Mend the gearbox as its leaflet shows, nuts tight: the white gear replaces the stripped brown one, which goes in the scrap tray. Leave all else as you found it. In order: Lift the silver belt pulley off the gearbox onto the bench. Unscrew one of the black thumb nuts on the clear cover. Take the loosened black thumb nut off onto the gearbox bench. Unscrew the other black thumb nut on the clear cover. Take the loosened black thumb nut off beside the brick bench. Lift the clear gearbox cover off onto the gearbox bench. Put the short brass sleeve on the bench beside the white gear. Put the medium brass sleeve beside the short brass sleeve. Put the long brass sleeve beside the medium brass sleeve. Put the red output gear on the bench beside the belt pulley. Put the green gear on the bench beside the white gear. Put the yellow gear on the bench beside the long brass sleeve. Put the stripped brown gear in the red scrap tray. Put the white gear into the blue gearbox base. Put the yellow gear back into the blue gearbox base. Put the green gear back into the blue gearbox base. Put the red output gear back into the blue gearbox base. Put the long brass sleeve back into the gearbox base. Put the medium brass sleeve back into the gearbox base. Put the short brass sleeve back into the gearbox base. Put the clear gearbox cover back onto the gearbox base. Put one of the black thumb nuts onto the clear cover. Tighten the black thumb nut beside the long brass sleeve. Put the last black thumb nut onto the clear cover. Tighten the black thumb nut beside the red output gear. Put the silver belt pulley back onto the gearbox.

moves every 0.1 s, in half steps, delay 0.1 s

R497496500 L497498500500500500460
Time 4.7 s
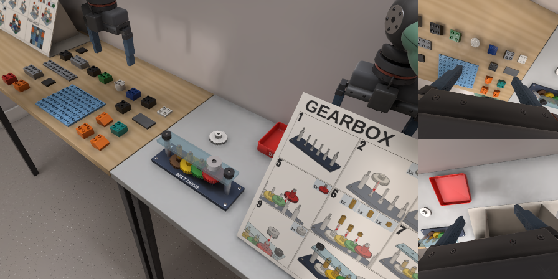C544 R572595352500600500584500446110e568552226 L437600431500600500584500446110e311559423

L501496496500510500460
L507492487500524500460
L518490473501536499460
R497496497 L531490460501540499477
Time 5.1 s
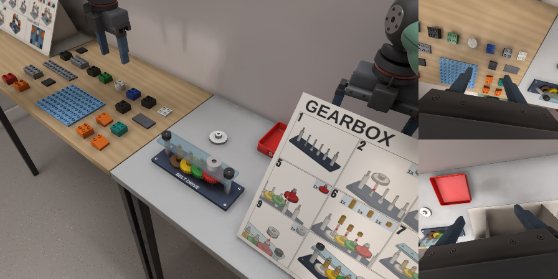C544 R572595352500600500584500446110e568552226 L439599429500600500578500437058e312559423

L545492443500540500500
L556492432500538500500
L562492426500538500500e576502505
L559492426500538500500
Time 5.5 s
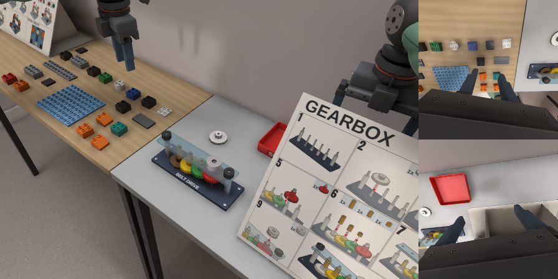C544 R572595352500600500584500446110e568552226 L449598417500600500557500418045e322560424

L559492426500538500500
L560494425499538499500
L563494422499538499500
L562496423500538500500
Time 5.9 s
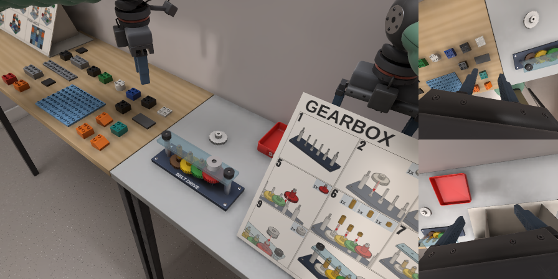C544 R572595352500600500584500446110e568552226 L462597402500600500532500405045e337560425

L562496423500538500500e589500490
L560498425500538500500e585498488
L559498426500538500500
L560500425499538499500
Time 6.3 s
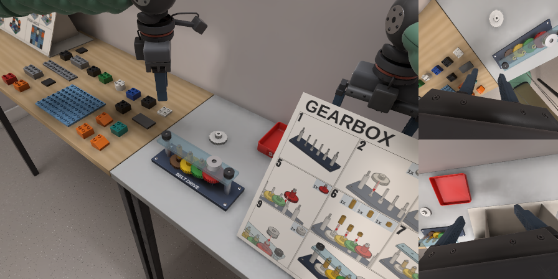C544 R572595352500600500584500446110e568552226 L476597386500600500505500400045e354559423

L562500423499540499500
L560502425501538499500
L560502425501538499500
L562504423500538500500
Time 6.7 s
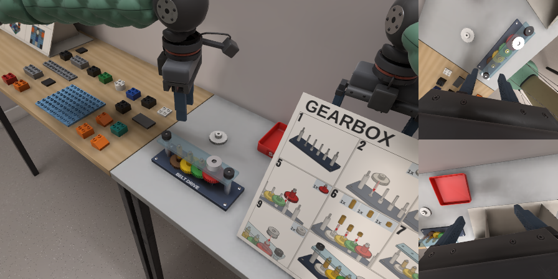C544 R572595352500600500584500446110e568552226 L489598370500600501476501403045e371560419

L555506430499538499500e578498470
L546506442499538499500
L534508457500538500500
L521510470500538500500
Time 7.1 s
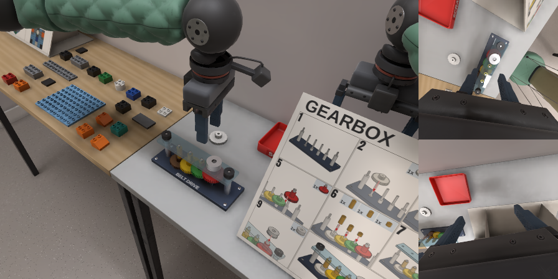C544 R572595352500600500584500446110e568552226 L501600357500600500450500413045e387559413

L510512484500528497500
L501516493500514497500
L497518497
L497514500
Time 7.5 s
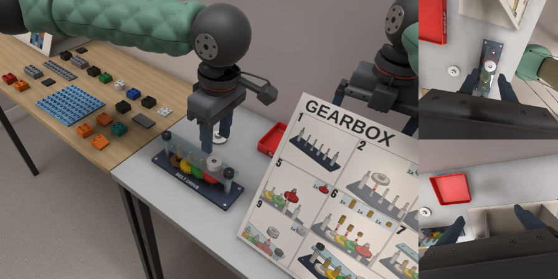C544 R572595352500600500584500446110e568552226 L503604354500600500437500423045e391559411

L497508500
hold
hold
L497498500
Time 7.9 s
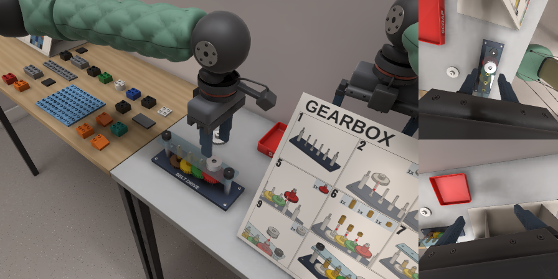C544 R572595352500600500584500446110e568552226 L503606354500600500437500422045e391561411

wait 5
L496494499
L494494497
hold
hold
hold
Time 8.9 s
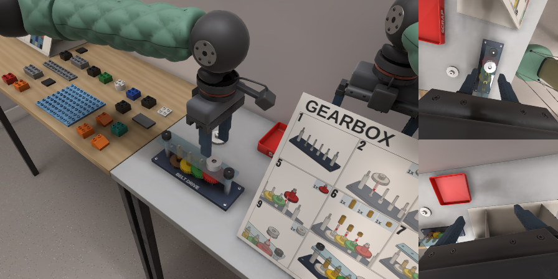C544 R572595352500600500584500446110e568552226 L503606354500600500437500422045e390561411

L496524493
L494550489
L494552489
L496530496500500500500
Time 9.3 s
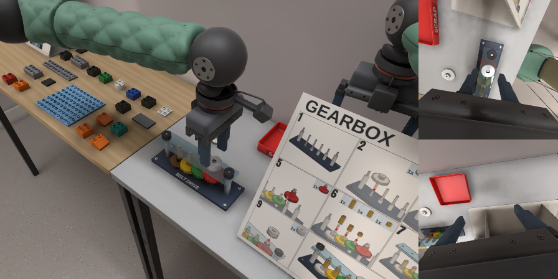C544 R572595352500600500584500446110e568552226 L502613352500600500437500422045e390564410

L496516499
L497510500
L497506500
L499504499
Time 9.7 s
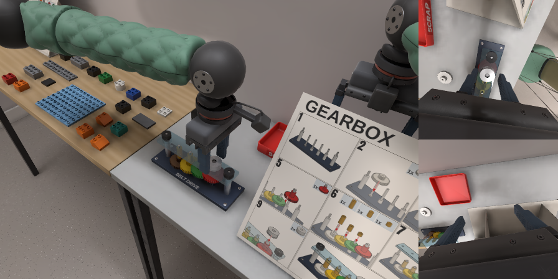C544 R572595352500600500584500446110e568552226 L502617352500600500437500422045e390567410

hold
L497498500
L497496500500500500475
hold
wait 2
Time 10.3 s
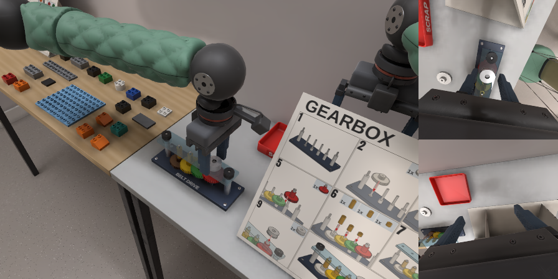C544 R572595352500600500584500446110e568552226 L502617352500600500437500422045e390567409

hold
hold
hold
hold
L496476499
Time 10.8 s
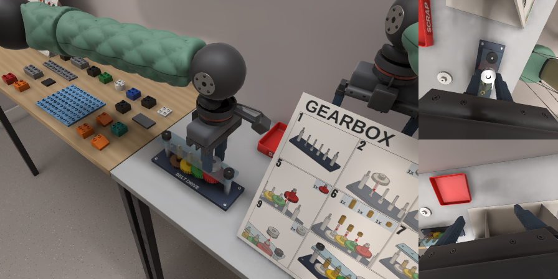C544 R572595352500600500584500446110e568552226 L503617353500600500437500422030e390567409

L497458497
L504456501
L513472507
L528484517e527486490
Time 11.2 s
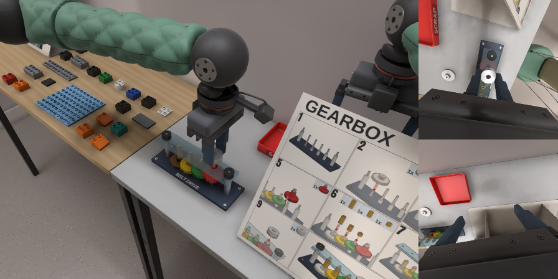C544 R572595352500600500584500446110e568552226 L503611353500600500437500422030e391564410

L540494522
L548506525
L550522527
L547538527
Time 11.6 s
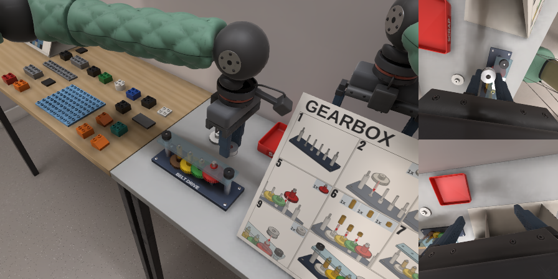C544 R572595352500600500584500446110e568552226 L513611358499600500437499422030e396562408

L541556524
L531578520
L521588513e521540473
L509572506
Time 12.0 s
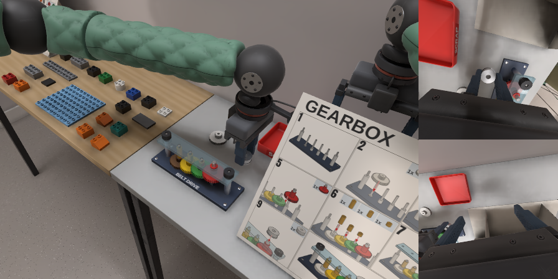C544 R572595352500600500584500446110e568552226 L521625362499600500437499422030e401567403

L501536501
L497514497
L496506499
L497504500
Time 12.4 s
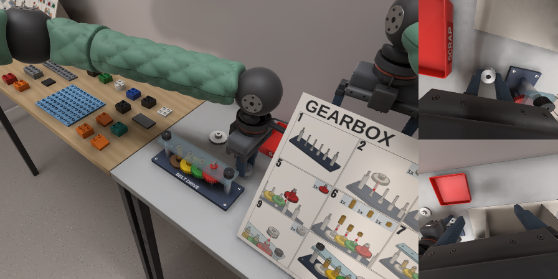C544 R572595352500600500584500446110e568552226 L522633363500600500437500422030e401571402

L497504500500500500513
L499502499
hold
hold
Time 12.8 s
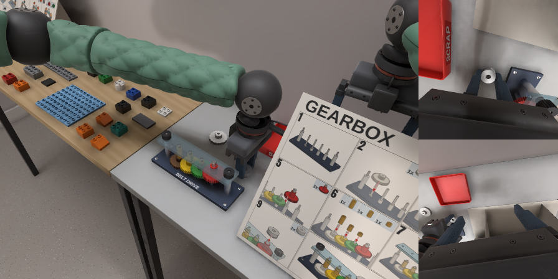C544 R572595352500600500584500446110e568552226 L522635363500600500437500422040e401572401

hold
hold
L497476500
L496454499500506500488
L489428494500544500500
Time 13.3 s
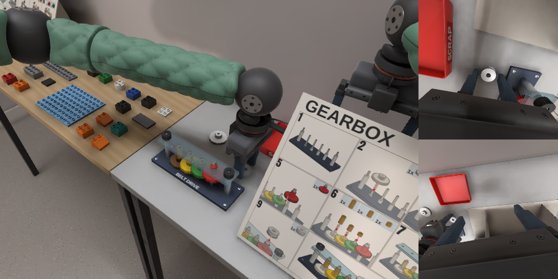C544 R572595352500600500584500446110e568552226 L522632363500600500437500423043e401571401

L479414487500584500500
L467418482500604500500e497442520
L456434473500610500500e492448520
L450456465500608500500e490464516
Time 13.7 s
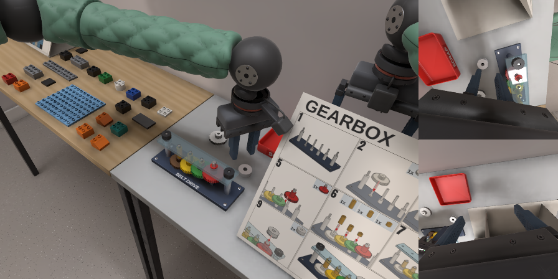C544 R572595352500600500584500446110e568552226 L517617360500600500404500471031e400561406

L452468458500610500500e492474511
L464486454499610501500e504484501
L483494452499610501500e520488491
L497506460500610500500e523492489
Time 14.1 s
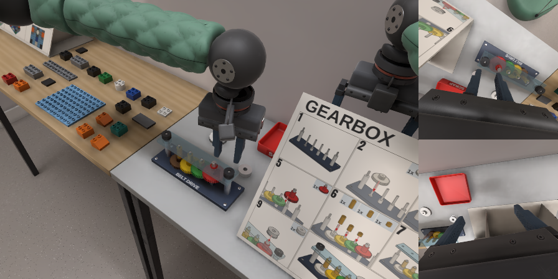C544 R572595352500600500584500446110e568552226 L509612351500600500412500548031e397554409

L506512472500602500500
L504516487500564500500
L499518496500526500500
L494514500
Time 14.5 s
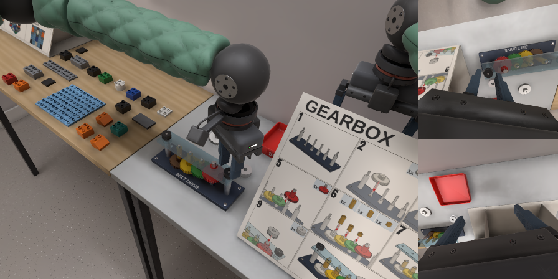C544 R572595352500600500584500446110e568552226 L510615347500600500453500588031e400552408

L497508500
L499506499
L499504499500498500480
hold
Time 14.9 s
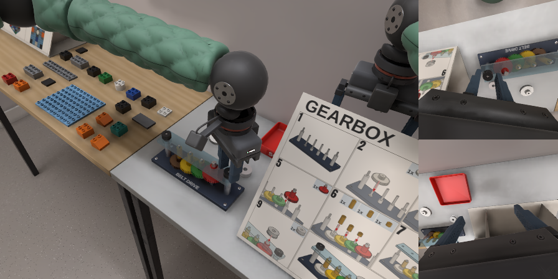C544 R572595352500600500584500446110e568552226 L510618347500600500454500589031e400553408

L497498500
hold
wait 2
L497498500500456500500
L497498500500410500500
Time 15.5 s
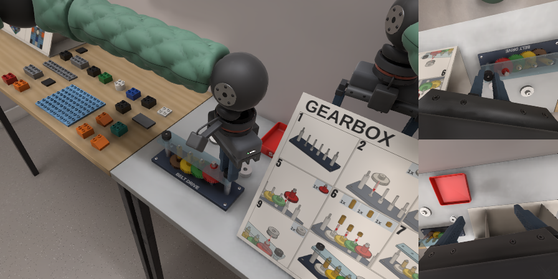C544 R572595352500600500584500446110e568552226 L510618347500600500452500587020e400554408

L499498501500388500500e504532490
L499498501500388500500
L499498501500388500500
L497498500501386499500e504528490
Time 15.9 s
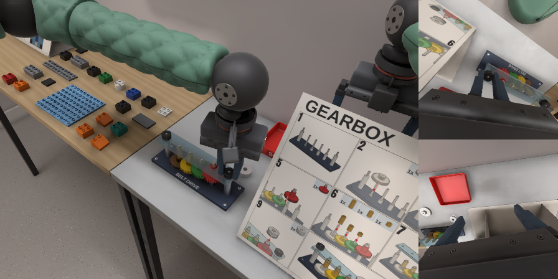C544 R572595352500600500584500446110e568552226 L510618346499600500404499527020e399559407

L497498500501386499500
L496498501500386500500
L496498501500386500500
L496498501500384500500
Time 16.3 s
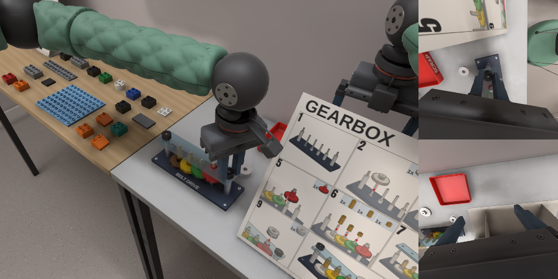C544 R572595352500600500584500446110e568552226 L511618346500600500414500449020e399564405

L496498501500382500500e503536486
L496498501500384500500
L496498501500382500500
L496498501500378500500
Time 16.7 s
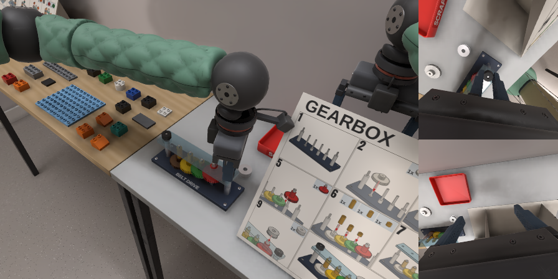C544 R572595352500600500584500446110e568552226 L511618347500600500482500402020e398572403

L496498499500380500500
L496498499500380500500e504546476
L496498499500382500500
L496498499500384500500
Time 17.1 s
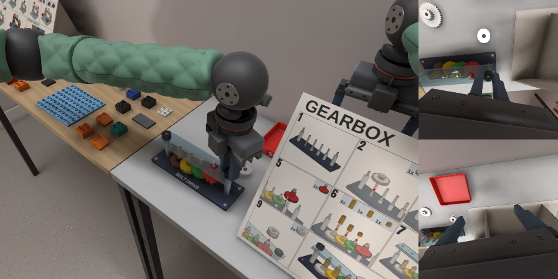C544 R572595352500600500584500446110e568552226 L511618347500600500562500422020e397581400

L496498499500380500500
L496498499500382500500e507550467
L496498499500382500511
L496498499500412500500
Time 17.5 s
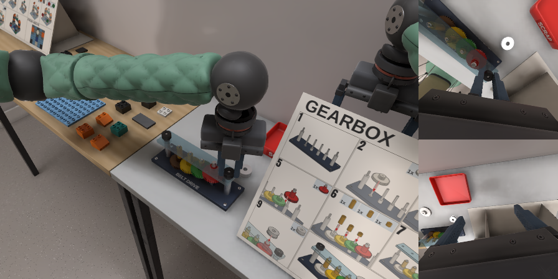C544 R572595352500600500584500446110e568552226 L510618347500600500600500495020e397592394

L496498499500456500500
hold
L499498499
L499498499500530500500
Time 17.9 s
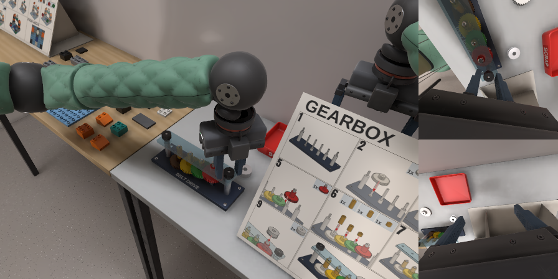C544 R572595352500600500584500446110e568552226 L510618347500600500597500525031e397597391

L499496499500576500500e507460521
L497496500500608500500
L497496500500618500500
L497496500500618500500e507448524
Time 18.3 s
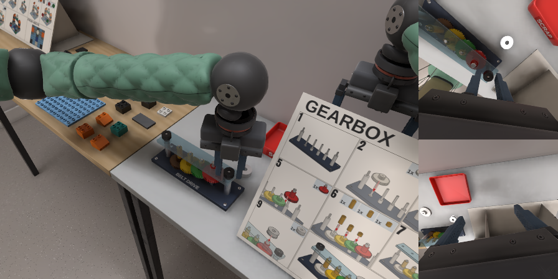C544 R572595352500600500584500446110e568552226 L510618347500600500595500470031e397591395

L497494500500620500500
L497496500500618500500
L499498499500618500500
L499496499499618501500e509456514
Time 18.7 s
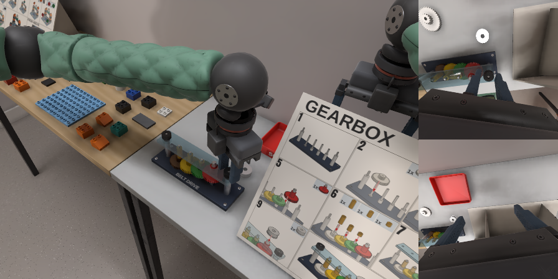C544 R572595352500600500584500446110e568552226 L510618347500600501540501408031e397580400

L497496500499618501500
L497496500500618500500
L497496497499616499500
L499494499500618500500e510462507
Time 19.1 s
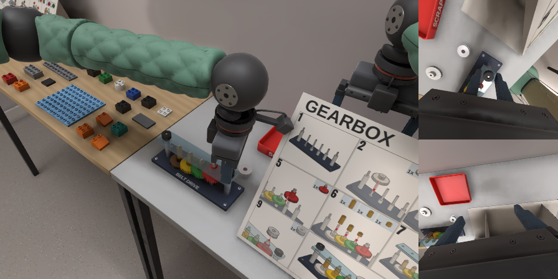C544 R572595352500600500584500446110e568552226 L510618347500600500457500410031e398571403

L496498499500618500500
L497496500500612500500
L496498499500612500500
L497494500500612500500
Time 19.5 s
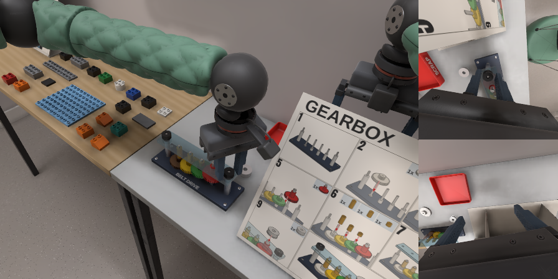C544 R572595352500600500584500446110e568552226 L510618347500600500404500471031e398564406

L497496500500614500500e508472503
L499496499500612500500
L499496499500612500500
L497498497500614500500
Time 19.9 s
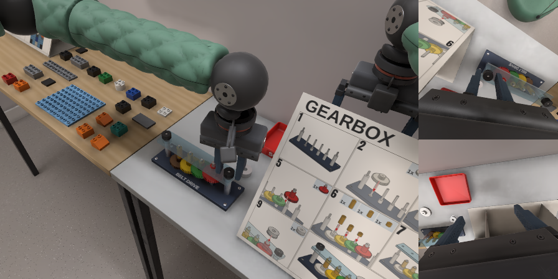C544 R572595352500600500584500446110e568552226 L510618347500600500413500549031e399557407

L497496500500600500480
L497496500500560500500e508490497
hold
hold
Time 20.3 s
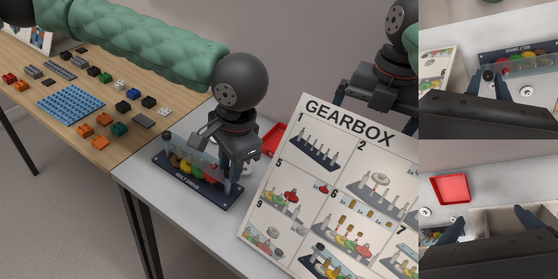C544 R572595352500600500584500446110e568552226 L510618347500600500454500589022e400553407

hold
L497496500500500500500
L497496500500486500500
L497496500500446500500
L497496500500408500500
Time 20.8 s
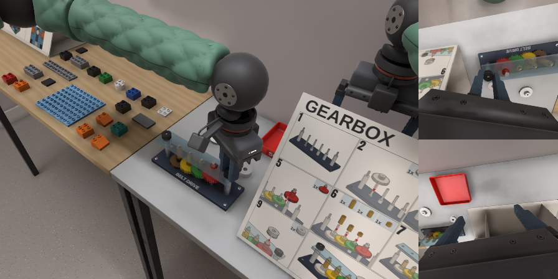C544 R572595352500600500584500446110e568552226 L510618347500600500447500584021e400553407

L497496500500392500500e501526493
L497496500500388500500
L497496500500388500500
L497496500500386500500
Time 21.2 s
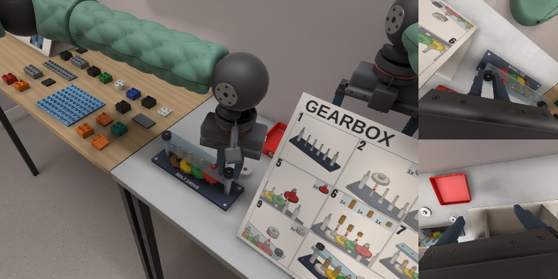C544 R572595352500600500584500446110e568552226 L510618347500600500403500523021e399558407

L497496500501386499500e503534489
L497496500501388499500
L497496500500386500500e504532487
L497496500500384500500
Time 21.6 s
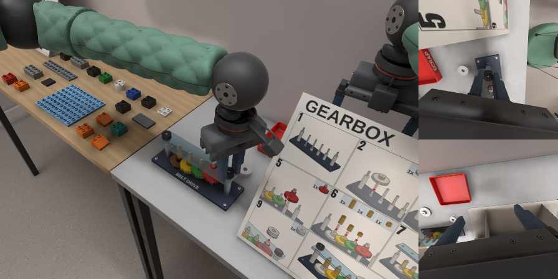C544 R572595352500600500584500446110e568552226 L510618347500600500416500445021e398565405

L497496500501382499500
L497496500501380499500
L497496500500380500500e504540482
L497496500500384500500
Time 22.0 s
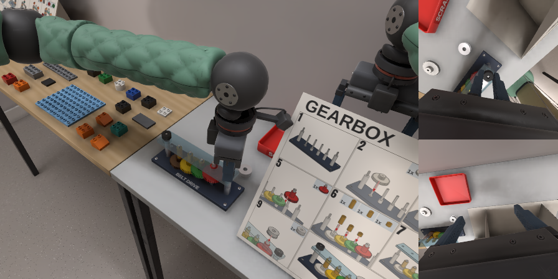C544 R572595352500600500584500446110e568552226 L510618347500600500486500401021e398572403

L497496500500382500500
L497496500500380500500
L497496500500380500500e507544476
L497496500500380500500
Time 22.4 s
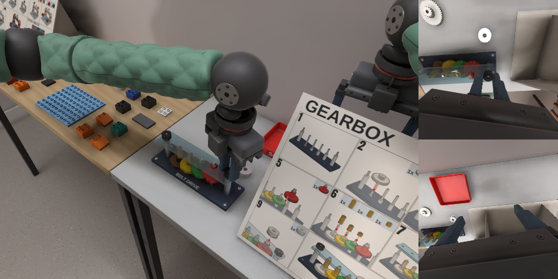C544 R572595352500600500584500446110e568552226 L510618347500600500566500425021e397581400

L497496500500382500500
L497496500500382500500
L497496500500386500510e508546466
L497496500500420500500
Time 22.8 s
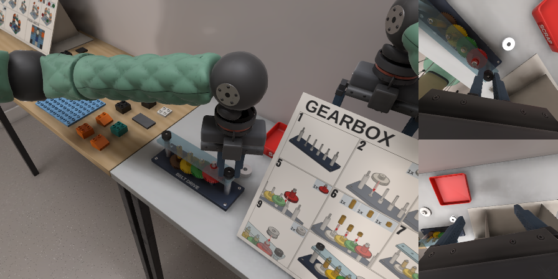C544 R572595352500600500584500446110e568552226 L510618347500600500600500500021e397592394

L497496500500464500500
hold
hold
hold
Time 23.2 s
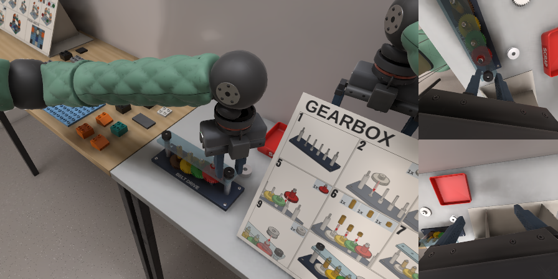C544 R572595352500600500584500446110e568552226 L510617347500600500597500526031e397596392

hold
hold
hold
L497498500500548500500
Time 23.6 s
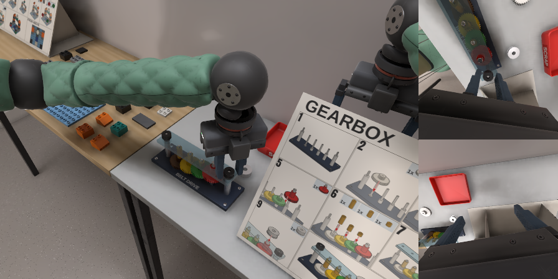C544 R572595352500600500584500446110e568552226 L510617347500600500597500525031e397596392

L497498500500596500500
L497496500500616500500
L497496497500620500500e507444527
L496496499500618500500
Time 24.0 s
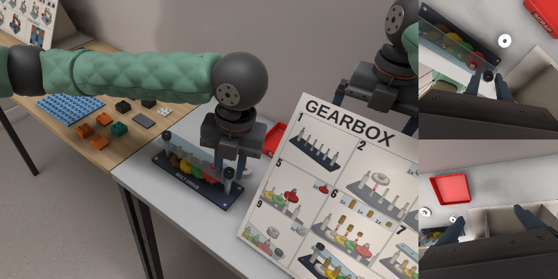C544 R572595352500600500584500446110e568552226 L510618347500600500592500462031e397589396

L497494500500618500500
L497496500500618500500
L499496499500620500500e510452516
L497496500500618500500
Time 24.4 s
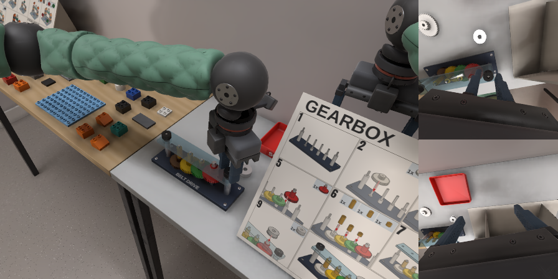C544 R572595352500600500584500446110e568552226 L510618347500600500532500405031e397579401

L497496500500618500500
L496496499500620500500
L499496499500618500500
L499496499499618501500
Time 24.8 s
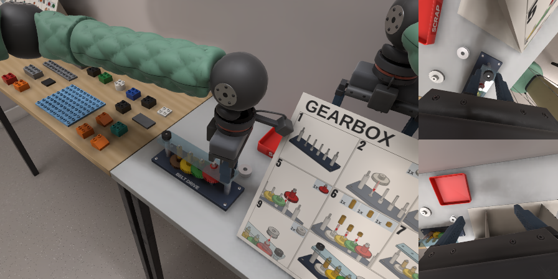C544 R572595352500600500584500446110e568552226 L510618347500600501449501414031e398570404

L497496500500614500500e510468504
L497496500500614500500
L497496500500612500500
L497498497500614500500
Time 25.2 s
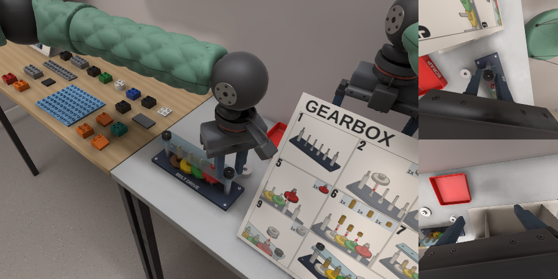C544 R572595352500600500584500446110e568552226 L510618347500600500402500479031e399562406

L496496499500614500500e510474501
L497496500500612500500
L497496500500614500500
L499496499500612500480
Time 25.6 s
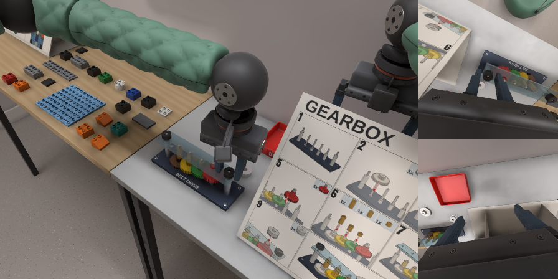C544 R572595352500600500584500446110e568552226 L510618347500600500418500557031e399556407

L497496500500584500500
L497498500500542500500
L497496500
hold
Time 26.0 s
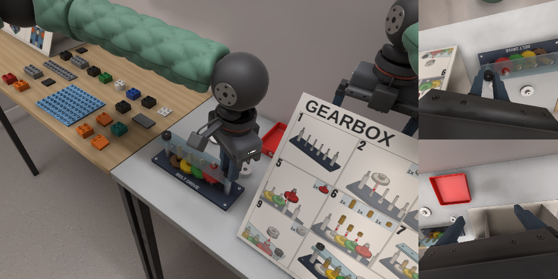C544 R572595352500600500584500446110e568552226 L510618347500600501454499589020e400553407

L497496500499472499500e504506496
L497496500499428499500
L497496500500398500500
L497496500500388500500
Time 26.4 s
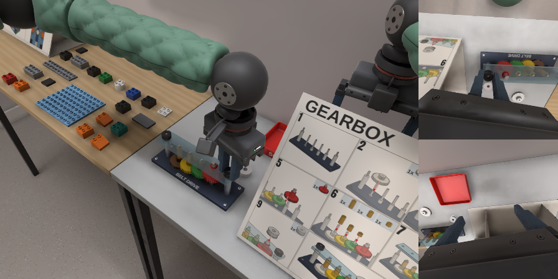C544 R572595352500600500584500446110e568552226 L510618347500600500428500569020e400554408

L497496500500386500500e503528492
L497496500500386500500
L497496500500386500500
L497496500500386500500
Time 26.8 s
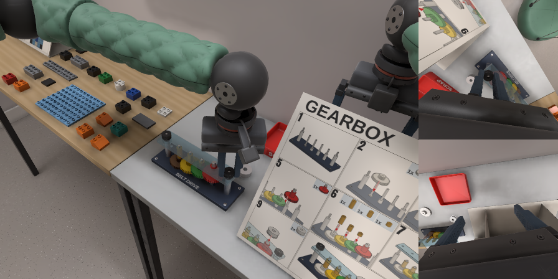C544 R572595352500600500584500446110e568552226 L510618347500600500400500494020e399559407

L497496500500388500500e503532489
L497496500500386500500
L497496500500384500500
L497496500500382500500
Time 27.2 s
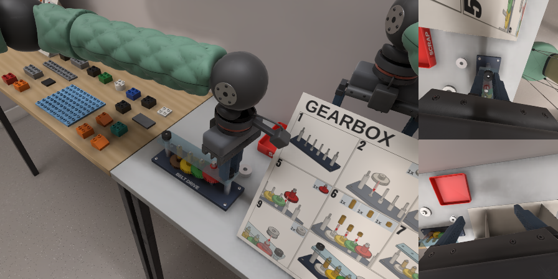C544 R572595352500600500584500446110e568552226 L510618347500600500436500423020e398566405

L497496500500382500500e506538483
L497496500500382500500
L497496500500380500500
L497496500500380500500
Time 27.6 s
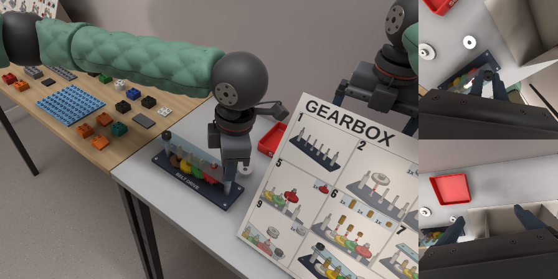C544 R572595352500600500584500446110e568552226 L510617347500600500515500401020e398574403

L497496500500380500500e506544477
L497496500500382500500
L497496500500382500500
L497496500501380499500
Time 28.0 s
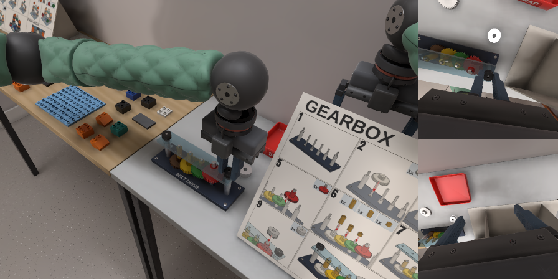C544 R572595352500600500584500446110e568552226 L510617347500600500585500447020e397583399

L497496500501382499500e507548467
L497496500500394500511
L497496500500440500500
L497496500500480500500
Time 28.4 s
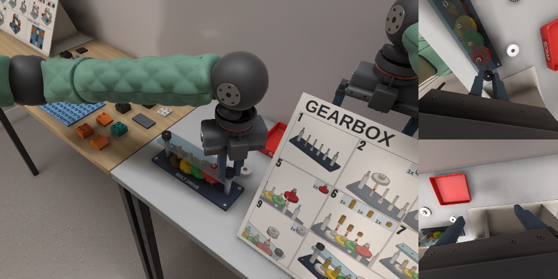C544 R572595352500600500584500446110e568552226 L510617347500600500598500522021e397594393

L497498500
L497500497500514500500
L497498497500558500500
L499496499500598500500e506452525
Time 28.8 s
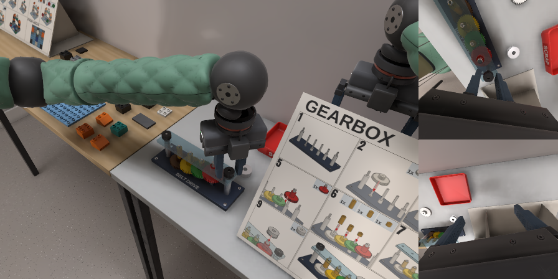C544 R572595352500600500584500446110e568552226 L510618347500600500598500518031e397595392

L497496500500616500500
L497496500500618500500
L497496500500618500500e507450521
L497494500499618499500
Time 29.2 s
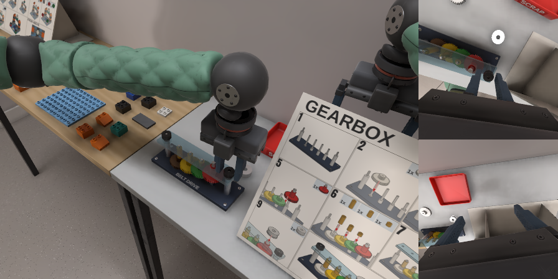C544 R572595352500600500584500446110e568552226 L510617347500600501580501439031e397585398

L497496500500618500500
L497498497500620500500
L497496497500618500500e511456511
L499496499500616500500
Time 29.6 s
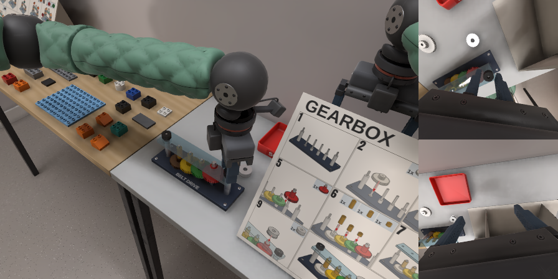C544 R572595352500600500584500446110e568552226 L510618347500600500506500400031e398575402

L497496500500618500500
L497496500499620501500
L497496500500616500500
L499496499500616500500
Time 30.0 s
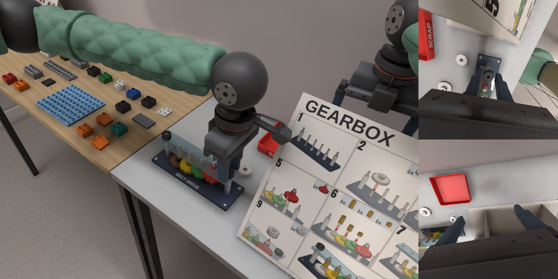C544 R572595352500600500584500446110e568552226 L510617347500600500430500429031e398567405

L496498499500614500500e513470501
L497494500500614500500
L497496500500612500500
L499496499500612500500
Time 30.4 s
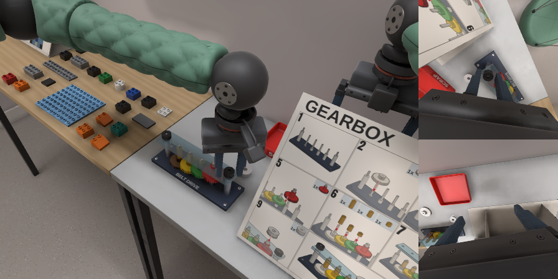C544 R572595352500600500584500446110e568552226 L510617347500600500400500504031e399560407

L497498497500612500500e508478500
L496496499500612500500
L497494500500612500480
L497498500500576500500
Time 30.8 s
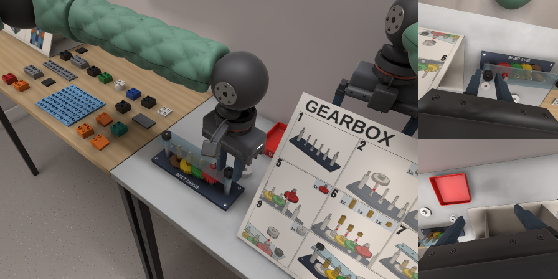C544 R572595352500600500584500446110e568552226 L510617347500600501434499575031e400554407

L497496500499532499500
L497496500
L497496500500500500500
hold
hold
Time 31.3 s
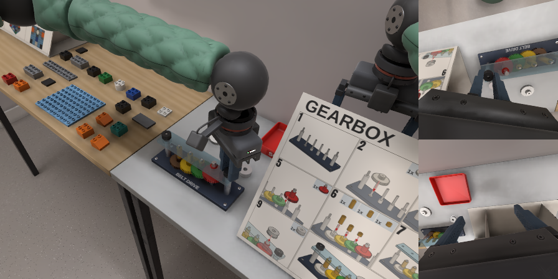C544 R572595352500600500584500446110e568552226 L510617347500600500454500589021e400553408

L497496500500454500500
L497496500500408500500e504520493
L497496500500390500500
L497496500500388500500
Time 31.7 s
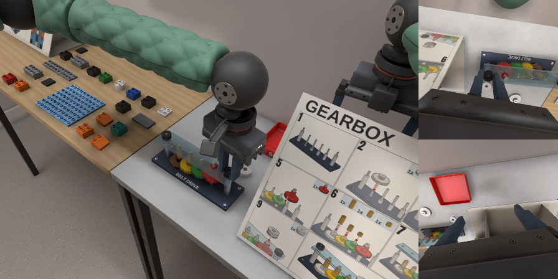C544 R572595352500600500584500446110e568552226 L510617347500600500422500563021e400555407

L497496500500386500500
L497496500500386500500e503528492
L497496500500386500500
L497496500500388500500
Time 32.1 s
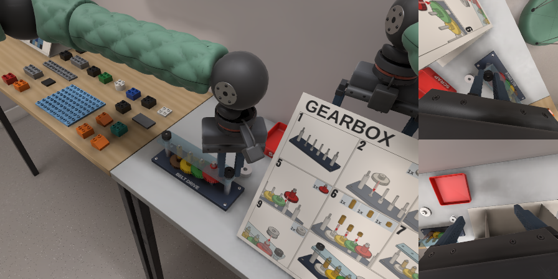C544 R572595352500600500584500446110e568552226 L510617347500600500401500487021e399560407

L497496500500386500500
L497496500500384500500
L497496500500382500500e506534486
L497496500500382500500
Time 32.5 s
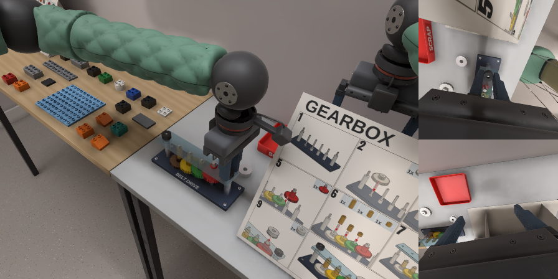C544 R572595352500600500584500446110e568552226 L510617347500600500443500418021e398567405

L497496500500380500500
L497496500500382500500
L497496500500380500500
L497496500500380500500e504540479
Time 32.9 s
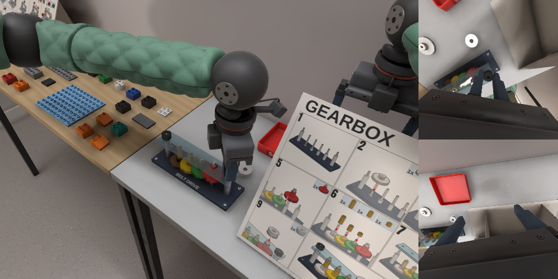C544 R572595352500600500584500446110e568552226 L510617347500600500525500403021e398575403

L497496500500382500500
L497496500500382500500
L497496500500382500500
L497496500500384500500e507548470
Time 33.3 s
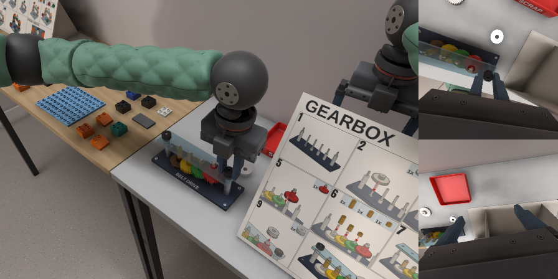C544 R572595352500600500584500446110e568552226 L510617347500600500589500454021e397584398

L497496500500382500510
L497496500500412500500
L497496500500456500500
hold
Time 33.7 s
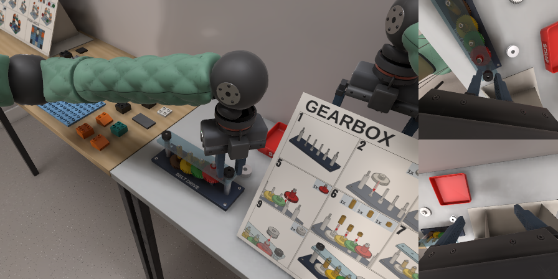C544 R572595352500600500584500446110e568552226 L510617347500600500597500524031e397594393

hold
L497498497500530500500e509480508
L497498497500576500500
L497496500500608500500
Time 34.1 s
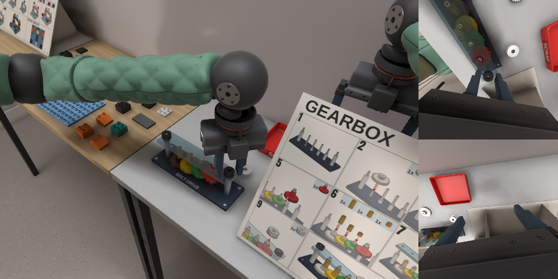C544 R572595352500600500584500446110e568552226 L510617347500600500599500511031e397593393

L497496500500618500500
L497496500500620500500e507448521
L496496499500616500500
L497496500500618500500
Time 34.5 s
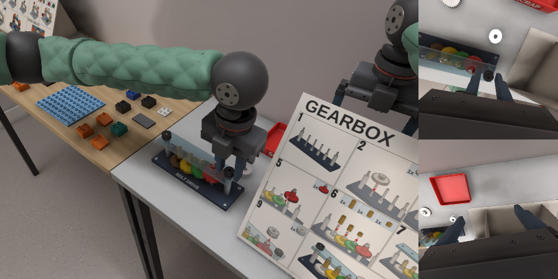C544 R572595352500600500584500446110e568552226 L510617347500600501574501433031e397583399

L499498499500618500500
L499496499500618500500e510458513
L497496497499616501500
L497494500499616501500
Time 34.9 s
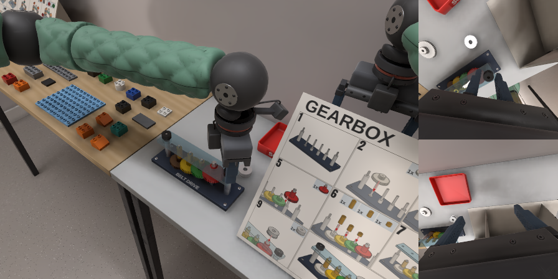C544 R572595352500600500584500446110e568552226 L510617347500600501497501400031e398573403

L497494500500618500500
L497496500500618500500e509466506
L499496499500618500500
L497498497500612500500
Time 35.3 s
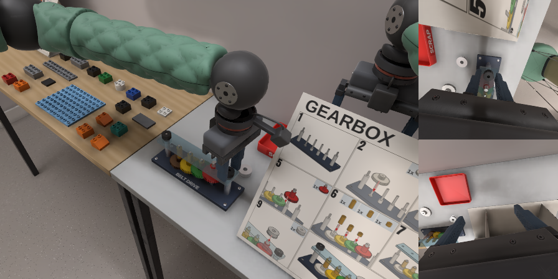C544 R572595352500600500584500446110e568552226 L510617347500600500424500435031e398565405

L497496500500614500500e508474503
L497496500500614500500
L497496500500614500500
L497498497500610500500e510478499
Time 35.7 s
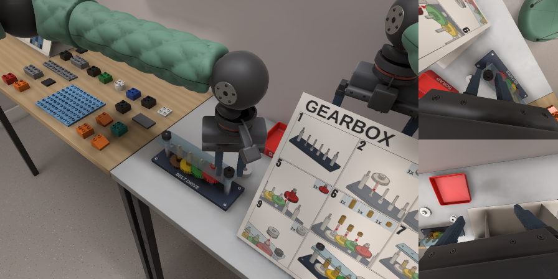C544 R572595352500600500584500446110e568552226 L510617347500600501401500512031e399559407

L496496499500614500500
L497494500500612500500
L497498500499598501480
L499498499500560500500
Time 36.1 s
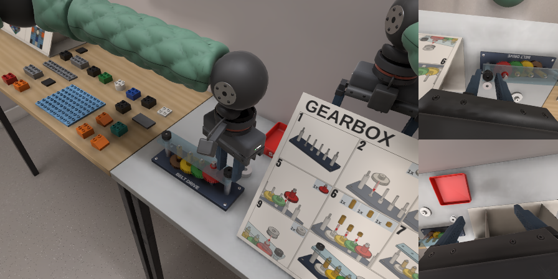C544 R572595352500600500584500446110e568552226 L510617347500600501439499579031e400553408

hold
L497496500
L497496500500486500500
L497496500500446500500e506512494
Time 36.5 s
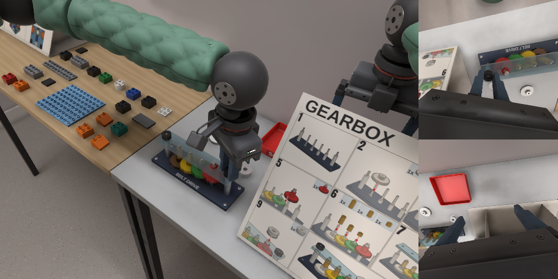C544 R572595352500600500584500446110e568552226 L510617347500600500453500588020e400552408

L497496500500408500500
L497496500500392500500
L497496500500386500500
L497496500500388500500e503528492
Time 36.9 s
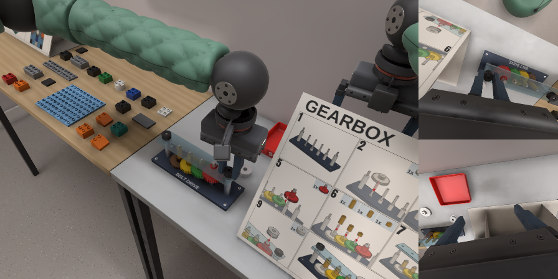C544 R572595352500600500584500446110e568552226 L510617347500600500409500542020e399556407

L497496500500388500500
L497496500501386499500
L497496500501386499500
L497496500500386500500e507530487
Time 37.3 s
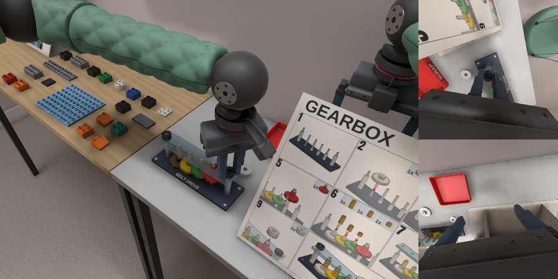C544 R572595352500600500584500446110e568552226 L510617347500600500407500463020e399561406

L497496500500384500500
L497496500500384500500
L497496500500384500500
L497496500500382500500e504538484
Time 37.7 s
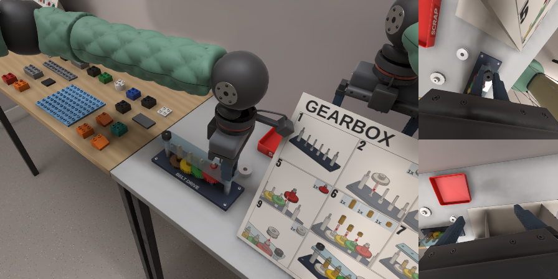C544 R572595352500600500584500446110e568552226 L510617347500600500466500406020e398568405

L497496500500382500500
L497496500500380500500
L497496500500382500500
L497496500500380500500e504544476
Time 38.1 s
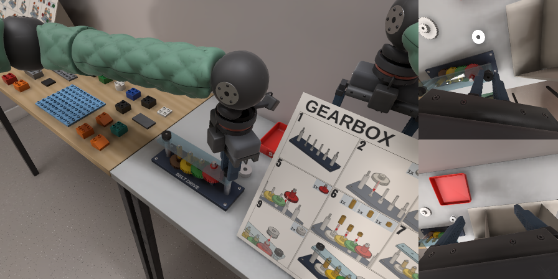C544 R572595352500600500584500446110e568552226 L510617347500600500548500412020e398576402

L497496500501380499500
L497496500501380499500
L497496500500384500500e506548472
L497496500500384500511
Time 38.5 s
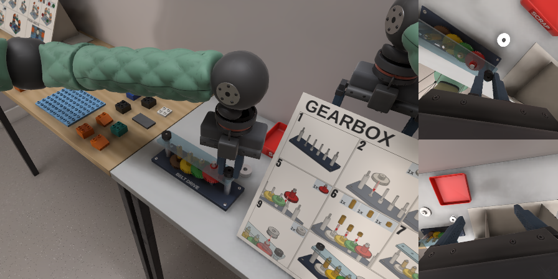C544 R572595352500600500584500446110e568552226 L510617347500600500598500479020e397586397

L497496500500420500500
L497496500500466500500
hold
hold
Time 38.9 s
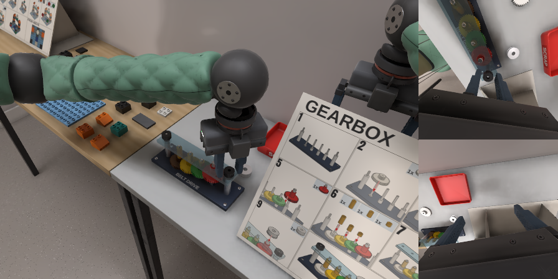C544 R572595352500600500584500446110e568552226 L510617347500600500597500526031e397593393

hold
hold
hold
hold
L497498500501548499500
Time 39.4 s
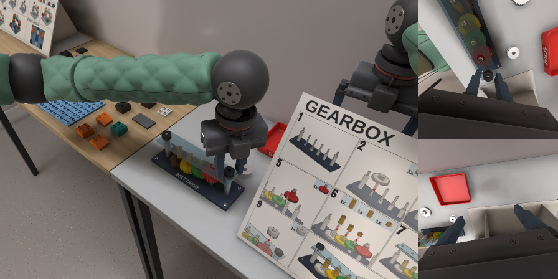C544 R572595352500600500584500446110e568552226 L510617347499600500597501525031e397593393

L497498500501596499500e506456523
L497496500500616500500
L496494499499616501500
L497496500499618501500e507452518
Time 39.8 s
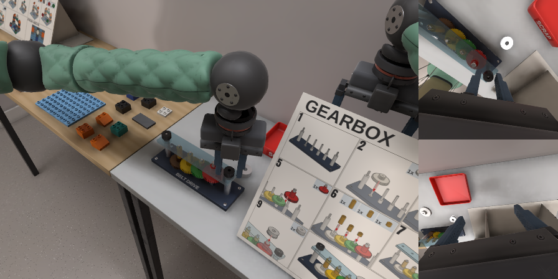C544 R572595352500600500584500446110e568552226 L510617347500600501596500472031e397586397

L499496499499616499500
L499496499499616499500
L496496499500616500500
L497496500500618500500e511456511
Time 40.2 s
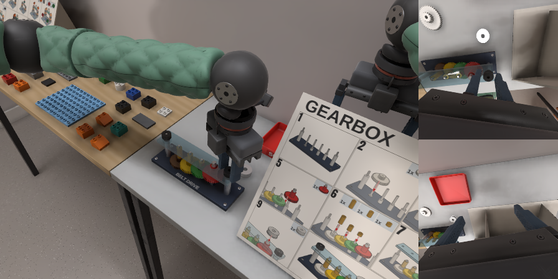C544 R572595352500600500584500446110e568552226 L510617347500600500542500409031e397576402

L499496499500618500500
L497496500500618500500
L496496499500614500500
L497496500500612500500
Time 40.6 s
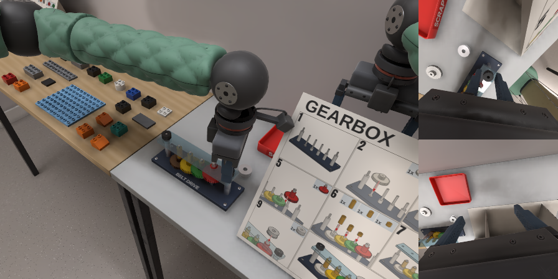C544 R572595352500600500584500446110e568552226 L510617347500600500459500409031e398568405

L499496499500614500500e511468503
L497496500500614500500
L497494500500614500500
L496498499500610500500
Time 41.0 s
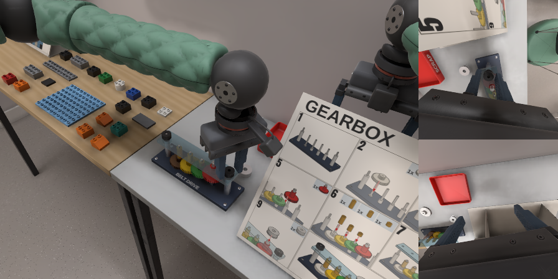C544 R572595352500600500584500446110e568552226 L510617347500600500405500468031e399560406

L499496499500612500500
L499498499500612500500e513476499
L497496500500612500500
L497496500500612500500
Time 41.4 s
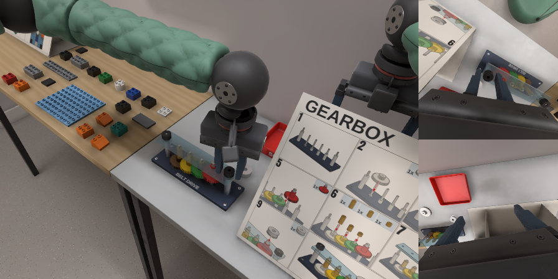C544 R572595352500600500584500446110e568552226 L510617347500600500412500547031e400555407

L496496499500586500480
L497496500499546499500
hold
L497498500
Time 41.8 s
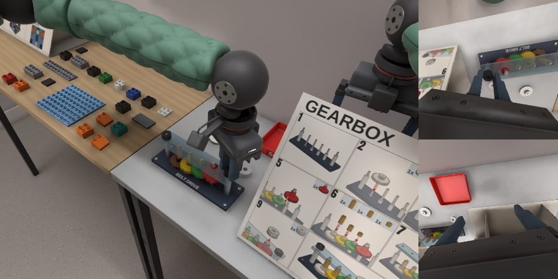C544 R572595352500600500584500446110e568552226 L510617347500600500454500589021e400552408

L497498500500474500500
L497498500500432500500e507514493
L497498500500400500500
L497498500500388500500
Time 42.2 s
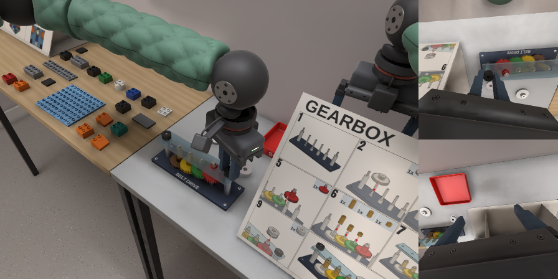C544 R572595352500600500584500446110e568552226 L510617347500600500437500577021e400553408

L497498500500386500500
L497498500500388500500e504530490
L497498500500386500500
L497498500500386500500
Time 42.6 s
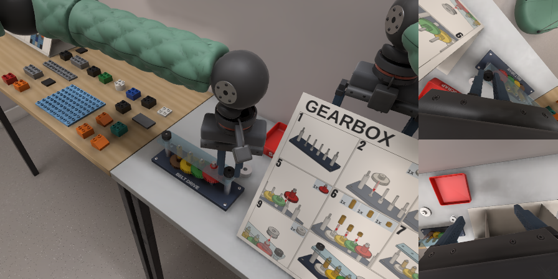C544 R572595352500600500584500446110e568552226 L510617347500600500400500507021e399558407

L497498500500382500500
L497498500500382500500e503534489
L497498500500380500500
L497498500500382500500
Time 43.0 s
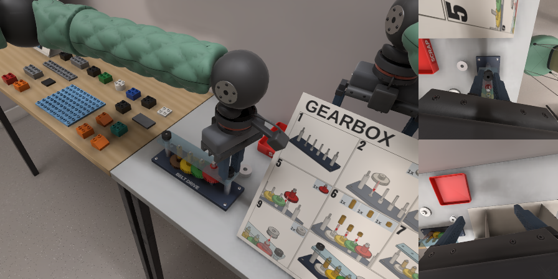C544 R572595352500600500584500446110e568552226 L510617347500600500428500431021e398564406

L497498500500384500500
L497498500500382500500e504536484
L497498500500384500500
L497498500500384500500
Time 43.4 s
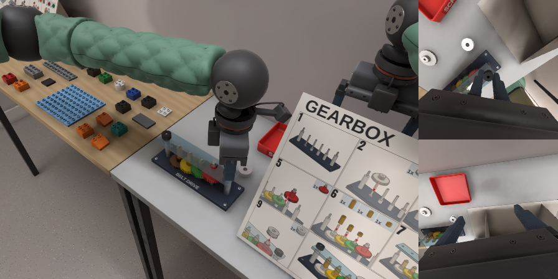C544 R572595352500600500584500446110e568552226 L510617347500600500505500400021e398572403

L497498500500384500500
L497498500500382500500
L497498500500384500500e506544475
L497496500500382500500
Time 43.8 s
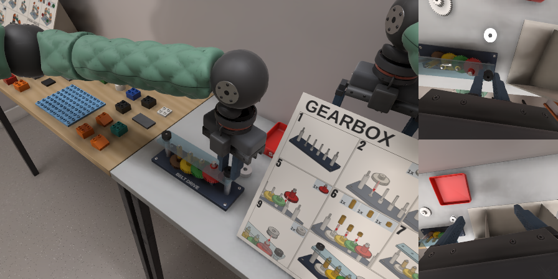C544 R572595352500600500584500446110e568552226 L510617347500600500578500437021e397581400

L497496500500382500500
L497494500500380500500
L497492500503398500500e508540472
L497494500503438500500e510518484
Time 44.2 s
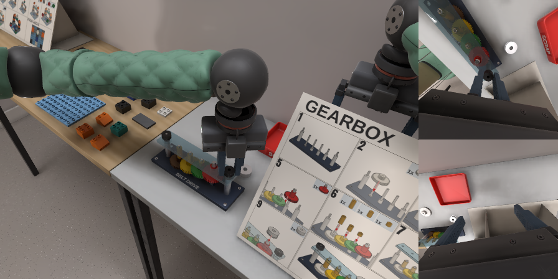C544 R572595352500600500584500446110e568552226 L510616347500600499599500517021e397591394

L497496500501478499500
hold
L497496500500500500500
L497492500
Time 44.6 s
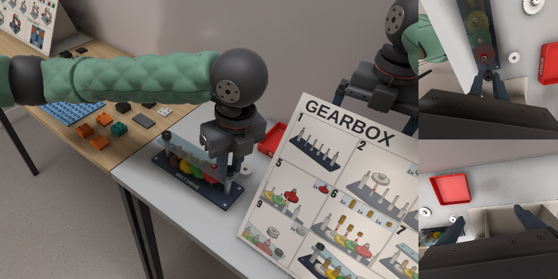C544 R572595352500600500584500446110e568552226 L510616347500600500590500543021e397594393

L499478499e511468511
L496470496e510446524
L491470492e509448523
L484480485e504466516
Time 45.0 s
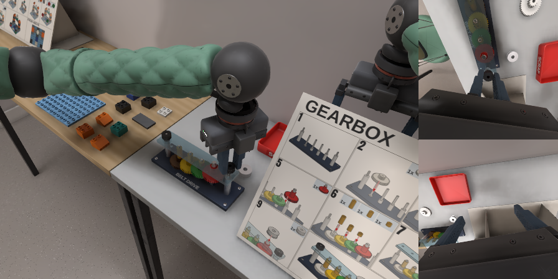C544 R572595352500600500584500446110e568552226 L510613347500600501590500543021e398588396

L479488473e503466517
L474498466e502464518
L470510459e500470514
L469524458e499498501
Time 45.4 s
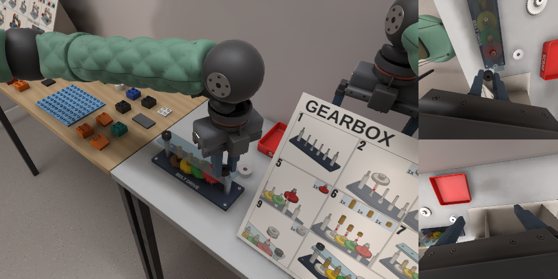C544 R572595352500600500584500446110e568552226 L507611342500600501590500543021e398580400

L472542458e499522490
L476560462
L484578470
L489586480
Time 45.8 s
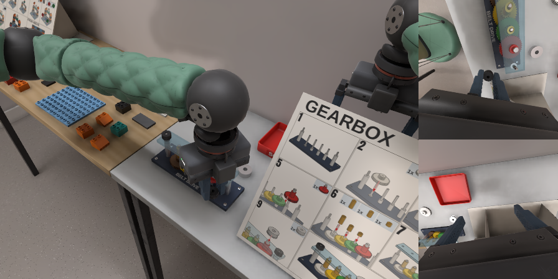C544 R572595352500600500584500446110e568552226 L502620334500600500590500543021e396582400

L493560490
L496532496
L497514500
L497508500
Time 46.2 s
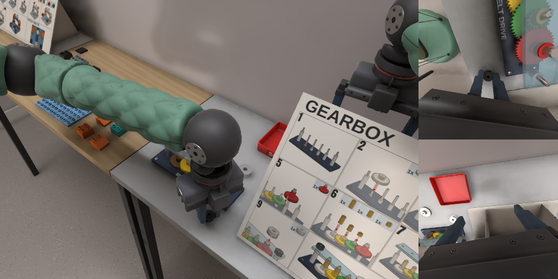C544 R572595352500600500584500446110e568552226 L500633331500600500590500543021e394590397

L497504500
L499504499500500500510
hold
hold
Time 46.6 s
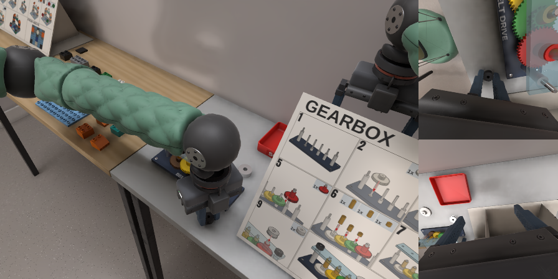C544 R572595352500600500584500446110e568552226 L500635331500600500590500543021e393591397

hold
hold
hold
L496478499e508486503
L497460500500508500500
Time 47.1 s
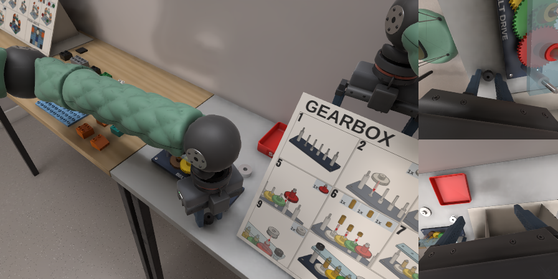C544 R572595352500600500584500446110e568552226 L500635331500600500590500543031e393591397

L496448504500548500500
L492450509500592500500
L489452517500612500500e506428531
L485456524500616500500e497426534
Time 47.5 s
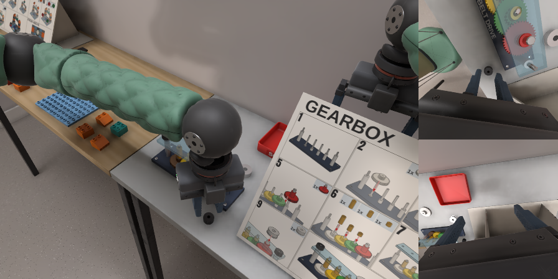C544 R572595352500600500584500446110e568552226 L500627332500600500599500512031e395583401

L479460530500612500500
L476464535500612500500
L475468540499610501500
L476472538499610501500e477452526
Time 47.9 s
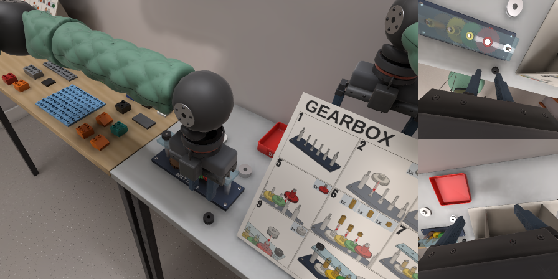C544 R572595352500600500584500446110e568552226 L496619338500600501576500435031e391568408

L475476537500610500500e476452524
L476478538500610500500e475456523
L478480537500606500500e476466519
L476482538500610500500e473468519
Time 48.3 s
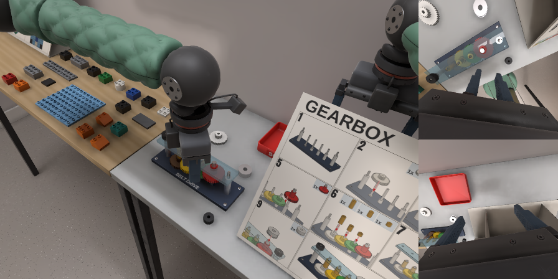C544 R572595352500600500584500446110e568552226 L492614346500600500508500400031e385558414

L476486535500608500500e476470516
L476488538500608500500
L476488538500608500500
L475492537500606500500
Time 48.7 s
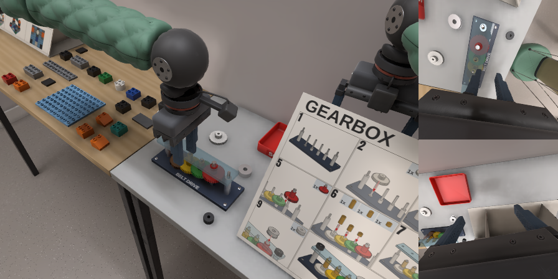C544 R572595352500600500584500446110e568552226 L487612354500600500434500425031e378551418

L475494537500610500500e475478511
L476496538501610499500e476478510
L478496537501610499500e476478510
L475500537500608500500
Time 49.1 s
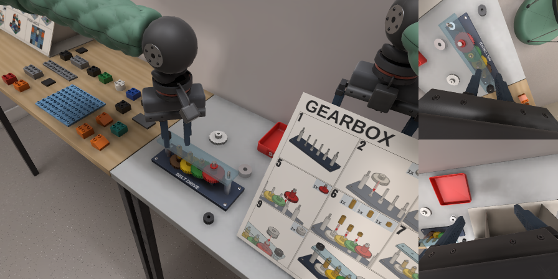C544 R572595352500600500584500446110e568552226 L483611362500600500400500493031e371545421

L476500538500606500500
L478502537500606500500
L479504530500608500500e484492504
L483504523501610499500e487486504
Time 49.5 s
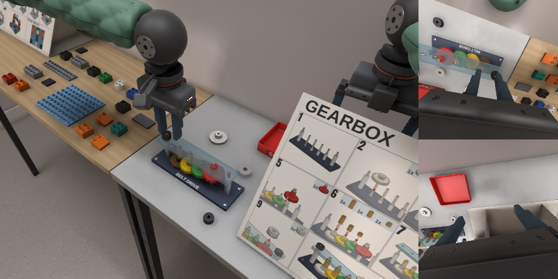C544 R572595352500600500584500446110e568552226 L478612370500600500423500564031e365542424

L487506516501610499500
L493508510500604500500
L494514506500564500500
L496516501500524500500
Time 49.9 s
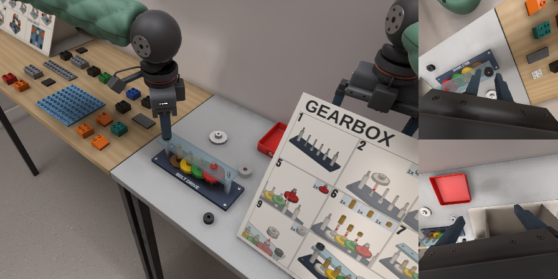C544 R572595352500600500584500446110e568552226 L476614374500600500490500600031e362539424

L496514499
L499508499
L499506499
L497504500500500500480
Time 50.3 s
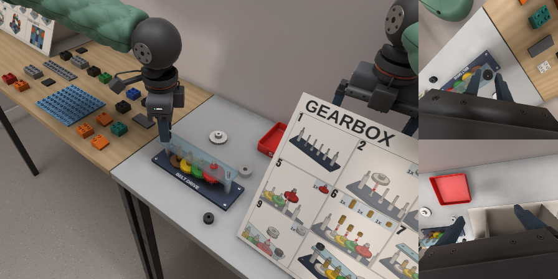C544 R572595352500600500584500446110e568552226 L476617374500600500501500600031e362541424

hold
hold
hold
hold
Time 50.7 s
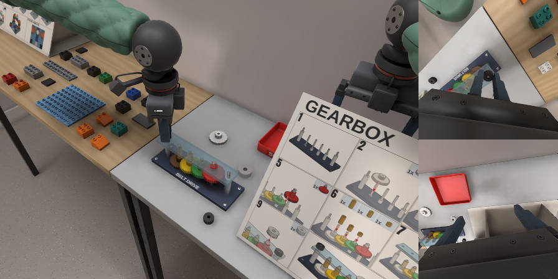C544 R572595352500600500584500446110e568552226 L476618374500600500501500600021e362542424

hold
L497498500501454499500
L497498500501408499500e506516497
L497498500500390500500
L497498500500388500500
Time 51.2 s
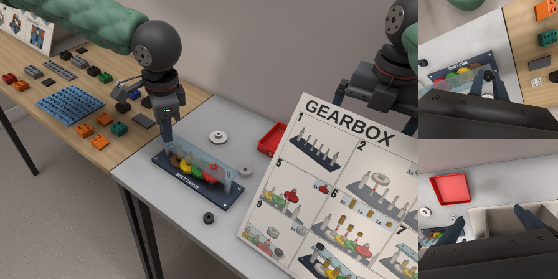C544 R572595352500600500584500446110e568552226 L476618374500600500460500592021e361543424

L497498500500388500500e503522497
L497498500500388500500
L497498500500388500500
L497498500500386500500
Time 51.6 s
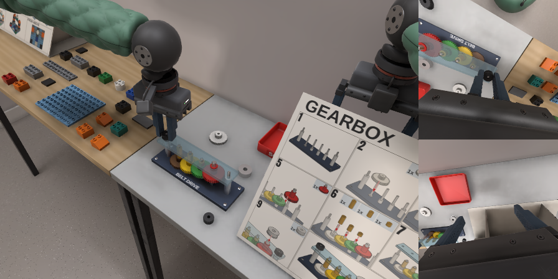C544 R572595352500600500584500446110e568552226 L476618374500600500406500535021e361546424

L497498500500386500500e504524496
L496498501500388500500
L496498501500386500500
L496498501500386500500e506526494
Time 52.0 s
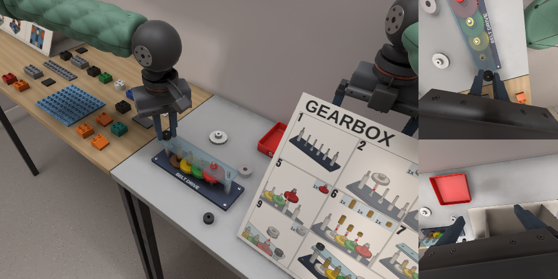C544 R572595352500600500584500446110e568552226 L476618374500600500411500455021e360551423

L496498501500390500500
L496498501500386500500
L496498501500386500500
L496498501500388500500e504528493
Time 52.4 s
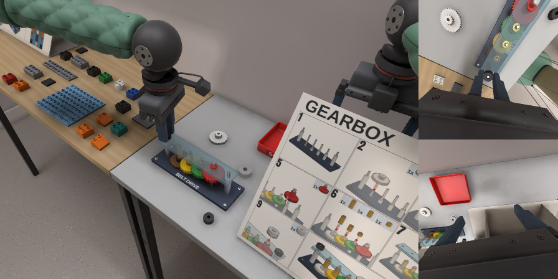C544 R572595352500600500584500446110e568552226 L476618374500600500471500404021e359556423

L494498500500386500500
L494498500500388500500
L496498499500388500500e506530491
L496498499500388500500
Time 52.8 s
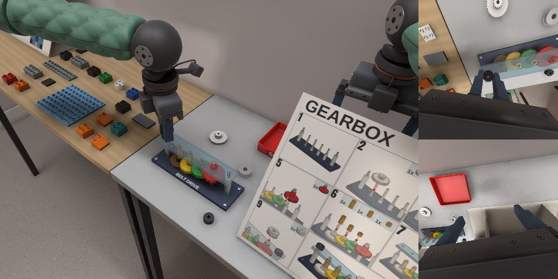C544 R572595352500600500584500446110e568552226 L476618374500600500550500413021e359562422

L496498499500386500500
L496498499500382500500e503538489
L496498499500384500500
L496498499500380500500
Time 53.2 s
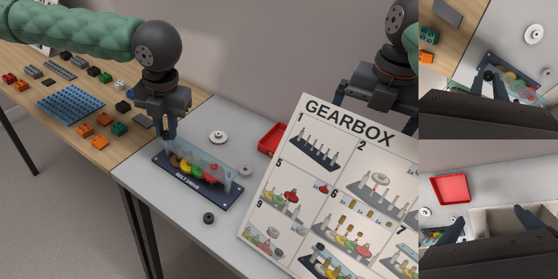C544 R572595352500600500584500446110e568552226 L476618374500600500598500479021e358568420

L496498499500382500500e506540486
L496498499500388500510
L497498500500424500500
L497498500500468500500
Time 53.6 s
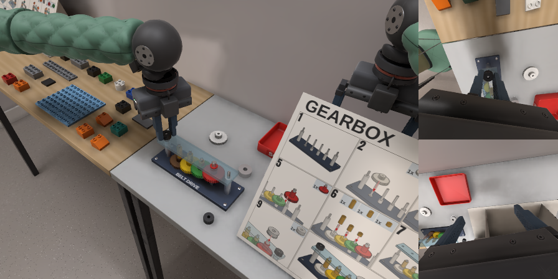C544 R572595352500600500584500446110e568552226 L476618374500600500583500556021e358575418

hold
L497498497500506500500
L499496499500544500500e507484504
L499496499500588500500
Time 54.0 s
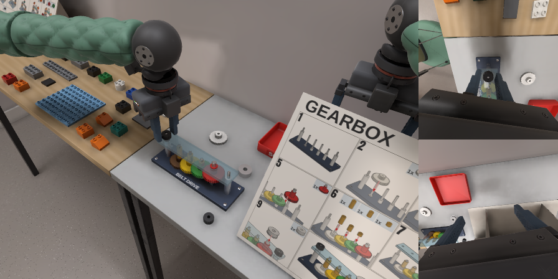C544 R572595352500600500584500446110e568552226 L476618374500600500582500557031e358577417

L497496500500612500500
L497498497499618499500e507466510
L497496500499616499500
L497496500500618500500
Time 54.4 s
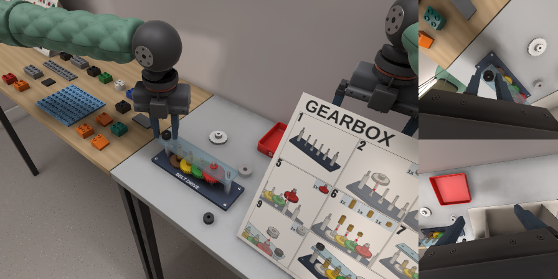C544 R572595352500600500584500446110e568552226 L476618374500600500598500483031e358570419

L497498500500618500500e510470507
L499496499500614500500
L497496500500612500500
L497496497500612500500e510474504
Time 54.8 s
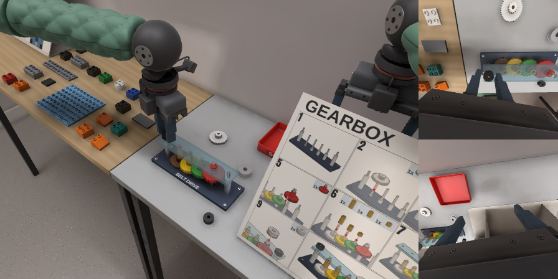C544 R572595352500600500584500446110e568552226 L476618374500600500553500415031e359563421

L497496500500614500500
L497496500500614500500
L497498500500614500500
L497496500500610500500e508478503
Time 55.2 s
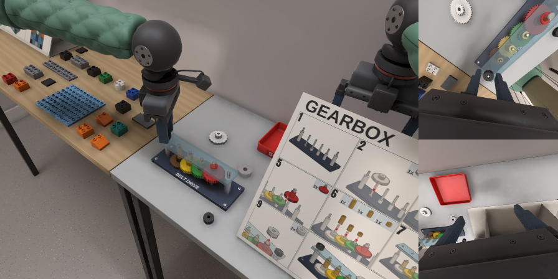C544 R572595352500600500584500446110e568552226 L476618374500600500474500403031e359557422

L497498497500612500500
L499496499500612500500
L497498500500614500500e514480500
L497496500500612500500
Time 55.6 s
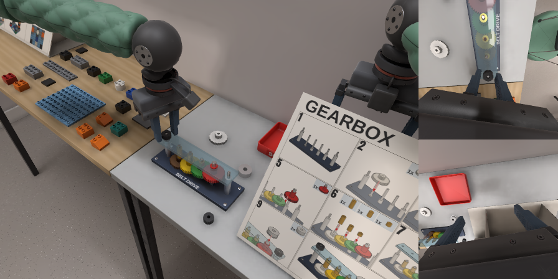C544 R572595352500600500584500446110e568552226 L476618374500600500412500453031e360552423

L497496500500614500500
L497498497500612500500e511484500
L499496499500614500500
L499496499500612500500
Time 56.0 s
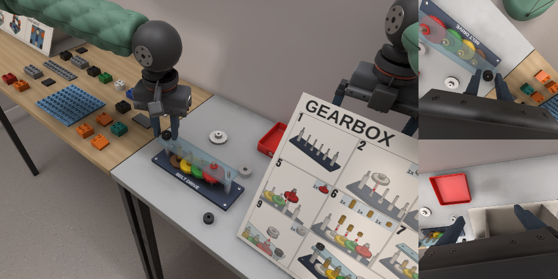C544 R572595352500600500584500446110e568552226 L476618374500600500405500532031e361547424

L496498499500612500500
L497498500499610499500e508484500
L497496500499612499500
L497496500500612500480
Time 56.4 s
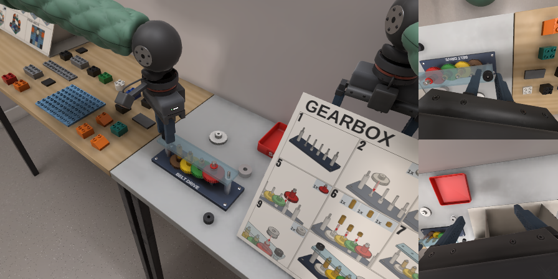C544 R572595352500600500584500446110e568552226 L476618374500600500458500591031e361543424

L497498497500576500500
L499496499500530500500
hold
hold
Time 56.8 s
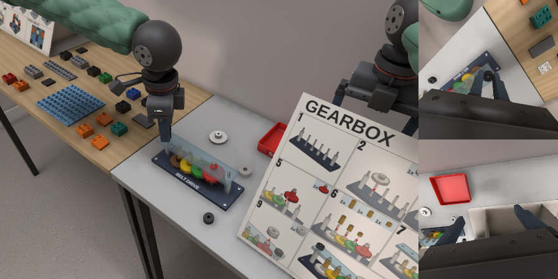C544 R572595352500600500584500446110e568552226 L476618374500600500501500600021e362541424

hold
L497496500500456500500
L497496500500410500500e506516497
L497496500501390499500
L497496500501386499500
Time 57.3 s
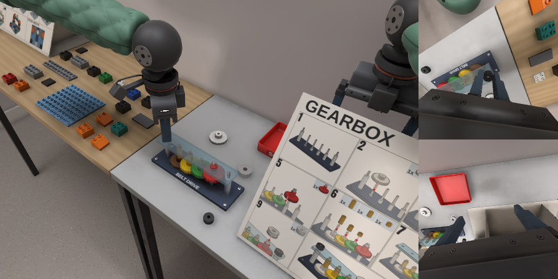C544 R572595352500600500584500446110e568552226 L476618374500600500471500596021e362542424

L499496501500386500500e503524497
L499496501500386500500
L499496501501386499500
L499496501501388499500e504524496
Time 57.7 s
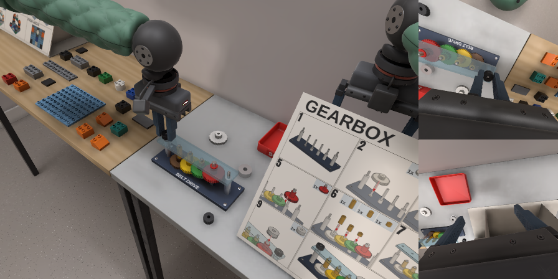C544 R572595352500600500584500446110e568552226 L476618374500600500410500544021e361546424

L496496501501388499500
L496496501500390500500
L496496501500386500500e501526496
L496496501500386500500
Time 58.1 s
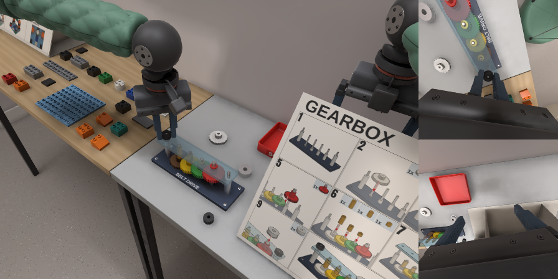C544 R572595352500600500584500446110e568552226 L476618374500600500406500466021e360551423

L496496501500388500500
L496496501500386500500e503528494
L496496501500388500500
L496496501500386500500
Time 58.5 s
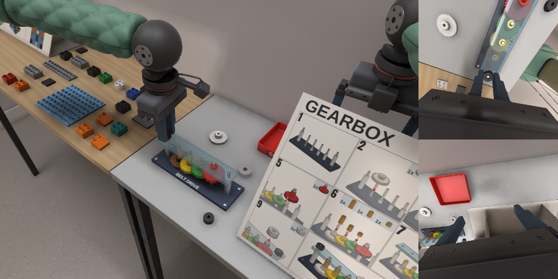C544 R572595352500600500584500446110e568552226 L476618374500600500461500408021e359556423

L494496500500388500500e504528493
L494496500500386500500
L494496500500388500500
L496496499500386500500e507532490
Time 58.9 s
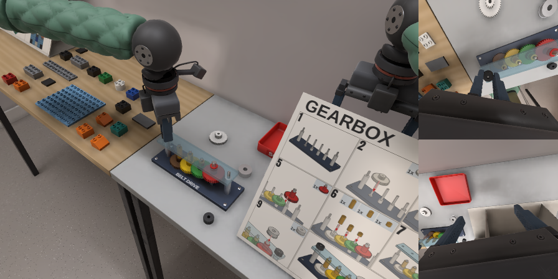C544 R572595352500600500584500446110e568552226 L476618374500600500540500408021e359561422

L496496499500386500500
L496496499500382500500
L496496499500384500500e507536487
L496496499500382500500
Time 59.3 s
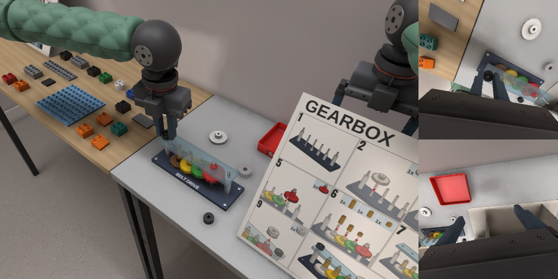C544 R572595352500600500584500446110e568552226 L476618374500600500595500469021e358568420

L496496499500382500500e507536487
L496496499500386500510
L496496499500426500500
hold
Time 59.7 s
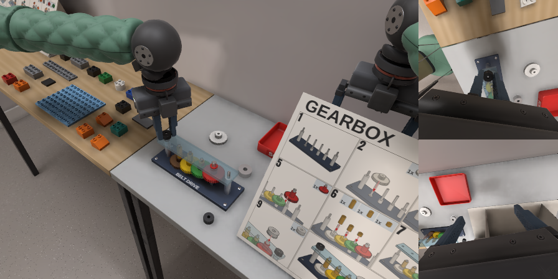C544 R572595352500600500584500446110e568552226 L476618374500600500587500550021e358575418

L499498499500494500500
L499498499500504500500
L499498499500544500500
L497498500500588500500e506472508
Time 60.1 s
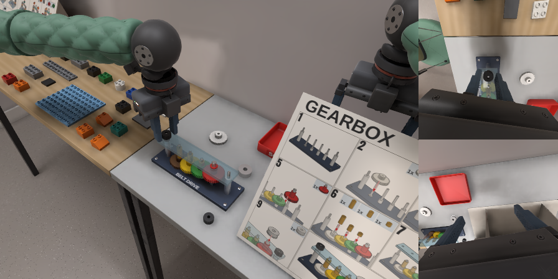C544 R572595352500600500584500446110e568552226 L476617374500600500580500560031e358576417

L497496500500614500500
L497496500500618500500e510462510
L497498497500616500500
L497496500500616500500
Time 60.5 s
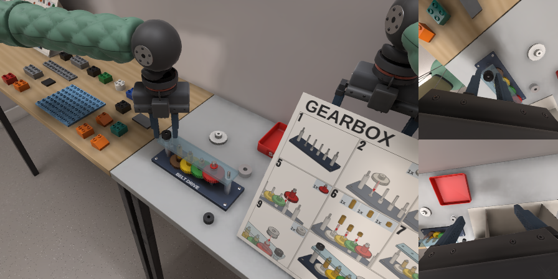C544 R572595352500600500584500446110e568552226 L476618374500600500600500492031e358569420

L497496500499618501500e511470506
L497496500499616501500
L499496499500612500500
L497498497500612500500e510476504
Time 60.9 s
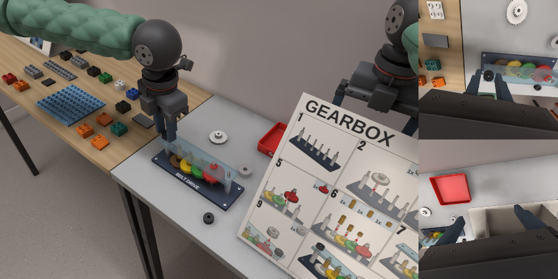C544 R572595352500600500584500446110e568552226 L476617374500600500561500420031e359562421

L497496500500612500500
L497496500500612500500
L497496500500614500500e508478503
L497498500500612500500
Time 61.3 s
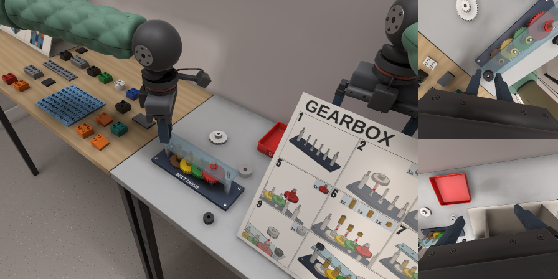C544 R572595352500600500584500446110e568552226 L476617374500600500483500401031e359557423

L497498500500610500500
L499496499500614500500e510482501
L497496497500612500500
L499496499500612500500e510480501
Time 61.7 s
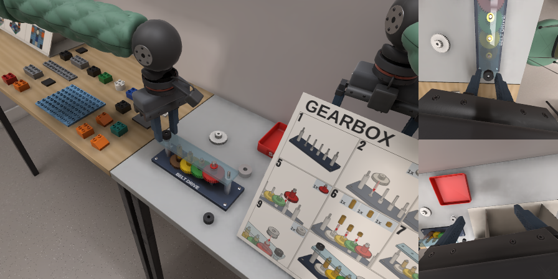C544 R572595352500600500584500446110e568552226 L476618374500600500417500444031e360552423

L497498500500614500500
L497498500500612500500
L497496500500612500500e511482500
L497496500500612500500
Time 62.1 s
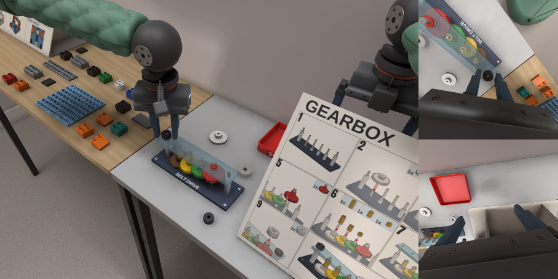C544 R572595352500600500584500446110e568552226 L476618374500600500402500522031e361548424

L497496500500612500500
L497498497499614499500
L499496499499614499500e508484500
L497498500500610500480
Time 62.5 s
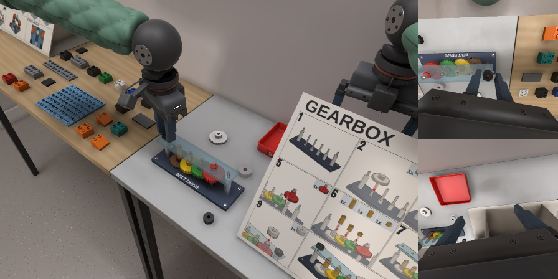C544 R572595352500600500584500446110e568552226 L476617374500600500449500586031e361544424

L497496500500574500500
L497498497500530500500
hold
hold
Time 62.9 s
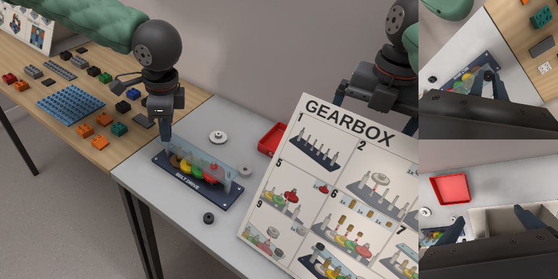C544 R572595352500600500584500446110e568552226 L476618374500600500501500600020e362541424

hold
L497496500500456500500
L497496500500410500500
L497496500500388500500e506518497
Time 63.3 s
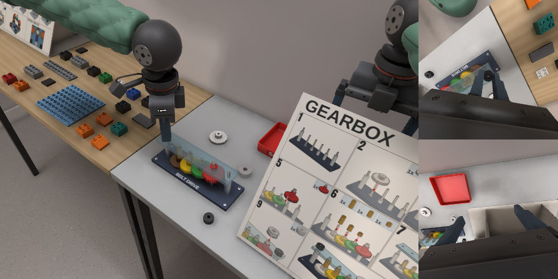C544 R572595352500600500584500446110e568552226 L476618374500600500480500598020e362541424

L497496500500388500500
L497496500500386500500
L497496500500386500500
L497496500500388500500e507520496
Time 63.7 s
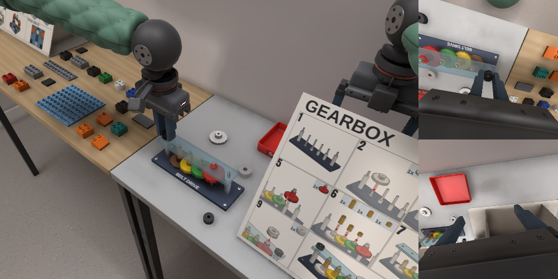C544 R572595352500600500584500446110e568552226 L476618374500600500415500553020e361545424

L497496500500388500500
L497496500500386500500
L497496500500386500500
L497496500500388500500e504522496
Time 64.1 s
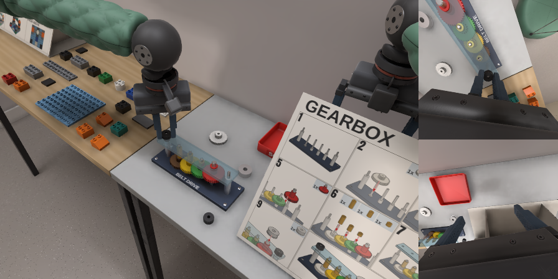C544 R572595352500600500584500446110e568552226 L476617374500600500403500475020e360549424

L497496500500388500500
L497496500500386500500
L497496500500386500500
L497496500500386500500e503528494
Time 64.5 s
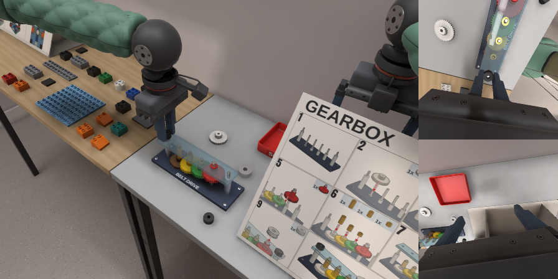C544 R572595352500600500584500446110e568552226 L476617374500600500453500412020e360554423

L497496500500390500500
L497496500500388500500
L497496500500388500500e506530491
L497496500500388500500
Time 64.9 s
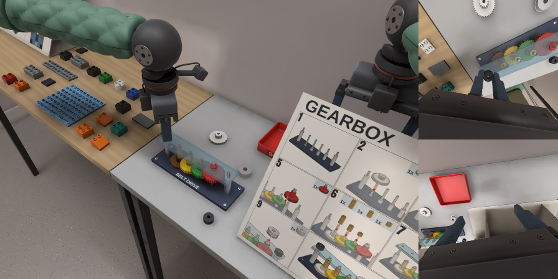C544 R572595352500600500584500446110e568552226 L476617374500600500531500405020e359559422

L497496500500386500500
L497496500500390500500e506530491
L497496500500386500500
L497496500500386500500
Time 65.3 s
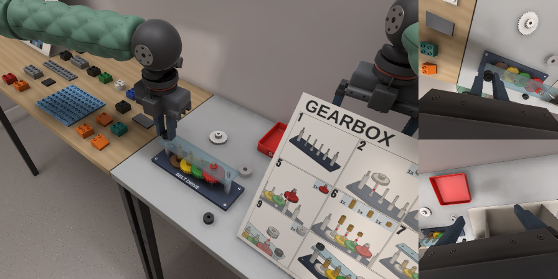C544 R572595352500600500584500446110e568552226 L476617374500600500590500456020e358565421

L497496500500380500500e507536487
L497496500500380500500
L497496500500384500511
L497496500500422500500e507524490
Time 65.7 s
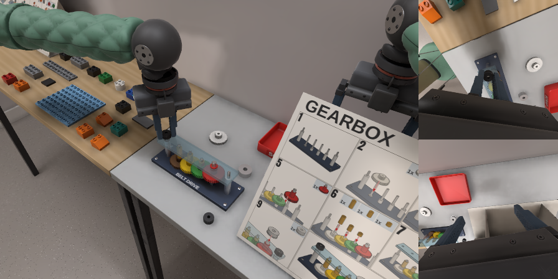C544 R572595352500600500584500446110e568552226 L476617374500600500592500539020e358572419

L497496500500464500500
hold
L497500497500504500500
L497498497500540500500
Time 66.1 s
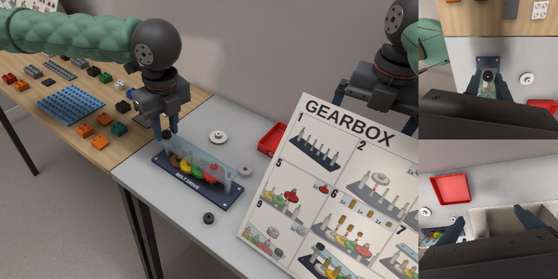C544 R572595352500600500584500446110e568552226 L476617374500600500579500561031e358575418

L497498497500584500500
L499496499500610500500e507468510
L497496500500618500500
L497496500500618500500
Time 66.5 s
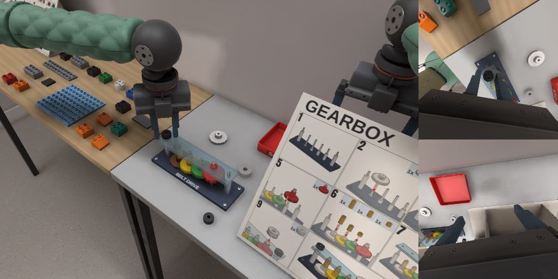C544 R572595352500600500584500446110e568552226 L476617374500600500600500505031e358571419

L497498500500614500500e510470507
L497496500500612500500
L497496500500612500500
L497496497500612500500e510474504
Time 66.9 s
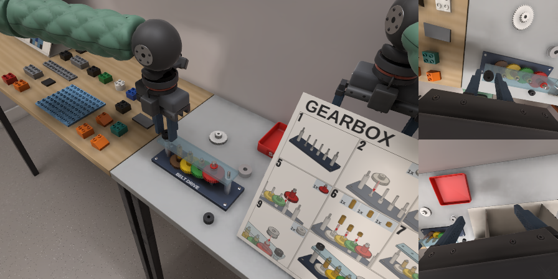C544 R572595352500600500584500446110e568552226 L476617374500600500571500430031e359564421

L499496499500612500500
L497496500500610500500
L497498500500610500500e508478503
L497496500500612500500
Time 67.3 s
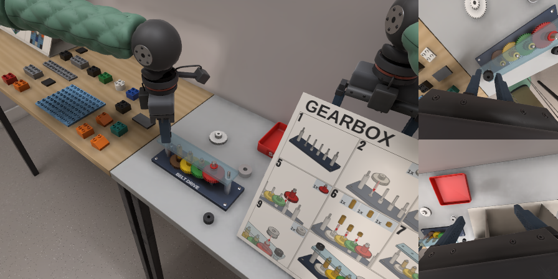C544 R572595352500600500584500446110e568552226 L476617374500600500498500400031e359558422

L497496500500614500500
L497498497500612500500e514482500
L497496500500612500500
L497498500500612500500
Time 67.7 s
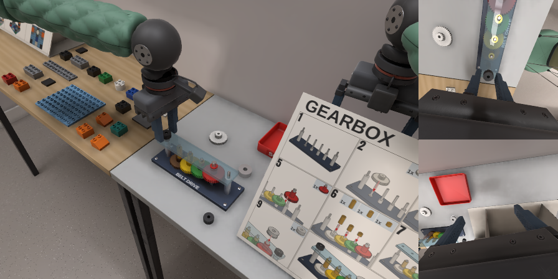C544 R572595352500600500584500446110e568552226 L476617374500600500426500433031e360553423

L497496500500612500500e511484500
L499496499500612500500
L497496497500614500500e511484500
L497498497500612500500
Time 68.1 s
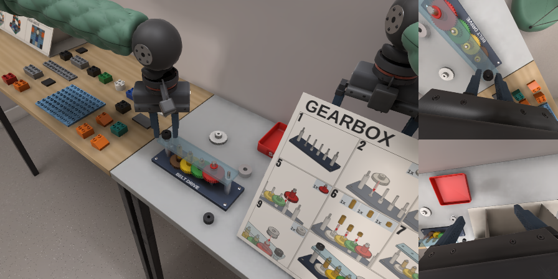C544 R572595352500600500584500446110e568552226 L476617374500600500400500508031e360548424

L497496500500612500500e511482500
L497498500500610500500
L497496500500610500500
L499496499500614500500e508486500
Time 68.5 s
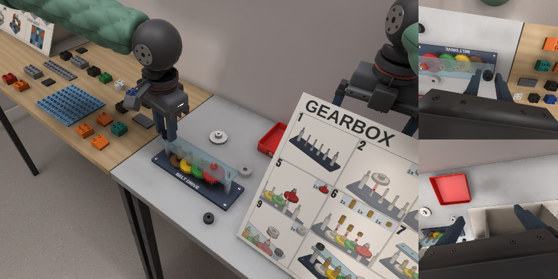C544 R572595352500600500584500446110e568552226 L476617374500600500437500577031e361544424

L499496499499614499480
L497498500499584499500
L496498499500540500500
hold
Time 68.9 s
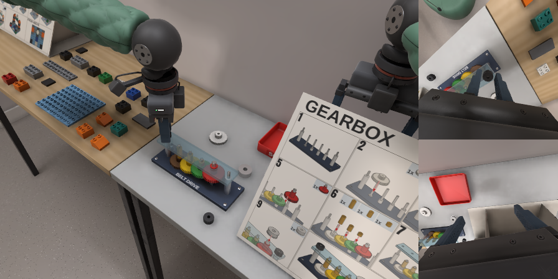C544 R572595352500600500584500446110e568552226 L476617374500600500499500600022e362541424

L497496500
hold
hold
L497496500500456500500
L497496500500410500500e506518497
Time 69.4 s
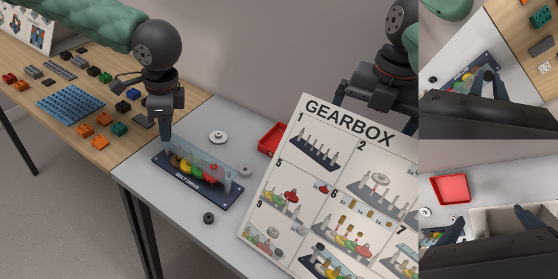C544 R572595352500600500584500446110e568552226 L476617374500600500498500600021e362541424

L497496500501390499500
L497496500500388500500e506518497
L497496500500386500500
L497496500500386500500
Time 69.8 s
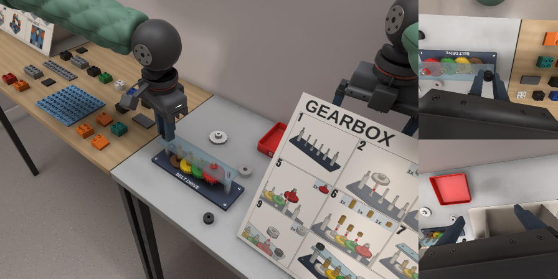C544 R572595352500600500584500446110e568552226 L476617374500600500428500569021e361544424

L497496500500386500500
L497496500500386500500e508524494
L497496500500388500500
L497496500500388500500
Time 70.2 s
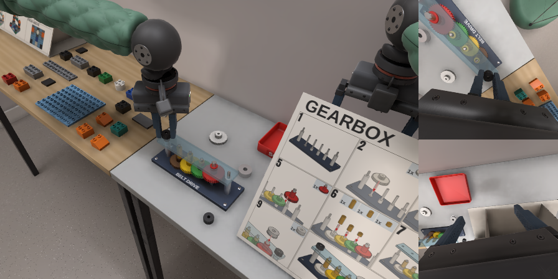C544 R572595352500600500584500446110e568552226 L476617374500600500400500495021e360548424

L496496501500386500500e504522496
L496496501500388500500
L496496501500388500500
L496496501500386500500e507528493
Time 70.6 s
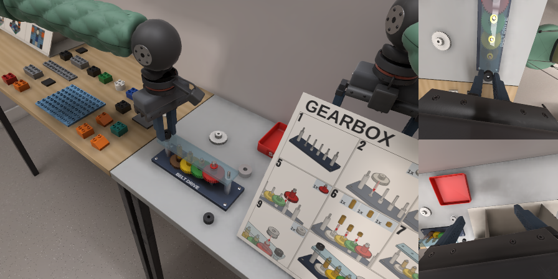C544 R572595352500600500584500446110e568552226 L476617374500600500435500424021e360552423

L496496501500386500500
L497496500500388500500
L497496500500388500500e507528493
L496496499500388500500
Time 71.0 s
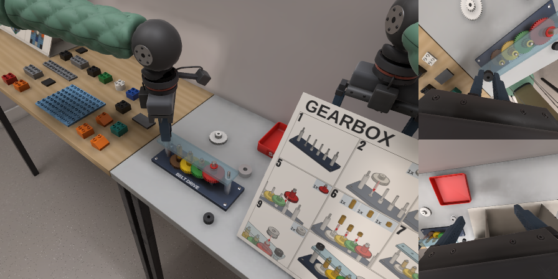C544 R572595352500600500584500446110e568552226 L476617374500600501511501401021e359557422

L496496499500386500500e504528493
L496496499499388499500
L496496499499386499500
L496496499499388499500e504532490
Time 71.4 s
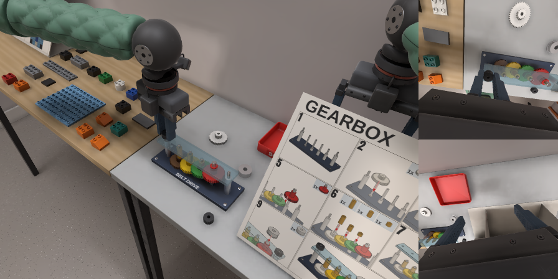C544 R572595352500600500584500446110e568552226 L476617374500600500580500440021e359563421

L496496499500384500500
L496496499500384500500
L497496500499382499500e504538487
L497496500500386500510
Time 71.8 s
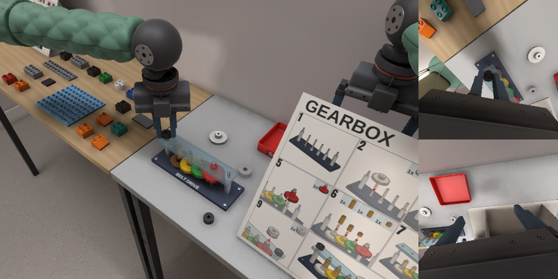C544 R572595352500600500584500446110e568552226 L476617374500600500598500519021e358570419

L497496500500420500500
L497496500500466500500
hold
L497500497500504500500
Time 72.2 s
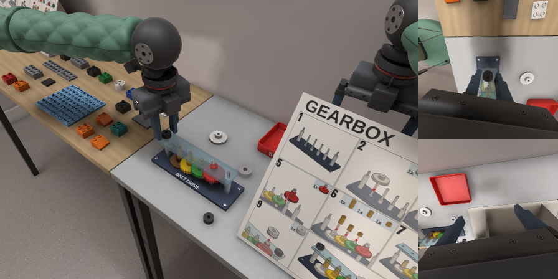C544 R572595352500600500584500446110e568552226 L476617375500600500579500561031e358574418

L497498497500540500500
L499498499500584500500e510474507
L499496499500610500500
L497496500500616500500
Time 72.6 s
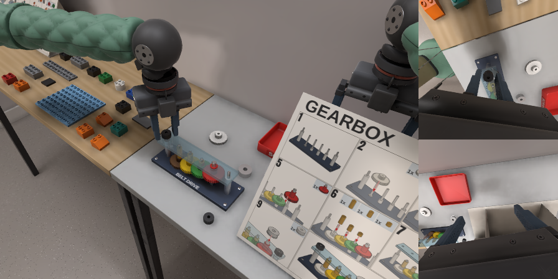C544 R572595352500600500584500446110e568552226 L476617374500600500596500526031e358572419

L497496500500618500500e509466508
L497496500500614500500
L499496499499612499500
L497498497499614499500e507476504
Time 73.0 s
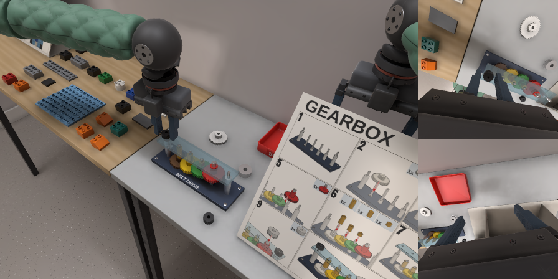C544 R572595352500600500584500446110e568552226 L476617374500600500584500446031e359564421

L496496499500612500500
L497496500500612500500
L497498500500612500500e511478503
L497498500500610500500
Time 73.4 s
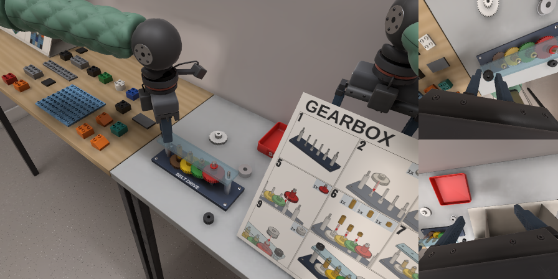C544 R572595352500600500584500446110e568552226 L476617374500600500518500402031e359559422

L497494500500612500500
L497496497500614500500e510482501
L499496499500612500500
L497496500500612500500e508476503
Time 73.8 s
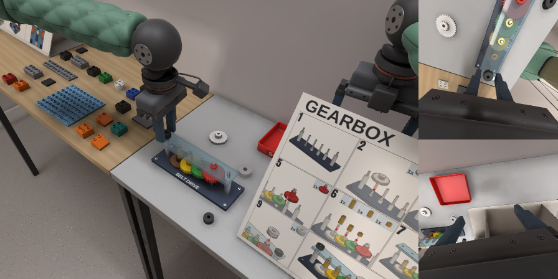C544 R572595352500600500584500446110e568552226 L476617374500600500441500420031e360554423

L497498500500612500500
L497496500501614499500
L497498497500614500500
L497496500500612500500e511482500
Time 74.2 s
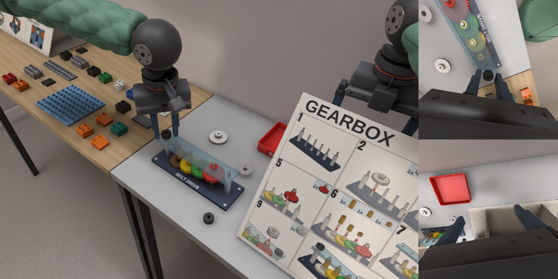C544 R572595352500600500584500446110e568552226 L476617374500600500401500488031e360549424

L497496500500610500500
L497496500500612500500
L497498497500614500500e508488500
L499496499499612499500
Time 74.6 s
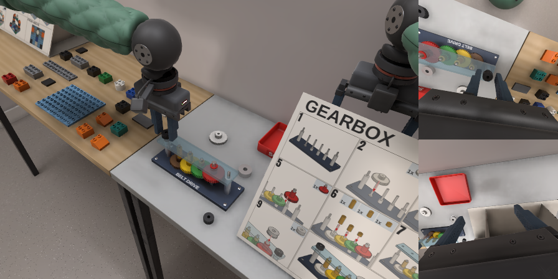C544 R572595352500600500584500446110e568552226 L476617374500600500423499563031e361545424

L499496499500614500500
L497498500500614500480e510490499
L497498500500582500500
L497496500500542500500
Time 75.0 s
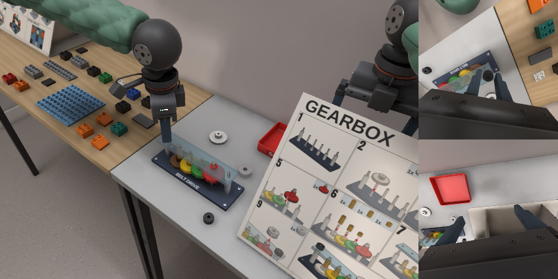C544 R572595352500600500584500446110e568552226 L476617374500600500492500600022e362541424

hold
hold
hold
L497496500500454500500
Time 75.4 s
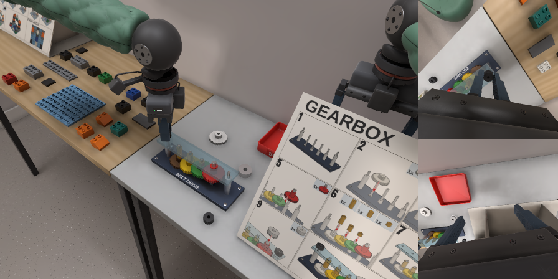C544 R572595352500600500584500446110e568552226 L476617374500600500501500600021e362540424

L497496500500408500500e506518497
L497496500500390500500
L497496500500388500500
L497496500501386499500e503524497
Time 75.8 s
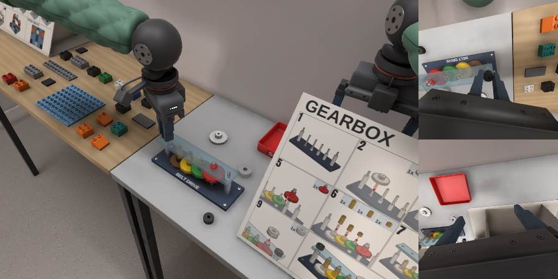C544 R572595352500600500584500446110e568552226 L476617374500600500444500583021e361542424

L497496500500384500500
L497496500500388500500e507522496
L497496500500386500500
L497496500500388500500e503520497
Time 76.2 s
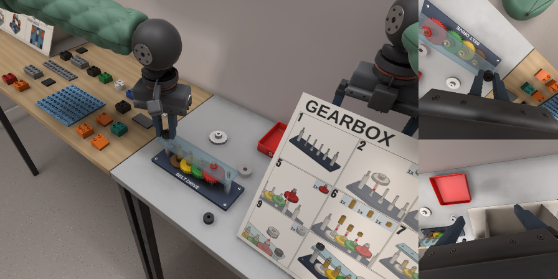C544 R572595352500600500584500446110e568552226 L476617374500600500401500515021e361546424

L496496501500388500500
L496496501500388500500
L496496501500386500500
L496496501500386500500e506524494
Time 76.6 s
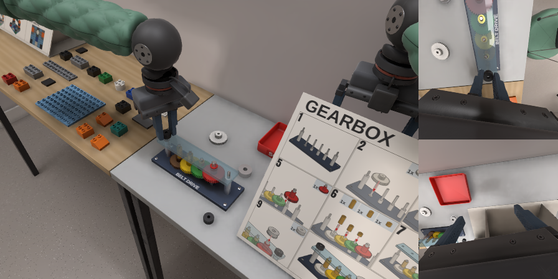C544 R572595352500600500584500446110e568552226 L476617374500600500421500439021e360551424

L496496501500386500500
L496496501500386500500
L496496501500386500500e503528494
L496496501500386500500
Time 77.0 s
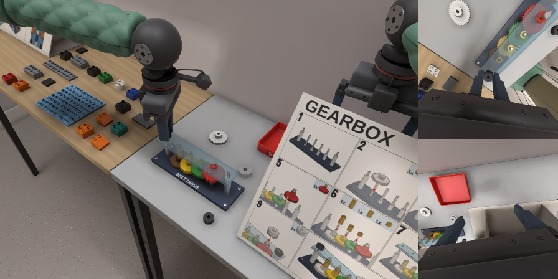C544 R572595352500600500584500446110e568552226 L476617374500600500490500400021e359556423

L496496499501386501500
L496496499501386501500e504530493
L496496499500388500500
L496496499500388500500
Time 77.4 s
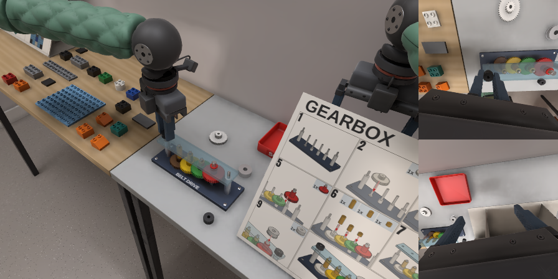C544 R572595352500600500584500446110e568552226 L476617374500600500566500425021e359561422

L496496499500388500500e504534490
L496496499500388500500
L497496500500384500500e508532489
L497496500500382500500
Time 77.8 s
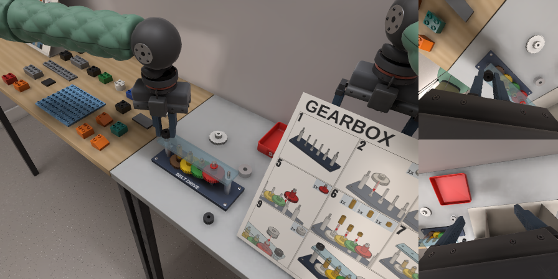C544 R572595352500600500584500446110e568552226 L476617374500600500600500498021e358567420

L497494500500386500500
L496494499500422500500e507524490
L497494497500466500500
L499496499
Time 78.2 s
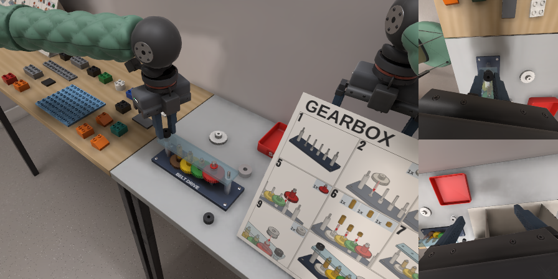C544 R572595352500600500584500446110e568552226 L476616374500600500580500560021e358573418

hold
L497496500
L497486500
L497474500
L494472500
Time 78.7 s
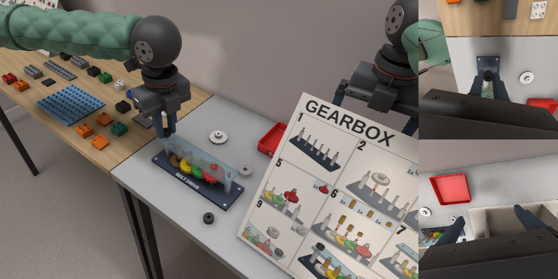C544 R572595352500600500584500446110e568552226 L476615374500600500579500561021e358573418

L490480504
L483490511
L476498516
L470508519
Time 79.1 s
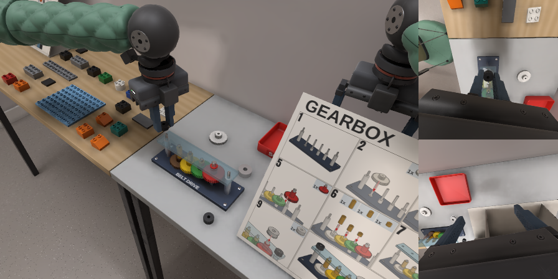C544 R572595352500600500584500446110e568552226 L475612376500600500579500561021e357571419

L470518521
L470534521
L472550520e472518497
L477570514e476528493
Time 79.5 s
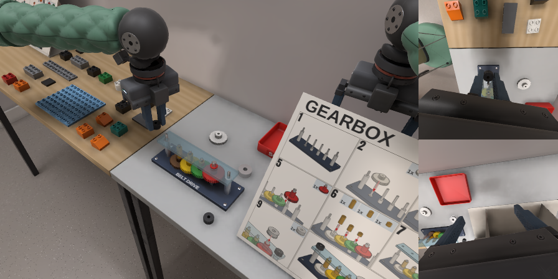C544 R572595352500600500584500446110e568552226 L469616380500600500579500561021e350573420

L484584510e486536489
L492570506
L494542500
L497514500
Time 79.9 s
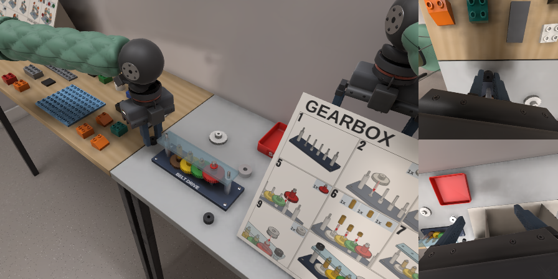C544 R572595352500600500584500446110e568552226 L466632382499600500579501561021e345579418

L497510500
L497506500
L499504499500500500510
L499502499
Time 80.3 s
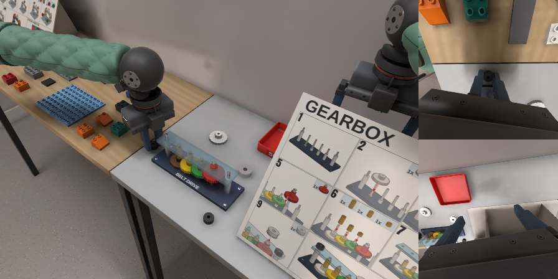C544 R572595352500600500584500446110e568552226 L466635382500600500579500561021e344580418

hold
hold
hold
hold
L497482500
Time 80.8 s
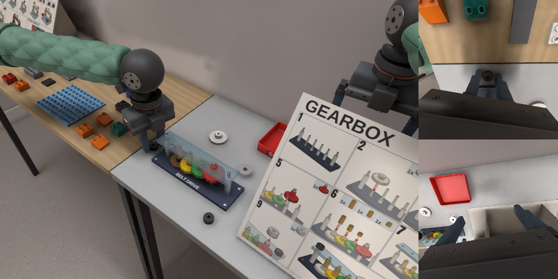C544 R572595352500600500584500446110e568552226 L466635382500600500579500561031e344581417

L497466500501500499500
L499454499
L497446497500508500523
L503430494500546500500e520454514
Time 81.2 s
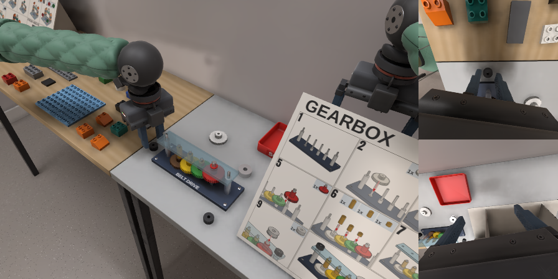C544 R572595352500600500584500446110e568552226 L466630382500600500579500561031e345579418

L510420490500588500500e530436518
L521428482500610500500e542438514
L530448473500612500500e552452507
L539466466500612500500
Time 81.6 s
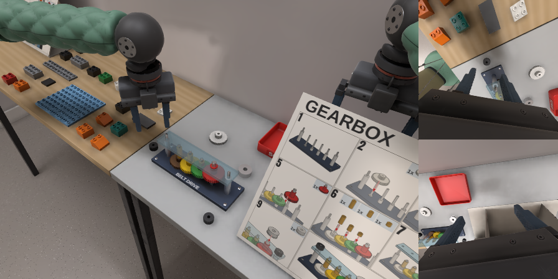C544 R572595352500600500584500446110e568552226 L468616380500600500599500512054e349567422

L546480459500614500500
L552490456500614500500
L554492454500616500500e578476487
L552494456500616500500e576474485
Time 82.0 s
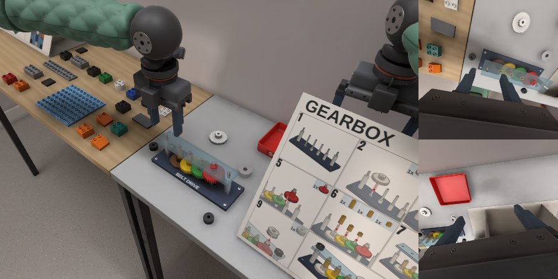C544 R572595352500600500584500446110e568552226 L478611373500600500577500436054e361561421

L548496457500614500500e569480484
L542502463500612500500e562486483
L535506470500612500500e552488484
L524510479501614499500e541490487
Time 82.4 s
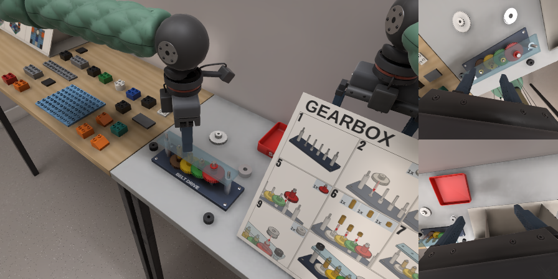C544 R572595352500600500584500446110e568552226 L489611364500600500504500400054e375555418

L514514486501608499500e528492491
L506520491500568500500
L500524497
L496524499
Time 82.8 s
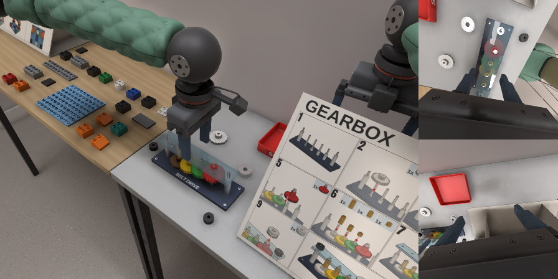C544 R572595352500600500584500446110e568552226 L493615361500600501439500421054e380553417

L496518499
L497510500
L499506499500500500477
hold
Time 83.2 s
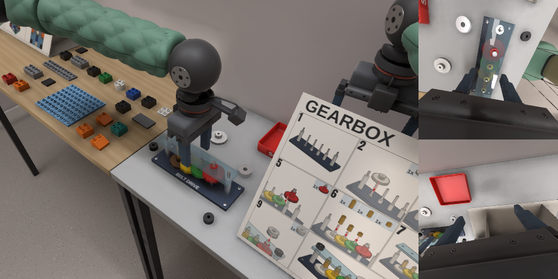C544 R572595352500600500584500446110e568552226 L493620360500600500438500422054e380555417

hold
L497498500
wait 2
L497486500
L497472500
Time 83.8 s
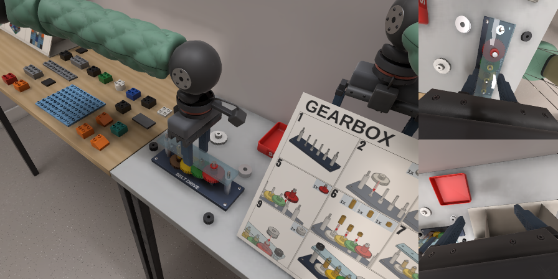C544 R572595352500600500584500446110e568552226 L493620360500600500438500422041e380556416

L497460500
L496456499
L489462494
L480472489
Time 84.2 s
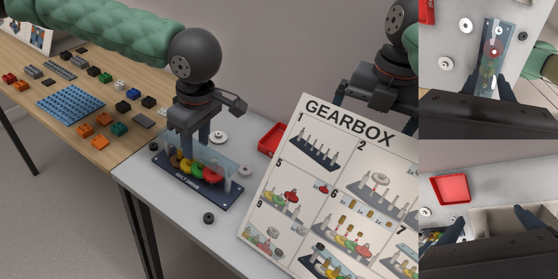C544 R572595352500600500584500446110e568552226 L493614361500600500438500422041e380553417

L466486483
L456494479
L449508475e476510507
L446520472e479514504
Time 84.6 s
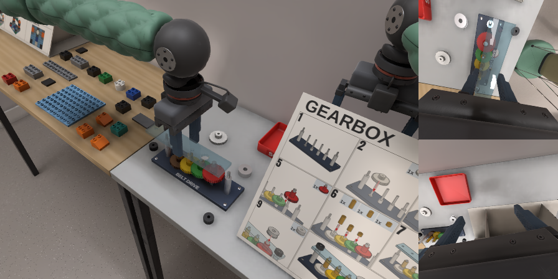C544 R572595352500600500584500446110e568552226 L487611358500600500438500422041e377552419

L446540472e475528503
L452556475e479540499
L462580482e482550496
L473590487
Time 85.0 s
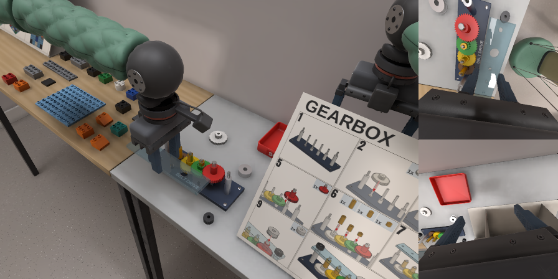C544 R572595352500600500584500446110e568552226 L477619352500600500438500422041e371556420

L486568492
L494536497
L499516499
L497508500
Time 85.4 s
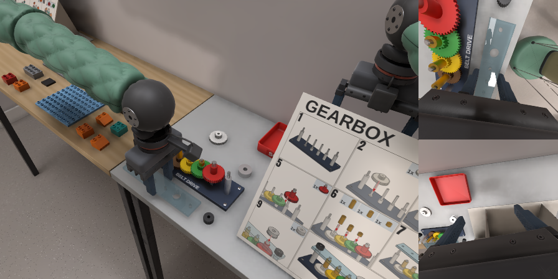C544 R572595352500600500584500446110e568552226 L474633351500600500438500422041e369564418

L497504500
L497504500499500499513
hold
hold
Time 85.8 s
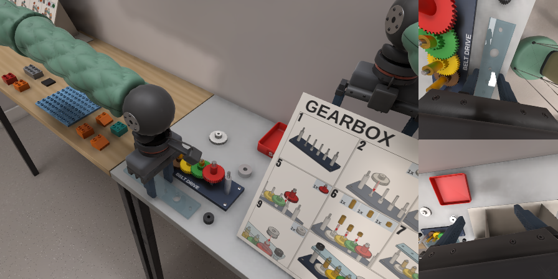C544 R572595352500600500584500446110e568552226 L474635351500600500438500422041e368565418

hold
hold
hold
L499482499
L500462500501500499471
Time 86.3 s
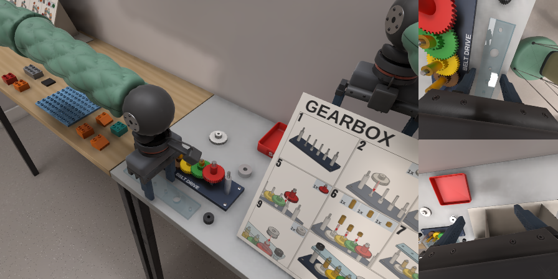C544 R572595352500600500584500446110e568552226 L474635351500600500438500422054e368566418

L511430503
L525410508
L548416514e547452496
L562440519
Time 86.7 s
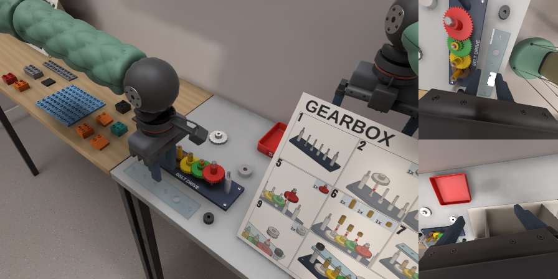C544 R572595352500600500584500446110e568552226 L478621352501600500438501422025e370560419

L572464524
L569482524500500500500
L554502520
L537514514
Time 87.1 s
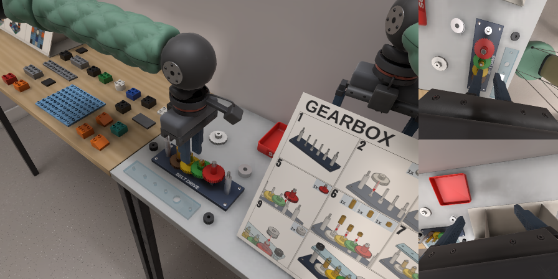C544 R572595352500600500584500446110e568552226 L493615357500600500438500422025e380554417

L517524506
L504526501
L497522500
L496514499
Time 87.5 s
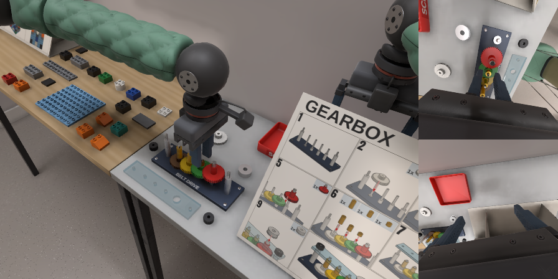C544 R572595352500600500584500446110e568552226 L496620358500600500438500422025e384556415

L497508500
L499506499
hold
hold
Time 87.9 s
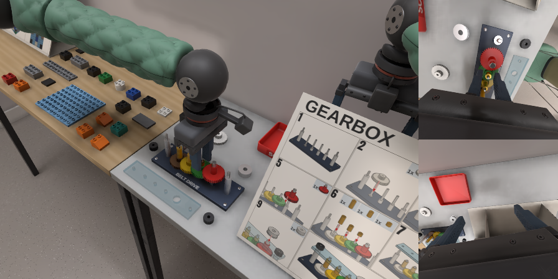C544 R572595352500600500584500446110e568552226 L496623358500600500438500422025e384558415

L497496500500500500475
hold
hold
hold
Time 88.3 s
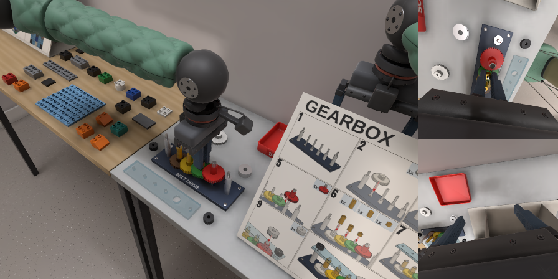C544 R572595352500600500584500446110e568552226 L496623358500600500438500422012e384558415

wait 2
L497470500
L497446500
L499448510
L503470523e504482501
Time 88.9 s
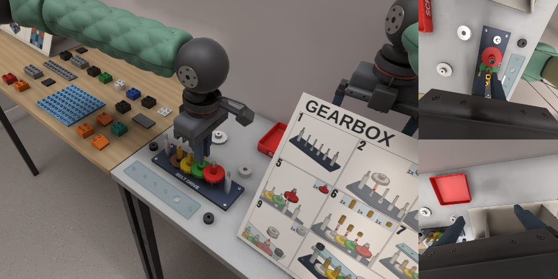C544 R572595352500600500584500446110e568552226 L497616358500600500438501422012e384555415

L507488541
L510502552
L510524558
L512542559
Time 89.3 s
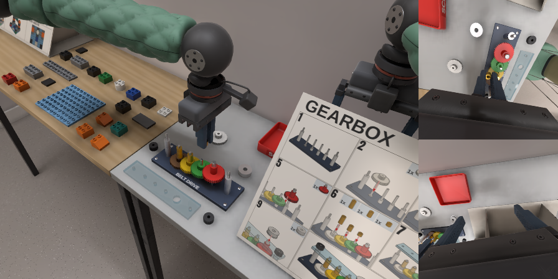C544 R572595352500600500584500446110e568552226 L499615367500600500438500422012e382552416

L509570548
L504586530
L500568514e508536489
L499536504
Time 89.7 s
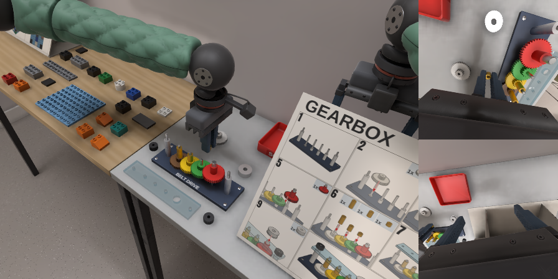C544 R572595352500600500584500446110e568552226 L501631376500600500438499422012e381559415

L500512500
L497508497
L496504499
L497504500500500500513
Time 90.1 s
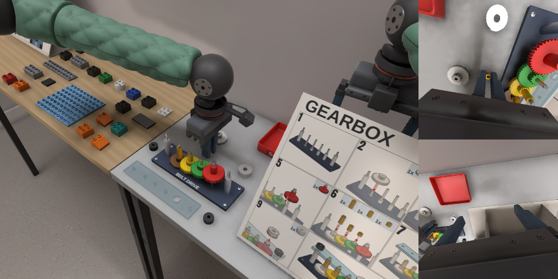C544 R572595352500600500584500446110e568552226 L501634376500600500438500422012e381561415

L497502500
hold
hold
hold
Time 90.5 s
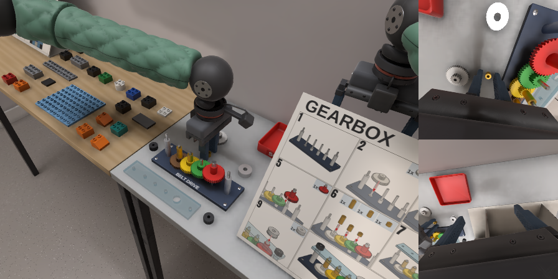C544 R572595352500600500584500446110e568552226 L501635376500600500438500422025e381562415

hold
L499480499
L497460497
L491432492
L483418483
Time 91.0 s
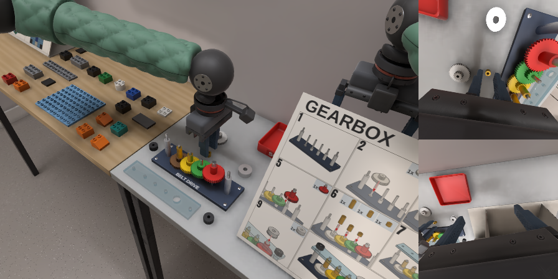C544 R572595352500600500584500446110e568552226 L500630376500600500438500422025e381560415

L474422469e497464508
L464444459e497476506
L462464456
L463484458
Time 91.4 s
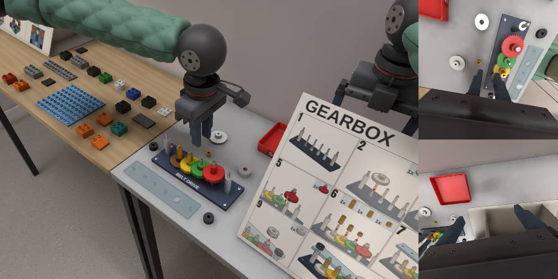C544 R572595352500600500584500446110e568552226 L495617369500600500438501422025e379553418

L472500466
L479510473
L487522487
L494530494
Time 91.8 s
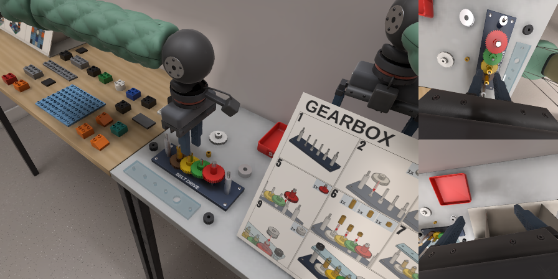C544 R572595352500600500584500446110e568552226 L490617363500600500438500422025e377554418

L497526500
L497518500
L497510500
L497506497
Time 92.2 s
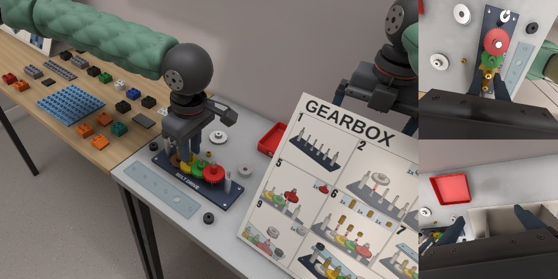C544 R572595352500600500584500446110e568552226 L490623363500600500438500422025e376557418

hold
hold
L497498500500500500475
hold
hold
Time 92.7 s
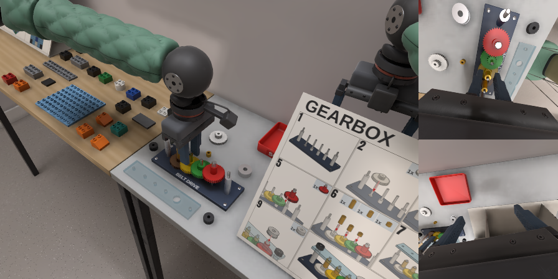C544 R572595352500600500584500446110e568552226 L490624363500600500438500422025e376558417

hold
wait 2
L499482499
L499466499
L497450500e510476501
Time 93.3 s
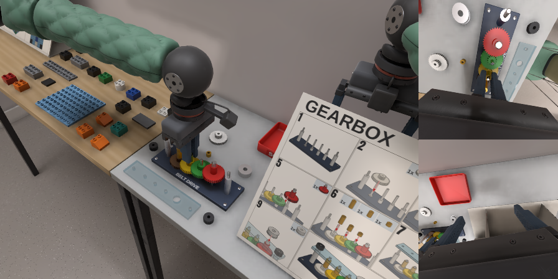C544 R572595352500600500584500446110e568552226 L490623363500600500438500422012e376558418

L497446500e508472503
L501456510
L504476521
L510490538
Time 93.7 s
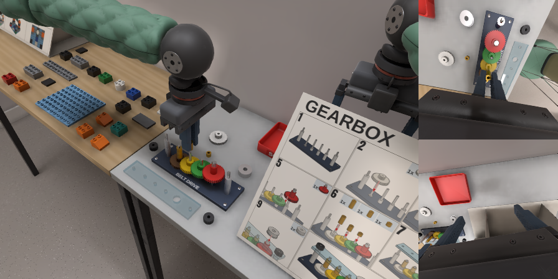C544 R572595352500600500584500446110e568552226 L490614364500600500438500422012e377552419

L516504549
L519522555
L517542554
L512570542
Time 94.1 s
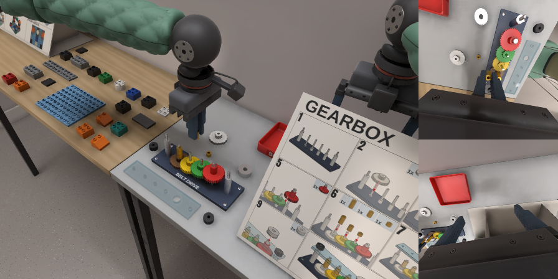C544 R572595352500600500584500446110e568552226 L494615373499600500438500422012e376552419

L507588530e510544487
L503568514
L499536504
L497514497
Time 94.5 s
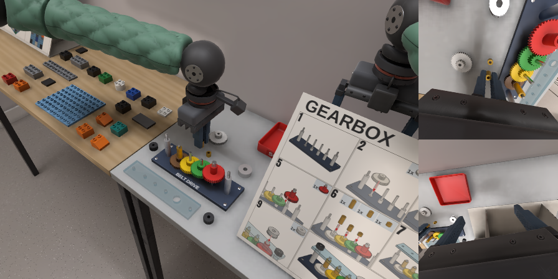C544 R572595352500600500584500446110e568552226 L496631380499600500438500422012e376559417

L496508499
L497506500
L497504500500500500513
hold
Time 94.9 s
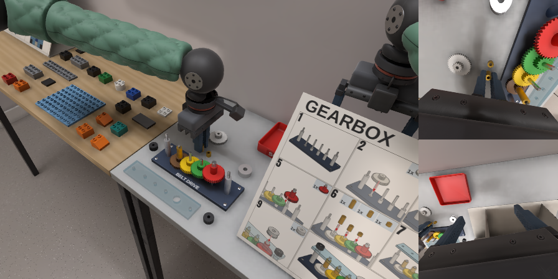C544 R572595352500600500584500446110e568552226 L496633380500600500438500422012e376561417

L499498499
hold
hold
hold
L497476500
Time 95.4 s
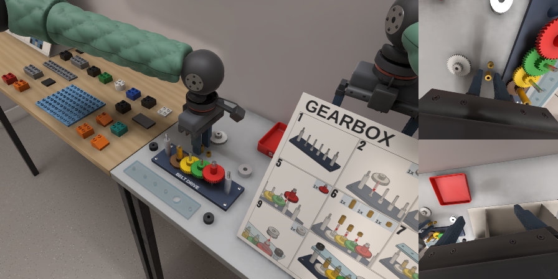C544 R572595352500600500584500446110e568552226 L496634380500600500438500422025e376561417

L494452497
L484424487
L472414475e493464510
L457426461e483472511
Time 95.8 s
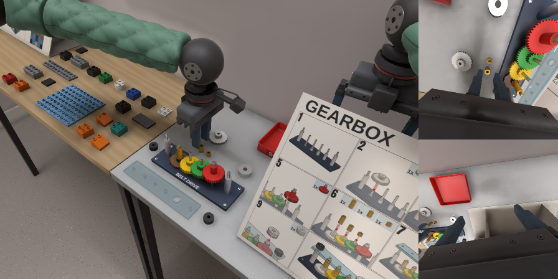C544 R572595352500600500584500446110e568552226 L495626379500600500438500422025e375557418

L447456451e480488509
L450490454e484506504
L462508468e490510501
L479526482e499524496
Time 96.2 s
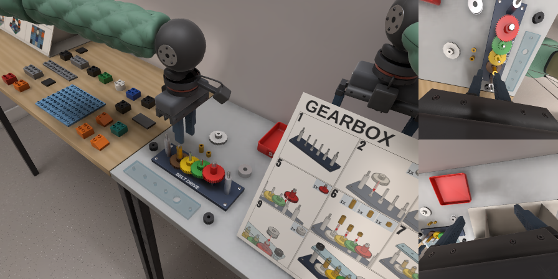C544 R572595352500600500584500446110e568552226 L486616370500600501438501422025e370553421

L491532492e503526494
L497530497e506522494
L499520499
L497510500
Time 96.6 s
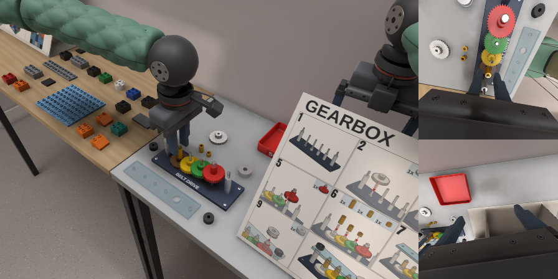C544 R572595352500600500584500446110e568552226 L483622368500600500438500422025e369556420

L497506500
hold
hold
L499498499500500500475
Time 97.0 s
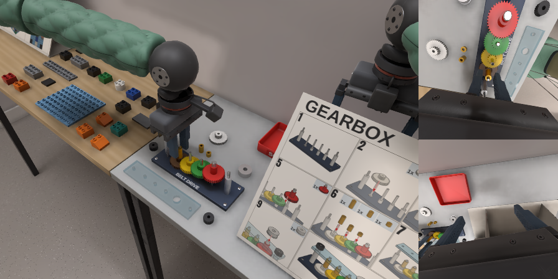C544 R572595352500600500584500446110e568552226 L483624368500600500438500422025e369557420

hold
hold
hold
hold
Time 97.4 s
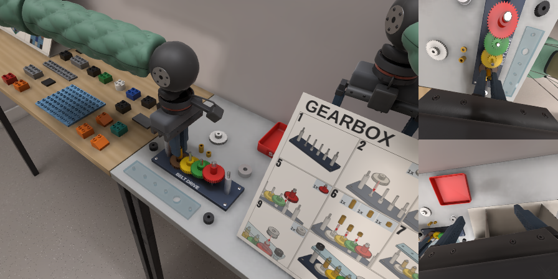C544 R572595352500600500584500446110e568552226 L484624368500600500438500422012e369557420

hold
L496478499
L496458499
L497440500
L497436500
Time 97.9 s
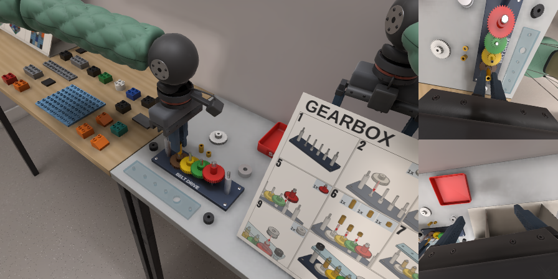C544 R572595352500600500584500446110e568552226 L484619368500600500438500422012e369555420

L503450508
L509470520
L514490534
L520504545e507498499
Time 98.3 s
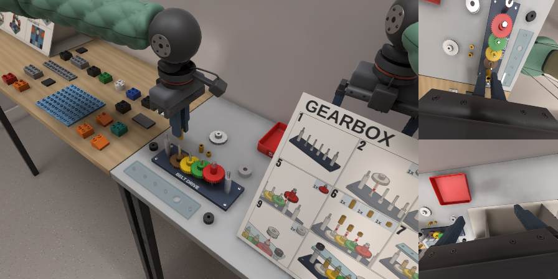C544 R572595352500600500584500446110e568552226 L485611371500600500438500422012e369551421

L523524551
L523542548501500499500
L517570537
L511584528
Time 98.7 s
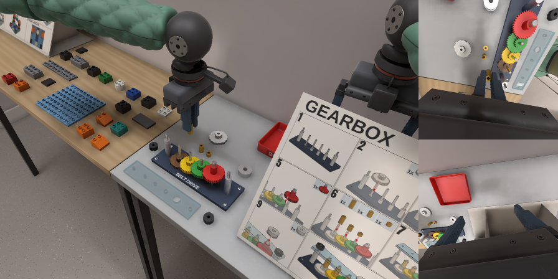C544 R572595352500600500584500446110e568552226 L490618381499600500438500422012e370552421

L504568516
L500538506
L499516499
L497508497
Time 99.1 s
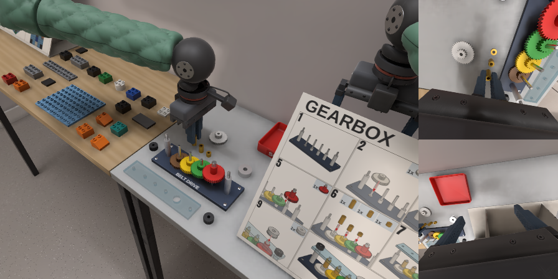C544 R572595352500600500584500446110e568552226 L492630384500600500438500422012e371559419

L496504499
L497504500500500500513
hold
hold
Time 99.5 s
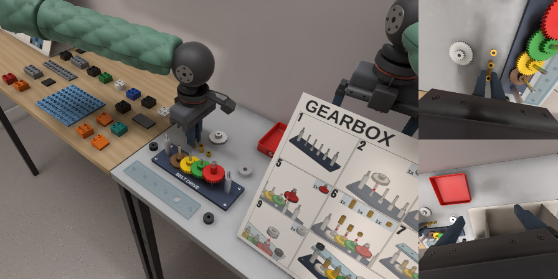C544 R572595352500600500584500446110e568552226 L491632384500600500438500422016e371560419

hold
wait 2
L497474500e508488500
L499450496499500499503e508476503
L506424480
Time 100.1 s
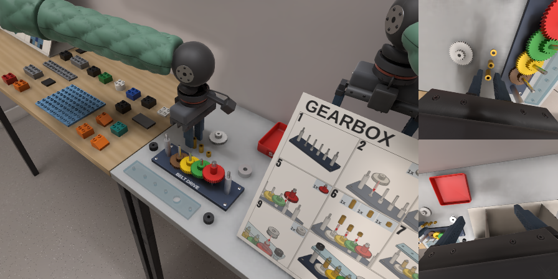C544 R572595352500600500584500446110e568552226 L491631384500600500438500422025e371559419

L511416458500500500500
L524420431
L531444407
L535468394e576498471
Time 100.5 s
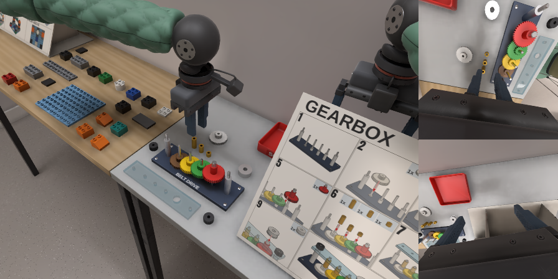C544 R572595352500600500584500446110e568552226 L494615376500600500438500422028e375552419

L533486401e578502467
L526504422
L517518446
L506534472
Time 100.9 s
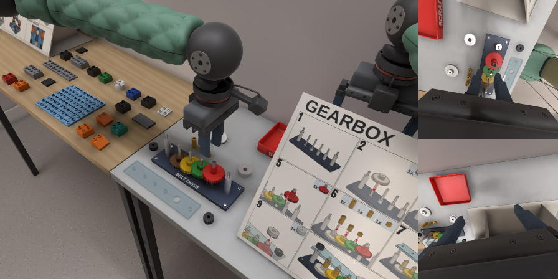C544 R572595352500600500584500446110e568552226 L502612356500600500438500422028e389551414

L500540489
L499536499
L497526500
L497514500
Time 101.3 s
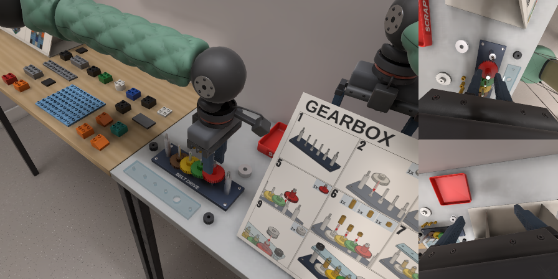C544 R572595352500600500584500446110e568552226 L503620353500600500438500422028e391556412

L497506500
hold
hold
L497498500500500500472
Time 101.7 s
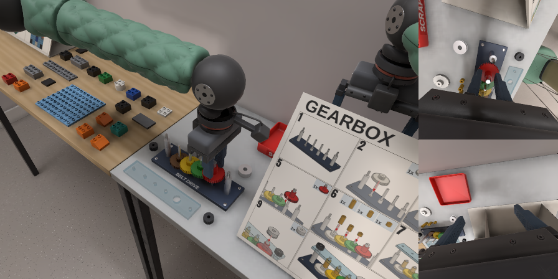C544 R572595352500600500584500446110e568552226 L503622353500600500438500422028e391558411

hold
hold
hold
hold
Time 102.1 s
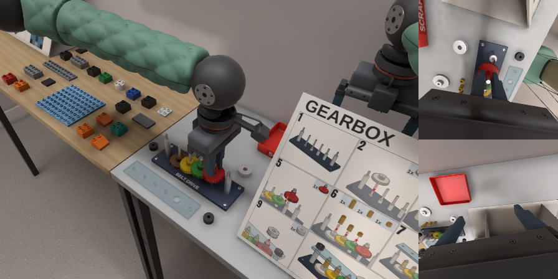C544 R572595352500600500584500446110e568552226 L503622353500600500438500422015e391558411

hold
L497482497
L497466497
L497452500
L499450501e507476501
L501458510
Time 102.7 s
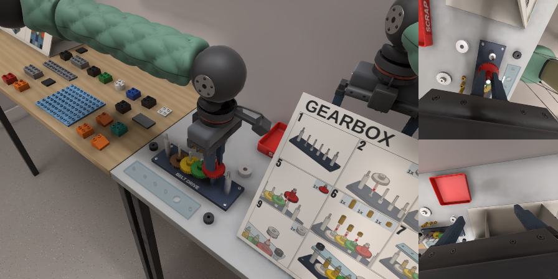C544 R572595352500600500584500446110e568552226 L503617353500600500438500422015e391555412

L507472521
L514490537
L519504549
L521524555
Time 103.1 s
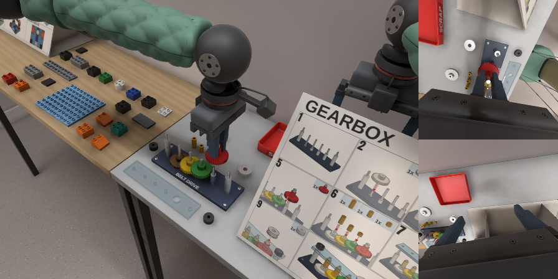C544 R572595352500600500584500446110e568552226 L505611357500600500438500422015e391551413

L520542554
L516570544e510538487
L510586530e508544486
L506568514e511538486
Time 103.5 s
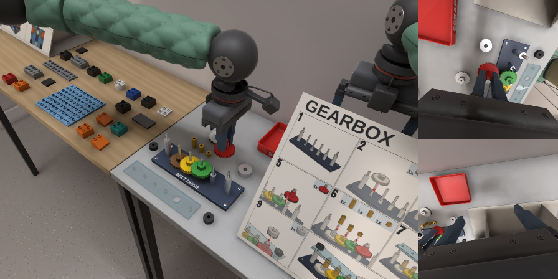C544 R572595352500600500584500446110e568552226 L509621368499600500438499422015e391555412

L501536504e511524489
L499514499
L496508499
L496506499
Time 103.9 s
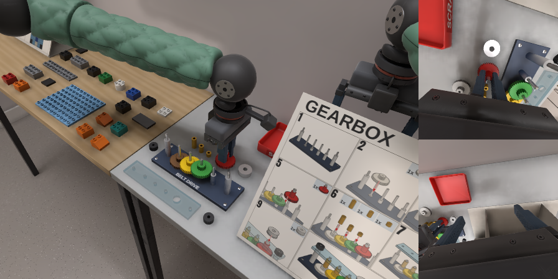C544 R572595352500600500584500446110e568552226 L511631370500600500438500422015e391560411

L497504500500500500513
hold
L499498499
hold
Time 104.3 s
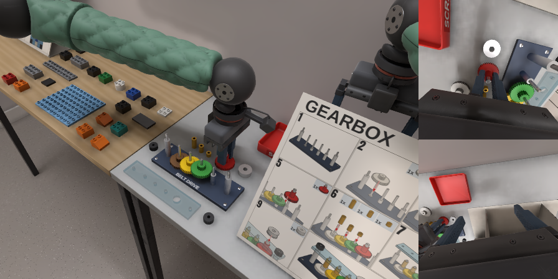C544 R572595352500600500584500446110e568552226 L510633370500600500438500422027e391561410

hold
hold
L497482500
L497468500
L497454500
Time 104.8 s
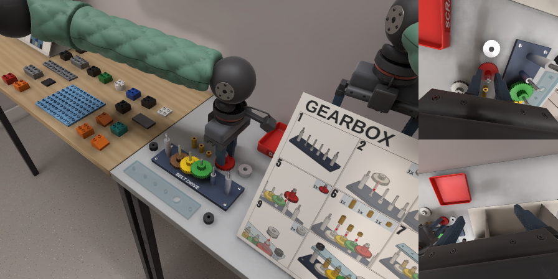C544 R572595352500600500584500446110e568552226 L510631370500600500438500422028e391561411

L494448497500500500503
L483438486
L467438473
L450450459e483482511
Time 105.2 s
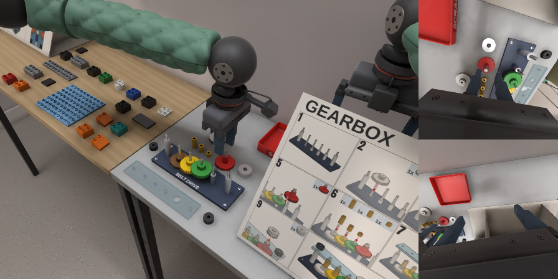C544 R572595352500600500584500446110e568552226 L508620368500600500438500422031e390556412

L442472451e482492510
L447496456
L459514465
L477530480
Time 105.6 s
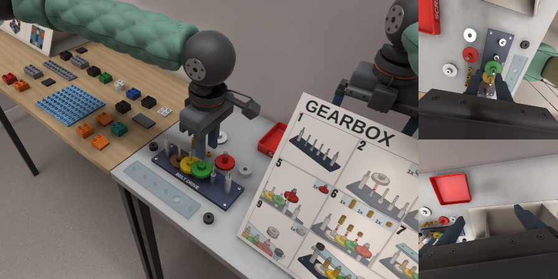C544 R572595352500600500584500446110e568552226 L498616359500600501438500422031e385553415

L490540493
L496536499
L497524500
L497514500
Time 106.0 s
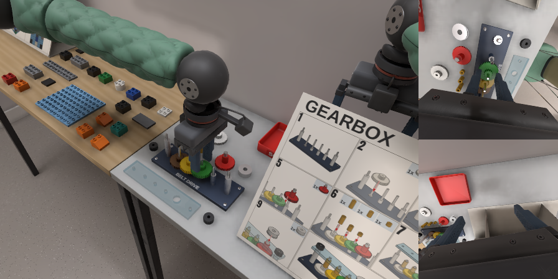C544 R572595352500600500584500446110e568552226 L496624358500600500438500422031e384558415

L497508500
hold
L499498499
L499496499500500497469
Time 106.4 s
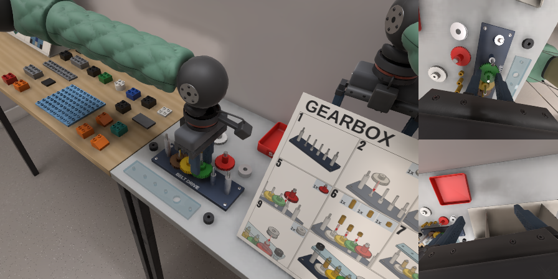C544 R572595352500600500584500446110e568552226 L496626358500600500438500422031e384559414

hold
L497496500500500500500
hold
hold
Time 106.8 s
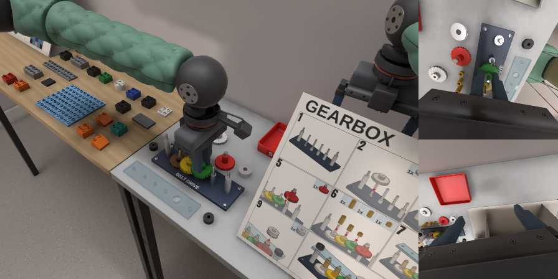C544 R572595352500600500584500446110e568552226 L496625358500600500438500422017e384559414

hold
L496480499
L496460499
L497440500e508472503
L499436501e513468501
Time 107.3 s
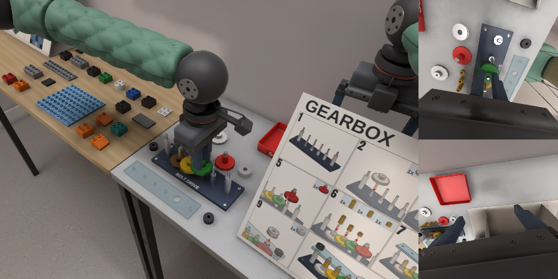C544 R572595352500600500584500446110e568552226 L496622358500600500438500422017e384558415

L509446508
L518468518
L536482535
L550492549
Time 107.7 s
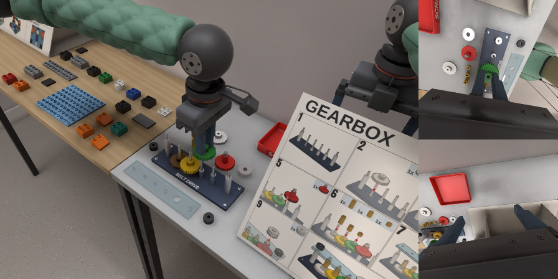C544 R572595352500600500584500446110e568552226 L498612360500600500437500422017e385552415

L561504558
L565516562e545506477
L563532559e545514474
L555546555e545524471
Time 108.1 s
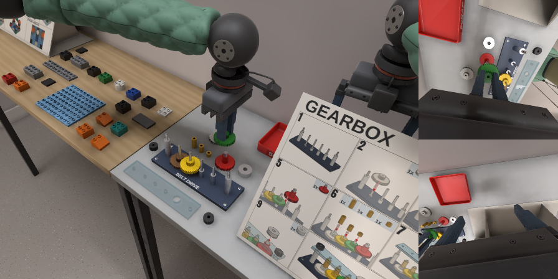C544 R572595352500600500584500446110e568552226 L511613371499600500438499422017e391551413

L541568541e537538472
L527580530e534546472
L513566515e523542477
L503534503e515526484
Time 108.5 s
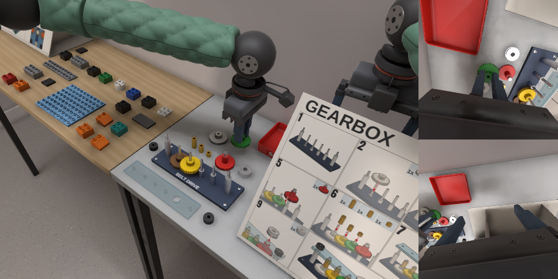C544 R572595352500600500584500446110e568552226 L521627380499600500438499422017e397557408

L497514500
L496510499
L497506500
L499504499500500500513
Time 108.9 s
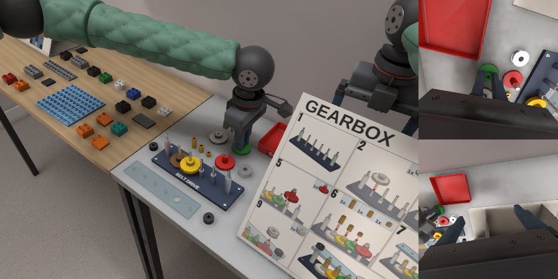C544 R572595352500600500584500446110e568552226 L521632381500600500438500422017e398560407

hold
hold
hold
hold
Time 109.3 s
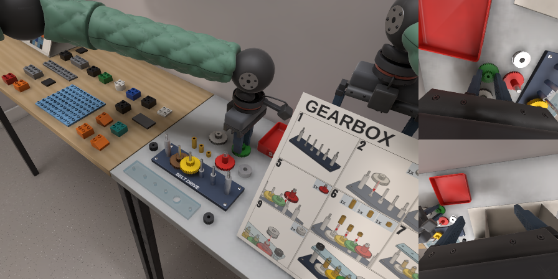C544 R572595352500600500584500446110e568552226 L521633381500600500437500422030e398560407

hold
L497480500
L494460497
L483440492
L469432483
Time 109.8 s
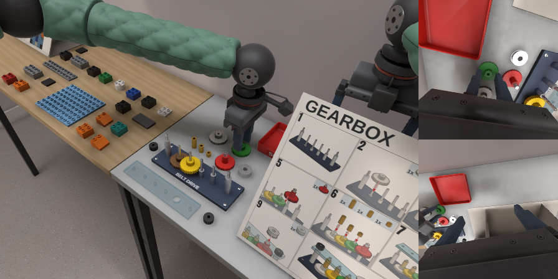C544 R572595352500600500584500446110e568552226 L521630381500600500438500422030e397559408

L450434471e476472518
L432446461
L419462454
L413478451
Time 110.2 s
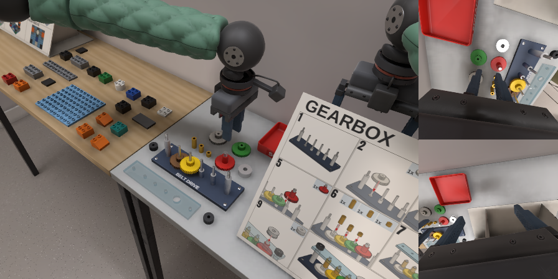C544 R572595352500600500584500446110e568552226 L512617376500600501437501422030e390552413

L413490451
L423500455e460510514
L442510465
L460518478
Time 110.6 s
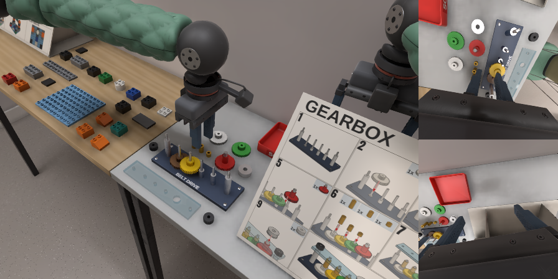C544 R572595352500600500584500446110e568552226 L495615366501600501437501422030e379553418

L479532487
L491542494
L496540499
L497532500
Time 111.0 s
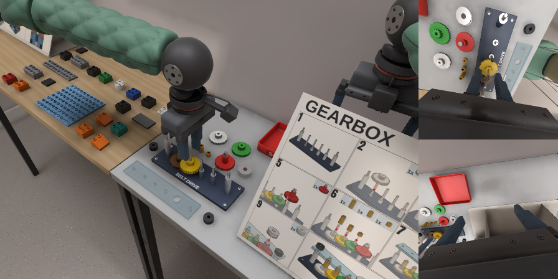C544 R572595352500600500584500446110e568552226 L490621363500600500438500422030e376556418

L497522500
L497514497
L497508497
L499506499
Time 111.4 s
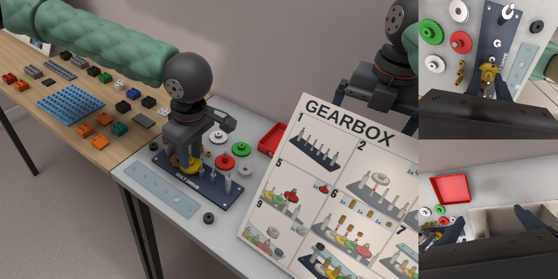C544 R572595352500600500584500446110e568552226 L490627363500600500438500422030e376560417

hold
hold
L497496500500500500470
hold
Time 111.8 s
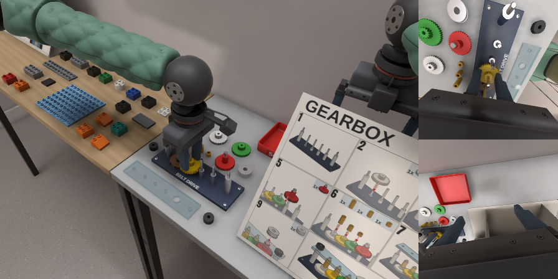C544 R572595352500600500584500446110e568552226 L490628363500600500438500422030e376560417

hold
hold
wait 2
L497474500
L496450499e508474503
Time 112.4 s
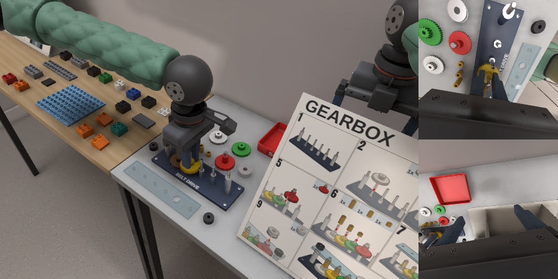C544 R572595352500600500584500446110e568552226 L490628363500600500438500422017e376560417

L497430500
L497426500
L494438511
L492464525
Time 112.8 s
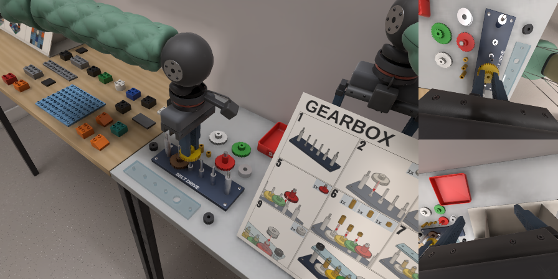C544 R572595352500600500584500446110e568552226 L490616363500600500438500422017e376553418

L486482545
L483492562
L481504574
L479516578
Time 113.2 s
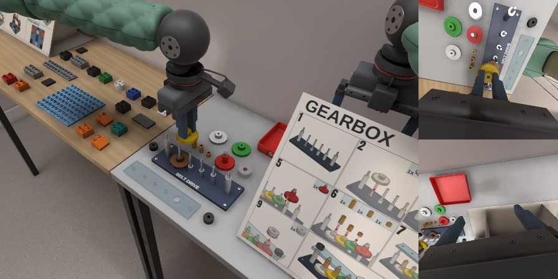C544 R572595352500600500584500446110e568552226 L488611372500600500438500422017e371551421

L479532575e468510507
L482548569
L488568552
L490580533
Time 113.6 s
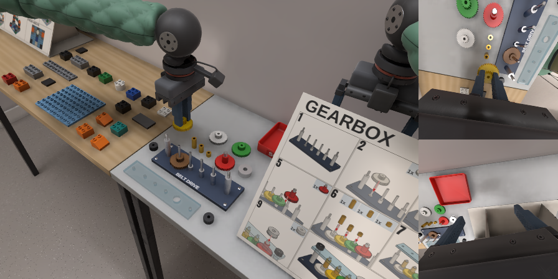C544 R572595352500600500584500446110e568552226 L484618388500600500437500422017e363552423

L493562516
L496532504
L497514500
L497508500
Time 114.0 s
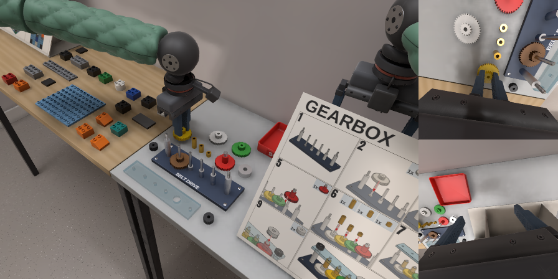C544 R572595352500600500584500446110e568552226 L483631392500600500437500422017e361559422

L499504499
L499504499500500500513
hold
hold
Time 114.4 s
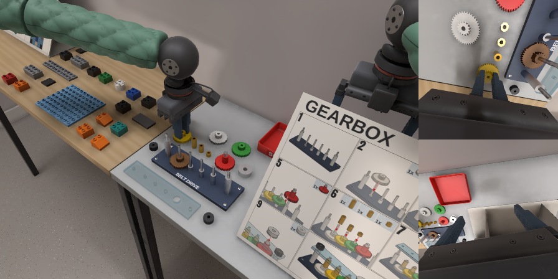C544 R572595352500600500584500446110e568552226 L483633392500600500437500422017e361560421

hold
hold
hold
L497478500
L497458497e510484501
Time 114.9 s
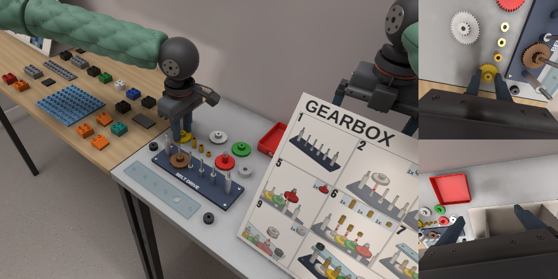C544 R572595352500600500584500446110e568552226 L483633392500600500437500422030e361560421

L499430484e510468504
L498416467e513464504
L498424445
L497444429500500500500
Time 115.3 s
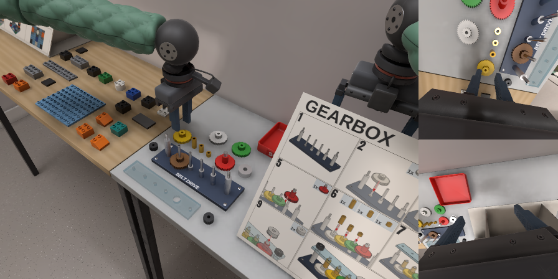C544 R572595352500600500584500446110e568552226 L483621389500600500438500422030e362554423

L497470421
L498488422
L498508436
L498524456
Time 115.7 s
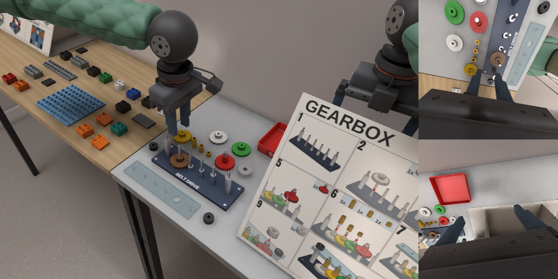C544 R572595352500600500584500446110e568552226 L483614374500600500438500422030e366552422

L497542477e514526491
L497552492e507528493
L496550499
L497538500
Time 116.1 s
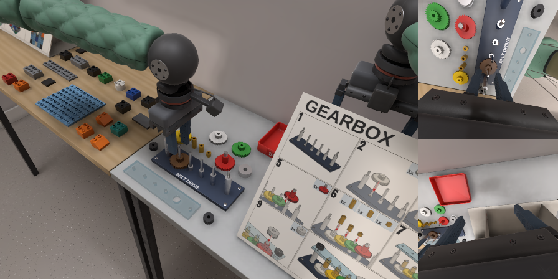C544 R572595352500600500584500446110e568552226 L483622368500600500438500422030e369556420

L499528499
L499520499
L497512500
L497504500
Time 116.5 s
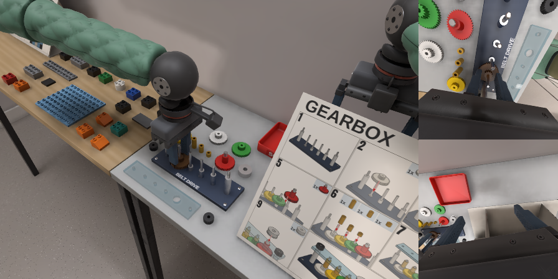C544 R572595352500600500584500446110e568552226 L484630368500600500437500422030e369560419

L497500500
hold
L497498500500500500470
hold
hold
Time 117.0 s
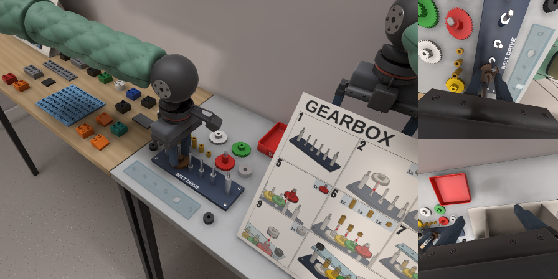C544 R572595352500600500584500446110e568552226 L483631368500600500438500422030e369561419

hold
hold
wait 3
L499480499
L499464499
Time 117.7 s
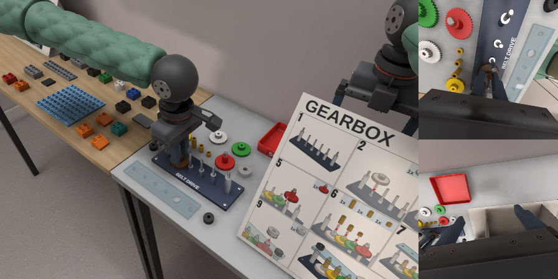C544 R572595352500600500584500446110e568552226 L483631368500600500437500422017e369561419

L499450499
L497444497
L497436497
L499436499e507468504
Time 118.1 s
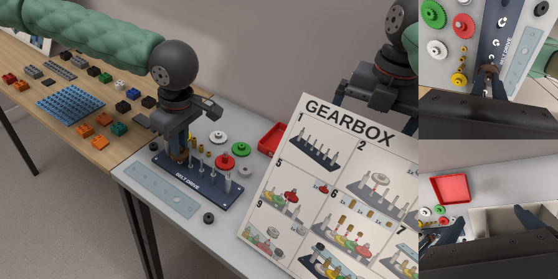C544 R572595352500600500584500446110e568552226 L483622368500600500438500422017e369557420

L507452501500508500500
L521468504500514500500
L541482507500518500500
L561486512500518500500
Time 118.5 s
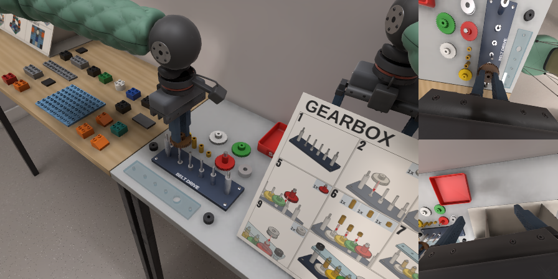C544 R572595352500600500584500446110e568552226 L486613369500600500434500425017e371551421

L578490518501518499500
L592492521500518497500
L598494521500518497500
L599498522501518499500
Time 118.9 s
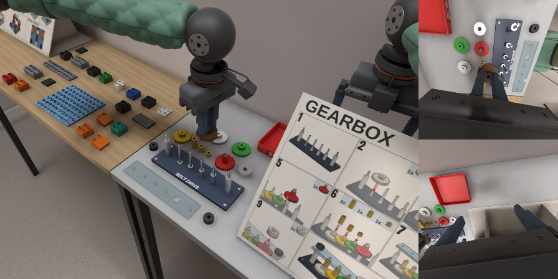C544 R572595352500600500584500446110e568552226 L502611372500600500424500435017e383549416

L601502524501518499500e595498453
L601506524501518499500e594502447
L599512525501518499500e594506442
L596516525501518499500e594508436
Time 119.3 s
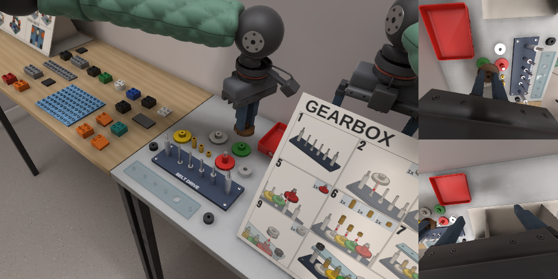C544 R572595352500600500584500446110e568552226 L523612377499600500416499445017e400548408

L585520525501518499500
L568522519503516497500
L548530514501516496500
L528532508500516497500
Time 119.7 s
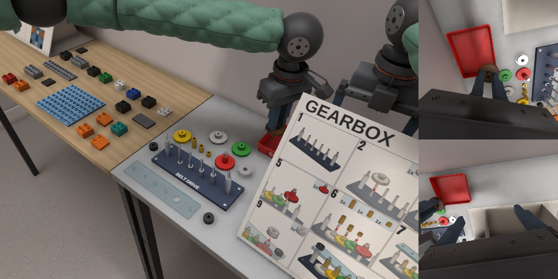C544 R572595352500600500584500446110e568552226 L542617382499600500410499456017e416549397

L509526506501512499500
L501516501
hold
hold
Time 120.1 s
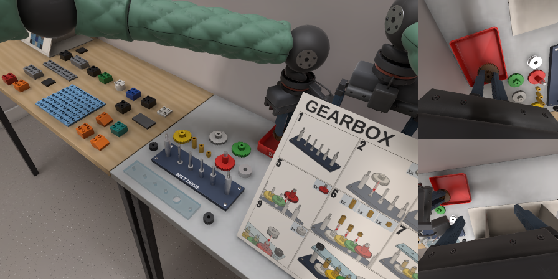C544 R572595352500600500584500446110e568552226 L546623383500600500407500464017e419552394

hold
L496520499
L496542499
L497544500
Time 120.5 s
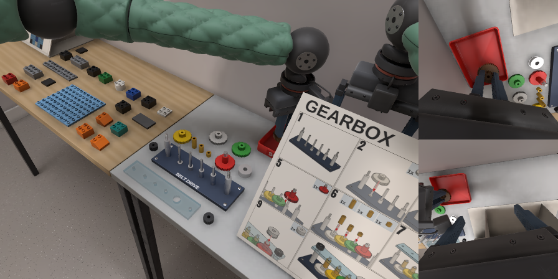C544 R572595352500600500584500446110e568552226 L546624383500600500407501464017e419553394

L497530500e523518477
L499514499
L499504499500500500513
L496500499
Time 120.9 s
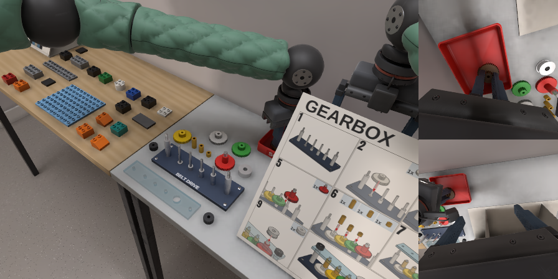C544 R572595352500600500584500446110e568552226 L546632383500600500407500464017e420557392

hold
hold
hold
hold
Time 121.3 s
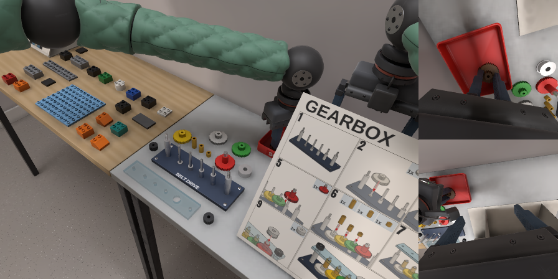C544 R572595352500600500584500446110e568552226 L546632383500600500407500464030e420557392

hold
hold
L497470500
L494448500500498500503
L480448497500488500500
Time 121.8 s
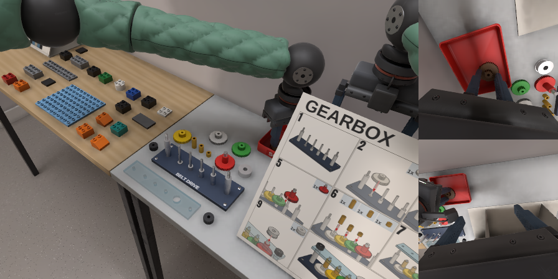C544 R572595352500600500584500446110e568552226 L546629383500600500407500464030e420556392

L462466493500478500500
L435480500500472500500
L414486510499470499500e441504546
L397492522499470499500
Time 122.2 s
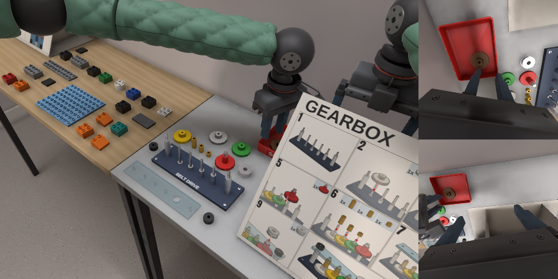C544 R572595352500600500584500446110e568552226 L537623383500600501414500449033e413553399

L391498527500472500500
L395506529499472501500
L405512527499472501500e427516534
L428522522499472501500
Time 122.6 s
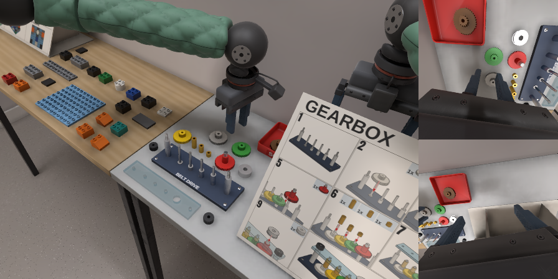C544 R572595352500600500584500446110e568552226 L516623389501600500426501432033e393554411

L449526514499472501500
L472522506499482501500
L489512503
L497504500
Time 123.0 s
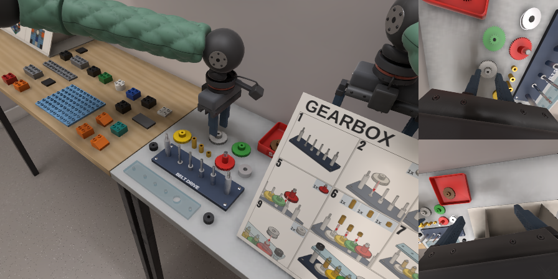C544 R572595352500600500584500446110e568552226 L507628391500600500438500422033e383557415

hold
hold
L496506501
L496516501
L496518501
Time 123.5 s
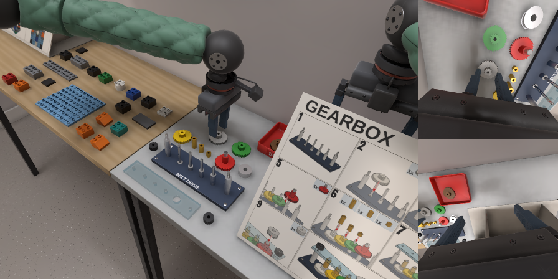C544 R572595352500600500584500446110e568552226 L507630392500600500438500422033e383558415

L497512500
L497506500
L499504499
hold
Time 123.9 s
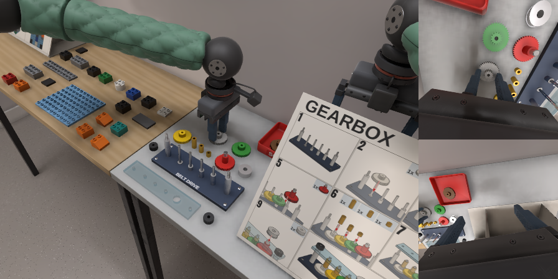C544 R572595352500600500584500446110e568552226 L506633392500600500437500422033e382560415

L499498499501500499467
L497496500
L496496499500500500500
hold
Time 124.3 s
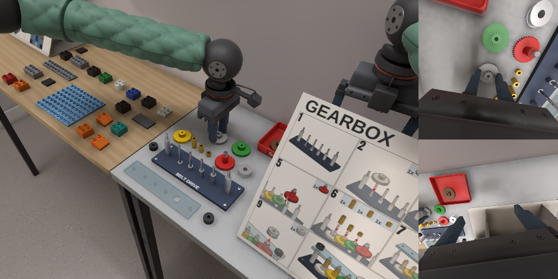C544 R572595352500600500584500446110e568552226 L507634392500600500437500422031e382560415

hold
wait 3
L497484500
L496468499
L489436492e504472504
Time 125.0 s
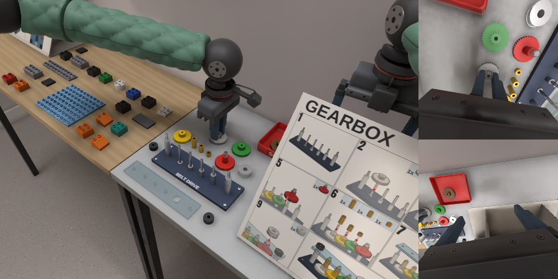C544 R572595352500600500584500446110e568552226 L506633392500600500437500422016e382560415

L477414477e496460510
L462412462
L447428448
L437450441
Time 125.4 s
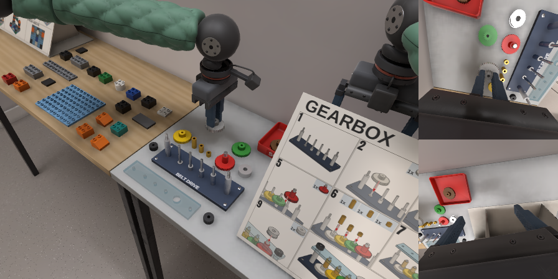C544 R572595352500600500584500446110e568552226 L502618388501600500437501422016e379552418

L435468438
L436486440e476502507
L440496441e480504506
L453508456
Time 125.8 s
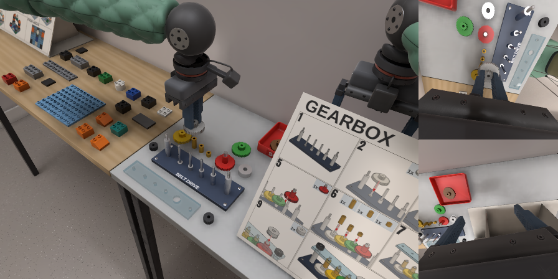C544 R572595352500600500584500446110e568552226 L490611375501600501437501422016e371550421

L466516469
L483520483
L493520493
L497514500
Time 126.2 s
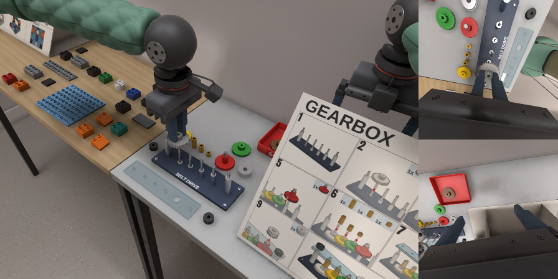C544 R572595352500600500584500446110e568552226 L483614369500600500438500422016e368552421

L497508500
L497506500
L497508500
L497506500
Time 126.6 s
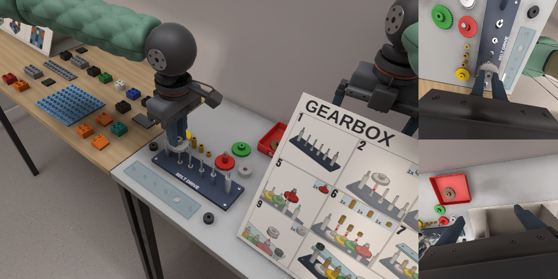C544 R572595352500600500584500446110e568552226 L483617369500600500438500422016e368553421

hold
hold
hold
L497520500
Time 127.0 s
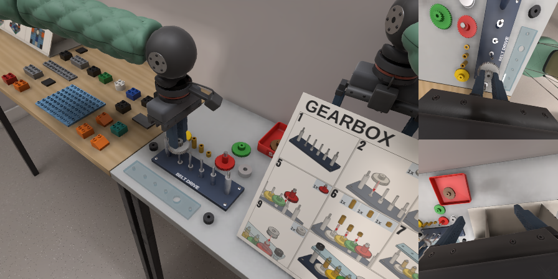C544 R572595352500600500584500446110e568552226 L483618369500600500437500422016e368554421

L496544499
L496552499
L497540500
L497528500
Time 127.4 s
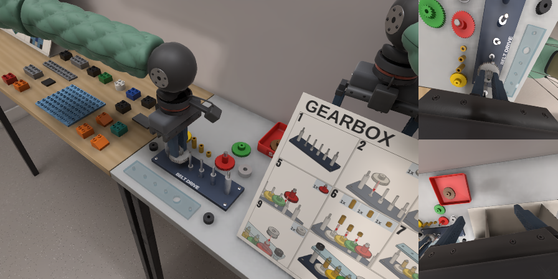C544 R572595352500600500584500446110e568552226 L483626369500600500437500422016e368558420

L496518499
L497508500
L497506500500500500513
hold
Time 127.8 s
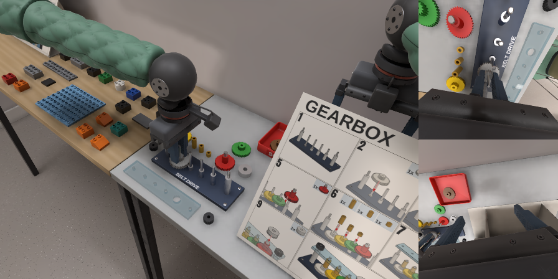C544 R572595352500600500584500446110e568552226 L483630369500600500437500422016e368561420

hold
hold
hold
hold
L499476499e507486501
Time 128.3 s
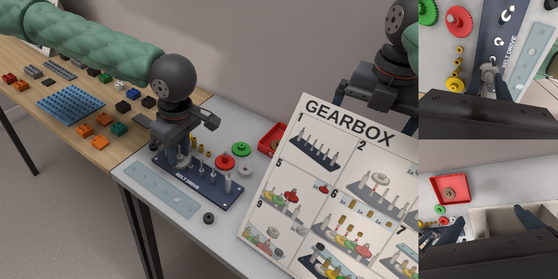C544 R572595352500600500584500446110e568552226 L483631369500600500438500422029e368561419

L499454499
L497432500
L494430500500500500503
L497442514
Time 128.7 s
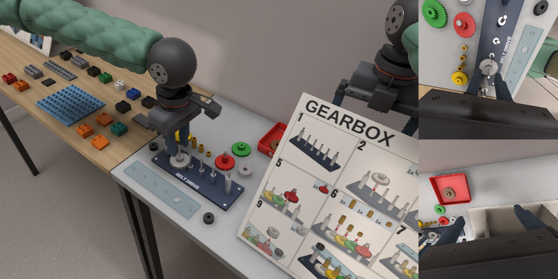C544 R572595352500600500584500446110e568552226 L483621369500600500438500422029e368557420

L499460530
L497480551
L499494566
L500512576e486502503
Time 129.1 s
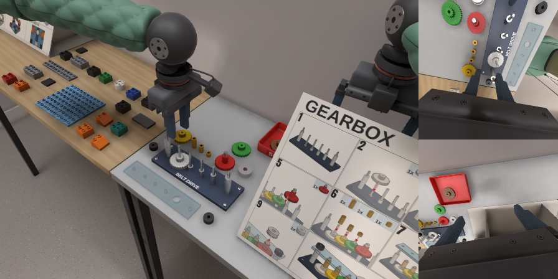C544 R572595352500600500584500446110e568552226 L483614376500600500438500422032e366552422

L499532575e492510500
L497556562
L497570540
L497554520
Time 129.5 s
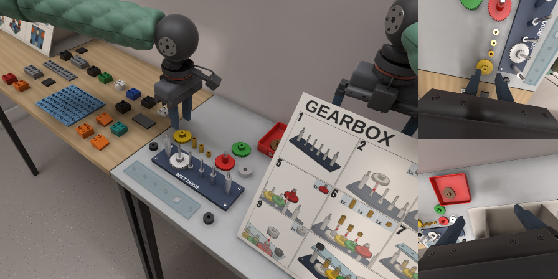C544 R572595352500600500584500446110e568552226 L483623391500600499437500422032e361553423

L499526507
hold
hold
hold
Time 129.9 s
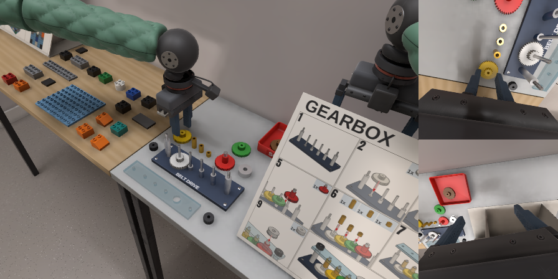C544 R572595352500600500584500446110e568552226 L483629392500600500437500422032e361558422

hold
L499508499
L499516499
L497516497
L497510500
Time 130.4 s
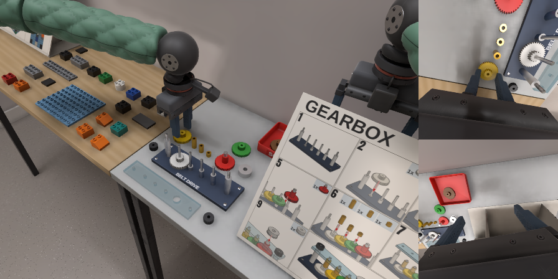C544 R572595352500600500584500446110e568552226 L483631392500600500437500422032e361559422

L497506500
L497504500
hold
L499500499500500500468
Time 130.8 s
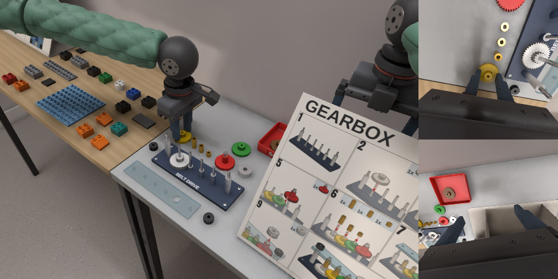C544 R572595352500600500584500446110e568552226 L483633392500600500437500422032e361560421

hold
hold
hold
hold
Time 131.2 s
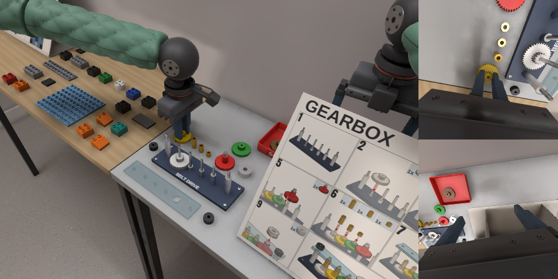C544 R572595352500600500584500446110e568552226 L484634392500600500437500422017e361560421

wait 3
L496484499
L497468497
L500436489e513468504
L504414473
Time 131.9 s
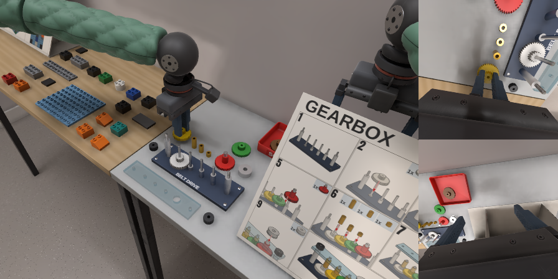C544 R572595352500600500584500446110e568552226 L483630392500600500438500422017e361559422

L510410453
L512428436
L514450424
L515466419
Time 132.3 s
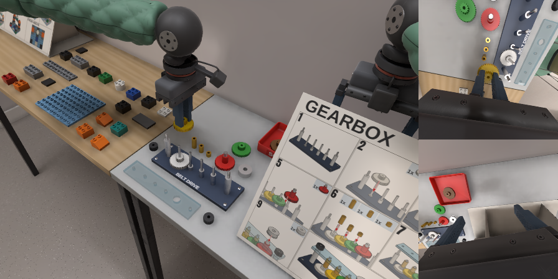C544 R572595352500600500584500446110e568552226 L486614382500600500437500422017e365551422

L514484421
L514496432
L510506448
L504514465e528510489
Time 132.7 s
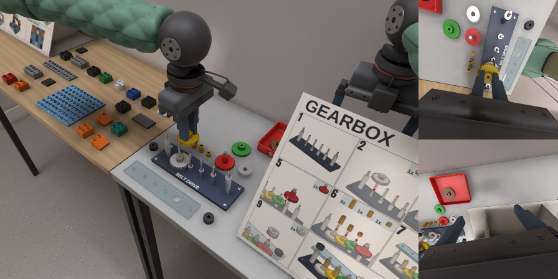C544 R572595352500600500584500446110e568552226 L489611366500600500438500422017e374551420

L500518483
L497518494
L497514500
L497508500
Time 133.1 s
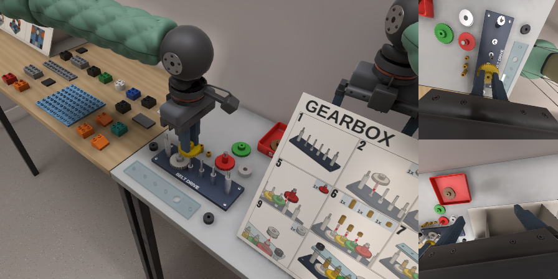C544 R572595352500600500584500446110e568552226 L490616363500600500437500422017e376553419

L499508499
L497508497
L496504499
L497500500
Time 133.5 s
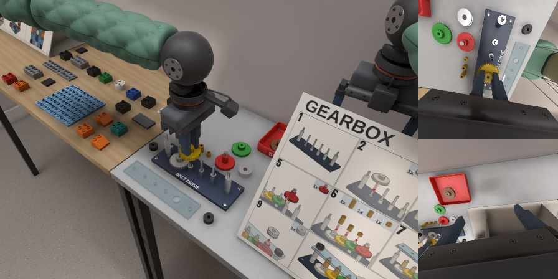C544 R572595352500600500584500446110e568552226 L490618363500600500437500422017e377554418

L497498500
hold
L497500500
L497516500
L497534500
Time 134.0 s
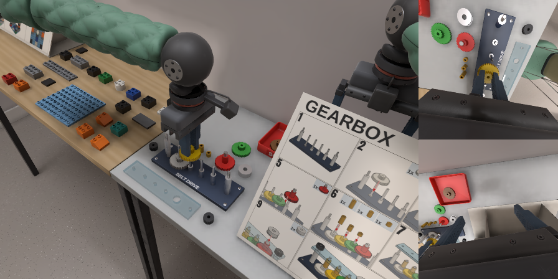C544 R572595352500600500584500446110e568552226 L490618363500600500437500422017e376554418

L497538500
L499528499
L499520499
L496514499
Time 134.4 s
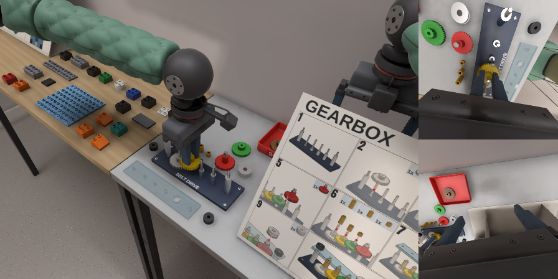C544 R572595352500600500584500446110e568552226 L490626363500600500437500422017e376558417

L496508499
L497504500500500500513
L497502500
hold
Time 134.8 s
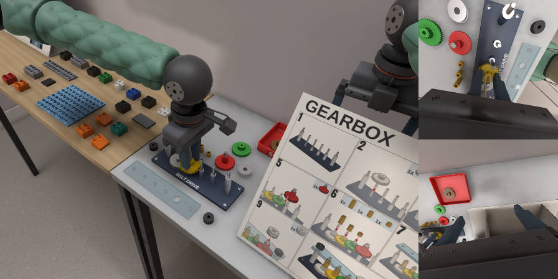C544 R572595352500600500584500446110e568552226 L490628363500600500438500422030e376560417

hold
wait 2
L499480499
L499462499
L497446500
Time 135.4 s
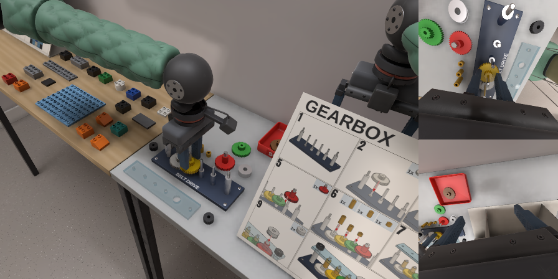C544 R572595352500600500584500446110e568552226 L490626363500600500437500422030e376560417

L500444500501500499503e508472503
L509454506
L523468514500500500500
L547482527
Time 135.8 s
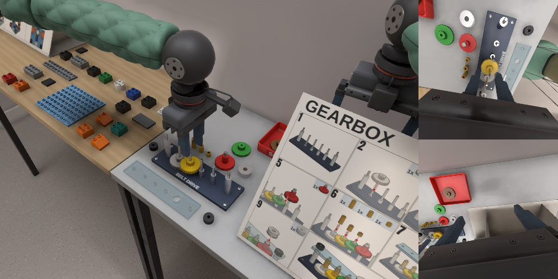C544 R572595352500600500584500446110e568552226 L492616364500600501437501422033e377554418

L567488538
L577498545
L582508548
L579522548e566510467
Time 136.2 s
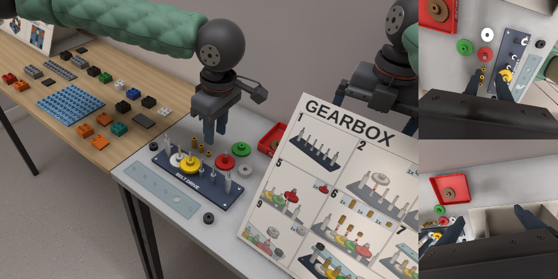C544 R572595352500600500584500446110e568552226 L506616372500600500438500422033e385553415

L571532542e562514466
L552546532e552526467
L535556521e541534470
L514546511
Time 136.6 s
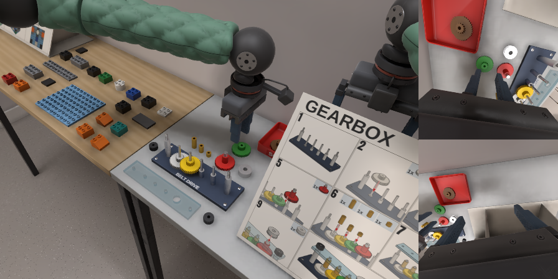C544 R572595352500600500584500446110e568552226 L520624380500600500438500422033e396555409

L503522503
L497504500
hold
hold
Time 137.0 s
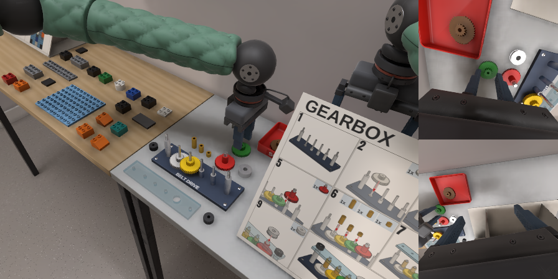C544 R572595352500600500584500446110e568552226 L521629381500600500438500422033e398558408

hold
L499508499
L497516500
L497516500
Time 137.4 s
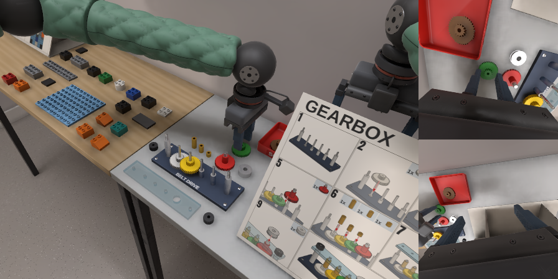C544 R572595352500600500584500446110e568552226 L522630381500600500437500422033e398558408

L497510500
L497506497
L499504499
L497500500
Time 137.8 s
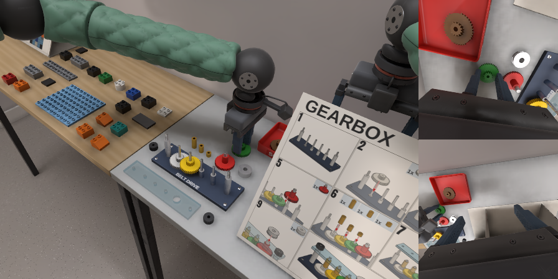C544 R572595352500600500584500446110e568552226 L521633381500600500437500422033e398560407

L497498500
L497496500500500500467
hold
hold
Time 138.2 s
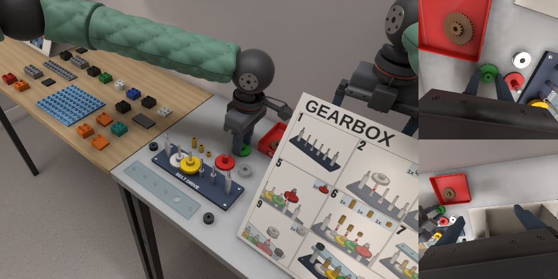C544 R572595352500600500584500446110e568552226 L522634381500600500437500422024e398560407

hold
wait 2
L497484497
L496468496
L487438490
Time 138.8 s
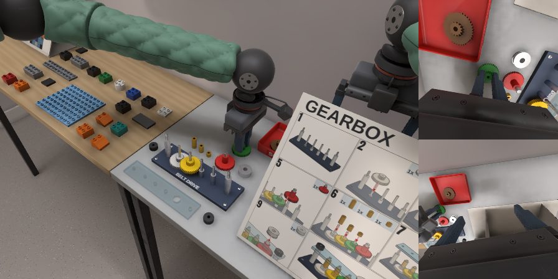C544 R572595352500600500584500446110e568552226 L522633381500600500437500422017e398560407

L474412480e494462511
L459412465e487460516
L445426451
L433452440
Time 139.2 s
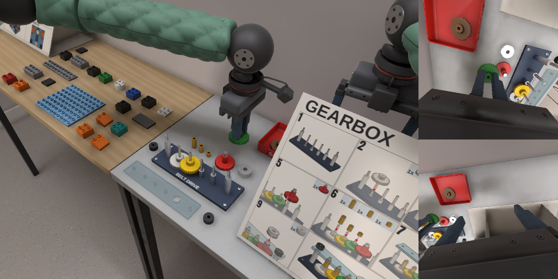C544 R572595352500600500584500446110e568552226 L517618377501600501437501422017e395552411

L430466434
L430484437
L437498444e482508507
L450508456
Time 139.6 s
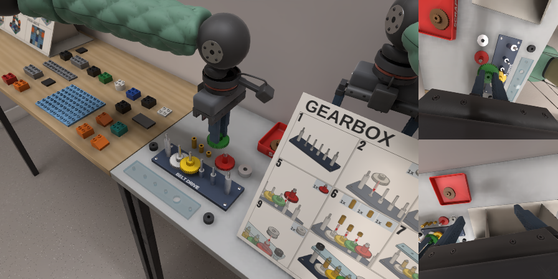C544 R572595352500600500584500446110e568552226 L504611364501600501438501422017e387551415

L467516470
L482520485
L493518496
L497512500
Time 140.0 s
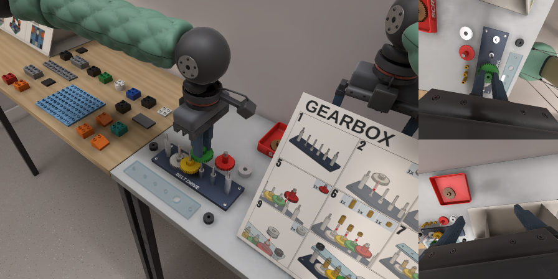C544 R572595352500600500584500446110e568552226 L496614358500600500437500422017e384553416

L499510499
L497508497
L497508497
hold
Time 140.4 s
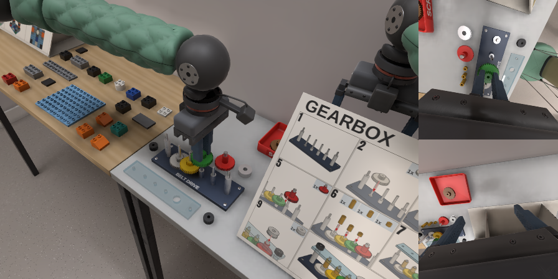C544 R572595352500600500584500446110e568552226 L497617358500600500438500422017e384554415

L497502500
L497498500
hold
L497498500
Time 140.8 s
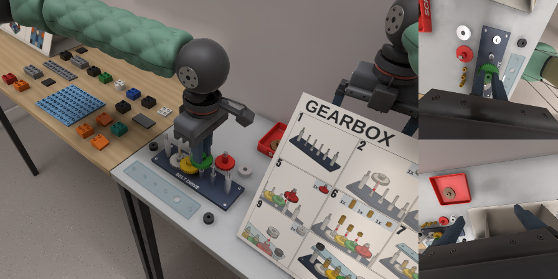C544 R572595352500600500584500446110e568552226 L496618358500600500437500422017e384555415

L497516500
L497532500
L497534500
L499520499
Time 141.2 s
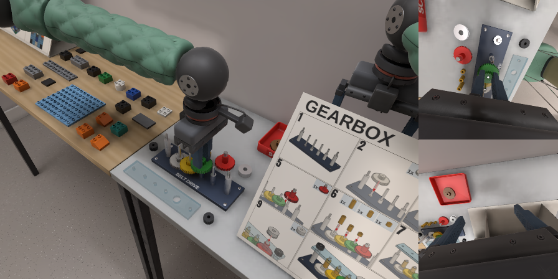C544 R572595352500600500584500446110e568552226 L496623358500600500437500422017e384557415

L499512499
L497506500500500500513
L496502499
hold
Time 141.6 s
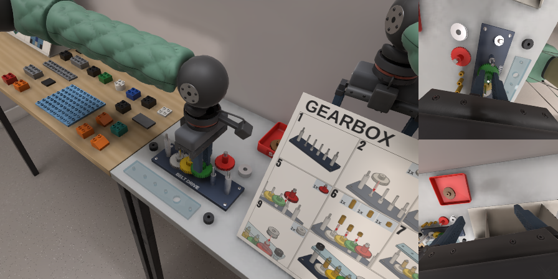C544 R572595352500600500584500446110e568552226 L496625358500600500437500422017e384559414

hold
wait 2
L499484499
L499470499
L497458500
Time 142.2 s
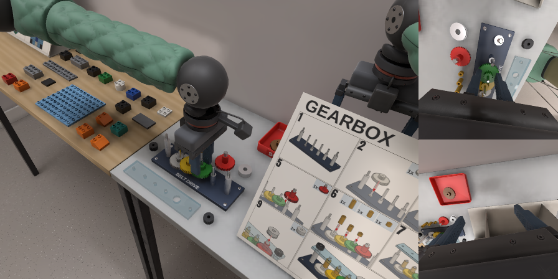C544 R572595352500600500584500446110e568552226 L496625358500600500438500422030e384559414

L501456504e507478501
L526462523e521476496
L550476544
L564512555
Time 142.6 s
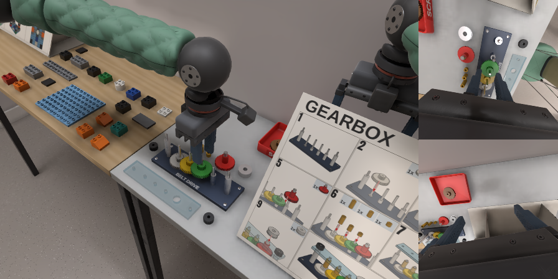C544 R572595352500600500584500446110e568552226 L499617360500600500437500422030e385554415

L561542552
L537544534
L511522511
L499504501
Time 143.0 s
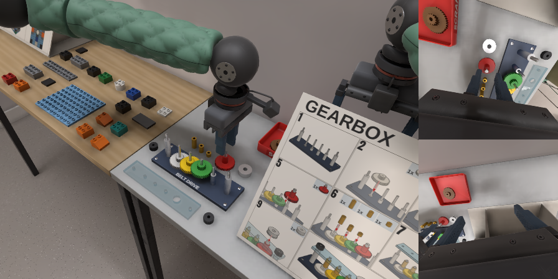C544 R572595352500600500584500446110e568552226 L510623369499600500438499422030e391556412

L496498499
hold
hold
hold
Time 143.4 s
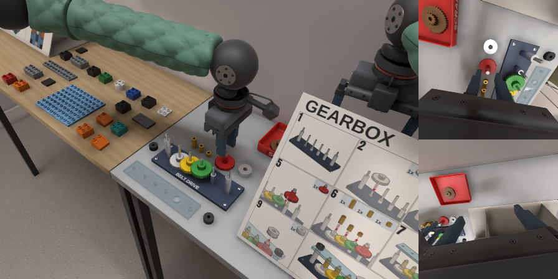C544 R572595352500600500584500446110e568552226 L510624370500600500437500422030e391557411

hold
L497518500
L497538500
L496542499
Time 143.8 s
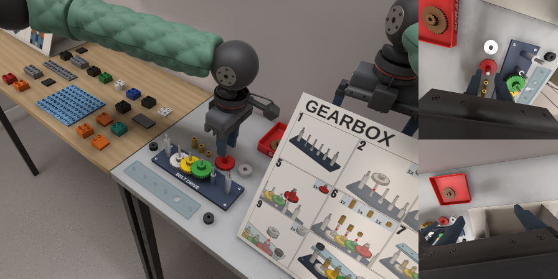C544 R572595352500600500584500446110e568552226 L511625370500600500437500422030e391557411

L497528497
L499514499
L499506499e510506493
Le508502494
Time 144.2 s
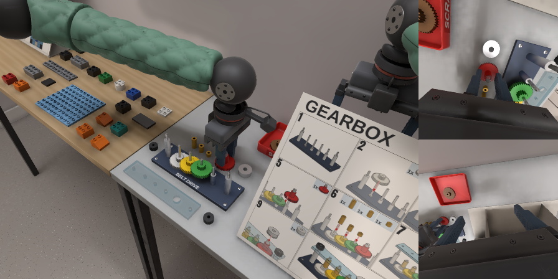C544 R572595352500600500584500446110e568552226 L511632370500600500437500422030e391562410

hold
hold
L497498500501500499470
hold
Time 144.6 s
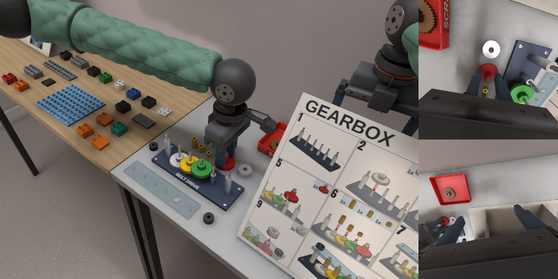C544 R572595352500600500584500446110e568552226 L511633370500600500437500422030e391561410

L497496500500500500500
hold
hold
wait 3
L499486499
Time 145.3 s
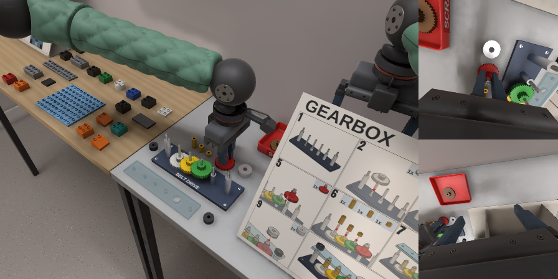C544 R572595352500600500584500446110e568552226 L511633370500600500437500422015e391561410

L497470497
L494438492
L490416484
L484416473e507464504
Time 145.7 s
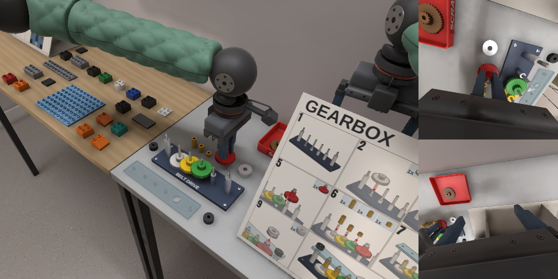C544 R572595352500600500584500446110e568552226 L510625369500600500437501422015e391558411

L480432463
L479452456
L479468453
L479482456
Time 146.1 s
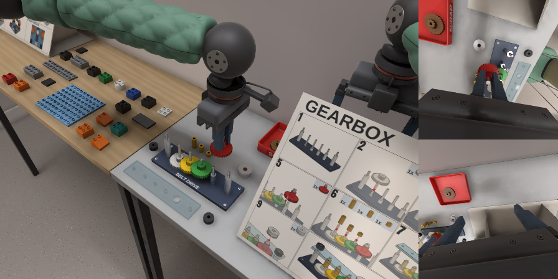C544 R572595352500600500584500446110e568552226 L507612361500600501437501422015e391551413

L479492459
L483502469
L487510479
L493514490
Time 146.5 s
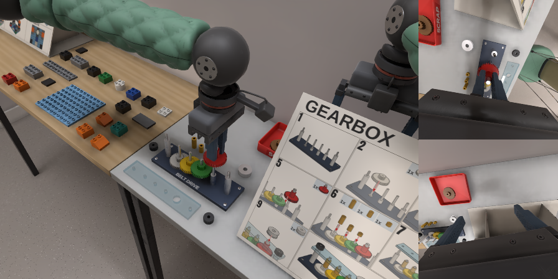C544 R572595352500600500584500446110e568552226 L503612354500600500437500422015e391552412

L496516496
L497514500
L497510500
L497508500
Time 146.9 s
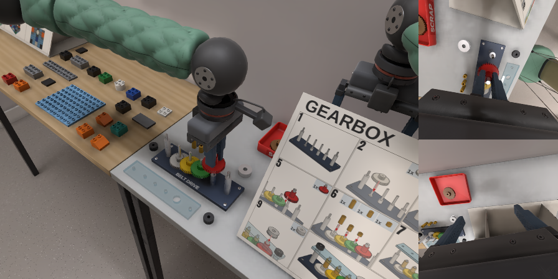C544 R572595352500600500584500446110e568552226 L503615353500600500437500422015e391554412

L497506497
L497506497
Le507504496
hold
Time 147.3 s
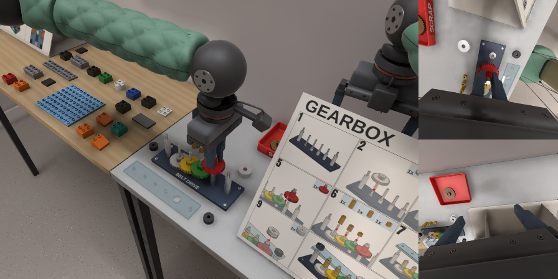C544 R572595352500600500584500446110e568552226 L503616353500600501438501422015e391555412

hold
L499502499
hold
L497500500
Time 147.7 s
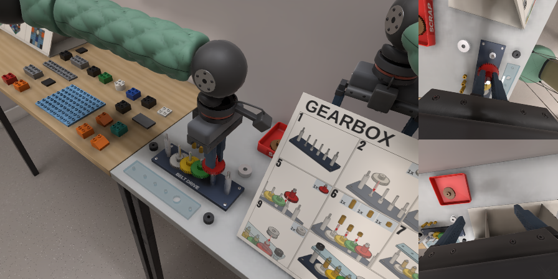C544 R572595352500600500584500446110e568552226 L503616353500600500437500422015e391554412

hold
L494496500
L493496499
L494496497
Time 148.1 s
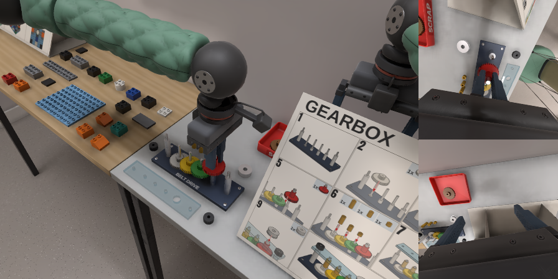C544 R572595352500600500584500446110e568552226 L503617353500600500437500422015e391554412

L497496497
L499496499
L500496500
hold
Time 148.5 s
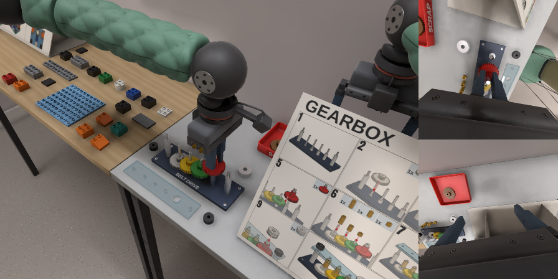C544 R572595352500600500584500446110e568552226 L503616353500600500438500422015e391554412

L499498501
L496500501
L497502500
hold
L497498500
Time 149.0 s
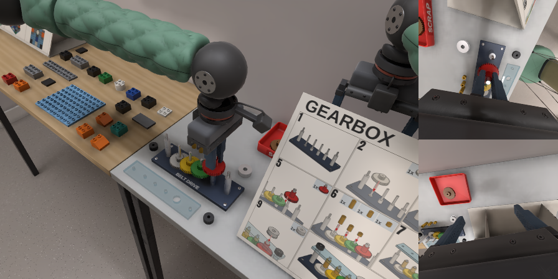C544 R572595352500600500584500446110e568552226 L503617353500600500437500422015e391555412

hold
hold
L497508500
L497520500
L497522500
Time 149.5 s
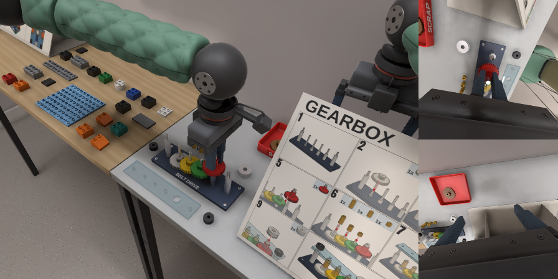C544 R572595352500600500584500446110e568552226 L503618353500600500437500422015e391555412

L497514500
L497506500
L497504500500500500513
L497502500
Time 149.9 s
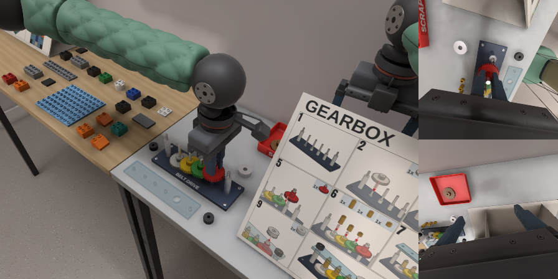C544 R572595352500600500584500446110e568552226 L503622353500600500437500422015e391557411

hold
hold
hold
L497496497
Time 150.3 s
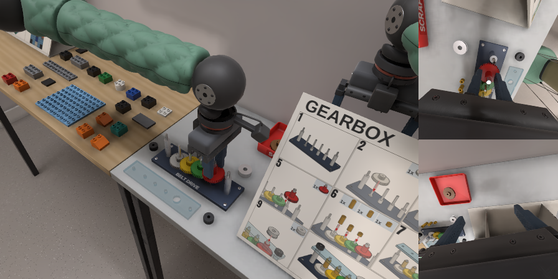C544 R572595352500600500584500446110e568552226 L503622353500600500438500422028e391558411

hold
hold
hold
L497484500
L497470500
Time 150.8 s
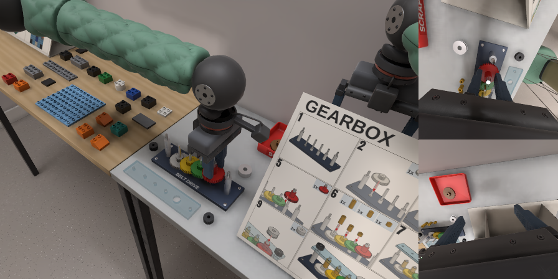C544 R572595352500600500584500446110e568552226 L503622353500600500437500422028e391558411

L499458499
L496454501
L490458518
L483470540e482482513
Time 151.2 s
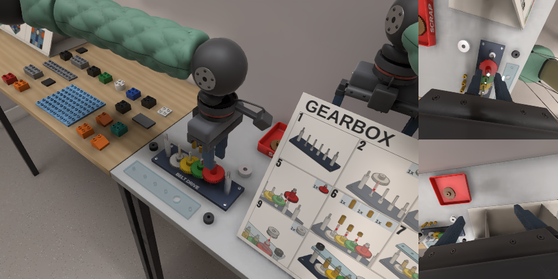C544 R572595352500600500584500446110e568552226 L503614353500600500437500422028e391554412

L472482568e459488521
L464494591e444494526
L459514601e441506523
L461534599e442516519
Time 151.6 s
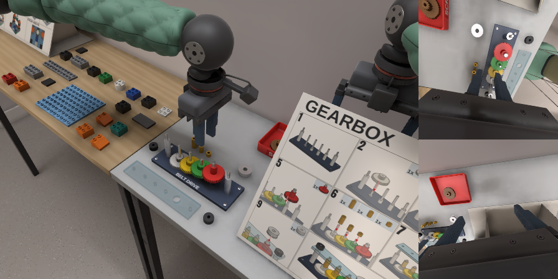C544 R572595352500600500584500446110e568552226 L497612368500600500438500422028e382551417

L468558578e458530509
L476570555
L489552526
L494524509
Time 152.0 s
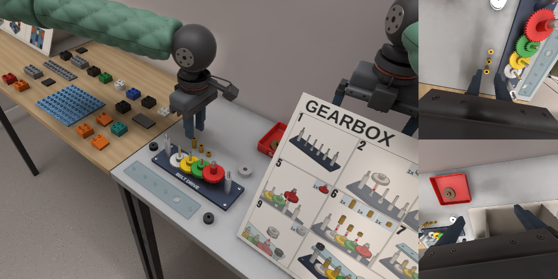C544 R572595352500600500584500446110e568552226 L492624383500600500437499422028e371555420

L497504500
hold
hold
hold
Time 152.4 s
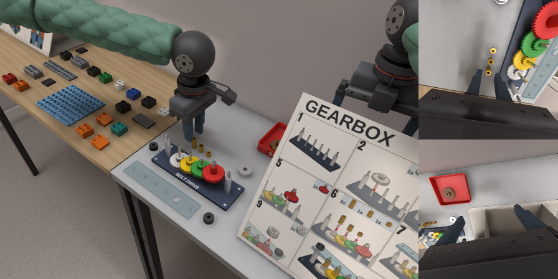C544 R572595352500600500584500446110e568552226 L491626384500600500437500422028e371557420

L499510499
L499522499
L499524499
L497516500
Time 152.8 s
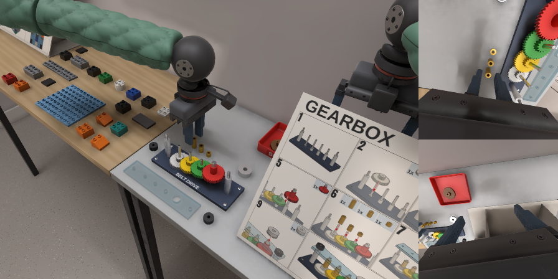C544 R572595352500600500584500446110e568552226 L492630384500600500437500422028e371558419

L497510500
L497504500
L497500500
L497498500501500499472
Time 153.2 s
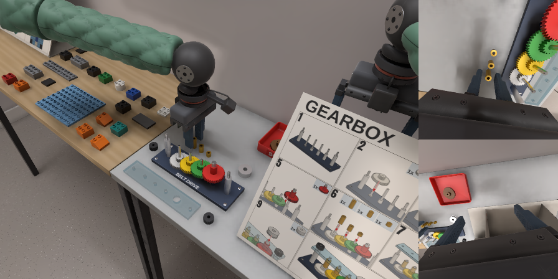C544 R572595352500600500584500446110e568552226 L492632384500600500437500422028e371560419

L497498500
L496498499500500500500
hold
L499496499
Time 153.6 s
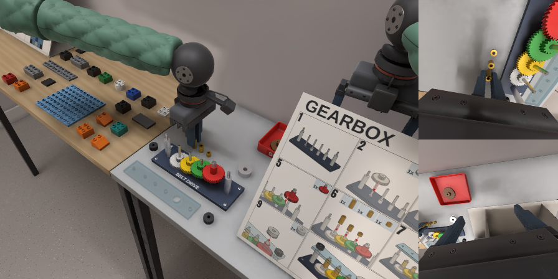C544 R572595352500600500584500446110e568552226 L491632384500600500437500422012e371560419

hold
hold
hold
L497486500
L496468499
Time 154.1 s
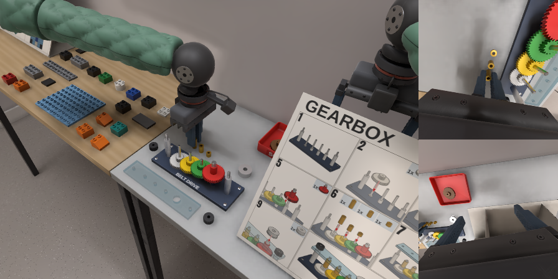C544 R572595352500600500584500446110e568552226 L492632384500600500437500422012e371560419

L493432490e506470506
L487404479e507458507
L480408463e506462506
L474434452e503478503
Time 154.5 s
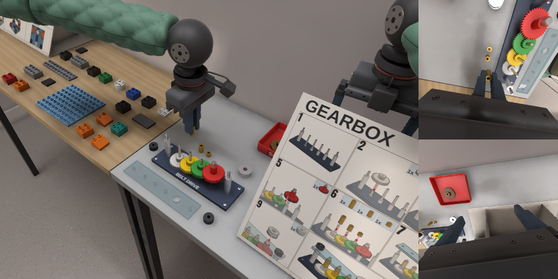C544 R572595352500600500584500446110e568552226 L490617381500600501438501422012e370554420

L473458448e506490500
L473478451e504500499
L477498461
L483508472
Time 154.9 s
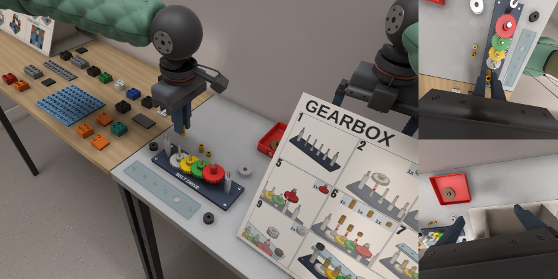C544 R572595352500600500584500446110e568552226 L485610371500600501437501422012e369549421

L489516486
L494518494
L497514500
L499508499
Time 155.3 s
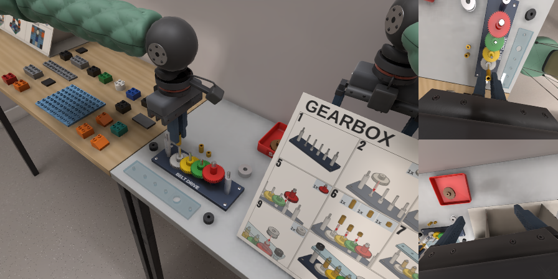C544 R572595352500600500584500446110e568552226 L483614368500600500437500422012e369552421

L499506499
L497508497
hold
hold
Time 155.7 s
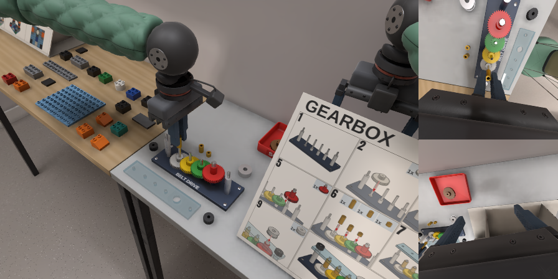C544 R572595352500600500584500446110e568552226 L484616368500600500437500422012e369553421

hold
L497516500
L497534500
L497536497
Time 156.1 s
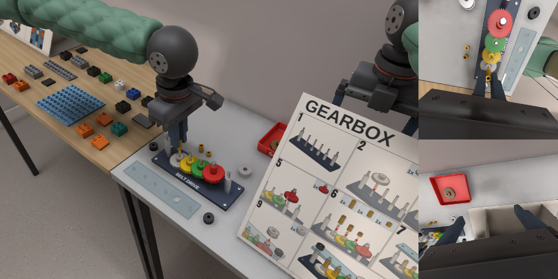C544 R572595352500600500584500446110e568552226 L484619368500600500437500422012e369554421

L499522499
L499514499
L497508500500500500513
hold
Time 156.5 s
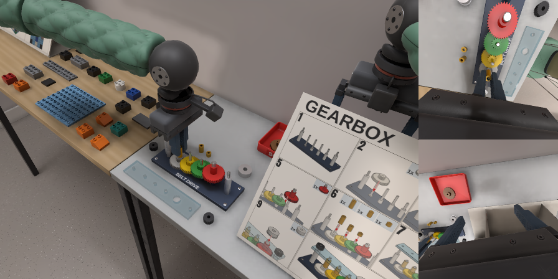C544 R572595352500600500584500446110e568552226 L484624368500600500437500422012e369557420

hold
hold
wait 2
L497470497
L500448500500500500503e507474504
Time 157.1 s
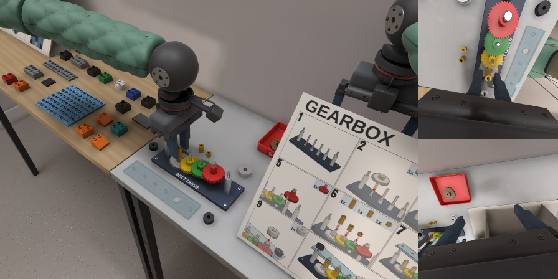C544 R572595352500600500584500446110e568552226 L484624368500600500437500422025e369558420

L511450511
L523470523500500500500
L537496537
L548516548
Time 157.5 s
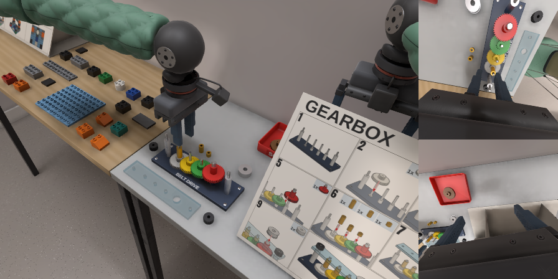C544 R572595352500600500584500446110e568552226 L487616371500600500437500422028e370553420

L544548544
L533566532
L516556518e518530487
L504526507
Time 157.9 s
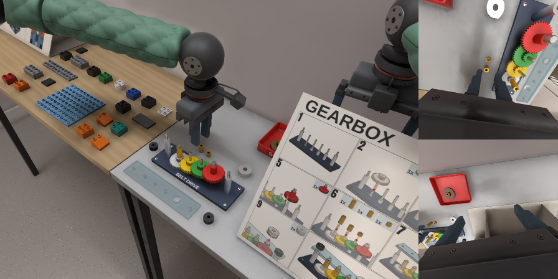C544 R572595352500600500584500446110e568552226 L496627380499600500438499422028e376557418

L497504500
hold
hold
hold
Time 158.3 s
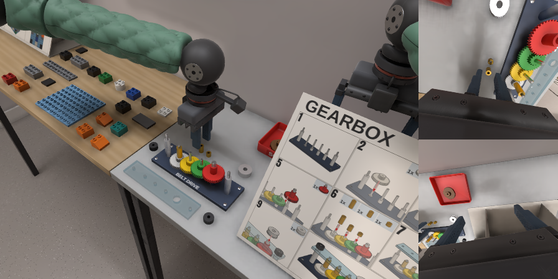C544 R572595352500600500584500446110e568552226 L496629380500600500438500422028e376558418

L499510499
L499522499
L496522499
L497514500
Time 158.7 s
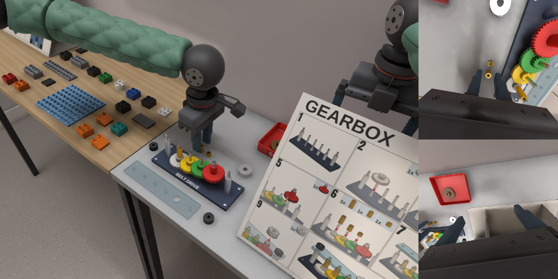C544 R572595352500600500584500446110e568552226 L496632380500600500437500422028e376560417

L497508500
L497504497
L497500500
L497498500500500500472
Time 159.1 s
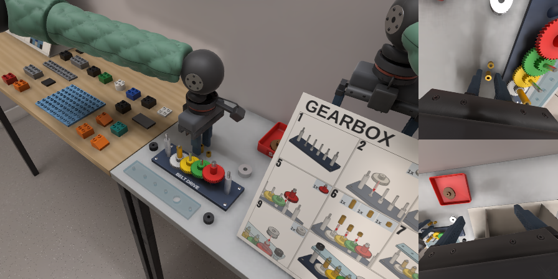C544 R572595352500600500584500446110e568552226 L496634380500600500437500422028e376561417

L497498500
hold
hold
hold
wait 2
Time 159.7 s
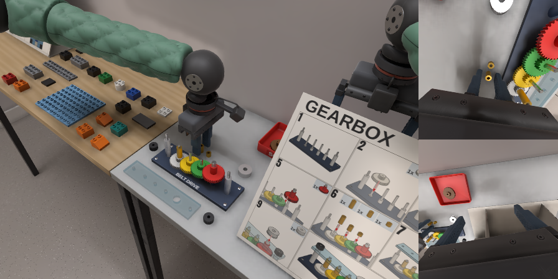C544 R572595352500600500584500446110e568552226 L496634380500600500437500422021e376561417

hold
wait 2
L499484499
L497468497
L494432489
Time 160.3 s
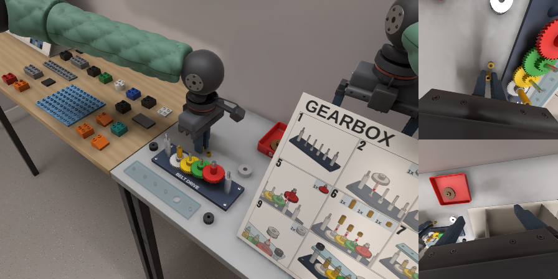C544 R572595352500600500584500446110e568552226 L496633380500600500437500422012e376561417

L489404477e507458507
L484408462e509458506
L479430448
L477460444
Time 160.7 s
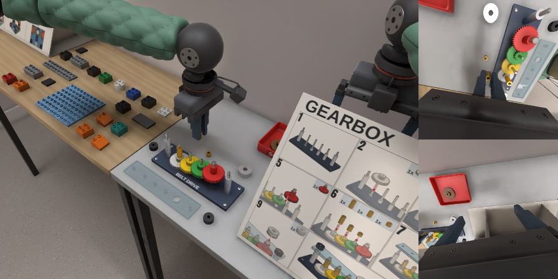C544 R572595352500600500584500446110e568552226 L495617376500600500438501422012e376553419

L479478448
L483498458
L487510470
L491516483
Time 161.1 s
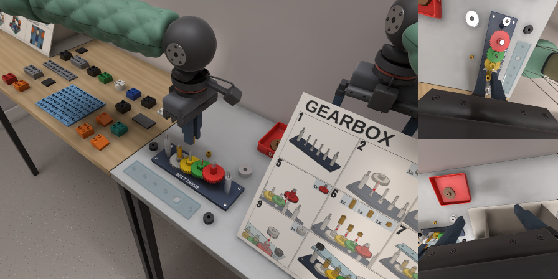C544 R572595352500600500584500446110e568552226 L491613365500600500438500422012e376552419

L494516494
L496514499
L497508500
L499508499
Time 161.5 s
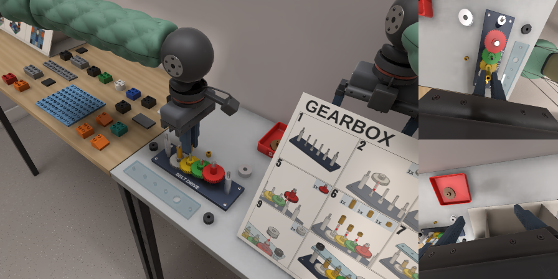C544 R572595352500600500584500446110e568552226 L490616363500600500437500422012e376554418

L499508499
hold
hold
L497498500
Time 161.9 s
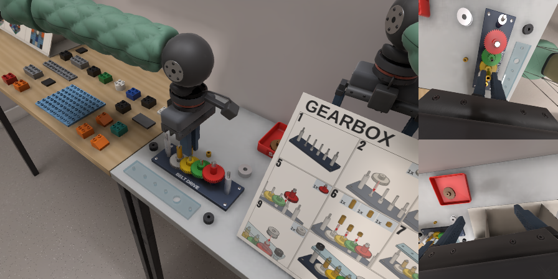C544 R572595352500600500584500446110e568552226 L490618363500600500437500422012e377555418

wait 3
L497510500
L499522499
L499522499e508512494
L497514500
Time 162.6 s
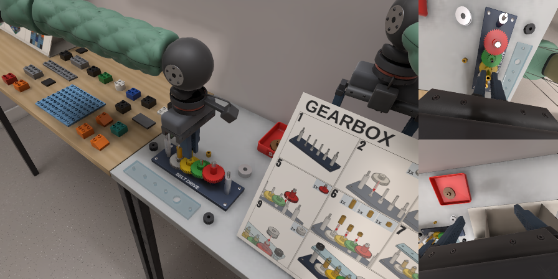C544 R572595352500600500584500446110e568552226 L490621363500600500438500422012e377557418

L497508500
L497506500501500499513
hold
hold
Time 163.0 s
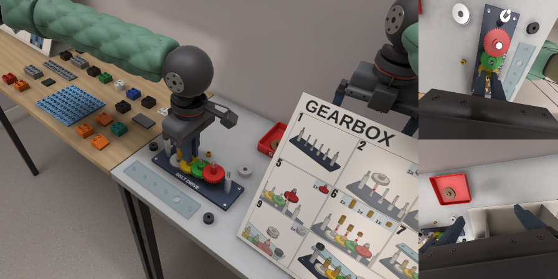C544 R572595352500600500584500446110e568552226 L490624363500600500437500422012e377557418

hold
hold
hold
L497472497
L500450500499500499503
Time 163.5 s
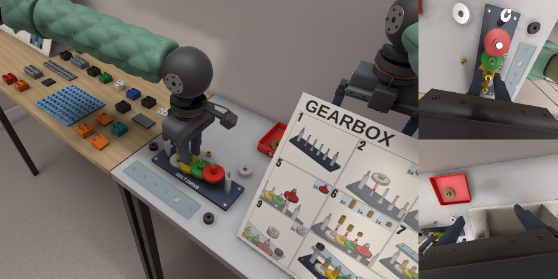C544 R572595352500600500584500446110e568552226 L490624363500600501437501422025e376557418

L510452513
L519472527
L531500542
L540524554
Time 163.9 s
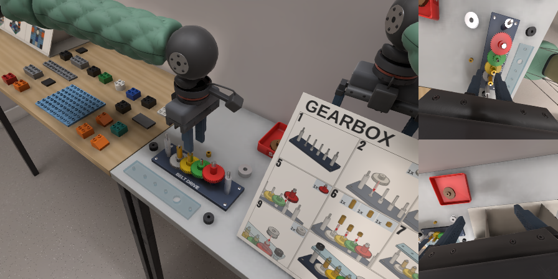C544 R572595352500600500584500446110e568552226 L493616367501600500437500422028e377554418

L537558551e530524484
L527580538
L513564521
L503530506
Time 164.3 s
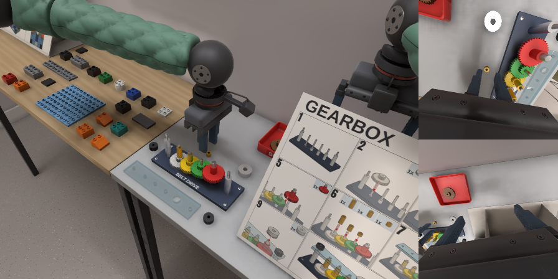C544 R572595352500600500584500446110e568552226 L501629376500600500437500422028e381558416

hold
hold
hold
hold
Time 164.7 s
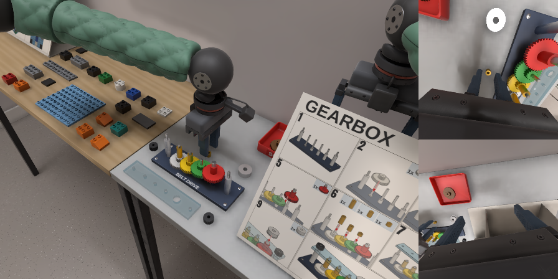C544 R572595352500600500584500446110e568552226 L501631376501600500437500422028e381560415

L497508500
L497516500
L496516499
L497510497
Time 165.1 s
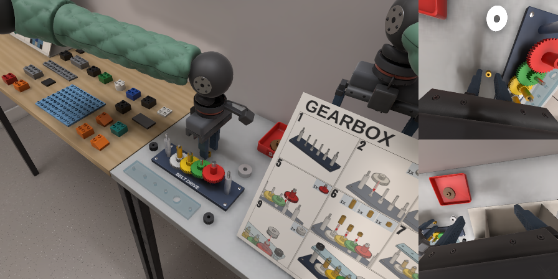C544 R572595352500600500584500446110e568552226 L501634376501600500437500422028e381561415

L499508499
L499504499
hold
L497498500500500500472
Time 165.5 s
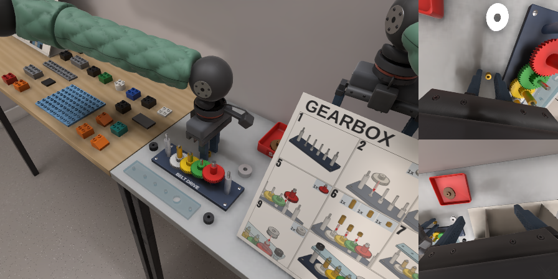C544 R572595352500600500584500446110e568552226 L501636376501600500437500422028e381562415

L497498500
hold
hold
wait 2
L499486499
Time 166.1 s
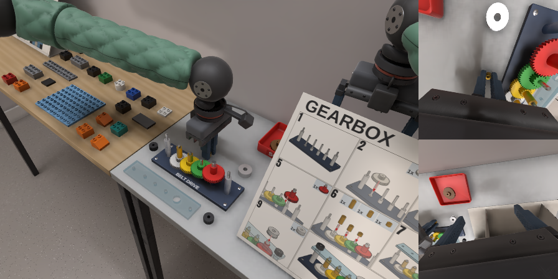C544 R572595352500600500584500446110e568552226 L501636376500600500437500422012e381562415

L497468497
L494438492
L491416483e513462504
L491416472
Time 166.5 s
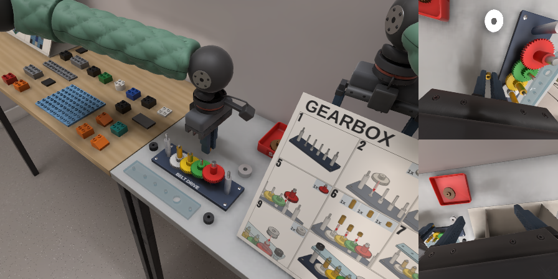C544 R572595352500600500584500446110e568552226 L500628375501600500437500422012e381560416

L490430459
L487454453
L487468451
L486480449
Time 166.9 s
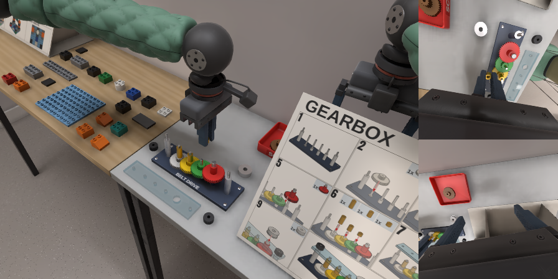C544 R572595352500600500584500446110e568552226 L499615367501600500438501422012e382553417

L488492455
L489504466
L491510480
L494516489
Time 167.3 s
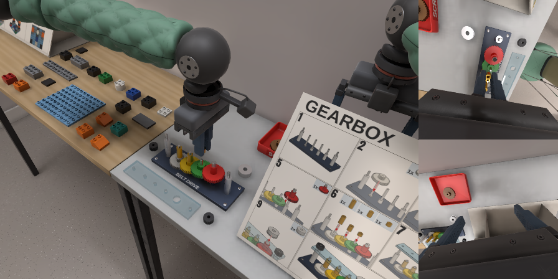C544 R572595352500600500584500446110e568552226 L497615359500600500438500422012e383553416

L496516496
L496514499
L497508500
L499508499
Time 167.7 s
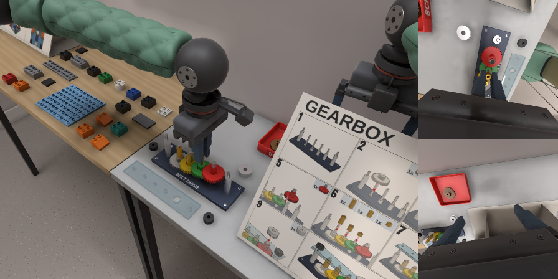C544 R572595352500600500584500446110e568552226 L496618358500600500437500422012e383556415

L499508499
hold
L497500500
hold
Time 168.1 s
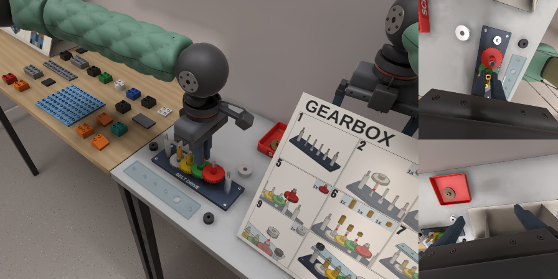C544 R572595352500600500584500446110e568552226 L497620358500600500437500422012e384557415

hold
L497506500e511502494
L499514499
L499514499
L497508500500500500513
L497500500
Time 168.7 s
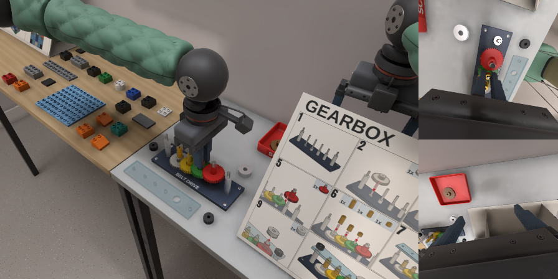C544 R572595352500600500584500446110e568552226 L497623358500600500437500422012e384557415

hold
hold
hold
hold
L499476499
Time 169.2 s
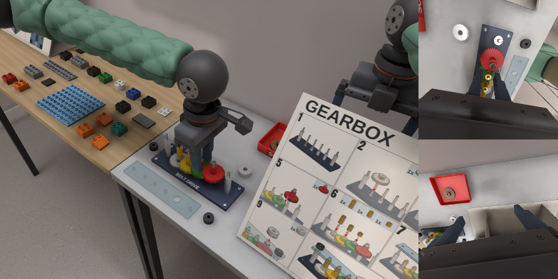C544 R572595352500600500584500446110e568552226 L497623358500600500437500422025e384557415

L496458499500500500531
L483454494
L466468489
L446484483
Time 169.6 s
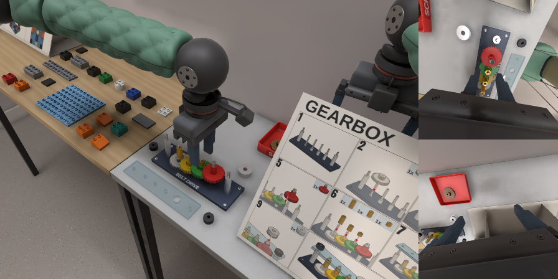C544 R572595352500600500584500446110e568552226 L496617358500600500437500422046e383555416

L431500479
L424520475
L424540475e456524510
L441564480
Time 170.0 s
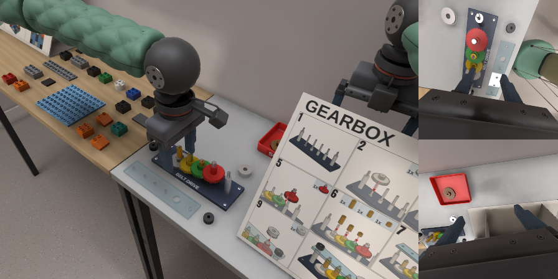C544 R572595352500600500584500446110e568552226 L483617354500600500437500422056e375556419

L459576487
L477560492
L492526497
hold
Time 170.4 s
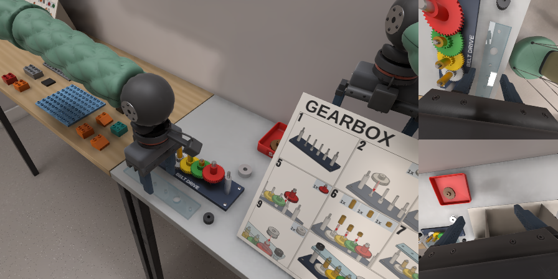C544 R572595352500600500584500446110e568552226 L474631351500600500437500422056e368563419

hold
hold
L497506500
L497514500
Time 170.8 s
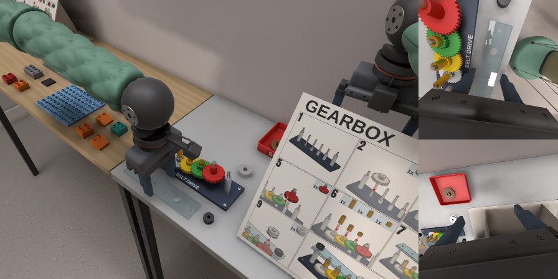C544 R572595352500600500584500446110e568552226 L474632351500600500437500422056e368563419

L499514499
L499508499
L499506499
L497504500
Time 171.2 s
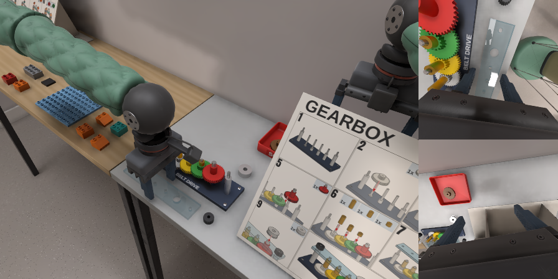C544 R572595352500600500584500446110e568552226 L474635351500600500437500422056e368565418

hold
hold
L499498499500500500475
hold
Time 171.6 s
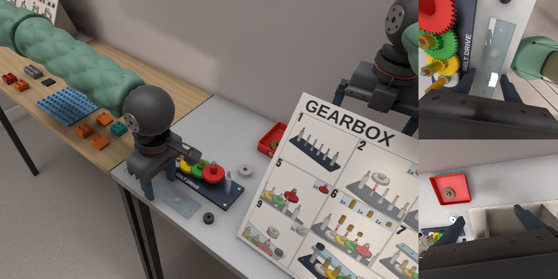C544 R572595352500600500584500446110e568552226 L474636351500600500437500422056e368566418

hold
hold
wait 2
L496486499
L497468500
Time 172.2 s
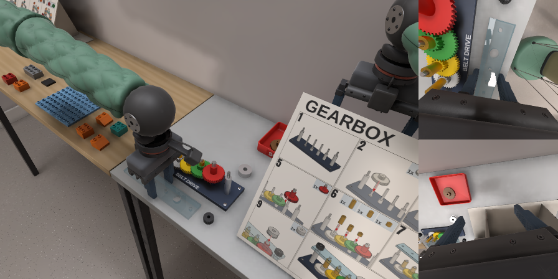C544 R572595352500600500584500446110e568552226 L474636351500600500437500422041e368566418

L506432503
L516402507e517448508
L527404513
L540418520
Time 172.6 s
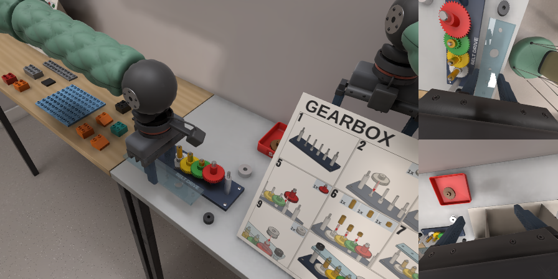C544 R572595352500600500584500446110e568552226 L476621352500600500437500422041e369559419

L547446524
L551460528
L548478525
L543490522
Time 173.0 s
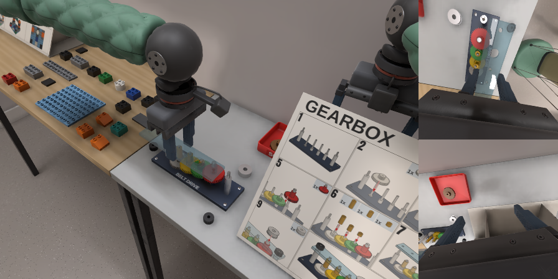C544 R572595352500600500584500446110e568552226 L486611357499600500437499422041e376552419

L533502515
L521512510
L510516507
L501516501
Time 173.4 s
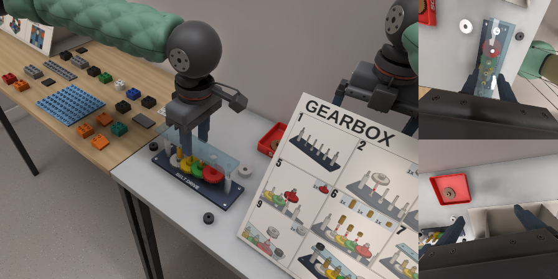C544 R572595352500600500584500446110e568552226 L493612360500600500438500422041e380552417

L497514500
L496510499
L497506500
L499506499
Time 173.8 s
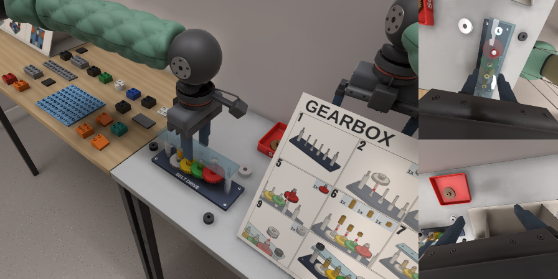C544 R572595352500600500584500446110e568552226 L493616360500600500437500422041e380554417

hold
hold
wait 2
L497502500
L497506500
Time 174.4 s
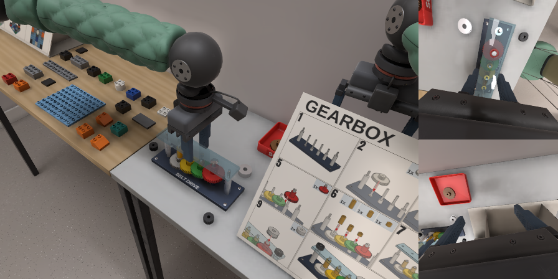C544 R572595352500600500584500446110e568552226 L494617360500600500437500422041e380555417

L496508499
L496508499e506504497
L499508499
L499506499
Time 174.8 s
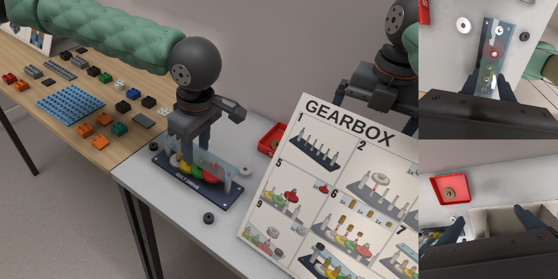C544 R572595352500600500584500446110e568552226 L493619360500600500437500422041e380555417

L499504499
L497500500
hold
hold
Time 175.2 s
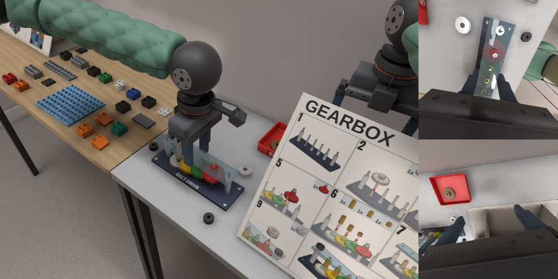C544 R572595352500600500584500446110e568552226 L493620360500600500437500422041e380556416

L497496500501500499513
hold
hold
hold
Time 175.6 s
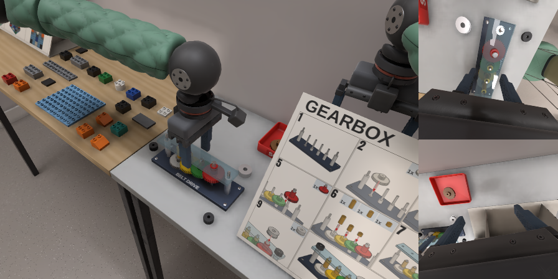C544 R572595352500600500584500446110e568552226 L493620360500600500437501422054e380556417

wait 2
L497474497
L496454499500492500479
L492456503500454500500
L486472509500412500500e493508501
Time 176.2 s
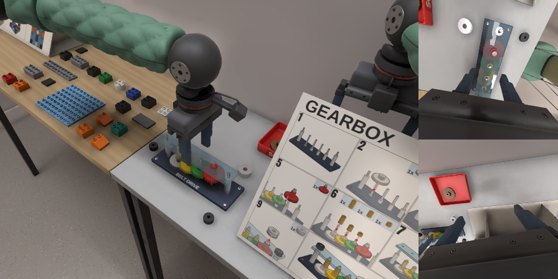C544 R572595352500600500584500446110e568552226 L493616360500600500439501421045e380554417

L475482517500390500500e479518504
L463488526499384499500e468522507
L453492533499386499500e453526510
L448494541500386500500e448528510
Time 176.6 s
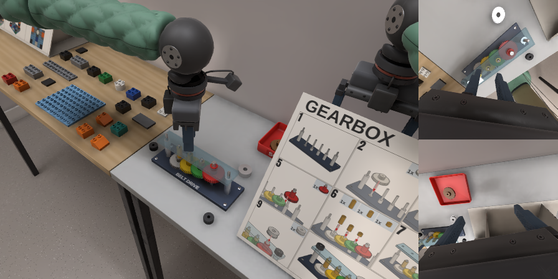C544 R572595352500600500584500446110e568552226 L489612364500600500506500400033e375556419

L445498541500388500500e446526509
L444502540500386500500e441530509
L444504543500386500500e441530506
L445510541500386500500e441534503
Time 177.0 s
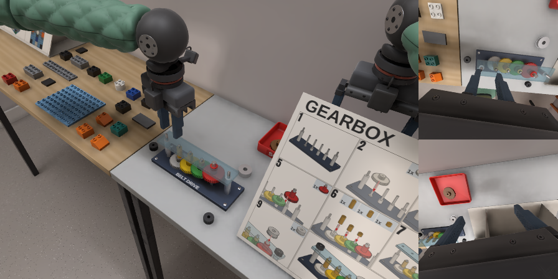C544 R572595352500600500584500446110e568552226 L478612372500600500577500437033e361560421

L449520537500384500500e448538499
L459534530499386499500e459546493
L472554523500386500500e470558487
L482568513500394500500e482564482
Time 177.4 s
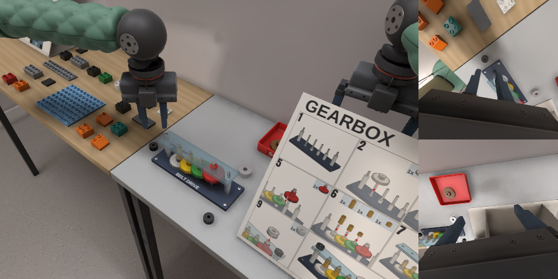C544 R572595352500600500584500446110e568552226 L468616380500600500599500514033e349568422

L490562504500430500500
L494544500
L496526499
L497514500
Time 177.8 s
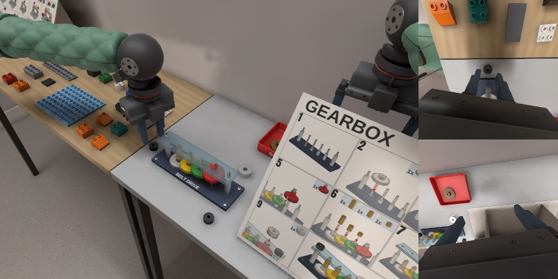C544 R572595352500600500584500446110e568552226 L466629382500600500579500561033e345578419

L499504499
hold
hold
hold
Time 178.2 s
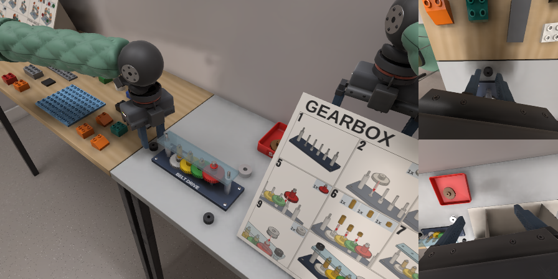C544 R572595352500600500584500446110e568552226 L466631382500600500580500561033e345579418

L497506500
L497516500
L497518500
L497514500
L497508500
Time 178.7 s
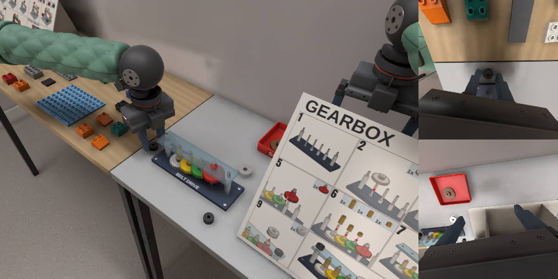C544 R572595352500600500584500446110e568552226 L466634382500600500580500561033e345580418

L499504499
L499502499
hold
hold
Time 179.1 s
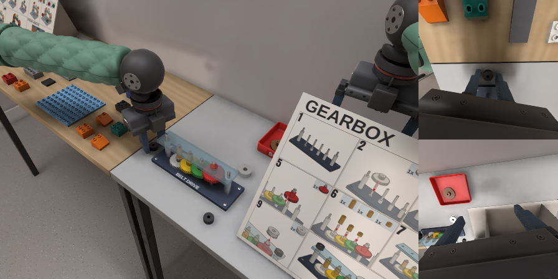C544 R572595352500600500584500446110e568552226 L466636382500600500580500560033e345581417

L497496500500498500478
hold
L497496500500500500500
hold
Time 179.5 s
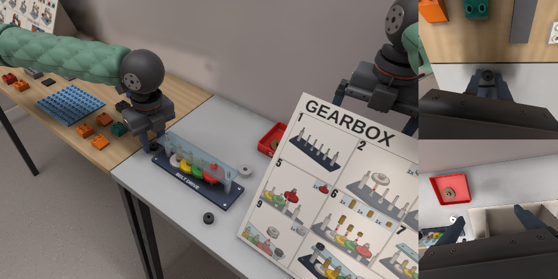C544 R572595352500600500584500446110e568552226 L466636382500600500579500561022e345581417

hold
L499498499
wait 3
L496486499
L497468497e509486506
L501434496e516470510
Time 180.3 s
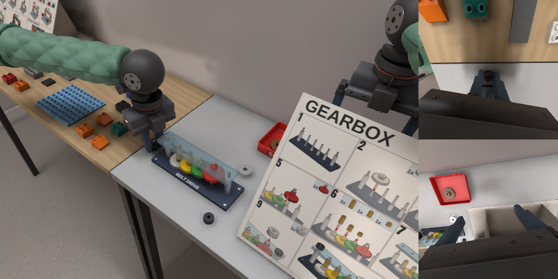C544 R572595352500600500584500446110e568552226 L466635382500600500579500561021e345581417

L507410493e523464511
L515408487e534466508
L518426482e541474504
L523448480e542482500
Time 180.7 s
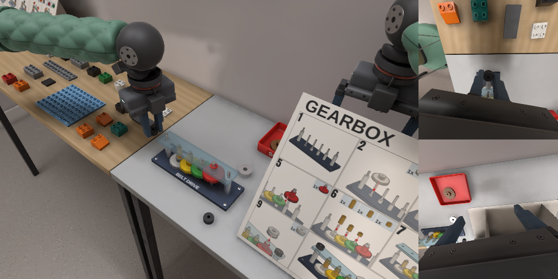C544 R572595352500600500584500446110e568552226 L468620381500600500579500561021e348574420

L525462477
L524478479
L520488480
L514498483
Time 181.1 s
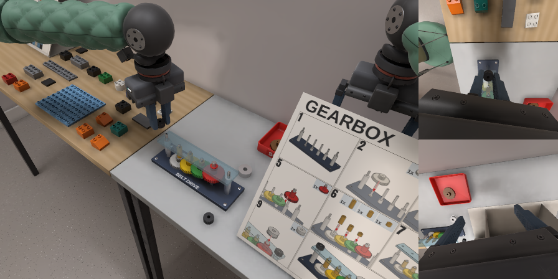C544 R572595352500600500584500446110e568552226 L473611376500600500579500561021e356570420

L508504489
L503512494
L499516499
L497514500
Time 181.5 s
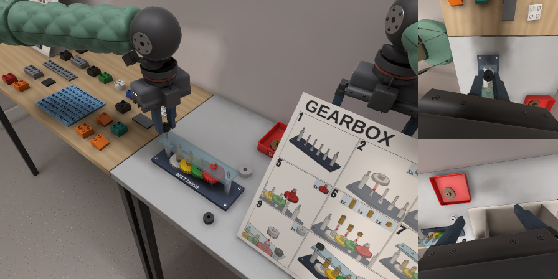C544 R572595352500600500584500446110e568552226 L476613374500600500579500561021e359571419

L497510500
L499508499
L499508499
hold
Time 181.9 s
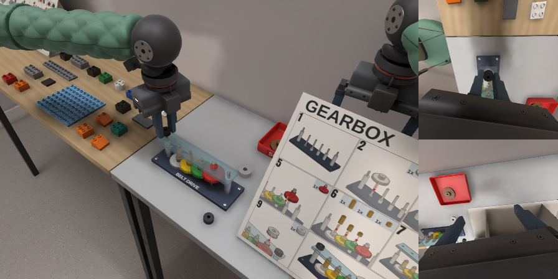C544 R572595352500600500584500446110e568552226 L476616374500600500579500561021e358573418

hold
hold
L497500500
L497502500500508500500
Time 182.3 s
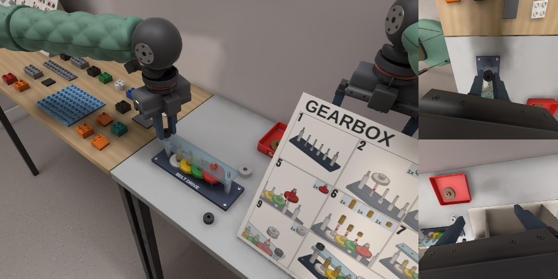C544 R572595352500600500584500446110e568552226 L476617374500600500579500561021e358574418

L497502500500548500500e507484504
L497498500500590500500
L497498500500612500500
L497498500501620499500e507472507
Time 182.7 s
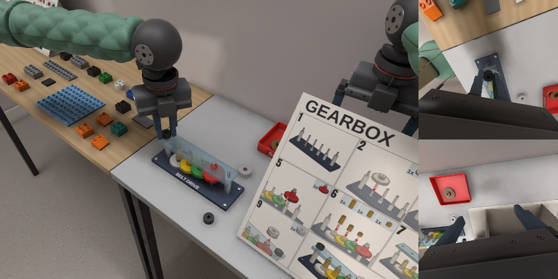C544 R572595352500600500584500446110e568552226 L476617374500600500597500523021e358570419

L497498500501618499500
L499498501500614500500e510468507
L499498501500614500500
L499498501500612500500
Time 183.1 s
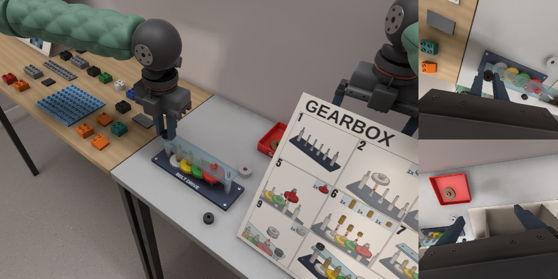C544 R572595352500600500584500446110e568552226 L476617374500600500582500442021e359564421

L499498501500612500500e510474504
L499498501501612499500
L499498501501612499500
L499498501500614500500e508478503
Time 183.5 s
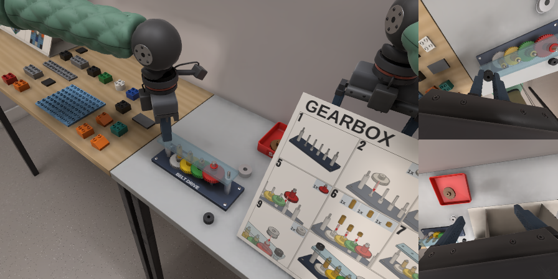C544 R572595352500600500584500446110e568552226 L476617374500600500514500401021e359558422

L499498499501612499500
L499498499501612499500
L499498499500612500500e510482501
L499498499501614499500
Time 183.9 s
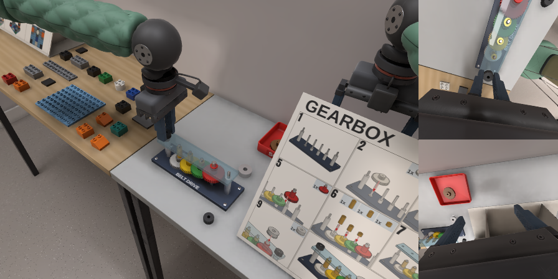C544 R572595352500600500584500446110e568552226 L476617374500600500437500422021e360553423

L499498499501612499500
L499498499500612500500e511484500
L499498499500612500500
L499498499501612499500e511482500
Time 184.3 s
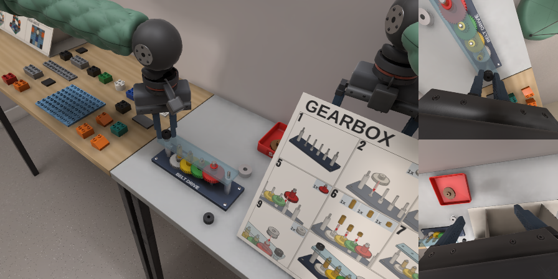C544 R572595352500600500584500446110e568552226 L476617374500600500400500491021e361548424

L499498499501614499500
L499498499500614500500
L499498499500612500500e508486500
L497498500500612500500
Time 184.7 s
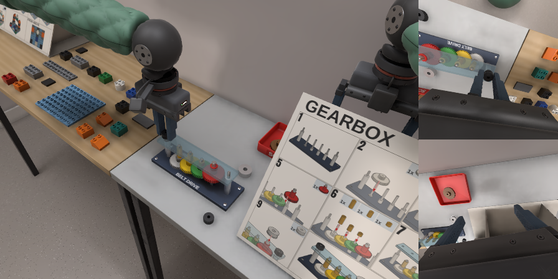C544 R572595352500600500584500446110e568552226 L476617374500600500425500566021e361544424

L497498500500616500500
L497498500500610500510
L497498500500578500500e510492499
hold
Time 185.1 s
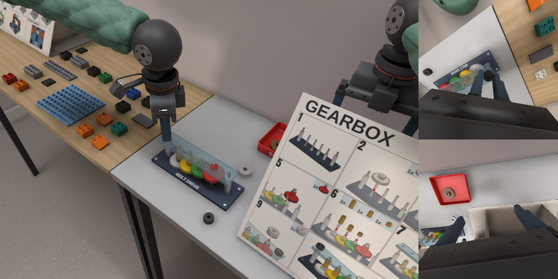C544 R572595352500600500584500446110e568552226 L476617374500600500494500600021e362541424

L497498500500506500500
hold
hold
L499496499500454500500
L499496499500410500500
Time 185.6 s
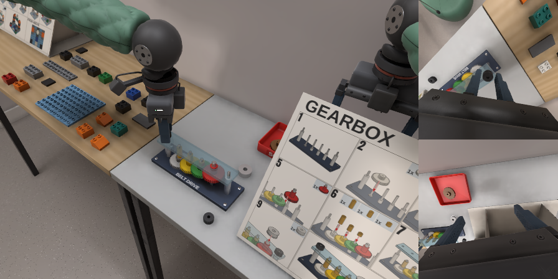C544 R572595352500600500584500446110e568552226 L476618374500600500501500600031e362539424

L497496500500390500500
L497496500501386499500e503522497
L496498499501386499500
L497498497500390500500e507522496
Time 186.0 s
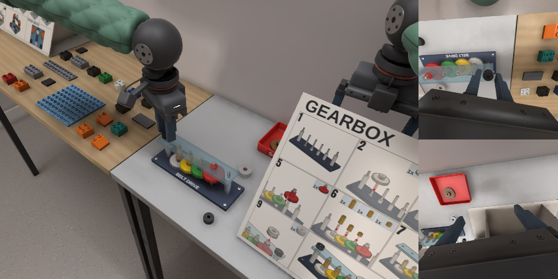C544 R572595352500600500584500446110e568552226 L476617374500600500434500575031e361543424

L499498499500386500500
L500496500500386500500e506518497
L496498499500386500500
L496498499500386500500
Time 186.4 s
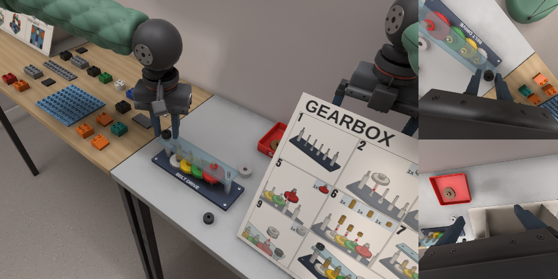C544 R572595352500600500584500446110e568552226 L476617374500600500400500506031e361546424

L497498500500390500500
L497496500500388500500e506526494
L496498499500388500500
L499498499501388499500
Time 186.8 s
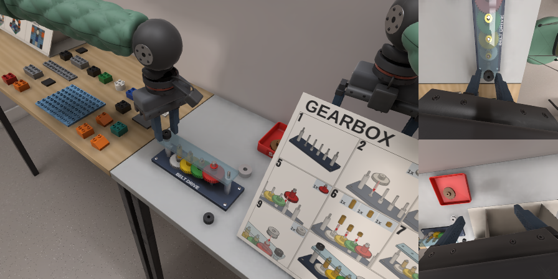C544 R572595352500600500584500446110e568552226 L476617374500600500428500431031e360551423

L499498499501390499500e501526496
L497498500500388500500
L497496500499388499500
L497498500499388499500e504528493
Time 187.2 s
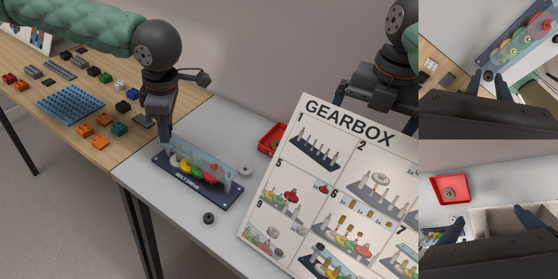C544 R572595352500600500584500446110e568552226 L476617374500600500502500400031e360556423

L497498500500386500500
L499496499500390500500
L497498497500386500500
L496498499500386500500e504532490
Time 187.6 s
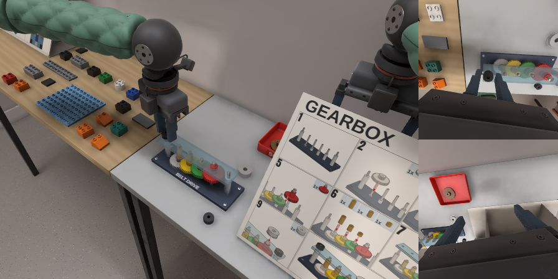C544 R572595352500600500584500446110e568552226 L476617374500600500573500432031e359562422

L497498500500384500500
L497498500501386499500
L499498499500384500500e506536489
L499498499500384500480
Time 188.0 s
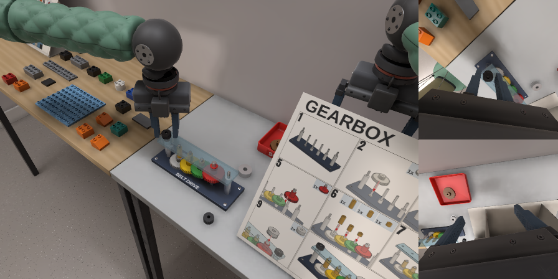C544 R572595352500600500584500446110e568552226 L476617374500600500600500508031e358568420

L499496499501420499500
hold
L497498500500494500500
L497498500500502500500
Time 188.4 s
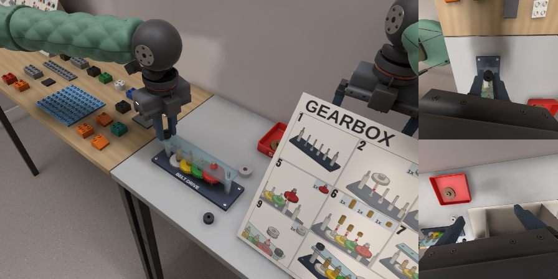C544 R572595352500600500584500446110e568552226 L476617374500600500579500561021e358573418

L497498500501538499500
L497498500501584499500e507474507
L497498500500612500500
L497498500500616500500
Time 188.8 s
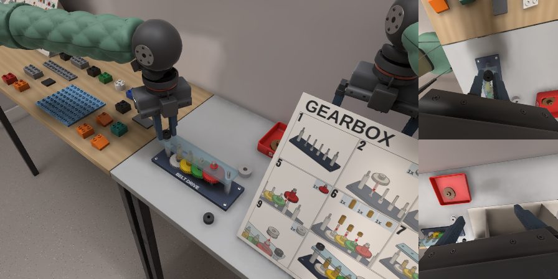C544 R572595352500600500584500446110e568552226 L476617374500600500593500536021e358571419

L497498500500618500500e509466508
L497498500500614500500
L497498500500616500500
L497498500500614500500e510474504
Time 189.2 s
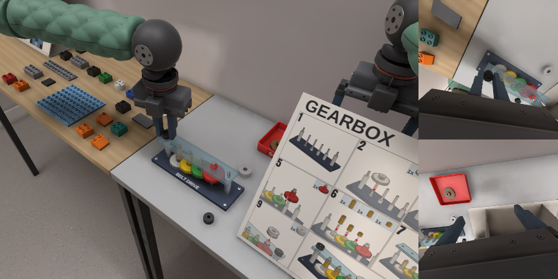C544 R572595352500600500584500446110e568552226 L476617374500600500589500455021e359563421

L497498500500610500500
L497498500500610500500
L497498500500612500500e513478501
L497498500500614500500
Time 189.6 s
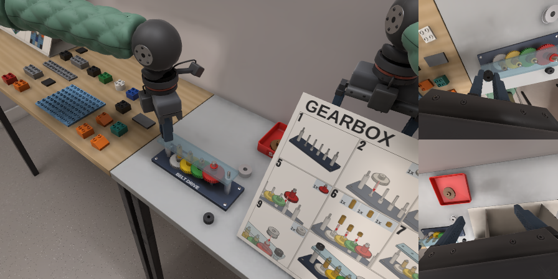C544 R572595352500600500584500446110e568552226 L476617374500600500529500404021e359558422

L497498500500614500500
L497498500500612500500e514482500
L497498500500612500500
L497498500500614500500
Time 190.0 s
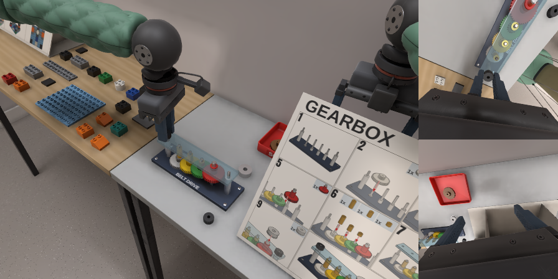C544 R572595352500600500584500446110e568552226 L476617374500600500450500413021e360553423

L497498500500612500500e510480501
L497498500500614500500
L497498500500612500500
L497498500501610499500e508486500
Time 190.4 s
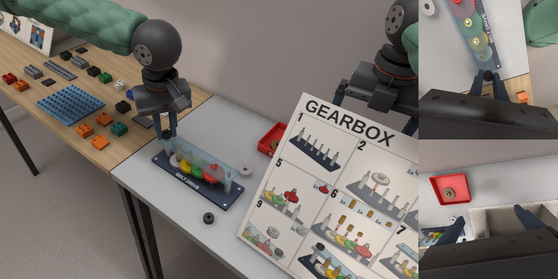C544 R572595352500600500584500446110e568552226 L476617374500600500402500478021e361548424

L497498500501612499500
L497498500500612500500
L499498499500612500500e513488499
L499498499501614499500
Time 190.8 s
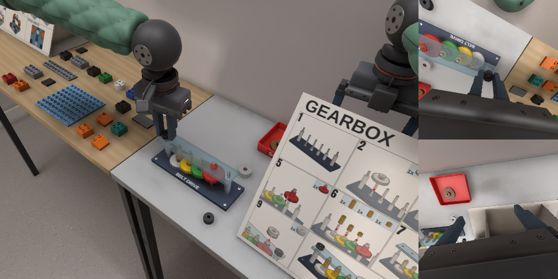C544 R572595352500600500584500446110e568552226 L476617374500600500416500555021e361544424

L497498500501612499500
L497498500500614500510e514490497
L497498500500586500500
L497498500501540499500
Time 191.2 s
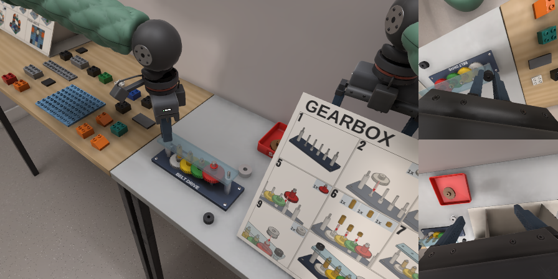C544 R572595352500600500584500446110e568552226 L476618374500600500484500599021e362540424

L497496500
hold
L499496499
hold
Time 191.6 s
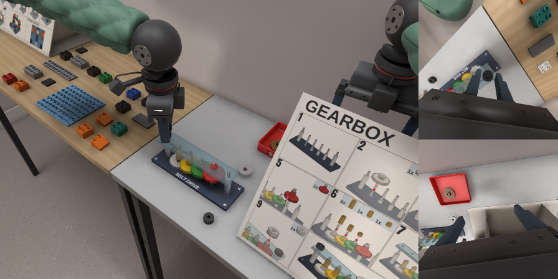C544 R572595352500600500584500446110e568552226 L476617374500600500501500600031e362539424

hold
L497498500500492500500
L497498500500454500500
L497496500500414500500e504514499
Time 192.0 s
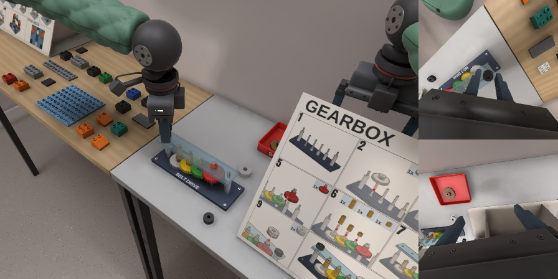C544 R572595352500600500584500446110e568552226 L476618374500600500496500600031e362540424

L497496497500392500500
L497496497500388500500
L499498499499388499500e503522497
L497498500500388500500
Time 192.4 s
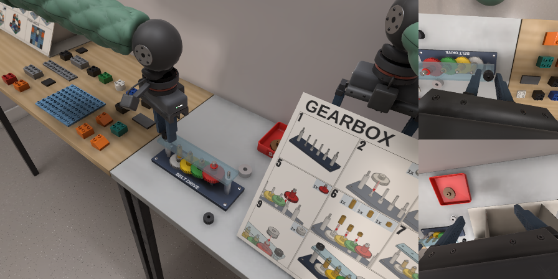C544 R572595352500600500584500446110e568552226 L476617374500600500428500569031e362543424

L497498500500386500500
L496498499500386500500
L497498500500388500500e504526496
L497498500500390500500
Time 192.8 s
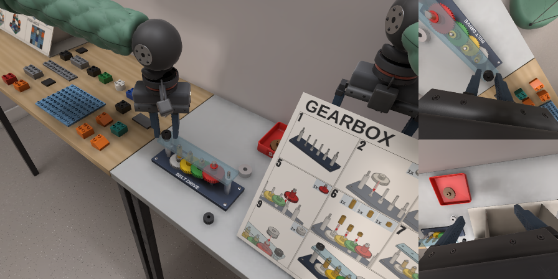C544 R572595352500600500584500446110e568552226 L476617374500600500400500494031e361547424

L499496499500388500500
L497498497500386500500e504524496
L496498499500386500500
L497496500500390500500
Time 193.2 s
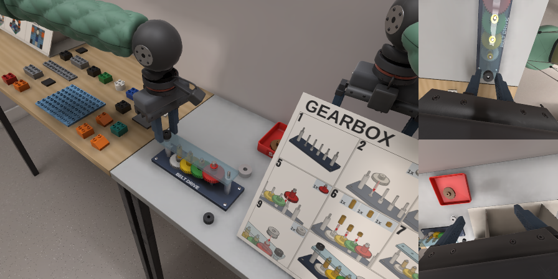C544 R572595352500600500584500446110e568552226 L476618374500600500436500423031e360551423

L497498500500390500500
L497500500500386500500e503528494
L499498499500386500500
L499496499500386500500
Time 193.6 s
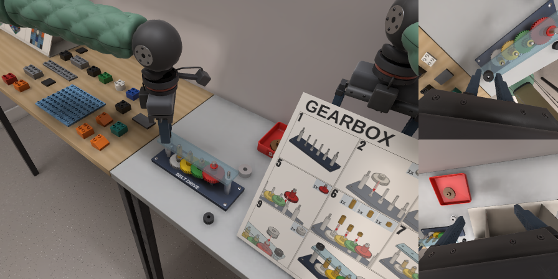C544 R572595352500600500584500446110e568552226 L476618374500600500511500401031e359556423

L497498497500386500500e504530493
L497496500501390499500
L497498500500386500500
L497498500500388500500e504534490
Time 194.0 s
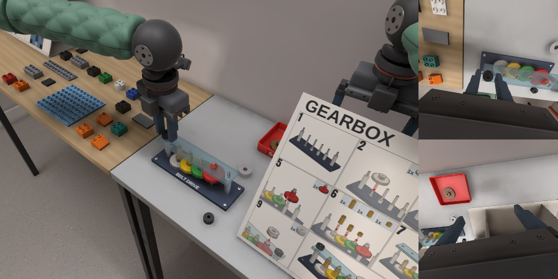C544 R572595352500600500584500446110e568552226 L476617374500600500580500439031e359561422

L497498500500384500500
L499496499501382499500
L497498497500382500500e506536489
L497498497500384500480
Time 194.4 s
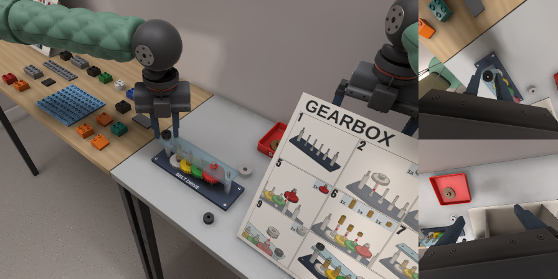C544 R572595352500600500584500446110e568552226 L476617374500600500598500519031e358568420

L497498500501422499500
L499498499501466499500
hold
L497496500500504500500
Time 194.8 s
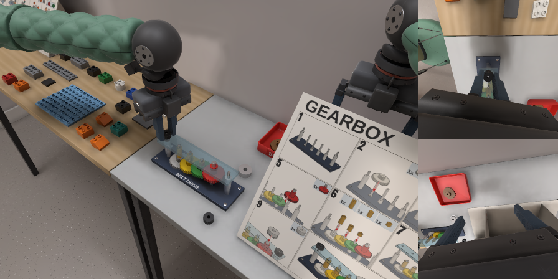C544 R572595352500600500584500446110e568552226 L476618374500600500579500561020e358573418

L497496500500540500500
L497496500500584500500e507474507
L497496500500612500500
L497496500500616500500e509466508
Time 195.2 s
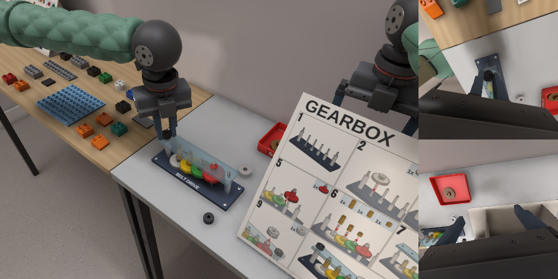C544 R572595352500600500584500446110e568552226 L476618374500600500596500526020e358570419

L497496500500616500500
L497498500500614500500
L497498500500614500500e511468506
L497498500500612500500
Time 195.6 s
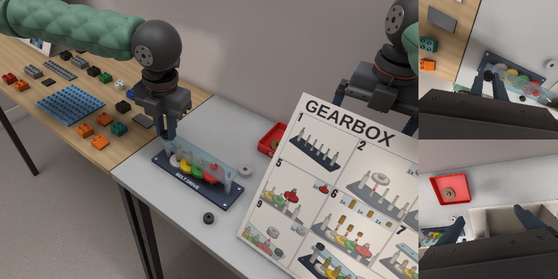C544 R572595352500600500584500446110e568552226 L476618374500600500585500447020e359564421

L497498500500616500500
L497496500500614500500
L497496500500614500500e511476503
L497496500500612500500
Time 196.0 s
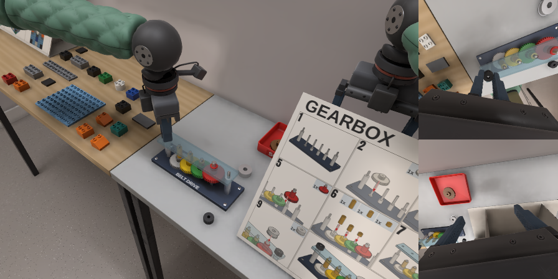C544 R572595352500600500584500446110e568552226 L476618374500600500518500402020e359558422

L499496499500612500500
L497496500500612500500e510480501
L497496500500612500500
L497496500500612500500
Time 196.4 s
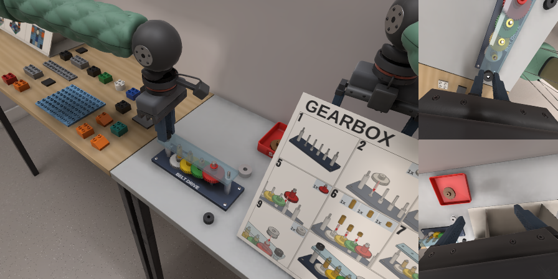C544 R572595352500600500584500446110e568552226 L476618374500600500441500419020e360552423

L497496500500612500500e511482500
L497496500500614500500
L499496499501614499500
L499496499501612499500e511484500
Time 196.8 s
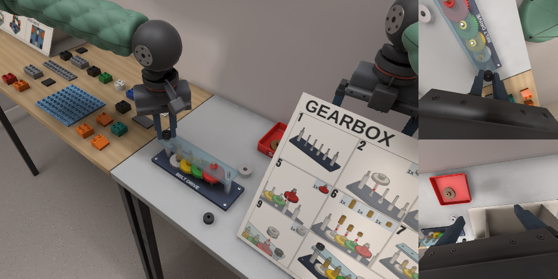C544 R572595352500600500584500446110e568552226 L476618374500600500401500487020e361548424

L497496500500614500500
L497496500500614500500
L497496500500612500500e513484499
L497496500500610500500
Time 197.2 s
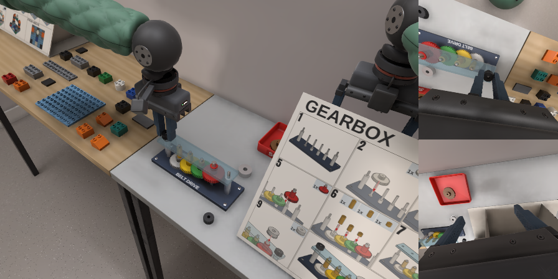C544 R572595352500600500584500446110e568552226 L476618374500600500423500564020e361544424

L499496499500612500500
L497496500500614500511e510492499
L497496500500584500500
L497496500500542500500
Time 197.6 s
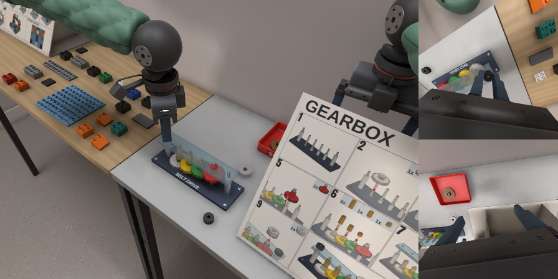C544 R572595352500600500584500446110e568552226 L476618374500600500491500600020e362540424

hold
L499498499
hold
hold
L497496500500494500500
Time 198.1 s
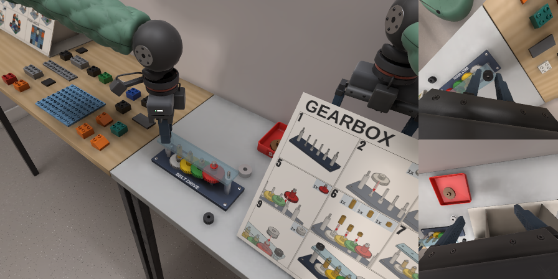C544 R572595352500600500584500446110e568552226 L476618374500600500501500600031e362540424

L497496500500456500500
L497498500501414499500e506518497
L496498499501392499500
L497498497500386500500e506518497
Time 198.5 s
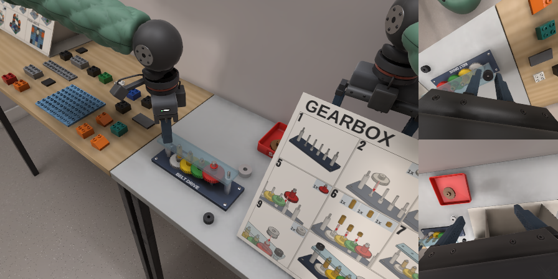C544 R572595352500600500584500446110e568552226 L476618374500600500471500596031e362541424

L499498499499388499500
L499496499500386500500
L496498499500386500500e503524497
L497498500500386500500
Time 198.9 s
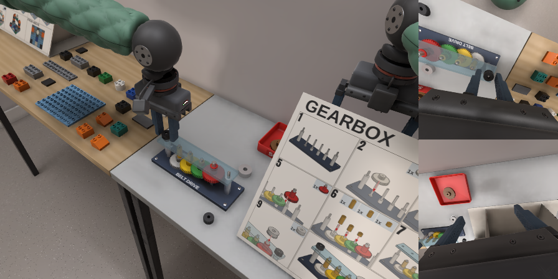C544 R572595352500600500584500446110e568552226 L476618374500600500411500545031e361544424

L497498500500388500500
L497496500500388500500e504524496
L497498500500386500500
L499496499500388500500
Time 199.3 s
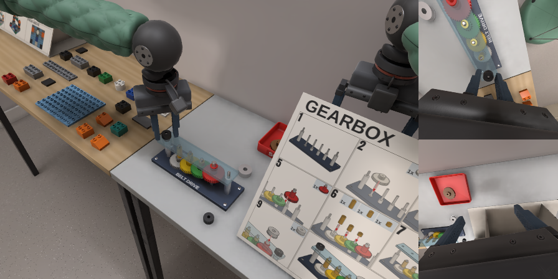C544 R572595352500600500584500446110e568552226 L476618374500600500406500465031e361548424

L497498497500386500500e506528494
L497498500500386500500
L497496500500386500500
L497498500500388500500e503528494
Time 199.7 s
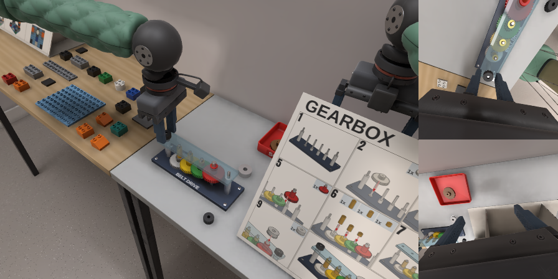C544 R572595352500600500584500446110e568552226 L476618374500600500462500408031e360553423

L497498500500388500500
L499498499500388500500
L497498497500388500500e504530493
L497496500501390499500
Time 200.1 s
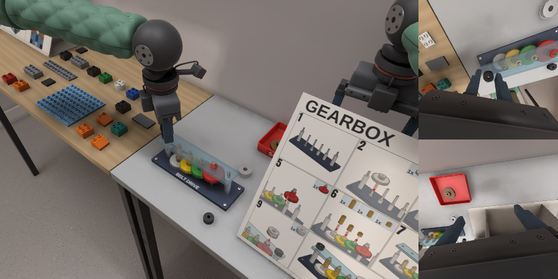C544 R572595352500600500584500446110e568552226 L476618374500600500541500409031e359559422

L497498500501390499500
L496498499500388500500e503532492
L499496499500386500500
L499498499500382500500
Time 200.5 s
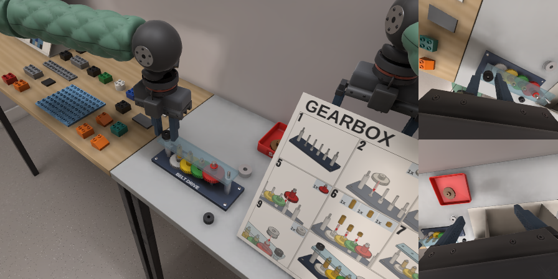C544 R572595352500600500584500446110e568552226 L476618374500600500594500466031e359564421

L497498497500384500500e503538489
L496498499499386499480
L497496500501420499500
L497498500501466499500
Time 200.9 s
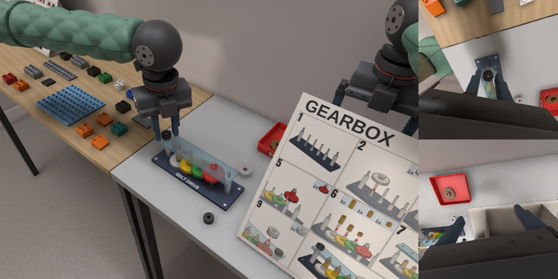C544 R572595352500600500584500446110e568552226 L476618374500600500587500548031e358571419

hold
L499496499500504500500
L499496499500540500500e508486503
L499496499500584500500
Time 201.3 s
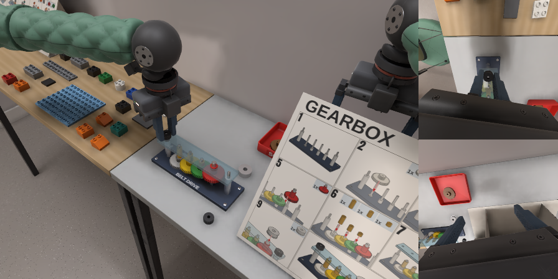C544 R572595352500600500584500446110e568552226 L476618374500600500580500560021e358573418

L499496499500612500500e509466508
L499496499500616500500
L499496499500616500500
L499496499500614500500e510470507
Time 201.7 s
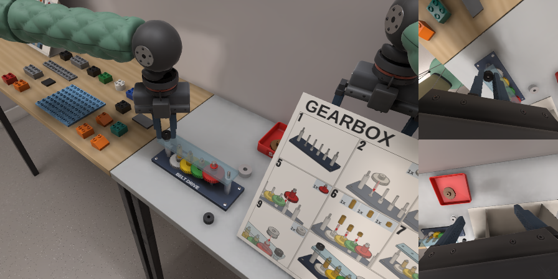C544 R572595352500600500584500446110e568552226 L476618374500600500600500495021e359566420

L499496499500616500500
L499496499500612500500
L497496500500612500500e507476504
L497496500500612500500
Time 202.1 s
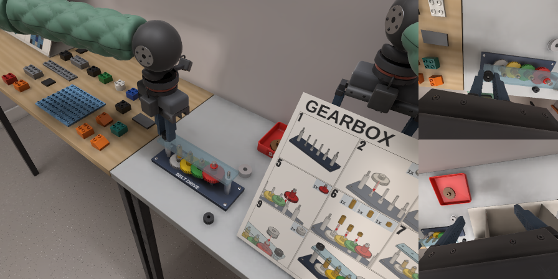C544 R572595352500600500584500446110e568552226 L476618374500600500564500423021e359560422

L497496500500612500500
L497496500500614500500e508478503
L497496500500612500500
L497496500500614500500
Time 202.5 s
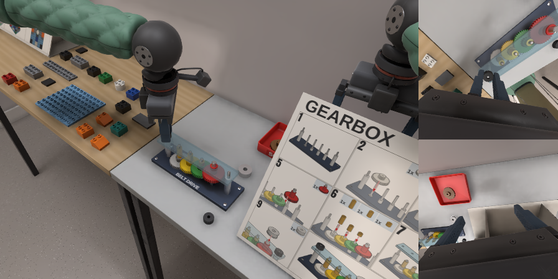C544 R572595352500600500584500446110e568552226 L476618374500600500488500401021e360555423

L497496500500612500500e510480501
L497496500500612500500
L497496500500612500500
L497496500500614500500e511482500
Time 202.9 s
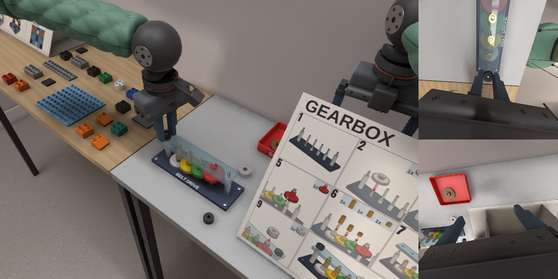C544 R572595352500600500584500446110e568552226 L476618374500600500420500440021e360550424

L497496500500612500500
L499496501501614499500
L499496501501614499500e513486499
L499496501501612499500
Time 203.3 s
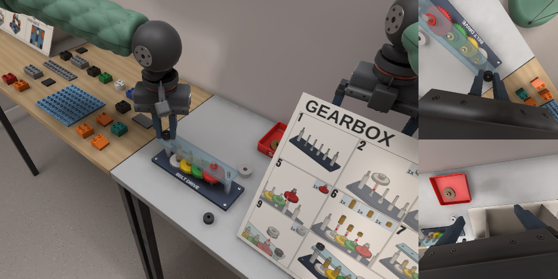C544 R572595352500600500584500446110e568552226 L476618374500600500402500518021e361546424

L499496501501612499500
L499496501501612499500e513484499
L499496501501612499500
L500496500501612499510
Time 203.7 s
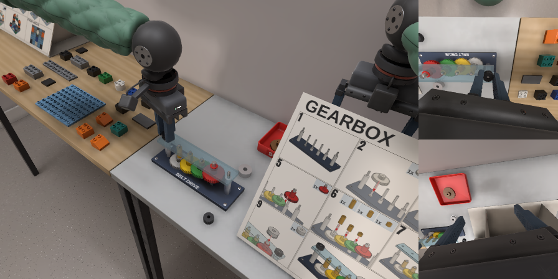C544 R572595352500600500584500446110e568552226 L476618374500600500446500584021e362542424

L500496500501584499500
L500496500501542499500
hold
hold
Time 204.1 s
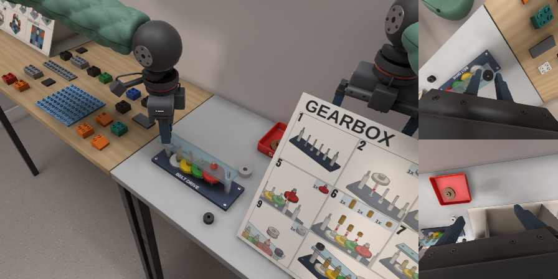C544 R572595352500600500584500446110e568552226 L476618374500600500500500600031e362539424

hold
L496498499500454500500e508508497
L496498499500410500500
L497498500500388500500
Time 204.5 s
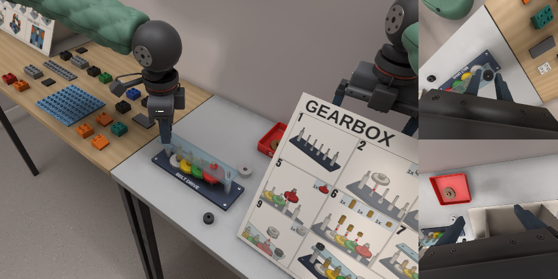C544 R572595352500600500584500446110e568552226 L476618374500600500490500599031e362539424

L497498500500388500500e507526496
L499498499499388499500
L499496499499388499500e507522496
L496498499500388500500
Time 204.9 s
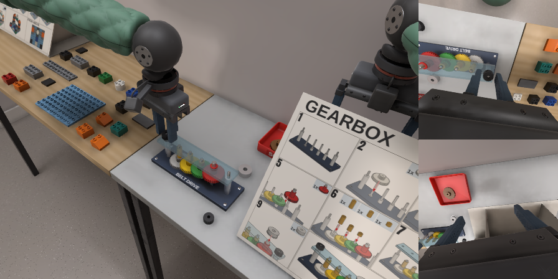C544 R572595352500600500584500446110e568552226 L476618374500600500421500561031e361544424

L497496500500388500500
L497498500500386500500e504526496
L497498500500388500500
L497498500500386500500e508522494
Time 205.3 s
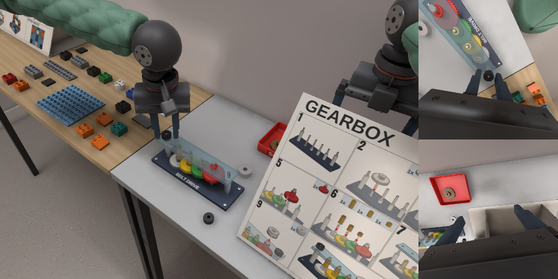C544 R572595352500600500584500446110e568552226 L476618374500600500401500485031e361547424

L499498499500388500500
L499496499500388500500
L496498499500390500500e506526494
L497496500500386500500
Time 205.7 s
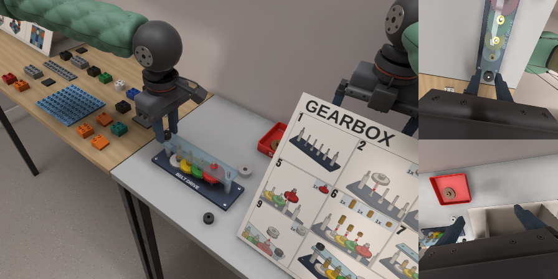C544 R572595352500600500584500446110e568552226 L476618374500600500443500418031e360552423

L497498500500388500500
L496498499500388500500e504530493
L499496499500388500500
L497498497500386500500
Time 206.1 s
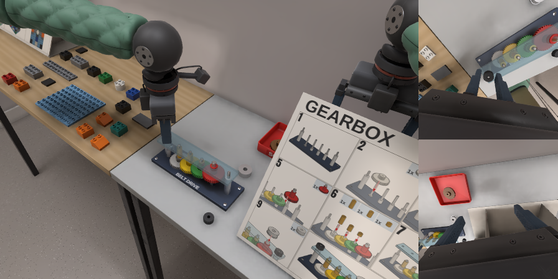C544 R572595352500600500584500446110e568552226 L476618374500600500521500402031e359557422

L496500499500390500500e504530493
L497498500501390499500
L497496500501386499500
L499496499499384499500e504534490
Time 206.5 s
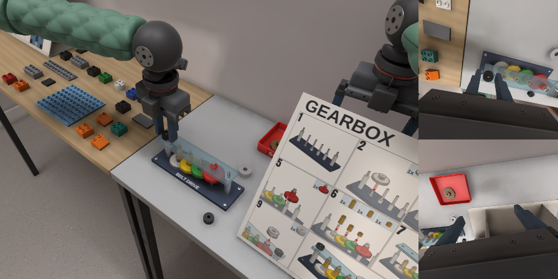C544 R572595352500600500584500446110e568552226 L476618374500600500585500448031e359562421

L499498499499384499500
L497498500500384500500
L496498499500384500480e506538486
L497498500500418500500
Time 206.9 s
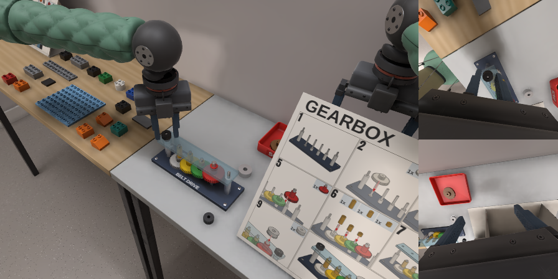C544 R572595352500600500584500446110e568552226 L476618374500600500596500529031e358569420

L499496499
L499498499501494499500
hold
hold
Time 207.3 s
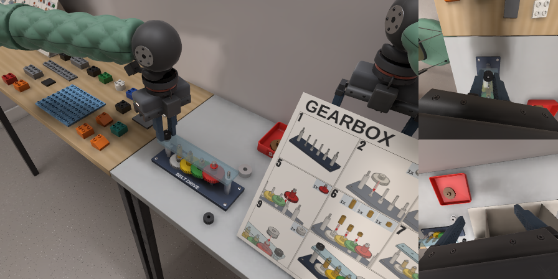C544 R572595352500600500584500446110e568552226 L476618374500600500579500561021e358572419

L499498499500546500500
L499498499500590500500e510474507
L499498499500612500500
L499498499501614499500
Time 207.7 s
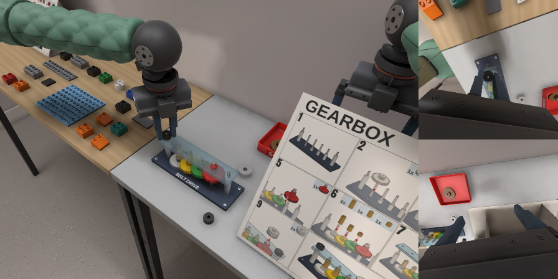C544 R572595352500600500584500446110e568552226 L476618374500600500597500524021e358569419

L499498499501612499500e509472506
L499498499500614500500
L499498499500612500500
L499498499500614500500e510474504
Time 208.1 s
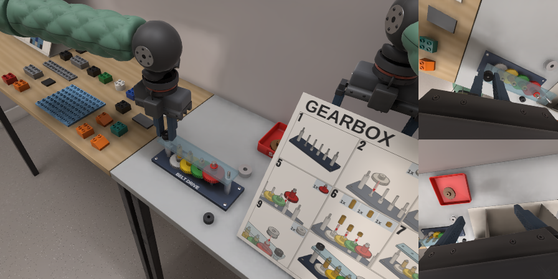C544 R572595352500600500584500446110e568552226 L476618374500600500584500446021e359563421

L497498500500612500500
L497498500500612500500
L497498500500614500500e511476503
L497498500500614500500
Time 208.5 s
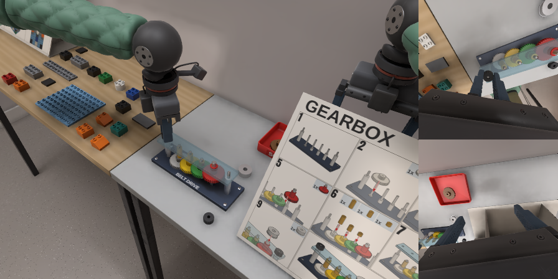C544 R572595352500600500584500446110e568552226 L476618374500600500519500402021e359557422

L497498500500614500500
L497498500500614500500e510482501
L497498500500612500500
L497498500500614500500
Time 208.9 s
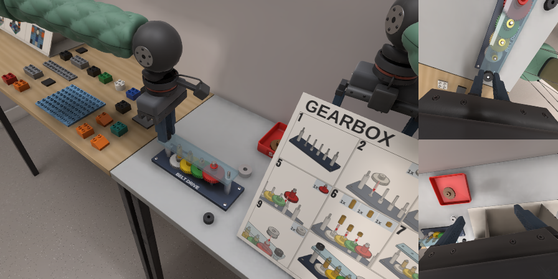C544 R572595352500600500584500446110e568552226 L476618374500600500441500419021e360552423

L497498500500612500500e511482500
L497498500500608500500
L499498501500582500500
L499498501500554500500
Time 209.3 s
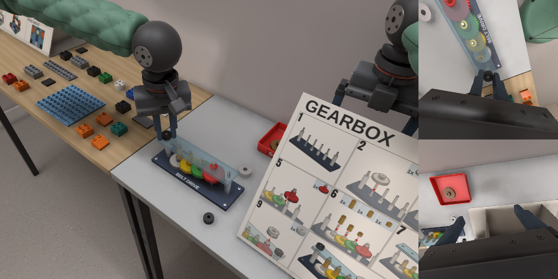C544 R572595352500600500584500446110e568552226 L476618374500600500401500484021e361547424

L499498501501538499500
L499498501501536499500
L499498501500536500500e510494499
L499498501501536499500
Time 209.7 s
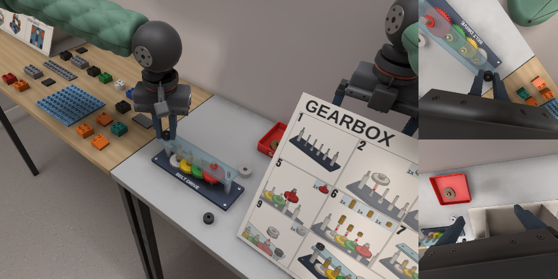C544 R572595352500600500584500446110e568552226 L476618374500600500401500514020e361546424

L499498501501536499500
L499498501501536499500
L499498501500534500500
L499498501500534500500
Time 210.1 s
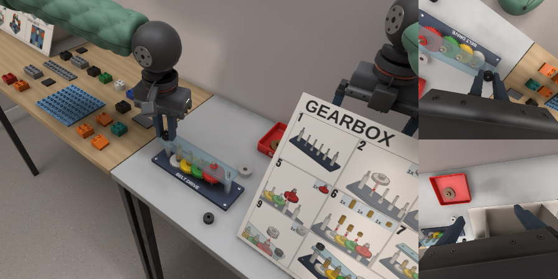C544 R572595352500600500584500446110e568552226 L476618374500600500408500539020e361544424

L499498499500536500500
L499498499501536499500
L499498499501536499500
L497498500500536500500e510494499
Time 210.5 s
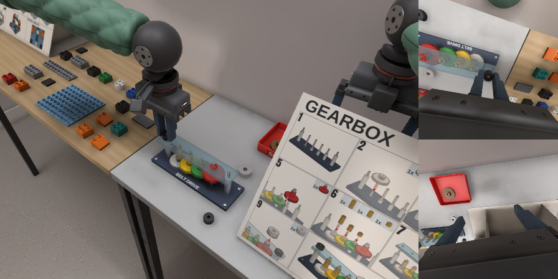C544 R572595352500600500584500446110e568552226 L476618374500600500421500561020e362543424

L497498500500538500500
L497498500500538500500
L497498500500536500500
L497498500500534500500
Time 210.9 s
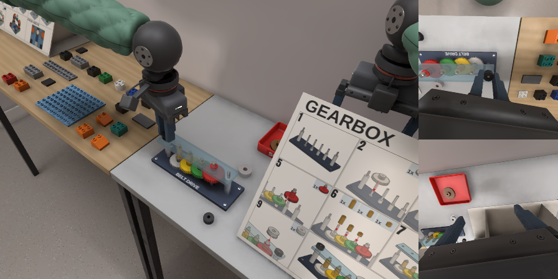C544 R572595352500600500584500446110e568552226 L476618374500600500439500580020e362542424

L497498500500528500500
L497498500500520500500
L497498500500500500500
hold
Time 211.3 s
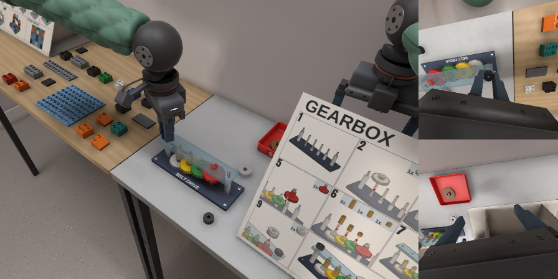C544 R572595352500600500584500446110e568552226 L476618374500600500453500588020e362541424

hold
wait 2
L497498500500498500511
hold
L497496500501498499500
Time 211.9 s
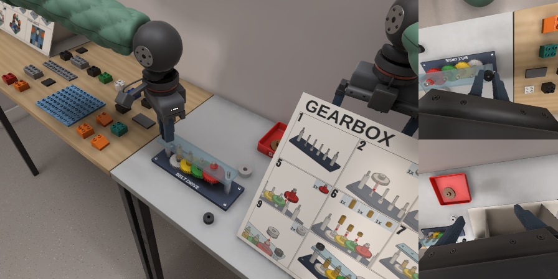C544 R572595352500600500584500446110e568552226 L476618374500600500451500587026e362541424

hold
L497496497
hold
hold
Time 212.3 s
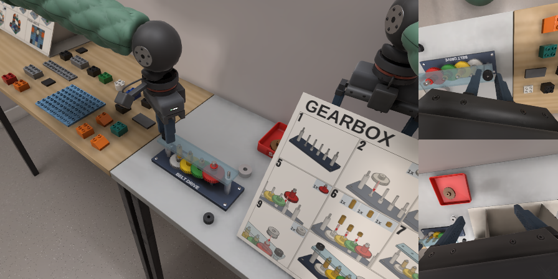C544 R572595352500600500584500446110e568552226 L476618374500600500450500587031e362541424

L497498500
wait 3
L497482500
L497468497500494500503
L500468494500456500500
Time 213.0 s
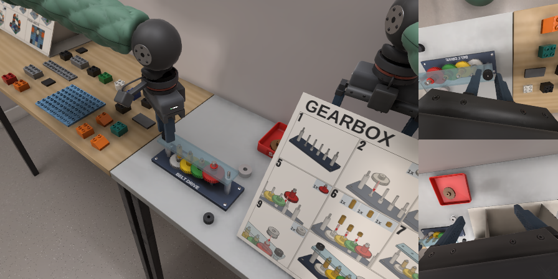C544 R572595352500600500584500446110e568552226 L476616374500600500450500586031e362541424

L503478489500416500500e516508496
L507486482499394499500e520512494
L511488474499392499500e528516491
L515492467500392500500e537522489
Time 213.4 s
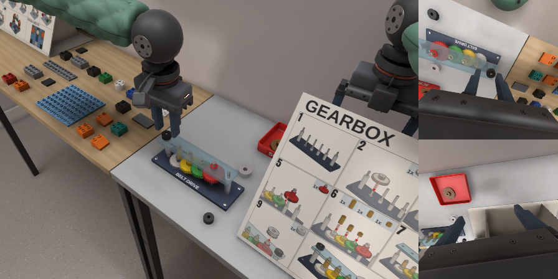C544 R572595352500600500584500446110e568552226 L478612372501600500410500544034e363540424

L520492460499392501500e541524487
L522494457500392500500e545520486
L521496456500394500500e542522486
L521496459500396500500e541528484
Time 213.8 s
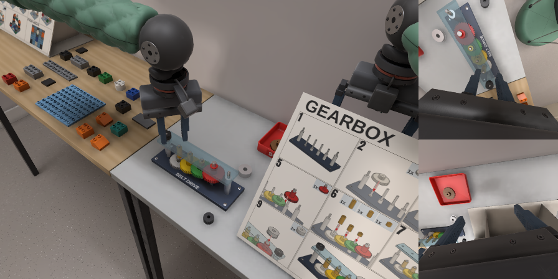C544 R572595352500600500584500446110e568552226 L482612364500600500405500468034e370543422

L521498459500396500500e544530481
L521502456500394500500e545530480
L521504456500394500500e542532480
L521506456500394500500e541538479
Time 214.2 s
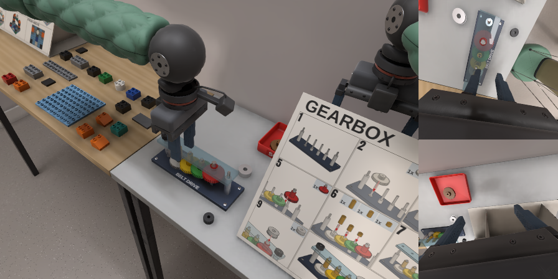C544 R572595352500600500584500446110e568552226 L487612355500600500453500412034e377548419

L522508455499392499500e539540477
L521512456499394499500e542538474
L521514459500394500500
L521518456500392500500
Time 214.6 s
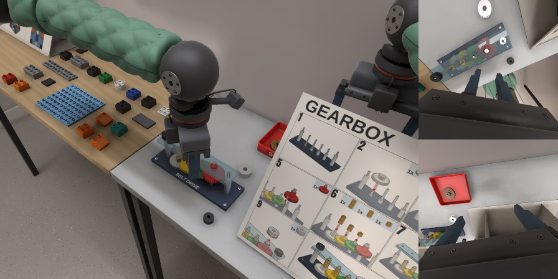C544 R572595352500600500584500446110e568552226 L492614346500600500528500404034e385555415

L522520455500390500500
L524524453500388500500
L522528457500386500500e535556464
L518532462501388499500e528556466
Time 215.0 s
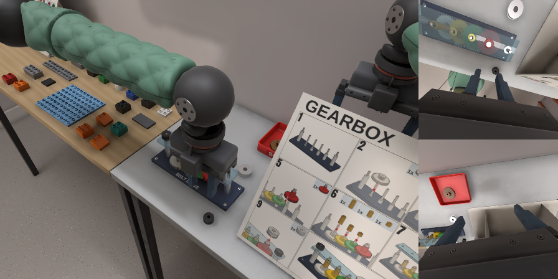C544 R572595352500600500584500446110e568552226 L498620337500600500588500453034e393565409

L511536472501388499500e520562466
L507542479500384500500e508572466
L504538490499404499500e501566470
L501524496501450499500e500536483
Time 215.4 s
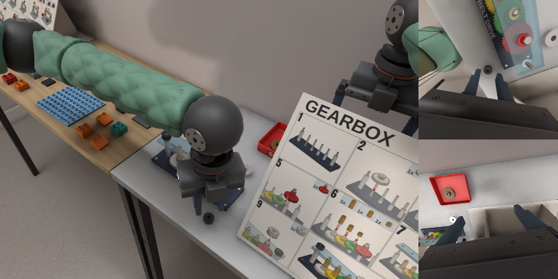C544 R572595352500600500584500446110e568552226 L501628331499600500595501532034e396578402

L499510499
L497502497
hold
hold
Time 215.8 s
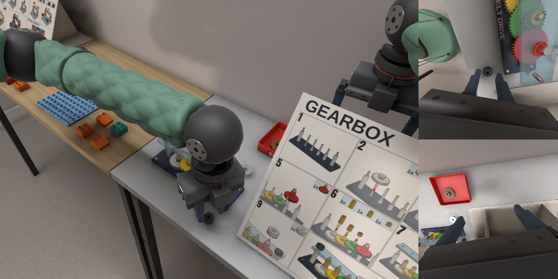C544 R572595352500600500584500446110e568552226 L501631331500600500590500544034e396582400

hold
L497508500
L497516500
L497518500
L497510500
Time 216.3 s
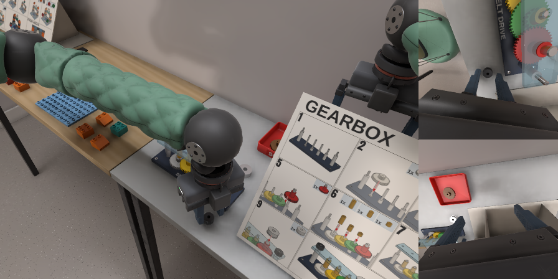C544 R572595352500600500584500446110e568552226 L501633331500600500590500543034e395583400

L497508500
L497504500
L499502499
L499498499499500499500
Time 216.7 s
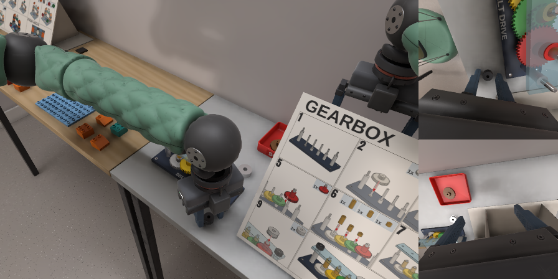C544 R572595352500600500584500446110e568552226 L501635331500600500590500543034e395584400

L497498500499500499477
L497496500500500500500
hold
hold
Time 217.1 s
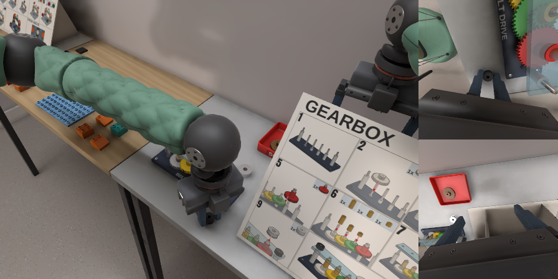C544 R572595352500600500584500446110e568552226 L501636331500600500590500543021e395585400

hold
hold
L497486500
L497468500
L500434506e514468508
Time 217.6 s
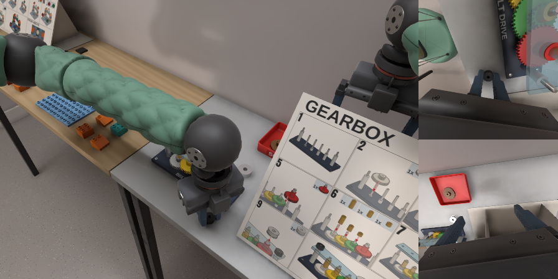C544 R572595352500600500584500446110e568552226 L501635331500600500590500543021e395584400

L506404511e518452513
L513404524e518452510
L519422532e516460507
L521446538
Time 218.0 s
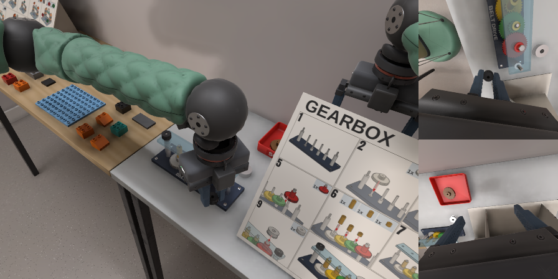C544 R572595352500600500584500446110e568552226 L502619334500600500590500543021e397576402

L524462541
L524476541
L520490537
L516500527
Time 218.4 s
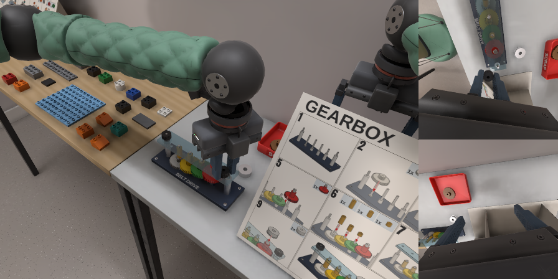C544 R572595352500600500584500446110e568552226 L508611342500600500590500543021e398570404

L509510517
L504514507
L500516503
L497512500
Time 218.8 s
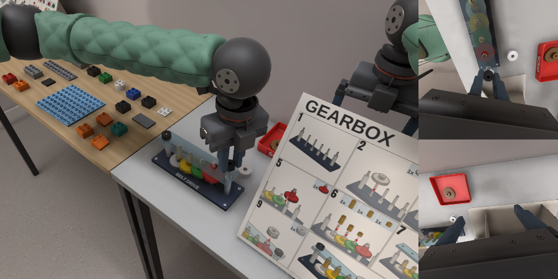C544 R572595352500600500584500446110e568552226 L511613347500600500590500543021e398571403

L497510500
L497508500
L499508499
hold
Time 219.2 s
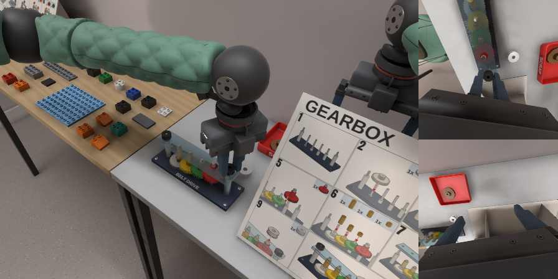C544 R572595352500600500584500446110e568552226 L511615347500600500590500543021e398572403

hold
L497500500
L497498500
hold
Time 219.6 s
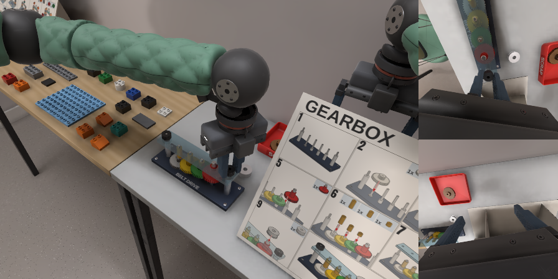C544 R572595352500600500584500446110e568552226 L511616347500600500590500543021e398573403

L497498500
L499502501500508500500e508494497
L499502501500548500500e506484503
L499498501501590499500
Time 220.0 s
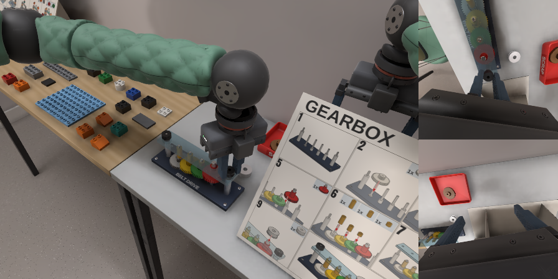C544 R572595352500600500584500446110e568552226 L510617347500600499592501538021e398572403

L500496503501612499500e507468507
L500496503501618499500
L500496503500618497500e509466506
L500496503500620497500
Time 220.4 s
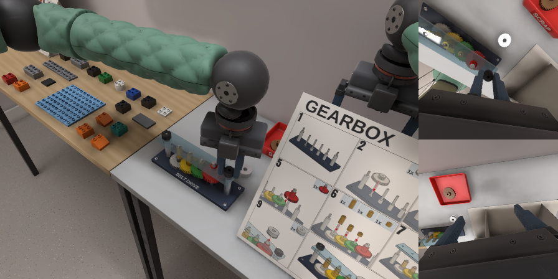C544 R572595352500600500584500446110e568552226 L510617347499600500592500461021e399566405

L500496503500618497500
L500496503500620497500e510474501
L500496503500618497500
L500496503500614497500
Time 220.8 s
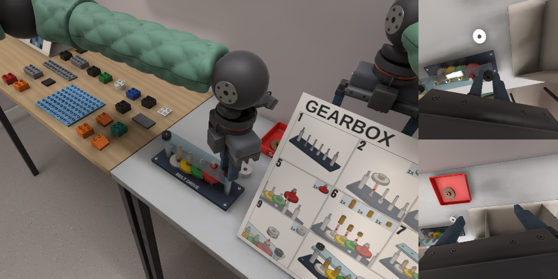C544 R572595352500600500584500446110e568552226 L510617347499600500532500405021e399559407

L500496503500614497500e508478500
L500496503500614497500
L500496503500614497500
L500496503501610499500e511482497
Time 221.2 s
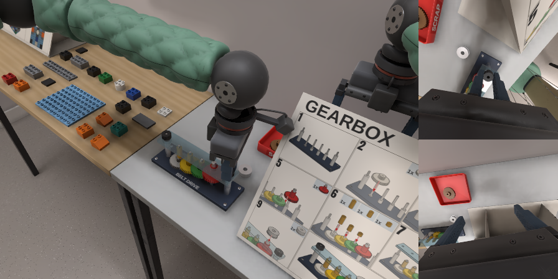C544 R572595352500600500584500446110e568552226 L510617347500600500453500412021e400554408

L499496501501614499500
L499496501500616497500
L499496501501612499500e508486497
L499496501501612499500
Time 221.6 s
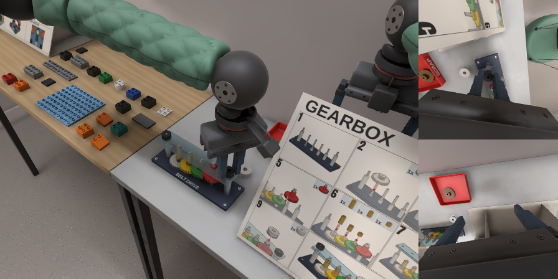C544 R572595352500600500584500446110e568552226 L510617347500600499404500473021e400550408

L499496501501614499500e508484497
L499496501501612499500
L499496501501616499500
L499496501500614497500e510490496
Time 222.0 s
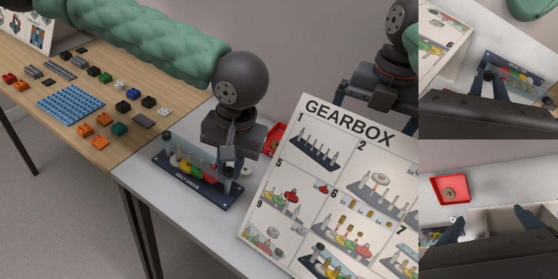C544 R572595352500600500584500446110e568552226 L510617347500600500414500552021e401546408

L499496501499596499510
L499496501499554499500
hold
hold
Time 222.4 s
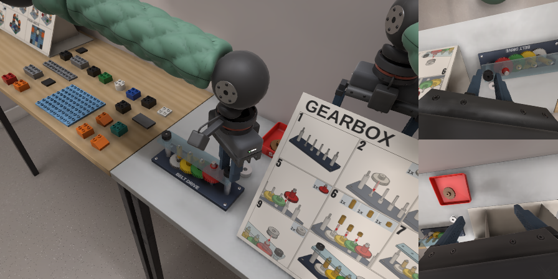C544 R572595352500600500584500446110e568552226 L511617347500600499453500589031e401543408

L497498500501500499500
hold
L497496497
hold
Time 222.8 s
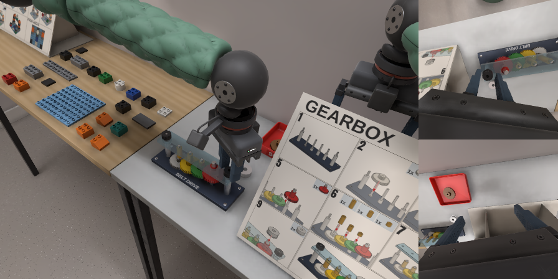C544 R572595352500600500584500446110e568552226 L511617347500600500454500589031e401543408

hold
L497498500500454500500
L497496500500410500500e506518494
L496496499500388500500
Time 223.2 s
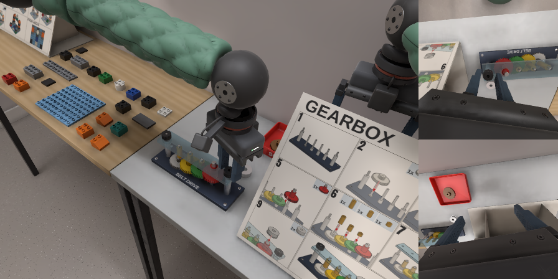C544 R572595352500600500584500446110e568552226 L511617347500600500436500577031e401544408

L497496497500388500500e507520493
L497498497500386500500
L497496500500388500500
L497498500500390500500e503526494
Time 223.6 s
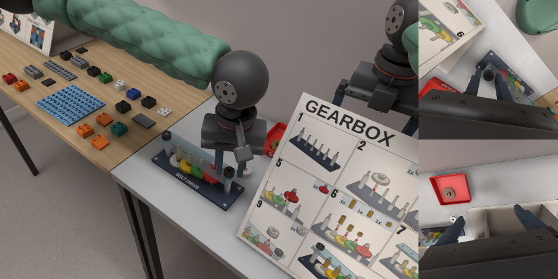C544 R572595352500600500584500446110e568552226 L511617347500600500400500507031e401547408

L497498500500386500500
L499496499500386500500e508520491
L497496500500386500500
L497498500500388500500
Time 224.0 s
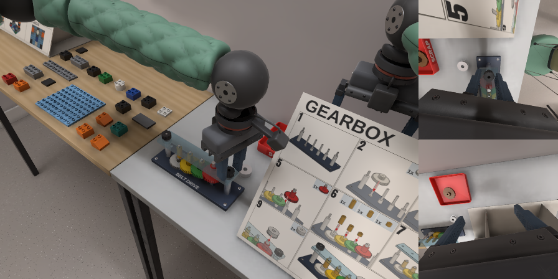C544 R572595352500600500584500446110e568552226 L511617347500600500427500432031e400551408

L497498500500388500500e501530493
L499496499500386500500
L499496499500386500500e507526490
L496500499500388500500
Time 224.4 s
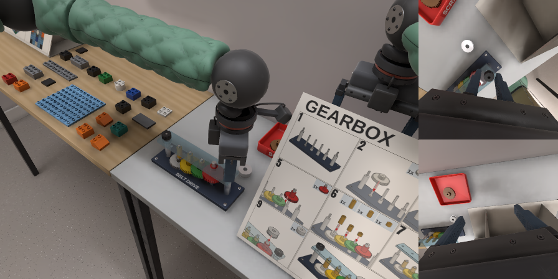C544 R572595352500600500584500446110e568552226 L511617347500600500500500400031e400555407

L497496500500388500500
L496498499500388500500e506532489
L499498499500388500500
L497496500500388500500
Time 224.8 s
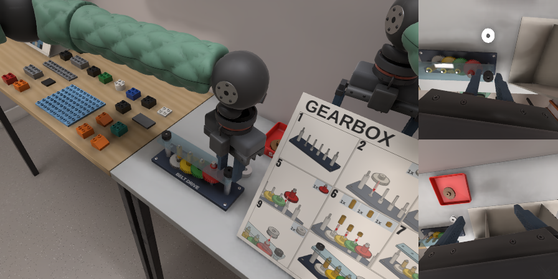C544 R572595352500600500584500446110e568552226 L511617347500600500572500431031e399561406

L496498499500386500500e504534487
L497496500501386499500
L499496499501392499480
L497498497500436500500
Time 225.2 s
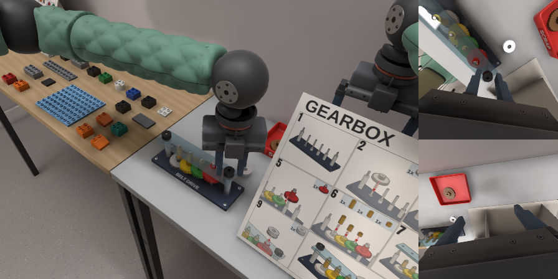C544 R572595352500600500584500446110e568552226 L511617347500600500600500506031e398567405

L497498500500476500500
L500498500
L500498500499512499500e507492499
L500498500499552499500
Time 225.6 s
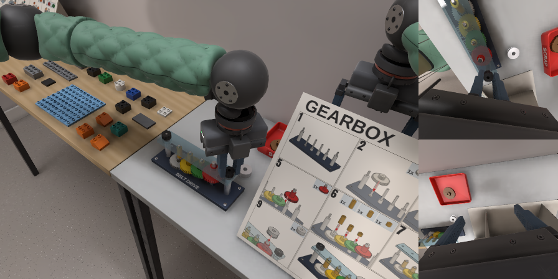C544 R572595352500600500584500446110e568552226 L510617347500600500597500525020e398571404

L499498499501594499500
L499498499501612499500
L499498499500614500500e511470503
L499498499500614500500
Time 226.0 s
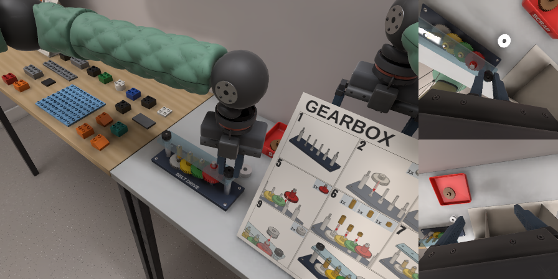C544 R572595352500600500584500446110e568552226 L511617347500600500592500462020e398566405

L497498500500616500500
L497498500500614500500e510474501
L497498500500612500500
L497498500500612500500
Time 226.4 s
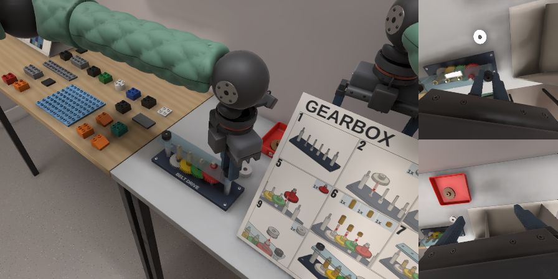C544 R572595352500600500584500446110e568552226 L511617347500600500535500406020e399559407

L497498500500614500500e510478499
L496498501500610500500
L496498501499612499500
L497498503500614500500e507486499
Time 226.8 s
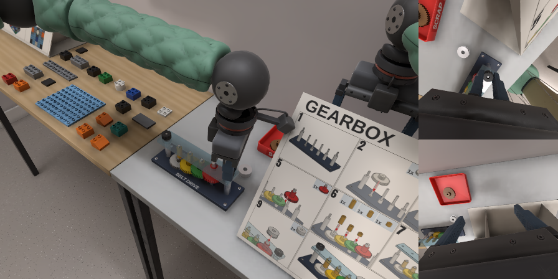C544 R572595352500600500584500446110e568552226 L511617346500600500456500410020e400554407

L497498503501614499500
L497498503501612499500e513482496
L497498503501612499500
L499498504501612499500
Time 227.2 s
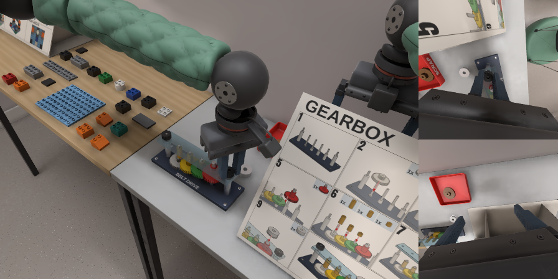C544 R572595352500600500584500446110e568552226 L511617346500600499404500471020e400549408

L499498504501614499500e508486497
L499498504501612499500
L499498504501610499500
L500498503501610499500e510488496
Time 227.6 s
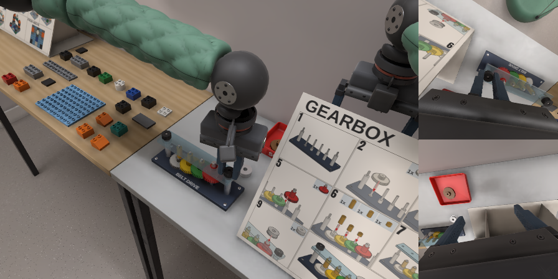C544 R572595352500600500584500446110e568552226 L510617346500600499414500551020e401546408

L500498503501598499511
L500498503500558497500
hold
L500498503501502499500
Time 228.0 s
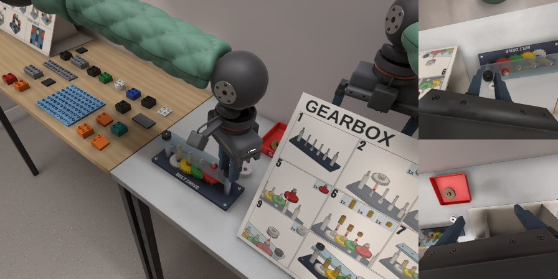C544 R572595352500600500584500446110e568552226 L510617347500600499453501588031e401543408

L499496499500486500500
L497494497500446500500
L496496499500408500500e506516494
L496498499500390500500
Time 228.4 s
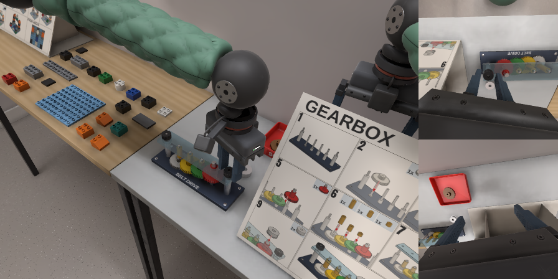C544 R572595352500600500584500446110e568552226 L511617347500600500433500574031e401544408

L497498500500388500500
L499498499500388500500e507524493
L499496499500388500500
L497496500500388500500
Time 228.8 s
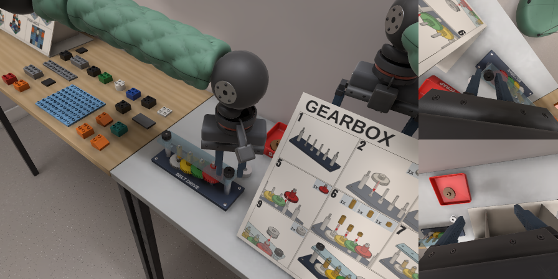C544 R572595352500600500584500446110e568552226 L511617347500600500400500502031e401547408

L496498499500388500500e504526493
L496496499500388500500
L497496500500386500500e504524493
L497498500500386500500
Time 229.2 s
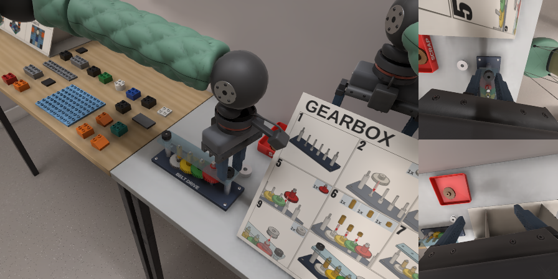C544 R572595352500600500584500446110e568552226 L511617347500600500430500429031e400551408

L499498499500388500500e506526491
L499498499499386501500
L497496500499386501500
L496498499500386500500e503528492
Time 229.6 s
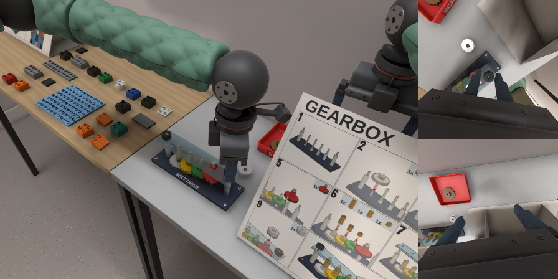C544 R572595352500600500584500446110e568552226 L511617347500600499504499400031e399555407

L497496500500386500500
L497498500500386500500
L496498499500390500500e507532487
L499496499500388500500
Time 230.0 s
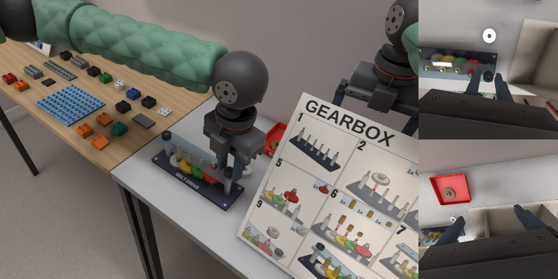C544 R572595352500600500584500446110e568552226 L511617347500600500576500435031e399561406

L499498499500386500500
L496498499500382500500e503540486
L496496499500400500480
L497496500500442500500
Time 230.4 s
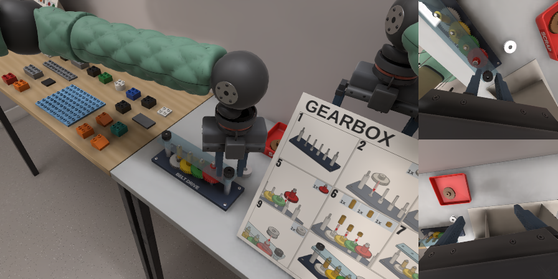C544 R572595352500600500584500446110e568552226 L511617347500600499600500510031e398568405

hold
hold
hold
hold
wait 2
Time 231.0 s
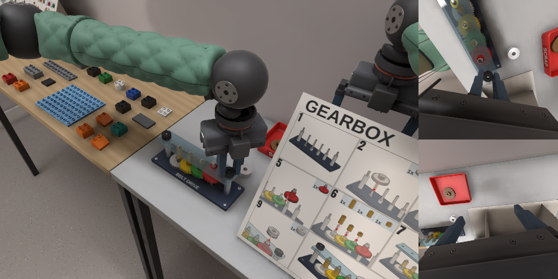C544 R572595352500600500584500446110e568552226 L510617347500600499597500526021e398570404

L499498499501548499500e508484500
L499498499501596499500
L499498499501614499500
L499498499500616500500e510470504
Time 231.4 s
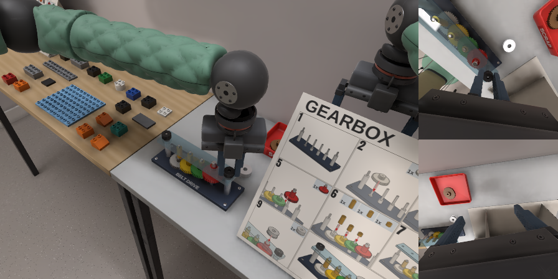C544 R572595352500600500584500446110e568552226 L511617347500600500599500483021e398567405

L499498499500614500500
L499498499500612500500
L497498500499612499500e507478501
L497498500499614499500
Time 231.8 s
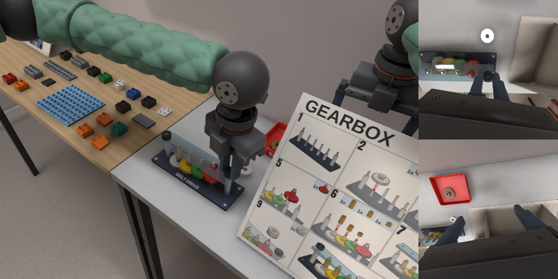C544 R572595352500600500584500446110e568552226 L511617347500600500555500416021e399560406

L497498500500612500500
L496498501500614500500e508478500
L496498501500614500500
L496498501501614499500
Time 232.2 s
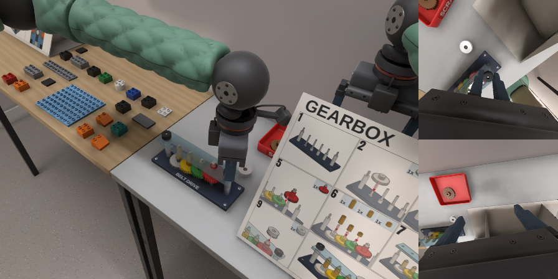C544 R572595352500600500584500446110e568552226 L511617347500600499476499403021e400555407

L496498501501612499500e507486499
L497498503500612500500
L497498503501614499500e513482496
L497498503501612499500
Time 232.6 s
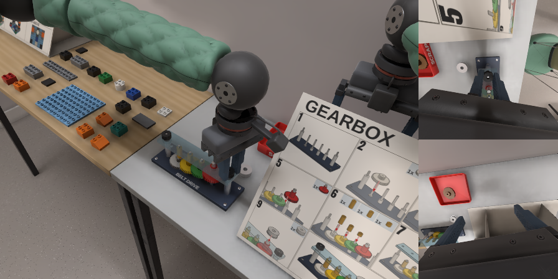C544 R572595352500600500584500446110e568552226 L511617346500600499413499451021e400550408

L499498504501612499500
L499498504501614499500e508486497
L499498504501614499500
L500498506501614499500
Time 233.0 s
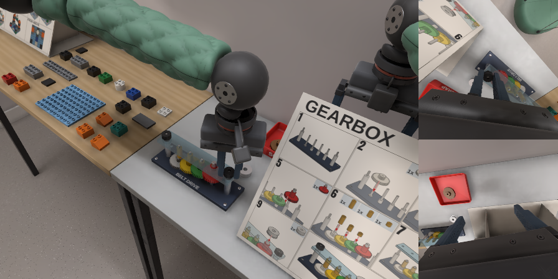C544 R572595352500600500584500446110e568552226 L510617346499600499405500530021e401546408

L500498506500610497500e510488496
L501498504500604497510
L501498504501564496500
hold
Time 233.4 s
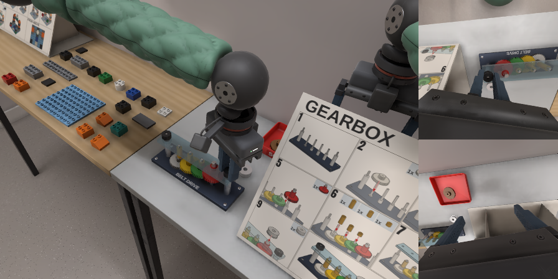C544 R572595352500600500584500446110e568552226 L510617346499600499450500587021e402543408

hold
L497496497500490500500
L497494497500450500500
L497494497500410500500
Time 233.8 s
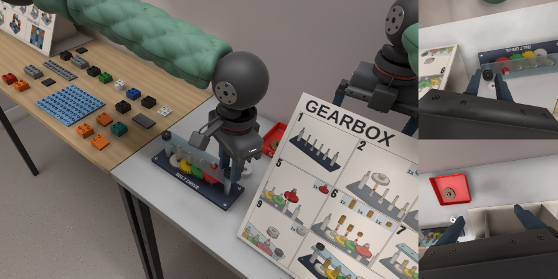C544 R572595352500600500584500446110e568552226 L511618347500600500449500586031e401543408

L496496499500390500500e507522493
L496498499500388500500
L497498500500386500500
L497498500500388500500e507522493
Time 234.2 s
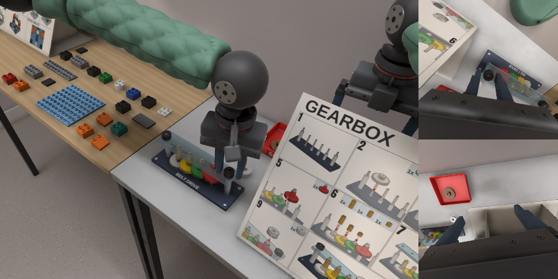C544 R572595352500600500584500446110e568552226 L511617347500600500403500524031e401546408

L497498500500388500500
L497496500500388500500
L496498499500386500500e504526493
L499496499500388500500
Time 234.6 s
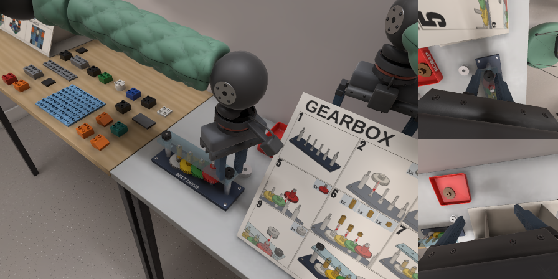C544 R572595352500600500584500446110e568552226 L511618347500600500416500446031e400550408

L499498499500388500500
L497498500500388500500e506526491
L497496500500386500500
L497496500500386500500
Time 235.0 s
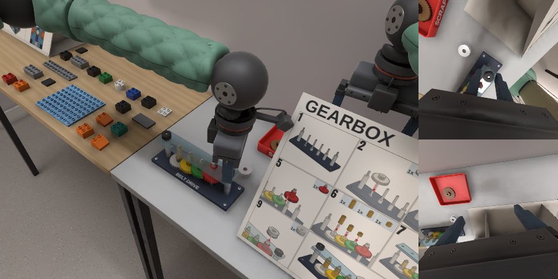C544 R572595352500600500584500446110e568552226 L511618347500600500481500402031e400554408

L496498499499386501500e504532490
L497498500500388500500
L499496499500388500500
L497498497500386500500e506532489
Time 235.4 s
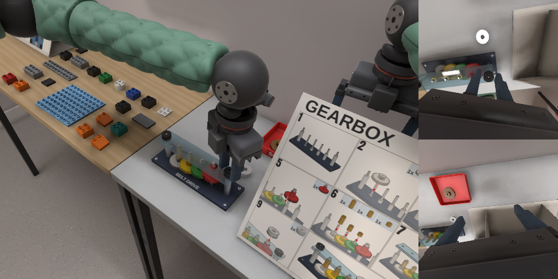C544 R572595352500600500584500446110e568552226 L511617347500600500559500419031e399559407

L497496500500388500500
L497498500500386500500
L497498497500386500500e503538486
L497496500500396500480
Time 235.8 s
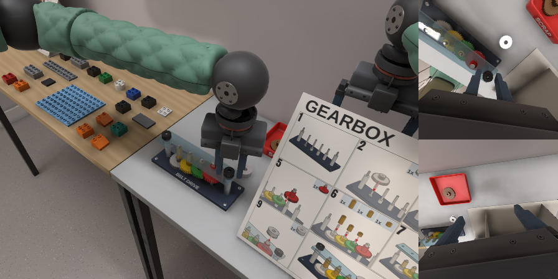C544 R572595352500600500584500446110e568552226 L511618347500600500599500488031e398565405

L497498497500438500500
L497498500501480499500
hold
hold
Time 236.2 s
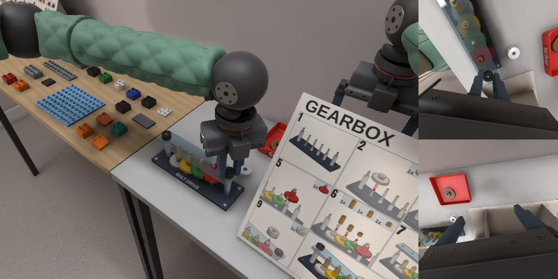C544 R572595352500600500584500446110e568552226 L510618347500600500597500526021e398570404

hold
L500496500500514500500
L500496500501558499500e510480501
L500496500501598499500
L500496500501612499500
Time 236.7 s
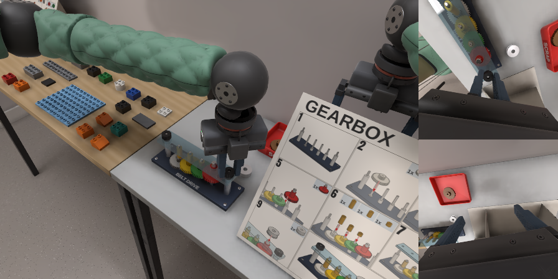C544 R572595352500600500584500446110e568552226 L510618347500600500600500509021e398568405

L499496501500614497500e507472504
L499496501499614499500
L497496500500614500500e508470503
L497496500501616499500
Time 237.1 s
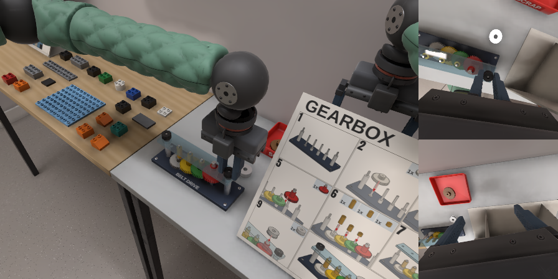C544 R572595352500600500584500446110e568552226 L511618347500600499576500434021e399561406

L497496500500616497500
L497496500500616497500e508478500
L499496501501612499500
L499496501500612500500
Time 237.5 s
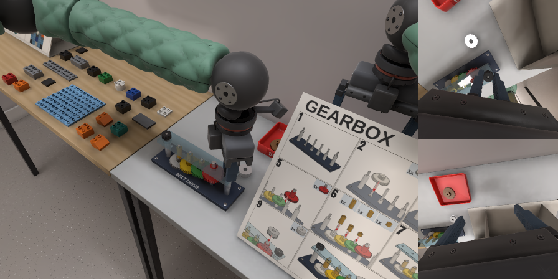C544 R572595352500600500584500446110e568552226 L511618347500600500503500400021e399556407

L499496501500612500500e511482497
L497496503501616499500
L497496503501614499500
L497496503500616500500e507484499
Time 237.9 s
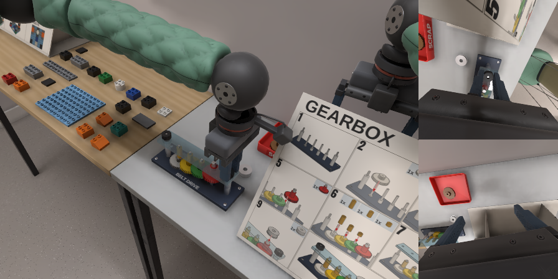C544 R572595352500600500584500446110e568552226 L511618346500600500430500429021e400551408

L497496503500614500500
L497496503501614499500
L500496503501612499500e510486496
L500496503501612499500
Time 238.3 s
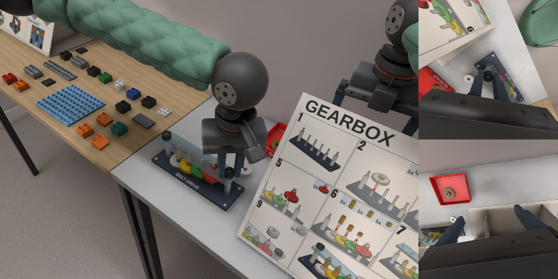C544 R572595352500600500584500446110e568552226 L510618346500600500400500503021e401547408

L500496503500612497500
L500496503500614497500e510490496
L500496503500596497510
L500496503500554497500
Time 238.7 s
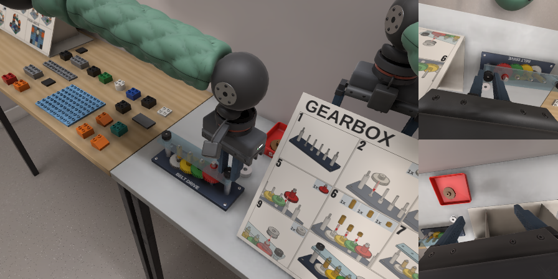C544 R572595352500600500584500446110e568552226 L510618346499600500434500575021e401544408

L500496503501520499500
hold
hold
hold
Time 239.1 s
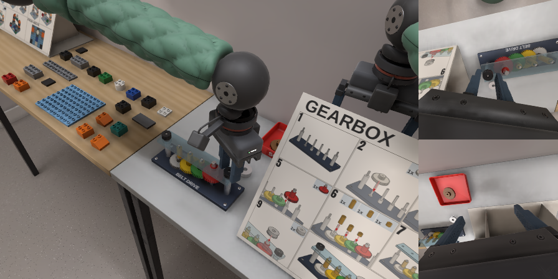C544 R572595352500600500584500446110e568552226 L511618347500600500454500589031e402542408

hold
L497498500499454499500
L499498499499410499500e506520494
L496498499500388500500
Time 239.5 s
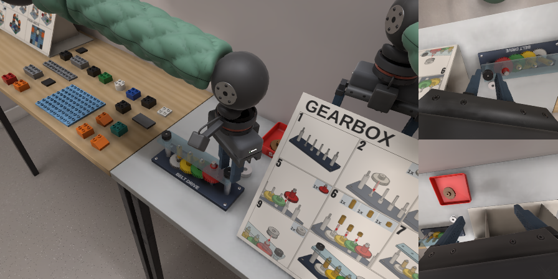C544 R572595352500600500584500446110e568552226 L511618347500600500444500583031e401543408

L496496499500388500500
L496498499500388500500e507522493
L499496499500386500500
L499496499500386500500
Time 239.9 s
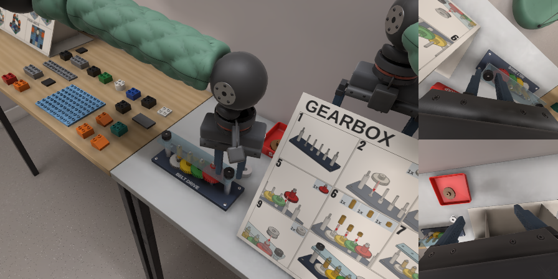C544 R572595352500600500584500446110e568552226 L510618347500600500402500517031e401546408

L497498500500386500500e503524494
L497498500500388500500
L497496500500386500500
L499498499500386500500e506528491
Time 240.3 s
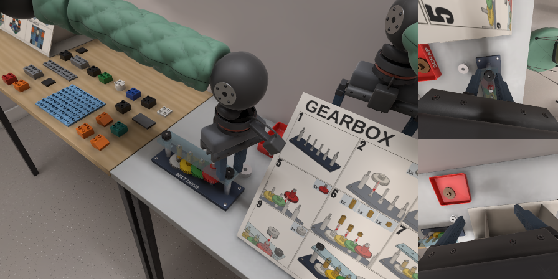C544 R572595352500600500584500446110e568552226 L511618347500600500420500440031e400550408

L497498500500386500500
L499496499500388500500e504522493
L496496499500388500500
L496496499500388500500
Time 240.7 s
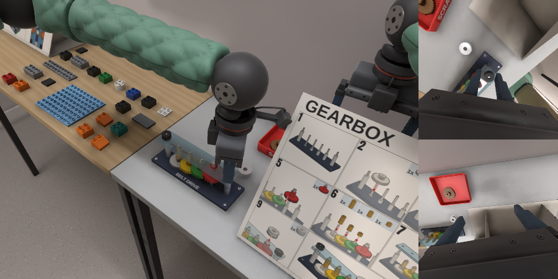C544 R572595352500600500584500446110e568552226 L511618347500600500490500401031e400554407

L496498499499386499500e504532490
L497498500499388499500
L497498500500386500500
L499498499500388500500e508534486
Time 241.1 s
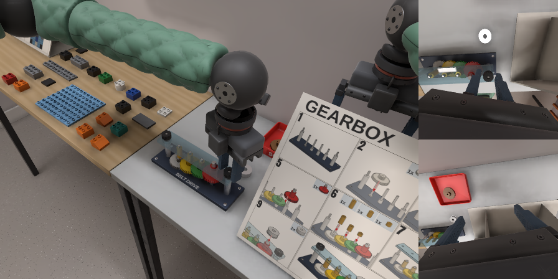C544 R572595352500600500584500446110e568552226 L511618347500600500566500424031e399560407

L499496499500388500500
L496498499500384500500
L497498500500394500480e504532487
L499496499500436500500
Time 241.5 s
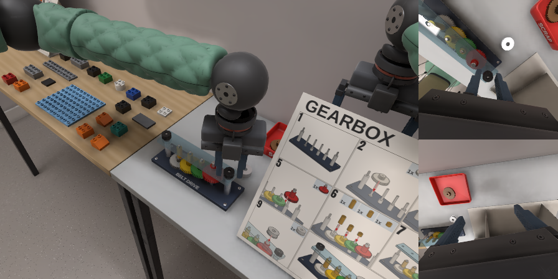C544 R572595352500600500584500446110e568552226 L511618347500600500600500497031e398567405

L499496499500476500500
hold
L499496499500512500500
L499496499501554499500
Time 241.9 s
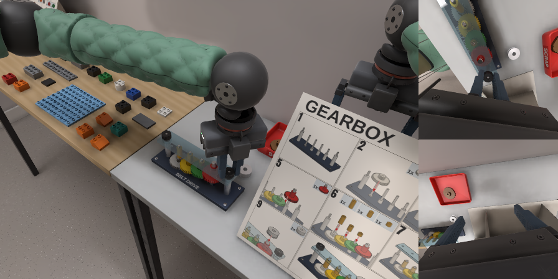C544 R572595352500600500584500446110e568552226 L510618347500600500597500526020e398569404

L499496499500594497500
L499496499499614499500e510468504
L499496499500616500500
L499496499500612500500
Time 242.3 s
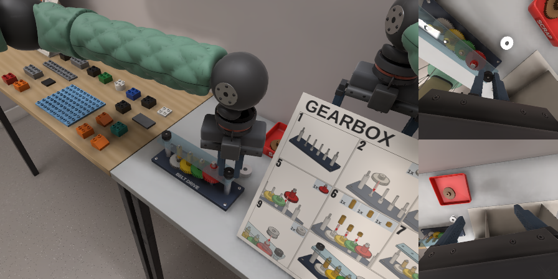C544 R572595352500600500584500446110e568552226 L511618347500600500596500471020e398564406

L499496499500612500500e511476500
L497496500501614499500
L497496500500612497500
L497496500500614500500e508478500
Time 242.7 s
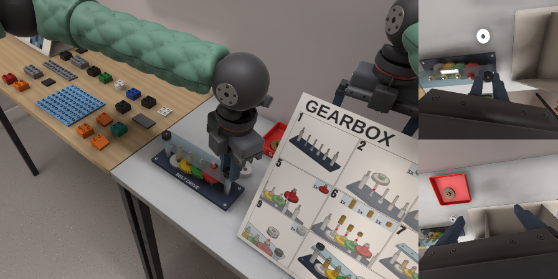C544 R572595352500600500584500446110e568552226 L511618347500600500545500411020e399558407

L496496501500612500500
L496496501500610500500
L496496501500614500500e511480497
L496496501500614500500
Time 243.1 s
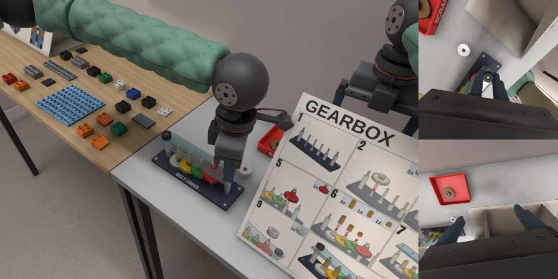C544 R572595352500600500584500446110e568552226 L511618346500600500465500406020e400553408

L497496503501614499500
L497496503501610499500
L497496503501612499500e508486497
L499496504501614499500
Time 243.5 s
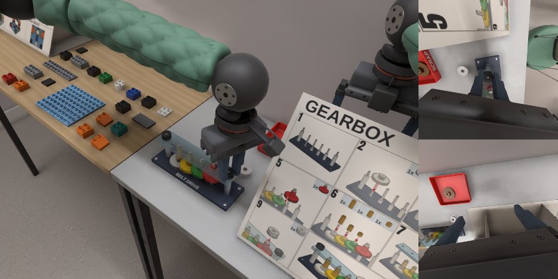C544 R572595352500600500584500446110e568552226 L511618346500600499408499461020e401549408

L499496504501614499500
L499496504501612499500e510488496
L500496506500612497500
L500496506500612497500e510488496
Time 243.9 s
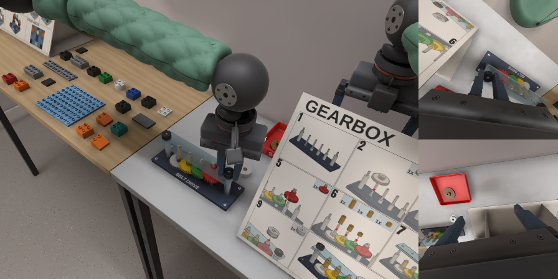C544 R572595352500600500584500446110e568552226 L510618346499600499409499541020e401545408

L501496504500602497511
L501496504500558497500
hold
hold
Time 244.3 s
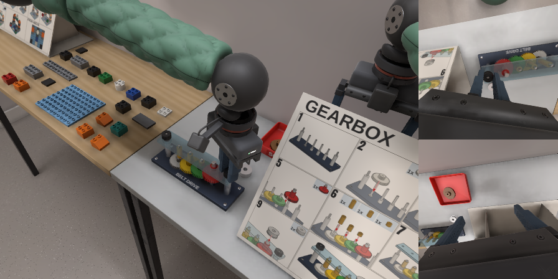C544 R572595352500600500584500446110e568552226 L510618347499600499453500588030e402543408

L497496497501486499500
L497494497501446499500
L496494499500408500500e504514496
L496498499500390500500
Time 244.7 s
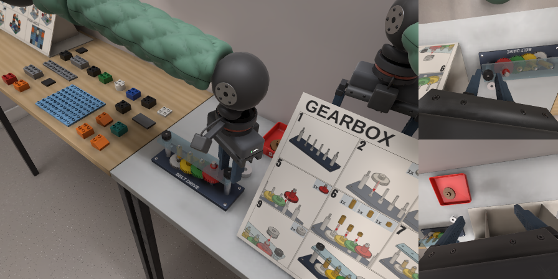C544 R572595352500600500584500446110e568552226 L511618347500600500440500580031e401543408

L497498500500388500500
L499498499500388500500
L497496500500388500500e507520493
L496496499500386500500
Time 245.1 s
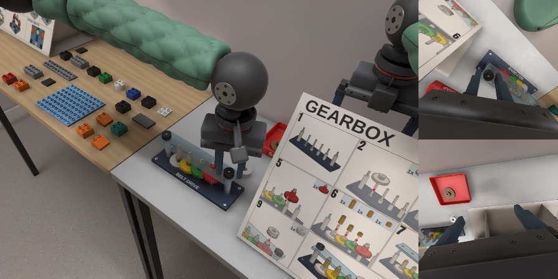C544 R572595352500600500584500446110e568552226 L511618347500600500401500513031e401547408

L497496500500386500500
L497498500500386500500e504528493
L499498499500388500500
L499498499500386500500e504524493
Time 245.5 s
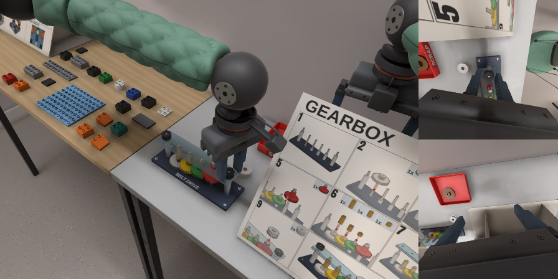C544 R572595352500600500584500446110e568552226 L511618347500600500423500437031e400550408

L496498499500388500500
L497496500500388500500
L496496499500386500500e507528490
L497498500500386500500
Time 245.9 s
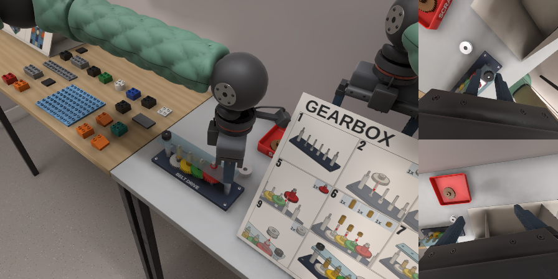C544 R572595352500600500584500446110e568552226 L511618347500600500493500400031e400555407

L499498499500388500500e504528490
L499498499500386500500
L497496500500386500500e504530490
L496498499500388500500
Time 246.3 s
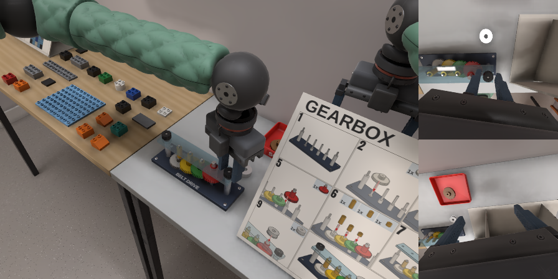C544 R572595352500600500584500446110e568552226 L511618347500600500568500427031e399560406

L497496500500388500500
L497498497499388499500e506534486
L497498500500400500480
L497496500500440500500
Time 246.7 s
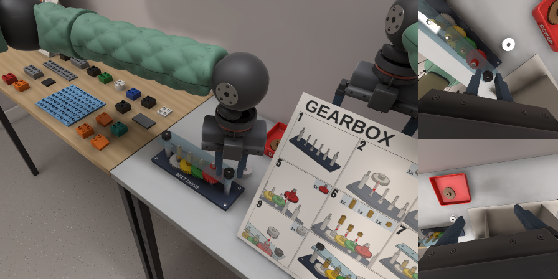C544 R572595352500600500584500446110e568552226 L511618347500600500600500499031e398566405

hold
hold
L499496499501500499500
hold
hold
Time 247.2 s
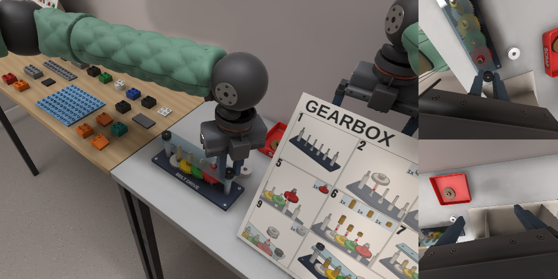C544 R572595352500600500584500446110e568552226 L510618347500600500597500526021e398568405

L499496499500544497500
L499496499500588497500
L499496499501608499500e511470503
L499496499500610500500
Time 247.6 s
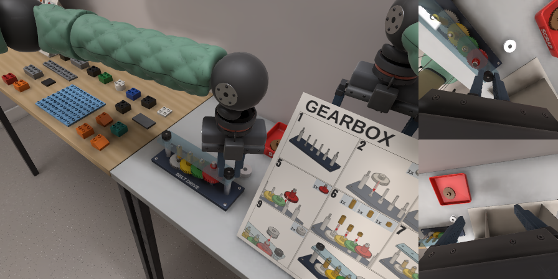C544 R572595352500600500584500446110e568552226 L510618347500600500599500487021e398566405

L499496499499610499500e508472503
L499496499499606499500
L497496500500608500500
L497496500500610500500e508478500
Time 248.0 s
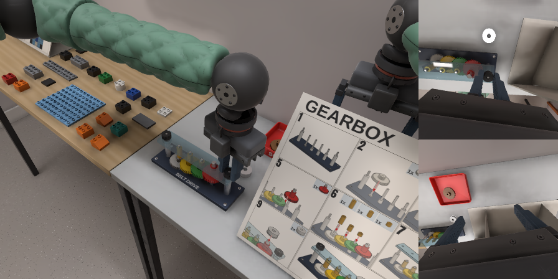C544 R572595352500600500584500446110e568552226 L511618347500600500560500420021e399559407

L497496500500610500500
L497496500499608499500
L496496501499608499500e510482499
L496496501500610500500
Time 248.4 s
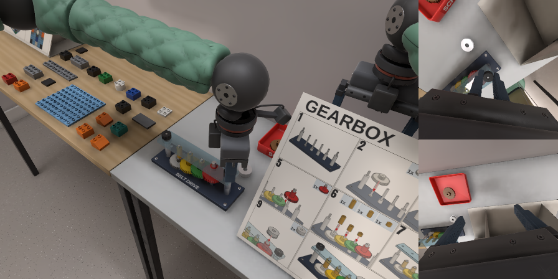C544 R572595352500600500584500446110e568552226 L511618347500600500486500401021e400555407

L496496501500610500500
L497496503501602499500
L497496503501580499500e508488497
L497496503501552499500
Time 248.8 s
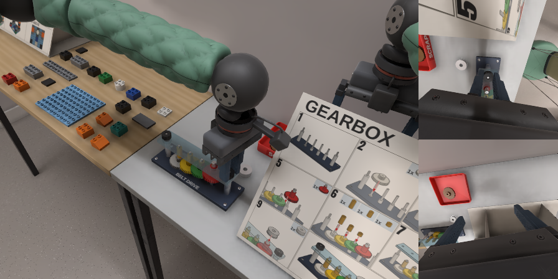C544 R572595352500600500584500446110e568552226 L511618346500600499421500438021e400551408

L497496503501540499500
L497496503501538499500
L499496504501536499500
L499496504501534499500
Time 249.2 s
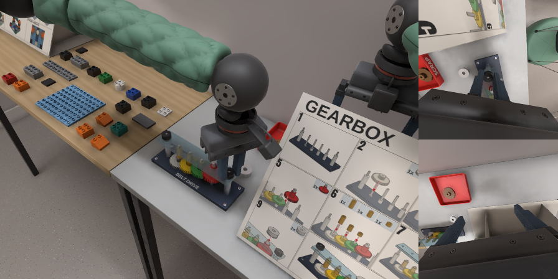C544 R572595352500600500584500446110e568552226 L511618346500600499407500464021e401549408

L499496504501528499500
L499496504501520499500
L497498500500500500500
hold
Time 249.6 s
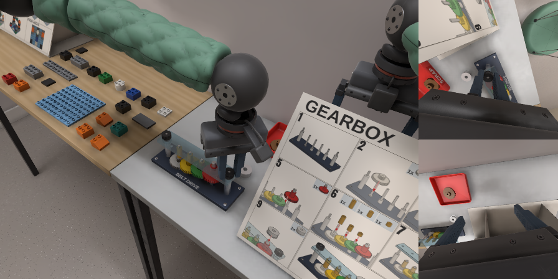C544 R572595352500600500584500446110e568552226 L511618346500600499402500479021e401548408

L497498500500494500500
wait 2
L499498501501498499510
L497498503
L497498503503498500500
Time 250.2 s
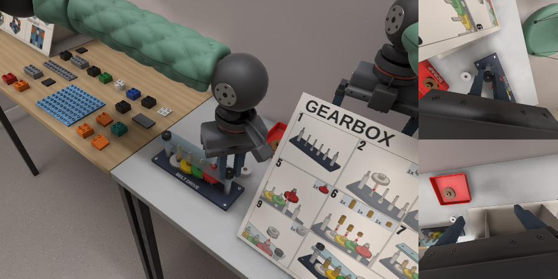C544 R572595352500600500584500446110e568552226 L511618346500600499403500477021e401548408

hold
hold
hold
hold
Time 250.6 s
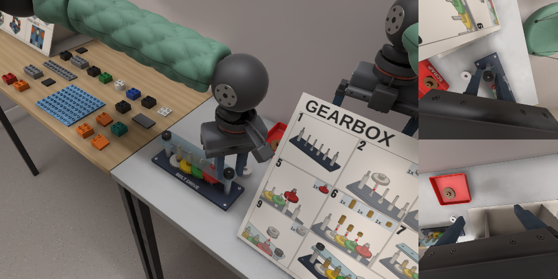C544 R572595352500600500584500446110e568552226 L511618347500600500403500476031e401548408

hold
hold
hold
hold
L497480500
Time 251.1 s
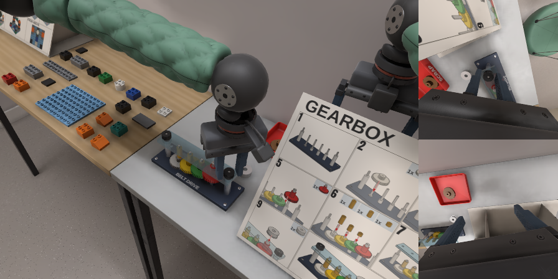C544 R572595352500600500584500446110e568552226 L510618347500600500403500476031e401548408

L499464501499500499514
L500464506499488499500
L503476514500472500500
L509482528500464500500
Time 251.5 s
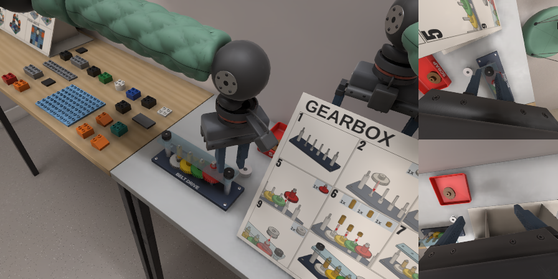C544 R572595352500600500584500446110e568552226 L511613348500600500405500470041e400546409

L514490537500464500500e507502496
L523500542500464500500e514504491
L528508542500464500500
L531522539501462499500
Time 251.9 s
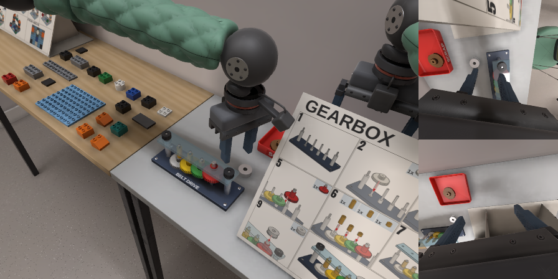C544 R572595352500600500584500446110e568552226 L515612356500600500416500446045e400545409

L530540532501464499500
L524564524500464500500
L517576517500466500500
L507564507501478499500e515540482
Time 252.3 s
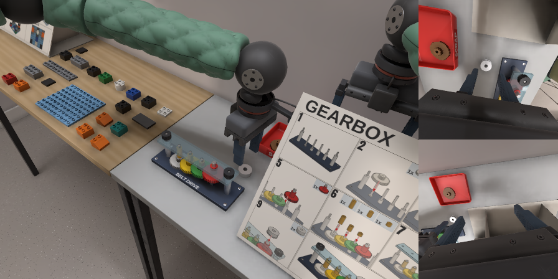C544 R572595352500600500584500446110e568552226 L521623362500600500433499426045e403551406

L500536503
L497512500
hold
hold
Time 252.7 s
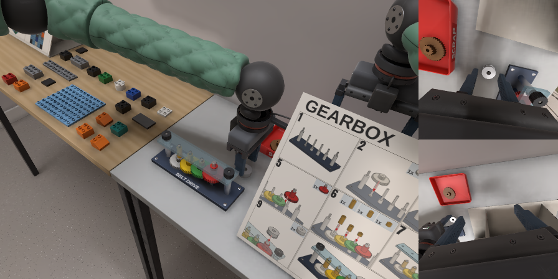C544 R572595352500600500584500446110e568552226 L522630363500600500438500422045e404556405

hold
L497508497
L497518497
L499518499
L497510500
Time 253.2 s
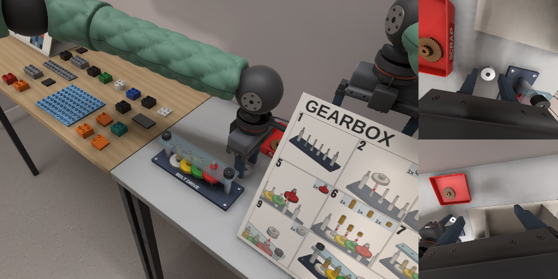C544 R572595352500600500584500446110e568552226 L522633362500600500437500422045e404557404

L497506500
L497504500
hold
hold
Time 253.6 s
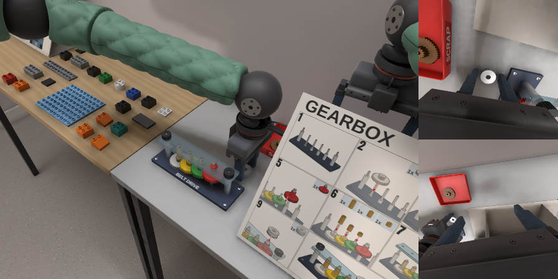C544 R572595352500600500584500446110e568552226 L522635363500600500437500422045e404559404

L499498499500498500475
hold
hold
hold
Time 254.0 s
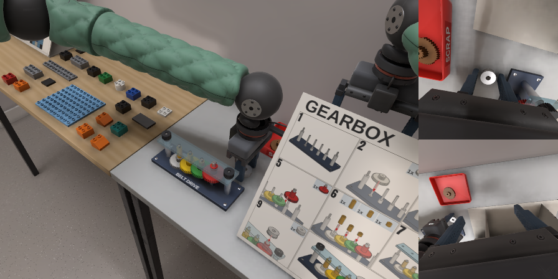C544 R572595352500600500584500446110e568552226 L522635362500600500438500421032e404559404

hold
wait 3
L496484499
L496468499
L492438497
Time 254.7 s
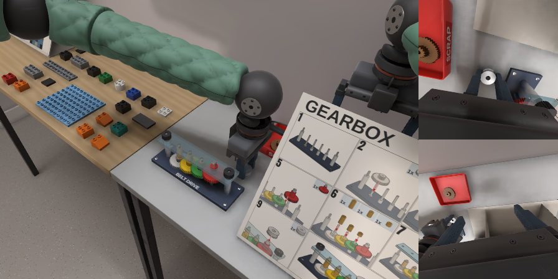C544 R572595352500600500584500446110e568552226 L522634362500600500438500421030e404558404

L484414493e501464507
L476410487e494460511
L466426483e492468511
L460442480e490478510
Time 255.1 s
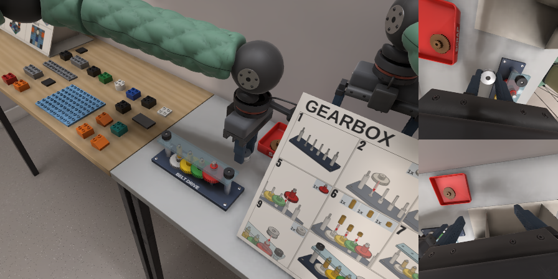C544 R572595352500600500584500446110e568552226 L519618361501600501438501421030e402551407

L457454478e487484510
L453468476
L453480476
L457490478
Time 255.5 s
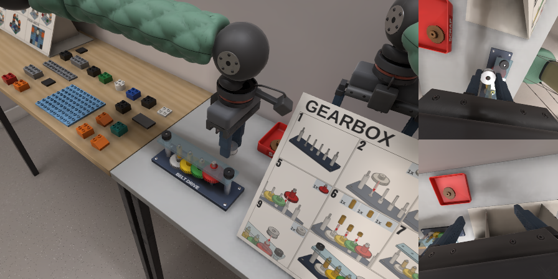C544 R572595352500600500584500446110e568552226 L510610356500600501438501421030e397546411

L465498482
L473506485
L482510490
L490516496
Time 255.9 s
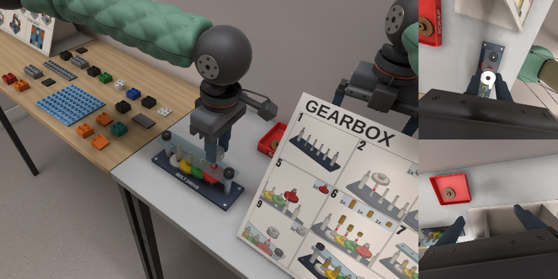C544 R572595352500600500584500446110e568552226 L504611353500600500438501422030e393546413

L494516497
L496514499
L497508500
L497508500
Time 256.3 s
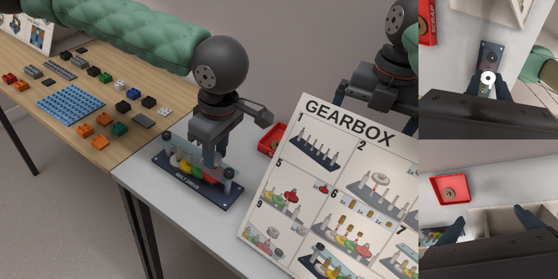C544 R572595352500600500584500446110e568552226 L503614352500600500438500421030e392549413

L499508499
hold
hold
hold
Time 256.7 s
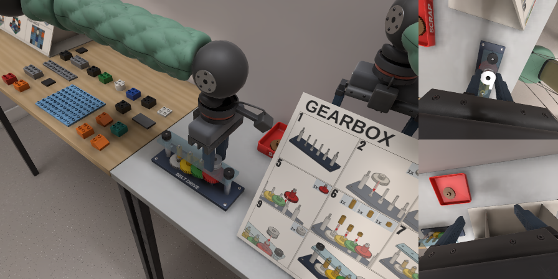C544 R572595352500600500584500446110e568552226 L503616352500600500438500421030e392550412

L496500499
L496502499
L499504499
L499504499500500500513
hold
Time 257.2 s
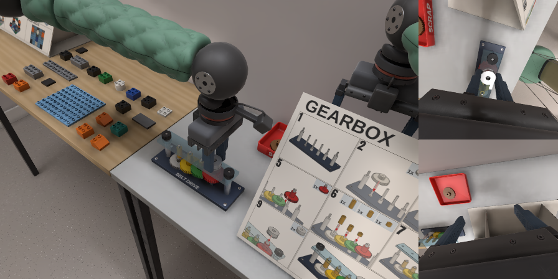C544 R572595352500600500584500446110e568552226 L503617352500600500438500421030e392550412

hold
hold
hold
hold
L497482500
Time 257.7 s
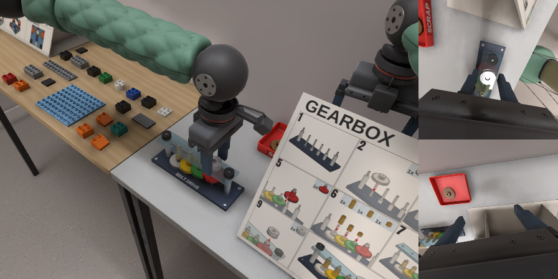C544 R572595352500600500584500446110e568552226 L503617352500600500438500421043e393551412

L497460500499502499517e506482500
L492428503e501464504
L483406506500500500500e494456509
L470408510e486458511
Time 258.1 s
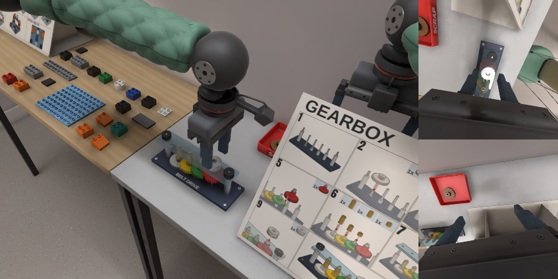C544 R572595352500600500584500446110e568552226 L503610353500600500437500422044e392546413

L460426514
L458448517
L455464520
L455480517
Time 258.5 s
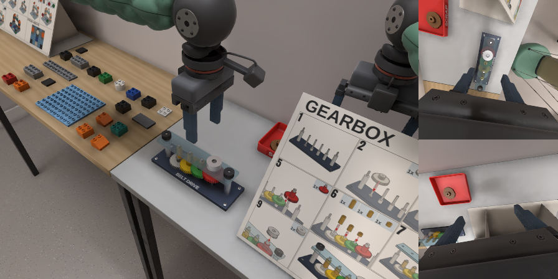C544 R572595352500600500584500446110e568552226 L496595355500600500438500422060e385538417

L459490516
L469500511
L477506509
L486506503
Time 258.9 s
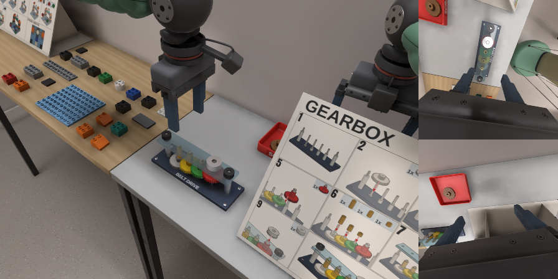C544 R572595352500600500584500446110e568552226 L488593359500600500438500422060e378537420

hold
L497498500
hold
hold
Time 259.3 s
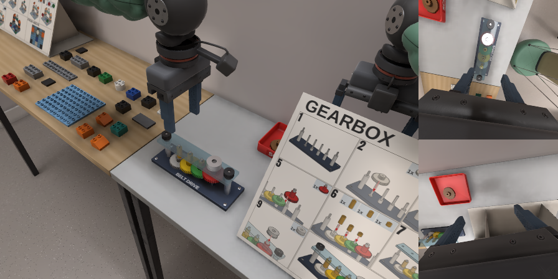C544 R572595352500600500584500446110e568552226 L487594360500600500438500422060e376538420

hold
hold
hold
hold
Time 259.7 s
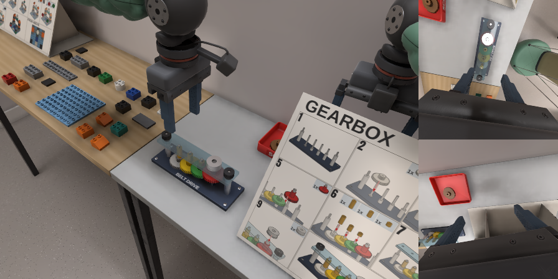C544 R572595352500600500584500446110e568552226 L487594360500600500438500422060e376538420

hold
hold
hold
hold
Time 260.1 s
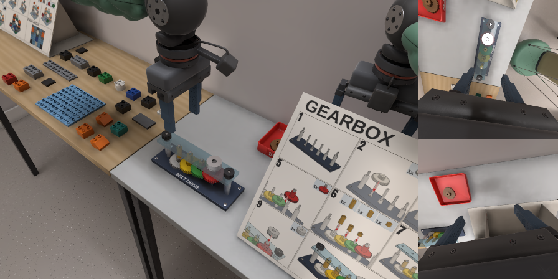C544 R572595352500600500584500446110e568552226 L487594360500600500438500422060e376538420

done
